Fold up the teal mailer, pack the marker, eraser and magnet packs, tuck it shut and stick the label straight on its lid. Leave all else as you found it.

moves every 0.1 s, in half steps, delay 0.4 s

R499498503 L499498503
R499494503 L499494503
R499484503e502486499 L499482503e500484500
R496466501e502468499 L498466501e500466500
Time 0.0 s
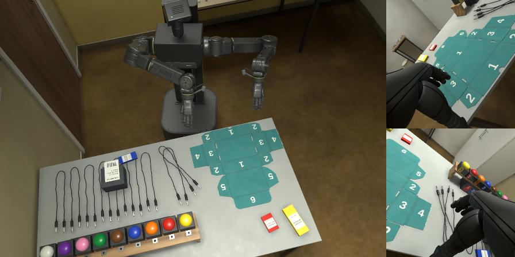C560 R478838462500600500493500400080t513490603i518589604m503590605r489590602l476588586e412783520 L563852495500600500507500600080t513510603i518411604m503410605r489410602l476412586e590837582

R496450501e502454499 L496450501e499452498
R497438503e501448502 L497438503e500448496
R499440503e502450499 L497440503e500448496
R499442503e502450499 L499442503e501448497
R499446503e502450499 L498444501e501448497
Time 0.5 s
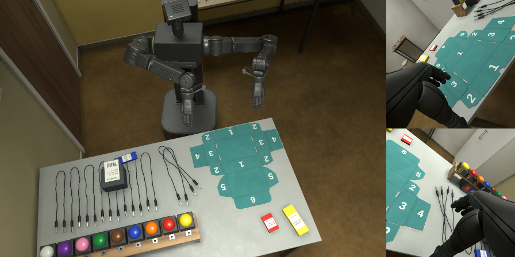C560 R478834462500600500493500400080t513490603i518589604m503590605r489590602l476588586e412778520 L563848495500600500507500600080t513510603i518411604m503410605r489410602l476412586e590833582

R499448503e502450499 L498448501e500448500
R497446503e502450499 L499446503e500448500
R497450503e502452499 L499450503e501450502
R497450503e502452499 L499450503e500450500
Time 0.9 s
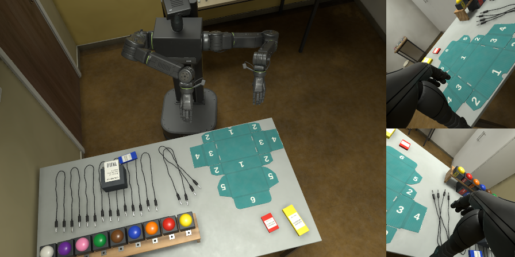C560 R478824462500600500493500400080t513490603i518589604m503590605r489590602l476588586e412768521 L563838495500600500507500600080t513510603i518411604m503410605r489410602l476412586e590823582

R499458503e503454497 L496456501e499452503
R498468501e503462497 L496468501e500458504
hold
L499494503
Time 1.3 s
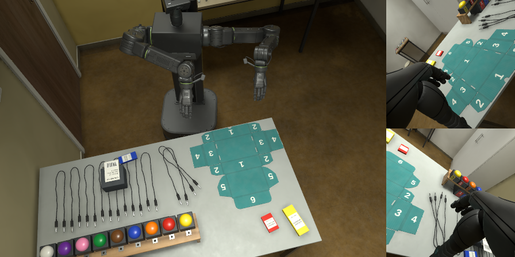C560 R478815462500600500493500400080t513490603i518589604m503590605r489590602l476588586e412759521 L563829495500600500507500600080t513510603i518411604m503410605r489410602l476412586e590814582

hold
hold
hold
hold
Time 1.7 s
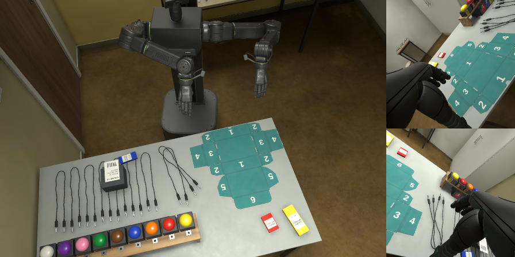C560 R478810462500600500493500400080t513490603i518589604m503590605r489590602l476588586e412754520 L562824495500600500507500600080t513510603i518411604m503410605r489410602l476412586e590809582

Lm500503500
Li498500500m500520498r500513501l500504502
Li496500500m501543484r500537494l502524506
Li496500500m502547463r502553471l505549493
Li497500500m501529463r502540456l506550469
Lm501511477r502519464l504528462
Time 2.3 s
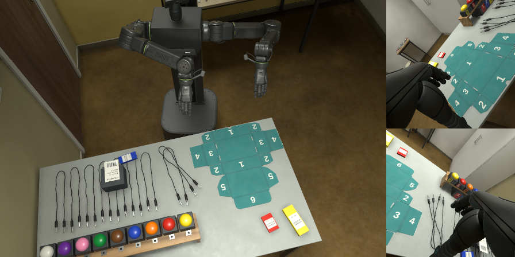C560 R478810462500600500493500400080t513490603i518589604m503590605r489590602l476588586e412754520 L563824495500600500507500600080t513510603i517411604m503417605r489413603l476413586e590809582

Ll501507474
Lm500501495r500500497l500499488
Lr500499496
Rm500497500
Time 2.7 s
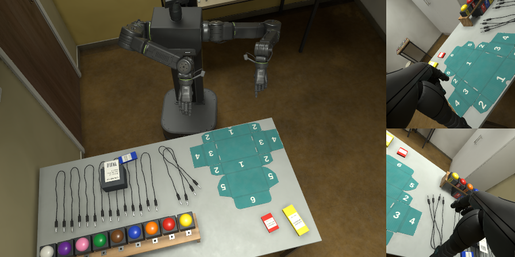C560 R478810462500600500493500400080t513490603i518589604m503590605r489590602l476588586e412754520 L563824495500600500507500600061t513510603i513411604m505462567r491466563l482468562e590809582

Ri498500500m500480498r500487501l500496502
Ri496500500m501457483r500463494l502476506 Lr500500499
Ri496500500m502453463r502448471l505451493
Ri497500500m501471463r502459456l506450469
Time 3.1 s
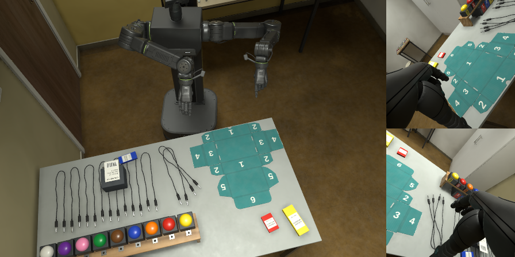C560 R478810462500600500493500400080t513490603i518589604m503590605r489590602l476588586e412754520 L563824495500600500507500600061t513511603i513411604m505463563r491466557l482467551e590809582

Rm501489477r502483464l504472462
Rr501497483l501493474
Rm500499496l500501488
Rr500500498l500500496
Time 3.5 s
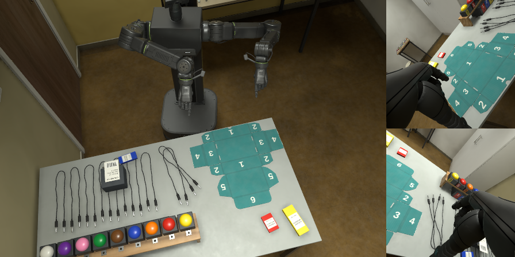C560 R478810462500600500493500400063t513490603i514589604m504541579r490542586l479549587e412754520 L563824495500600500507500600061t513511603i513411604m505463562r492466556l482467550e590809582

Rr500500496l500501497 L496500501
L491502499500504500500
Rr500500498 L483504496501508502500
L474508493499514503500e500506483
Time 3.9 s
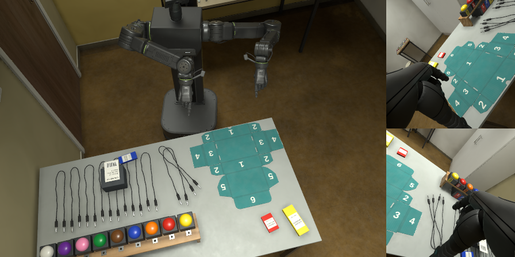C560 R478810462500600500493500400061t513489603i513589604m505537563r492534559l482532551e412754520 L563824495500600500507500600061t513511603i513411604m505463562r492466556l482467550e590809582

L465512488500518504500e501510480
L456516485498522505500e499512477
L447518484498528507500e499508470
L438520483498532505500e500506466
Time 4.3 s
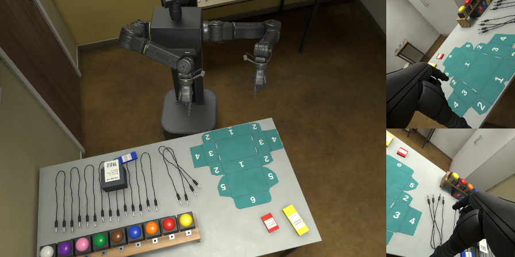C560 R478810462500600500493500400061t513489603i513589604m505537563r492534555l482533550e412755520 L560825494499600501511500599061t513511603i513411604m505463562r492466556l482467550e590809581

L431520484498536505500e500504461
L427520483498538505500e499500458
L426520486498540505500e499496458
L425520489497540503500e499488460
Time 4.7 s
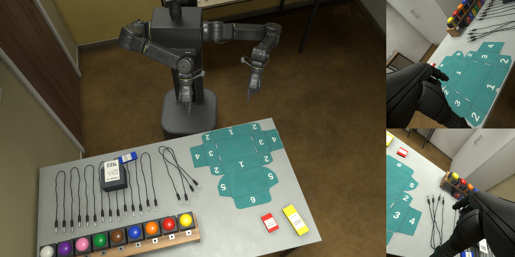C560 R478810462500600500493500400061t513489603i513589604m505537563r492534556l482533550e412754520 L551829491496600500527501596061t513511603i513411604m505463562r492466556l482467550e590811576

L429522493496540501500e497486458
L435520498496540501500e500480466
L444522500496538501500e496476467
L454522503496534500500e499472477
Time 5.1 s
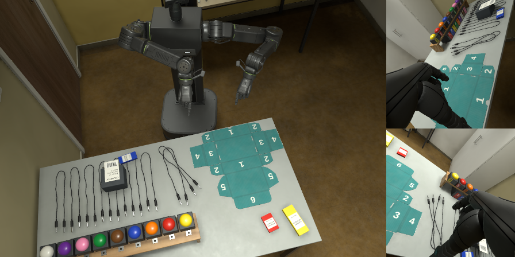C560 R478810462500600500493500400061t513489603i513589604m505537563r492534556l482533550e412754520 L540832488494600501547502588061t513511603i513411604m505463562r492466556l482467550e590811571

L465522505496530500500e500464483
Re501510497 L478524509497526499500e501468491
L488522509496520500500e499466498
L500524511496516500500e502468506
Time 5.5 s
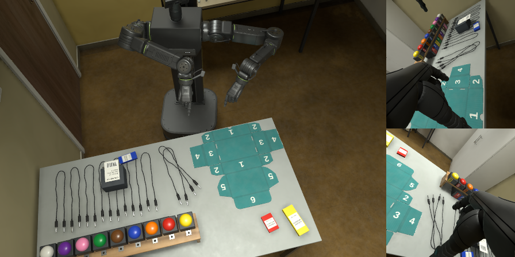C560 R478810462500600500493500400061t513489603i513589604m505537563r492534556l482533550e412754520 L528837487494600500568504573061t513511603i513411604m505463562r492466556l482467550e590805563

L509526512496512500500e502470512
L520524512496508500500e503474518
L524522512494502502500e503482525
L528522513495500504500e505492530
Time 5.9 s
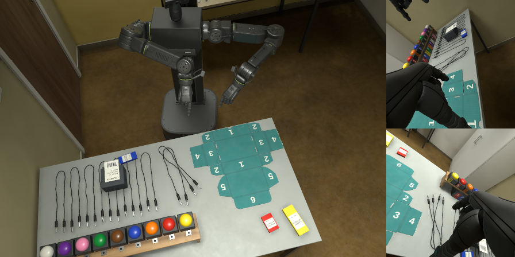C560 R478810462500600500493500400061t513489603i513589604m505537563r492534556l482533550e412755520 L526841488495600499578505563061t513511603i513411604m505463562r492466556l482467550e590799562

L529522514495498504500e503496531
L529520514495496504500e503500531
L527520513495494504500e503502531
L522518513494494507500e500500528
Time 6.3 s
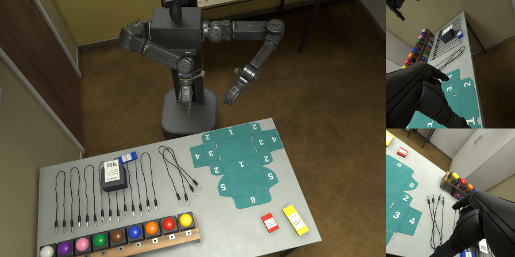C560 R478810462500600500493500400061t513489603i513589604m505537563r492534556l482533550e412755520 L529845489494600496580507560061t513511603i513411604m505463562r492466556l482467550e590795565

L520516512496494506500e501504525
L517514511496494506500e500504522
L514510508497494503500e501506519
L509510507497496503500e501506514
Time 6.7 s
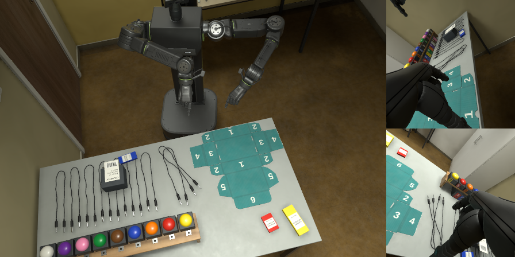C560 R478810462500600500493500400061t513489603i513589604m505537563r492534556l482533550e412754520 L534849491491599492578512561061t513511603i513411604m505463562r492466556l482467550e590795571

L504506505e501504508
L501502504e501504502
hold
hold
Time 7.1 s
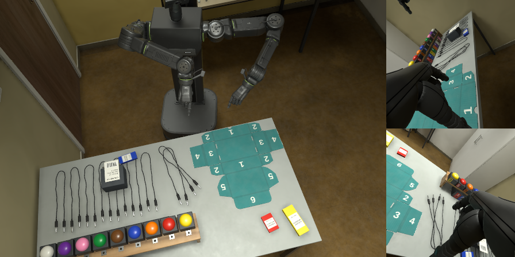C560 R478810462500600500493500400061t513489603i513589604m505537563r492534556l482533550e412755520 L538852492487599489575517564061t513511603i513411604m505463562r492466556l482467550e591795576

hold
hold
hold
L497498503
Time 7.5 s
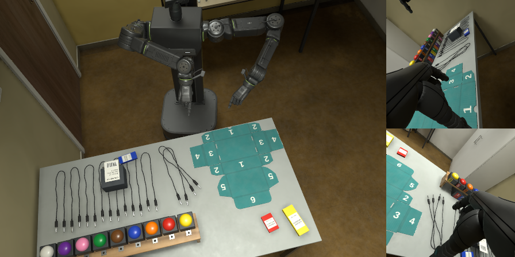C560 R478810462500600500493500400061t513489603i513589604m505537563r492534556l482533550e412755520 L538852493487599489575517564061t513511603i513411604m505463562r492466556l482467550e591796577

L495498504
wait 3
R500500504501500497500 L499498503
R507504506505502490500
R521512511513508473500e497510493
R541518518527516453500e492520486
R561518524542528430500e485532478
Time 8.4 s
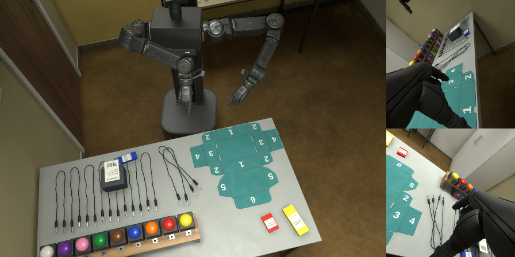C560 R478810462500600500493500400061t513489603i513589604m505537563r492534556l482533550e412755520 L538852493487599489575517564061t513511603i513411604m505463562r492466556l482467550e591796577

R578508525556540407500e476546471
R589490519574556387500e467560466
R589462502591570370500e462570463
R574430469610586358500e456582464
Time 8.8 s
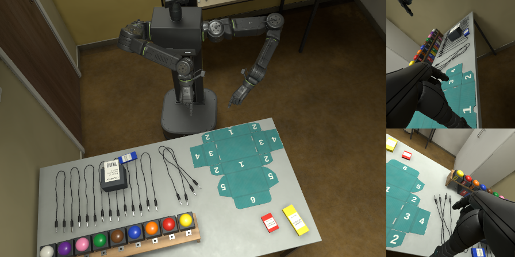C560 R484812465519598510488513402061t513489603i513589604m505537563r492534556l482533550e410758518 L538852493487599489575517564061t513511603i513411604m505463562r492466556l482467550e591796577

R540408426629602351500e452594465
R487404374648614346500e448600471
R424428326665620344500e447610475
R356478290676624339500e443616486
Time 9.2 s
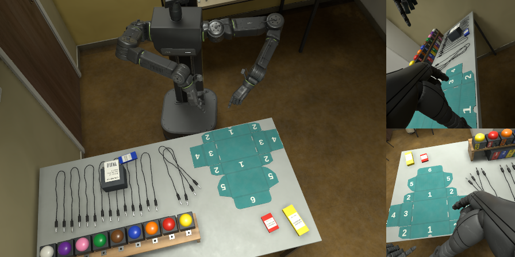C560 R502808467582551528484566426061t513489603i513589604m505537563r492534556l482533550e404769512 L538852493487599489575517564061t513511603i513411604m505463562r492466556l482467550e591795577

R296550279682626339500
R246620294680630340500
R217672335670634346500
R209702392654636354500
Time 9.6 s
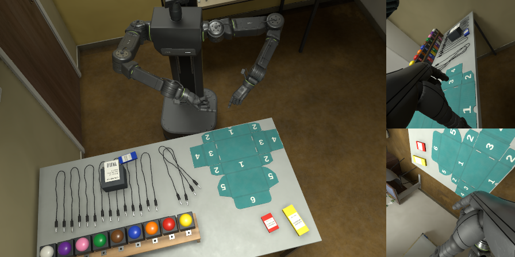C560 R500790442584462462542591502061t513489603i513589604m505537563r492534556l482533550e395786508 L538852493487599489575517564061t513511603i513411604m505463562r492466556l482467550e591795577

R225716455639636367500e452562521
R258716513625632380500e457548521
R301700556613624394500e464542518
R346676584600612410500e469536519
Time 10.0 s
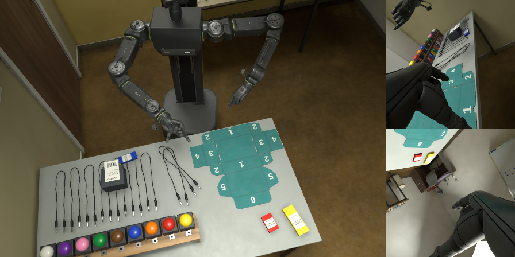C560 R453812405494508400600503494061t513489603i513589604m505537563r492534556l482533550e385804509 L538852493487599489575517564061t513511603i513411604m505463562r492466556l482467550e591795577

R384642594587598425500e474530516
R417606590572582442500e480520514
R439570575556564457500e485512510
R461540554539546472500
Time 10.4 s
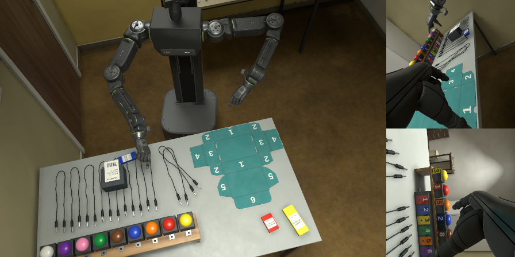C560 R411852408470586458551477417061t513489603i513589604m505537563r492534556l482533550e377812513 L538852493487599489575517564061t513511603i513411604m505463562r492466556l482467550e591795577

R476518533522526485500
hold
R496500506
hold
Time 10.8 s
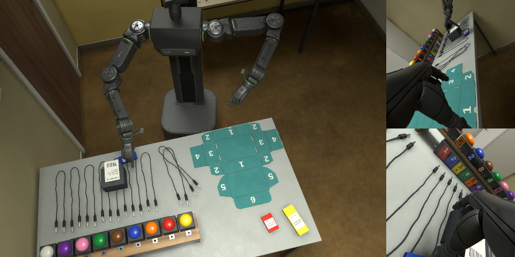C560 R398870423493600504505504400061t513489603i513589604m505537563r492534556l482533550e374815515 L538852493487599489575517564061t513511603i513411604m505463562r492466556l482467550e591796577

hold
hold
hold
R498498505
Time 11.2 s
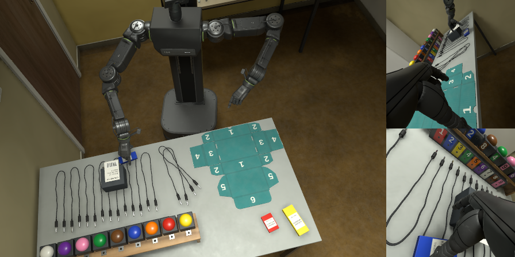C560 R396872427501599514495514401061t513489603i513589604m505537563r492534556l482533550e373815516 L538852493487599489575517564061t513511603i513411604m505463562r492466556l482467550e591796577

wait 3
R499528503 L462514463503490497500
R499552503 L425528424509482495500
R498550501 L397540394510476494500
L389542386510474492500
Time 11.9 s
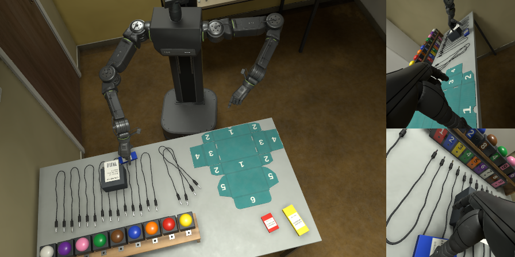C560 R396872428500599514495514401061t513489603i513589604m505537563r492534556l482533550e373815516 L538852493487599489575517564061t513511603i513411604m505463562r492466556l482467550e591796577

R498506501 L388540389510472492500e444568339
L389538391510472492500e423560341
L389538391510474492500
L388540389509474490500
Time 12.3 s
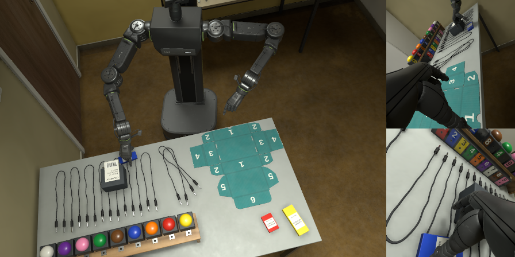C560 R396879428500599514495514401061t513489603i513589604m505537563r492534556l482533550e375818516 L528857483490599493570512571061t513511603i513411604m505463562r492466556l482467550e590802562

L388542389509474490500
L390542388509474490500
L390540388510474492500
L391540390510474492500
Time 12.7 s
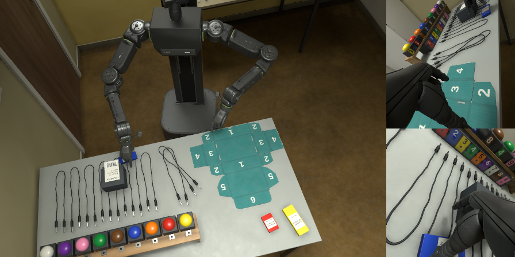C560 R396880427500599514495514401061t513489603i513589604m505537563r492534555l482533550e375819516 L507865460496600500556502583061t513511603i513411604m505463562r492466556l482467550e573816528

L394540393509474490500
L398538398507476491500
L428526429504482494500
L461512466
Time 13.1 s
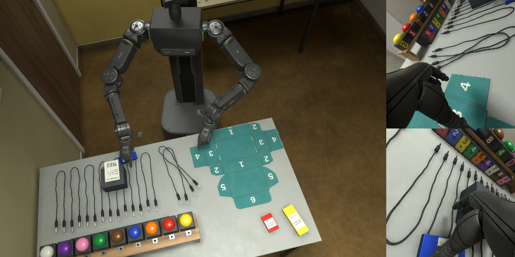C560 R395880427500599514495514401061t513489603i513589604m505537563r492534556l482533550e375819516 L490872443500600507544494589061t513511603i513411604m505463562r492466556l482467550e554821513

hold
hold
hold
hold
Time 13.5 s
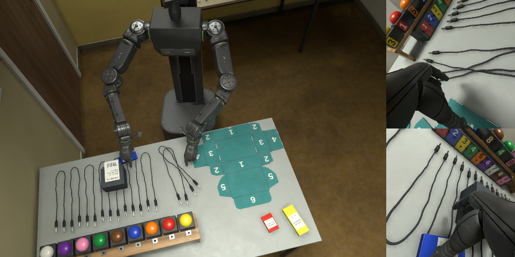C560 R395880427501599514495514401061t513489603i513589604m505537563r492534556l482533550e374818516 L472880424504599515530485594061t513511603i513411604m505463562r492466556l482467550e520822501

hold
hold
L503498503
hold
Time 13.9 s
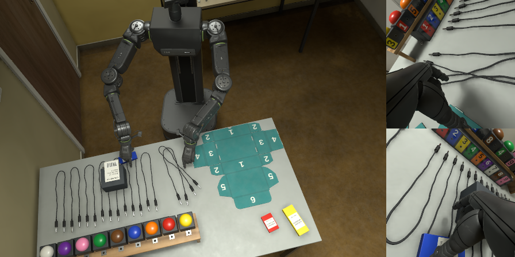C560 R395880427501599514495514401061t513489603i513589604m505537563r492534556l482533550e374818516 L471880424504599513529486595061t513511603i513411604m505463562r492466556l482467550e519822501

hold
L501498504
hold
hold
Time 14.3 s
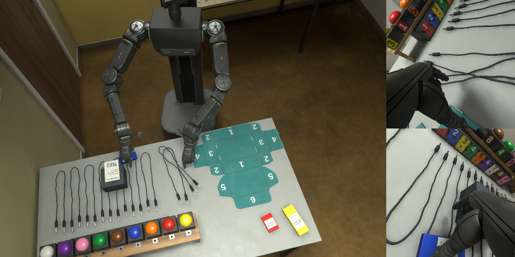C560 R395880427501599514495514401061t513489603i513589604m505537563r492534556l482533550e374818516 L471880423504599513529486595061t513511603i513411604m505463562r492466556l482467550e519822501

B500502501
B501509505
B502521512
L507500502500500500500 B503534519
L511500502 B504546526
B505554531
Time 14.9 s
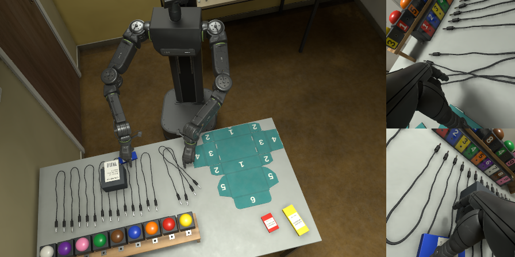C560 R396880427501599514495514401061t513489603i513589604m505537563r492534556l482533550e376818515 L472880423504599513529486595061t513511603i513411604m505463562r492466556l482467550e521822501

B505560534
B505563535
B505564535
B505561535
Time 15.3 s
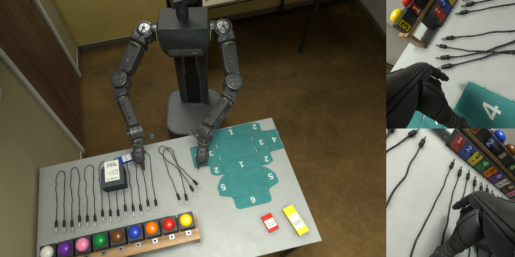C560 R423880421500599514501514401061t513489603i513589604m505537563r492534556l482533550e401818506 L499880422503599514523486596061t513511603i513411604m505463562r492466556l482467550e547822503

B504556533
B504549528
B504540522
B503529516
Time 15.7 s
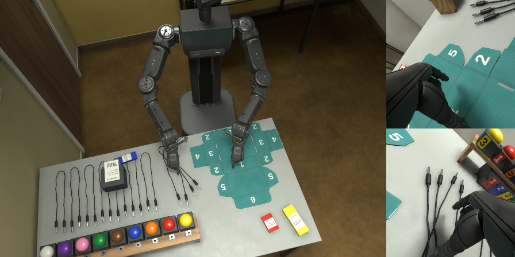C560 R469880414498599514512514402061t513489603i513589604m505537563r492534556l482533550e437818497 L544880423502599514513486598061t513511603i513411604m505463562r492466556l482467550e583822509

B501516509
hold
hold
hold
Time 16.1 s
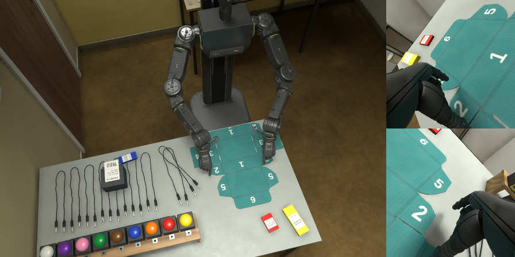C560 R504880412497599513519514403061t513489603i513589604m505537563r492534556l482533550e462818493 L578880428500599514505486599061t513511603i513411604m505463562r492466556l482467550e606822515

hold
hold
hold
hold
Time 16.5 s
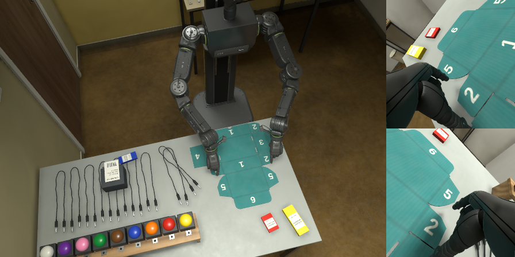C560 R506880412497599513520514403061t513489603i513589604m505537563r492534556l482533550e464818493 L581879428501599514504486599061t513511603i513411604m505463562r492466556l482467550e608822516

hold
R503530501500502500500 L503530501
R509560501500504500500 L504560500
R520566507 L494566500
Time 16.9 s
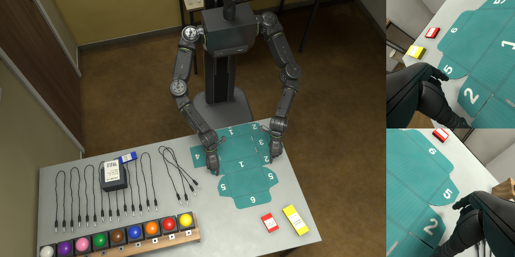C560 R507880412497599513520514403061t513489603i513589604m505537563r492534556l482533550e464818493 L581880428501599514504486599061t513511603i513411604m505463562r492466556l482467550e608822516

R528548513 L477548502
R533524517 L465524505
R532508522 L466510507
R528500528500496500500 L483502517
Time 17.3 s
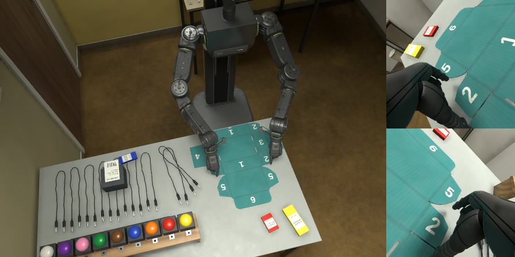C560 R507885412497599514519514403061t513489603i513589604m505537563r492534556l482533550e467821493 L582884428501599514504486599061t513511603i513411604m505463562r492466556l482467550e606824516

R523500536500490500500 L502500532
R524500551500488500500 L522500551500498500500
R530500566500488500500 L532498567
R533498575502488499500e464498507 L539498579e595504545
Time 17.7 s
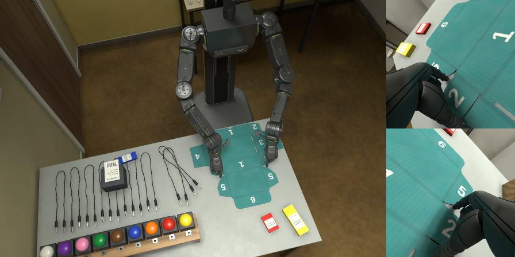C560 R513891415497599513519514403061t513489603i512589604m505537563r492534555l482533550e470824493 L576891428501599514504486599061t513511603i512411604m505463562r492466556l482467550e600827515

R535498579502488499500i501497501e470496505 L540498581i500502501
R535498579502488499500 L540500581503498501500
R534500577502488499500 L539500579i500502501
R534500577502486499500i501498501 L539500579
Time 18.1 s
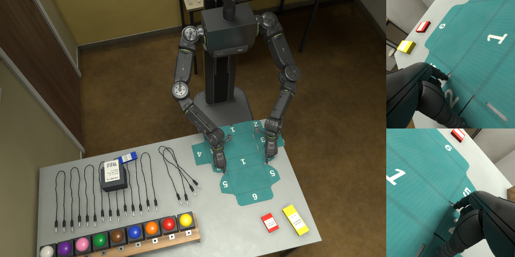C560 R517891422496599512524513404062t513489603i512591603m505537563r492534556l482533550e465825494 L579891435501599513503487599061t513511603i513410603m505463562r492466556l482467550e611829520

R533500573502486499500 L539498577502498499500
R527500565503486501500 L532500567
R520500550503488501500i501498501 L524500551
R512500530 L513500529
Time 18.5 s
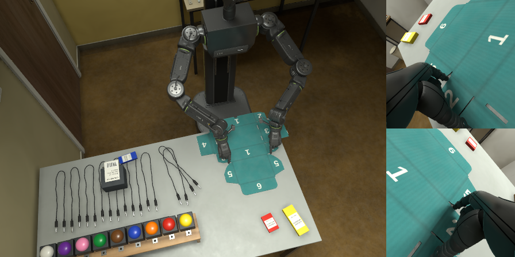C560 R524891437496599512532513406061t513489603i512589604m505537563r492534555l482533550e458825496 L587891450501599513502487599061t513511603i513411604m505463562r492466556l482467550e630829531

hold
hold
hold
R494466500495482491500t500503501 L480460521496510501500
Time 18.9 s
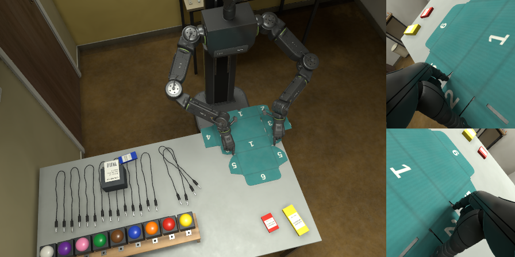C560 R528891447494599512539513409061t513489603i513589604m505537563r492534555l482533550e456825497 L592891461501599513501487599061t513511603i513411604m505463562r492466556l482467550e636829538

R488436496489464483500t500508501i500499500 L456426541494526502500
R482430492484444474500t500510498i500501500e436464516 L424420570489544504500e529470519
R477450492479434469500t500511492 L400440590487560505500i500499500
R476468488478428466500t500511487 L387462600485568506500
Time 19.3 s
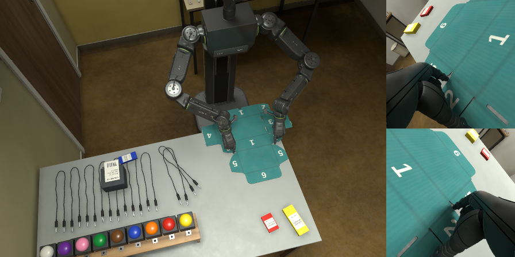C560 R529891448494599513540514410061t513489603i513589604m505537563r492534556l482533550e456825497 L592891462501599514502486599061t513511603i513411604m505463562r492466556l482467550e637829539

R475478486478428466500t500510488 L388470599485568506500
R476482482478430466500t500507500i500489503m500500499 L421480572489548504500
R476484482476432466500t499497503i499498500 L460490539
R476484482475430464500t500501498i500495500
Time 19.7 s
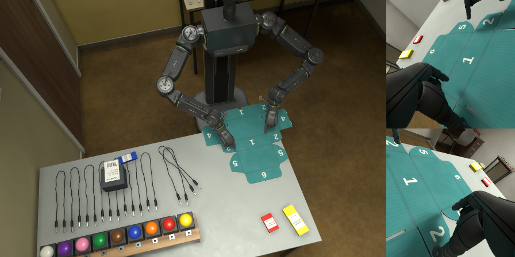C560 R526880447509600502574494433045t513504598i513587604m505537563r492534556l482533550e444820501 L576878476501600505534495594060t513511603i513412604m505463562r492466556l482467550e643825543

R477484485477428462500t500499496i500494491
R484486491482446470500t500501496i500493490
R492490497489470483500t500502498i500494488 L501498502500502500500
Rt500502499i500494491 L499498503
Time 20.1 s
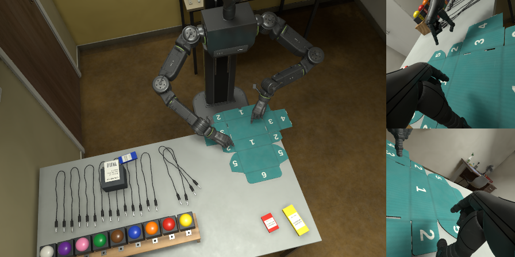C560 R522877443529596497591471471038t513508595i513581606m505537562r492534555l482533550e442827505 L566876485500600500553500585060t513511603i513412604m505463562r492466556l482467550e643826544

Rt501511498i501491501m500500499r500500499l501500499 L499498503
Rt500501500i500501499m500500501r500499500l501500500
Rt500500499i500502500m500500501r500499500
Rt500504499i500495496m500500499r500500499l500500499
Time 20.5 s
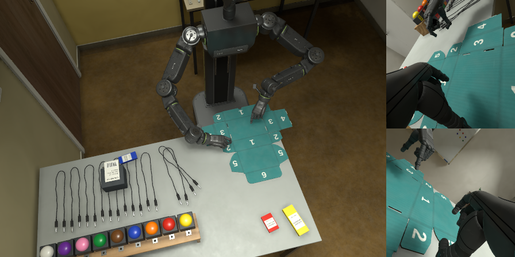C560 R521875441542591498591458496031t513510591i513572596m505537562r492534555l482533550e446832504 L566876485500600500553500585060t513511603i513412604m505463562r492466556l482467550e643826544

R501500504t501513497i502485495m500500497r500500497l500500498
R503500503
Rt499492501i499506499m500500501r500500501l500500501
Rt499487502
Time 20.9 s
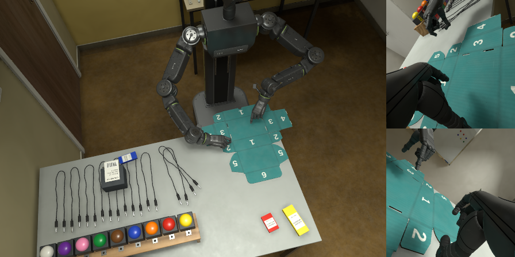C560 R521875441542591498591458496025t513514590i513568594m505537562r492533555l482533550e446832504 L566876485500600500554500584060t513511603i513412604m505463562r492466556l482467550e643826544

hold
hold
hold
R502522506 L501546502
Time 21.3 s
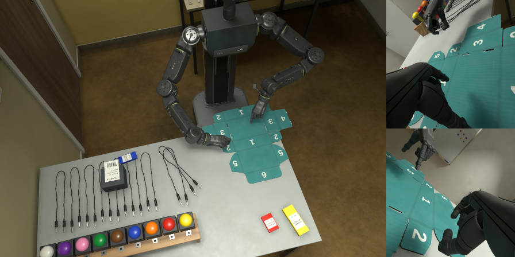C560 R521875441542591498591458496017t513519590i514561591m505537561r492533554l482533549e447832504 L566876485500600500554500584060t513511603i513412604m505463562r492466556l482467550e643826544

R503542507 L503588503
R502540506 L503600503e486540508
R501520504 L503580503
L501544504
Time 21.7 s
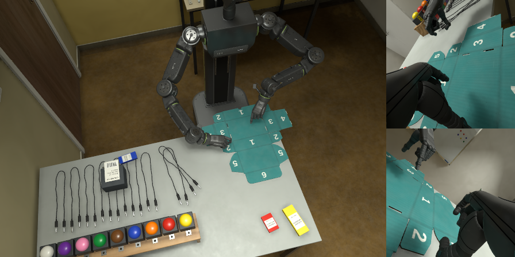C560 R521876442542591498591458496028t513511590i513568591m505537562r492533555l482533550e447833504 L566877485500600500554500584060t513511603i513412604m505463562r492466556l482467550e643826544

hold
hold
L501508502
hold
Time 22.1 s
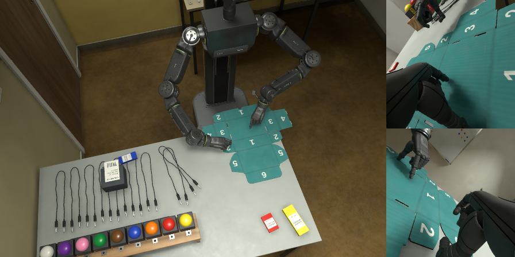C560 R522882442542591498591458496028t513511590i513568591m505537562r492533555l482533550e448835505 L567892485500600500554500584061t513511603i513412604m505463562r492466556l482467550e641832545

Li501499500
hold
R503518501 Lt501499501
R509556501 Li501499500
R511568500 L501506504496500500500
R507548502e527516498 L500504506484500498500t502498501
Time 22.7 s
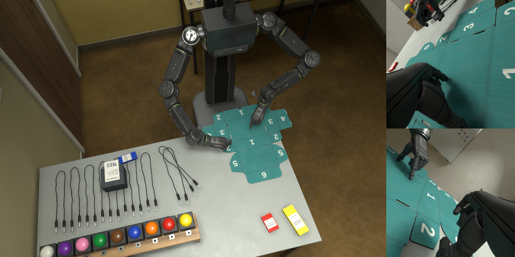C560 R521882442542591498591458496028t513511590i513568591m505537562r492533555l482533550e448835505 L567892485500600499554500584061t512511603i512411604m505463562r492466556l482467550e641832545

L499502509474500495500
L499500509467500493500
R510498505 L499500509472500494500
R526498507 Li501499500
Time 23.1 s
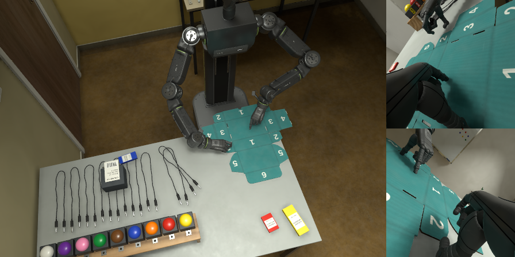C560 R523891442542591498591458496028t513511590i513568591m505537562r492533555l482533550e454839505 L567892485501600496554502584061t512511603i513411604m505463562r492466556l482467550e641833546

R538498509
R540498510
R531500509 L502504499503500501500
L501506497515500505500i499501500
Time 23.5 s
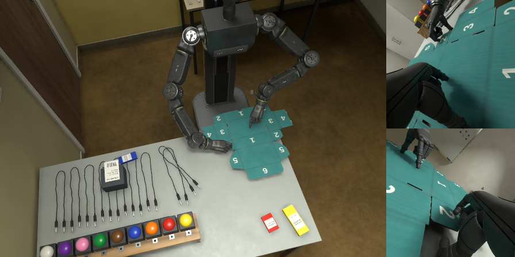C560 R524891443542591498591458496028t513511590i513568591m505537562r492533555l482533550e454839505 L566892486505598481554514583061t512511603i513410604m505463562r492466556l482467550e641837550

R508490505 L502506495524500508500
R509474507 L502508495531500507500t502498501
R519460510 L502508495526500507500t503498501
R530452512 Lt503497501
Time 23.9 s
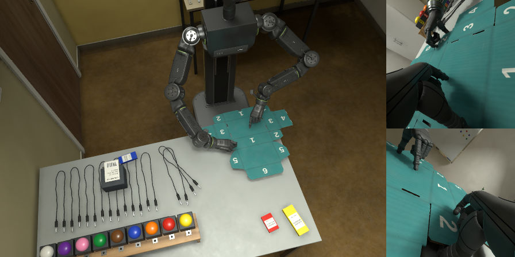C560 R530891444542591498591458496029t512511590i513568591m505537562r492533555l482533550e456840504 L566892486504599484554512583062t512511603i513410603m505463562r492466556l482467550e641836550

R541454512e499480487 Li500501501
R552462512t501501500e509482486
R560474515e520488486 Lt502496501
R562488517e529498487 Li500502500
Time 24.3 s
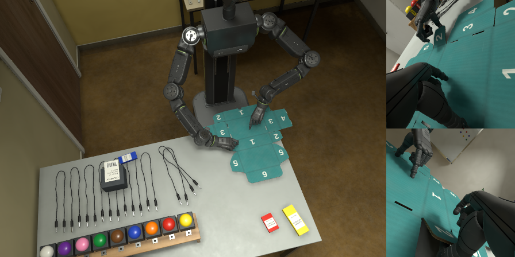C560 R533886445542591498591458496029t512511591i513568591m505537562r492533555l482533550e454838504 L566892485500600499554501584062t513512603i513410603m505463562r492466556l482467550e641833546

R562502515e535504491
R560518515t501500500e542512492
R552526512 Lt502495502
R541534512
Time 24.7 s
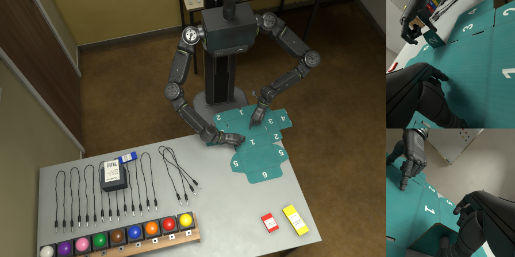C560 R543881447542591498591458496028t513511591i513568591m505537562r492533555l482533550e457836501 L567892485500600499554501584062t513512603i513411604m505463562r492466556l482467550e641833546

R529532508
R517528506 Lt502494502
R508490503
R499432503t499500499 Li501499500
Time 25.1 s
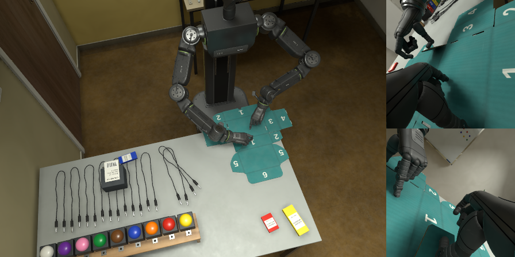C560 R552885449542591498591458496028t514511591i513568591m505537562r492533555l482533550e464838501 L567892485500600499554501584061t513512603i513412604m505463562r492466556l482467550e641833546

R476396516e439446487
R444404539t499500500e405446503
R413434562e382458527 Lt501494502
R391464579e371472550 Li500501500
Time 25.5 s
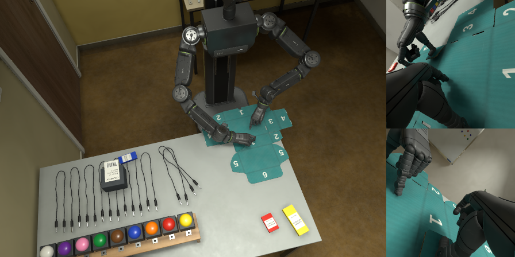C560 R555884450542591498591458496028t514511591i513568591m505537562r492533555l482533550e464838500 L567892485500600499554501584061t513511603i513412604m505463562r492466556l482467550e641833546

R384486588502496499500e377480565
R385504596502494499500e386486577 Lt501494502
R394522603502488499500e403492581
R403538609502482499500e419494579 Li500502501
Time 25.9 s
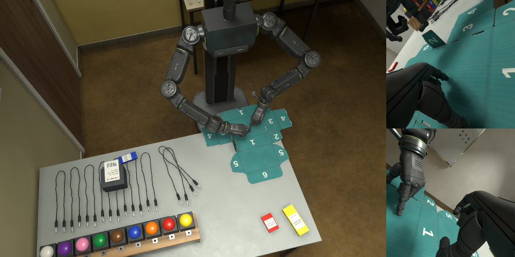C560 R542870459542591497591458496028t513511591i513568591m505537562r492533555l482533550e445829504 L567892485500600500554500584061t513511603i513410604m505463562r492466556l482467550e641833545

R412550611502478499500
R417556612503476501500
R435548592503480501500
R460528556
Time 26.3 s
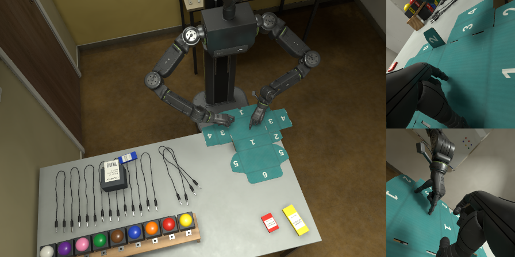C560 R523873476542591499591458501028t513511591i513568591m505537562r492533555l482533550e426827518 L567892485500600500554500584061t513511603i513410603m505463562r492466556l482467550e641833545

R483512524500494500500 Li500502501
hold
Li501503501
hold
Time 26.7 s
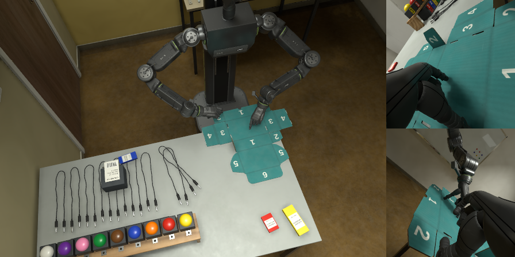C560 R511881493542591505590458511028t513511591i513568591m505537562r492533555l482533550e418826528 L566892485500600500554500584061t512511603i513410603m505463562r492466556l482467550e641833545

R502518499
R503550497500498500500
R503576497 Lt502493502
R504586499500498500500
R519568504e528538489 Li501503501
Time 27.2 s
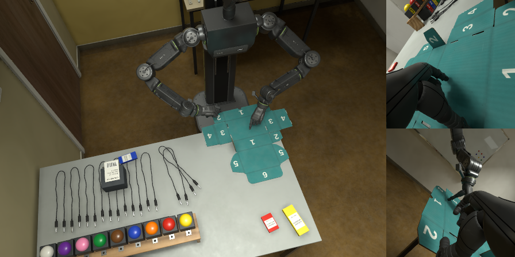C560 R510882493542591505590458512028t513511591i513568591m505537562r492533555l482533550e418826529 L566892485500600500554500584061t513511603i513411604m505463562r492466556l482467550e641833545

R543536511e529526480 Li501504501
R553500514 Li500505501
R541472512 Li500506501
R526454507 Li500507502
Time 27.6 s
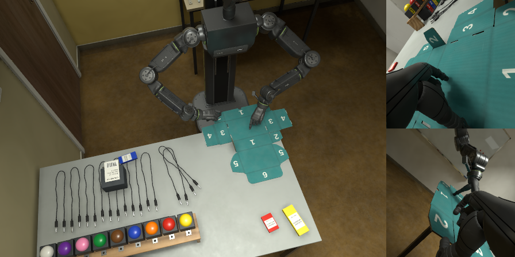C560 R511894493542590506589457513028t513511591i513568591m505537562r492533555l482533550e422834528 L567892485500600500554500584061t513511603i513411604m505463562r492466556l482467550e641833545

R517444504 Li500509502
R524444508 Li501510503
R533444508 Lt502492502i501511503
R543452511 Li501512503
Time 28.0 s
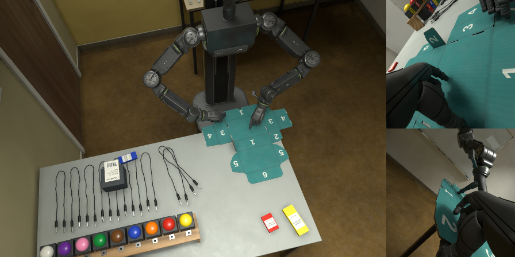C560 R518896494542591506590458513028t513511591i513568591m505537562r492533555l482533550e425835525 L567892485500600500554500584061t513511603i513411603m505463562r492466556l482467550e641833545

R551462515 Lt502492503i501512503
R558476516t500501499e527498466 Li501512503
R564488516
R563502514 Lt501492502
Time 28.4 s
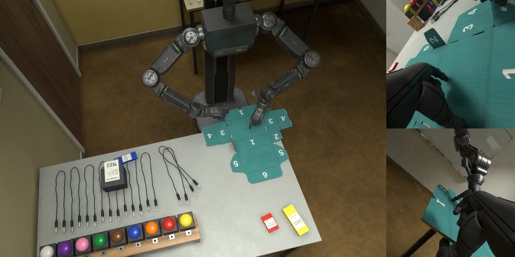C560 R522886495542591506590458513029t513510591i513568591m505537562r492533555l482533550e424831523 L566892485500600499554501584061t513511603i513412604m505463562r492466556l482467550e641833545

R560516515
R553526514
R541534512
R530532510
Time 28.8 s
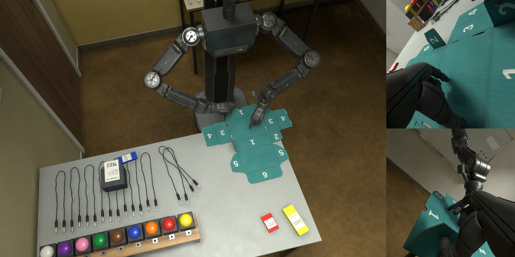C560 R532881498542591506590458513028t513511590i513568591m505537562r492533555l482533550e428831518 L566892485500600499554501584059t513511603i513414605m505463562r492466556l482467550e641833546

R517528506
R510492503
R502436499
R479402489e470440490
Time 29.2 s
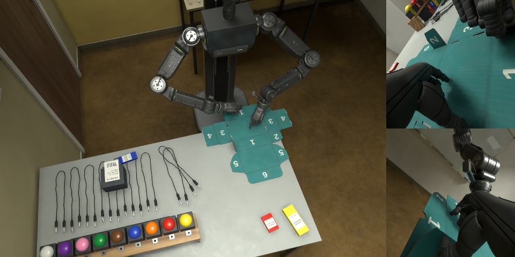C560 R542886500542591506590458513028t513512590i513568591m505537562r492533555l482533550e436836513 L566892485500600499554501584058t513510603i513414605m505463562r492466556l482467550e641833546

R448406471t500499500
R415434454 Lt501493501
R393464441 Lt501494501
R380488435 Lt500495501
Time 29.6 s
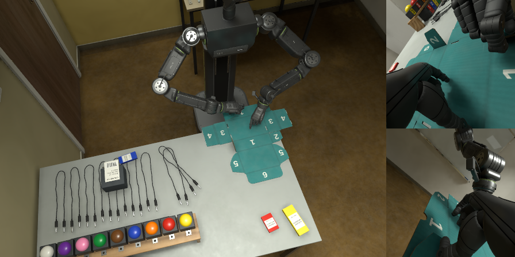C560 R543882500542591506590458513028t513512590i513568591m505537562r492533555l482533550e435832512 L566892485500600499554501584058t513510603i513414605m505463562r492466556l482467550e641833546

R377502432 Lt500497500
R378518436500506500500e463482538
R382542441500514500500
R390566448500522500500 Lt501496501
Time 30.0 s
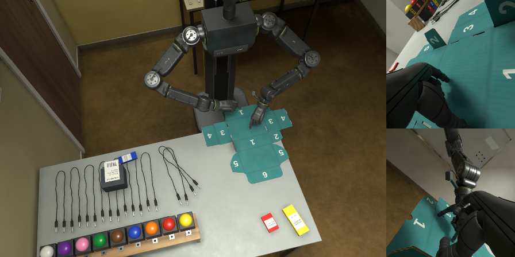C560 R528871492542591505590458513028t513511590i513568591m505537562r492533555l482533550e425825519 L566892485500600499554501584058t513510603i513415605m505463562r492466556l482467550e641833546

R401584455501524502500
R425596467501522502500
R456606481
R499590496498508501500
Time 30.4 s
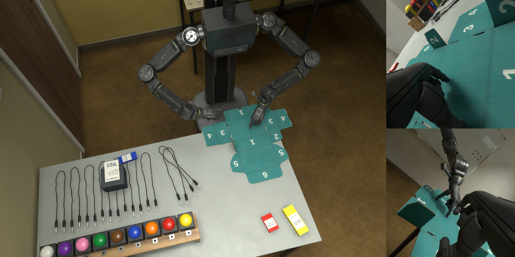C560 R507875480543590504590457508029t513511590i513568591m505537562r492533555l482533550e419824526 L566892485500600499554501584058t513510603i513415605m505463562r492466556l482467550e641833546

R538554509e523530487
R553508514 Lt500497500
R546472512
R531444509501500502500
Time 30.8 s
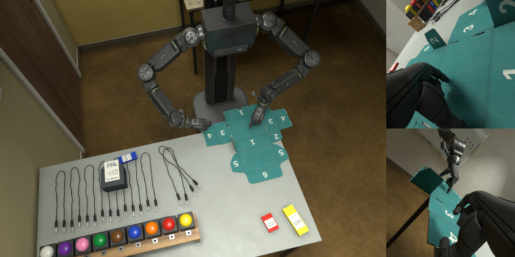C560 R495892475543590500590457498029t513511590i513568591m505537562r492533555l482533550e420831528 L566892485500600499554501584058t513510603i513415605m505463562r492466556l482467550e641833546

R524418508
R534402510
R550396513t500502500
R566400515 Lt502498501i503508502
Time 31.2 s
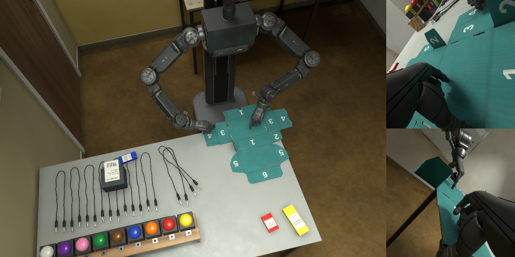C560 R502893476542591498591458497029t513510591i513568591m505537562r492533555l482533550e421830526 L566892485500600499554501584057t513509603i512416605m505463562r492466556l482467550e641833546

R581408520e511470468
R595424523e524478456
R604442526e537486447 Lt501498500i502507501
R607462527e548492441 L502510506504500499500i502507501
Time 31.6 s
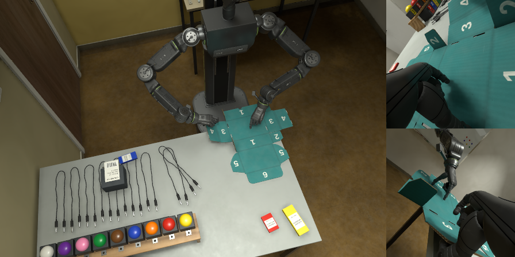C560 R507879478542591499591458497029t513510591i513568591m505537562r492533555l482533550e419824526 L566892485499600499554501584056t512509603i512417605m505463562r492466556l482467550e641833546

R607480527t500501499 Lt501498500
R597496524 Lt502498501
R582508522t501501499 Lt501498501
R552492512
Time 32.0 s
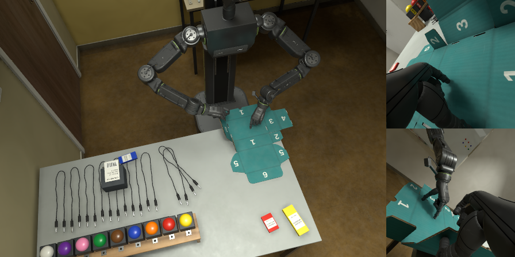C560 R525864482542591499591458497029t513511591i513568591m505537562r492534555l482533550e425820516 L566892485500600499554501584056t513508603i513417605m505463562r492466556l482467550e641833546

R522456502 Li502508502
R493438494501510508500 Lt501498500
R477448496505528524500
R470466495508544538500
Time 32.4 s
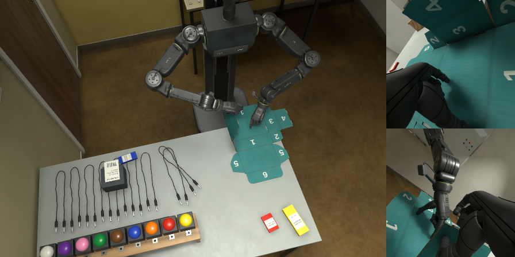C560 R542863486542591499591458497028t513512590i513568591m505537562r492534555l482533550e434820507 L567892485500600499554501584056t513508603i513416605m505463562r492466556l482467550e641833546

R467474493508554544500t500499500 Lt501499500
R473478491506548538500
R483486494502532523500 Lt501499500
R492494497
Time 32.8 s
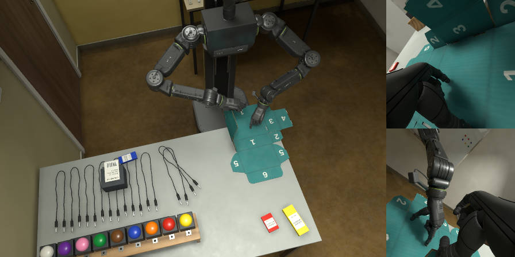C560 R541855485534594497593466488027t513512590i513568591m505537562r492533555l482533550e433812506 L567892485500600499554501584055t513508603i513416605m505463562r492466556l482467550e641833546

Lt501499500
Lt502499500
hold
hold
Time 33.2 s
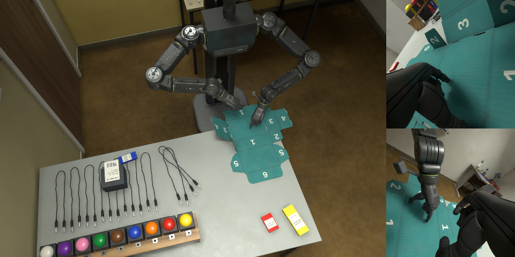C560 R536852484514599494592485464028t513511590i513568591m505537562r492533555l482533550e434808504 L567892485500600499554501584055t513508603i513416605m505463562r492466556l482467550e641833546

Rt500499501i500501502m500500501
Rt501496506i500505508m500501510r500499504l500499501
Rt502490512i502513513m499512530r499502523l501497511 Lt503499500
Rt499483511i503516510m498531539r497523543l499508532
Rt500483507i504512505m499548531r497552541l494535539 Li501509502
Ri503505501m500536514r499551523l493553525
Rt499496500i502503500m500522502r500530505
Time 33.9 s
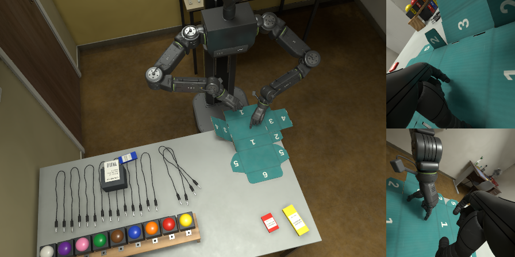C560 R535852484513599494592486463030t514510592i513570594m505536565r492533556l482533550e434808504 L567892485500600499554501584056t514508603i513416605m505463562r492466556l482467550e641833546

Rt498498499m500511499r501513498l499523495
Rr500507499l501508496
Rl500506497
Rm500501500l500503498
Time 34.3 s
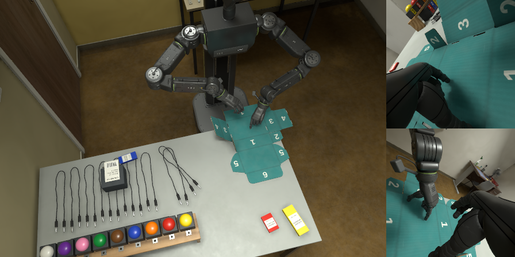C560 R535852484513599494592486463080t514491604i517587605m504581606r489581604l476572592e434808504 L567892485499600499554501584056t514508602i513416605m505463562r492466556l482467550e641833546

Li501508501
hold
Rl500499501
hold
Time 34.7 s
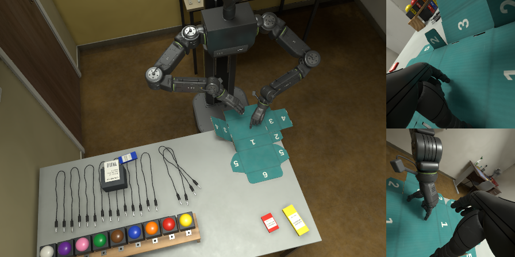C560 R535852484513599494592486463080t512489603i517589604m503590605r489590602l476587586e434808504 L567892485499600499554501584056t514508602i513416605m505463562r492466556l482467550e641833546

Rl500500501 L512490508500506500500t500495502i500508499
Rl500501499 L533456513497516503500t500488497i500514489
L566432521492532507500t498483489i499513487
L598430531488548513500t499487488i500507489
R509518501501504504500 L613448520485552517500t499495492i500501495
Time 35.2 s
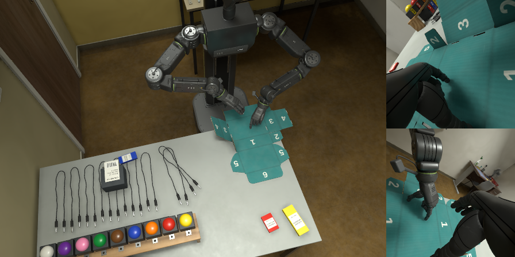C560 R535852483513599494592486463080t512489603i517589604m503590605r489590602l476587587e434808504 L567892485499600499554501584054t515507603i513418605m505463562r492466556l482467550e641832546

R523552493506514510500 L612464491483548522500t499498496i500501499
R537586484508522516500 L603478456480540525500t500492499i501507498m500500499r500500499l500500499
R540610480509524518500e575552467 L584492418479528528500t500499499i500501500m501500500
R535622484508522516500e568556476 L566504393479520528500t500495499i500504499
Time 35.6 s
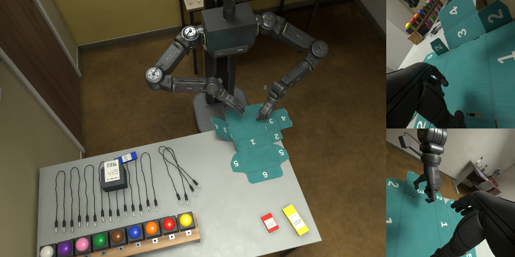C560 R536853483513599494592486462080t512489603i517589604m503590605r489590602l477585587e435809504 L581881489493600494573509567030t513490592i513432592m505463562r492466556l482467550e652819557

R522628491504514509500e550562491 L553512376481514529500t500503499i500496500m500500501
R507626497e532564505 L543514385482510526500i500497500l500500501
R501608502 L526510423488506518500t500503500r500500501
R497582503
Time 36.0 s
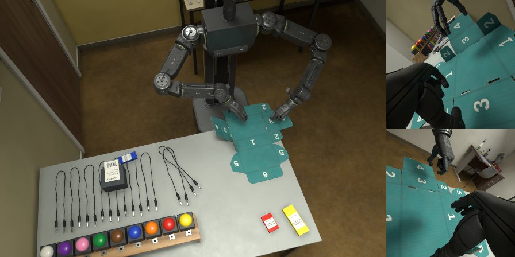C560 R542870480502600500587498450080t512489603i517589604m503590605r489590602l477586587e446817499 L597879476475596486582528549025t513487591i513435591m506463562r492466555l482467550e652822558

R497546503 L500500494
hold
R499510503
hold
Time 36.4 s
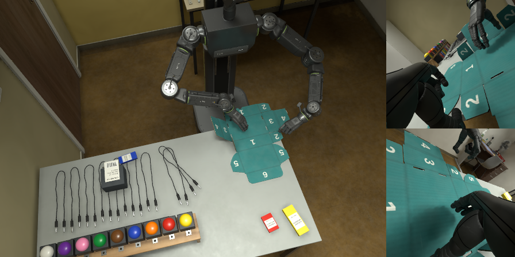C560 R543890480500600500585500448080t512489603i517589604m503590605r489590602l477586587e451827500 L603882461462591481580542543028t513489590i513433591m505463563r492466556l482467550e643830548

hold
Rt501500501m500500502
hold
hold
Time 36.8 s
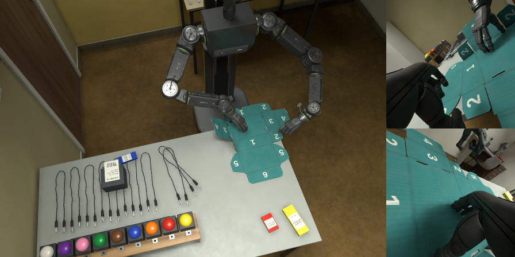C560 R543892480502600499585498448080t512489603i517589604m503590604r489590602l477586587e450828500 L603881461463591480580542543028t513489590i513433591m505463563r492466556l482467550e643830547

Rt501501500m501500502 L499500498
hold
R497510503504500505500
Rm500501501
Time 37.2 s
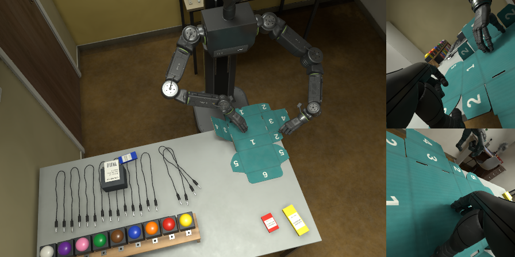C560 R543891480502600498585498448080t513489603i517589604m503589605r489590602l477587586e450828500 L603881461463591480580542543028t513489590i513433591m505463563r492466556l482467550e643830547

R499510503
Rt499500500
R499508503496500501500 L496522500
R498508505485500499500 L493560498
R497504508476500499500 L491568499
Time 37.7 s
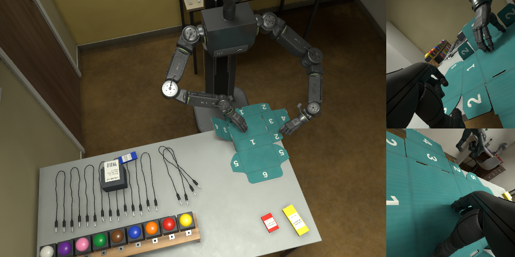C560 R543891480502600498585498448080t513490603i517589604m503590606r489590602l476587586e450828500 L603881460463591480580542543028t513489590i513433591m505463563r492466556l482467550e643831547

R497502510471500496500m501501500 L494546500
R495500508476500494500 L487514499
Rt501501501m500500499 L471500496
R497502503495500498500 L460498492
Rt501501500 L458498491
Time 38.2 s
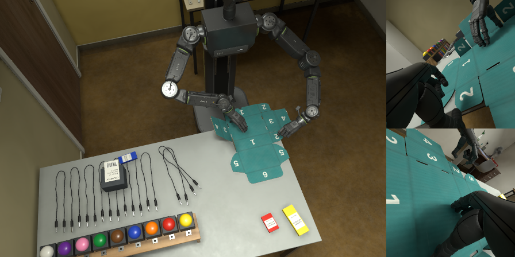C560 R543891480503599488585492448080t512489602i517589604m503590606r489590602l476587586e449832503 L602890460463591480580542543028t513489590i513433591m505463563r492466556l482467550e639836545

R500504500505500502500 L469498493
R499506496517500504500t502501500m500499500 L482498498
R500506494526500507500 L490488502
R500508494533500507500t502501500m500498500 L488474502
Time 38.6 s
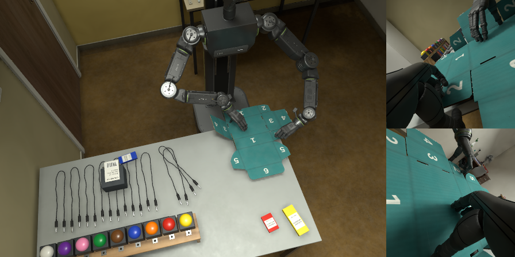C560 R543891481505598480585486449080t512489603i517589604m504591605r489590602l476587586e448834504 L598891459463591480580542543028t513489590i513433591m505463563r492466556l482467550e638836545

R499508496526500505500t502499499e516472481 L478460500
R497506499516500502500t502498499 L467452498
Rt501497499 L456454491
Rt499500501m500498502 L448462488
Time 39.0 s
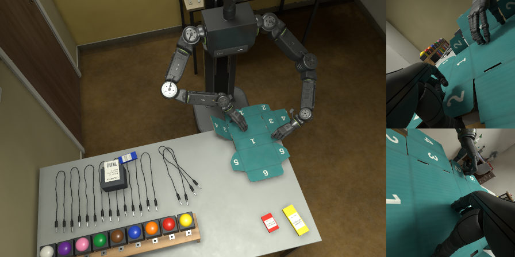C560 R543892480502600491585494448080t512489602i517589604m503590605r489590602l476587586e450830501 L594890458463591480580542543029t513489591i513433591m505463563r492466556l482467550e638836544

Rt499502502 L441476486
L437490486e482496475
L437506486e476502473
R498508501 L441518486e470510473
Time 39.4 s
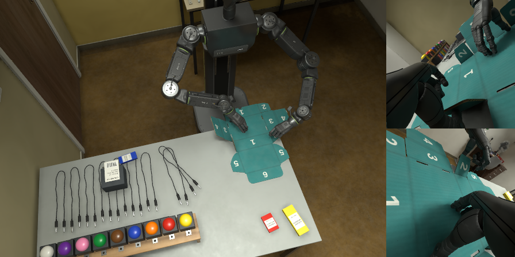C560 R543892480501600499585498448080t514487601i517589604m504590604r489590602l476587586e451828500 L588883457463591480580542543029t513489591i513433591m505463563r492466556l482467550e638833543

Rm499497502 L448528488e468518478
Rt500501500 L458534493e467520483
Rt500502500 L472534494
L481526496
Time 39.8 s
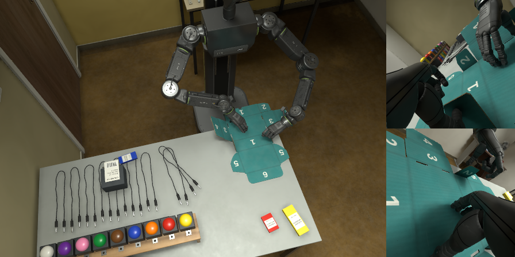C560 R543891480501600499585498448080t513488603i517589604m504590604r489590602l476587586e451828500 L577881455463591480580542543029t513489591i513433591m505463563r492466556l482467550e635833538

Rm499498502 L491484499t501499499
L501426502
Rt500499500 L516396526
L535406562t500501500e580438551
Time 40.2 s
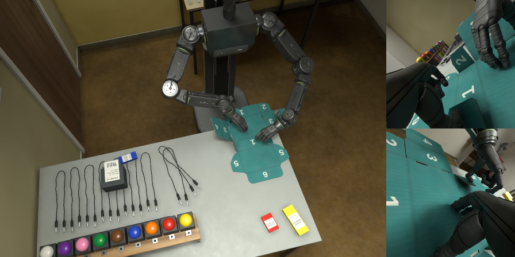C560 R544891480502600499585498448080t513490603i517589604m504590605r489590602l476587586e451828500 L570887453463591480580542543028t513489591i513433591m505463563r492466556l482467550e630836536

Rm498498501 L553438597e588452582
L564466621501500502500e586462606
L564490632501502502500t499501500e574474617
L560506638501506502500e561476618
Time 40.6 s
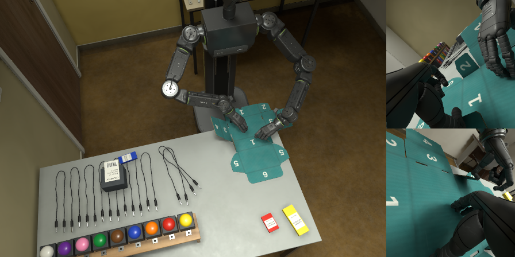C560 R543891480502600499585498448080t513490603i517589604m504590606r489590602l476587586e451828500 L571876455463591480580542543027t514488590i513433591m505463563r492466556l482467550e638828539

L547522638503512501500e546482613
L537538638502518499500
L528550637502522499500
L523558637502524499500
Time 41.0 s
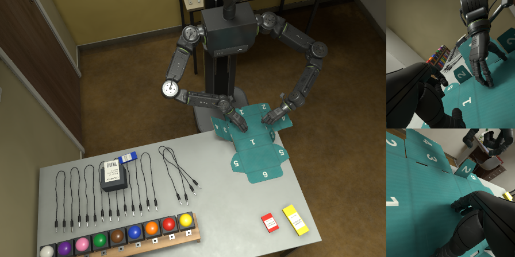C560 R544891480502600499585498448080t513489603i517589604m503589605r489590602l476587586e451828500 L582870476463591479580542543028t513489590i513433591m505463563r492466556l482467550e652822559

L518546607503520501500
L509528563
Rm499499501
hold
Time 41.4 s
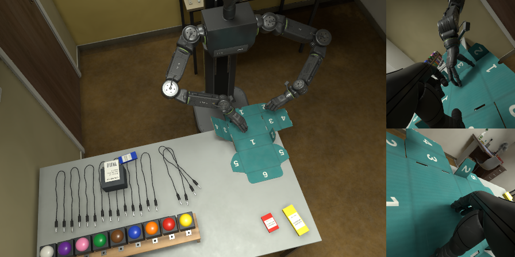C560 R544891480502600499585498448080t513489603i517589604m503589605r489590602l476587586e451828500 L588875497462591482583542536028t513489590i513433591m505463563r492466556l482467550e657820573

L499500503500502500500
hold
hold
L500506500
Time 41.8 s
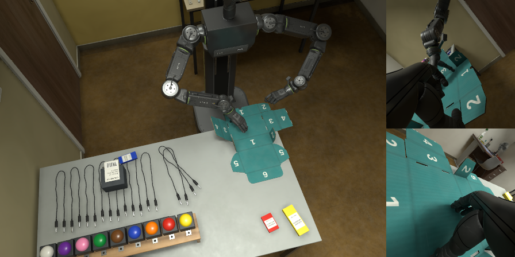C560 R544891480502600499585498448080t513489603i517589604m503589605r489590602l476587586e451828500 L590881511460591486586542529028t513489590i513433591m505463563r492466556l482467550e658819580

L498534501
L497566503
L497584503
L494582500e484542481
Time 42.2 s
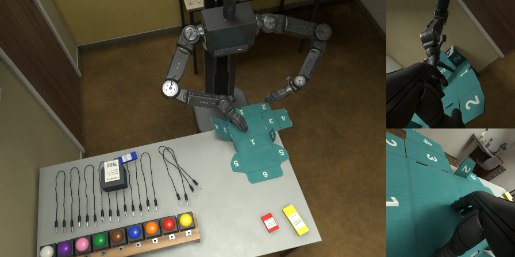C560 R544891480502600499585498448080t513489603i517589604m503589605r489590602l476587586e451828500 L590881512460591487586542528028t513489590i513433591m505463563r492466556l482467550e658819581

L469552493
L448518488
L448484488
L467462492
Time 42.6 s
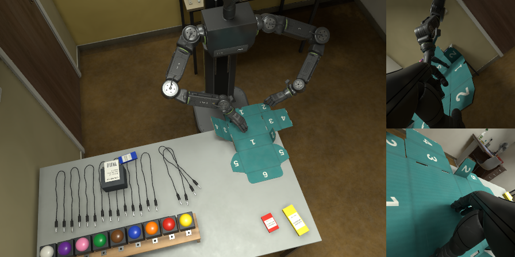C560 R544891480502600499585498448080t513489603i517589604m503589605r489590602l476587586e451828500 L590892512459590487586543528028t513489590i513433591m505463563r492466556l482467550e655826578

L481448495
L481444496
L472444494
Rm498500501 L462448491
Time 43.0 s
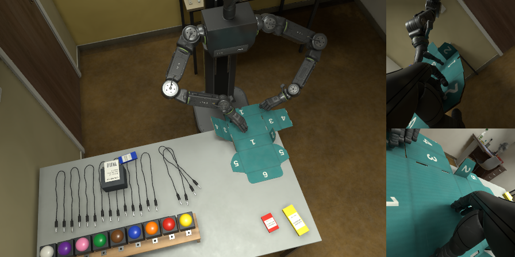C560 R544891480502600499585498448080t513489603i517589604m504590605r489590602l476587586e451828500 L583895510460591487586542528028t513489590i513433591m505463563r492466556l482467550e654828574

L453458488
L446468487t501499500e496492463
L439482487
L437494486
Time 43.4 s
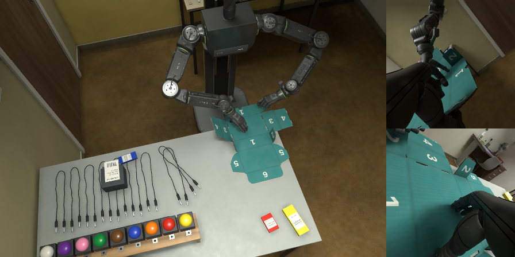C560 R544891480502600499585498448080t513489603i517589604m503589605r489590602l476587586e451828500 L579886509460591487586542529029t513490591i513433591m505463563r492466556l482467550e655824573

L437510486
L441524486
Rm499500501 L453532488
L465534492
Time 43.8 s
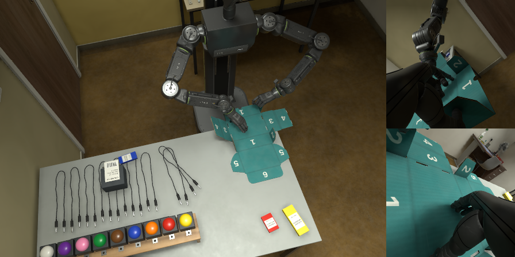C560 R544891480502600499585498448080t513489603i517589604m503590605r489590602l476587586e451828500 L569881507460591487586542529029t513489591i513433591m505463563r492466556l482467550e654824566

L477530496
L486516497t499500499
L495470498
L504426500499498496500t500498500i500503500e520438490
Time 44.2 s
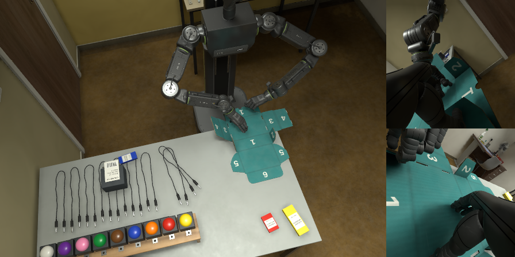C560 R544891480502600499585498448080t513489603i517589604m503590605r489590602l476587586e451828500 L559885504460591487586542528028t514489591i513433591m505463563r492466556l482467550e650828558

L522406507494500485500t500496500i500505500e529404493
R498506501 L538416515491502471500e531394503
R503494501501494504500 L556448523486502458500t501496500i501505500
R510482498501486504500 L567480528482502447500i501505500
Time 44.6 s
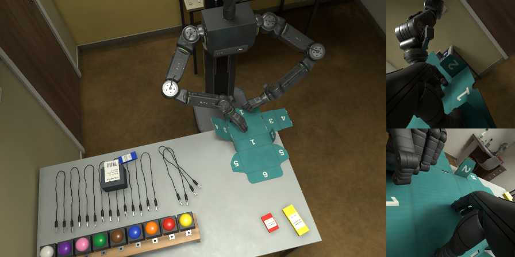C560 R544891480502600499585498448080t513489603i517589604m503590605r489590602l476587586e451828500 L557885504460591487586542529028t513488590i513433591m505463563r492466556l482467550e650826556

R526480494501470504500 L574500529479502441500
R540486493501456504500m500500499 L572504530479502441500t500499500
R548494490501448502500m501500499 L551502521486500458500t500498500
R549500489500446500500 Lt499500500
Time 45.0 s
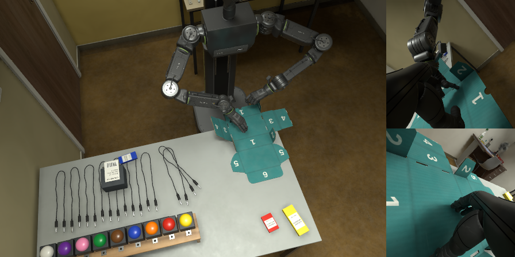C560 R544891480501600499586498449080t513489603i517589604m503590606r489590602l476587586e451827499 L565872506477595480593528526020t513484590i514439591m505463563r492466556l482467550e655810559

R549500487502446499500 Lt500497499i500504499m500500499r500500499l500500499
R546502486499448498500 Lt500498500i499500500m500500499
R533508491499462498500 Lt500497500i500502500
R516520498 L499500503t501500501i500498501m500500501l501500500
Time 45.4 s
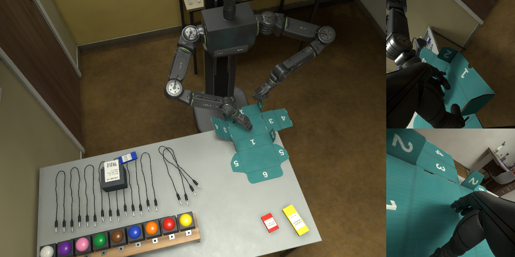C560 R551889478499600500597501474080t513489603i517589604m503589605r489590602l476587586e460820494 L577872510506595470597501524017t514482590i514442591m505463563r492466556l482467550e657808565

R503528503
R497528503 Lt500501500
R495528504
hold
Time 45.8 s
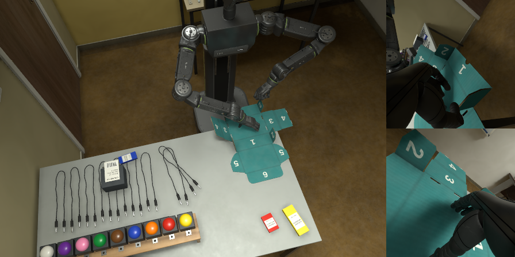C560 R558890476500600500600500502080t513489603i517589604m503590605r489590602l476587586e469820492 L578873510507595470597500524014t514479590i514443591m505463562r492466555l482467550e657808565

Rm501500502
Rt500501501m501501503
hold
Rt500502501
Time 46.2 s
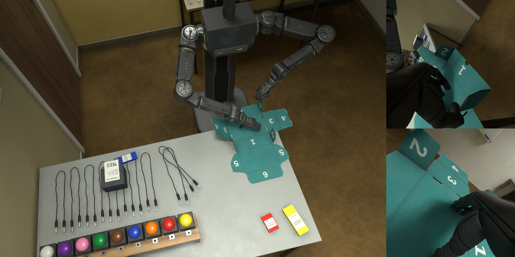C560 R559892476502600499600498503080t513489603i517589604m503590604r489590602l476587586e469822493 L577872511507595470597500524015t514480591i514442592m505463563r492466555l482467550e657808565

hold
L502500499
Rm500502503
L501500497
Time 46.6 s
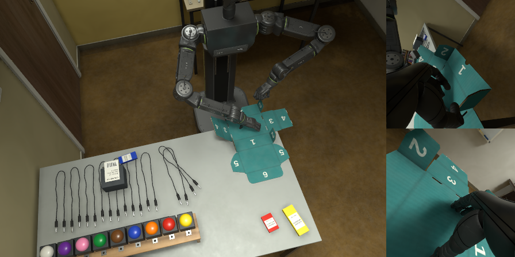C560 R559892476503600499600497503080t513489603i517589604m503589604r489590602l476587586e468822493 L577873511507595470597500524015t514480590i514442592m505463563r492466555l482467550e657808565

Rt500502501 L501500497
R497526503
hold
hold
L502522499
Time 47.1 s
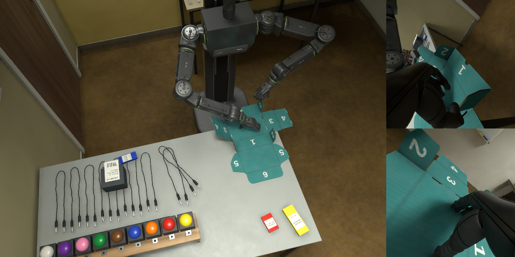C560 R559891476504600499600496503080t513489603i517589604m503589606r489590602l476587586e468822493 L578872510507595470597500524015t514480590i514442592m505463563r492466555l482467550e657808565

Rm500503501 L502544499
Rt499501500 L502556499
L502552499t500497500i500503500
L502534499t500495500i500505500
Lt501495500
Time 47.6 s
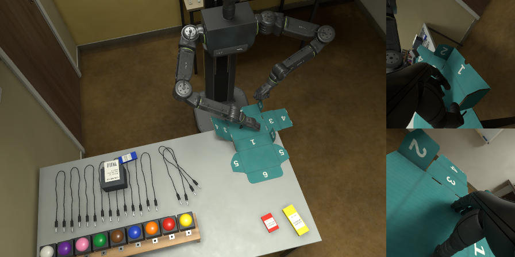C560 R559891476504600499600496503080t513490603i517589604m503589606r489590602l476587586e468822493 L578874510507595470597500524015t514480590i514442592m505463563r492466555l482467550e657809565

Rt499502501 L502506499i501505500
Li501505500
Rm500503501 Lt500498500i501505500
Lt500498500i500505500
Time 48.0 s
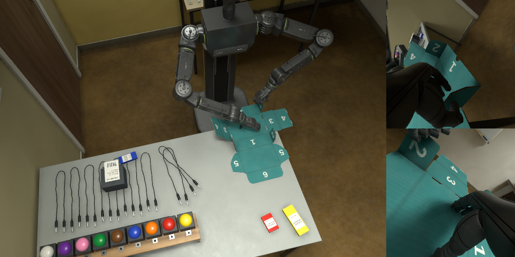C560 R559891476504600499600496503080t513489603i517589604m504589606r489590602l476587586e468822493 L578882510507595470597500523009t514476591i515445592m505463563r492466555l482467550e656813563

Lt500497500i500505500
Lt500497500i501505500
Rm500504501 Lt500496500i501505500
Lt500496500
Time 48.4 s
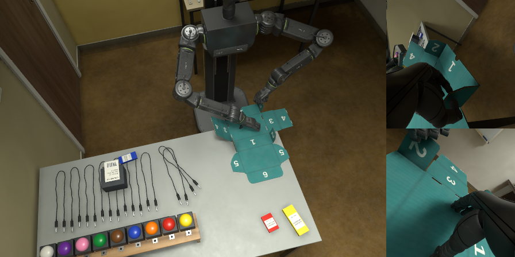C560 R559892476504600499600496503080t513489603i517589604m504589605r489590602l476587586e468822493 L578883510507595470597500524004t515474591i515451592m505463563r492466555l482467550e656813563

Lt500496500
Lt500498498i500503498m500500499
Rm499504500 Lt501494496i501507495m500500497r500500498l500500498
Lt501490494i502511492
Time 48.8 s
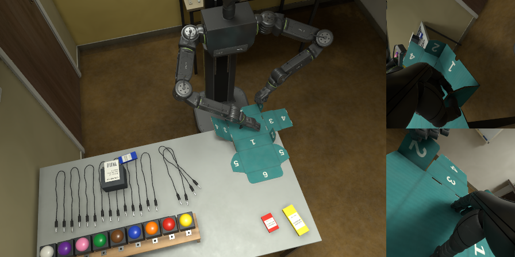C560 R559892476504600499600496503080t513489603i517589604m504589605r489590602l476587586e468822493 L578883510507595470597500524000t515470591i516456592m505463563r492466555l482467550e656813563

Lt501489494m500500497r500500497
Rt500502500 Lt501488494i502512492m500500497l501500498
Li502512492r500500498
Lt501489494m500500497r500500498l501499498
Rt500503501m500504502 Lr500500498l500500498
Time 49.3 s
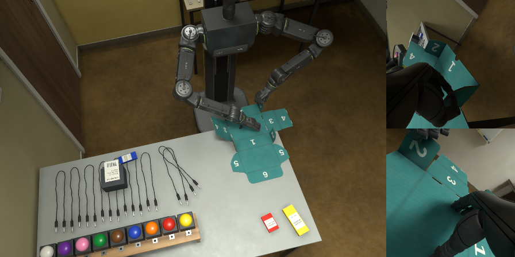C560 R559892476503600499600497503080t512489603i517589604m503590605r489590602l476587586e468822493 L578883510507595470597500523000t515469590i516457592m505463560r492466553l482467548e656813563

Rt500504501 L502500499
Lm500500498r500500498l500500498
Rt500505501 L500498496
L496490480
Rt500505501 L492484462504500500500i502512491m500499498r500499499l500499499
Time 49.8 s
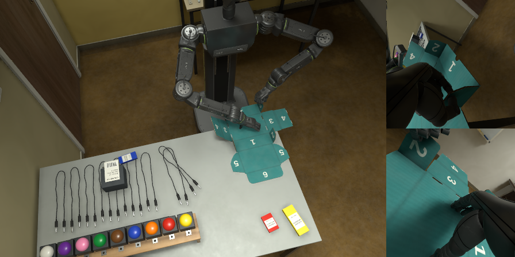C560 R559892476503600499600497503080t513489603i517589604m503590605r489590602l476587586e468822493 L578883510507595470597500523000t515469590i516457592m505463556r492466550l483467545e656813563

Rt500505501 L498486449527500504500
L507490446554500511500e474476428
Rt500502500m501502501 L514494443571498517500e467490425
Rt501502500m501501501 L514500441576500520500i502511492r500499499l500499500
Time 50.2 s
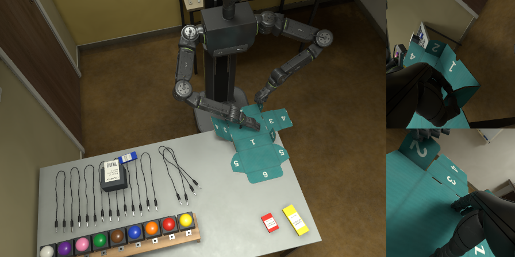C560 R558891476503600499600497503080t513490603i517589604m503590605r489590602l476587586e468822493 L577882509507595470597500524000t515469590i516457592m505463554r492466549l482467544e655813561

Rm502500501 L511508440556500517500
L510516443
Rm502500501 L511526446
Rm502499501 L512530454t501491495i502509494
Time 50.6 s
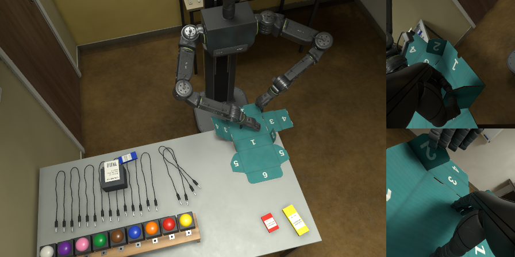C560 R559891476503600499600497503080t512492603i517589604m502592605r489590602l476587586e469822493 L578880501501600502597498524000t515469590i517458591m505462553r492465548l482466543e650810549

L507516480t500496498i500504498
L499496509500500500500t500501500i500499500
Rm502498502 L493482533t500501500
Rt500504501 L491480542t500502500i500498500e519482522
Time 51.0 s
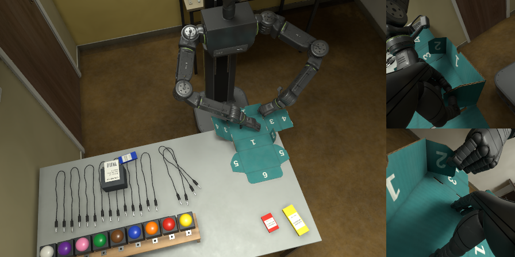C560 R559891476503600499600497503080t513491603i517589604m503592605r489590602l476587586e469822493 L579882492495598520597500523000t515469590i516458591m505462553r492465547l482465543e645815541

L493486533t500502500i500497500e515484518
L498488516t500505500i499494500m500500501r500500501l500500501e507490508
Rm502497502 L503464490t499510500i498487500m500501505r500500503l500502502e501484497
L509434469498500501500t499510501i498488500m500500505r500501503l500501502e499474492
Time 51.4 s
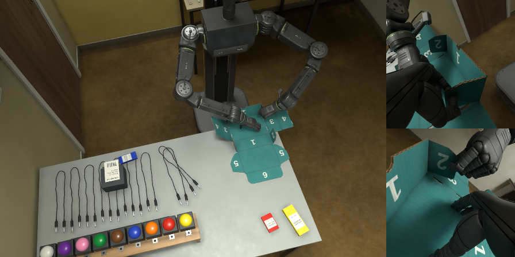C560 R559892476502600499600498502080t513490603i517589604m503591605r489590602l476587586e469822493 L579882494496598520597500523000t515471590i516457591m505462553r492465547l482465543e647813543

L521440432496500500500t499506501m500500505r500501505l500501504e489476478
Rm502497503 L531468402496500500500t500501500m500500505e470494456
Rt499504501 L538496378495500498500t500498499r500501504e453510439
Rm502496503 L540506371493500498500m500501503l501501503e441518431
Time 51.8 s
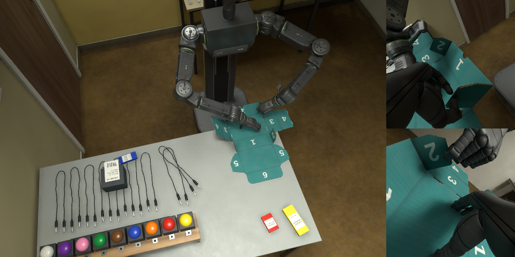C560 R559892476502600499600498502080t513490603i517589604m503591605r489590602l476587586e469822493 L579877496496598520597500523010t514478590i515447591m505463556r492465549l482466544e648810544

L540510371493500498500t500499500e431518428
L539510375493500498500m500500501e420518426
Rm502496502 L528508412
L514504454
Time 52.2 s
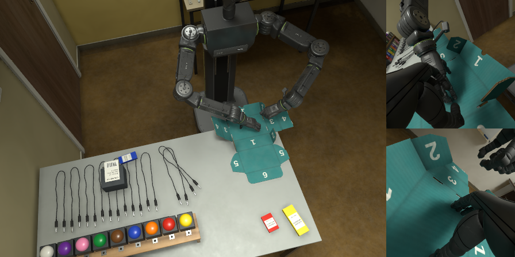C560 R559892476503600499600497502080t513490603i517589604m503591605r489590602l476587586e468822493 L584871478496598517597500523015t514480590i514442591m505463561r492466554l482467548e641810535

Rm502495502
hold
hold
hold
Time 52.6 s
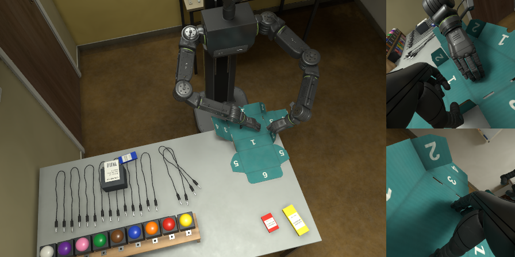C560 R559891476503600499600497502080t514490603i517589604m504591605r489590602l476587586e468822493 L590872459496599515597500523014t514480590i514442591m505463562r492467555l482468550e630813525

Rt498504500
L502502499
Rm502494503
Rt498504501
L500502500
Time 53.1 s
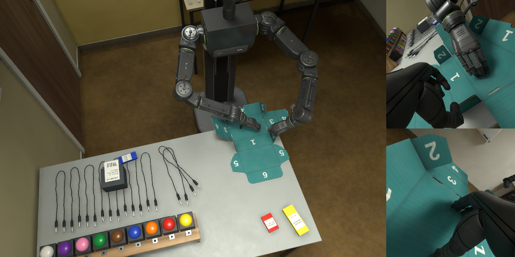C560 R559892476503600499600497502080t513490603i517589604m503591605r489590602l476587586e468822493 L590872458497599514597500523014t514480590i514442591m505463563r492467555l482468550e629813525

hold
Rt498505501m502493502
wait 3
Rm502492503
hold
hold
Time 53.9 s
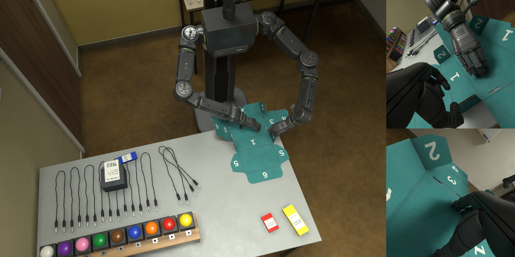C560 R559892476503600499600497502080t513490603i517589604m503591605r489590602l476587586e468822493 L590873458497599514597500523014t514480590i514442591m505463563r492467555l482468550e629813525

Rt497505501
hold
Rm502491503
hold
Rt497505501
hold
Rm502491503
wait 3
Rm502490503
hold
hold
Rt497504500
hold
Rt496505501 L500506500
L499524496500502500500
Rm502489503 L497544493
L497554493
L499550496t500497500i500503500
L500532500t501495500i501505500
hold
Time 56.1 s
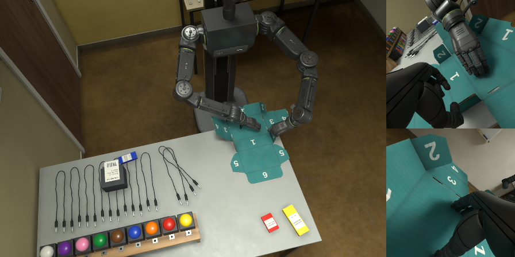C560 R559892476503600499600497502080t513489602i517589604m503590605r489590602l476587586e468822493 L590875458497599514597500523014t514480590i514442591m505463563r492467555l482468550e628815524

L502504499i500505500
Lt500498500i500504500
Li501504500
Lt500498500i501505500
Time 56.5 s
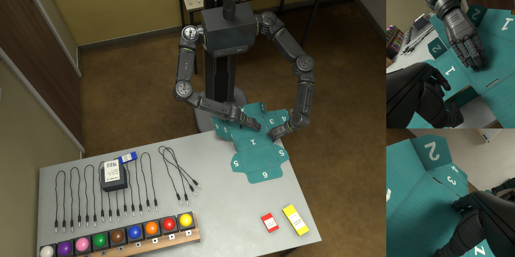C560 R559892476503600499600497502080t513490603i517589604m503590605r489590602l476587586e468822493 L590883457497599514597500522010t514476591i515445591m505463563r492467555l482468550e625819523

Lt500497500
Lt500497500i500505500
Rt497504500 Lt500496500i500505500
Lt500496500
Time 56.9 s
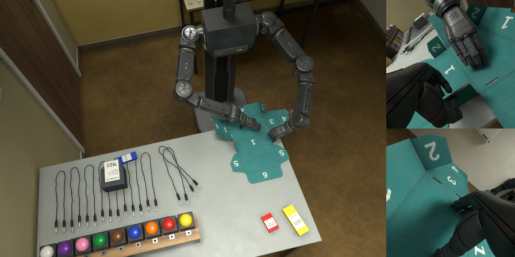C560 R559892476503600499600497502080t513490603i517589604m503590605r489590602l476587586e468822493 L590883457497599514597500522004t515474591i515450591m505463563r492467555l482468550e625819523

Rm503489503 Lt500496500
Lt500498498i500502498
Lt501494496i502506496m500500497r499499498l500500498
Lt501490493i502510493r500500497
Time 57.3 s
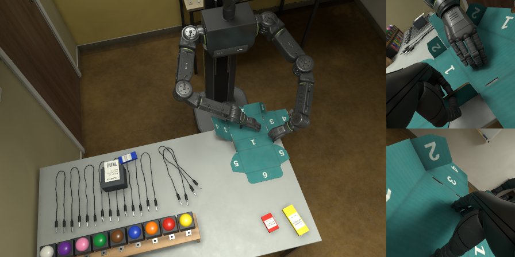C560 R559892476503600499600497502080t513490603i517589604m503590605r489590602l476587586e468822493 L590883457497599514597500522000t515470591i516456592m505463562r492467555l482468550e625819523

Rm502488503 Ll501500498
Lt501489494i500511493m500500497r500500498l501500498
Rt496504501 Lr500500498
L499498503m500500497r500500498l500500498
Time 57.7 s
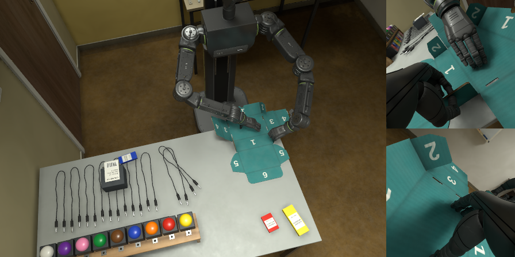C560 R559892476503600499600497502080t513490602i517589604m504590605r489590602l476587586e468822493 L590883457497599514597500522000t515469590i518457591m505463560r492466553l482467549e625819523

L489490515m500500497r500500498l500500498
L481484529495500498500
Rt496505501m502488503 L482484541474500493500m500500498r500500498l500499498e568474549
L485488549450500487500e587468569
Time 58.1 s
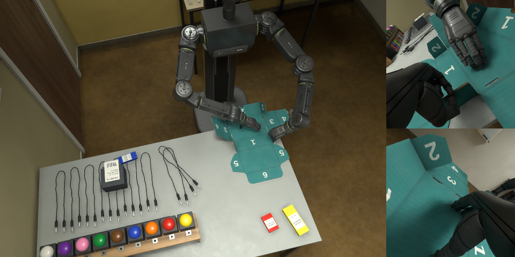C560 R559892476503600499600497502080t513489602i517589604m503590605r489590602l476587586e468822493 L590883457497599514597500522000t514469590i517457591m505463557r492466551l483467546e625819523

L486492553434502485500m500499498r500499498e590464583
L485498555435502487500
L484504553457502493500
L485510551
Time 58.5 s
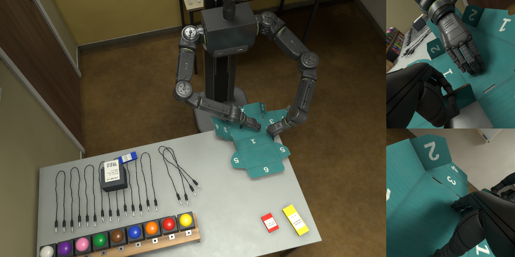C560 R559892476503600499600497502080t513489603i517589604m504590605r489590602l476587586e468822493 L587880461500600505597499523000t514469590i516457591m505463555r492467549l482467544e631816527

L488516546494502500500t503489494r499499499l500499499
R491522505 L489520543
R482506505 L490524540
R468486506e480476497 L490528536
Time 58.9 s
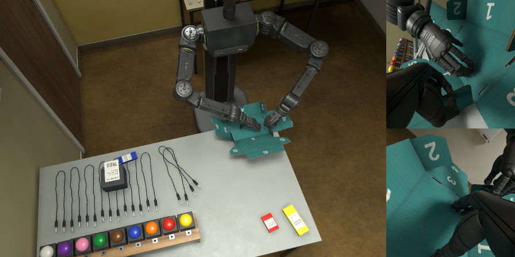C560 R559892476503600499600497502080t512490603i517589604m503590605r489590602l476587586e468822493 L585880470507595470597500523000t514468590i516457592m505462553r492466548l482466544e646811541

R452456510 L492532533
R443426514t502509502i500497501m500494500r500497500l500497502 L491532527
R450404521t503513502i500492501m498499498r500491500l500493504 L495524519
R454400526496498501500t503514501i500487501m498496498r500489500l500490505
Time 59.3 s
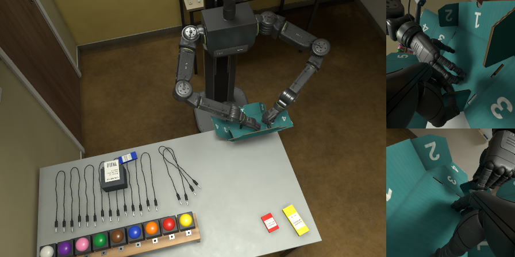C560 R558891476502600499600498502080t510492603i517589604m504590606r489590602l476587586e468822493 L584883476507595469598500522000t514468590i516457592m505462553r491465547l482465543e647811544

R448412531480492499500t502510500i500488500m499492499r500489500l500490504
R434432534462486496500t501507499i500490499m500489499r500489500l501490502
R424460536448482494500t500509500i500489500m500488500r500489500l501489501
R419480534441480493500t500511500i500488500m500488500r500489500l500489500
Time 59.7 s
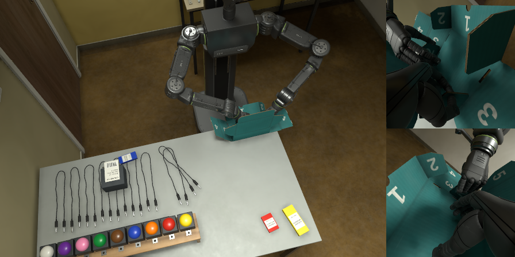C560 R549879478501600499600499503066t511503605i517583606m504579606r490584603l476582589e459814493 L583886480507595469598500522000t514469590i516457592m506462552r491465547l482465543e648812545

R419494529440480493500i500488500m500490500r500488500l500490500
R427498526446480493500t500504499i500497500m500498499l500495500 Lt504489495i502511492r500499500
R452500519464486495500t501513497i500493499m500495499r500493499l500497500
Rt500500499i500499500m500499500
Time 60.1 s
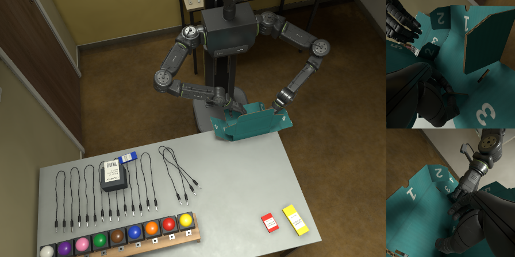C560 R538868483504597476599499511041t513514605i517568605m503566606r490570603l477568592e444806498 L583887480507595469598500522000t514469590i516457592m506461552r491465547l482465543e648813546

Rt501506499i500495500m500497500
Rt500495501i500500501
Rt500503500i500498500
Rt499496501i500501500
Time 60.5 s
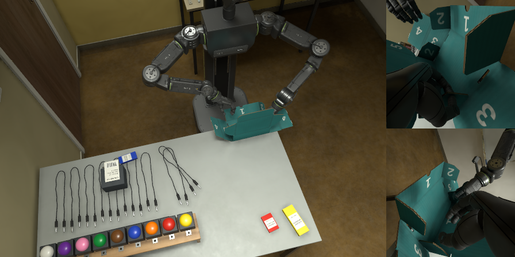C560 R526867486512585448598500522019t513526603i517558605m504558605r490558602l477561592e428809510 L583887480507595469598500522000t514469590i516457592m506462552r491464547l482465543e648813545

R501504502i500499500r500498500l500497500
R498520501t500502500i500496500m500499500e506506498
R496536501t500500501i500498500m500498500l500498500e502512499
R494548500t501506499i500497499
R494552500t500499500i500501500
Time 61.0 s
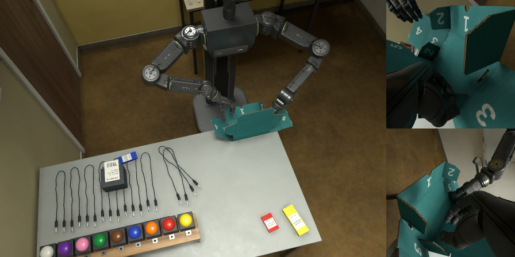C560 R527867486512585449597500522021t513524604i517557605m504557605r490558602l477560592e428809510 L583887480507595469598500522000t514469590i516457592m506462552r491464547l482465543e648813545

R496552500498498501500
R496548500t500501500i500498500m500497500r500498500l500496500
R496532501t500503500i500495500m500495500r500496500l500494500
Rt500504500
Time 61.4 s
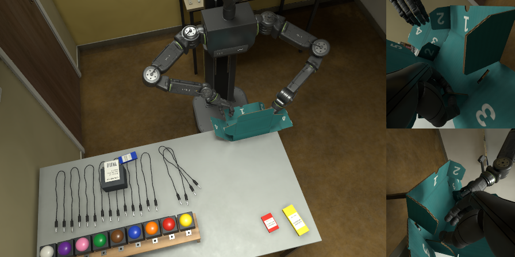C560 R526874486512585449597500522016t513526604i517554605m504555605r490556602l477558592e428812510 L583887480507595469598500522000t514469590i516457592m506462552r491464547l482465543e648813545

Rt500503500i500495500m500495500r500496500l500494500
Rt500503500i500495500m500495500r500496500l500494500
Rt500503500i500495500m500495500r500496500l500494500
Rt500503500i500495500m500495500r500496500l501495500
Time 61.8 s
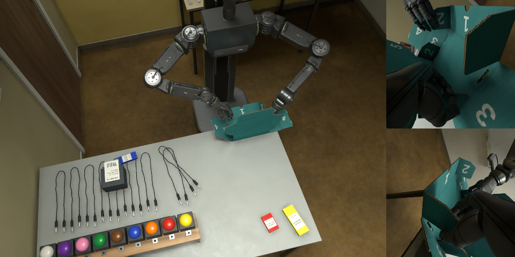C560 R525881486512585448597500523011t513527604i517551605m504551605r490553602l477553592e429816510 L583887480507595469598500522000t514469590i516457592m506462552r491464547l482465543e648813545

Rt500503500i500495500m500495500r500496500
Rt500504500i500497500r500496500
Rt500505498i500496498m500500499r500492500l500496500
R500500500t501512495i500493496m500499498
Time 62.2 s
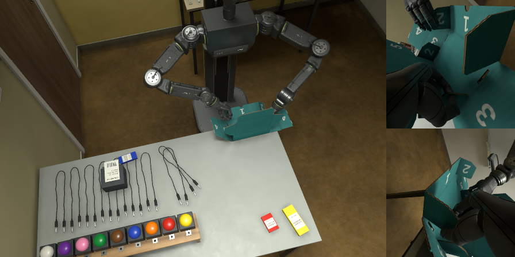C560 R525881486512585448597500523003t513530604i517546606m504545605r490548602l477546592e429816510 L583887480507595469598500522000t514469590i516457592m506462552r491464547l482465543e648813545

Rt502519491i499489494m500497497
Rm500496498
Rt501517493i499488495
Rt501516493
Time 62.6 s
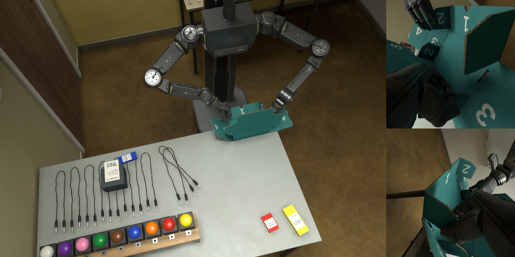C560 R525881486512585448597500523000t513532604i518544606m504543605r489541602l477542592e429816510 L583887480507595469598500522000t514469590i516457592m506462552r491464547l482465543e648813545

Ri499487495m501495498
hold
hold
R504500500504498505500
R523504493519486522500
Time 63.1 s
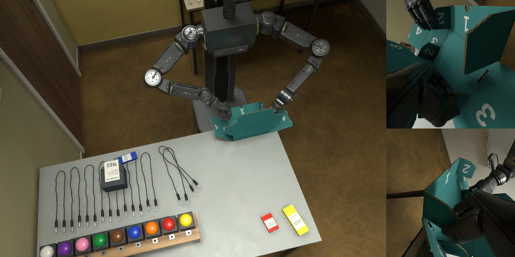C560 R525881486512585448597500523000t513534603i518545606m503544605r490539602l477541592e429816510 L583887480507595469598500522000t514469590i516457592m506462552r491464547l482465543e648813545

R540508487535472540500
R541512478547468548500e632416408
R532514472554472545500e616460435
R523516476560478533500
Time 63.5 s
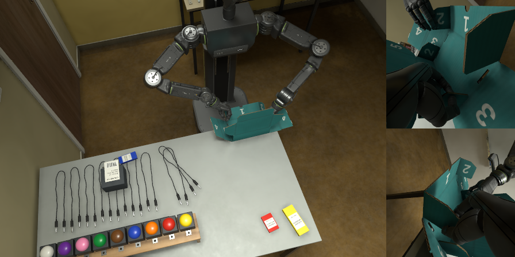C560 R526881486510587452597503526000t512533603i515544605m504543605r490539602l477541592e432814507 L583887480507595469598500522000t514469590i516457592m506462552r491464547l482465543e648813545

R517516478559486520500
R510518481547490505500
R506522483529494493500
R501526487515496483500
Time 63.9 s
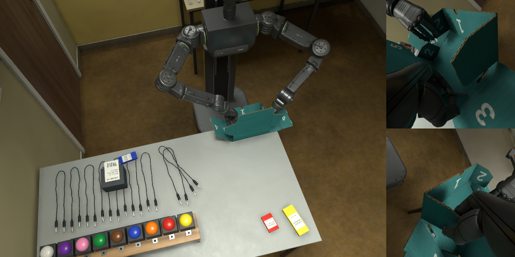C560 R532884482490598481587518546000t512533603i515543605m504544605r490539602l477541592e452804494 L583887480507595469598500522000t514469590i516457592m506462552r491464547l482465543e648813545

R500530489510498481500
R497526493507500484500t504516493i501490495m500493496
Lt505489495
hold
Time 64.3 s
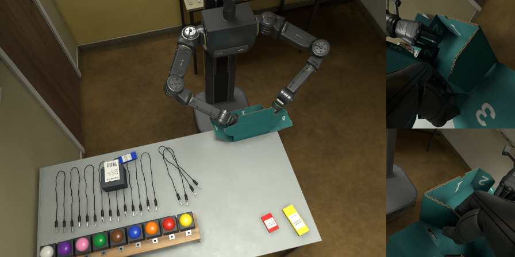C560 R533887479492600502584506553000t511533603i515543605m504544605r490539602l477541592e458812493 L583887480507595469598500522000t515469590i516457592m506462552r491464547l482465543e648813546

hold
L501504502481498495500
L500504504461498489500
L496502506446498487500
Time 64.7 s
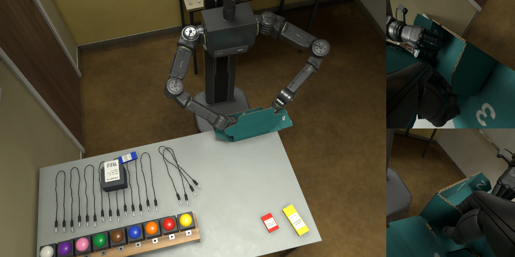C560 R534890478499600506584498554000t512533603i516543605m504544605r490539602l477541592e457817494 L583887480507595469598500522000t515469591i516458592m506462552r491464547l482465543e648813546

L496500506441498486500
L497498503439498487500
L501498502438498485500
L501498502438498485500
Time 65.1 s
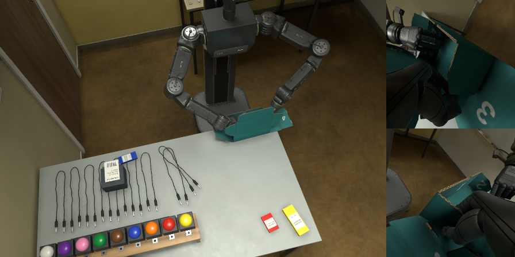C560 R534890478499600505584498554000t512533603i516543605m504544605r490539602l477541592e457817494 L583887480511589457597499523000t516469591i516458591m505462553r491464547l482465543e649814548

Rt504512496i500493498m500494497 L501498502443498486500
R497502503t501504499i500498499m500498499 L501500502460498490500t500489495
R497498503t500499500i500501500m500501500r500501500
Rt500499500r500502500l500502500 L501502502
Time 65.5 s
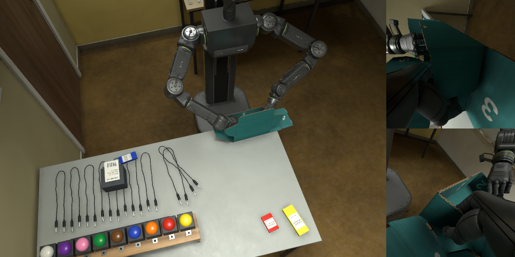C560 R534890478499600505584498554000t512533603i516543605m504544605r490539602l477541592e457817494 L583886479519564425597500524000t518469591i516458591m505462553r491464547l482465543e650832562

R496496501498504501500t500499500i500502500m500502500r500503500l500503500
R494476496497512499500t500498500i500502500m500503500r500503500l500503500e484480502
R492452490496522500500t500494500i500507500m500507500r500507500l500506500e473460502
R489434489495528498500t501493500i500508500m500508500r500514501l500514500
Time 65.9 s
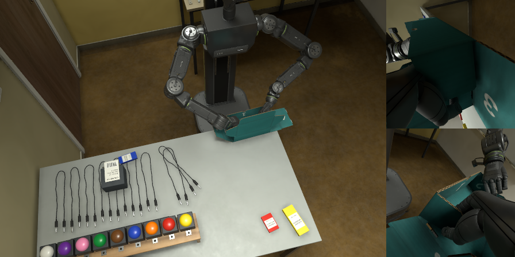C560 R533889478499600505584498554001t512531604i516544605m504545605r490540602l477541592e457817494 L583885479522549416597500525000t517469591i516457592m505462553r491464547l482465543e648839569

R487430488495532498500t501497500i501504500m500503500r500508500l500507500
R476422483495532493500t501494501i501507501m499506500r500510500l500509500
R460414479499534487500t500496501i501504501m499503500r500505500l500506500
R429410476504532473500t500491500i500509500m499509500r500510500l500510500
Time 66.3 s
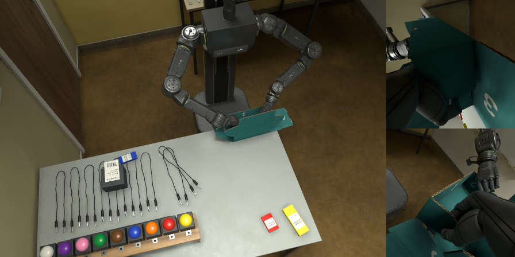C560 R532883476499600503590499544012t512526604i517550605m504552605r490548602l477549592e453811494 L583885479522549416597500525000t517469591i516457592m505462553r491464547l482465543e648839569

R399414473507532458500t500488500i500512500m500512500r500512500l500513499e381500581
R373442470508534448500t500486500i500514500m500514500r500514500l500514499e376522602
R356476472507538440500t500491500e386534615
R351510474504542438500e408552615
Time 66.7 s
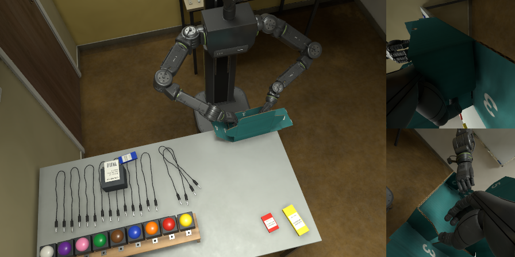C560 R528870473505600501596495527022t513521605i518556606m503556605r489556602l477558592e445805497 L583885479522550416597500525000t517469591i516457592m505462553r491464547l482465543e648839569

R359532475503540441500e435560603
R402568485502528454500e472568565
R450600494498516468500e505582528 Lt499490494i503511491
R489620500498506479500e528594506
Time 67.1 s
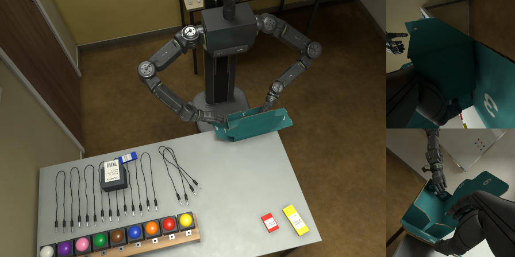C560 R504861468542591500591458503050t512508604i518570606m503571605r489571602l477573591e419810519 L583885479522549416597500525000t517469591i516457592m505462553r491464547l482465543e648838569

R503618503499502486500e539594500
R504582505
R504542505
hold
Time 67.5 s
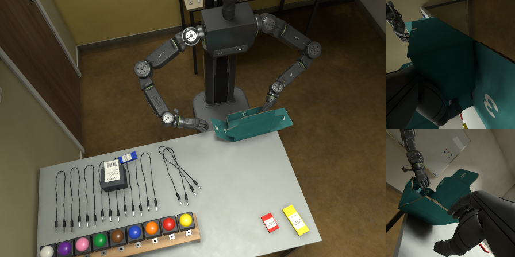C560 R492875465561579493578439492051t512507604i518571606m503571605r489572602l477573591e418823527 L583885479522549416597500525000t517469591i516457592m505462553r491464547l482465543e648838569

R501502502
hold
R503498501i500501500 Lt499487493i503513489
R520498503500498500500 Lt501481488i505518484
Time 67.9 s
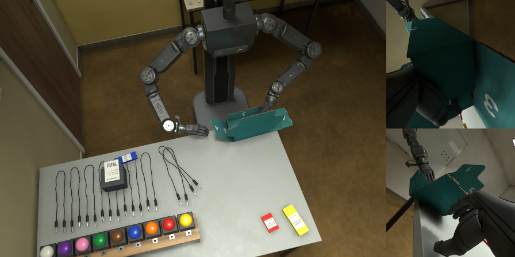C560 R492886466564576493576436492051t512507604i518571606m503571605r489572602l477573591e421832527 L583885479522549416597500525000t517469591i516457592m505462553r491464547l482465543e648838569

R538492504500494500500t500498500i500503500m500502500r500502500l500503500e513518495 Lt501481487i505518482
R548474507500488500500t500492500i500508500m500508500r500508500l500507499e513518495 Lt501479487i505519482
R549452509500484500500t500488500i500512500m500512500r500511500l500509497e511514496
R549438509499482503500r500510500l500507497e511506489
R553434509500480504500e515506483
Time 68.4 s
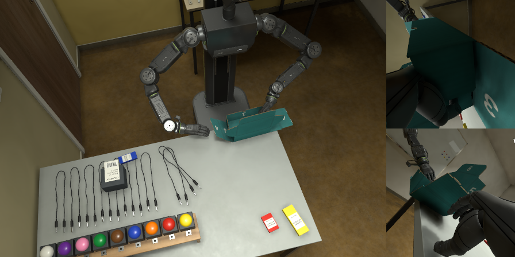C560 R495885466564577494576436493052t512507604i518572606m503572605r489572602l477574591e422833527 L583885479522549416597500525000t517469591i516457592m505462553r491464547l482465543e648838569

R562438510498476507500
R571446511499474509500
R578458513499470509500
R584470512499470509500t500502500i500499499m500498500r500498500l500499501
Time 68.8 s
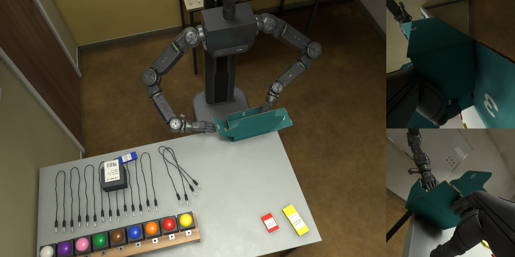C560 R503878467563577500577437500075t512496604i518584606m503582605r489583602l477582589e424834526 L583885479522549416597500525000t517468591i516457592m505462553r491464547l482465543e648838569

R587488513498472511500t500505501i500499500m500499500 L500508500
R586508516498478511500t500512502i500496501m500497500r500496500l500497501 L500510500
R577530517496486512500t501523500i500491501m500494500l500498501e555512466
R567550517496494512500t501523499i500490501m500494500e546514476 L503510501
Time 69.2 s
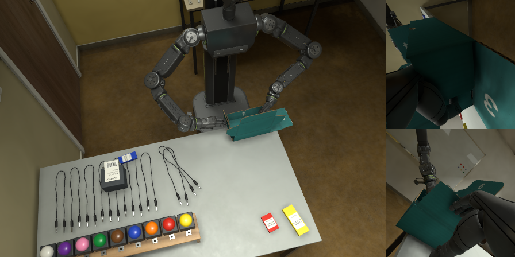C560 R517868470558581511580441515075t512495604i518582606m503583605r489584602l476583588e431835517 L583885479522549416597500525000t517468591i516457592m505462553r491464547l482465543e648838569

R553560514492498524500t501523497i500489500m500494500
R539562511489500537500t499487499i500503498m501500500r500496500l500497501 Lt500480486i505520480
R524554508486500540500t499481499i500505498m500501500 L502508499496500500500
R513542506487502537500t500484499i500502498m500499500r500494500l500495502
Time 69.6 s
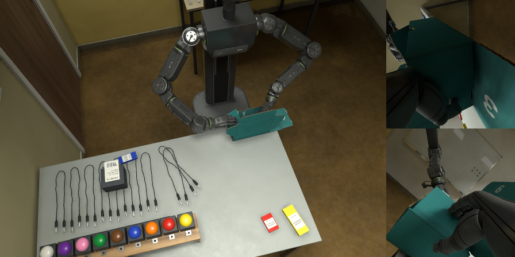C560 R531872472550585515582448525046t513516605i517573607m503576605r489580602l476581589e441837510 L583885479522550416597500525000t517468591i516457592m505462553r491464547l482465543e648838568

R503530501490502530500t500495499i500500499
R496522500492500524500t500503500i501500500m500500501r500498500l501495501
R494518500495500519500t500505501i500497501m500499500r500494500l501494500
R494514500496500517500t500509501i500494501m500498500r500495500l500496500
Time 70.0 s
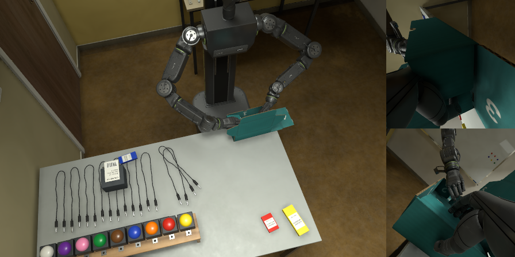C560 R536882474530595509591468528060t512503604i517576605m503576605r489576602l476578591e446835506 L583885479522550416597500525000t517468591i516457592m505462553r491464547l482465543e648838569

R496512500495500515500i500493500m500497499r500495500l500498500
R495512498496500512500t500506500m500497500r500499500l500499500
R493510498496500512500t500504499i500494500m500497500r500499500l500497500
R493508498496500512500t500505499i500494500m500496500r500499500l500496500
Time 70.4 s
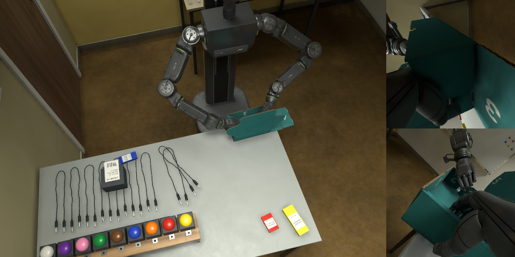C560 R534886473518598505594482528054t513507605i518573605m503574605r489571602l477570592e447833504 L583885479522550416597500525000t517468591i516457592m505462553r491464547l482465543e648838569

R494508500495500510500t500505499i500493500m500496500l500496500
R496508500497500510500t500504500i500493500m500495500l500496500
R496506500497500510500t500504500i500494500m500496500r500499500l500496500e503486492
R493504498497500510500t500505500i500493500m500496500l500496500
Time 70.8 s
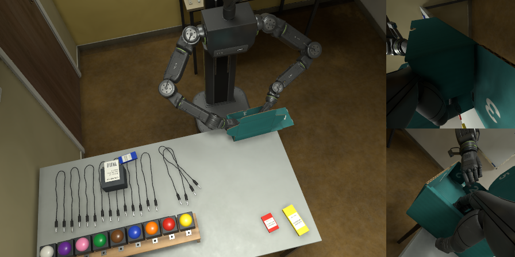C560 R533888473510599503595490529043t513514604i518569605m503570605r489569602l477568592e448831503 L583885479522550416597500525000t517468591i516457592m505462553r491464547l482465543e648838569

R492502497497494510500t500506499i500493500m500496500r500499500l500496500
R492500495497490510500t501507499i499492499m500495500r500498500l500496500
R493500494498490507500t501507498i499490498m500495499
R492502495t500506498i499489498m500495499r500498500
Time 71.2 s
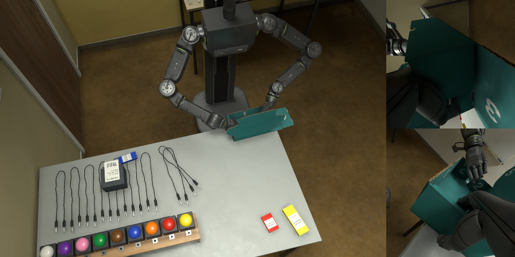C560 R532889473504600501596496529033t513519604i518564605m503565605r489568602l477563592e448829502 L583885479522550416597500525000t517468591i516457592m505462553r491464547l482465543e648838569

R492502497t500507498i500488498m500494499r500498500l500498500
Ri500488498m500494499r500498500
R493502498t501506499i500487498r500497499
R493502498t501507498m500494499
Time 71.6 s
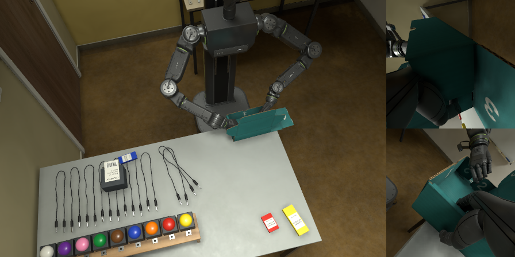C560 R532889472500600500594500534024t514527602i517563605m503563605r490566602l477559592e450828501 L583885479522550416597500525000t517468591i516457592m505462553r491464547l482465543e648838568

R490502497t501508497i499486497r500497500
Rt501509497i499485497m500493498
Rt501510497i499484497r500498500
Rm500492498r500497500
Rt501512496i500483496 Lt499480487
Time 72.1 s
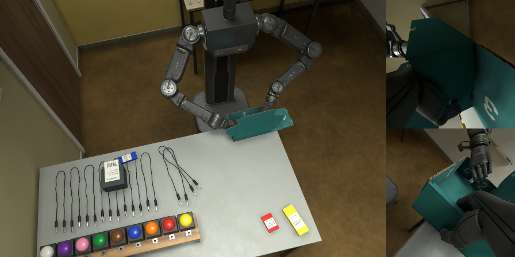C560 R531888472500600500594500534022t514528603i518563605m503562605r490563602l477557592e450828501 L583885479522550416597500525000t517468591i516457592m505462553r491464547l482465543e648838568

Rt501513495
Rt501514494i500482495m501492497r500497499
Rt501515494i499482495m501491497
Rt501516493i499481495r500497499
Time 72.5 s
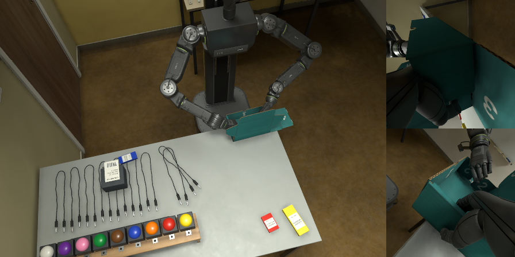C560 R531888472500600500594500534021t514529602i517563606m503562605r490561602l477557592e450828501 L583885479522550416597500525000t517468591i516457592m505462553r491464547l482465543e648839568

Rt501518493i499480495m500490498l500498500
Rt502519492i499480495m500490498r500498500l500497500
Rt502520491i499480494r500498500l500496500
Rt503521490i499481494m500492498r500498500l500496500
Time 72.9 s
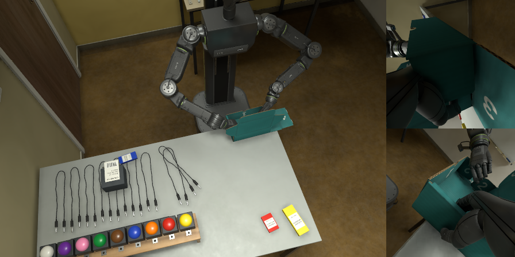C560 R531889472500600500594500534018t514530602i518561605m504560604r489559601l477557592e450828501 L583885479522550416597500526000t516468591i516457592m505462553r491464547l482465543e648839568

Rt503522489i499482494m500493498r500497500l500497500
Rt504522489m500494498l500497500
Rt504523488i500483494m500493498r500497500
Rt504524487i500482493m500493498r500497500l500497500
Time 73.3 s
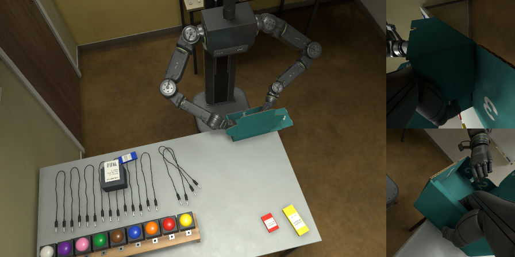C560 R530889472500600500594500533007t513533601i517553604m504553604r490556601l477554592e449828501 L583885479522550416597500525000t516468591i516457592m505462553r491464547l482465543e648839568

Rt504525485i500481492m500492497
Rt504526485i500480492m500491497r500497499l500498500
hold
Rt505526485r500498500l501498499
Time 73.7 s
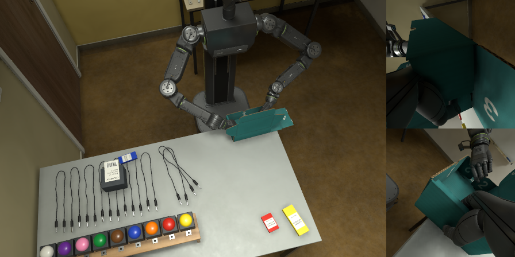C560 R530889472500600500594500533004t513535601i517551605m504551604r490553601l477550592e449828501 L583885479522550416597500525000t516468591i516457592m505462553r491464547l482465543e648839569

hold
hold
R503508503494500513500i500482492r500498500l499499500
R503512503490502525500
R506518504488502535500
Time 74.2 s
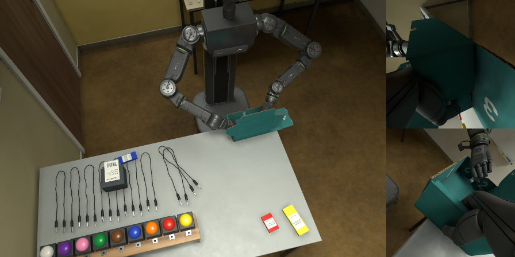C560 R530889472500600500594500534003t513534602i517550605m503550604r489550601l477548591e449828501 L583885479522550416597500526000t516468591i516457592m505462553r491464547l482465543e648839569

R504522505487500537500t502528484i493482492r501497499l501498500
R501522504488500535500
R500520504491498527500t500522489i492485493m501496498l501499500
R495510504502498499500t500509497i496495499m500499500r499501500l499501500
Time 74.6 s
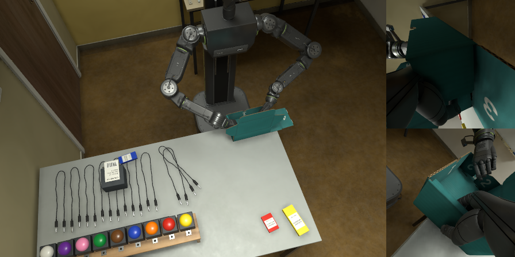C560 R531889472489599496594512532003t516533602i525549605m503548604r489549601l476547591e452826499 L583885479522550416597500526000t516468591i516457592m505462553r491464547l482465543e648838568

R493500503511498472500t500501500i500501501m500502501r499502501l499502500
R492496501512500470500i502502501m499503501r499503501l499503500
R496492500505500481500t501500499i502503500m500503500r500504501l500503500
R498470501502504489500t500499499i501502499m500503500r500504500l500503500
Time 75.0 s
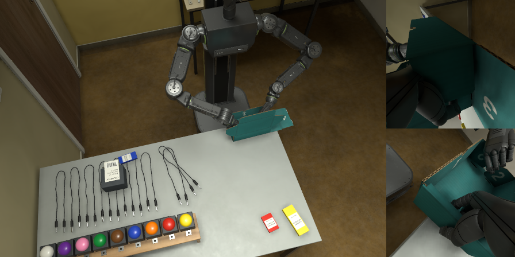C560 R531890472474596491591528531005t515530603i524548604m504547603r490546600l477546591e457824496 L583885479522551417597500526000t516468591i516457592m505462553r491464547l482465543e648838568

R499444503502506489500t499494500i498506500m500506501r500507500l500508500e475478503
R499426503504510488500t497486501i496512500m500512501r500509500l500514500e469470503
R494422502505510485500t497482501i496515500m500515501r500514501l500518500e466472507
R473428498504510488500i495512500m500513501r500512501l500512500e458472512
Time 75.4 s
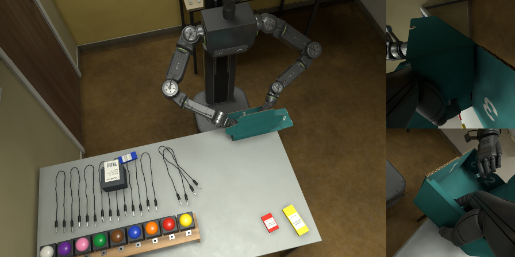C560 R531889472488599496594512532009t516529603i526552605m503550604r489550602l476549591e452826499 L583885479522550416597500525000t516468591i516457592m505462553r491464547l482465543e648838568

R452442493505508490500t499493500i497506500r500509500l501506500
R454476492i497502500l501504500 Lt499480486
R473510496i498501500r500502500
R490526497
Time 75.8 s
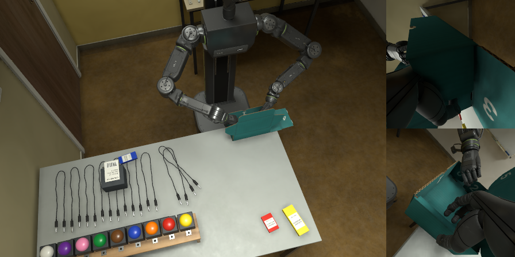C560 R529875472497600499596503526041t513512604i522566605m503565605r489565602l476567592e445821500 L583885479522550416597500525000t516468591i516457592m505462553r491464547l482465543e648839569

R497526499
R498522501
R496526501 Lt500485490i504517485
R496526500i499500501m501501501 L499504498t499494497i501507496
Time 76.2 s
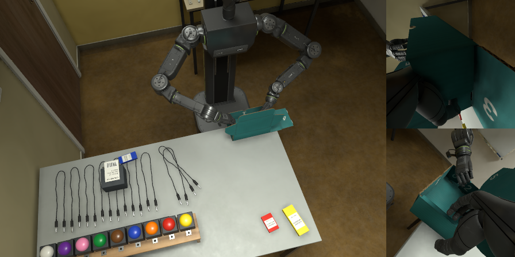C560 R524873471500600500597500525046t513510604i518569605m503568605r489569602l477571592e440820503 L583885479522550416597500525000t516468591i516457592m505462553r491464547l482465543e648839569

R501520502 L499502498t500501500i500499500
R531496507500502504500 L500502500t500502500
R567472513500506504500m501501503 L501498502496500500500t500502500i499498500
R611474515500510504500 L499480509505500502500t500502500i500497500
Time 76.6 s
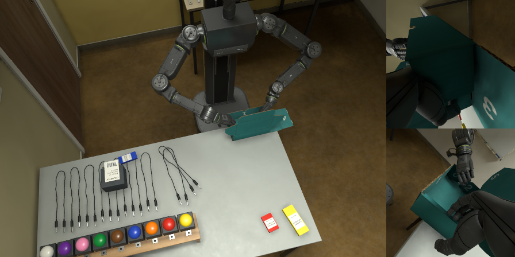C560 R524874471502600500597498524046t513510604i518569605m503568603r489569602l477571592e440821503 L583885479522551417597500525000t516468591i517457592m505462553r491464547l482465543e648838568

R631492518499512503500m500501500e593500457 L497456520515500505500t500506500i499493500m500500501r500501501l500500501
R609546516498512501500m500500499e586522473 L495438530524500506500t499511500i498488500m500501504r500502503l501502502
R569592512e565544492 L496434534531500507500t498514499i497484499m500502506r500501505l500501504
R531612507e543556507 L508442538541500516500t497514500i498483499m500501506r500501503l500501503
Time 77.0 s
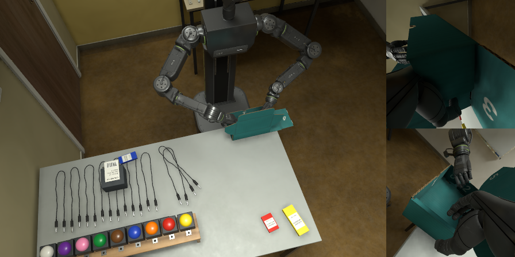C560 R533872472500600500598500521046t513510604i517568606m504569606r489569602l477571592e446821499 L583885479522551417597500525000t516471592i516455592m505462553r491464547l482465543e648838568

R510604505e528550511 L524456540551500525500m500500505r500500502
R501566502 L541476540554498535500t498504500i499494500r500500502l500500501
R499532503 L552492535556496538500t499501499m500500502l500500501
Rm499500500 L559502531554494539500t500500499r500500502l500500501
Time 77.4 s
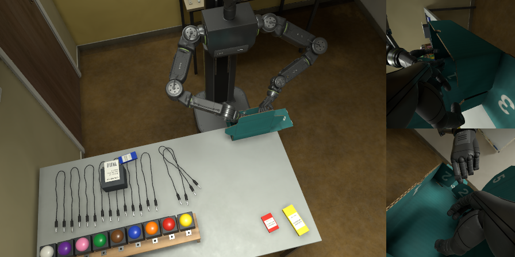C560 R548881474499600500599501516046t513510604i517568606m504569605r489569602l477571592e458824496 L583875484520563425597500526018t514483591i514441592m505464558r492466551l482467546e652829566

L561506525551494538500r500500502l501500501
Ri501502500 L567512528550494541500l501500501
Rt500500501 L575516533550496545500r500500502l500500501
L586528539537498552500l500500501
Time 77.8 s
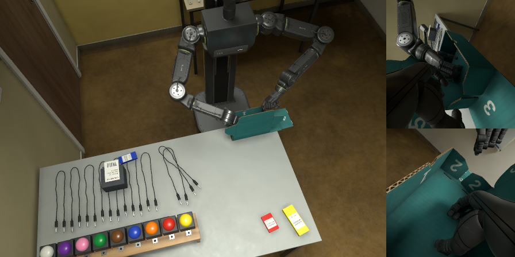C560 R549891474501600500599499516045t513510604i517567605m504569605r489569602l477571592e461830497 L589873492505587450595510528028t512489591i513433591m505464562r492466553l482467547e657814569

Rt499500501i501502500 L598542543518500553500l500500501
R496510501501500502500 L584540534501500542500
Ri501503500m500500501 L550524517496498523500
hold
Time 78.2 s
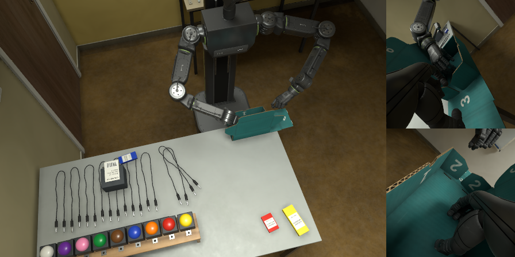C560 R549891474500600500599500516045t513510604i517568605m503569605r489569602l477571592e461830497 L603876500479596482589526537028t513489591i513432591m505464562r492466555l482467549e659810576

Rt499500500
hold
hold
Ri499499500
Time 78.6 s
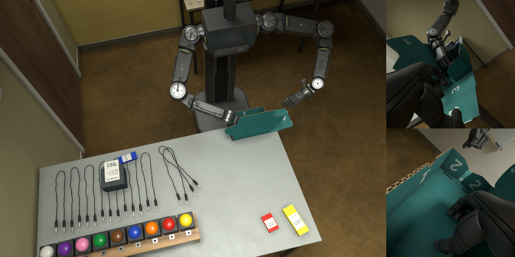C560 R550891474500600500599500516045t513510605i518568605m503568605r489569602l477571592e461830497 L614881504461591482582542538028t513489591i513432591m505464562r492466556l482467549e659813580

Rt498500499m501501501
L496498501
hold
Ri500499500m501502501 L496498501
hold
Ri500498500
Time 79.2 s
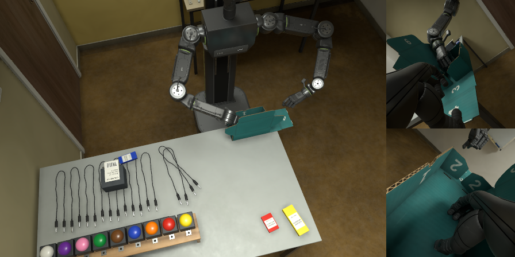C560 R550891474500600500599500516047t513510604i518570605m503568605r489569602l477571592e461830497 L614882504462591482582542538028t513489591i513432591m505464562r492466556l482467549e659813580

L498498501
Rt499501501i499498501 L498506501500502500500
L499532496500504500500
Ri499497501m500503502 L499562492500506500500
Rt500501500i500497500m500502501 L497578493e484556470
L489574494e481560479
L465548492e483550489
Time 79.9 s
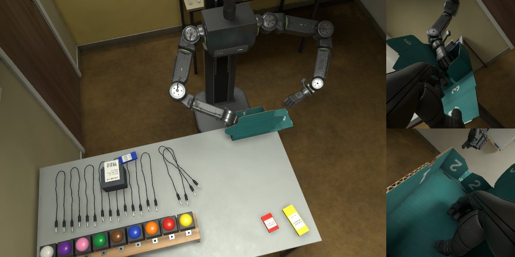C560 R550891474501600500599499516046t512510604i518570605m504568605r489569602l477571592e461830497 L614882504462591483583542537028t513489591i513432591m505464562r492466556l482467549e659814579

L446516489e488534496
Rt501501500 L447480491
L463454493
Rm499503501 L474428495
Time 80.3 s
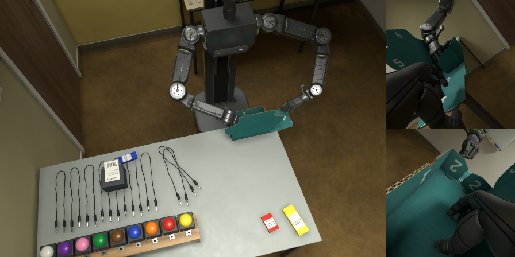C560 R550891474501600500599499516046t512510605i517569606m504568605r489569602l477571592e461830497 L613895503461591484583542535028t513489591i513432591m505464562r492466556l482467549e656824575

Ri500497499 L471408492
L457396489
L441396486t500498500
Ri500501500m500504501 L424404482
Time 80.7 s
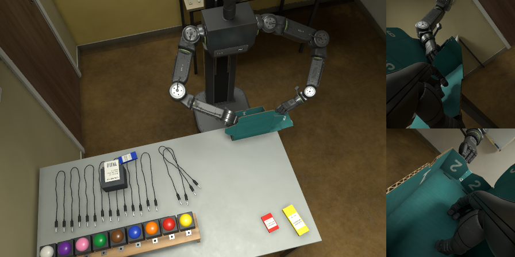C560 R550891474501600500599499516046t512510605i517569606m504568605r489569602l477571592e461830497 L605893501461591484584542535029t513490591i513432591m505464562r492466556l482467549e656824575

L411416481t500498499
L399434477e494494451
Rt502501500i500501500 L392454476t499499499e488500436
L387476475e481504424
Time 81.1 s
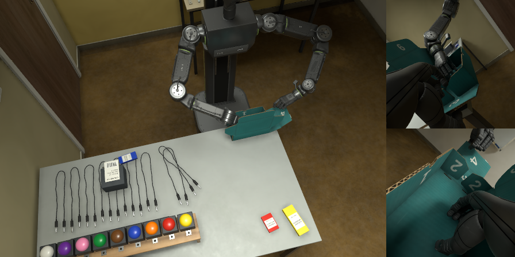C560 R549891474500600500599500516045t512510604i517566605m503568605r489569602l477571592e461830497 L599876500462591483584542536029t513490591i513432591m505464562r492466556l482467549e658818577

Ri500502500 L393496477
L409516482
Ri501502501m499503502 L433520487
L466486490
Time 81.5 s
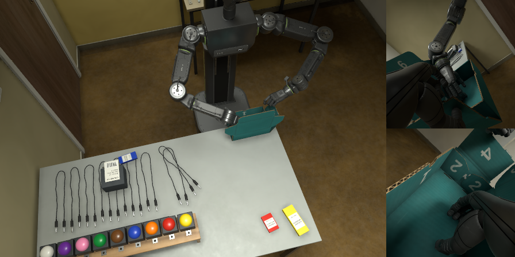C560 R549891474500600500599500516045t512510604i517567605m504569605r489569602l477571592e461830497 L582864496462591484584542535027t513488590i513432591m505464562r492466556l482467549e657816569

Rt502500501 L504452494t500503501i500497501
Rt501500500 L559448498497502503500t502510508i500491508
L608468503497504508500t501516513i500487514
Rt501499500m499503501 L638486507497504510500t496517511i500486511
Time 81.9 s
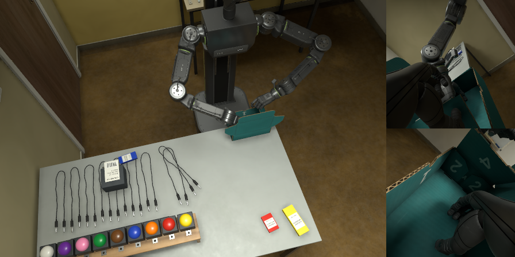C560 R549891474500600500599500516045t513510604i518569605m504569605r489569602l477571592e461830497 L565865492461591484584542535028t512488590i513432591m505464562r492466556l482467549e652818556

L647492509497502510500t499510505e521490576
Ri499500500 L648496511495498510500t500502501e518480568
Rt501499500i499500500 L646502516494492513500t502499501e515476565
L644516528491480516500
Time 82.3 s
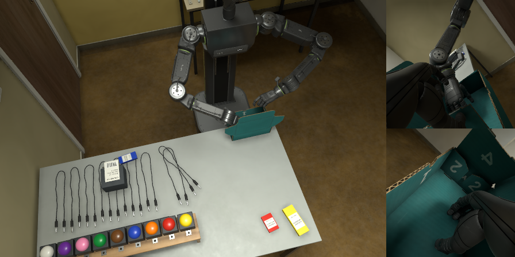C560 R549891474501600500599499516046t513511604i518569606m504569605r489569602l477571592e461830497 L576858491459590483583544534047t514501601i512419603m505464562r492466556l482467549e656817566

Rt501499500 L630526535491470516500
L586524529494474511500
L540512514
Ri500500499 L510504503
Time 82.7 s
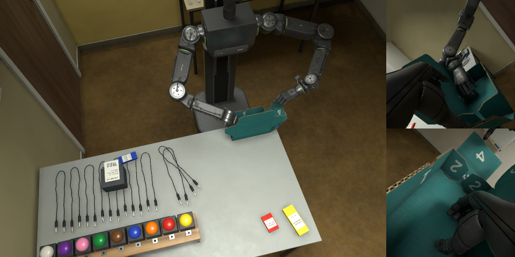C560 R549891474501600500599499516046t513510604i518569606m503569605r489569602l477571592e461830497 L602857493453586480579551534055t513507604i513415605m505464562r492466556l482467549e659813579

hold
hold
Rm499504501
Rt500499500 Lt500501500i501499500m500500505r500501501
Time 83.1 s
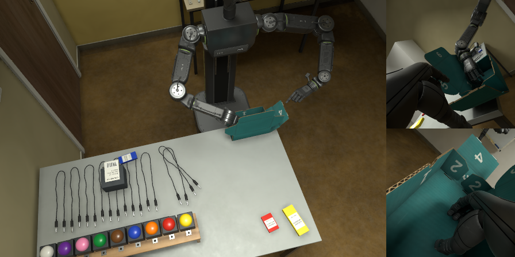C560 R549891474501600500599499516046t513510604i517569606m503568605r489569602l477571592e461830498 L616860497451582470570557542055t513507604i513415605m505464562r492466556l482467549e660810586

Ri500500501 Lt500502499i502498499m499495520r500502511l501502506
Rt500499501 Lt500503499i504497499m498476537r498488536l501499524
Li504497499m497457537r498464545l497477539
Li503496499m499453522r497443532l494452532
Rt499499500m500504501 Lm501473506r500459512l493452514
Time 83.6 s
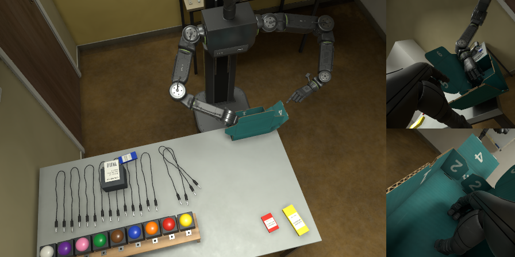C560 R549891474500600500599500516046t513510604i517569605m503568605r489569602l477571592e461830497 L616860497451582470570557542055t513507604i513415605m505464563r492466556l482467549e660810586

Lt500501500m501485500l496466496
Lr500491498l500487495
Ll501494497
L500506500t500497501i500503501m500503499r500501499l501510504
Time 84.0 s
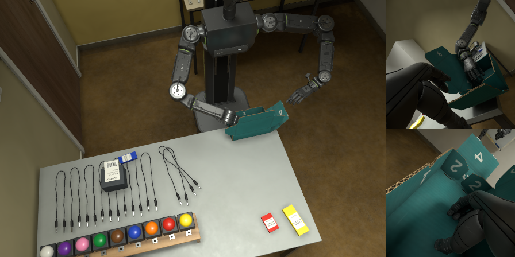C560 R549891474500600500599500516046t513510605i517568605m503569605r489569602l477571592e461830497 L616860497451582470570557542080t513510603i517413605m503420606r489425604l478436592e660810586

L511532500499494503500t500492501i500509501m500510499r500510500l500507503
R496508500 L520560501498492505500t500489501i500512501m500511500r500512500l500506503
Ri501500500m501504502 L516584502496492506500t500488500i500511500m500512500r500511500l500504502
L504592500494496507500t500495501i500501500m500502500r500504500l500502501e478584500
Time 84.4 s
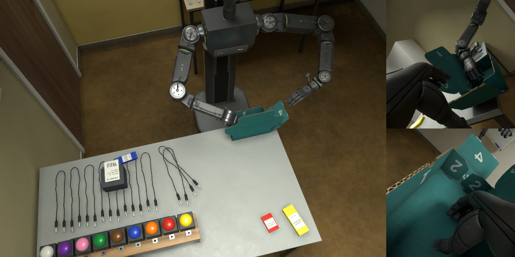C560 R549891474500600500599500516046t513510605i517568605m503569605r489569602l477571592e461830497 L616860497451582470570557542080t513510603i518411604m503411606r489411602l476414587e660810586

Rt498498499m501503501 L496596500494498507500t500482500i500507501m500506500r500504500l501503501e471594496
L489588500494500507500t500496500i500503500m500503500r500502500e466594494
L477560496496504506500t500490499i500505500e469574491
Rt500501500i499500499m500503501 L462522491499508503500t500490499i500505500m500503500l499499500e477550490
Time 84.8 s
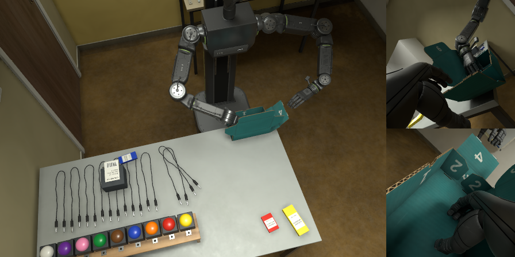C560 R549891474500600500599500516046t513510605i518569605m503569605r489569602l477571592e461830497 L619869497450580468567560544064t513499605i518423606m503423605r489423602l476422591e659817586

L457482489500512500500t500496500i500501500m500499500r500497500l499497499e487528490
Rt501501501i499500500 L456458487501514497500t500511501i500492500m500492500r500492500l500494498e492516490
L456446487501518497500t500522500i500486499m500488500r500490500l500491496e494508485
Rt501501501m499503502 L453444484501518497500r500492500l500493497
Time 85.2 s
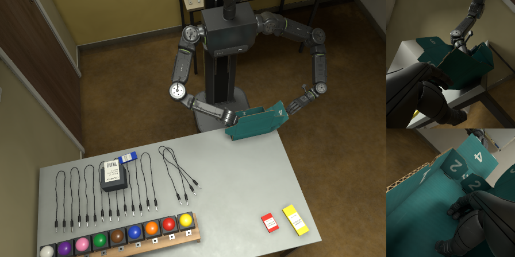C560 R549891474501600500599499516048t511508604i518569605m504569605r489569602l477571592e461830497 L616885496445576465564565541047t513488605i518428606m504427605r490427602l477426592e652834584

Rt502501500 L448448482502522495500
L441452480503524492500
Rm500503501 L436460478503526490500l500498499
Rt501501500 L430468476503526490500i500498500
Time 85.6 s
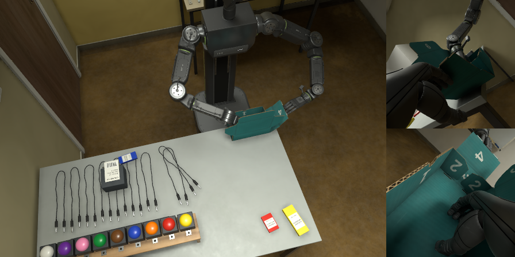C560 R549891474500600500599500516047t512509605i517569605m504569605r489569602l477571592e461830497 L608878494443577471569564535066t513498606i518420606m503420605r489418602l477420590e651836582

Rt501501500 L425480473503528490500
Rm499502501 L423488474503526490500t500499500i500499500r500502500l500501500
L436498480502518493500t500494501i500504500m500502500
L450508487502508493500t500486502i500508501m500504500r500504500l500502501
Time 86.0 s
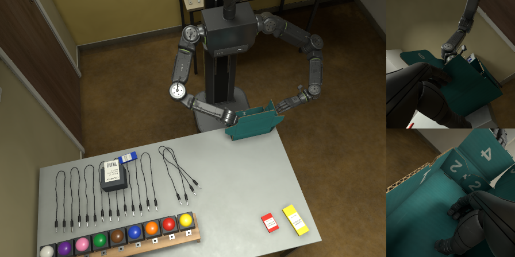C560 R549891474500600500599500516046t513510605i517569605m503569605r489569602l477571592e461830497 L598870491444580481576559526075t513504605i517418605m503417605r489416602l477417588e650837573

L453528490502502493500t501473500i500514501m500507500
L449546490502500489500t501474498i500514500m500506500l499500500e482514475
L453558490505498474500t500485498i500508500
Ri501500500m500502502 L465560492506498461500t499512499i500501499m500505500r500509500l499505502
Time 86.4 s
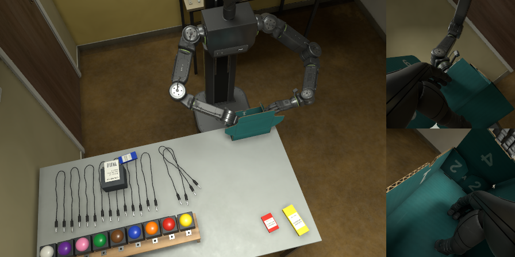C560 R549891474500600500599500516046t513510604i517569605m503569605r489569602l477571592e461830497 L586869487446584490582555515069t513501605i517419606m504419605r490418602l477420590e645839563

Rt501502500 L475554497507500458500t499520499i500493499m500499500r500504500l500501500
L487542499507500463500t499515499i500497499m500502500r500506500l500501500
L496528501505500470500i500497499m499500500r500501500l500501500
Rm500504501 L501520502503500475500t500497500m500501500r500503500l500502500
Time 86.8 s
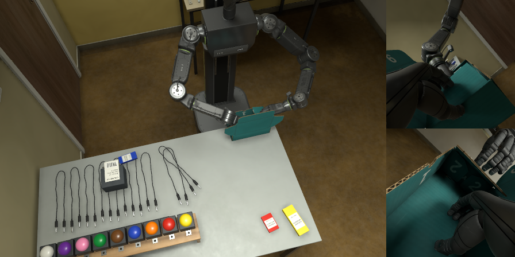C560 R549891474500600500599500516046t513509604i517568605m503567605r489569602l477571592e461830497 L579877485455589492587546517041t514482605i517430606m504426605r490420602l477422590e643840558

Rt500501500i499500500 L503516503503500480500t500494500
R496508501 L505514502502500484500t500494500r500505500l499501499
L505512502503500486500t500495500i500501501r500504500l499500499
Rt499501500 L505512502501500487500t500496500i500505501m500501500r500501500l499500499
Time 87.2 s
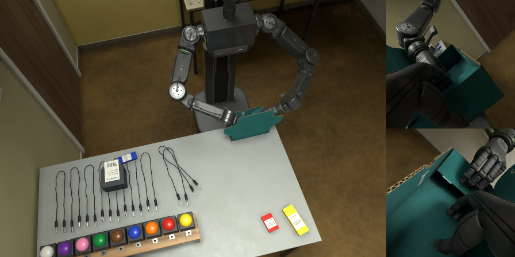C560 R549891474501600500599499516045t513510604i518568605m503568605r489569602l477571592e461830497 L577884485475597496595525518060t512498604i517426605m503426605r490427602l477427592e642839554

Rt499500500 L505510502502500489500t500493500i500507501m500502500r500501500l499499498
Rm500504501 L505510502502500489500t500493500i500507500m500503500l499500498
L505508502502500489500i500506500m500504500
Ri501500500 L505506502502500489500t500495500i500506500m500504500r500501500l500502499
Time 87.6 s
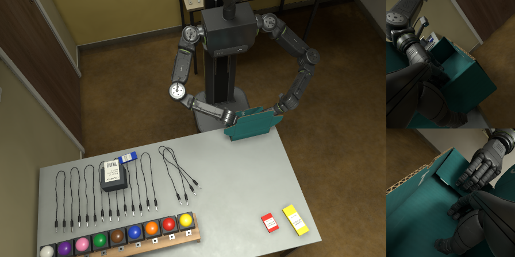C560 R549891474500600500599500516045t513511604i517569605m503568605r489569602l477571592e461830497 L578887485485599497597515518053t513492604i517425605m503426605r490430602l478432593e642838553

Rm500504502 L505506502503500490500t500496500i500506500m500504500l500503500
L505504502503502490500t500496500i500506500m500504500r500501500l500504500
Rt499499500 L506502500503506490500t500495499i500507499m500504500r500501500l500504500
L508498499501510491500t500494499i500508499m500505500r500501500l500504500
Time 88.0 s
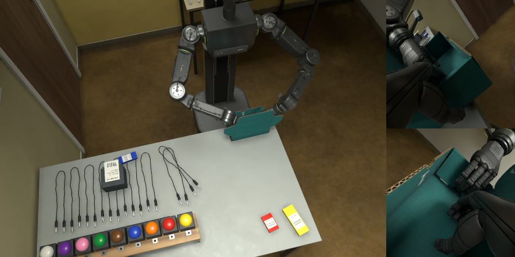C560 R549891474500600500599500516045t513511604i517569605m503569605r489569602l477571592e461830497 L579888486491600498598509518043t513485604i517430605m503429605r490430602l477432592e642837552

Rt498499500i499500500 L508498499500508494500t500493498i500508499m500505499r500501500l500503500
Lt501494498i500509499m500505499r500502500l500502500
Lt501494498i500510499m500505499l500502500
L505500502t501494499i500510499m500505500r500502500l500502500
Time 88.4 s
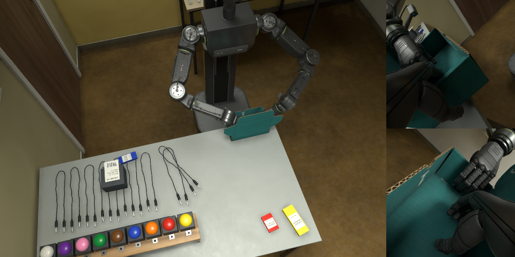C560 R549891474500600500599500516045t513511604i518569605m503569605r489569602l477571592e461830497 L580889486498600500599502516033t513479604i517434605m504434605r490431602l477437592e641836550

Rt500499500m500501501 Lt500494499i500511499r500502500l500502500
Rm501500501 L505500502t500493498i500511498m500505499r500502500
Rm501499501 Lt501490497i500513497m500507498r500503499l500502500
Rm501498501 L505502502t501489497i499514497l500502500
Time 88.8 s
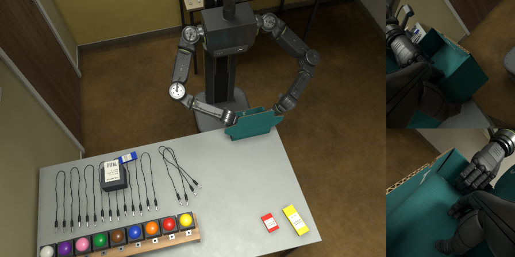C560 R549891474501600500599499516047t512510604i517569605m503571606r489569602l477571592e461830497 L581889485500600500599500514024t513473602i518437605m503437605r490433602l477440592e641836550

Lt501488496m500507498r500503500
Rt501499500m500497500 Lt501487496i499515497r500502500
Rm500496500 Lt501487495m500508498r500502500
Lt502486495i500516496r500503500
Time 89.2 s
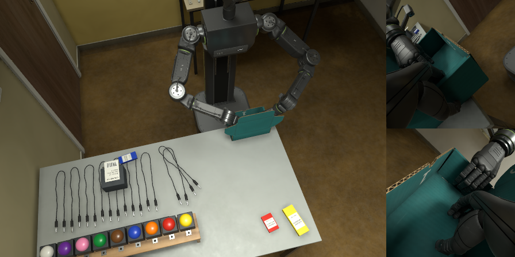C560 R549891474501600500599499516047t512510604i517569605m503572606r489569602l477571592e461830497 L581889485500600500599500514022t513472603i518437606m503438605r490436602l476443592e641836550

Rm500495500 Lt502485494i500517496m500509498
Lt502484494i500518496
Rm500494500 Lt502483493r500503500
Lt502482492i500519495m501509497
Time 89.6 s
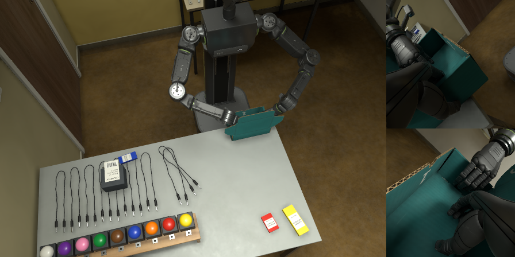C560 R549891474501600500599499516048t512510604i517569605m503572605r489569602l477571592e461830497 L582889486499600500599501514021t513471603i517437606m503438605r490439602l476443592e642836550

Rt502499501m501493501
Lt502479491i499520494m501510497r500504499l501502500
hold
Rm500496500 Lt503479490i499518495m500508498r500504499l500502500
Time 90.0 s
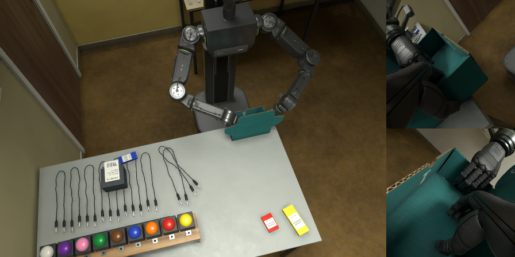C560 R549891474501600500599500516047t512510604i517569605m503570605r489569602l477571592e461830497 L582889486499600500599501514018t513470602i518439606m503440605r490441602l476443592e642836550

Rt501505499i500497500m500498499 L498498501t503478489i500517495m500508498l500503500
Rt501513498i500494500m500497499 Lt504478489i500516495r500502500
Rt502521497i500490499m500496499 Lt504478488i499516494m500506498r500502500l500503500
Rt501518497i500491499 Lt504476487i499517494m500507499r500502500l500503500
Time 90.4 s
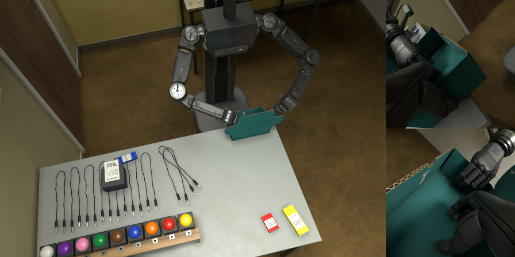C560 R550891474501600500599500516048t512508605i517569605m504568606r489569602l477571592e461830497 L583889486500600500599500514007t513466601i517446604m504446604r490445601l477445592e642836550

Rt500504500i500495500m499500500 Lt504476486i499519493m500508498r500502500
Rt499485502i501503501m500504501 Lt504476486i500520492r500502500l500502500
Ri501504501 Lt504475485i499521491m500510496r500503500
Lt504474485l501502499
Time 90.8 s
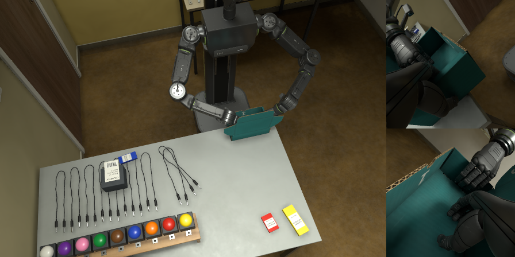C560 R550891474500600500599500516031t514522603i517566605m504565604r489569602l477571592e461830497 L582889486500600500599500514004t513464601i517447605m504448604r490447601l477448592e642836550

Rt499490500i500504500m500502500
R501498502500500500500t499491500 L501500502500500500500t501472484m500507498r500503499l500502500
Rt499492500 L501500502
Ri500503500m500501500
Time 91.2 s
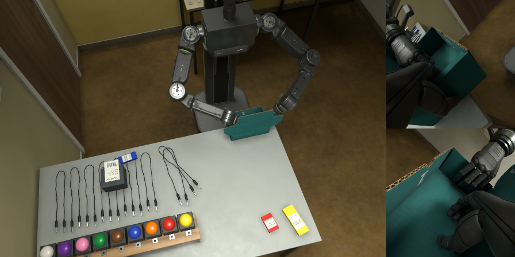C560 R549891474500600500599499516038t513516604i518567605m504567605r489569602l477571592e461830497 L582889485500600500599500514003t516465602i524449605m504449604r490449601l477450592e642836550

R498498501t500501500i499500500 Lt500471483i491520491l501502499
Rt501503500i500499500
Rt501504500i500498500 Ll502502499
R496502501
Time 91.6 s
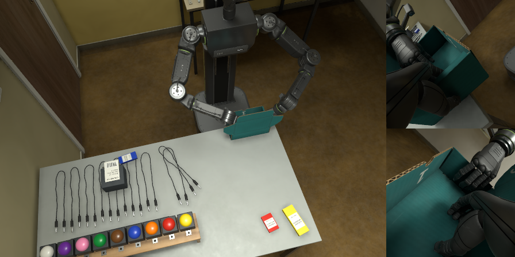C560 R550891474501600501599499516051t512506604i518570605m504569605r489569602l477571592e461830497 L582889485499600499599501514003t516466602i525450605m503450605r489450601l477451592e642836550

R494506502 L501500502502502499500i498520491m501507496l502501500
R494508502498500501500 L501502502
Rm500499500
hold
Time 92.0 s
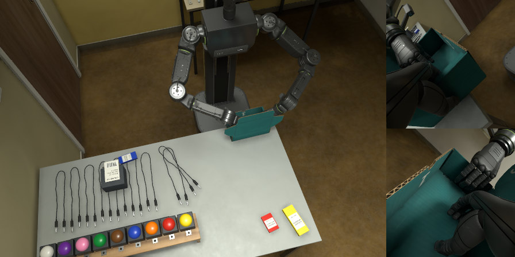C560 R549891474500600500599500516047t513509604i518569605m504569605r489569602l477571592e461830497 L582889485499600500599501514003t514465602i518449605m503449605r489450601l478452591e642836550

hold
Ri500498500 L498506501501500487500
Rm500499501 L496512500502500473500
Rt500499501i500497500 L494518500504500462500
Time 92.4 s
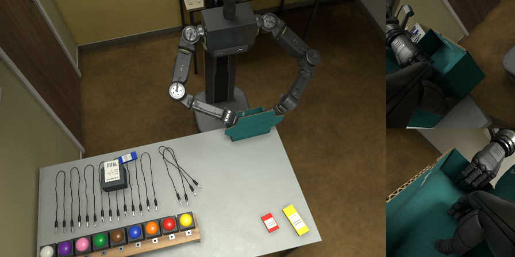C560 R549891474501600499599500516046t513511604i518570605m504569605r489569602l477571592e460830498 L582889486500600500599500513003t513464602i517448605m503449605r489450601l478451592e641836550

Rm500498501 L494522500506500459500
R496506501 L496522500504500462500t503473484r501502500l499500500
R498504501t500498500i500501500 L498520501504500473500t504472483m500508497e484488470
Rm500498500 L503510501501500502500e507484495
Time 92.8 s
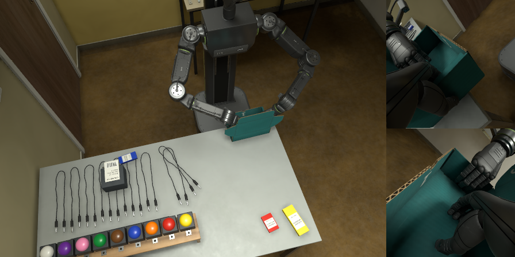C560 R549891474501600499599500516046t512511604i518569605m503569605r489569602l477571592e461830498 L582889486512599501598488513003t513465602i517449605m503449604r489450601l479452591e640835546

R499504496 L508498499498500529500r500502500e523490521
R502504482 L512496482495500532500
R503504464t500499500 L512498465497498520500
R505504453 L509500451r500504498l500501500
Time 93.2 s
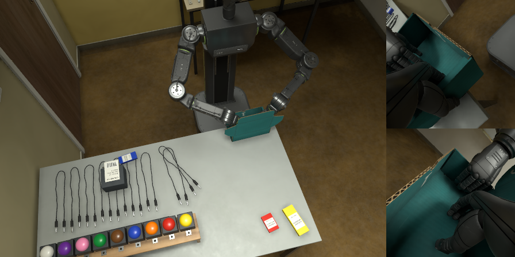C560 R549891474501600499599500516046t512510605i518568605m503569606r489569602l477571592e461830498 L581890485526596503596473512004t513467603i517450604m503451603r490452601l478452591e638832542

R506504448 L508500448
R508504448 L509500447
R508504448 L510500449499500498500
R508504448 L508500450
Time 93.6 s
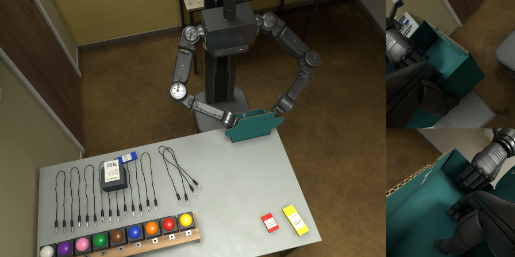C560 R549891470500600500599500516046t513510605i518569605m503568605r489569602l477571592e462831497 L583889482512599502598488513004t513466602i517450605m503450604r490451602l478452591e640832544

R506504450 L507500452t503478489i500515494m501506497r500503499
R504504466t499500500 L506500466t501492497i500505498m500502499r500501500
Rm500501500 Lt500501500i500499500m500499500r500499500l500499500
Rt498500499 L500502496t500501500i499499500m500499500r500499500l500498500
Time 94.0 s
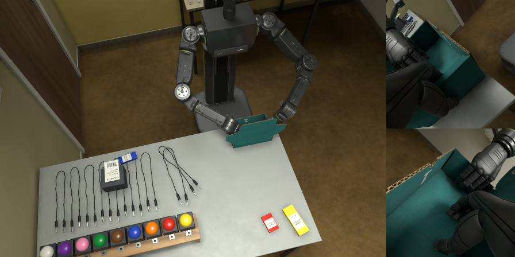C560 R551891461500600500599500516046t513509605i518569605m503568605r489569602l477571592e468831496 L584889472512599502599488513004t513466603i517450605m503450604r490451601l477453591e635833538

R498498501 L500498500t500501500i499498500m500498500r500498500l500497500
R491466504e486478492 L499474503498496505500t500502500i500498500m500498500r500497500l500497500
R483428507t500501500 L500444504497492510500t500507500i500494500m500494500r500494500l500493500
R476398509500502500500 L498424507497490514500t500515501i500489500m500488501r500488500l498486500
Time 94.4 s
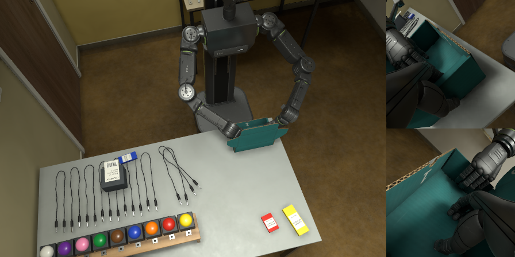C560 R552891455500600500599500516046t513510605i518569605m503568605r489569602l477571592e474831495 L585889466512599502598488513007t513469603i518448605m503449604r489450602l477452591e631832534

R468392512500506500500t501498501i500502500m500503500r500503500l500502500 L503420507497490514500t500519501i500485500m500485501r500489501l498482501
R446398515500526500500t501492500i500508500m500509500r500508500l500507499 L524424512499490513500i500490500r500489500l500486500
R421410518502548499500t501490500i500509500m500510500r500510500l500508498e393446516 L547434516498492511500r500492500e539472528
R403424521502566499500i500507500m500507500r500507500 L543456516
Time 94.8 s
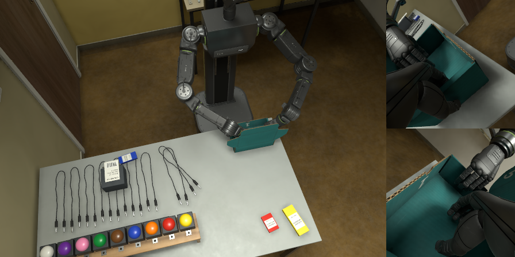C560 R550884456500600499599500516046t512510604i518569605m503568605r489569602l477571592e471828494 L585884466508600501598491516016t513473603i517444605m503445604r489446602l477446592e632831535

R399438522502570499500 Ll500499500
R427460518502550499500t500499500
hold
hold
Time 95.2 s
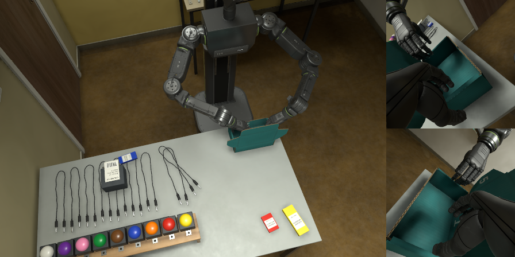C560 R540866458500600499600500497062t513502604i518577605m503577605r489578602l477579590e456819495 L590871468501600500598499521045t513489604i517432605m503432605r489432602l477430592e639827539

hold
hold
hold
hold
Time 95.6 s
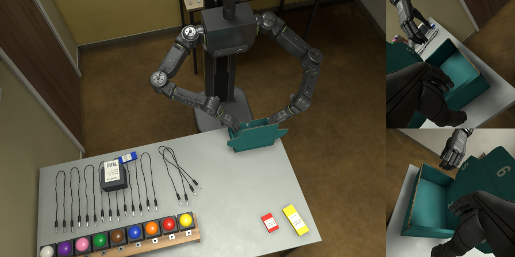C560 R528860460500600500595500470066t513500604i518578605m503579605r489579602l477579590e440812501 L592869469500600500598500521046t513490604i517432605m503431605r489431602l477429592e641825541

R496500501
hold
hold
hold
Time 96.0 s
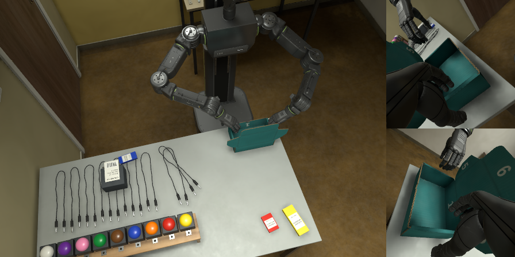C560 R529860460500600500595500470066t513500604i518578605m503579605r489579602l477579590e440812501 L592869469500600500598500521046t513490604i517432605m503431605r489431602l477429592e641825541

L496514501500502500500
L495530498500506500500
L497534499
L500528500
L503522503
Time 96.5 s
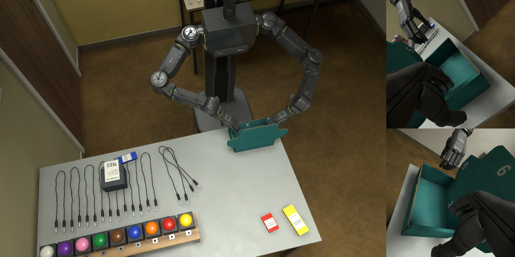C560 R528860460500600500595500470066t513500604i518578605m503579605r489579602l477579590e440812501 L592870469500600500598500521046t513490604i517432605m503431605r489431602l477429592e641826541

L505524502
L505524502i501499500
L505522502m501500503
hold
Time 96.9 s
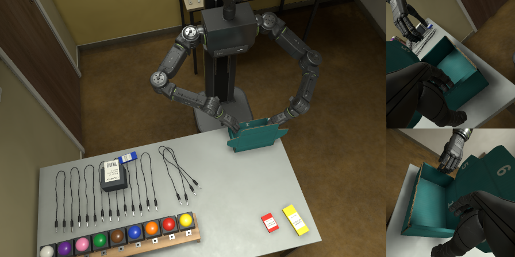C560 R528860460500600500595500470066t513500604i518578605m503579605r489579602l477579590e440812501 L591874468499600499598501519045t513490604i517432605m503432604r489431602l477429592e639828540

Li500499501
Lm500500504
hold
hold
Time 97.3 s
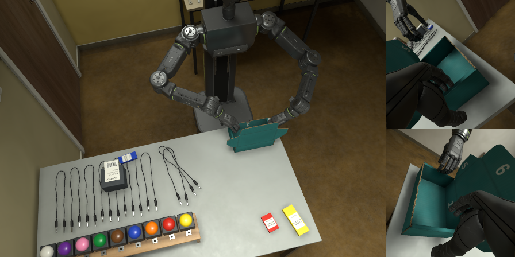C560 R528860460500600500595500470066t513500604i518578605m503579605r489579602l477579590e440812501 L591875468498600499598502519046t513490604i518432605m504431603r489431602l477429592e639828540

L501490513t500503500i500496500m499497504r500497500l500497500
L498460522t500508501i500489500m499489504r500492500l500493499
L492430529t500510500i500488499m500486502r500491500l500492498e523464508
L490416530t500507500i500494499m500492498r500493500e526448507
L490436523i500499500m500499498e518458502
L494468513m500502498
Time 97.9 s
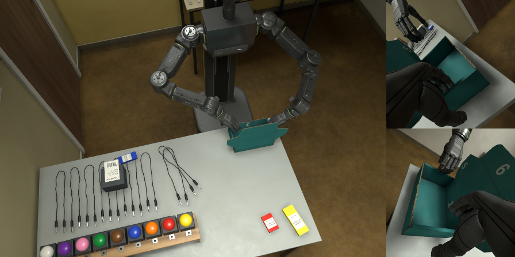C560 R528860460500600500595500470066t513500604i518578605m503579605r489579602l477579590e440813501 L591874469498600499598502519049t513491604i518429606m503430607r489429602l477427592e640827541

hold
hold
hold
R446506493497510503500t500503500i500497500m500497500r500498500l499499500
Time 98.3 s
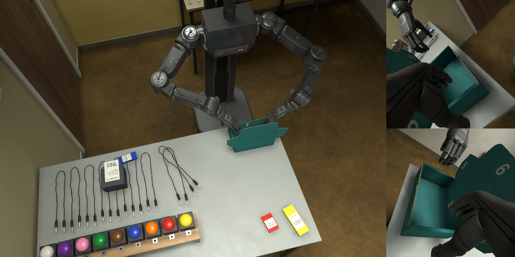C560 R528860460500600500596500470066t513500604i518578605m503579605r489579602l477579590e440812501 L590862473500600499598500519067t513500604i518421605m503420606r489421602l477421590e644821542

R395514483495520504500t500507501m500498500r500497500
R355520475493528505500t500502500i500498500m500498500r500498500
R349520475492530507500m500499500r500499500e419486568
R348520473492530507500e429482566
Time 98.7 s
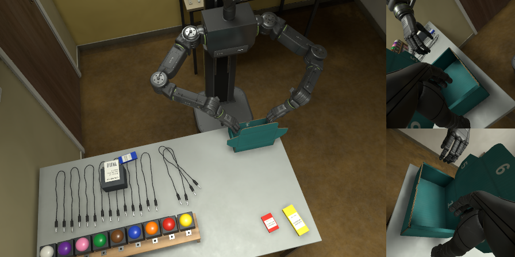C560 R528860460500600500595500470066t513500604i518578605m503579605r489579602l477579590e440812501 L590861473500600500598500519066t513500604i518421606m503421605r489421602l477421590e644820542

R351520474493530509500
R351522474493528509500
R351522474492528507500
R348522473494528507500
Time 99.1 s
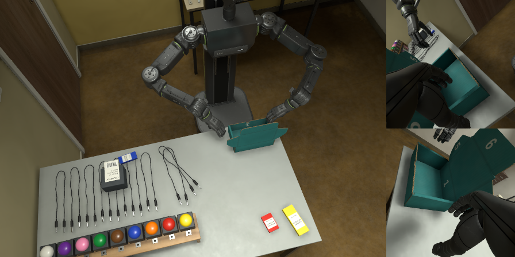C560 R503863455496600496589501455060t513503604i518576605m503576605r489577602l477575592e424810514 L590861473500600500598500519066t513500604i518421606m503421605r489421602l477421590e644820542

R350520473494530507500
R350520473493530509500
R351520474493530509500
R351518474492530507500
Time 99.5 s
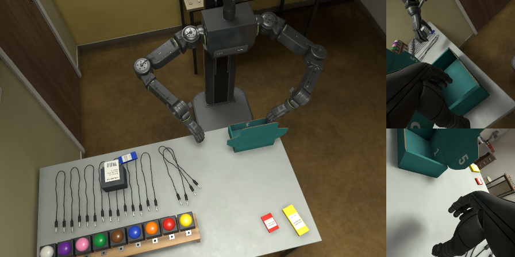C560 R476867450491599493580503440061t513503604i518576605m503576605r489577602l477575592e415809525 L590861473500600500598500519066t513500604i518421606m503421605r489421602l477421590e644820542

R351520474492530507500
R352520474492528507500
R352520472493528509500
R352520472491530510500e506504487
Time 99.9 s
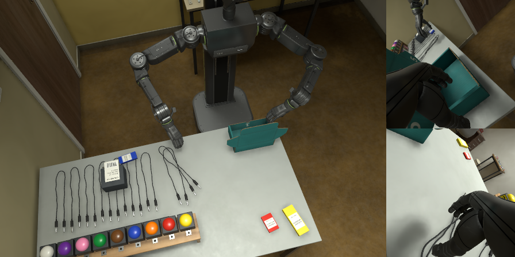C560 R449871445485599491567503426061t513503604i518576605m503576605r489577602l477575592e411807532 L590861473500600500598500519066t513500604i518421606m503421605r489421602l477421590e644820542

R352520472491530510500
R352518472490530508500
R361518475492528507500
R404514484496520506500
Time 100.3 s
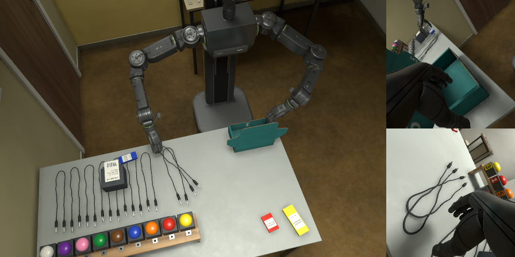C560 R422875440480597490553502415061t513503604i518576605m503576605r489577602l477575592e411808533 L590861473500600500598500519066t513500604i518421606m503421605r489421602l477421590e644820542

R454506492
hold
hold
hold
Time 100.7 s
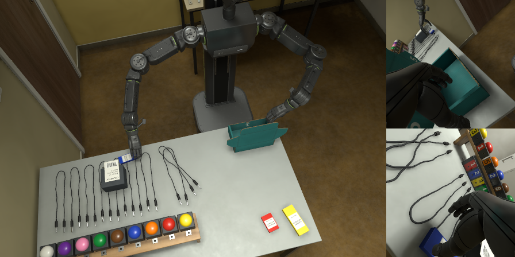C560 R396879435474596490537500407061t513503604i518576605m503576605r489577602l477575592e414812528 L590861473500600500598500519066t513500604i518421606m503421605r489421602l477421590e644820542

hold
hold
R504498500
R506496500
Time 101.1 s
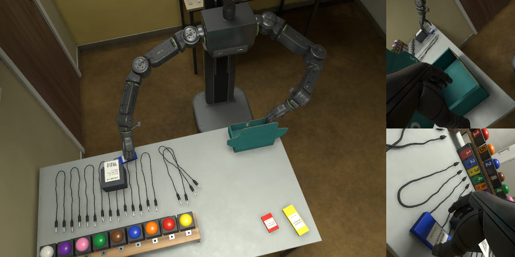C560 R392879435473596490534500406061t513503604i518576605m503576605r489577602l477575592e414812527 L590861473500600500598500519066t513500604i518421606m503421605r489421602l477421590e644820542

hold
hold
hold
R498528501
R494558500t500504500i500497500m500497500r500498500l500498500
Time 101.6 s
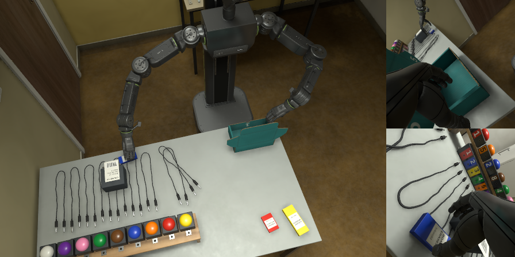C560 R393879434473596490534500406061t513503604i518576605m503576605r489577602l477575592e414812527 L590861473500600500598500519066t513500604i518421606m503421605r489421602l477421590e644820542

R494570502t500505500i500495500m500495500r500495500
R496558501498500501500t500502500i500499500m500499500r500495500
R500534504t500506500i500498500m500499500
Rt500502500i500498500m500498500l499503499
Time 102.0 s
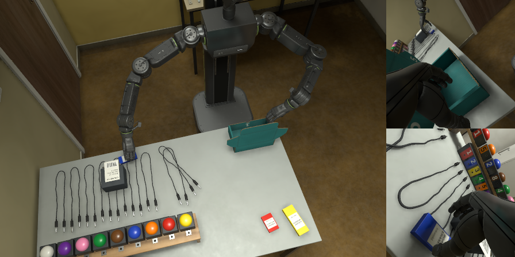C560 R393882434473596490534500406060t513503604i518576605m503576605r489577602l477575592e415813527 L590861473500600500598500519066t513500604i518421606m503421605r489421602l477421590e644820542

Rt500506500i500497500m500498500l499503499
Rt500510500i500493500m500496500r500494500l499497499
Rt501514499i500491500m500495500
R501500502t501514498i500490499m500494499r500494500l499496499
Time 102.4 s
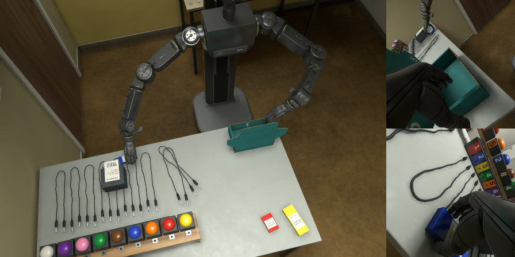C560 R392891434473596489534499406051t513509604i517573605m503572605r489572602l478570593e419820523 L590861473500600500598500519066t513500604i518421606m503421605r489421602l477421590e644820542

Rt500512498i500489499m500494499r500498500l499496499
Rt500512498m500494499r500498499
Rt500513497r500498499l500497500
hold
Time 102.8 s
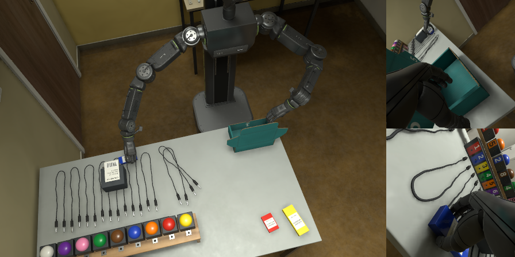C560 R392891434473596489534499406040t514516604i517569605m503568605r489567602l477567592e419820523 L590861473500600500598500519066t513500604i518421606m503421605r489421602l477421590e644820542

hold
R521454505500494500500
R547416512500486500500
R590406521500476500500
R623426529500468500500
R645444531500464500500
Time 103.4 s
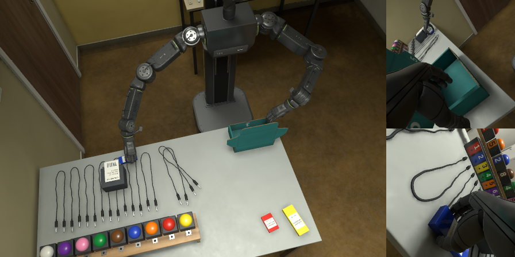C560 R392891434473596489535499406039t513516604i517568605m503567605r489566602l477562592e418819524 L590861473500600500598500519066t513500604i518421606m503421605r489421602l477421590e644820542

R652454531502462499500
R653456530502460499500
R653456530502460499500
R654456532499460498500e500488494
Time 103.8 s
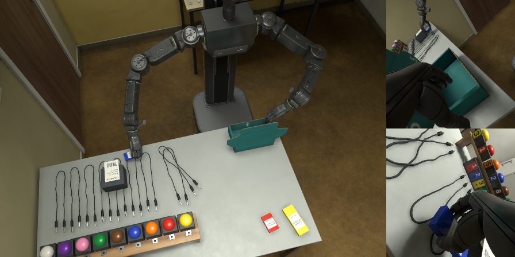C560 R408877437474595485548499412039t513516604i517567605m503567605r489566602l477562592e411809533 L590861473500600500598500519066t513500604i518421606m503421605r489421602l477421590e644820542

R654456532499460498500
R654458532499460498500
R654464532502458499500
R656472532502458499500
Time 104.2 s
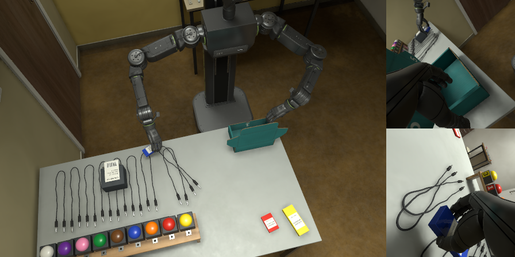C560 R435870442478595480567500426039t513516604i517567605m503567605r489566602l477562592e410806535 L590861473500600500598500519066t513500604i518421606m503421605r489421602l477421590e644820542

R656482532502458499500
R657494533499460498500
R657506533499460498500e547516432
R654512532499460498500
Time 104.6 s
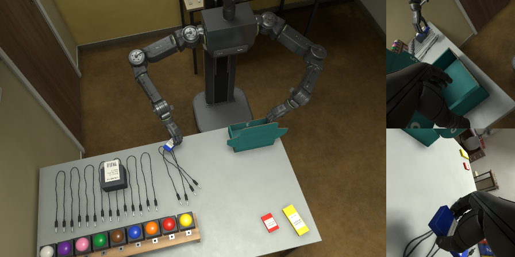C560 R458864446482595476581500442039t513516604i517567605m503567605r489566602l477562592e411806532 L590861473500600500598500519066t513500604i518421606m503421605r489421602l477421590e644820542

R653516530502458499500t499512498i500492499
R653516530500458500500t499514497i500491499
R654518532500460500500
R653516530499460498500
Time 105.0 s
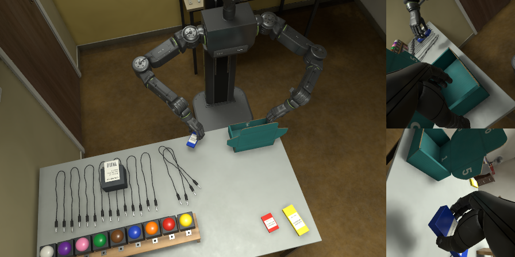C560 R486862451489595472593500464039t513516604i517567605m503567605r489566602l477562592e417809522 L590861473500600500598500519066t513500604i518421606m503421605r489421602l477421590e644820542

R652516533499460498500r501499501e606522431
R652516531499460498500
R643516530499462498500
R599510522500474500500
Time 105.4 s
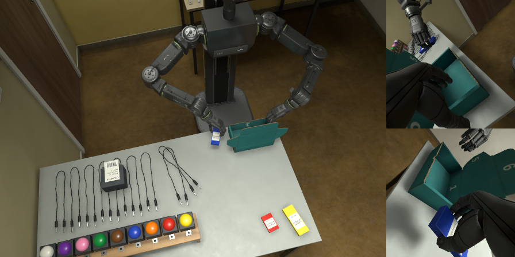C560 R518866457497596471600501492039t512516604i517567605m503567605r489566602l477562592e434815505 L590861473500600500598500519066t513500604i518421606m503421605r489421602l477421590e644820542

R547504512
Rt501513498r500498499
R499498503499500498500t501509499i500494500m500496500
hold
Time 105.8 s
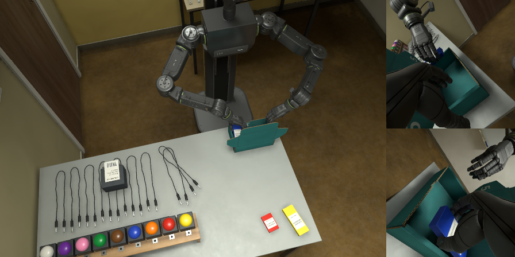C560 R542869461504596471599500513039t512516604i518567605m503567605r490566603l477562592e449817497 L590861473500600500598500519066t513500604i518421606m503421605r489421602l477421590e644820542

Rr500499500
Rm500497499
R496500501
R494500500
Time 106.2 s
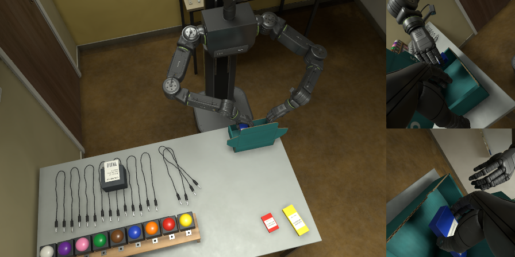C560 R548870463505596471598500519039t512515604i518567605m503567606r490566602l477562592e455818495 L590861473500600500598500519066t513500604i518421606m503421605r489421602l477421590e644820542

hold
hold
hold
R499530503
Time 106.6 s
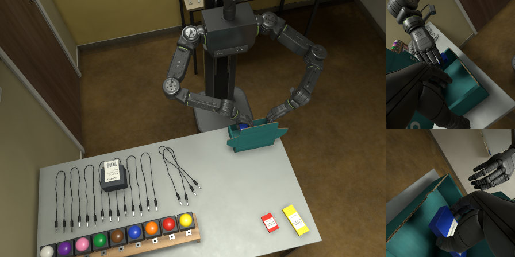C560 R548870462505596471598500519039t512515604i518567606m503567606r490566602l477562592e454819495 L590861473500600500598500519066t513500604i518421606m503421605r489421602l477421590e644820542

R499564503
R497588503
R496590501t502510498m500496499
R497576503t502512498i499493499
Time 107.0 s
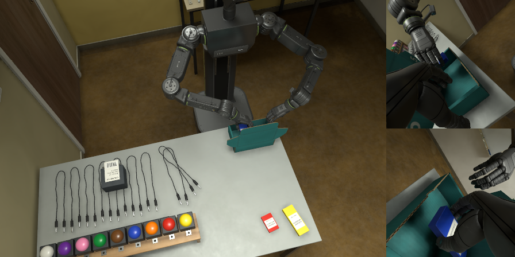C560 R547870462505596471598500519039t512515604i518567606m503567606r490566602l477562592e454819496 L590861473500600500598500519066t513500604i518421606m503421605r489421602l477421590e644820542

R497558503t501509498i500494499m500497499e512520504
R499532503t499503500i500498500m500499500e509510501
R498512501t499499500i500501500m500501500r500501500l500501500
R499502503t499499500i500502500m500502500r500502500l500502500
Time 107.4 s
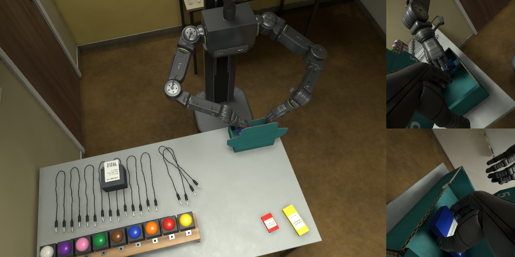C560 R547883462505596471598500519039t513515604i518567606m503567605r490565602l477562592e456825497 L590861473500600500598500519066t513500604i518421606m503421605r489421602l477421590e644820542

Rt499499500i500502500m500503500r500503500l500503500
Rt500498500i500503500m500503500r500503500l500503500
Rt500493500i501506500m500505500r500506500l500507500
Rt500492500i501508500r500506500l500508500
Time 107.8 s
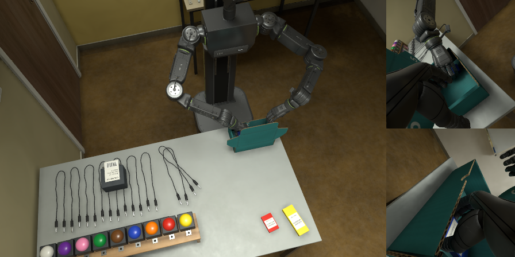C560 R547890462506596471598500519041t513514605i517567606m503567605r490566602l477563592e457828498 L590861473500600500598500519066t513500604i518421606m503421605r489421602l477421590e644820542

Rt500494500i501508500
Ri501507500l500503500
hold
Rl500502499
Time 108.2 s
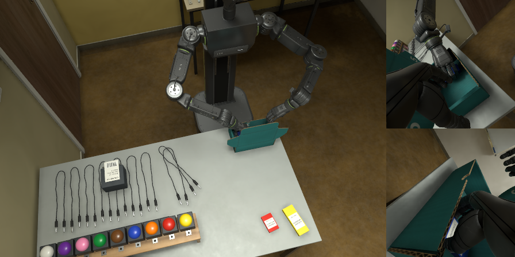C560 R547891462506596471598500519050t513509605i517571605m503572605r490571602l477569592e457828498 L590861473500600500598500519066t513500604i518421606m503421605r489421602l477421590e644820542

hold
Ri500501499
hold
Ri500500499
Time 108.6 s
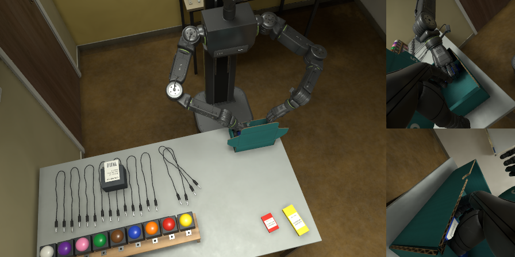C560 R547891462506596471598500519058t513505605i518577606m503574605r490574602l477574592e457828498 L590861473500600500598500519066t513500604i518421606m503421605r489421602l477421590e644820542

Ri500499500
hold
R499490503i500498501 L505500502500496500500t500502500i500498500m500498500r500498500l500497499
R498444501i500497501 L533504507499474498500
R494394502 L566508511499448496500
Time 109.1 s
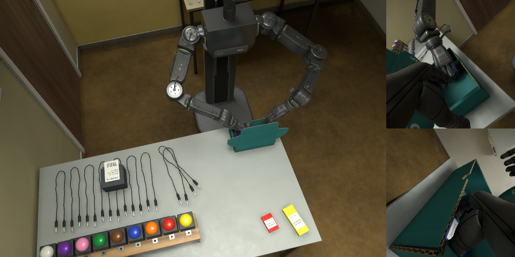C560 R547891462505596471598500519058t513505605i518578605m503574605r490574602l478573592e457828498 L590861473500600500598500519066t513500604i518421606m503421605r489421602l477421590e644820542

R481360507501504497500i500497500 L592512516497432497500
R466350513503508497500 L598512515497426497500
R447354514507514495500i500499500e438432511 L601516510497424497500
R433360515507518495500e429432521 L603518501498424494500
R419368519509522495500e421438533 L607522488498426494500
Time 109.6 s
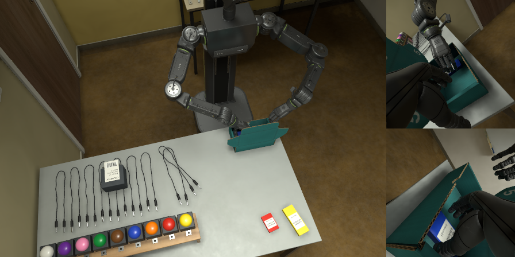C560 R546879462506596471598500519057t513505605i518575606m503574605r490574602l478573592e453822497 L597862474501600500593499538070t513502604i518419606m503419605r489419602l477419589e649819551

R408376523510524492500e415446546 L611526476498426494500
R390398526512528491500e403458566 L616532461496426495500
R374422530513534490500e394468586 L617536448496428495500
R359452534515538488500e390476609 L616538440496432495500
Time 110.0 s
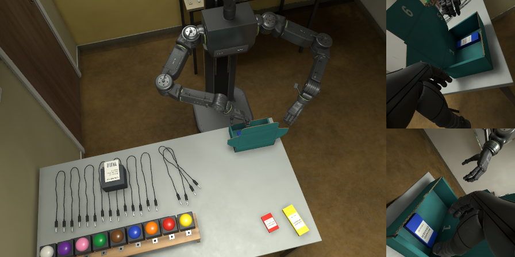C560 R539857464506596473599497512056t513505605i518574606m503574605r490574602l478573592e444813499 L614865475503600499570498572070t513502604i518419606m503419605r489419602l477419589e654817561

R350478535516540487500 L615538436498432494500
R347498536516540487500 L616538435498432494500
R349516537516540487500 L609536438498436494500
R355538535515538488500 L576526458498456494500
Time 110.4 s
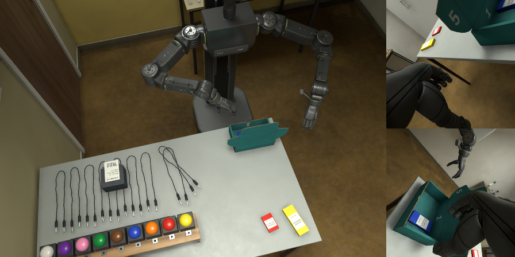C560 R518836469507597478599491491056t513505605i518574606m503574605r490574602l478573592e423803514 L637872468506600500526498597070t513502604i518419606m503419605r489419602l477419589e654817561

R360558533513538490500e454480636 L537512479
R367578533513536490500e471484619
R380584529512532491500
R420562520509522495500
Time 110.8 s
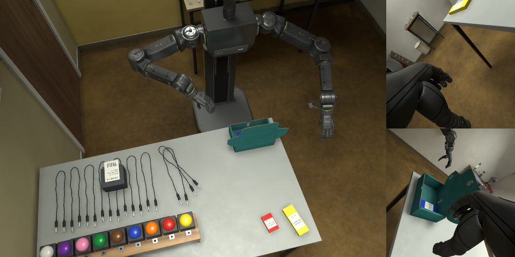C560 R491837476511598484593484467056t513505605i518574606m503574605r490574602l478573592e407800541 L657878456507600502486499599070t513502604i518419606m503419605r489419602l477419589e649822552

hold
R491508504
hold
hold
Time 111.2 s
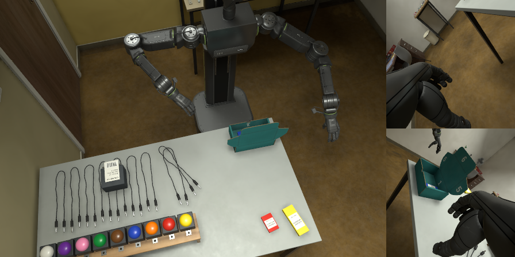C560 R469850481515598489583482447056t513505605i518574606m503574605r490574602l478573592e403797559 L660879455508600502481500598070t513502604i518419606m503419605r489419602l477419589e648822551

hold
R499498503
B500501498
B500505494
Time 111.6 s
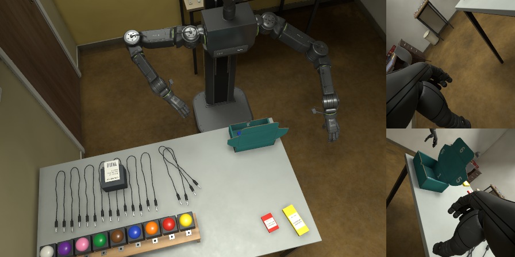C560 R466852482514598490581483444056t513505605i518574606m503574605r490574602l478573592e403797560 L660879455509600502481500598070t513502604i518419606m503419605r489419602l477419589e648822550

B501511489
B502518483
B502524477
B503530471
B503535465
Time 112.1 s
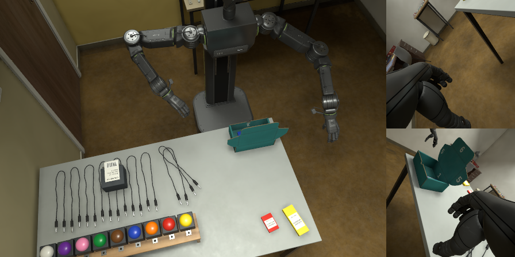C560 R466852483514598490581482443056t513505605i518574606m503574605r490574602l478573592e405797562 L659879453509600502482500598070t513502604i518419606m503419605r489419602l477419589e650822549

B504540460
B505544455
B506549451
B506554446
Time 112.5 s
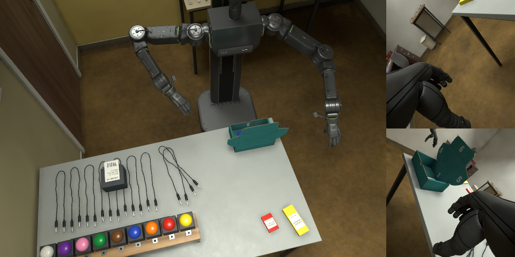C560 R469852489513598489576483438056t513505605i518574606m503574605r490574602l478573592e415797574 L660879445509600501490500599070t513502604i518419606m503419605r489419602l477419589e658822540

B507558442
B508561439
B508564436
B509567433
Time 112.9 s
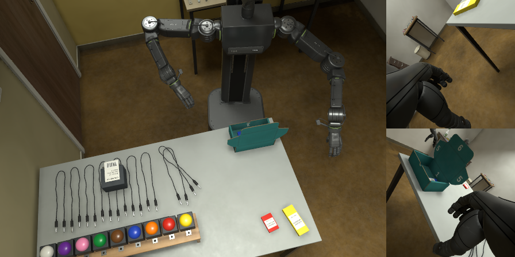C560 R475852499512598487567482428056t513505605i518574606m503574605r490574602l478573592e435797591 L657879429509600500504500600070t513502604i518419606m503419605r489419602l477419589e670822522

B509569430
B510570429
B510572428
B510573427
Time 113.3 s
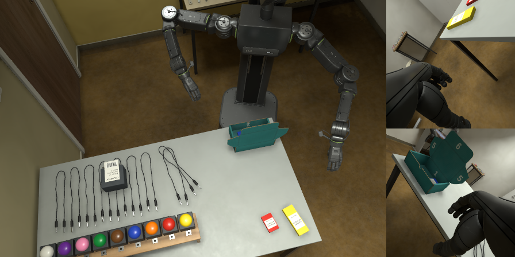C560 R486852511509598485552483416056t513505605i518574606m503574605r490574602l478573592e464797610 L652879408509600498522500597070t513502604i518419606m503419605r489419602l477419589e681822497

B510573426
B510572427
B509572428
B509571429
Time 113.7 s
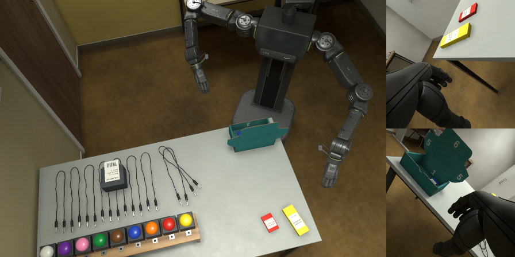C560 R500852523506598483533483407056t513505605i518574606m503574605r490574602l478573592e500797624 L640879387508600497543500590070t513502604i518419606m503419605r489419602l477419589e688822466

B509569430
B509566433
B509564436
B508561439
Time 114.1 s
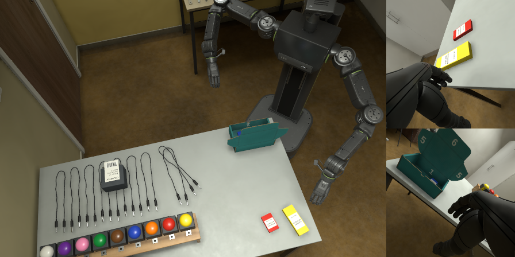C560 R517852531502598483512483402056t513505605i518574606m503574605r490574602l478573592e539797630 L624879367507600495561500579070t513502604i518419606m503419605r489419602l477419589e689822435

B507557442
B506553446
B505549451
B505544456
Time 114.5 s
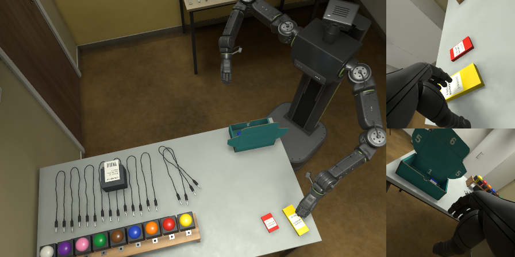C560 R534852535498598483492483402056t513505605i518574606m503574605r490574602l478573592e574797627 L606879353506600494576500565070t513502604i518419606m503419605r489419602l477419589e683822407

B504539461
B504534466
B503529471
B502523477
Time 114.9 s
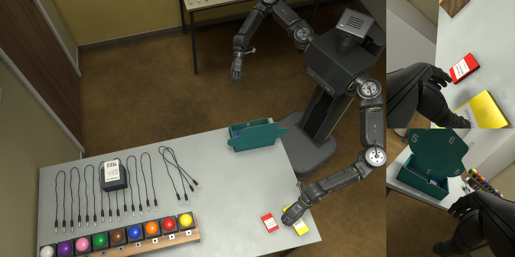C560 R548852535496598483477483404056t513505605i518574606m503574605r490574602l478573592e601797621 L590879345505600493585500552070t513502604i518419606m503419605r489419602l477419589e675822387

B501517483
B501511489
hold
hold
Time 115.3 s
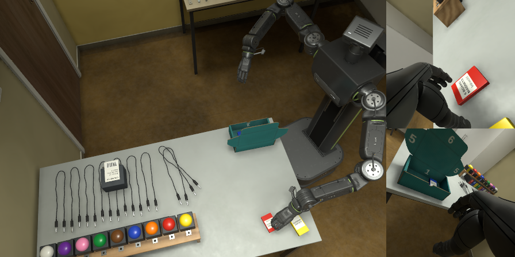C560 R556852535494599484467483407056t513505605i518574606m503574605r490574602l478573592e616797615 L580880341504600492590500544070t513502604i518419606m503419605r489419602l477419589e669822376

hold
hold
hold
hold
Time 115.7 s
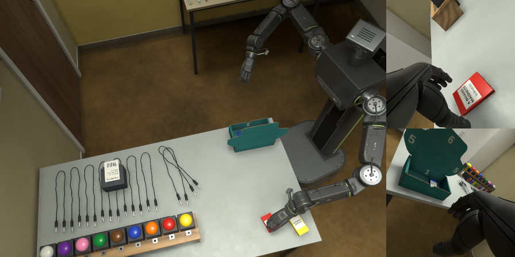C560 R558852534494599484465483408056t513505605i518574606m503574605r490574602l478573592e619797614 L577879340504600492591500541070t513502604i518419606m503419605r489419602l477419589e667822373

L481516507
L462534513501502502500t500496500i500502500m500503500r500503500l500502501
L462550513t500495500i500504500m500505500r500505500l500504502
L479554508
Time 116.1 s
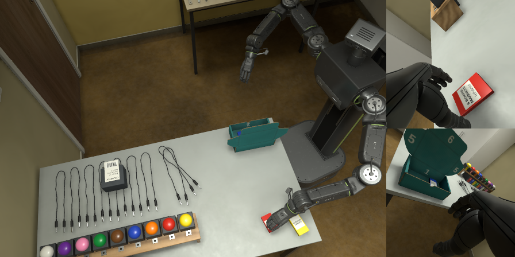C560 R558852535494598484465483408056t513505605i518574606m503574605r490574602l478573592e619797614 L577879340504600492591500541070t513502604i518419606m503419605r489419602l477419589e667822374

L495548504i499500500m500501500
L501536502t500492500i500503500m500502500
L503522501t500499500i500502500m500501500
Lt500501500
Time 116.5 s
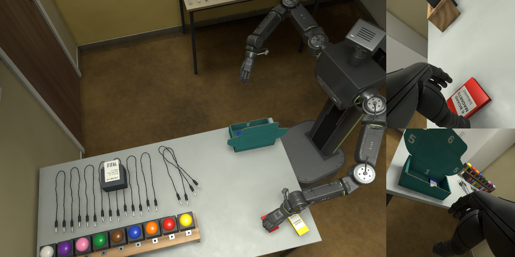C560 R558852535494598484465483408056t513505605i518574606m503574605r490574602l478573592e619797614 L571886342504600493591500540063t513498604i518422606m503423605r489423602l477421590e660826377

hold
Lt500497500i500502500m500503500r500503500l500502501
Lt500495500i500504500m500505500r500505500l500504501
Lt500495500m500505500r500505500l500505501
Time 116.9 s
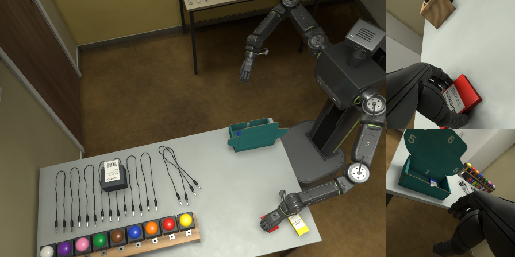C560 R558852535494598484465483408056t513505605i518574606m503574605r490574602l478573592e619797614 L571892342503600492591500540057t513494604i517424606m503425605r489424602l477423591e659828378

Lt500495500i501504500m500505500r500505500l500505500
Lt500499500i501505500m501500500r500505500l500504500
Lr500505500l500504500
Li500505500m500499500r500499500l500504500
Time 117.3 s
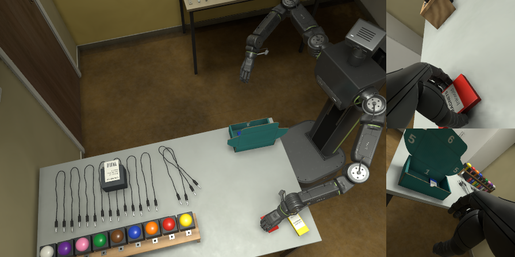C560 R558852535494598484465483408056t513505605i518574606m503574605r490574602l478573592e619797614 L571892342503600492591501540055t513494604i517425605m503428605r489427602l477426592e659829379

Lt500499500i500505500r500499500l500504500
Lt500499500i500505500l500504500
Li500505500l500504500
Lt500497500i500501500m500501500l500498500
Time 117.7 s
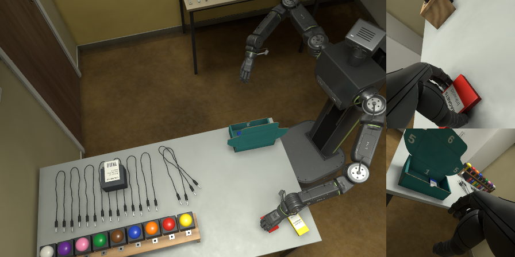C560 R558852535494598484465483408056t513505605i518574606m503574605r490574602l478573592e619797614 L571892342503600492591501540053t513494604i518427605m504429605r489431602l477431592e659829379

Lt500491500i500504500m500502500r501501500
Lt501485499i500507500m500504499r501502500
Lt501483499i500509500
Li500510499m500505499
Li500511499m500506499r500503500l500501500
Lt500485498
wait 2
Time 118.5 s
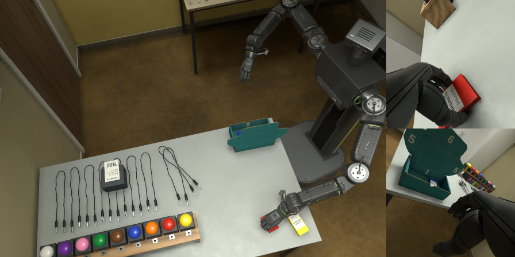C560 R558852535494598484465483408056t513505605i518574606m503574605r490574602l478573592e619797614 L571892342503600492591500540049t513491605i518429605m503429605r490430602l477433592e659829379

L503448507
L502396516499502498500
L500356534
L503350552500504500500e528442472
L501350564e522446479
L500354566500504500500e509446484
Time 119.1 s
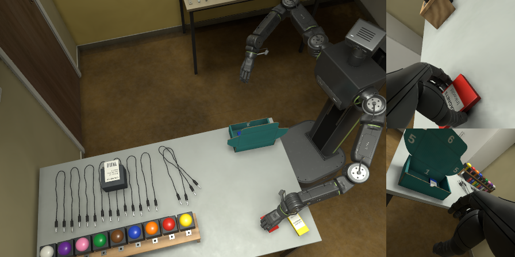C560 R558852535494598484465483408056t513505605i518574606m503574605r490574602l478573592e619797614 L570888343503600492591500540049t513491605i518430605m503430605r490430602l477434592e661826377

L500354566502504499500e500450489
L501354568502504499500e495450493
L502354570502504499500e490438495
L501358575500504500500e486420497
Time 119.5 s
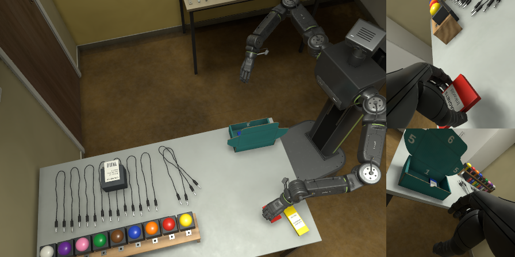C560 R558852535494598484465483408056t513505605i518574606m503574605r490574602l478573592e619797614 L570862352503600492592501539049t513492604i518430605m503430605r490430602l477434592e666816372

Re499496498 L501370590500506500500e483404500
L500390610e481398507
L501422630502506499500e475406514
L501450646501508497500e474408521
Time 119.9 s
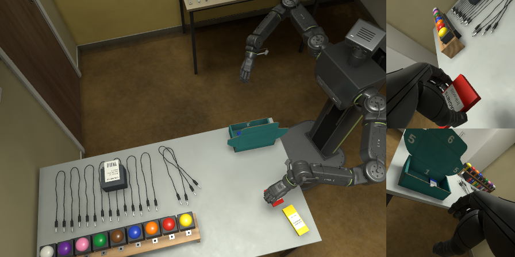C560 R558852535494598484465483408056t513505605i518574606m503574605r490574602l478573592e619797614 L570837364503600492593501537049t513492604i518430605m503430605r490431602l477434592e665805371

L502476654501510497500e469406529
L501490656502508499500e461406539
L501496658502508499500e454402552
L501504658500508500500e447404563
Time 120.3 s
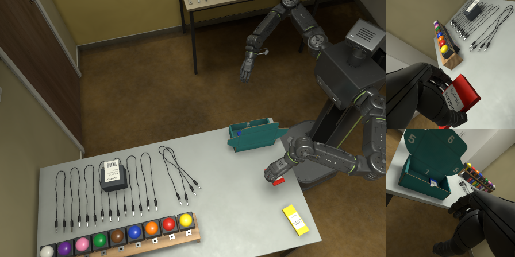C560 R558852535494598484465483408056t513505605i518574606m503574605r490574602l478573592e619796614 L570819383502600492594501534049t513492604i518430605m503430605r490431602l477434592e661789373

L501520652500508500500e438426567
L500542644500508500500e428460564
L501572629502506499500e423496556
L500598611502506499500t500484498i500509500m501504500e420522553
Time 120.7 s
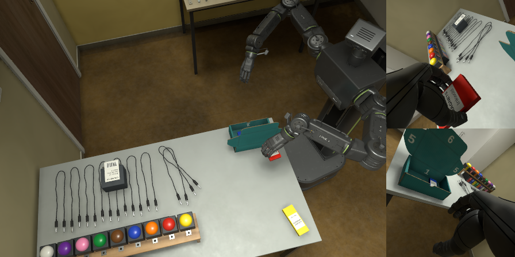C560 R558852535494598484465483408056t513505605i518574606m503574605r490574602l478573592e619796614 L569817411502600492596500528049t513492604i518430605m503430605r490430602l477434592e653772381

L503618595502506499500e420542548
L503628585e422554548
L503632580501504502500t502487499i499512499r500502500e423568549
L503634578501504502500e427574554
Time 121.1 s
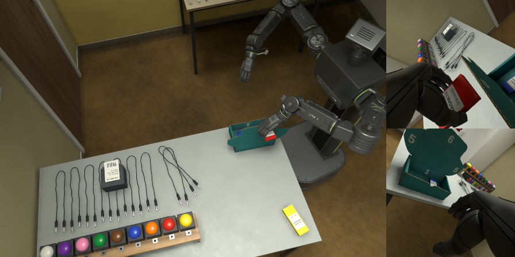C560 R558852535494598484465483408056t513505605i518574606m503574605r490574602l478573592e619796614 L569824434502600491597500525049t513491604i518430605m503430605r490430602l477434592e644767390

L502634577501506502500e433592554
L500626573r500502500
L502586551
L503542525
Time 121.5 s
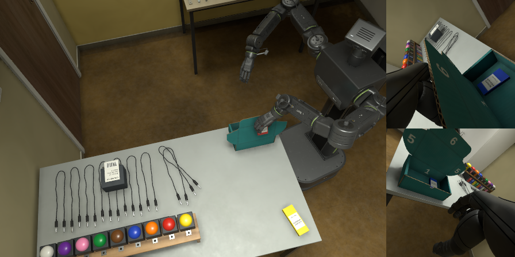C560 R558852535494598484465483408056t513505605i518574606m503574605r490574602l478573592e619796614 L568846450502600491598500522045t512489604i518428606m504434605r490433602l477434592e629775399

Lr500502499
hold
hold
hold
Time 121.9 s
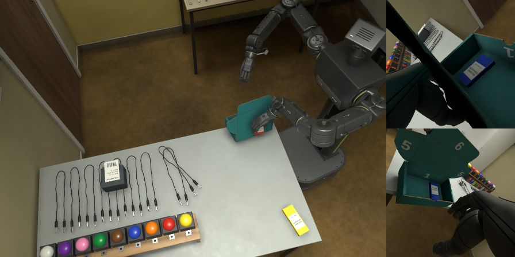C560 R558852535494598484465483408056t513505605i518574606m503574605r490574602l478573592e619796614 L568869463502600491598500520046t512489605i518428605m504434605r490435602l477434592e618791409

hold
L501498497
hold
hold
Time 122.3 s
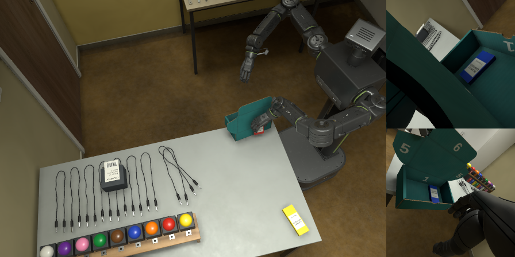C560 R558852535494598484465483408056t513505605i518574606m503574605r490574602l478573592e619796614 L568870464501600491598500520046t512490605i518428605m504434605r490437601l477434592e618792409

L501498497
hold
hold
hold
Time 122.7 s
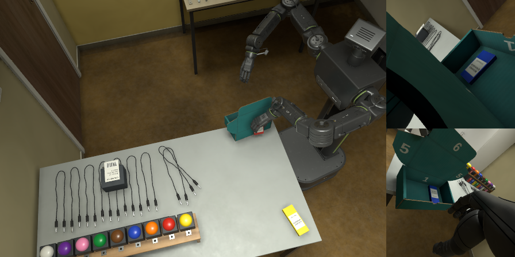C560 R558852535494598484465483408056t513505605i518574606m503574605r490574602l478573592e619796614 L568870463501600491598500520046t512490605i518428605m504434605r490437601l477434592e618792409

L507498495
L511498489
L515498488
L516498487
L518496486
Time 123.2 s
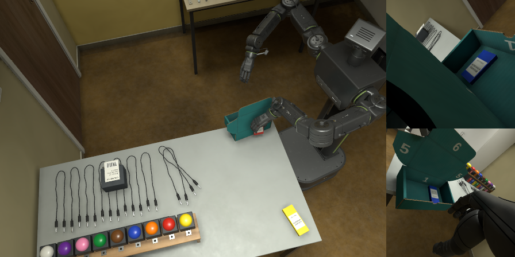C560 R558852535494598484465483408056t513505605i518574606m503574605r490574602l478573592e619796614 L568870463501600491598500520046t512490605i518428605m504434605r490437601l477434592e618792409

L519494488
L522488489
L525482492
L528470494
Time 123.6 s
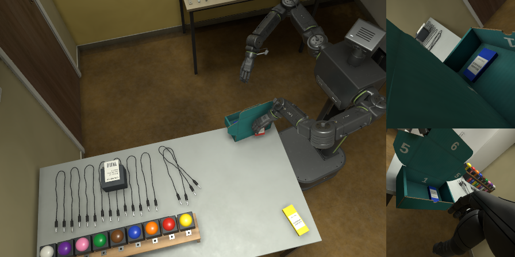C560 R558852535494598484465483408056t513505605i518574606m503574605r490574602l478573592e619796614 L570870461501600491598501520046t512490605i518428605m504434605r490437601l477434592e620791406

L530462495t503487499i499512499e512456493
L532456490e517440493
L531454479e524438489
L525462460
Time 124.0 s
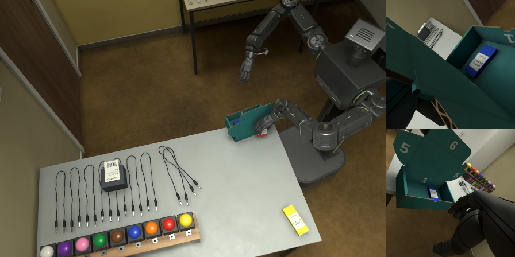C560 R558852535494598484465483408056t513505605i518574606m503574605r490574602l478573592e619796614 L574867460501600491598501520046t512489605i518428605m504434605r490437601l477434592e622789404

L521472438
L518482424
L515488417
L509496413t500487498
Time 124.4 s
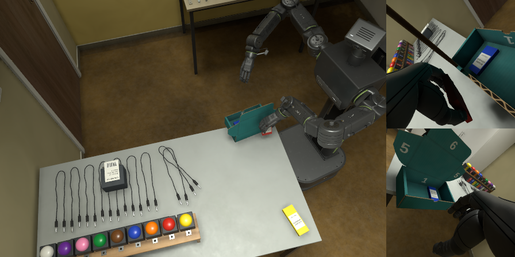C560 R558852535494598484465483408056t513505605i518574606m503574605r490574602l478573592e619796614 L579860457501600491598501520046t514490605i517428605m504434605r490437601l477434592e626780401

L504502406
L500510401
L497514398
L494518397e563528452
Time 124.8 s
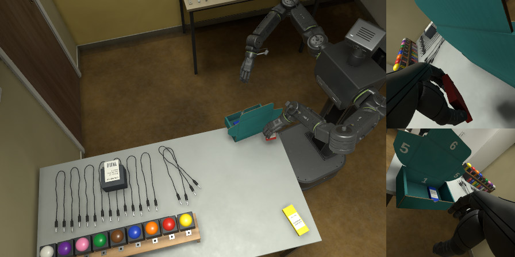C560 R558852535494598484465483408056t513505605i518574606m503574605r490574602l478573592e619796614 L582857444501600492598500520046t514490605i517428605m504434605r490437601l477434592e636778390

L493518400e562538455
L494520397500500500500e561544459
L494518397
L494518397
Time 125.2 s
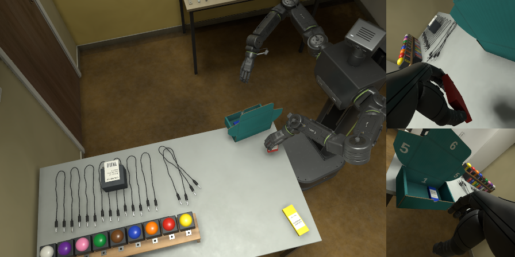C560 R558852535494598484465483408056t513505605i518574606m503574605r490574602l478573592e619796614 L581859427501600492598500519046t513489605i517428605m504434605r490437601l477434592e648782381

L495516403e543530479
L497512432e532530483
Re497504499 Le516520492
hold
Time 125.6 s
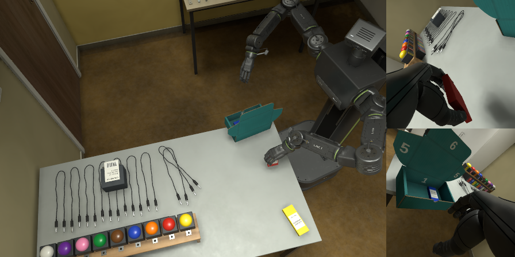C560 R558852535494598484465483408056t513505605i518574606m503574605r490574602l478573592e619796614 L579862411502600492598500519046t513489605i517428605m504434605r490437601l477434592e656787375

hold
hold
hold
hold
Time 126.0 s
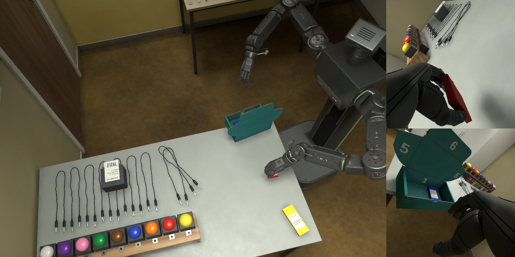C560 R558852535494598484465483408056t513505605i518574606m503574605r490574602l478573592e619797614 L578865397502600492598500519046t513489605i517428605m504434605r490437601l477434592e662792372

hold
hold
L503500501
hold
hold
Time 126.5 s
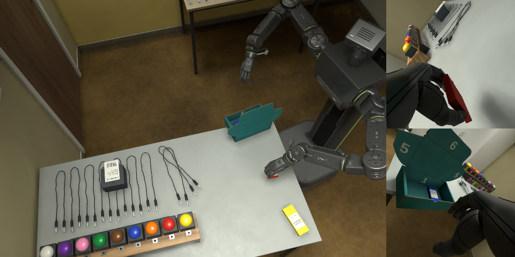C560 R558852535494598484465483408056t513505605i518574606m503574605r490574602l478573592e619797614 L578865398502600492598500519046t513489605i517428605m504434605r490437601l477434592e662792372

L503498501
hold
R494510485500512496500t500494500i500506500m500506500r500506500l499508497 L498504494491502499500
R481530458499532487500t500489500i500512500m500512500r500512500l500508497 L492514484476504499500
R468548433497552482500t500486499i500512499m500515500r500513500l499511495 L484526474463504497500
R462558418496560480500i500508499r500508500 L479532469454506498500
R460558415495564481500i500504499r500505500 L481532469452506499500e455528517
R460556415495564481500l499505497e408550441 L483530468452506499500e459532516
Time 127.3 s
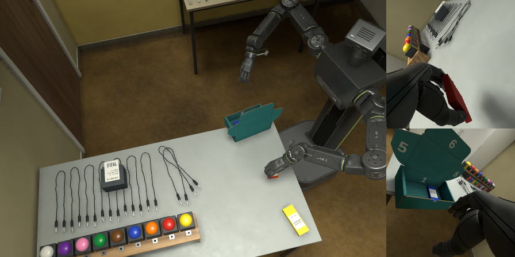C560 R557853533495599484461484409062t513502605i518577606m503577606r490577602l477576591e618797614 L578865397502599489598500519046t513489605i517428605m504434605r490437601l477434592e662792372

R461556416495564481500l499505497 L483530468452506499500
R464556418495562481500l499505497 L483532468454506498500
R471562425496556484500 L483536468454506498500
R479564435498544488500 L483534468452506499500
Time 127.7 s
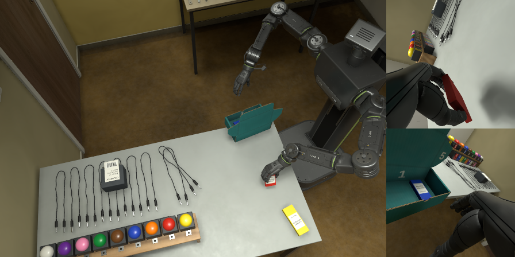C560 R550865518503598483426491433080t513490603i518588605m503590605r489590602l477583589e601805605 L574871390502591459599504514046t513489605i517428605m504434605r490437601l477434592e653796375

R491566450498528494500 L483534468452506499500
R502566461499514496500 L484536470454506498500e463546527
R507554474 L489536476463504497500e473548524
R508532486 L494536485476502499500
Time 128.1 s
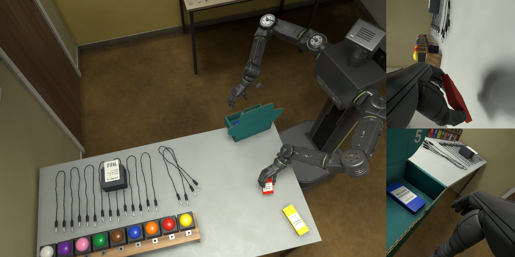C560 R544876504508597478408499462080t513490603i518589604m503590605r489590602l477585587e587815592 L571877383501576435599506509046t513489605i517428605m504434605r490437601l477434592e645801379

R507512491 L498534494489502500500
R509500484 L502532499
R510498477501502502500 L503526501t500494500i500506500e498530507
R511498474 L502518499t499500500i500501500
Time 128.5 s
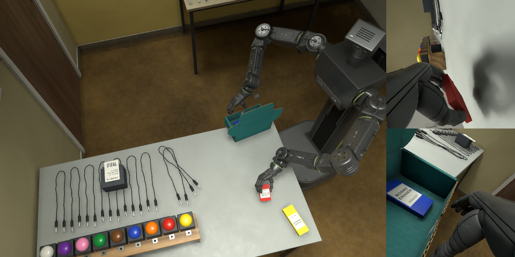C560 R544886499508597477405501468080t513490603i518589604m503590605r489590602l477585587e584822586 L568883378500558419600507505046t513489605i517428605m504434605r490437601l477434592e640809384

R510498475500506500500 L502512499t500501500i500499500m500499500r500499500l500499500
R512498470500508500500 L502506499t500501500i500498500m500498500r500498500l500498500
R512498465500510500500e483514468 L503504501t500502500i500498500m500497500r500497500l500497500
R514498458500510500500e481516462 Lt500502500i500497500m500496500r500496500l500496500
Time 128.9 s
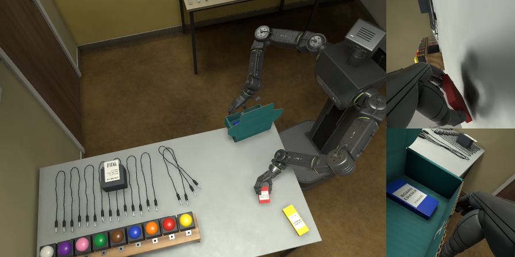C560 R545886495508597477405500468080t512490603i518589604m503590605r489590602l477585587e583823584 L568888378500557418600507504047t513491605i518428605m504434605r490437601l477434592e640813385

R515498456500510500500t501499500e482518460 Lt500509500i500492500m500490500r500487501l500489498
R517498455500510500500e485522456 L502500499t500509500m500489500r500487501l500489498
R517498455501510502500e486522452 Li500496500r500489500
R515500456498512501500t502500500e486520454 Li500501500
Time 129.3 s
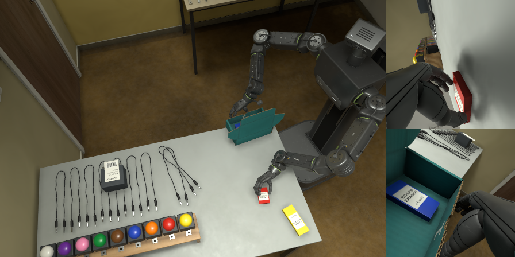C560 R547886489507597477404500473080t512490603i518589604m503590605r489590602l477585587e581826579 L568889378499557418600507504052t512493605i518425605m504431605r490434601l477430592e640815385

R513498461498510501500 L502486499502500499500i500501500m499498500r500497500l500499499
R512498470500508500500t501501501 L502464499504500500500t500501500l499498499
R505492496 L499450498520500501500
R497484536 L499452496540498499500
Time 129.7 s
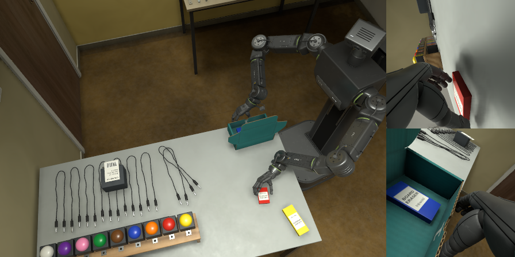C560 R549886481505597477402500480080t512488603i518589604m503590605r489590602l477585587e578829571 L568890378499557418600507504069t512501605i518419606m504421605r490421602l477420590e640815385

R488468573 L499462492558498499500e546454465
R487450599 L498474490565498501500e548462469
R488434612t499500500 L498480490567498502500e543470473
R489428616e546428602 L498486490569498501500
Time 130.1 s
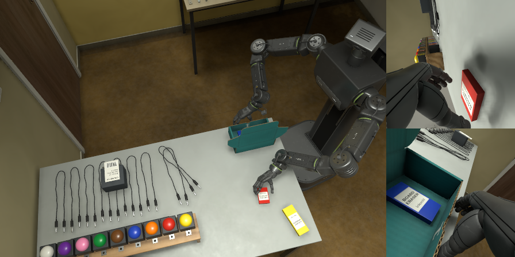C560 R550885480504597476401500483080t513490603i518589604m503590605r489590602l477585587e578830569 L567883377500566425600506505070t512502605i518420606m503420605r490419602l477421590e644810381

R489426616 L498490490568498499500
R489422616 L496488489569498501500
R490424618 L496490491555498502500
R490422618 L497492493534498504500
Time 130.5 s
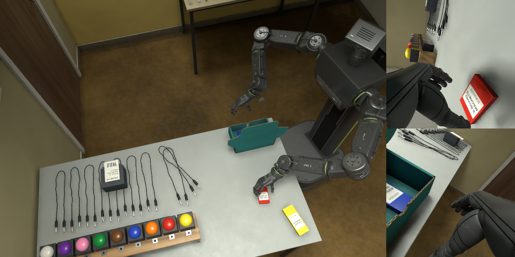C560 R548876498504597476401500483080t513490603i518589604m503590605r489590602l477585587e584820587 L567881377501590457600503508070t512502605i518420606m503420605r490419602l477421590e652803376

R494436595
R496462557 L503498501
L503498501500500500500
R499496503500500500500
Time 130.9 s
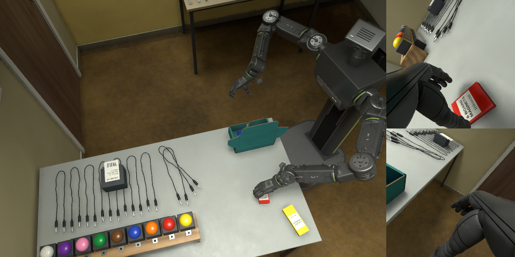C560 R546862519504597476401500483080t512490603i518589604m503590605r489590602l477586587e597806603 L566879376501600490600500510070t512502605i518420606m503420605r490419602l477421590e655801374

hold
hold
hold
R504500500
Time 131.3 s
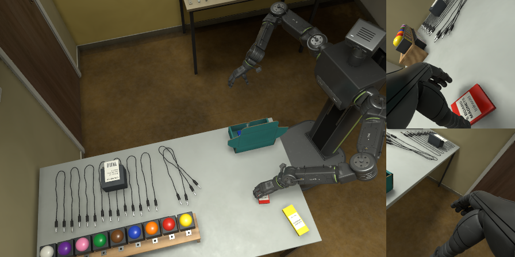C560 R545857526504597476401500483080t512490603i518589604m503590605r489590602l477586587e603803607 L566879376501600492600500510070t512502605i518420606m503420605r490419602l477421590e655801374

hold
hold
hold
hold
hold
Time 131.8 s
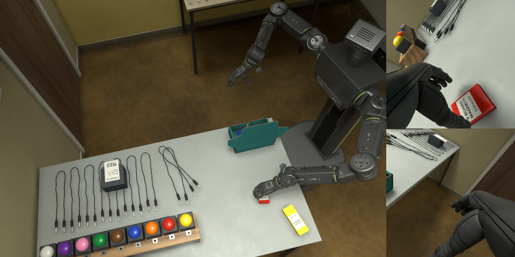C560 R545857526504597476401500483080t512490603i518589604m503590605r489590602l477586587e603803607 L566879376501600492600500510070t512502605i518420606m503420605r490419602l477421590e655801374

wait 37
L504530500500504500500
L506560500500508500500t500498500i500502500m500503500r500502500l500501501
L506570500t500496500i500504500m500505500r500504500
R502498499 L506558498t500496500i500504500r500504500
L504534499t500499500i500500499m500501500r500503500
Lt500494500i500503500m500502500
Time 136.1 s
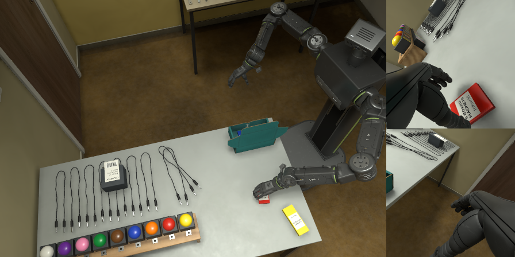C560 R545857526504597476401500483080t512490603i518589604m503590605r489590602l477586587e603803607 L566882376501600492600500509070t512502605i518420606m503420605r490419602l477421590e655801374

Lt500499500i500501500m500501500
L503500501t500494500i500504500m500503500r500506500l500505501
Lt500489500i500507500m500504500r500507500l500507501
Lt501485499i500509500m500505500
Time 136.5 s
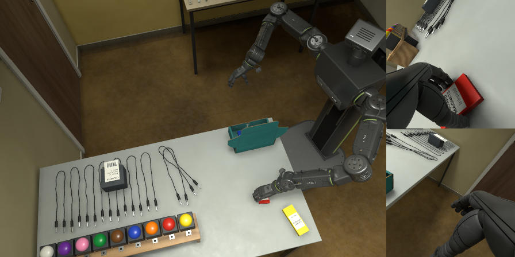C560 R545857526504597476401500483080t512490603i518589604m503590605r489590602l477586587e603803607 L567892376501600492600500506062t513498605i518423605m503424605r490423602l477422591e653808376

Lt501486499i500509500m500506500r500504500l500504500
Lt501486499i500509500m500506500r500502500l500504500
Lt500486498i500510499m500507499l500504500
Lr500502500
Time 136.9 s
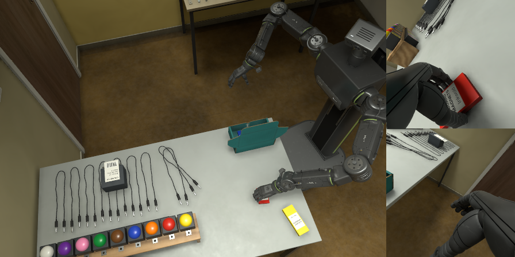C560 R545857526504597476401500483080t512490603i518589604m503590605r489590602l477586587e603803607 L567892376500600492600500506051t513491605i517428605m503428605r490429602l477429592e653808376

Li500509500
hold
hold
hold
hold
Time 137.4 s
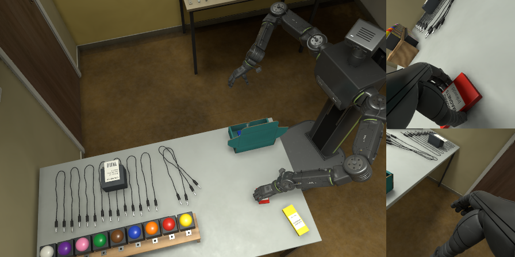C560 R545857526504597476401500483080t512490603i518589604m503590605r489590602l477586587e603803607 L567892376500600492600500506049t513491605i517429605m503430605r490429602l477434592e653808376

L502448512
L502396523500498500500e520442486
L502354533
L504344537500496500500
L504344537
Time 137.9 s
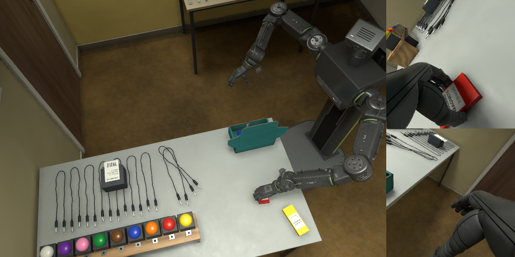C560 R545857526504597476401500483080t512490603i518589604m503590605r489590602l477586587e603803607 L567890376500600492600500506049t513491604i518430606m503430605r489429602l477434592e654807375

L503344535499496498500e522428500
L503346535e515430505
L503344540e510432509
L504350550502498499500e503434514
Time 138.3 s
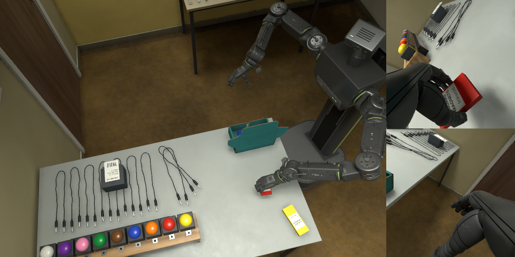C560 R545857526504597476401500483080t512490603i518589604m503590605r489590602l477586587e603803607 L567864382500600492600501508049t513491604i518430606m503430605r489429602l477434592e659794373

L505358562500496500500
L504378582500494500500
L504398604
L502428621500496500500
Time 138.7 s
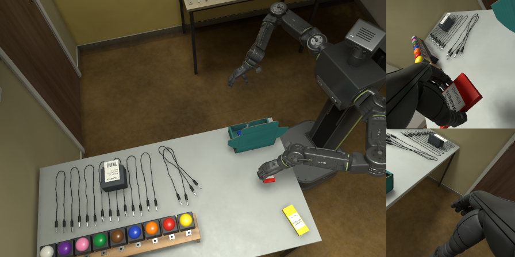C560 R545857526504597476401500483080t512490603i518589604m503590605r489590602l477586587e603803607 L567837389501600491600500510049t513491604i518430606m503430605r490429602l477434592e662782374

L504452632502496499500e451448545
L504474636502494499500
L504488638
L505494640500496500500
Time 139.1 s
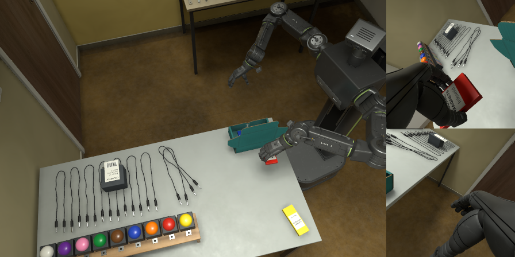C560 R545857526504597476401500483080t512490603i518589604m503590605r489590602l477586587e603803607 L567819406501600491599501513049t513491604i518430606m503430605r489429602l477434592e658772379

L504496638500496500500t499485498r500502500e433464571
L504496638500496500500e436460583
L506500637500496500500e441450598
L505518629502496499500e443462597
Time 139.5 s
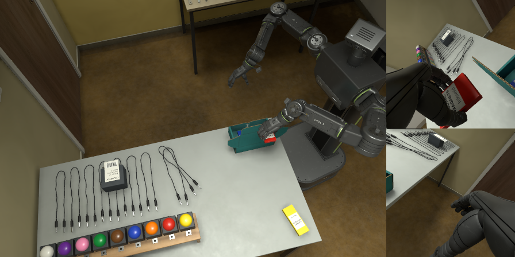C560 R545857526504597476401500483080t512490603i518589604m503590605r489590602l477586587e603803607 L568815430501600491599500516049t513491604i518430606m503430605r489429602l477434592e648765388

L505542612e443484586
L506580571503498501500e447516557
L505610530e449550522
R503498497 L504630500
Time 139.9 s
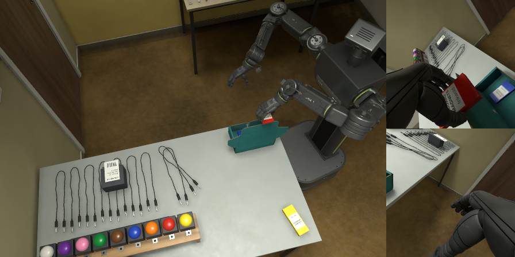C560 R545857526504597476401500483080t512490603i518589604m503590605r489590602l477586587e603803607 L568816455502600491598500519049t512491604i518430606m503430605r489429602l477434592e637756405

L505636492
L505638492500500500500
L506636493
L506636493
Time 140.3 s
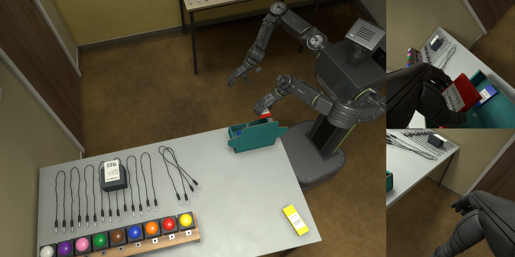C560 R545857526504597476401500483080t512490603i518589604m503590605r489590602l477586587e603803607 L568833464502600492598500520049t512491604i518430606m503430605r489429602l477434592e628762411

L505628492e472612489
L504590494e484590487
Le494554490
hold
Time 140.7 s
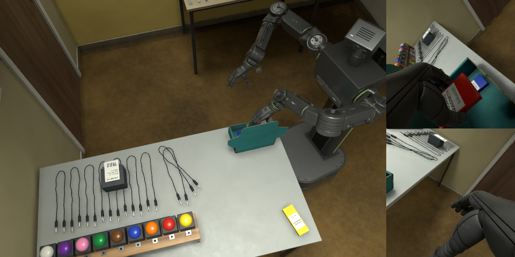C560 R545857526504597476401500483080t512490603i518589604m503590605r489590602l477586587e603802607 L569855463502600491598500520049t512491604i518430606m503430605r489429602l477434592e622773411

hold
hold
hold
hold
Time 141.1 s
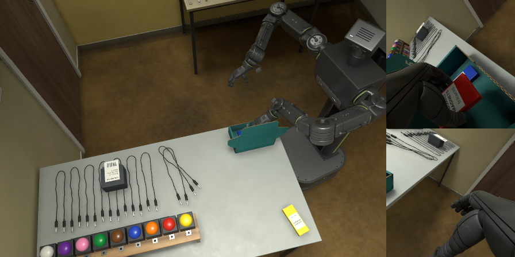C560 R545857526504597476401500483080t512490603i518589604m503590605r489590602l477586587e603803607 L569870462502600491598500520049t512491604i518430606m503430605r489429602l477434592e618789410

L503498497t501485498
L503498497
hold
hold
hold
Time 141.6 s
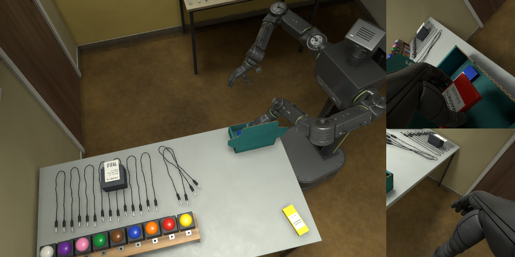C560 R545857526504597476401500483080t512490603i518589604m503590605r489590602l477586587e603803607 L569870462502600492598500520049t512491604i518430606m503430605r489429602l477434592e618789409

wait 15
L502530499
L502564499
L504588499e491580504
L504590499e495584504
L504576499501498502500e498572505
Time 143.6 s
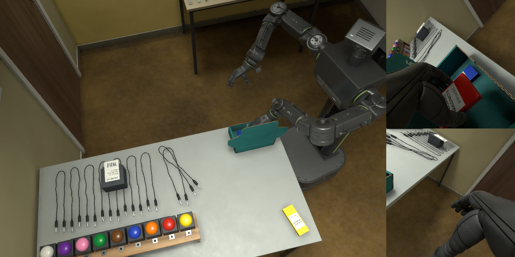C560 R545857526504597476401500483080t512490603i518589604m503590605r489590602l477586587e603803607 L569870462502600491598500520049t512491604i518430606m503430605r489429602l477434592e618790409

L504556500t500489499i499506499m501504499e501560504
L502532499t500496500i500502500m500501500r500501500e503538501
Lt500501500i500499500m500499500r500499500l500499500e502518499
Lt500501500i500499500m500499500r500498500l500498500
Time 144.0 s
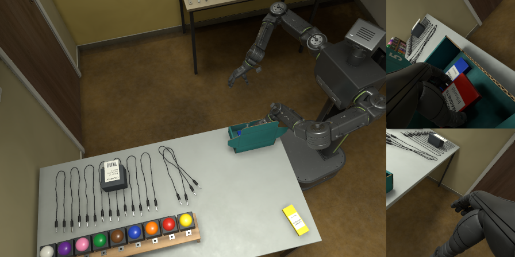C560 R545857526504597476401500483080t512490603i518589604m503590605r489590602l477586587e603803607 L569885462502600491598500520049t512491604i518430606m503430605r489429602l477434592e617803410

Lt500501500i500498500m500498500r500497500l500497500
Lt500502500i500497500m500497500r500497500l500497500
Lt500506500i500494500m500494500r500494500l500494500
Lt500507500i500494500m500494500r500494500l500489498
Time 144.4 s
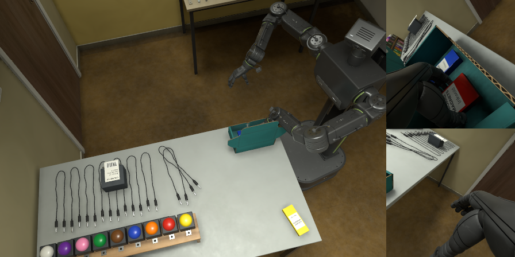C560 R545857526504597476401500483080t512490603i518589604m503590605r489590602l477586587e603803607 L569891462502600492598500521052t512493604i517429605m503429605r489429603l477433592e617808410

Li500496500
Lt500502500
hold
Ll499500500
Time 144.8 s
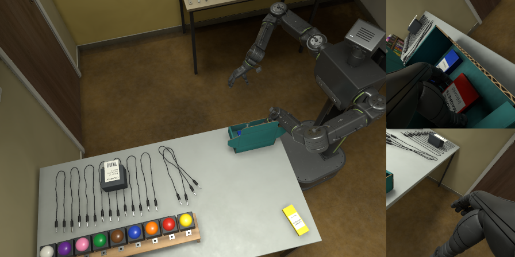C560 R545857526504597476401500483080t512490603i518589604m503590605r489590602l477586587e603803607 L569891462502600492598500521060t512497604i517424605m503424605r489424603l477427592e618808410

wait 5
L504462499
L502422499t500503500i500497500m500497500r500497500l500498499
L503388501
L503376501l500498499e509420486
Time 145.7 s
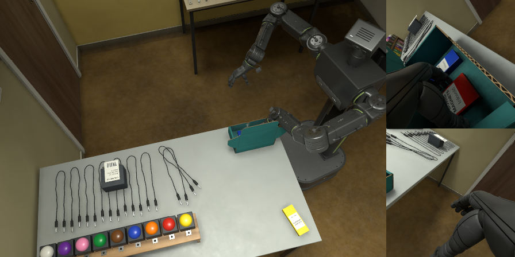C560 R545857526504597476401500483080t512490603i518589604m503590605r489590602l477586587e603803607 L569891462502600492598500521066t512500604i517421606m503421605r489421603l476420590e617808410

L501364504e513410489
L500356504e516392498
L500350506e522382507
L502348506e529376514
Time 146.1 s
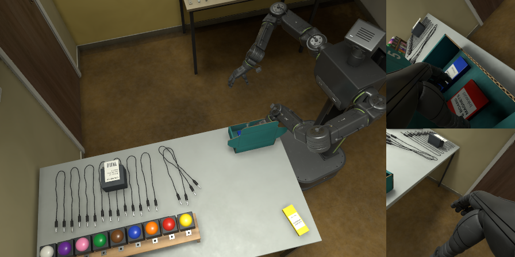C560 R545857526504597476401500483080t512490603i518589604m503590605r489590602l477586587e603803607 L569877462501600492598501521071t512503604i517418605m503419605r489418603l476419589e619798407

L502348506e536382516
L502350506e544386519
L503350501e550398517
L506358487e558406512
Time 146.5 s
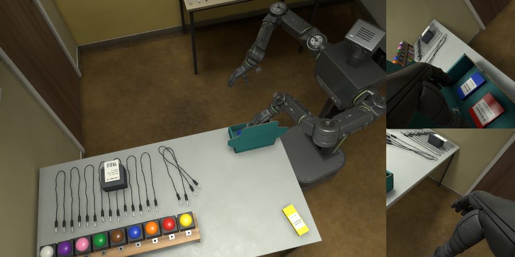C560 R545857526504597476401500483080t512490603i518589604m503590605r489590602l477586587e603803607 L568852463501600492598501521072t512503604i517418605m503418605r489418603l476418589e623777407

L518394446500498500500e572430481
L531438402500494500500e579462444
L541476368500492500500e583496414
L545494356499492498500e584516407
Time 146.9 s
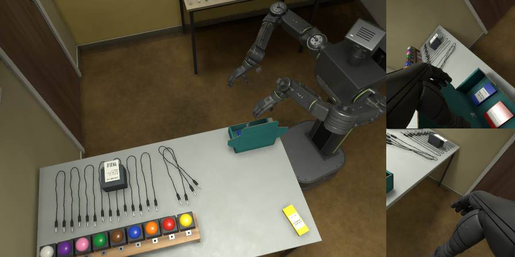C560 R545857526504597476401500483080t512490603i518589604m503590605r489590602l477586587e603803607 L568825464501600492598500521072t512503604i517418605m503418605r489418603l476418589e632758410

L544504354499492498500e587528410
L543508357499492498500e590536416
L543518357498492501500e590544422
L544528359498492501500e587558425
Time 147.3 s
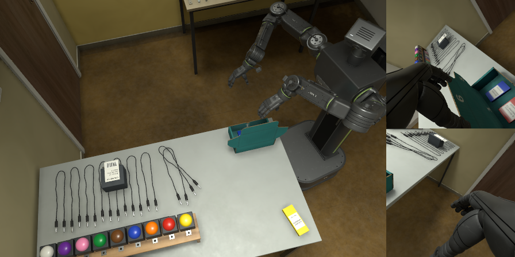C560 R545857526504597476401500483080t512490603i518589604m503590605r489590602l477586587e603803607 L573814447501600492597501524072t512503604i517418605m503418605r489418603l476418589e647754397

L543546361499490498500
L540560366499490498500
L538576376499492498500
L535586386498492501500
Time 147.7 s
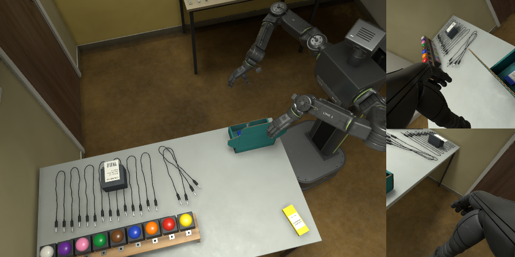C560 R545857526504597476401500483080t512490603i518589604m503590605r489590602l477586587e603803607 L581816421502600492596501529072t512503604i517418605m503418605r489418603l476418589e663762382

L535596392498492501500e556582467
L535602396498492501500e550582474
L535604396498492501500e548578481
L533602397498492501500e542564488
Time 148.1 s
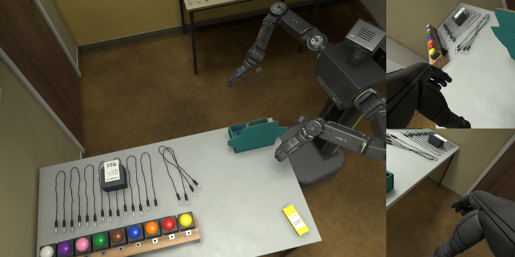C560 R545857526504597476401500483080t512490603i518589604m503590605r489590602l477586587e603803607 L587827398503600493594500533072t512503604i517418605m503418605r489418603l476418589e676775373

L532602395500492500500e536556493
L533602397500492500500e528550495
L533602397500492500500e518544497
L533602397498492501500
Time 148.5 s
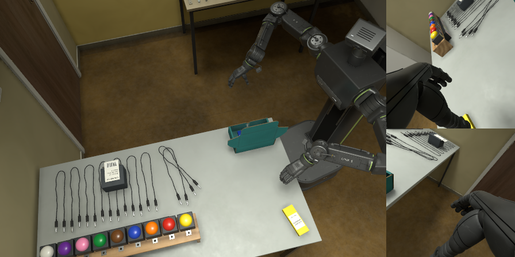C560 R545857526504597476401500483080t512490603i518589604m503590605r489590602l477586587e603803607 L593845379503600492593500538072t512503604i517418605m503418605r489418603l476418589e686789369

L531600398498492501500
L529594403498494501500
L521564432498496501500
hold
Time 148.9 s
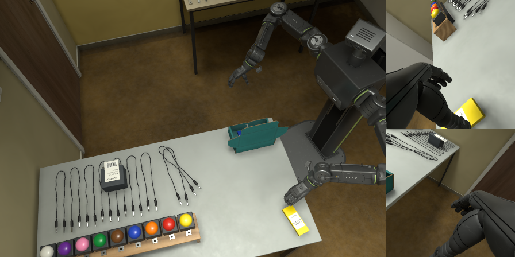C560 R545857526504597476401500483080t512490603i518589604m503590605r489590602l477586587e603803607 L598864360504600493591499542072t512503604i517418605m503418605r489418603l476418589e690797368

L502506493
hold
hold
hold
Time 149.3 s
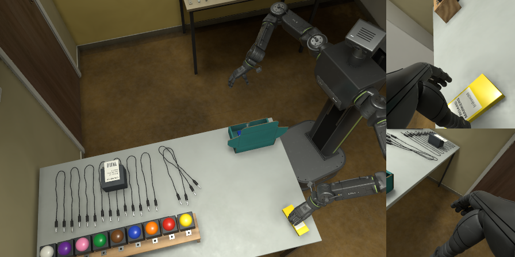C560 R545857526504597476401500483080t512490603i518589604m503590605r489590602l477586587e603803607 L603878345504600493589499545072t512503604i517418605m503418605r489418603l476418589e689801368

hold
L499498503
L500498504
hold
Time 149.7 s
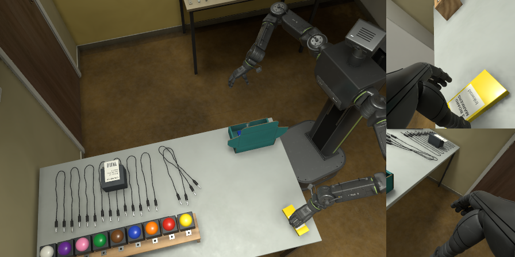C560 R545857526504597476401500483080t512490603i518589604m503590605r489590602l477586587e603803607 L603879344504600492589500545072t512503604i517418605m503418605r489418603l476418589e688801368

hold
hold
hold
hold
hold
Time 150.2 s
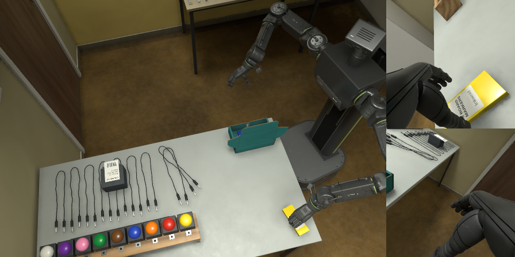C560 R545857526504597476401500483080t512490603i518589604m503590605r489590602l477586587e603803607 L603879344504600492589500545072t512503604i517418605m503418605r489418603l476418589e688801368

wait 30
L498530501
L494558500500502500500t500497500i500502500m500503500r500502500l500504502
L494570502t500495500i500504500m500505500r500504500
L496558501i500504500l500501501
L501534502t500497500i500501500m500501500r500503500l500501501
L503514501t501492500i500503500m500502500
Lt501500500i500501500m500501500
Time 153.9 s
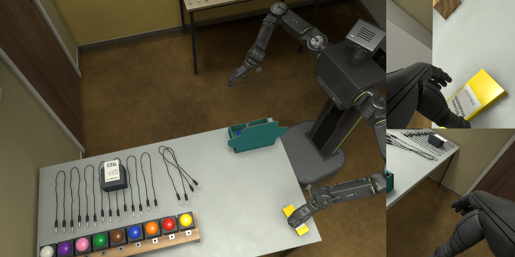C560 R545857526504597476401500483080t512490603i518589604m503590605r489590602l477586587e603803607 L602886344504600492589500545069t512502604i517420606m503420605r489419603l476419590e684804368

Lt500498500i500502500m500503500r500502500l500501500
Lt500496500i500504500m500505500r500504500l500506501
Lm500505500r500504500l500508501
Li500505500m500505500r500504500l500508501
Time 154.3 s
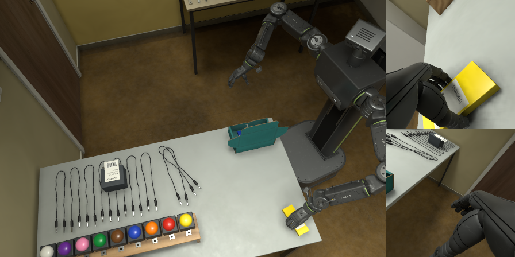C560 R545857526504597476401500483080t512490603i518589604m503590605r489590602l477586587e603803607 L601892344504600492589500545060t513495605i517423605m503423605r489423603l476422590e682806368

Lt500501500i500505500m501500500r500504500l500506500
Li500505500r500505500l500506500
Li500505500m500499500l500505500
Li500505500r500499500l500506500
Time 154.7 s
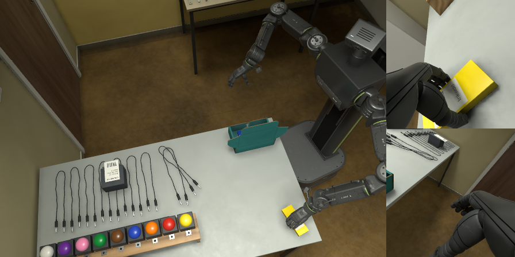C560 R545857526504597476401500483080t512490603i518589604m503590605r489590602l477586587e603803607 L601892344504600492589500545055t513493605i517425605m503427605r489426602l477427591e682806368

Li500505500l500506500
Lt500496500i500501500m500501500r500500499l500495500
Lt500490500i500504500m500503500
Lt500484499i500507500m500504500r500502500
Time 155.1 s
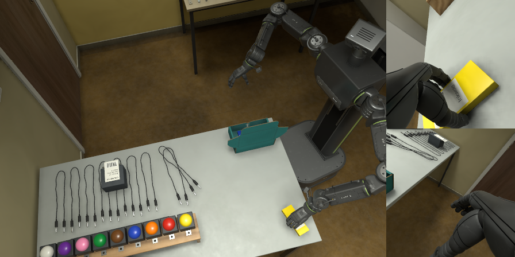C560 R545857526504597476401500483080t512490603i518589604m503590605r489590602l477586587e603803607 L601892344504600492589500545055t513495604i517428605m504427605r489430603l477435592e682806368

Lt500484499i500508500r500502500
Lt501484498i500511499m500505499r500503500l500501500
hold
hold
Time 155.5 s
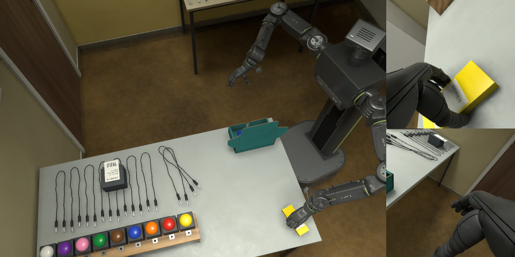C560 R545857526504597476401500483080t512490603i518589604m503590605r489590602l477586587e603803607 L602892345504600492589500545052t513494605i517429605m503428605r489429602l477433592e682806368

Lt500485499
hold
hold
hold
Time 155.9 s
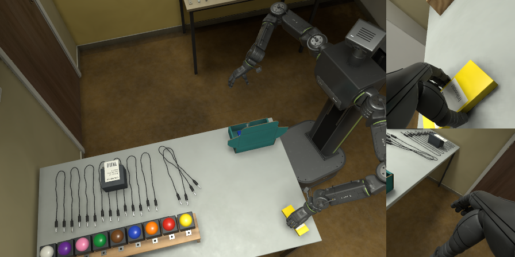C560 R545857526504597476401500483080t512490603i518589604m503590605r489590602l477586587e603803607 L601892344504600492589500545050t513492604i517429605m503429605r489429602l477433592e682806368

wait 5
L503464501
L504428509
L509402533500496500500
L515402565500494500500
L521410593500492500500
L524418606500490500500
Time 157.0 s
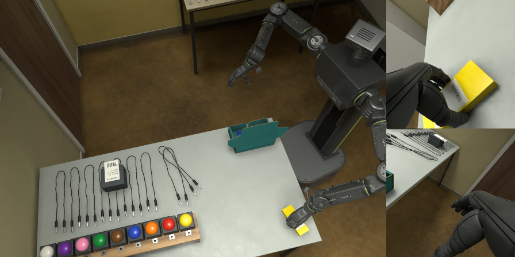C560 R545857526504597476401500483080t512490603i518589604m503590605r489590602l477586587e603803607 L602889344504600492589500545051t513493605i517430605m503429605r489430602l477433592e685804368

L525424615500488500500
L526430610502488499500e519486504
L518450579e505488502
Le498492501
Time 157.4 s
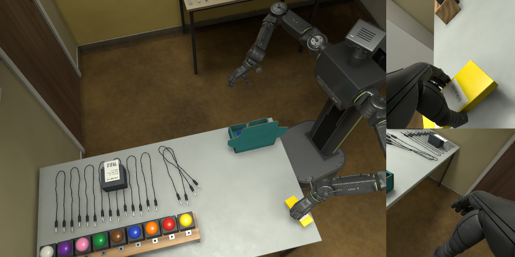C560 R545857526504597476401500483080t512490603i518589604m503590605r489590602l477586587e603803607 L604872356504600492588500548051t513493605i517430605m503429605r489430602l477433592e694801368

L505494513
L503498501500500500500
hold
hold
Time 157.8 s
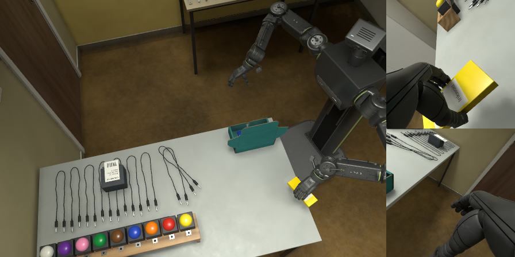C560 R545857526504597476401500483080t512490603i518589604m503590605r489590602l477586587e603802607 L608862372504600492585501553051t513493605i517430605m503429605r489430602l477433592e697799369

hold
hold
Lt499484498r501503500 B500498502
B500493507
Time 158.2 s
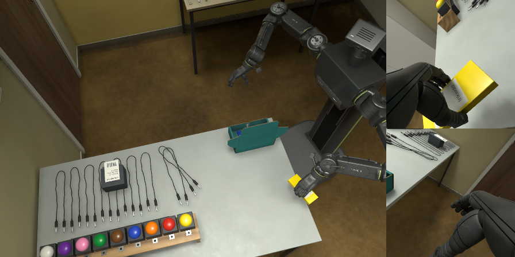C560 R545857526504597476401500483080t512490603i518589604m503590605r489590602l477586587e603803607 L608861373504600493585500553051t513493605i517430605m503429605r489430602l477433592e697799369

B500487513
B500481519
B499474525
B499468531
B500463536
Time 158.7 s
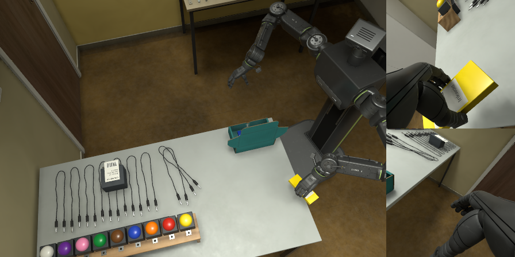C560 R544857525504597477402500481080t512490603i518589604m503590605r489590602l477586587e600803608 L610861374504600493583500555050t513493604i517430605m503429605r490430602l477433592e699799372

L500498504 B501458541
B501453546
B501448551
B501444555
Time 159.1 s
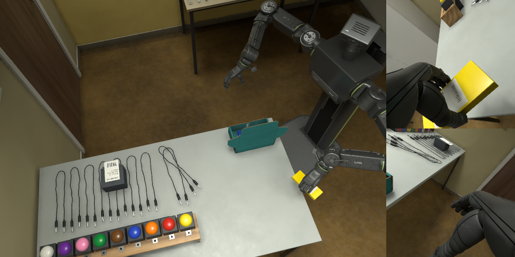C560 R537857526506597477404500473080t512490603i518589604m503590605r489590602l477586587e585803612 L616861381505600493578500562050t513493604i517430605m503429605r490430602l477433592e705799386

B501440559
B501437562
B502434565
Lt501484499r500503500 B502432568
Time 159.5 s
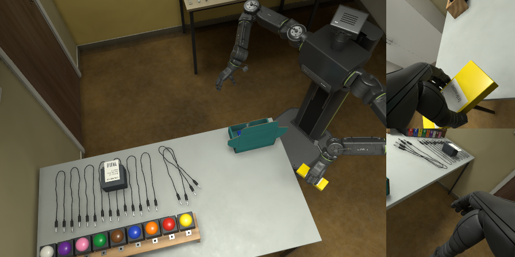C560 R524857523510597478409500458080t512490603i518589604m503590605r489590602l477586587e559803616 L624861392506600494568500573050t513493604i517430605m503429605r490430602l477433592e711799410

B502430569
B502429570
B503428571
B503428571
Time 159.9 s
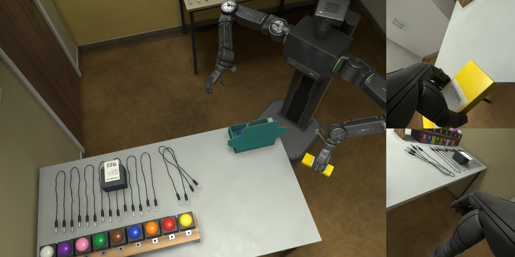C560 R510857518514597480419500442080t512490603i518589604m503590605r489590602l477586587e526803615 L633861408507600495553500585050t513493604i517430605m503429605r490430602l477433592e715799443

B502429571
B502430570
B502431568
B502433566
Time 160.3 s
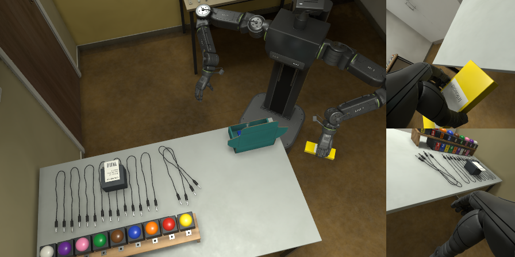C560 R495857508518597484433500426080t512490603i518589604m503590605r489590602l477586587e490803607 L639861428508600497533500594050t513493605i517430605m503429605r490430602l477433592e711799479

B502435564
B502438561
B501442557
B501447553
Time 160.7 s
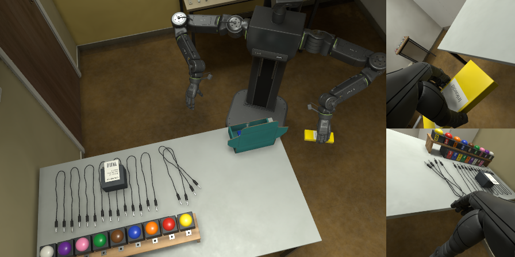C560 R484857498521597487448500415080t512490603i518589604m503590605r489590602l477586587e465803596 L640861445508600498516500599050t513493605i517430605m503429605r490430602l477433592e704799504

B501451549
B500455544
B500460539
B500466534
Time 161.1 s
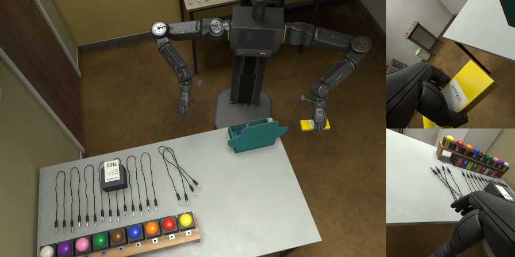C560 R475857486523597491464500407080t512490603i518589604m503590605r489590602l477586587e439803578 L638861461509600500498500600050t513493605i517430605m503430605r490430602l477433592e690799532

B500472528
B500478522
B500484516
B499490510
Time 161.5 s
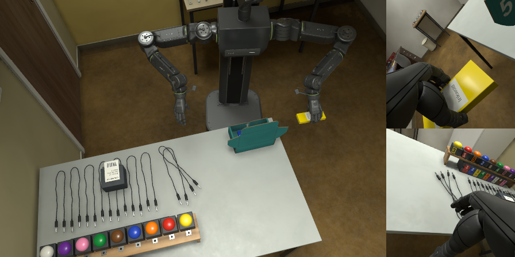C560 R470857475524597494477500403080t512490603i518589604m503590605r489590602l477586587e419803560 L635861474509600501484500599050t513493605i517430605m503430605r490430602l477433592e675799554

B499495504
hold
hold
hold
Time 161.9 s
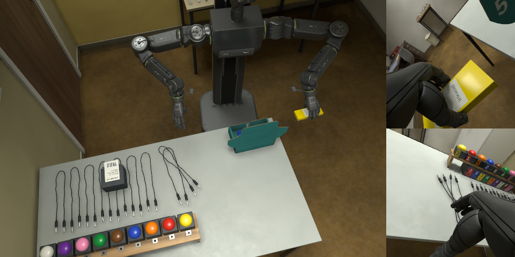C560 R469857471524597496482500402080t512490603i518589604m503590605r489590602l477586587e413803553 L634861479509600502478500598050t513493605i517430605m503430605r490430602l477433592e669799561

hold
hold
hold
hold
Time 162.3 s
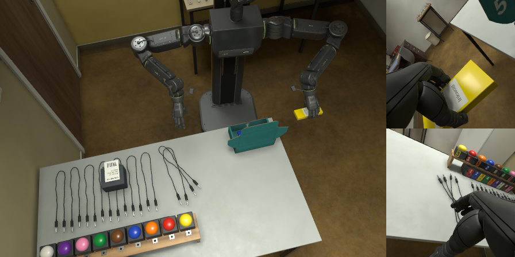C560 R469857471524597496482500402080t512490603i518589604m503590605r489590602l477586587e413803553 L634861479508600502478500598050t513493605i517430605m503430605r490430602l477433592e668799561

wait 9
Lm501503500r499502500
hold
hold
hold
hold
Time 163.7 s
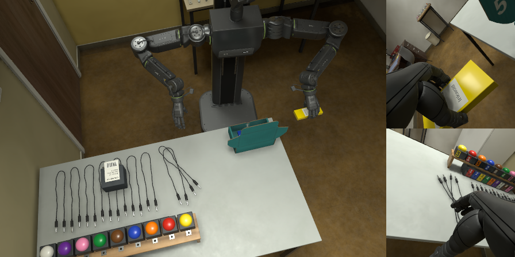C560 R469857471524597496482500402080t512490603i518589604m503590605r489590602l477586587e413803553 L634861479508600502478500598050t513493605i517430605m503429605r490430602l477433592e668799561

L446502499
L393506496
L353508493500502500500
L346508491e441488366
L347510487e427488361
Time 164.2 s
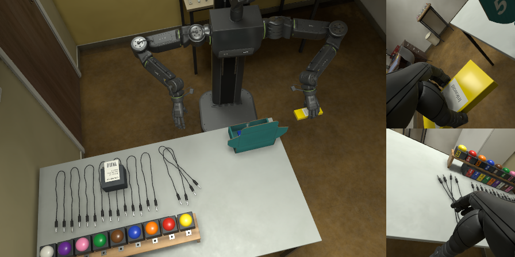C560 R469857471524597496482500402080t512490603i518589604m503590605r489590602l477586587e413803553 L634861479508600502478500598051t513493605i517430605m504429605r489430602l477433592e668799561

L349510481500502500500e406476358
L348510473e380454358
L351510466e359442368
L354510460e344446387
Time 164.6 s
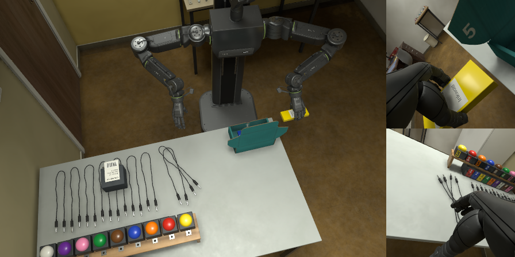C560 R469857471524597496482500402080t512490603i518589604m503590605r489590602l477586587e413803553 L609863477509600502479500598051t513493605i517430605m504429605r489430602l477433592e659797537

L357510457e342460409
L372518451e357482431
L392524450e380506450
L432522464e425516471
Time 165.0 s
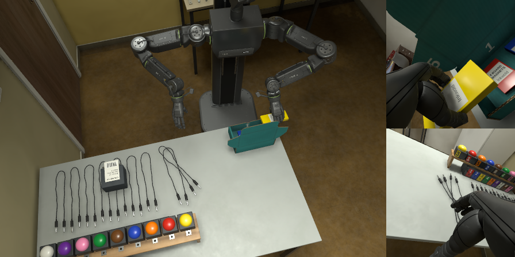C560 R469857471524597496482500402080t512490603i518589604m503590605r489590602l477586587e413803553 L582865472509600502479500598051t513493605i517430605m504429605r489430602l477433592e636788513

L469510482
Lm499503500r501503500
hold
hold
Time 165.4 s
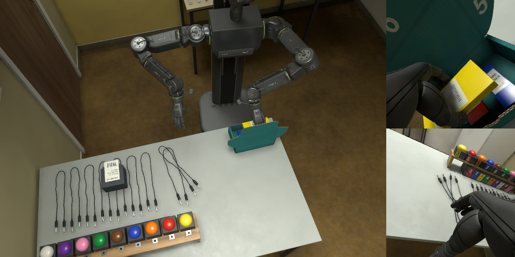C560 R468857471524597496482500402080t512490603i518589604m503590605r489590602l477586587e413802553 L561868464509600502479500598051t513493605i517430605m504429605r489430602l477433592e616786504

hold
hold
L503500503
L505500502
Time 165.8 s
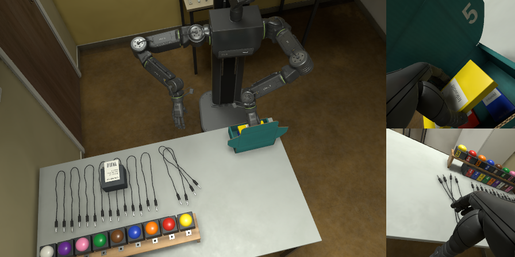C560 R469857471524597496482500402080t512490603i518589604m503590605r489590602l477586587e413803553 L557870462509600502479500598051t513493605i517430605m503429605r489430602l477433592e612788503

hold
hold
hold
hold
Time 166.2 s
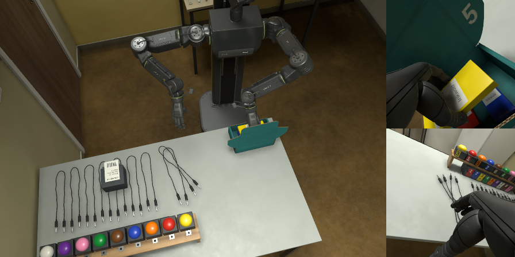C560 R469857471524597496482500402080t512490603i518589604m503590605r489590602l477586587e413803553 L557870462509600502480500598051t513493605i517430605m503429605r489430602l477433592e612788503

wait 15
L501524497
L502548493500498500500
L500570494
L501574497
L503564501
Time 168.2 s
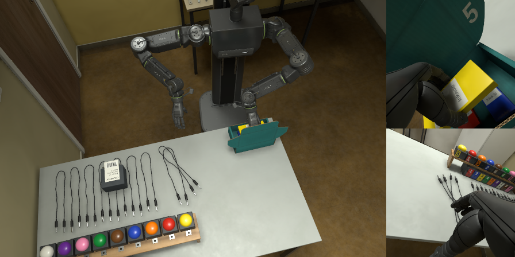C560 R469857471524597496482500402080t512490603i518589604m503590605r489590602l477586587e413803553 L558870461509600502480500598051t513493605i517430605m503429605r489430602l477433592e613788503

Re501500497 L503546501t500488499i500507500m501503500r500502500e500550500
L501524502t500496500i500502500m500501500r500501500
Lt500501500i500499500m500499500r500499500l500499500
L501502504t500501500i500499500m500499500r500499500l500498500
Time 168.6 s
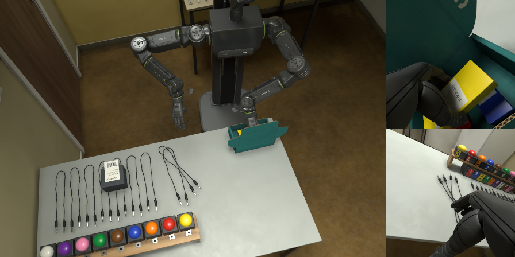C560 R469857471524597496482500402080t512490603i518589604m503590605r489590602l477586587e413803553 L558882460509600502479500598051t513493605i517430605m503429605r489430602l477433592e610798501

Lt500501500i500498500m500498500r500498500l500497500
Lt500502500i500498500m500497500r500497500l500497500
Lt500505500i500494500m500494500r500493500l500494500
Lt500506500i500493500m500493500r500492500l500489498
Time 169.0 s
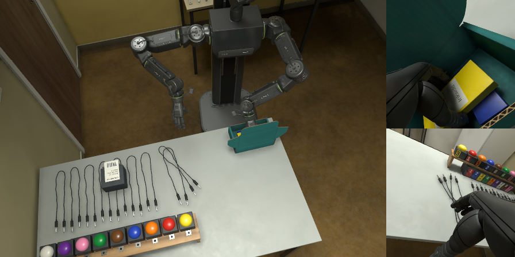C560 R469857471524597496482500402080t512490603i518589604m503590605r489590602l477586587e413802553 L558887460509600502479500598053t513494605i517429605m503429606r489430602l477433592e610802501

Lt499504500
hold
hold
hold
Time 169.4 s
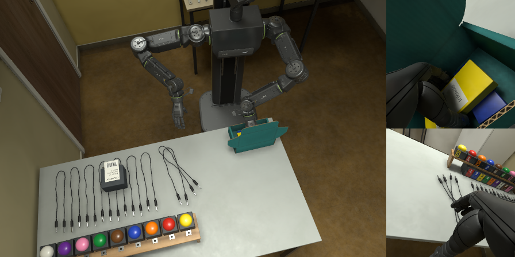C560 R469857471524597496482500402080t512490603i518589604m503590605r489590602l477586587e413803553 L558887460509600502479500598061t513498605i517424605m503424606r489424603l477426592e610802501

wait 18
R507496497499498498500t500502501i500498501m500499500l499500500 L503490501
R540490470504490488500t500510501i500491501m500494500r500494500l500494503 L503450501
R577482438508482477500t500515501i500486501m500488500r500488500l500489504 L506402504498500501500t500498500i500503500m500502500r500502500l500502501
R605476416510476470500t500511501i500488500m500489500r500488500l500489503 L518370508497500503500t500492500i500509500m500508500r500507500l500507502e546416519
R615474408511474468500i500489500m500489500r500489500l500495502 L534362515496500506500t500489500i500512500m500511500r500511500l500511502e553390531
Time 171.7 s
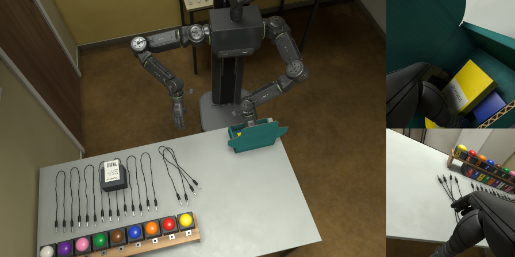C560 R469857471524597496483500402080t512490603i518589604m503590605r489590602l477585587e413803553 L558887460509600502479500598068t512501605i517420605m503420606r489420602l477420590e611802501

R615472408510474466500t500502499i500495500m500489500r500490500l500497500 L549364522495500508500t500489500i500512500m500512500r500511500l500511501e562388544
R615472410510474466500t500502498i500495500m500495500r500495500 L558368529495500510500t500489500i500511500m500512500r500511500l500510500e578406558
R615472410510474466500t500506499m500495500r500496500 L564370531495500510500t500491500i500505500m500506500r500505500l500504500e591424570
R616472408508474467500t500501500i500496500m500498500 L565370530494502513500t500497500i500504500m500505500r500505500l500504500e591438578
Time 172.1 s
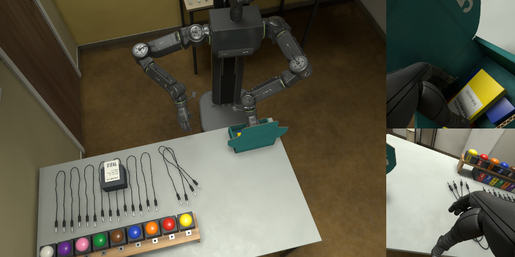C560 R482854460537593504494507400060t512503607i518575605m503578605r490578602l477572593e418809537 L559870461508600501479501598058t513497605i517426605m503425606r489424602l477424591e617789504

R616474408508474465500t500500499i500499500 L561370524492502514500t500497500r500504500e584446583
R616474408508474465500t500501500 L548372513491502514500t500498499i500502499m500502499e568458576
R616476408510476466500t500508500i500497500m500498500 L506390483489500517500t500492498i500505499m500503499e529472540
R610476412509476469500t500503500i500501500m500499500 L463416448488500520500t500499500i501500500m500500499e483484496
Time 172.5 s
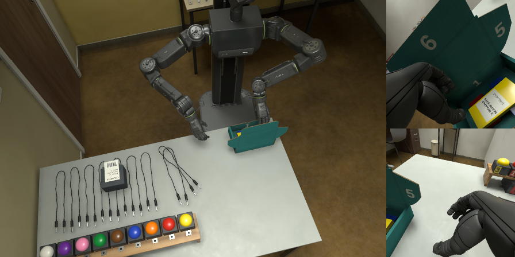C560 R500850446552584517510513401051t513506605i518569605m503571606r490571602l477570592e428813522 L568850464502600497479503598035t513485605i517438605m503437606r489435603l477435592e628776512

R576486441506484476500 L424452420490502519500i500499501e445496457
R539494472m500501500 L404480408489502517500m500499501
L394496408489502517500
L396500416489500515500
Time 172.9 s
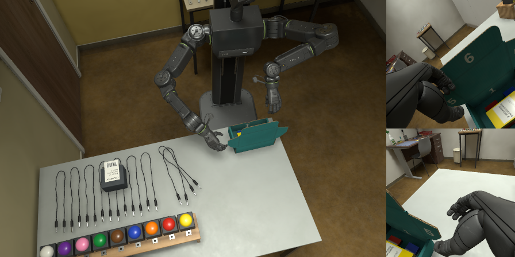C560 R524844428565568533532515406044t513511605i518567605m503568606r490569602l477571592e457818500 L574826465491599491479507598026t513480604i517441605m503440605r489439602l477437592e639767524

L428500442492500512500
hold
hold
hold
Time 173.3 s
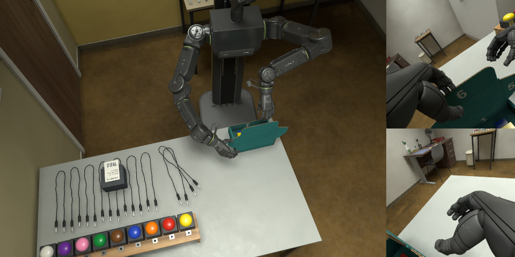C560 R531843422568562538538514409046t513510604i518569605m503569606r490569602l477571592e465818497 L560822450482597486479510597030t512482604i517439606m503439606r489439602l477437592e629768516

hold
R504548499 L504500494
R507588495 L508500488
R507584495 L508500488
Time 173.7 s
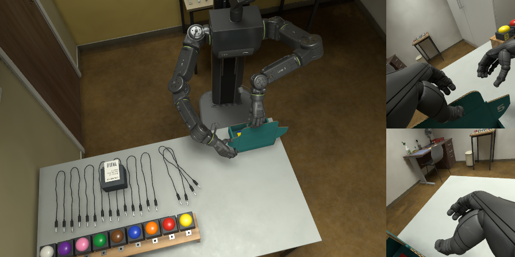C560 R531843422568562538538514409046t513510604i518569605m503569606r490569602l477571592e465818497 L551822443477596484479512597030t513482605i517439606m503439606r489439602l477437592e621771511

R504544500
hold
hold
hold
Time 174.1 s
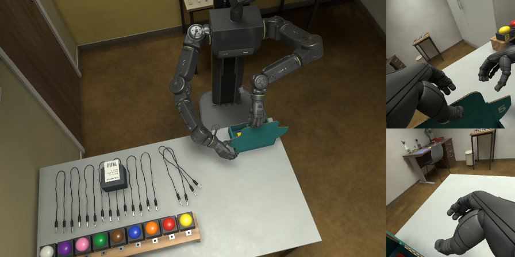C560 R531852421568562538538514409046t513510604i518569605m503569606r490569602l477571592e469822497 L552822441477596483479512597030t513482605i517439606m503439606r489439602l477437592e621772511

R501498502 L501498502500502500500
hold
R500498506 L501516502t500497500i500503500m500503500r500505500l500505500
R498498518 L501548502t501492499i500505499m500503499
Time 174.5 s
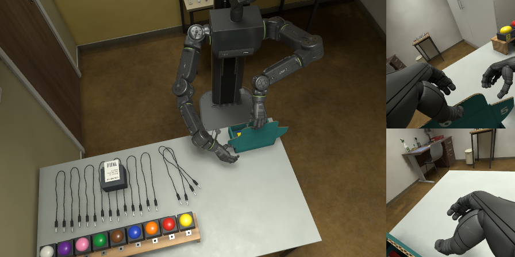C560 R532856421568562538538514408046t513510604i518569605m503569606r490569602l477571592e469823497 L552822441477596483479512597030t513482605i517439606m503439606r489439602l477437592e622772511

R497498520 L500576500t500498500i500503500r500503500l500501500
R498498516 L500592500t500496499i500503499m500502499r500501500l500501500
L500578500t500490498i500506499m500504500r500505500l500505500e494538485
L501546502t500497500i500504500r500506500l500505500
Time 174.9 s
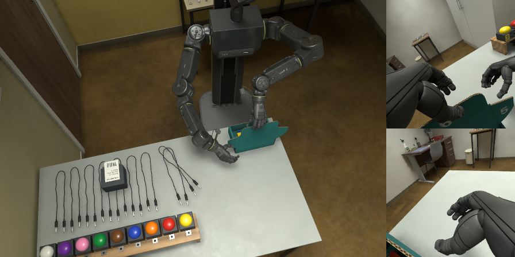C560 R532856421568563538538514408046t513510604i518569605m503569606r490569602l477571592e468823497 L552823441477596483479512597027t513480604i517441606m503441606r489442603l477440592e622773510

Lt500499501m500504501r500506500l500505500
Lt500500501i500502501m500504500r500506500l500505500
Lt500498501i500504500m500505500r500506500l500505500
Lt500496500i500505500m500505500r500506499l500505500
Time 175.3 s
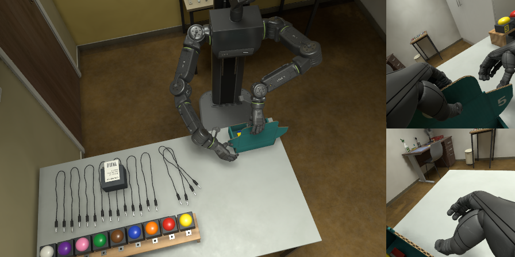C560 R531856423568562538538514408046t513510604i518569605m503569606r490569602l477571592e466824498 L552838440477596483479512597014t513472603i517447604m503445605r489446603l477444592e621780508

Lt500496500i500505500m500505500r500505499l500505500
Lt500495500i500505500m500505500l500505500
Lt500496500i500505500m500505500l500504500
Lt500497499m500501499r500501500l500504500
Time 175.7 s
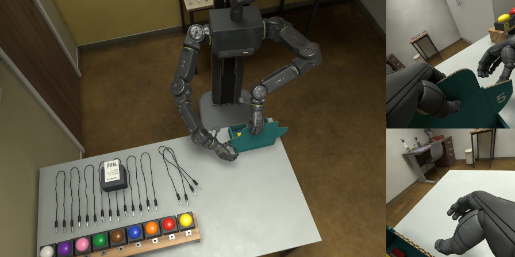C560 R531856423568562538538514408046t513510604i518569605m503569606r490569602l477571592e466824498 L552839440477596483479512597010t513472604i517449605m503449605r489453603l477449592e621780508

Lt501488495i500506497m500502498r501502499
Lt502479490i499510495m500504497r501504499
Lt503475487i499512493m500505497r501504498l501502499
Lt503477488i499512494
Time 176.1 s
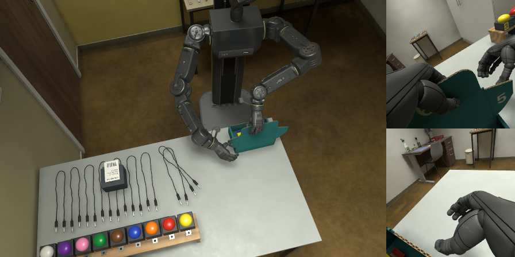C560 R531856423568562538538514408046t513510604i518569605m503569606r490569602l477571592e466824498 L552839440477596483480512597001t513469605i517455606m503455606r489456602l477455592e621780508

R498498516 Lt503477489i499513494m501506498r501505498l501502499
R496500538 Lr501504498
R496500555
R502500559e447506525
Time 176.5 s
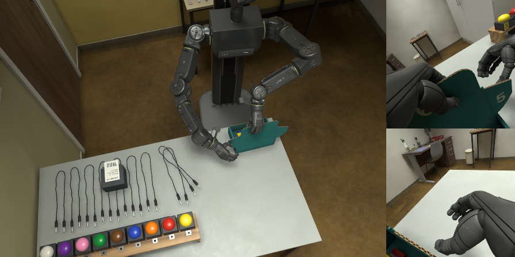C560 R531856423568562538538514408046t513510604i518569605m503569606r490569602l477571592e466824498 L552839440477596483480512597000t513466604i517456605m503456604r490457602l477457592e621780508

R510500554
R519500548
R527500541t501496501
R535500534t502495501
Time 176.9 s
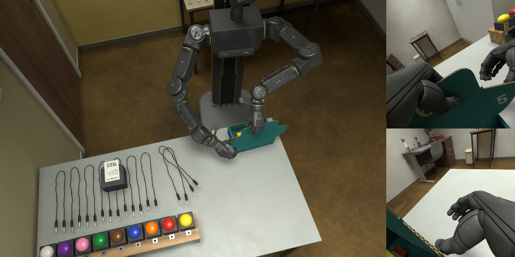C560 R531856429568563537537514408044t512512604i518569605m503569606r490569602l477571592e457826502 L552839440477596484480512597000t513467604i514457604m504457605r490457602l476457592e621780508

R541500527t502494501
R545500521t503494501 Li502511495r500503498
R545500517t502502500i500499500m500499500r500498500l500498500
R544498513t502511499i500496500m500497500
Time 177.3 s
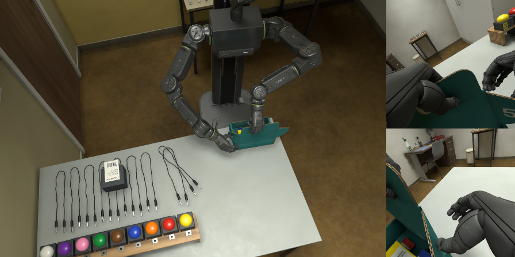C560 R534856437568563538538514408043t511513604i518569605m503569606r490569602l477571592e453826505 L552839441477596484480512597000t512468604i514457604m504457605r490457602l476456592e621780508

R536496510t503519497i500492499m500495499r500494500l500495500
R527496504t503513498i500494499m500497499
R518496497t503506499m500497499r500495500l499496500
R510494492t502503500i500497500m500497500r500494500l499494500
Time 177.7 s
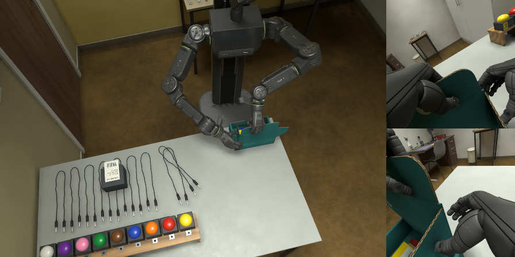C560 R540856440568563538538514409047t511509605i518568605m503569606r490569602l477570592e454826504 L552839440477596484480512597000t512467604i514457604m504457605r490457602l476456592e621780508

R507494491t502504500i500497500m500496500 Li502514494m500506497r500502499
R505494492t502506499i500497500r500496500
R504496494t502509499i500496500m500496500r500497500l500497500 Li501513494m500506496l500501500
Rt503510498i500495500r500497500l500497500 Lt501477489i497510496
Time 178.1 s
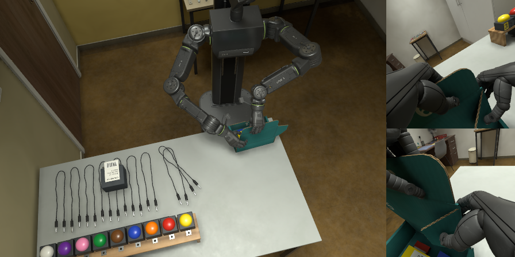C560 R545856440568562538538514409028t511522603i518561604m503564605r490563602l477565592e457826502 L552839440477596483480512597000t513466604i514456605m504456605r490457601l477458592e621780508

Rt503510497i500495499m500496499r500497500l500497500 Li495508496m501505497
Rt502510497i500494499m500496499r500497500l500496500
Rt502510497i500495499m500496499r500497500 Lt499478489i497512494l501502499
Rt502509497i500496499m500496500r500497499 Lt499480490i499515493m500507496l501501500
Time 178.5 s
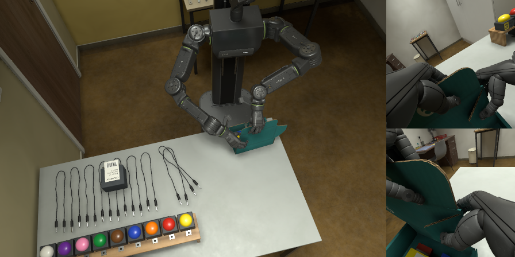C560 R546855439568562538538514409022t511524603i518558605m503560605r490558602l476560592e459826502 L552839440477596483480512597000t515467604i522456605m503457604r489457601l477458591e621780508

Rt501503499i500499499m500499500r500499499
Rt499497500i500501500m500502500r500501500l500502500
Rt500496500i500503500m500504500r500503501l500503500 Lt498478489i494510496
Rt500496500i500504500m500504500r500503501l500504500 Lm501504498r500500501
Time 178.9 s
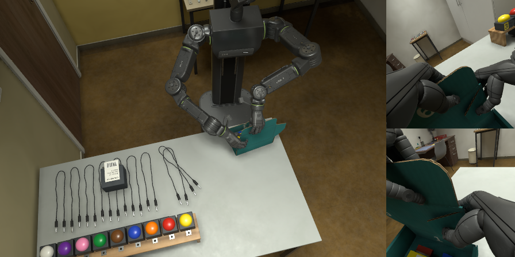C560 R546855439568562538538514408009t512532602i518552604m503555604r490555603l476556592e459826502 L552839440477596483480512597000t515465604i517454605m504456605r489457601l477459591e621780508

Rt500497500i500504500m500504500r500504500l500504500 Lt497478489i494511495
Rt501498500i500504500m500504500r500504500l500504500 Li497514494m502506497r501501500
Rt501489502i500509502m500508501r500510500l500510500 Lt499480490i499515493r501503499
Rt502486502i500509501
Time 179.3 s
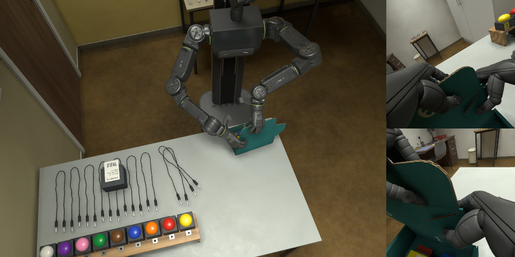C560 R546855439568562538538514408013t512529602i518553604m503556604r490556603l477557592e459826502 L552839440477596483479512597000t515466604i521455605m502457604r489458601l478459592e621780508

Rt502484502i500507501r500506499
Rt502488501 Lt498478490i495512495
Rt502492500i500502500
Ri500501500
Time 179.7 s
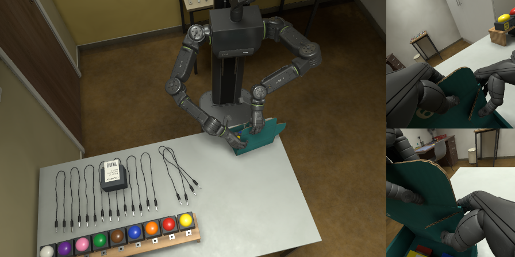C560 R546855439568562538538514408029t511521603i518561605m503563604r490564603l477565592e459826502 L552839440477596483479512597000t514465604i520455605m504456604r490458602l477459592e621780508

Rt502500500
Rt501502500 Lt498478489i497513494l502501499
R500500504t501504501
R498500507t501505501
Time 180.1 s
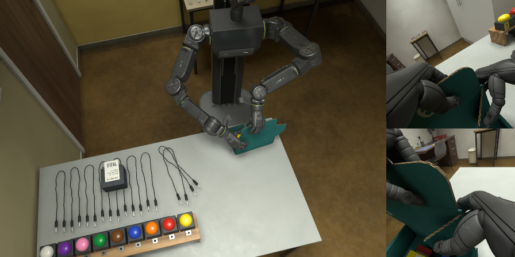C560 R546855439568562538538514408048t513505604i518566605m503566605r489567602l477569592e459826502 L552839440477596483479512597000t514466604i520455605m504457604r490458602l477459592e621780508

R497500510t501506500
R495500510t500506500
R491502510t500505500 Lt499488496i497507497m500503499r500501499l501500500
R486502508t499504500 L501496502t500499500i499500500m500501500r500501500l499500500
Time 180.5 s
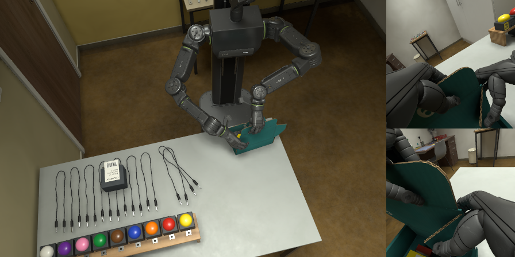C560 R546855439568562538538514409048t513506604i518566605m503566605r489567602l477569592e459826502 L552839440477596483480512597000t514466604i521456605m504457604r490458602l478459591e621780508

R478500504t499504500 Lt500501500i500499500m500499500r500499500l500499500
R468500500 L501494502t500501500i501498500m500498500r500498500l500498500
R457498493 Lt500501499m500497499r500497500l500497500
R446498489 Lt500502500i501498500m500497500r500497500l500497500
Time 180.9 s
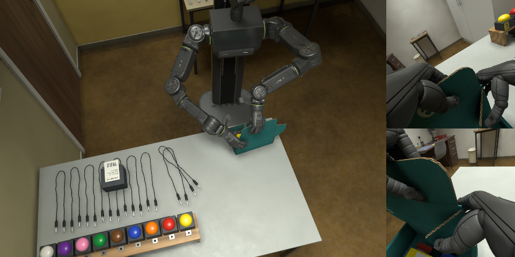C560 R545856440568563538538514408042t514511605i518566605m503566605r489567602l477569592e457827503 L552839440477596483479512597000t515467604i521455606m504456604r490458602l479459591e621780508

R437498486t500499500e479492508 L500484504t499508500i501490500m500491501r500493499l499488500
R428500485t500498500 L500464504t498513500i499486499m500487501r500484500l499484501
R443470490499502503500t500504500i500495501m500496501r500495500l500497500 L504432505t498517500i498483500m499482501r500480500l499480501
R480420497496502506500 L512400504500500504500t499515500i498486500m499486500r500484501l500485500
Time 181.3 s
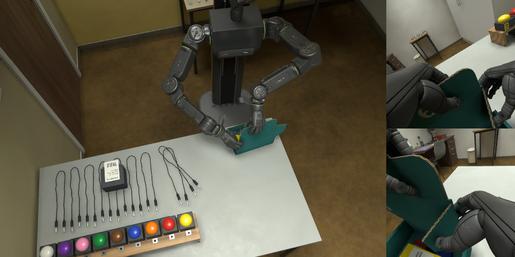C560 R540856440568563538538514408039t513514605i518566605m503566605r489567602l477569592e454827504 L552838440477596483479512597002t515469604i522453606m504454604r490456602l478457591e621780508

R515376505493502509500i500495500m500495500r500495500l500497500 L544398502504502516500i497492500m499491500r500490500l500489499
R534356510491502510500t500507499i500496499m500498499l500496500 L591424497509508533500m500496500e593502552
R539352511492504512500t500501500i500499500m500499500 L632470492512512547500e619538563
R540352510492504512500t500499500 L648512490514512553500m500499500
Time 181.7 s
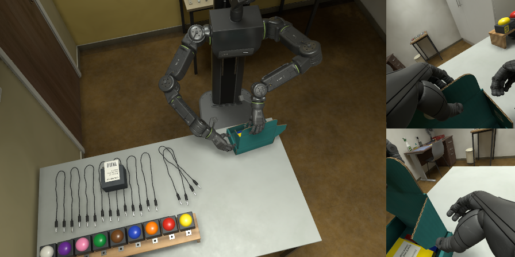C560 R527854437568563537537514408036t513515605i518564606m503564605r489565602l477567592e449823506 L552831440477596483479512597033t513483605i521437606m504438606r490438602l477438593e623775510

R550356513488504513500i500501500e530412471 L640552491513512549500l500499500
R565364518483504517500 L621586491510510543500
R589390523478508526500 L602608492508508538500
R617428530471510535500 L592620494509508533500
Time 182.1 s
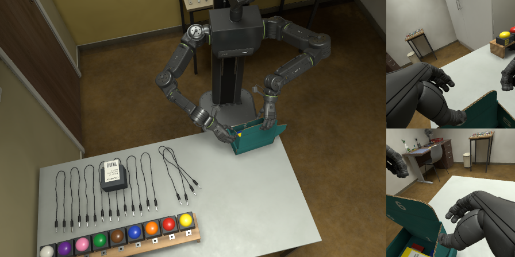C560 R531832437565568533535512407027t513521604i518560605m503561605r490562602l477563592e449814503 L564819440461592489482504598045t513490605i518432605m504432605r490431602l477430591e636776517

R635476531468512538500 L586626495507508529500
R639520532466512539500 L584630495507506529500
R627558530467512536500 L568606497505504524500
R610590528472510532500e609494483 L539562500
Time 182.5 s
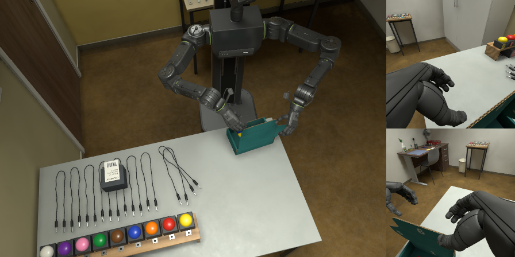C560 R544807440556580522530506405030t513518605i518560605m503561606r489562602l477563592e459794497 L588834438435576500490492599046t513490604i518432605m503431605r490431602l477429591e652797528

R577586522479508523500 L510522503500502504500
R540554514487504511500
hold
hold
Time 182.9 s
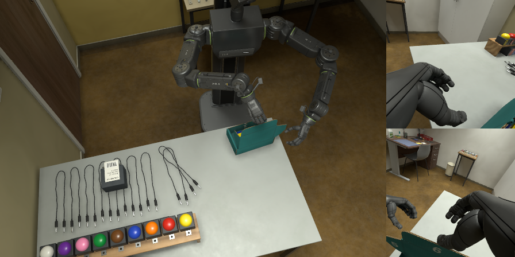C560 R568812444535594502523493403030t513518605i518561605m503561606r490562602l477563592e479789492 L602854437423563506495486599046t513490604i518432605m503431605r490431602l477429591e653813530

hold
hold
hold
R496498501
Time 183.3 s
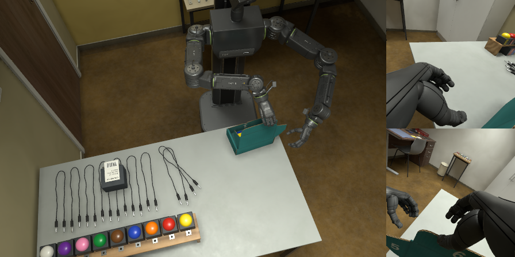C560 R576821446528596493521487403030t513518605i518561605m503561606r490561602l477563592e485790492 L602856437422563506496486599046t513490604i518432605m503431605r490431602l477429591e653813530

L494496502
R494498502
hold
hold
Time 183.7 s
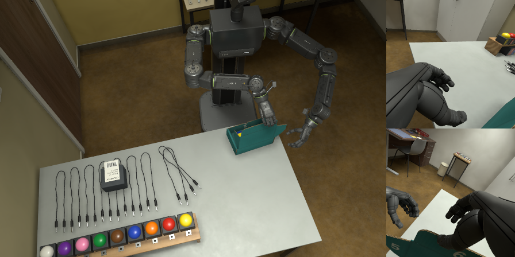C560 R576822446528596494521487403030t513518605i518561605m503561606r490561602l477563592e485790492 L602856437422563506496486599046t513490604i518432605m503431605r490431602l477429591e653813530

hold
R492516507500488500500t500505500i500496500m500495500r500496500l500497500 L492498524502488499500e516482519
R488536513500480500500 L487498544502478499500e531464535
R488554513500480500500t500502500i500498500m500498500r500495500l500496500 L485496544500480500500
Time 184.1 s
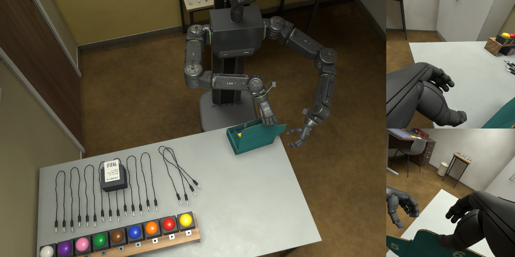C560 R575821446528596494521487403030t513518605i518561605m503561606r490561602l477563592e484790492 L602856437422563506496486599046t513490604i518432605m503431605r490431602l477429591e653813530

R492562507t500507498i500497499m500498499
R496566501t500501500i500498500m500499500r500499500
R497564499t500505499i500498500m500498500
R497544499t501510497i500495499m500496499
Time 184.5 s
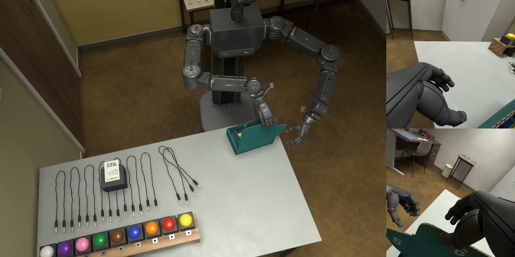C560 R574827447528596496530487405022t513522605i518557605m503557606r490557602l477560592e481793492 L600856442422563499487486598046t513490604i518432605m503431605r490431602l477429591e657809534

Rt500498500i500500501m500499500
R497504503m500501500
Rt499496502i500500501m500498501r500498500l500496500
Rt500501501i500494500m500495500r500496500l500494500
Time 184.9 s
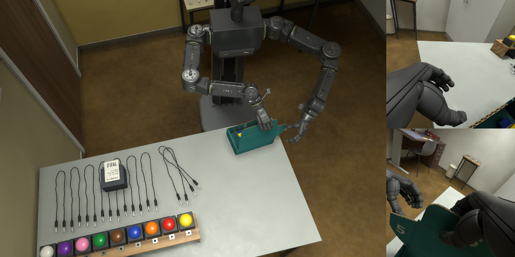C560 R574837447528596497531488406017t513526604i518555605m503556605r490556602l477558592e480798491 L600856442422563498486486598046t513490604i518432605m503431605r490431602l477429591e657808535

Rt500503501i500493500r500496500l500494500
Rt500504500i500493499m500494499r500496500l500493499
Rt500505500i500493499m500495500r500496500l500494500
Rt500505500i500494500m500495500r500496500l500494500
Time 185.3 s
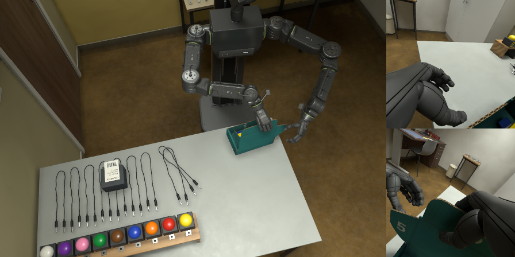C560 R574838447529596497531487406017t513525604i518554606m503554606r490555602l477556592e480800491 L600856443422563498486486598046t513490604i518432605m503431605r490431602l477429591e657808535

Rt500505500i500495500m500496500r500495500l500495500
Rt500505500i500500499m500496500r500495500
Rt500505498i500495498m500499499r500493500l500495500
Rt501515494i499490496m500497498r500492500l500495500
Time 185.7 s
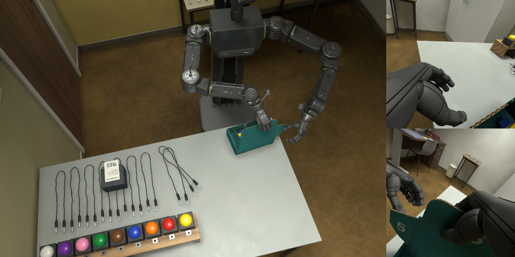C560 R574839447529596497531488406003t513530605i518545606m503546605r489550602l477547592e480800491 L600856443422563498486486598046t513490604i518432605m503431605r490431602l477429591e657808535

Rt503524488i498485494m500495496l501497499
Rt503527487i498485494m500494497r501496498l502497499
Rr501495497 L496498506
Rl501498499 L488500524
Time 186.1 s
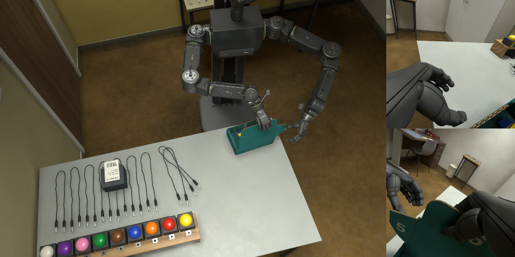C560 R574839447528596497531488406000t513532605i518543605m503544605r489543603l476543593e480800491 L600856443422563498486486598046t513490604i518432605m503431605r490431602l477429591e657808535

Ri497486493m501496498r501496498 L479500545
Rt503527486 L471500552
L467498547
L461500537
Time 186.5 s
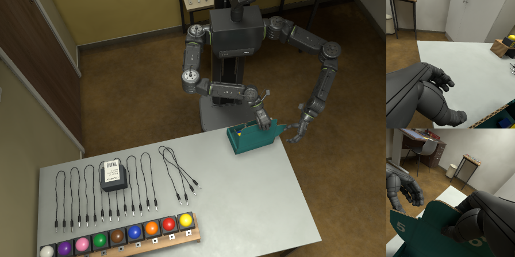C560 R574839447529596497531488406000t513532605i518542605m503542604r489542602l477541592e480800491 L600856444422563498486486598046t513490604i518432605m503431605r490431602l477429591e658808536

L457500527
L453500518t501504500e491482482
L452500508t501506500i500499500
L451500500
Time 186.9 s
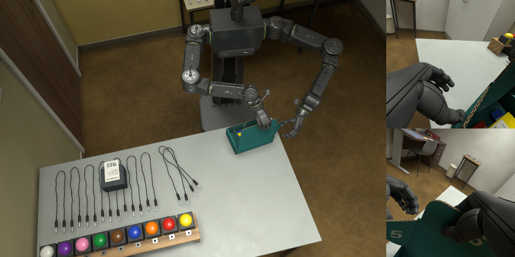C560 R574839447528596497532488406000t513532604i518541605m503542604r489542603l476542592e480800491 L595856452422563498485486598042t512487604i518432605m503431605r490431602l477429591e660805539

L453498495t501502501i499500500r500502500l500502500
Rt503527487i498487494m500497499 L454498492t502494500i499503500m500502500
L458498491t502486499i500506500m500503500r500506500l500506500
L469498491t503479497i500510499m500505499
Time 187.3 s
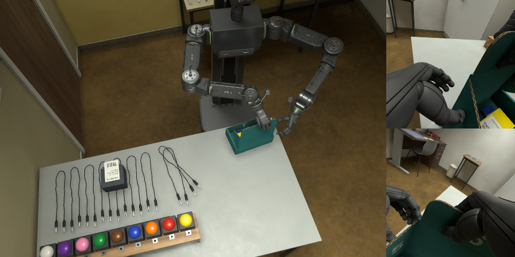C560 R574839447528596497532488406000t513532604i518542605m503542604r489542603l476543592e480800491 L588856453422563498486486598044t511488604i518431605m503431605r490431602l477429591e659803537

L481496490t503487498i500506499m500503499
L492494490i500505499m500505499r500503500l500503500
L498494488t502494499i500504500m500505500r500506500l500506500
L498494490t502493499i500505500m500505500
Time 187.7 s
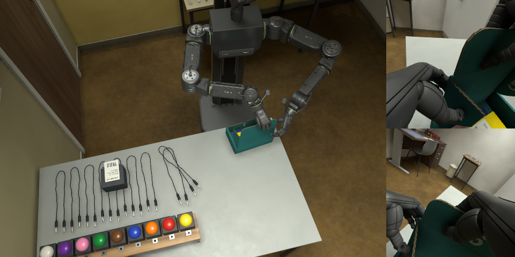C560 R574838447528596497531488406000t513533604i518543606m503543605r489542603l476542592e480800491 L580856452422563498486485598032t511480604i518437605m503434605r490436602l477434591e656803532

Ri498484493m501496498r501495497l502499499 L499494492t502491498i500505500m500504500r500505500l500505500
L499496496t502489497i500506499m500504499r500504500l500504500
Lt503489497i500505499m500505500r500504500l500504500
Rt503525488i498483492r501497498l499501500 L500498500t503489497i500505499m500505500l500503500
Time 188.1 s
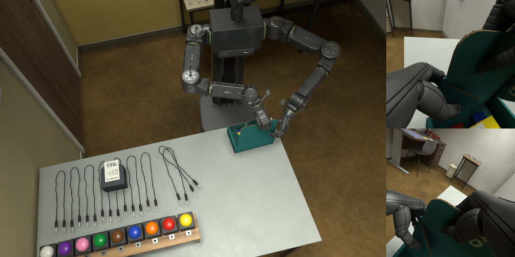C560 R574838447529596497531488406000t513533604i518543606m503543605r489542602l477541592e480800491 L580856449422563498486486598019t511474603i517443605m503440605r490442602l477440592e654803530

Lt502490497i500505499m500504500r500503499l500503500
Lt501491497i500506499m500504499r500503499l500503500
Lt501494498i500504499m500502499
Lt500498499i500501500m500500499r500501500l500499500
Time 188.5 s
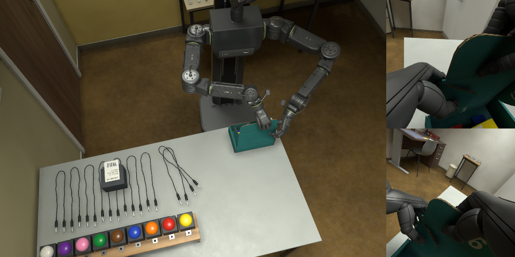C560 R574838447529596497531487406000t513533604i518544606m504543605r490541602l478541591e480800491 L580855449422563498486486598007t513467602i518449604m504446604r490445602l477445592e654803530

L497498503t500501500i500498500m500498500r500499500l500497500
Lt500501500i500497500m500497501r500497500l500496500
Lt500501500i500497500m500497501r500497500l500496500
Lt501501500i500497500m500497501r500496500l500497500
Lt501507500i500494500m500494500r500493500l500493500
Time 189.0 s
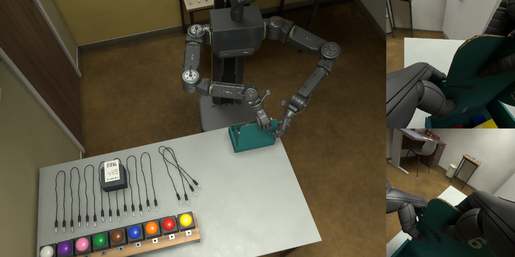C560 R574839447529596497531487406000t514533604i519544606m504543605r490541602l477542591e480800491 L580855448422563498486486598006t512467602i518449604m503447604r489446602l476446592e654803530

Lt501516501i500488501m500489500r500490500l500489500
Lt501519501m500491500
Lt502517501i500493501r500495500
Lt502512500i500497500
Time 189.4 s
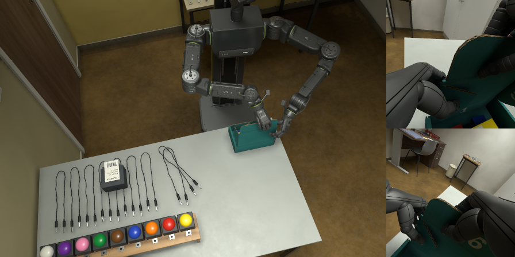C560 R574839447529596497531487406000t514533604i519544606m504543605r490541602l477542591e480800491 L580855449422563498486486598016t512472603i518445604m503443605r489441602l476441592e654803530

Lt502507500
Lt501503500i500499500
Lt501500500
Lt500497500
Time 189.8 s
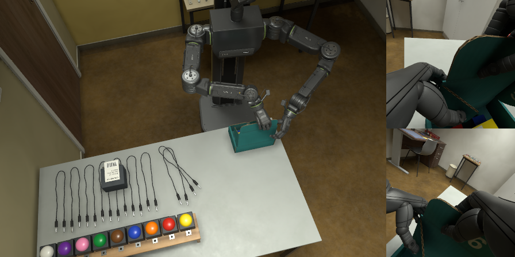C560 R574839447529596497531487406000t514533604i519544606m504543605r490541601l477542591e480800491 L580855449422563498486486598044t513492604i518435605m503434605r489433602l476432592e654803530

L496500506t500496500
L495500508t500494500
L498500511t500494501
L499500513t500494501
Rt501525487r500498499 L504502516t500494501
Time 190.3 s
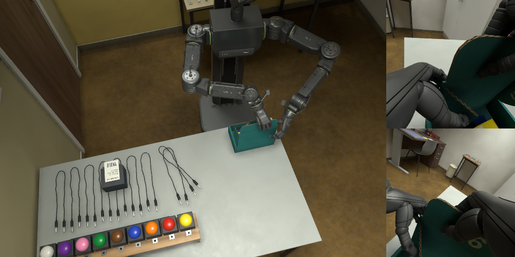C560 R574839447529596497531488406000t514533604i519544606m504543605r490541602l477542591e480800491 L580855449422563498486486598049t513495604i518434605m503434605r489433602l476431592e654803530

L510502515t500495500
L524502517
L534500517
L546498519
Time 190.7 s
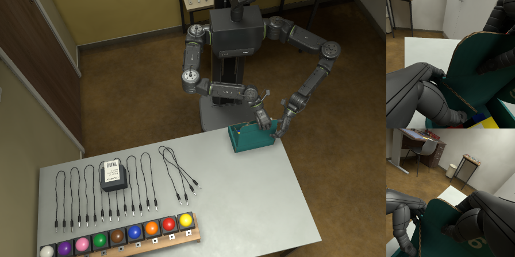C560 R574839447529596497531488406000t514533604i519544606m504543605r490541602l477542591e480800491 L580856451422563498486486598043t513489605i518434605m503434605r489433602l476431592e655803531

L555498519t500501500
L564498522
Ri497482492 L567498523
L548498520
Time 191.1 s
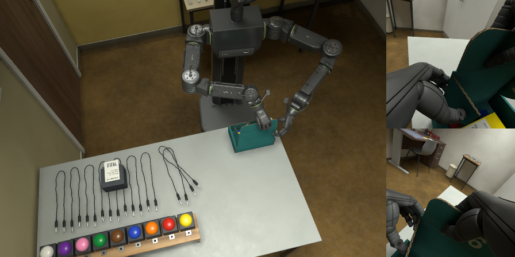C560 R574839447529596497531488406000t514533604i519544606m504543605r490542602l477542591e480800491 L586856453422563498486486598040t513486605i518434605m503434605r489433602l476431592e658803536

Lt500501500
hold
hold
hold
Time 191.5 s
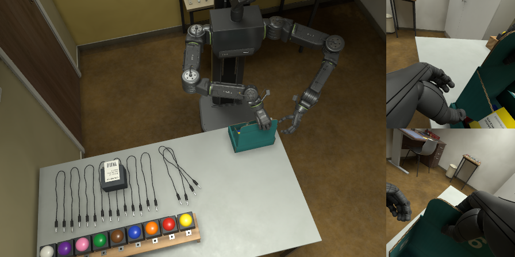C560 R574839447529596497531488406000t513533604i518544606m504543605r490542602l477542591e480800491 L597856456422563498486486598041t513487605i518434605m503434605r489433602l476431592e662804542

Rt501519492i499487495m500497499 L506512476496518500500t500497500i500503500m500502501r500503500l501504500
Rt500507498i500495499m500499500r500499500 L513524452490538502500t500495500i500505500m500504501r500505500l501506500
R498498501t500499500i499501500m500501500r500501500 L517534433484552504500i500505500m500505500r500505500
Ri499502501m500502500r500502500l500502500 L511536429481554507500t500495500i500505500m500506500r500505500l500505500
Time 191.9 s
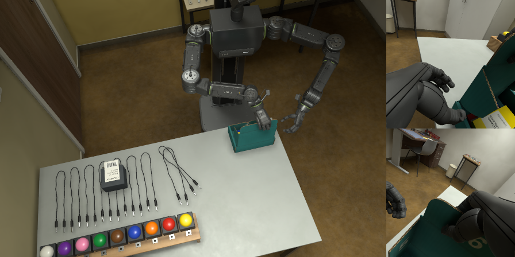C560 R574839447529596497531488406000t513533604i518543606m504543605r490542602l477542591e480800491 L598856457422563498486486598041t513488605i518434605m503434605r489433602l476431592e663805545

R498496501t500499500i500503501m500503500r500503500l500503500 L494542436481548507500t500496500i500505500m500506500r500505500l500505500
Rt500499499i500504501m500503500r500503500l500503500 L473546448484540504500t500496500i500505500m500505500r500505500l500505500
R497496503t500495499i500507499m500506500r500507500l500507500 L452548465490526502500t500496500i500505500m500506500r500505500l500505500
R497496503t499491500i499511500m500509501r500510500l499510501 L438546479t500495500i500505500m500506500r500505500l500505500
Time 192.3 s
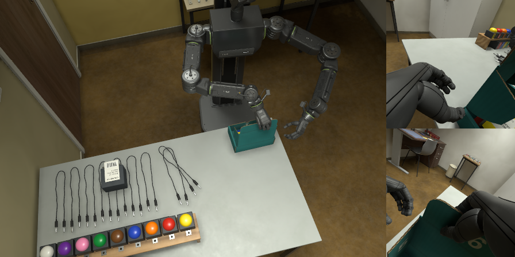C560 R574838447528596497531488406001t513530605i518544606m504544605r490542602l477542591e480800491 L601861447423562515513492599031t513483605i518439605m503439605r489438602l477438592e655817534

R498490505493502494500t499494500i500509498m500508500l501508501 L432546490497504499500t500495500i500505500m500505500r500505500l500505500
R496484506487504488500i500505499m500505500r500506500l500508501 L429544493t500495500i500505500m500506500r500505500l500505500
R494480507483504483500 L428544496t500495500i500505500m500506500r500505500l500505500
R494480507479504480500 L428542496t500495500i500505500m500506500r500505500l500505500
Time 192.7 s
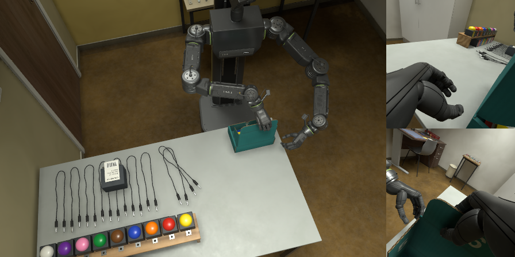C560 R574838447529596497531488406011t513526604i518551606m504550605r490549602l477549591e480800491 L595870439425561525532499595020t513478605i518445605m503446606r489445602l477444592e641826522

R494480507479504480500 L447530497t499495500i500505500m500506500r500505500l500505500
R496478506479506480500e478518504 L471516498t499495500i500506500m500505500r500505500l500505500
R496480506479506480500e482518505 L487504505t500494500i500506500r500505500l500504500e495498498
R498480507479506480500t500501500i500499500m500499500r500499501l500497500 L490500513t500494500r500504500l500503500e505496502
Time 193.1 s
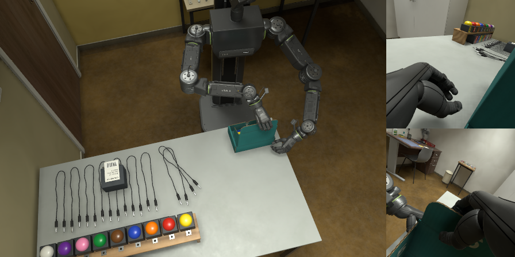C560 R574835447536592487527476407019t512523604i518556605m504555605r490555602l477557592e477801492 L582878438425561525532500595007t513472605i518451605m503453606r489451602l477450592e634831519

R498486507483504485500t500504500i500495500m500496500r500496501l500494500 L488500518t500496499m500502499e511498506
R498492505l500494500 L486502520t501492497i499505498e510502509
Rt500504500i500495500m500496500r500494500l501494500 L486502520e510502509
Rt500503500i500495500m500496500r500494499l501494500 L488502520t501495498i500503499
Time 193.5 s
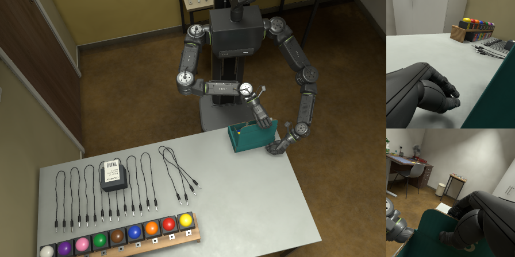C560 R574831448546585474520461410019t512523604i518556605m504555605r490555602l476557592e473805493 L578881438425561525532500595000t513466605i518457606m503458606r489457602l477456592e633832519

Rt500503500i500495500m500496500r500494499l500494500 L491500514
Rt500503500i500495500m500495500r500494500l500495499 Li500504499
Rt500504500i500494500m500495500 L497498503
Rt500504500i500495500m500495500r500497500
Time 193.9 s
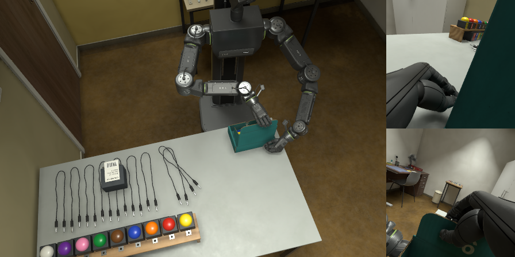C560 R574830448549582470518457411009t513528604i518550605m504550605r490549602l477549592e472806493 L576881441425561525532500595000t512465604i518457606m503458605r489458602l477456592e635832520

Rt500501500m500499500r500497500
Rt501506498i499495497m500500499r500496500
Rt501512495i499492496m500499498
Rt502515494i499492496
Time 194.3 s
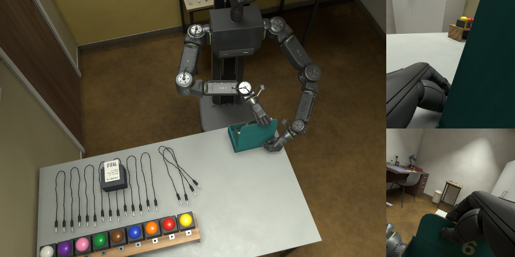C560 R574830448549582471518457411002t513530605i518546606m504544605r489543602l477544591e472806493 L575881442425561525532500595000t512465604i518458606m503459605r489458602l477456592e636832521

Rt501514495m500498499r501496498
Ri499492497
hold
R496500506488500496500
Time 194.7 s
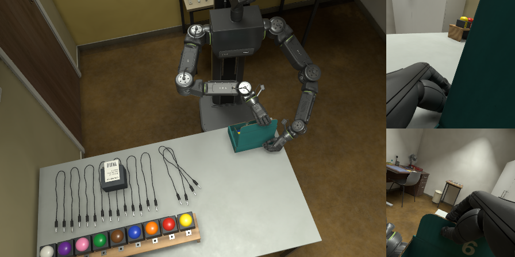C560 R574831448549582471518458411000t513532604i518544605m504544604r489541603l477544591e472806493 L575881442425561525532500595000t512465604i518458606m503459605r489458602l477456592e636832521

R496504512472500494500 Lt500496499i499503499
R494510524456500491500
R492516533449500490500
R491524538446500489500e486572518 Li500502499
R491532538446500489500e491572521
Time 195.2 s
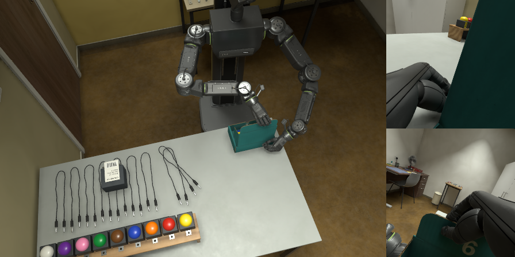C560 R573831448550579465518451414000t513532604i517544605m504544604r489541603l477544591e471809493 L575881442425561525532500595000t512465604i518458606m503459605r489458602l477456592e636832521

R493540533448500488500t499511496i499489496m500497499e496574523 Lt501497499
R494546528448500488500e501574525
R496552523448502488500t500510496m500497499r501496498
R496558519448502488500
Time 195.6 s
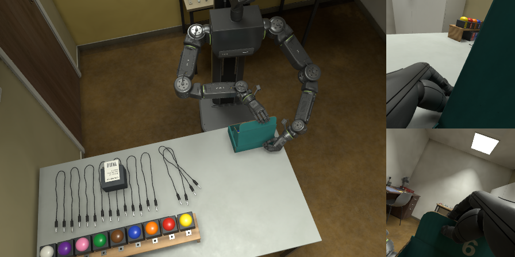C560 R572832454555561443514426434000t514534603i517547606m503544604r489541603l477544591e469820496 L575881442425562525532500595000t511465604i518459605m503458605r489458602l477456592e636832521

R496560523448500488500
R495562530446500487500e520572535
R493562542451498489500t500511496i500492497r501493497l500499500e517578545
R491564549460498490500e514582553
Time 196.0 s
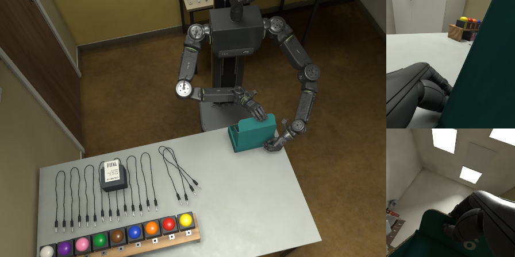C560 R571838458558536427508408462000t514536603i517546606m503546605r489545604l476546592e469832500 L575881442425562525532500595000t511465604i518459605m503458605r489458602l477456592e635832521

R491566549474500495500t502514494i501494497m501496498e508578559
R492570546t502513495i500495498m501496498r502492497e504572561 Li501500500
R495548532t501506498i500498499m500497499r501494498l501499500e499550548 Lt501497499
R499516513506498500500t501500500i499500500m500497499r500496499l500499499
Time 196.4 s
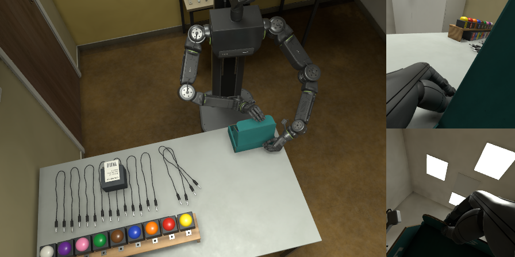C560 R570846463559510420503401489000t513532604i517544606m503546606r488547605l476546592e471841505 L575881442425561525532500595000t511465604i518459605m503459605r489458602l477456592e635832521

R502474495522498502500t501500500i499500500m500496499r500495499l500499499 Lt502495498i499502499m500502499
R502442489546500508500t502500500i499501500m500497499r501496498l500500499 Lt502492496i499503498m500503498
R501420491567500513500t501499499i500502499m500499498r501498499l500501500e465474488 Lt501498499i500499500m500501500
R499408498580498514500t501497500i500503500m500502499r501502499l500503500e476458471 Lt501497499i500499500m500501500
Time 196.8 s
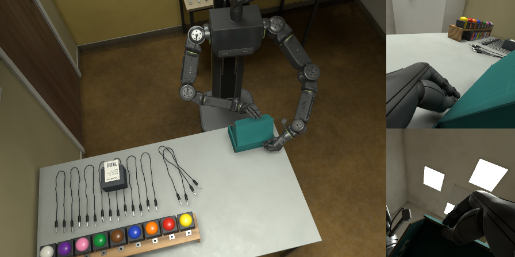C560 R568853471559501419501400499006t511530604i517546606m503552607r487554606l476548593e471854516 L575881442425562525532500595000t511465604i519459605m503458605r489458602l477456592e635832521

R497416510580496514500t500491500i500512499m500509499r501510498l501512500e492448458 Lt501497499
R499430520572496515500t500486500i501516499m500513499r501513498l500512500e505446453
R500434496563504518500t500483500i501518499m500515499r501515498l500515500e524432441
R505422457557510525500t500483500i501516500m500515500l500515500e546410431
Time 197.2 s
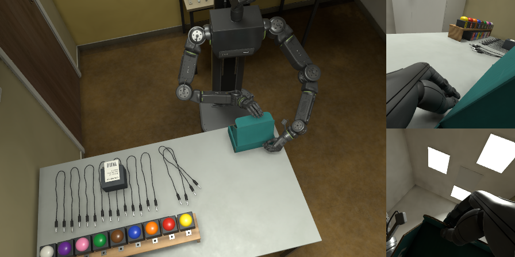C560 R569842468557532425506407465008t513528604i517548605m503550606r488552605l476549592e466850514 L575881442425561525532500595000t511466604i518460605m503459605r489458602l477456592e636832521

R512434420555510526500t500489500m500511500r500510499e554404434
R518462403556506521500l501506499e549418449
R516488421541502512500l501503499e535446469
R508498454523500504500
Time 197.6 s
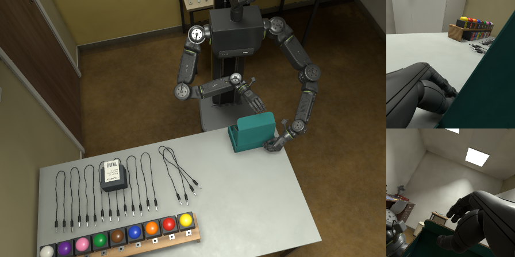C560 R569832469553562442513426433039t513514604i517565605m503564605r489566603l476564592e467843507 L575881442425561525532500595000t511466604i518460605m503459605r489458602l477456592e636832521

Rl500502500
R497500499
hold
hold
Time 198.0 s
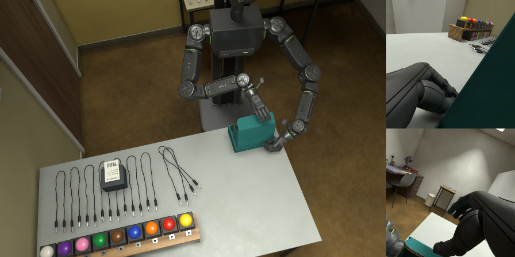C560 R571826454542583463518452414055t512505604i518573605m503573605r489573602l477574592e476827497 L575882442425561525532500595000t511466604i518460605m503459605r489458602l477456592e636832521

hold
hold
Li501499500
R498500501
hold
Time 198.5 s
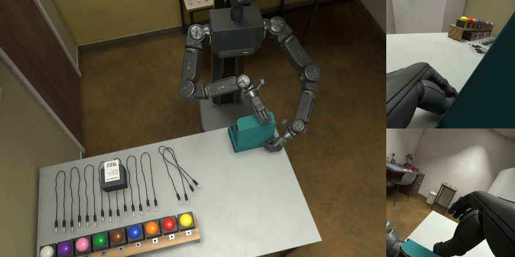C560 R571827453543583463518452414055t512505604i518573605m503573605r489574602l477575592e477827497 L575881442425561525532500595000t511466604i518460605m503459605r489458602l477456592e636832521

hold
R499500503
hold
R499504503507500502500t500502500i500499500m500499500r500499500
R499516498524500506500 L498498505
R500528496540500508500e510468487 L498498507500498500500
R500536496551500510500e508446482 Li500499500
R498538505549500511500e502438482
R492542533533500507500e485446489
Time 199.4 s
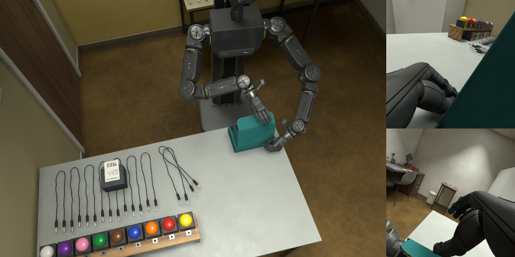C560 R571827453542584465518455413054t512506604i518572605m503573605r489573602l477575592e477827497 L575881442425561525532500595000t511466604i519460605m503459605r489458602l477456592e636832521

R485550560516500502500e468456495
R482558569e461470500
R483562562e475492503 L499498503
R488562547t500499500e485514506
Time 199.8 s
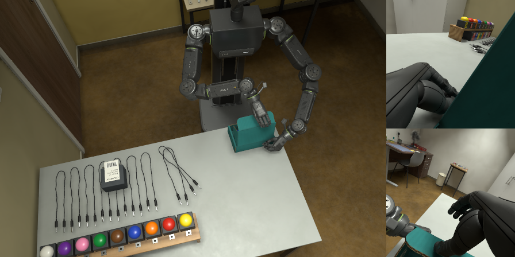C560 R572835454537592491520482404052t513507604i518572605m503572605r489573602l477575592e477817494 L575881443425561524531500595000t511466604i519460605m503459605r489458602l477456592e637832521

R492562535498500501500t499498500
R493560526491500499500
R495558519482500498500
R496556512477500496500
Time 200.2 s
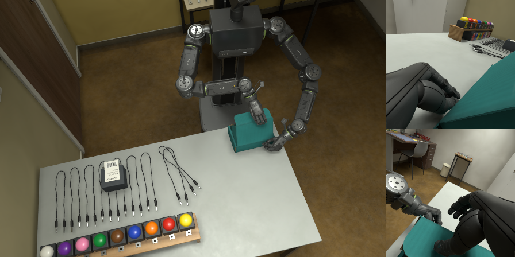C560 R569845465537593494520486403051t513508604i518572605m503572605r489573602l477575592e472815494 L575881443425561524531500595000t511466604i519460605m503459605r489458602l477456592e637832521

R498552505476500494500
R500550500481500495500t499503501
R500544496486500497500t499505501
R502530493t498507501
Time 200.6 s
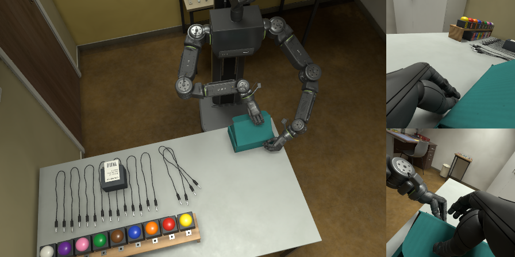C560 R568855469537592489520480404055t513504604i518572605m503572605r489573602l477575592e471822496 L575881443425561524531500595000t511466604i519460605m503459605r489458602l477456592e636832521

Rt499510501 Li500499500
Rt498512500 Lt501498499
Rt499513500
Rt499513500
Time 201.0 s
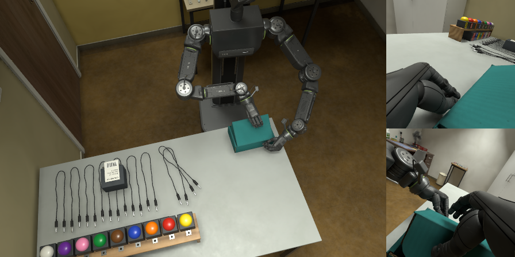C560 R568863469539590480520470407059t513500604i518572605m503572605r489573602l477575592e470828499 L576881443425561524531500595000t511465603i519460605m503459605r489458602l477456592e636832521

Rt499512500
Rt498512500
hold
hold
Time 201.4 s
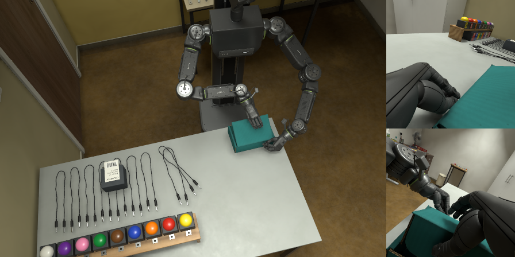C560 R568864469539589479520470407056t513504604i518572605m503572605r489573602l477575592e470829499 L576881443425561525531500595000t511464603i519459605m503459606r489458602l477456592e636832521

hold
Li500499500
hold
R499500498500500500500e501494497
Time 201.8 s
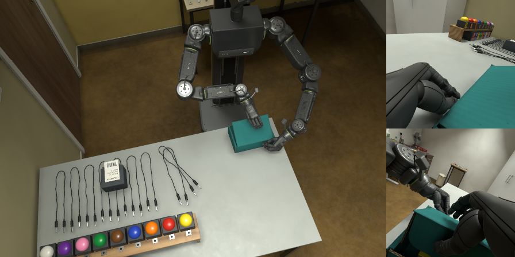C560 R568864469539589479520470407051t513508605i518572605m503572605r489573602l477575592e470829499 L576881443425561525531500595000t511464603i519459605m503459606r489458602l477456592e636832521

R497504499507498502500t499507499e500488496
R497510499514498503500t499505500i500501500m500501500r500501500
R495518504505498502500t499503500
R494526513491500499500t499502500
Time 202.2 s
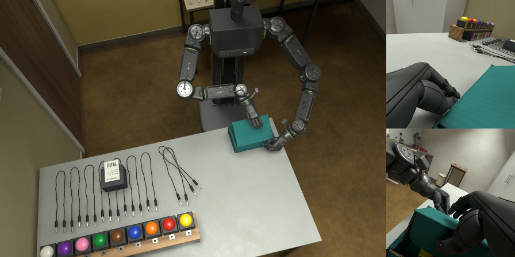C560 R568865469539589479520470407051t513509605i518572605m503572605r489573602l477575592e470829499 L576881443425561525531500595000t511465603i518459605m503459606r489458602l477456592e636832521

R494528524490500497500t499499500i500504500m500502500r500502501l500503499
R495524532500500500500t499501500i500502500m500500501r500500501l500501500
R495520530514500503500t499496500i500506500m500503500r500503501l500505498
R497520525523500504500t500498500i500502500m500499500r500499500l500502499
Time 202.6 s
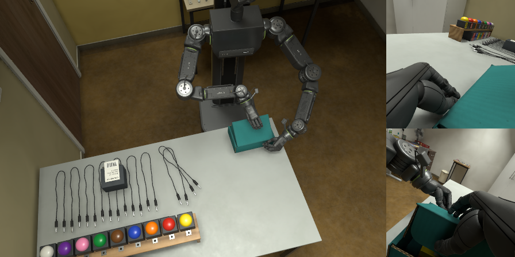C560 R568867470539590482521472406053t512508605i518573605m503575605r490575602l477575592e470829499 L576881443425561525531500595000t511465603i518459605m503459606r489458602l477456592e636832521

R496520519523500504500t501492500i500506500m500504500r500504500l500505498
R498520516521500505500t501493500
R498518511t501494500m500503500e506498498
R498518507507500502500e504500499
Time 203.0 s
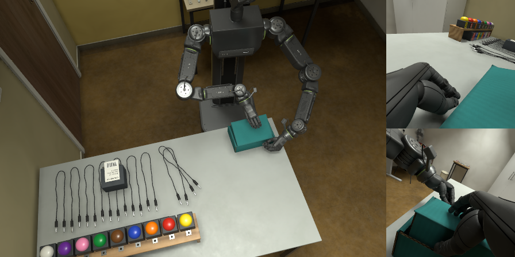C560 R567871474538591485521476405062t511504605i518578605m503580605r490581602l477579590e469831500 L575881443425561525531500595000t511466603i518460605m503459605r489458602l477456592e636832521

R499514503m500499500r500497500
Rm500498500r499496501
Rm500497500r499495501
Rr499494501
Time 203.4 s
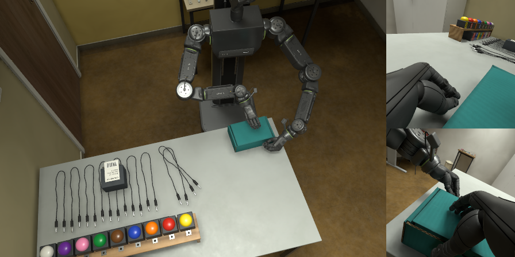C560 R567874477536593494521485403073t512497605i518582605m504584605r490586602l477582589e470831500 L575881443425561525531500595000t511466603i518460605m503459605r489458602l477456592e637832521

Rr499493501
R497498503t500501499i500497500m500497500r499494501l500498501 L502496499i501499500
R484468508t500507500i500491500m500492500r500490501l500494503 L527474492t500502500i502493502m500496500r500496501l499496501
R469428514t500511500i500487500m500487500r500486501l500489503 L557448482t500512501i501485502m500490501r500487501l498488501
R457398517t500512500i500487500m500488500r500488500l500489502e458442491 L582422490500498500500t500520501i501476502m499481500r500484500l500483500
R453392518t500511500i500488500m500488500r500489500l500489500e460428490 L591408508i500481501m500486500r500484499l501486500
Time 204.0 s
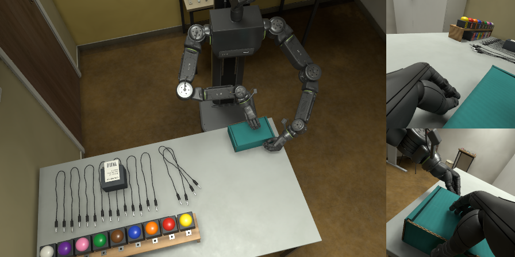C560 R567875477536593494522485403072t513497605i518581605m504582605r490585602l477582589e470831500 L576881443425561525531500595000t511466603i519460605m503459605r489458602l477456592e637832521

R466420513t500511500i500495500m500490500r500489500l500496500e469438491 L595400523t501510500i499487499m501488500l501491499
R482456509t500504500i500495500m500495500r500495500l500496500 L591404529i499495498m501494500r500494500l501494499
Rt500503500m500496500r500495500l500497500 L564432522i499499498
Rt500499500i500499500m499500500 L532464511
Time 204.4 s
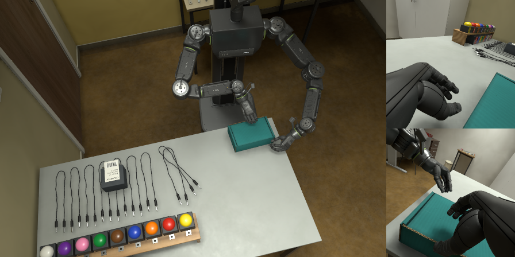C560 R560861479536593494521486403044t513510605i518565605m504568605r490569602l477568592e463823499 L588870441425561524530500595028t511482605i520440608m503443606r489442603l476441592e642826523

Rt500505499i500498500m500499500
Rt500501500i500499500m500499500 Lt501499500i499501500
Rt500503500m500499500
Rt500508499i500496499m500497500
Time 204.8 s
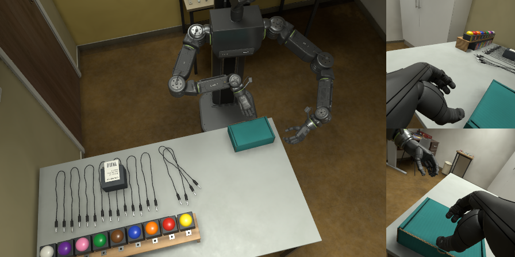C560 R558856480536593494521486403033t513515605i518561605m503561605r490562602l477564592e461819498 L601857445425561524530500595036t512486604i518436605m504437606r489437602l477435592e650819529

Rt500501500i500501500m500500501
hold
R498498501m500501500
hold
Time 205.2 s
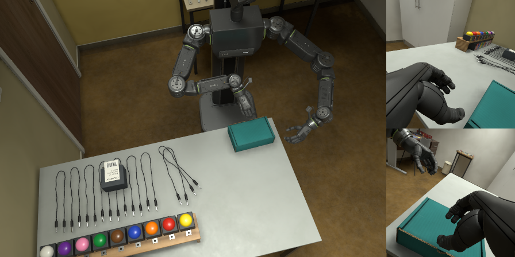C560 R558856480536593494521486403030t513518604i518560605m503561605r490561602l477563592e461819498 L601857444425561524530500595035t513485604i518437605m504437606r489436602l477435591e650819529

hold
R472454500497502499500t500501500m500499500r500498500l500497500e475438497
R447408497496504500500t500506499i500497500m500498500e453388501
R428376498496506500500t500501500i500498500l500498500e435354515 Le497500497
R422370498496506500500t500504500e427376533
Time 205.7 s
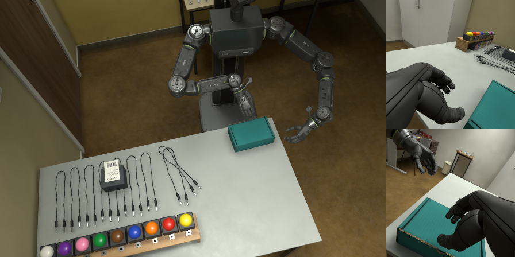C560 R558855480536593494522486403029t513519604i518561605m503560605r490561602l477563592e461819498 L601857444425561524530500595035t513485604i518437605m504437606r489436602l477435591e650819529

R422368498496506500500t500498500e428402545
R424370497496506500500t500499500e429424554
R423368496495506498500e431434561
R423370496495506498500e432434569
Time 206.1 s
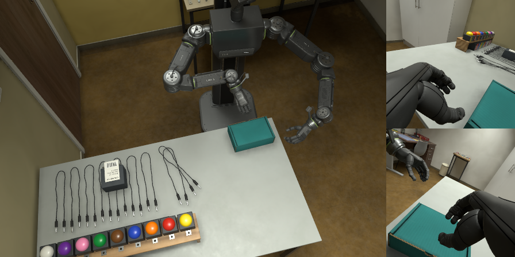C560 R551843479536593492520484403025t513522604i518559605m503559605r490559602l477561592e455804499 L601857444425561524530500595035t513485604i518437605m504437606r489436602l477435591e650819529

R420370499495506498500e437440574
R416374500494506500500e442450576
R404386507493506498500
R391404512491508499500
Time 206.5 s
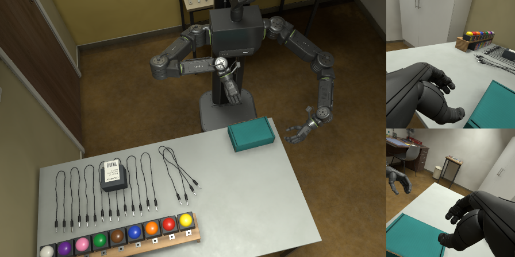C560 R536817478537592487515480403025t512521604i518559605m503559605r490559602l477561592e439785511 L601857444425561524530500595035t513485604i518437605m504437606r489436602l477435591e650819529

R374434523490510497500
R363460530489512498500
R356482537489514498500
R354494539489514498500
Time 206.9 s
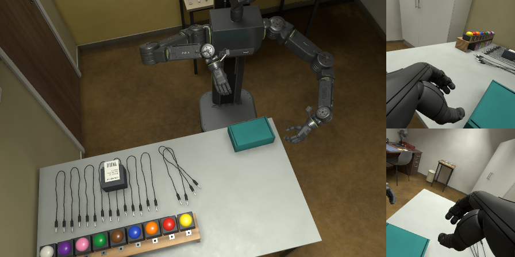C560 R521796478537591482511476403025t512521604i518559605m503559605r490559602l477561592e427780526 L601857444425561524530500595035t513485604i518437605m504437606r489436602l477435591e650819529

R354500539489514498500
R354504539489514500500
R355508541489514500500
R358516542489514500500e506580637
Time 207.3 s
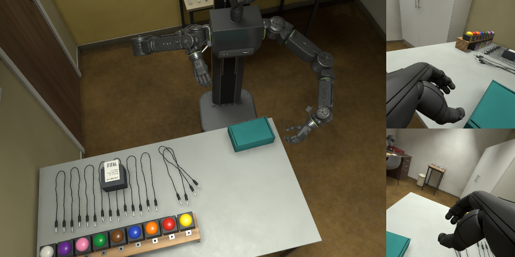C560 R500789482537589474504470405025t512521604i518559605m503559605r490559602l477561592e417787542 L601857444425561524530500595035t513485604i518437605m504437606r489436602l477435591e650819529

R365536546489514498500e523588637
R378560550489512498500e541592632
R397586551491512499500e555592631
R415604552492510501500e571588621
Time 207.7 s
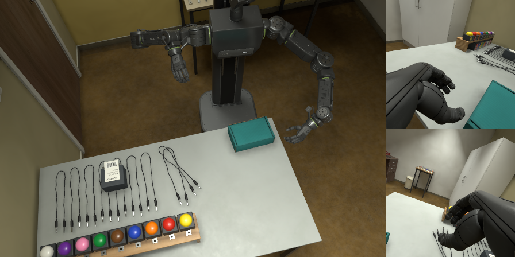C560 R474789488536586464496463407025t512521604i518559605m503559605r490559602l477561592e411801568 L601857444425561524530500595035t513485604i518437605m504437606r489436602l477435591e650819529

R428618552494508500500e582584612
R436618551496508500500e589578596
R451596540496506500500
R467570530
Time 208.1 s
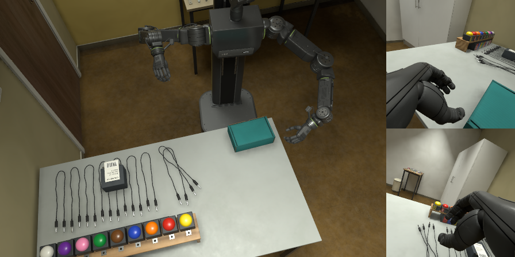C560 R449800497534582455488456411025t512521604i518559605m503559605r490559602l477561592e421822598 L600857444425561524530500595035t513485604i518437605m504437606r489436602l477435591e650819528

R476552522498502501500e527452563
R479544519e506356581
R480542521497502499500e497300574
R473548524497504499500e497314542
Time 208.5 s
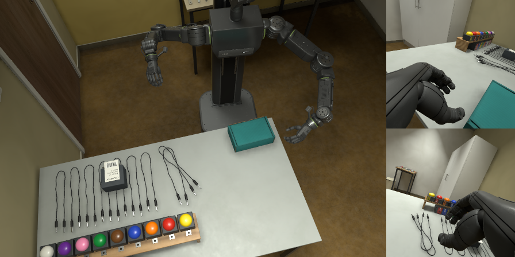C560 R439818504533580450484453413025t512521604i518559605m503559605r490559602l477561592e432832610 L601857444425561524530500595035t513485604i518437605m504437606r489436602l477435591e650819528

R463566525497508499500e499362513 Le500498500
R454580531498510501500e501422502 Le499496496
R460572529496508501500e502466499
R476542520e500492500 Le500498500
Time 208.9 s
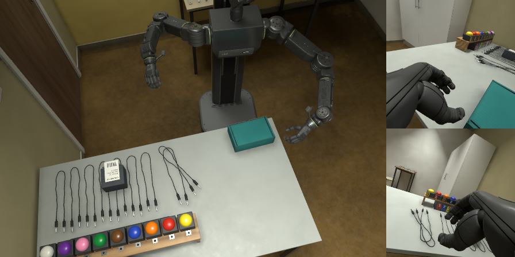C560 R435828508533579449484452414025t512521604i518559605m503559605r490559602l477561592e435807624 L600857444425561524530500595035t513485604i518437605m504437606r489436602l477435591e650820528

Re500500500
hold
hold
hold
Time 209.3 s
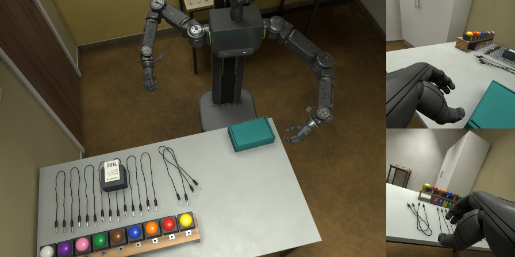C560 R429840512531579446480450416025t512521604i518559605m503559605r490559602l477561592e436797624 L600857444425561524530500595035t513485604i518437605m504437606r489436602l477435591e650819528

hold
hold
hold
hold
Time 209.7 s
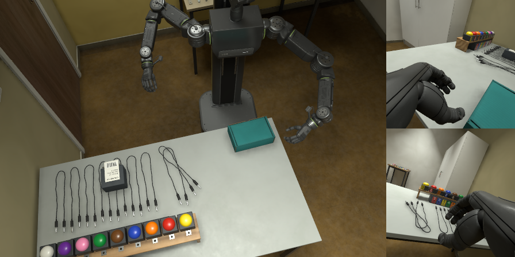C560 R428841513530578446480450416025t512521604i518559605m503559605r490559602l477561592e436797624 L601857444425561524530500595035t513485604i518437605m504437606r489436602l477435591e650819528

B500498501
B502491506
B505481512
R496502501 L494498500499500498500 B507471519
B509463525
B512455530
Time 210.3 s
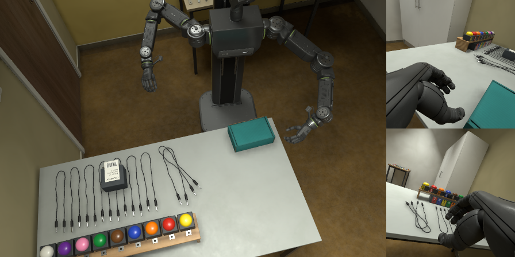C560 R428841513530578446480450416025t512521604i518559605m503559605r490559602l477561592e435797624 L601857445425561524530500595035t513485604i518437605m504437606r489436602l477435591e650819528

R498500501 B514448534
B515442538
B517438541
B518436543
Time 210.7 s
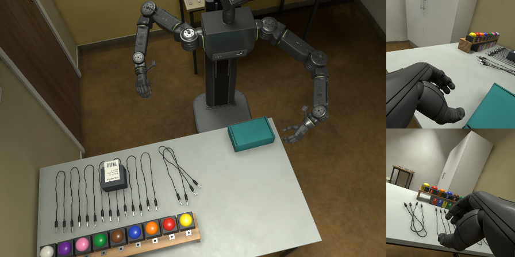C560 R420841502534578448485450415025t512521604i518559605m503559605r490559602l477561592e423797615 L596857444424562519524500597035t513485604i518437605m504437606r489436602l477435591e642819531

B518435543
B517435543
B517437542
B516440540
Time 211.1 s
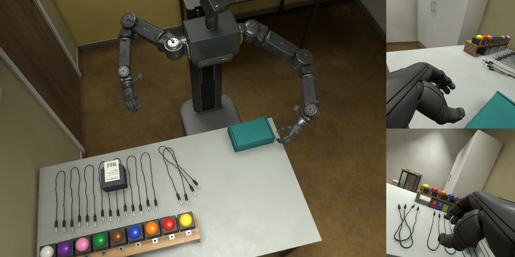C560 R404841475540578453497450414025t512521604i518559605m503559605r490559602l477561592e390797586 L587857442422562508511500599035t513485604i518437605m504437606r489436602l477435591e619819534

B515444537
B513450533
R501498504500500500500 B511458528
B509467522
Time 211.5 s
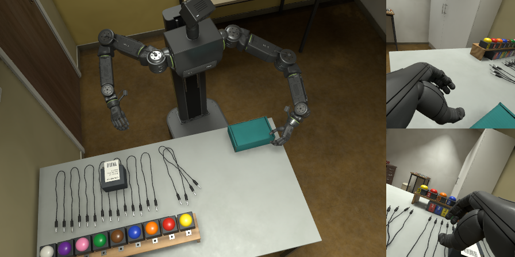C560 R394841452546578458506450414025t512521604i518559605m503559605r490559602l477561592e371797564 L580857439421562500500500600035t513485604i518437605m504437606r489436602l477435591e604819535

B506476516
B504485510
hold
hold
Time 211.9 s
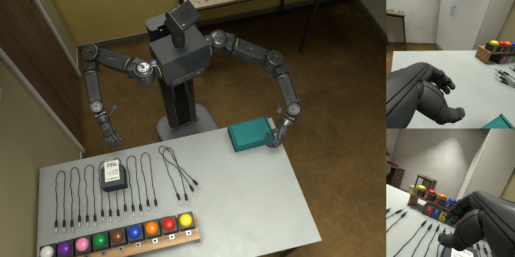C560 R387842430550578463515450415025t512521604i518559605m503559605r490559602l477561592e351797535 L573857436422562492489500599035t513485604i518437605m504437606r489436602l477435591e586819533

hold
hold
hold
hold
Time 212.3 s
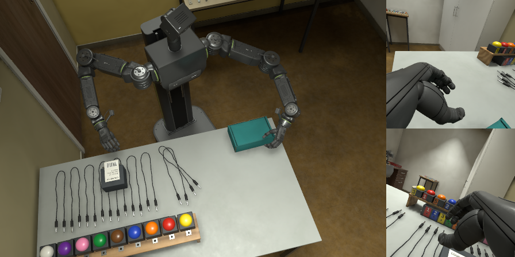C560 R387842426550578464517450415025t512521604i518559605m503559605r490559602l477561592e348797531 L573857436422562490488500599035t513485604i518437605m504437606r489436602l477435591e583819533

hold
hold
hold
B496499496
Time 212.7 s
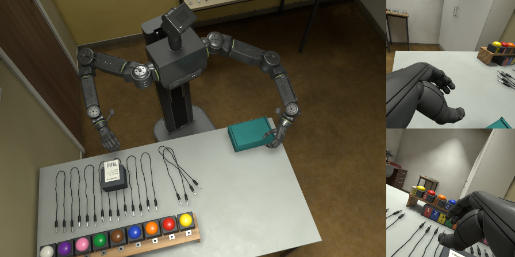C560 R387842426550578464517450415025t512521604i518559605m503559605r490559602l477561592e348797531 L573857436422562490488500599035t513485604i518437605m504437606r489436602l477435591e583819533

B487496486
B474492473
B462488461
B452486451
B445484443
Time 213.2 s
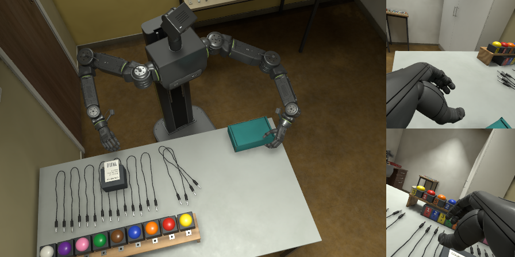C560 R386842427550579463516450415025t512521604i518559605m503559605r490559602l477561592e346797534 L571857435422562491489500599035t513485604i518437605m504437606r489436602l477435591e581819532

B441483439
B440483439
B443485442
B449486447
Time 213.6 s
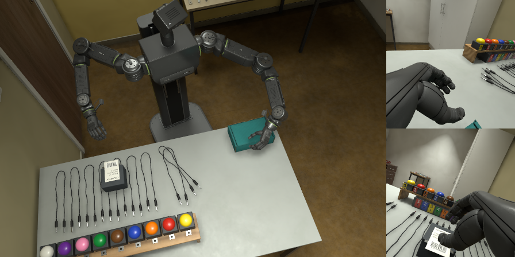C560 R359841451545578457505450414025t512521604i518559605m503559605r490559602l477561592e332797565 L544857435421562501501500600035t513485604i518437605m504437606r489436602l477435591e565819530

B458488455
B468490467
B481494480
hold
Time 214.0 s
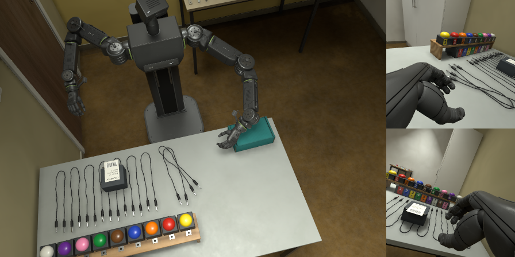C560 R326842489537578450489450414025t512521604i518559605m503559605r490559602l477561592e320797604 L505856441423562515519500598035t513485604i518437605m504437606r489436602l477435591e543819529

hold
hold
hold
hold
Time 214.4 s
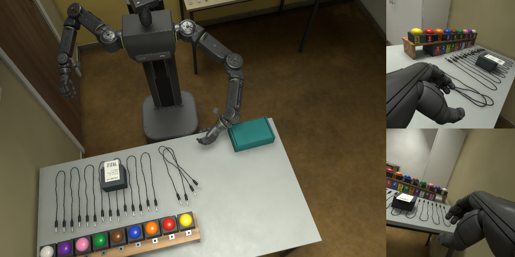C560 R313841509532578446482449416025t512521604i518559605m503559605r490559602l477561592e318797620 L488856446425562521527500596035t513485604i518437605m504437606r489436602l477435591e535819530

hold
hold
hold
hold
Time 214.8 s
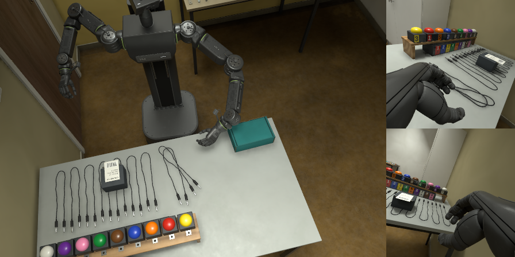C560 R314841508532578447482450415025t512521604i518559605m503559605r490559602l477561592e318797620 L488857444424562522527500596035t513485604i518437605m504437606r489436602l477435591e535819530

hold
hold
R530506461500494500500e469512469
R560514417500488500500e435520427
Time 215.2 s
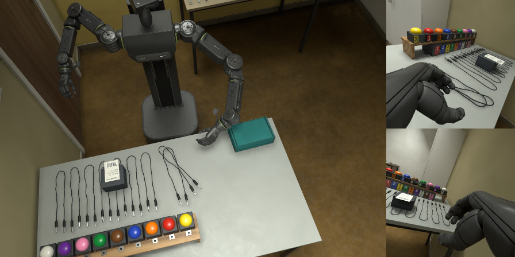C560 R313841508532578447482450415025t512521604i518559605m503559605r490559602l477561592e318797620 L488857445424562522527500596035t513485604i518437605m504437606r489436602l477435591e535819530

R582518385500482500500e413518388
R585518377500482500500e414506366 Le500504500
R586516379500482500500
R588514380498482501500
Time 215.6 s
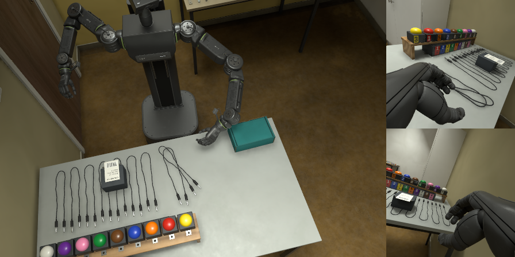C560 R315842507532578447483450415025t512521604i518559605m503559605r490559602l477561592e317798619 L488857445424562522527500596035t513485604i518437605m504437606r489436602l477435591e535819530

R589516382498482501500
R588518380498482501500
R590518377498482501500
R585518383499484498500
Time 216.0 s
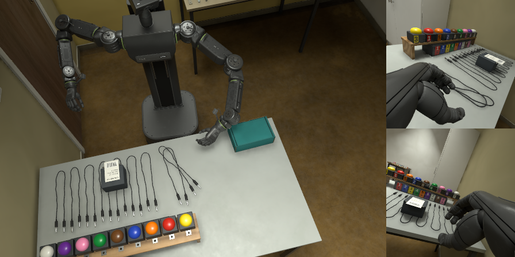C560 R331846483539579452493451413025t512521604i518559605m503559605r490559602l477561592e299798589 L488857445424562522527500596035t513485604i518437605m504437606r489436602l477435591e535819530

R571516408499488498500
R550512435499492498500
R536506454498494501500e513522439 Le499500498
R532502460498494501500e512512444
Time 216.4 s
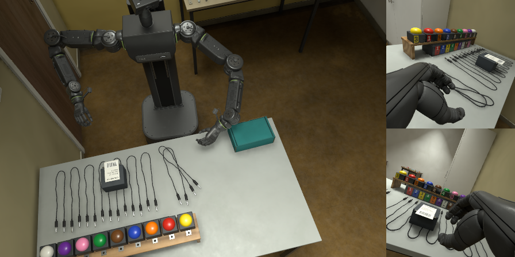C560 R346849461544579457504450413025t512521604i518559605m503559605r490559602l477561592e295799559 L488857445424562522527500596035t513485604i518437605m504437606r489436602l477435591e535819530

R531500458498494501500e514502441
R536508449501492502500e521502432
R552512424500488500500e535504407
R561512414500486500500e546510396
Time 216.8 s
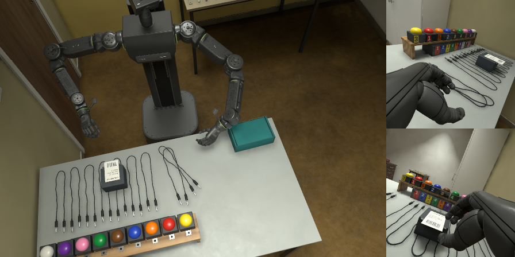C560 R355851449547578459508450414025t512521604i518559605m503559605r490559602l477561592e297804547 L488857445424562522527500596035t513485604i518437605m504437606r489436602l477435591e535819531

R548508436e539512423
hold
hold
hold
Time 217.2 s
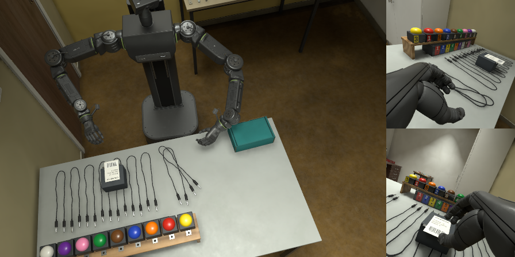C560 R363853438550578462514450415025t512521604i518559605m503559605r490559602l477561592e303805532 L488857445424562522527500596035t513485604i518437605m504437606r489436602l477435591e535819531

hold
R500500500
hold
R504506500494500500500
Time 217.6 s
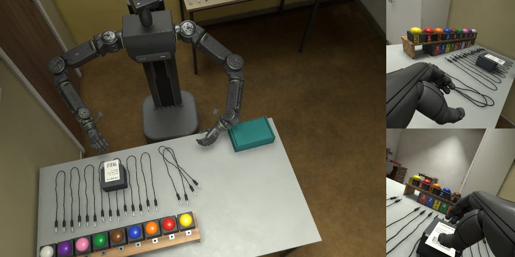C560 R368854432550578464516450415025t512521604i518559605m503559605r490559602l477561592e305806528 L488857445424562522527500596035t513485604i518437605m504437606r489436602l477435591e535819531

R506516500484498498500
R506526500479498495500
R502530499476500494500
R499530498474500495500
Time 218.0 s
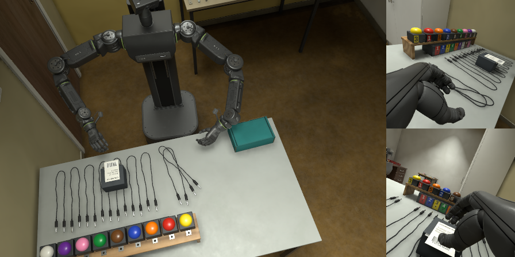C560 R368854432550578464516450415025t512521604i518559605m503559605r490559602l477561592e305807528 L488857445424562522527500596035t513485604i518437605m504437606r489436602l477435591e535819531

R497534499473502496500
R491538499472502494500
R490544497467504493500
R490556497462502491500
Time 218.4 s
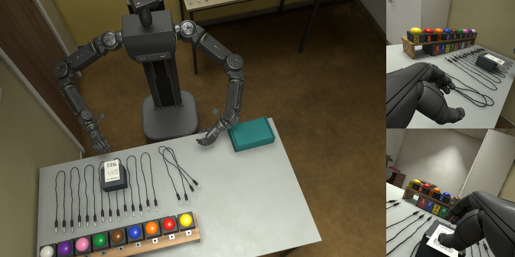C560 R369858431553572455516440422025t512521604i518559605m503559605r490559602l477561592e307826533 L488857445424562522527500596035t513485604i518437605m504437606r489436602l477435591e535819531

R494564496456502491500
R499568496453502490500
R503554497460502490500
R506530500
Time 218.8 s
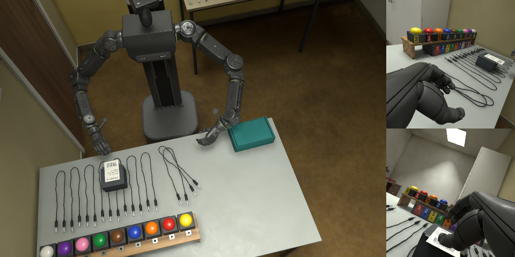C560 R369864430555561443514426434025t512521604i518559605m503559605r490559602l477561592e325857542 L488857445424562522527500596035t513485604i518437605m504437606r489436602l477435591e535819531

hold
R503500501
hold
hold
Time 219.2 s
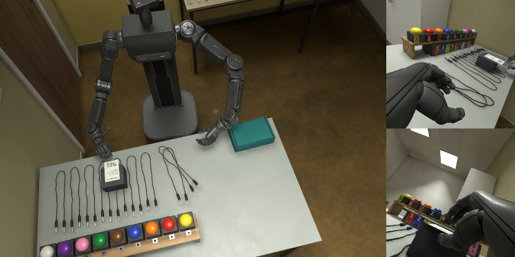C560 R368875429557542429509411455025t512521604i518559605m503559605r490559602l477561592e349870541 L488857445424562522527500596035t513485604i518437605m504437606r489436602l477435591e535819531

R504498481r500497500l500497500
R507498463t501504500i500498500m500498500
R511498451t500501500l500498500
R510500453t500502500m500499500e509482447
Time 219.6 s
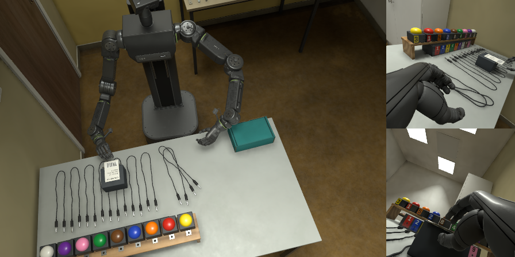C560 R368875428557540429508410457025t512521604i518559605m503559605r490559602l477561592e350870541 L488857445424562522527500596035t513485604i518437605m504437606r489436602l477435591e535819531

R505498470t500507498i500496499m500497499
Rt500501500i500499500m500499500
Rt500505499i500497500m500498500
Rt500498501i500500501r500497500l499498500
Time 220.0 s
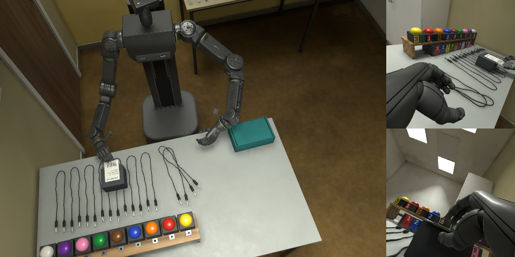C560 R370875422558540429508410457022t513522604i518557605m503557605r490556602l477558592e352867533 L488857445424562522527500596035t513485604i518437605m504437606r489436602l477435591e535819531

Rt500501501i500496500m500495500r500494500l499495500
Rt500501501i500495500
Rt500503500i500495500m500495500r500494500l500495500
Rt500504500i500495500m500495500r500494500l500495500
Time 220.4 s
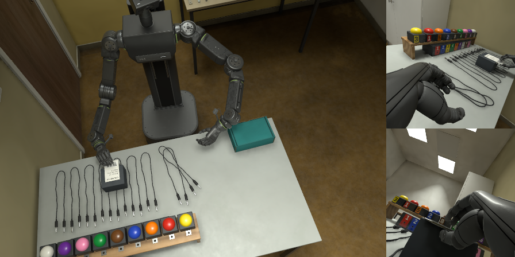C560 R370875419558540429508410457016t513526603i517555605m503555605r490556602l477558592e352867531 L488857445424562522527500596035t513485604i518437605m504437606r489436602l477435591e536819531

R501498502498500501500t500504500i500495500m500495500r500494500l500495500
Rt500504500i500495500m500495500r500499499l500495500
Rt500504500i500494500m500495500r500500499l500495500
Rt500502500i500496500m500499500r500498499l500495500
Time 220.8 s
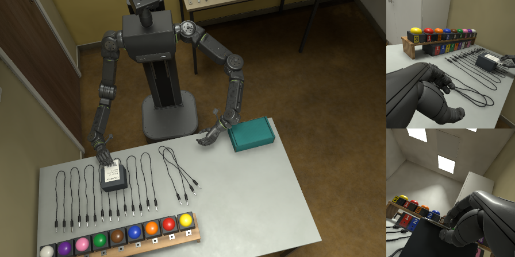C560 R370875419557540429509410457010t513528604i517550605m503550605r490549603l477552592e352867531 L488857445424562522527500596035t513485604i518437605m504437606r489436602l477435591e536819531

Rt500505498i500497498m500498498r500499499l500495500
Rt501511496i500496497m500496497r500498499
Rt502515494i499495496m500495497r500498499l501498499
Ri499495498l501498499
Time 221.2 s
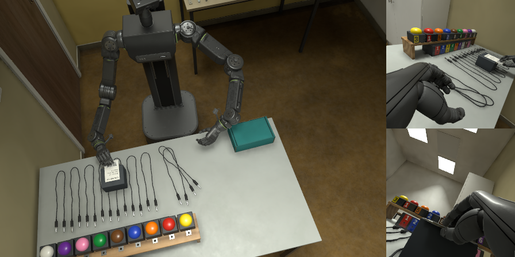C560 R370875419557540428509410457002t513531605i518544606m503546606r489548602l476546592e352867531 L488857445424562522527500596035t513485604i518437605m504437606r489436602l477435591e535819531

hold
Rt502512496m501494498
hold
hold
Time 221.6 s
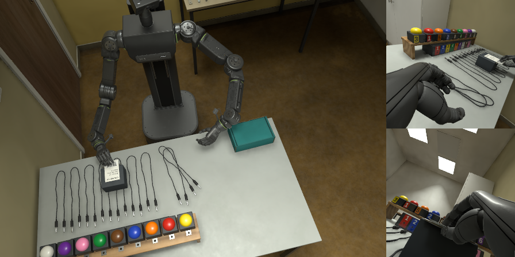C560 R370875419557540428509410458000t513533604i517542604m503546605r489547602l476544592e352867531 L488857445424562522527500596035t513485604i518437605m504437606r489436602l477435591e535819531

Rt501512495
Rr501498499
hold
hold
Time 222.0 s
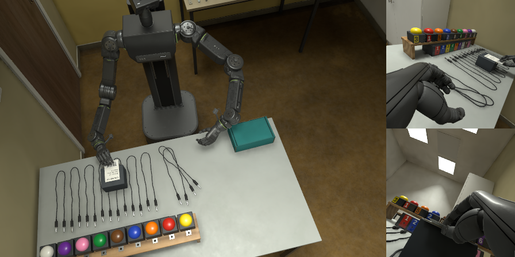C560 R370875419557539428509410458000t513533604i517542605m504546606r489547602l476544592e352867531 L488857445424562522527500596035t513485604i518437605m504437606r489436602l477435591e535819531

R498486501
R498470501
R499450503
R498436505
R497418508t501510497r500501500
R497404510t500506498i500496498m500497498r500501501e452484508
R499398509e442476505
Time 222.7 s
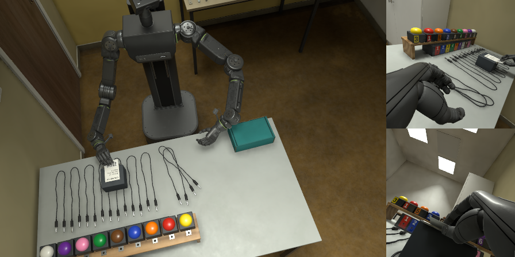C560 R370872419557540428509410457000t513534603i517543605m504544605r490545601l477543592e351867531 L488857445424562522527500596035t513485604i518437605m504437606r489436602l477435591e536819531

R499404509i500495498
R499432509t501507497i500494498r500499500
R500466506t501509497
Rt500506498i500495499
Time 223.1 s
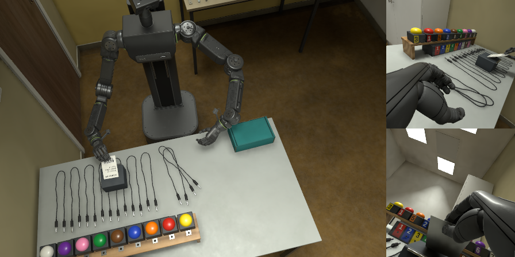C560 R370858420557540428509410457000t513535603i517544605m504544605r490546602l477542591e342864534 L488857445424562522527500596035t513485604i518437605m504437606r489436602l477435591e535819531

hold
Ri500495498
hold
hold
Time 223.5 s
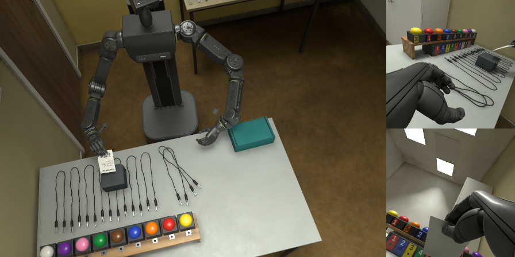C560 R370847421557540428509410457000t513535603i517543605m504544605r490545602l477542591e337862534 L488857445424562522527500596035t513485604i518437605m504437606r489436602l477435591e535819531

R498498501
hold
R498498501
hold
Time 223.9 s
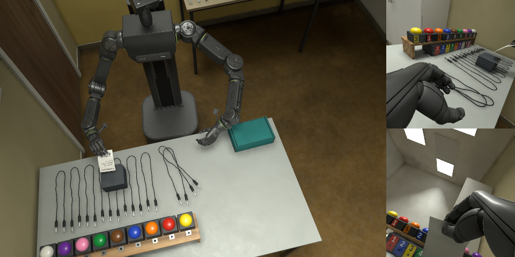C560 R370847421557540428509410457000t513534604i518543605m504544604r490545602l477542591e338862534 L488857445424562522527500596035t513485604i518437605m504437606r489436602l477435591e535819531

hold
R539498523500486500500 L501490519496498484500
R582496545500470500500 L503480535491496467500
R614496561500460500500 L505474547489494455500
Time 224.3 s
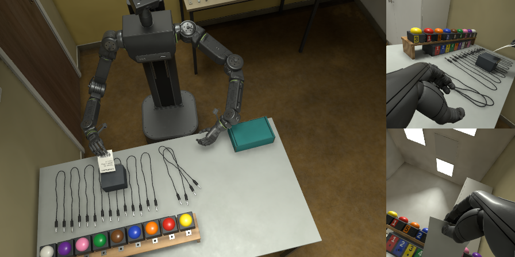C560 R370847420557540428509410457000t513534604i518543605m504544604r490545602l477542591e338862534 L488857445424562522527500596035t513485604i518437605m504437606r489436602l477435591e535819531

R620494567500456500500t501508497r500499500e508504499 L504472550488494453500
R622496564500456500500t501510497i499494498e512502491 L504474548490496452500
R622498564500456500500t501511496i499494497m500496498e516502485 L503474546491496454500
R622498564500454500500i499493497e525502482 L503474546490496452500
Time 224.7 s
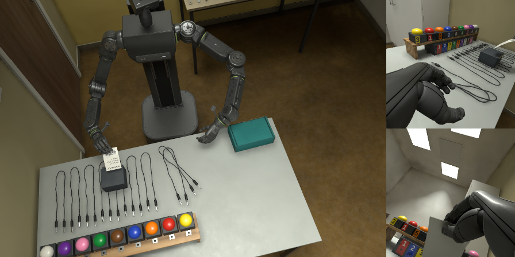C560 R381847426567540437515410459000t513534604i518543605m504544604r490545602l477542591e338863535 L489855449435574517525499597035t513485604i518437605m504437606r489436602l477435591e541814536

R623496564500454500500i499492497r500499500e530502478 L502476549490494452500
R622496564500456500500t501511496e536502471 L502476549490494452500
R623496564500456500500e542502469 L504476548490494452500
R623496564500456500500e548500464 L503476546490496452500
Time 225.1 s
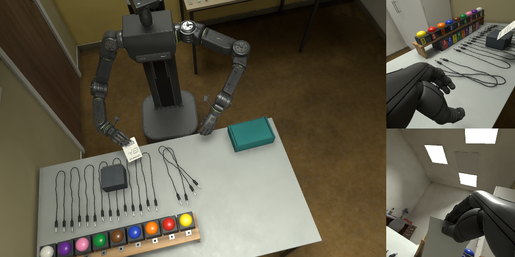C560 R404846438581540457525410464000t513535604i518543605m503544605r490545602l477542591e341863533 L491851457458590510522499598035t513485604i518437605m504437606r489436602l477435591e546804543

R623496564500454500500e556498461 L502478544491496454500
R623496564500456500500e562496461 L501484530494496468500
R623496564500456500500e568492461
R623496564500456500500e576488458
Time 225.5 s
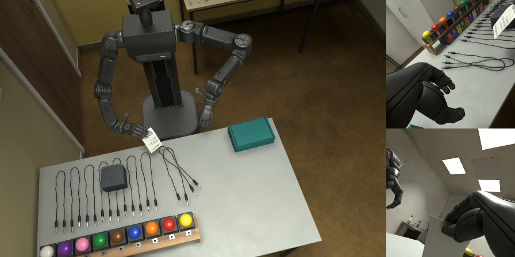C560 R423846448589540477533410471000t513535604i517543605m503544604r490544602l477542591e345864530 L492848464483598504518499598035t513485604i518437605m504437606r489436602l477435591e548800547

R625496563500456500500e583484459 L499500503
R625496563500456500500e591480458
R618496559500458500500
R579496542500472500500
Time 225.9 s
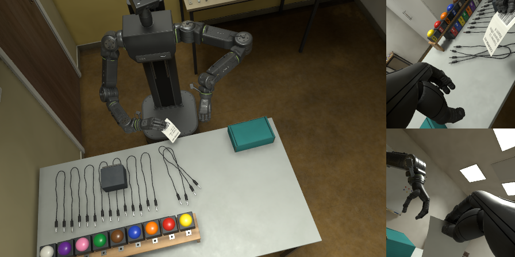C560 R449846462592540505540410482000t513535604i517543605m503544604r490544602l477542591e359863522 L493846469500600500516500599035t513485604i518437605m504437606r489436602l477435591e548798548

R537496522500486500500
hold
Rt500507498i500494498m500497499
hold
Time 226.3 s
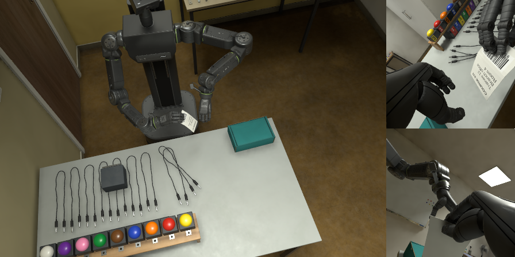C560 R469845472588540527543410492000t513535604i517543605m503544604r490544602l477542591e374860516 L493846469500600500516500599035t513485604i518437605m504437606r489436602l477435591e548798548

hold
Rt500507497 B506503506
B515509517
B526515530
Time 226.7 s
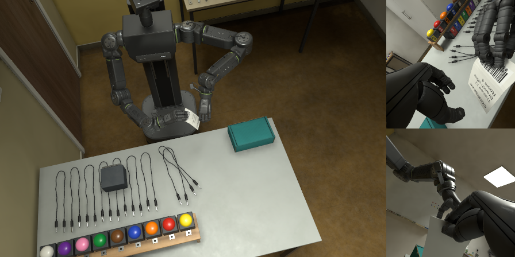C560 R470845473587540529543410493000t513534604i518543606m503544605r490544602l477542591e375859515 L493846469500600500516500599035t513485604i518437605m504437606r489436602l477435591e548798548

R507504495 B535521540
B543526548
B548530554
B551531558
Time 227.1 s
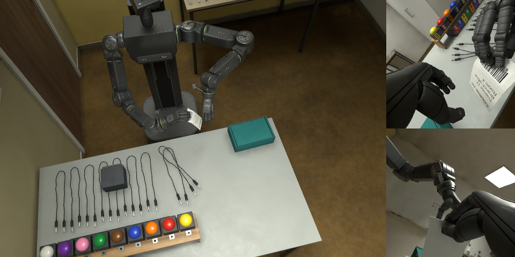C560 R479845470586539533543410495000t513534604i518543605m503543605r490544602l477542591e383859508 L502845467501600500511500599035t513485604i518437605m504437606r489436602l477435591e554798548

B551531559
B548530556
B544528551
B538524544
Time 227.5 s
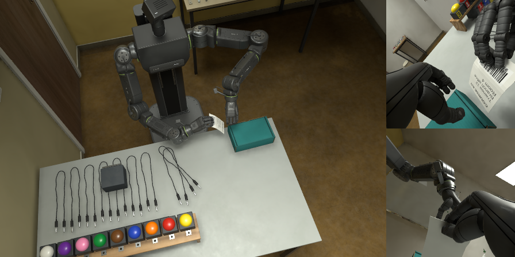C560 R513845462580540546544410502000t513534604i518543605m503543605r490544602l477542591e411859484 L536846463500600500495500600035t513485604i518437605m504437606r489436602l477435591e573798551

B530518534
B520511522
B509505510
hold
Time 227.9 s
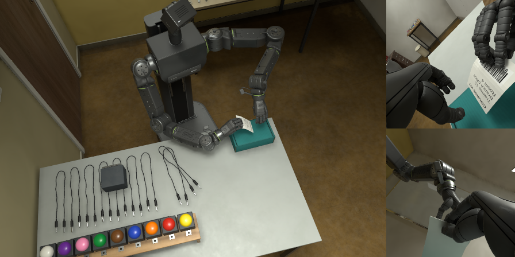C560 R546845460571540558543410509000t513534604i518543605m503543605r490544602l477542591e442859466 L569846464500600500480500598035t513485604i518437605m504437606r489436602l477435591e592798558

hold
hold
hold
hold
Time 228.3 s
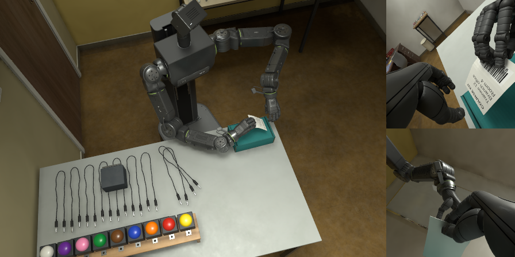C560 R554845460569540561543410510000t513534604i518543605m503543605r490544602l477542591e450859462 L577846466500600500476500597035t513485604i518437605m504437606r489436602l477435591e597798560

hold
hold
hold
hold
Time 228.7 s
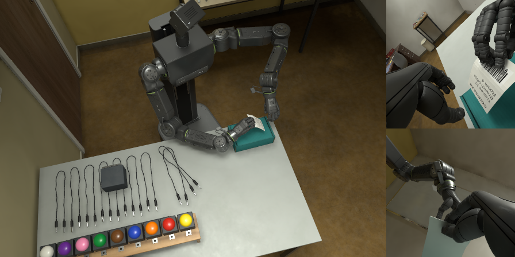C560 R555845460569540560543410510000t513534604i518543605m503543605r490544602l477542591e450859462 L577846466500600500476500597035t513485604i518437605m504437606r489436602l477435591e596798560

hold
R500530500507496502500
R501560502511494502500 L496500501500504500500t500498500i500503500m500503500r500503500l500503500
R501572502511494502500 L494510502500526500500t500497500i500502500m500502500
R499562503 L495522504500550500500t500492499i500505499m500503499
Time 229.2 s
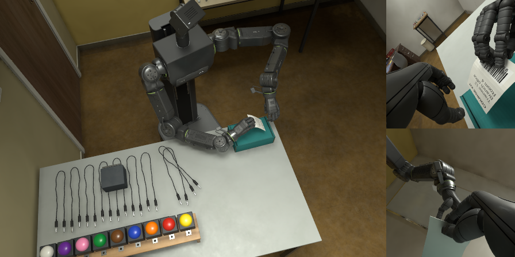C560 R554845461569540560543410510000t513534604i518543605m503543605r490544602l477542591e450859462 L577846466500600500476500597035t513485604i518437605m504437606r489436602l477435591e596798560

R491552499 L495530504498566501500t500499500i500501500
R481544496501500502500 L495530504498570501500t500500501m500501500
R474538495 L493532503498572501500
R474536495500500504500 L493530503497574499500t500501500
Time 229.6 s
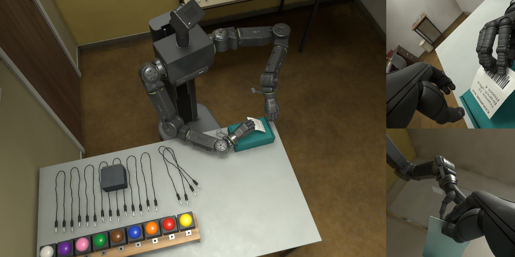C560 R555855461567537565543410506000t513534604i518543605m503543605r490544602l477542591e453860466 L576847466500600501485499599031t513483604i517439605m504439606r489439602l477437591e596798561

R477536496498500507500 L493532503498574501500
R480536497497500510500 L495532504496574501500
R484536498495498510500 L495532504496574501500
R489532498495498510500 L491532504498570501500e498518456
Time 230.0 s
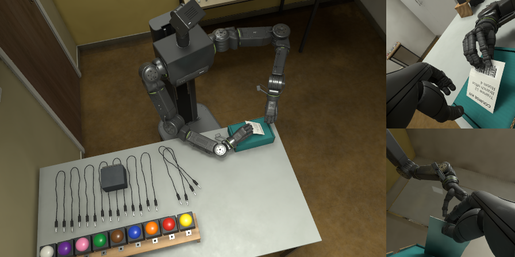C560 R552863460566537565544410506000t513534604i518543605m503543605r490544602l477542591e452862467 L576853467499600500528500596028t513481605i518440605m504440605r489439602l477438591e596801561

R491524499497498510500 L476536499497548499500e497514460
R493518498498500507500 L461540494499524498500
R494510500 L451544491
L451544491
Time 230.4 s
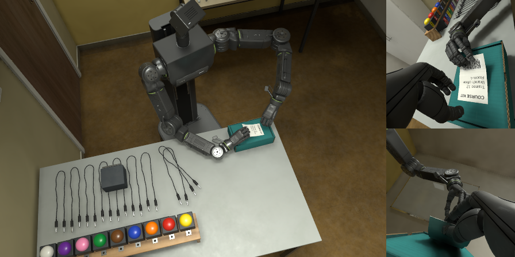C560 R549870459564542565549413508000t513534604i518543605m503543605r490544602l477542591e450862467 L575859467499600499567502574029t513482604i518440605m504440605r489439602l477438591e596805555

Rt500511496i499495498m501496498r500498499 L463542493
R498500501t501513495 L476538494
Ri499494497 L486534497
Rm500496498l501498499 L493528498
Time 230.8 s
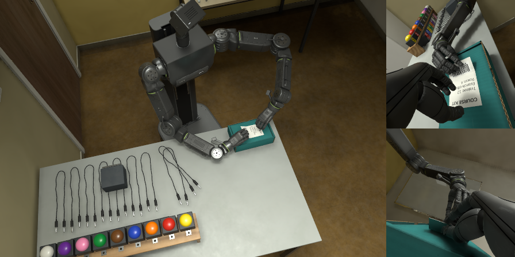C560 R548873459562545564552415509000t513533604i518542605m503543605r490545602l477543592e449862467 L569867466499600499578501562029t513482604i518440605m504440605r489439602l477438591e596808550

L496518501
Ri500495498 L498510501m500499500
Li500499500
hold
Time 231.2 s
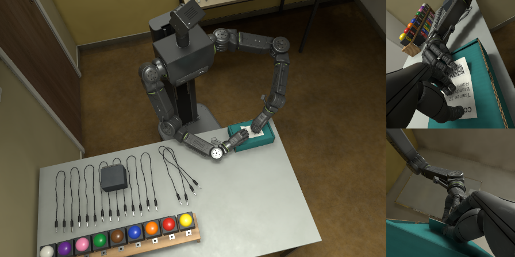C560 R548873459562545564552415509000t513533604i517542605m504543605r490544602l477544592e449862467 L565874465499600499578501563029t513482604i518440605m504440605r489439602l477438591e595810548

Lm500498501
Rt501510497i499496499m500497499l501499500 L499508503i500498501
Rt500503499i500499500m500499500r500499500l500499500 Lt500499501
R498498501t500499500i500501500m500501500r500501500l500501500 Lm500497501
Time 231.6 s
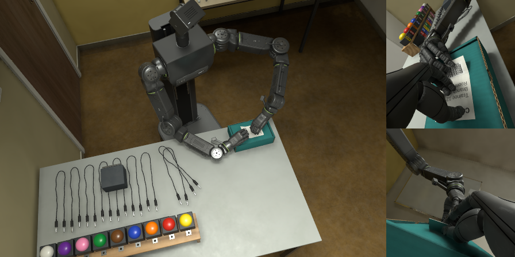C560 R548873459562545564552415509000t512533604i518542605m504543605r490544602l477544592e450862467 L565874465499600498578502563028t513482604i517441605m504441605r489439602l477438591e595811548

Rt500499500m500501500r500502500l500502500
Rt500498500i500503500m500502500r500502500l500502500
Rt500497500i500503500m500503500r500503500l500503500 Lm499498501
Rt500494500i500507500m500507500r500506500l500507500 Li500498501
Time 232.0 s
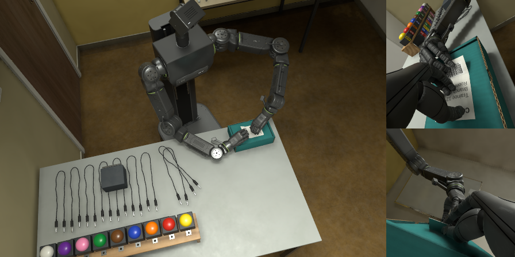C560 R548873459562545564552415509000t512533604i518542605m504544605r490545602l477544592e450862467 L565874465499600499578502563028t513481605i517441605m504441605r489439602l477438591e595811548

Rt501493500i500507500l500507500
Rt501493500i500506500r500504500 Lt500500499i501497500m500498501
Rt501492501m500502500l500503500 L498510501
R497500499t501492501 Lt500501499
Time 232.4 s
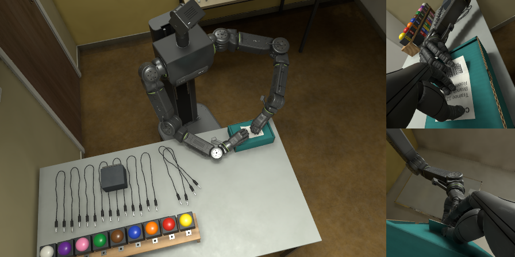C560 R548873459562545564552415509003t512530604i518545605m504546605r490547602l477547592e449862467 L565874465499600499578502563028t513481605i517441605m503440605r489439602l477438591e595811548

Rt501491501
R497498499t501491501
R496496500t501490501
R496494500t501490502e495496491 Lt500495500i500501500m500501500
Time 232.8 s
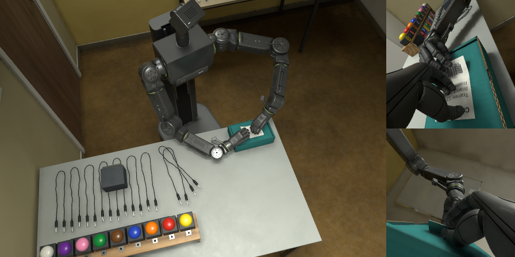C560 R548873459562545564552415509010t512529603i518551605m504552605r490552602l477554592e450862467 L565874465499600498578502563029t513481604i518440605m503440605r489439602l477438591e595811548

R493494498e493496492 Lt501490499i500504500m500502500
R490496497e493498494 Lt501488498i500505499m500503500
R484498498
R480498497 Lt499507501i500498500m500499500
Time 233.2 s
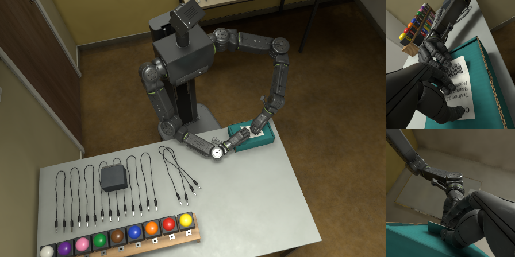C560 R548872459562545564552415509014t512525603i518552605m504552605r490552602l477554592e449862466 L565874465498600498578502563029t513482604i518441605m503440605r489439602l477438591e595811548

R474498495t500497501 Li500497501m500497501
R469496493 L501508504500500500500i500496502
R457494489t499499500e459502488 L501506504495500508500t499507501
R444486488t499495500i500505500m500504500r500504500l500504500e443500479 L501506504489500515500t500506501i500496501m500498501
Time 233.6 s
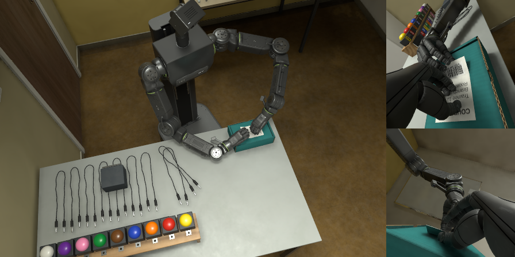C560 R547871459562545564552415508017t514522605i518552605m504552605r490552602l477554592e447862466 L564874464498600498578502563016t514471602i518443604m503442604r489439602l477438591e595811548

R422460481t499494499i500510500m500510500r500509500l500509500e419496474 L501508504488500513500t500506501
R405426477t499490499i500515500m500514500r500515500l499515500e404490473 L499506503494500507500t500507501i500499499
R408392478t500487499i500517500m500515500r500517500l499517500e406480468 L494492502502500499500i500501500m500501500
R423378483t500488500i500515500m500515500r500515500l500512499 L486476497506500493500t500508502i500502500
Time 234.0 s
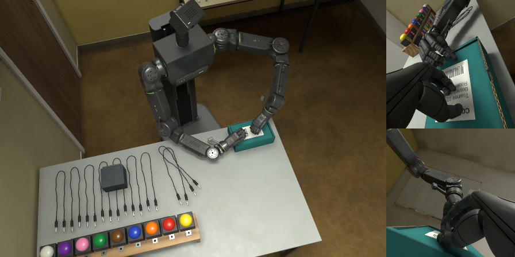C560 R541871457562545564552415509020t513520605i518552605m504552605r490553602l477554592e440863464 L565874465495600496578506563026t513478604i518440606m503440605r489439602l477438591e595812550

R451408491t500493500i500509500 L453472488508500488500
R475450497l501503499 L423480483510500487500t500499500e496474452
L428500485t500496500
L456516491t500496499
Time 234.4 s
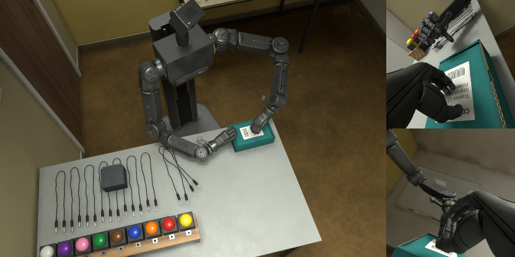C560 R526857453562545564553415509048t512508604i518569605m503568605r489570602l476573592e423860459 L564874465492600494577510562031t513483604i518439606m503439605r489439602l477438591e595812550

L483524496
L494526502
L499518503
L501502502499498498500t500502500i500497500m500497500r500497500l500497500
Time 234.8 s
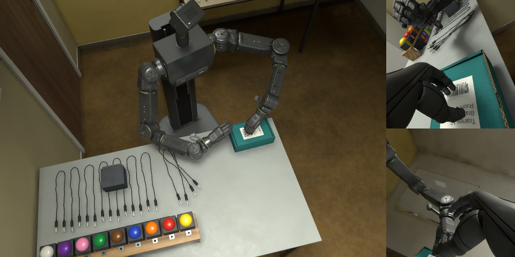C560 R521848452562545564552415508060t512503604i518575605m503576605r489576602l477577591e420859457 L554871462498600499578502563031t513483605i518440606m503440605r489439602l477438591e595809543

L508466505501488497500t500509500i500490499m500490500r500492500l501494500
L517426511502474499500t500517500i500483499m500482500r500488500l501489500
L527408515500454500500t500514500m500486500r500488500l500490500
L537416522500440500500t500508500i500493500m500493500l500494500e510452558
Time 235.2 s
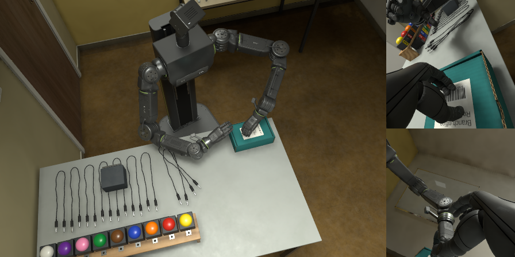C560 R521848453562545564552415508060t512503604i518575605m503576605r489576602l477577591e420859457 L553874462498600499578502563029t513482604i518440606m503440605r489439602l477438591e594810543

L542428525500432500500t500502500m500499500
L545432523502430499500l500498499
L545436523502428499500i500501500
L542440520502432499500
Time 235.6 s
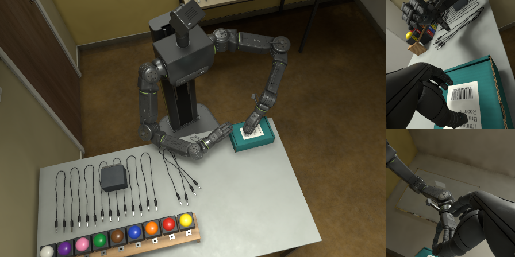C560 R521848452562545565552415508060t512503604i518575605m503576605r489576602l477577591e420859457 L556865463499600499568501573057t512495604i518425605m503425605r489428603l477427592e596805548

L527458515500452500500l500500501
L512478508500476500500
Ll500499500
Ll500499500
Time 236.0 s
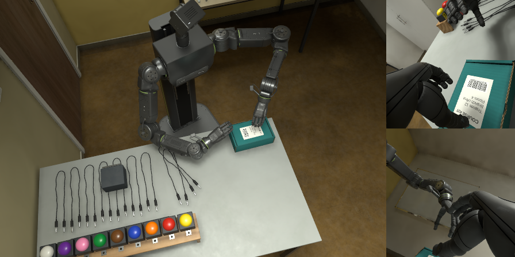C560 R521848452562545564552415508060t512503604i518575605m503576605r489576602l477577591e420859457 L565851468500600500526500596061t512497604i518424605m503424605r489425603l477424591e596798561

hold
L498498501
hold
hold
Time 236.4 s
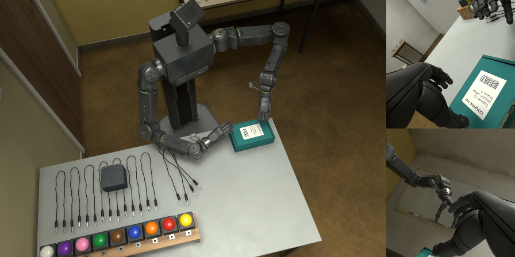C560 R521848453562545564552415508060t512503604i518575605m503576605r489576602l477577591e420859457 L568847469500600500511500599061t512497604i518424605m503424605r489425603l477424591e596798562

hold
hold
hold
hold
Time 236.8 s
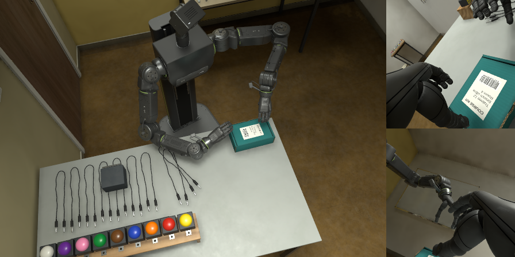C560 R521848453562545564552415508060t512503604i518575605m503576605r489576602l477577591e420859457 L568847469500600500511500599061t512497604i518424605m503424605r489425603l477423591e596798562

hold
hold
hold
hold
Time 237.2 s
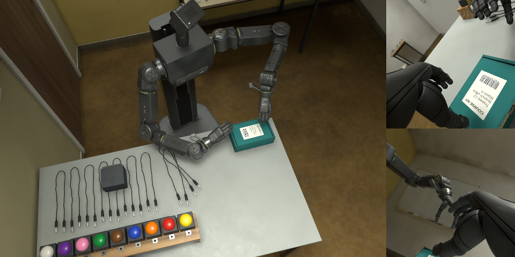C560 R521848453562545564552415508060t512503604i518575605m503576605r489576602l477577591e420859457 L568847469500600500511500599061t512497604i518424605m503424605r489425603l477423591e596798562

done
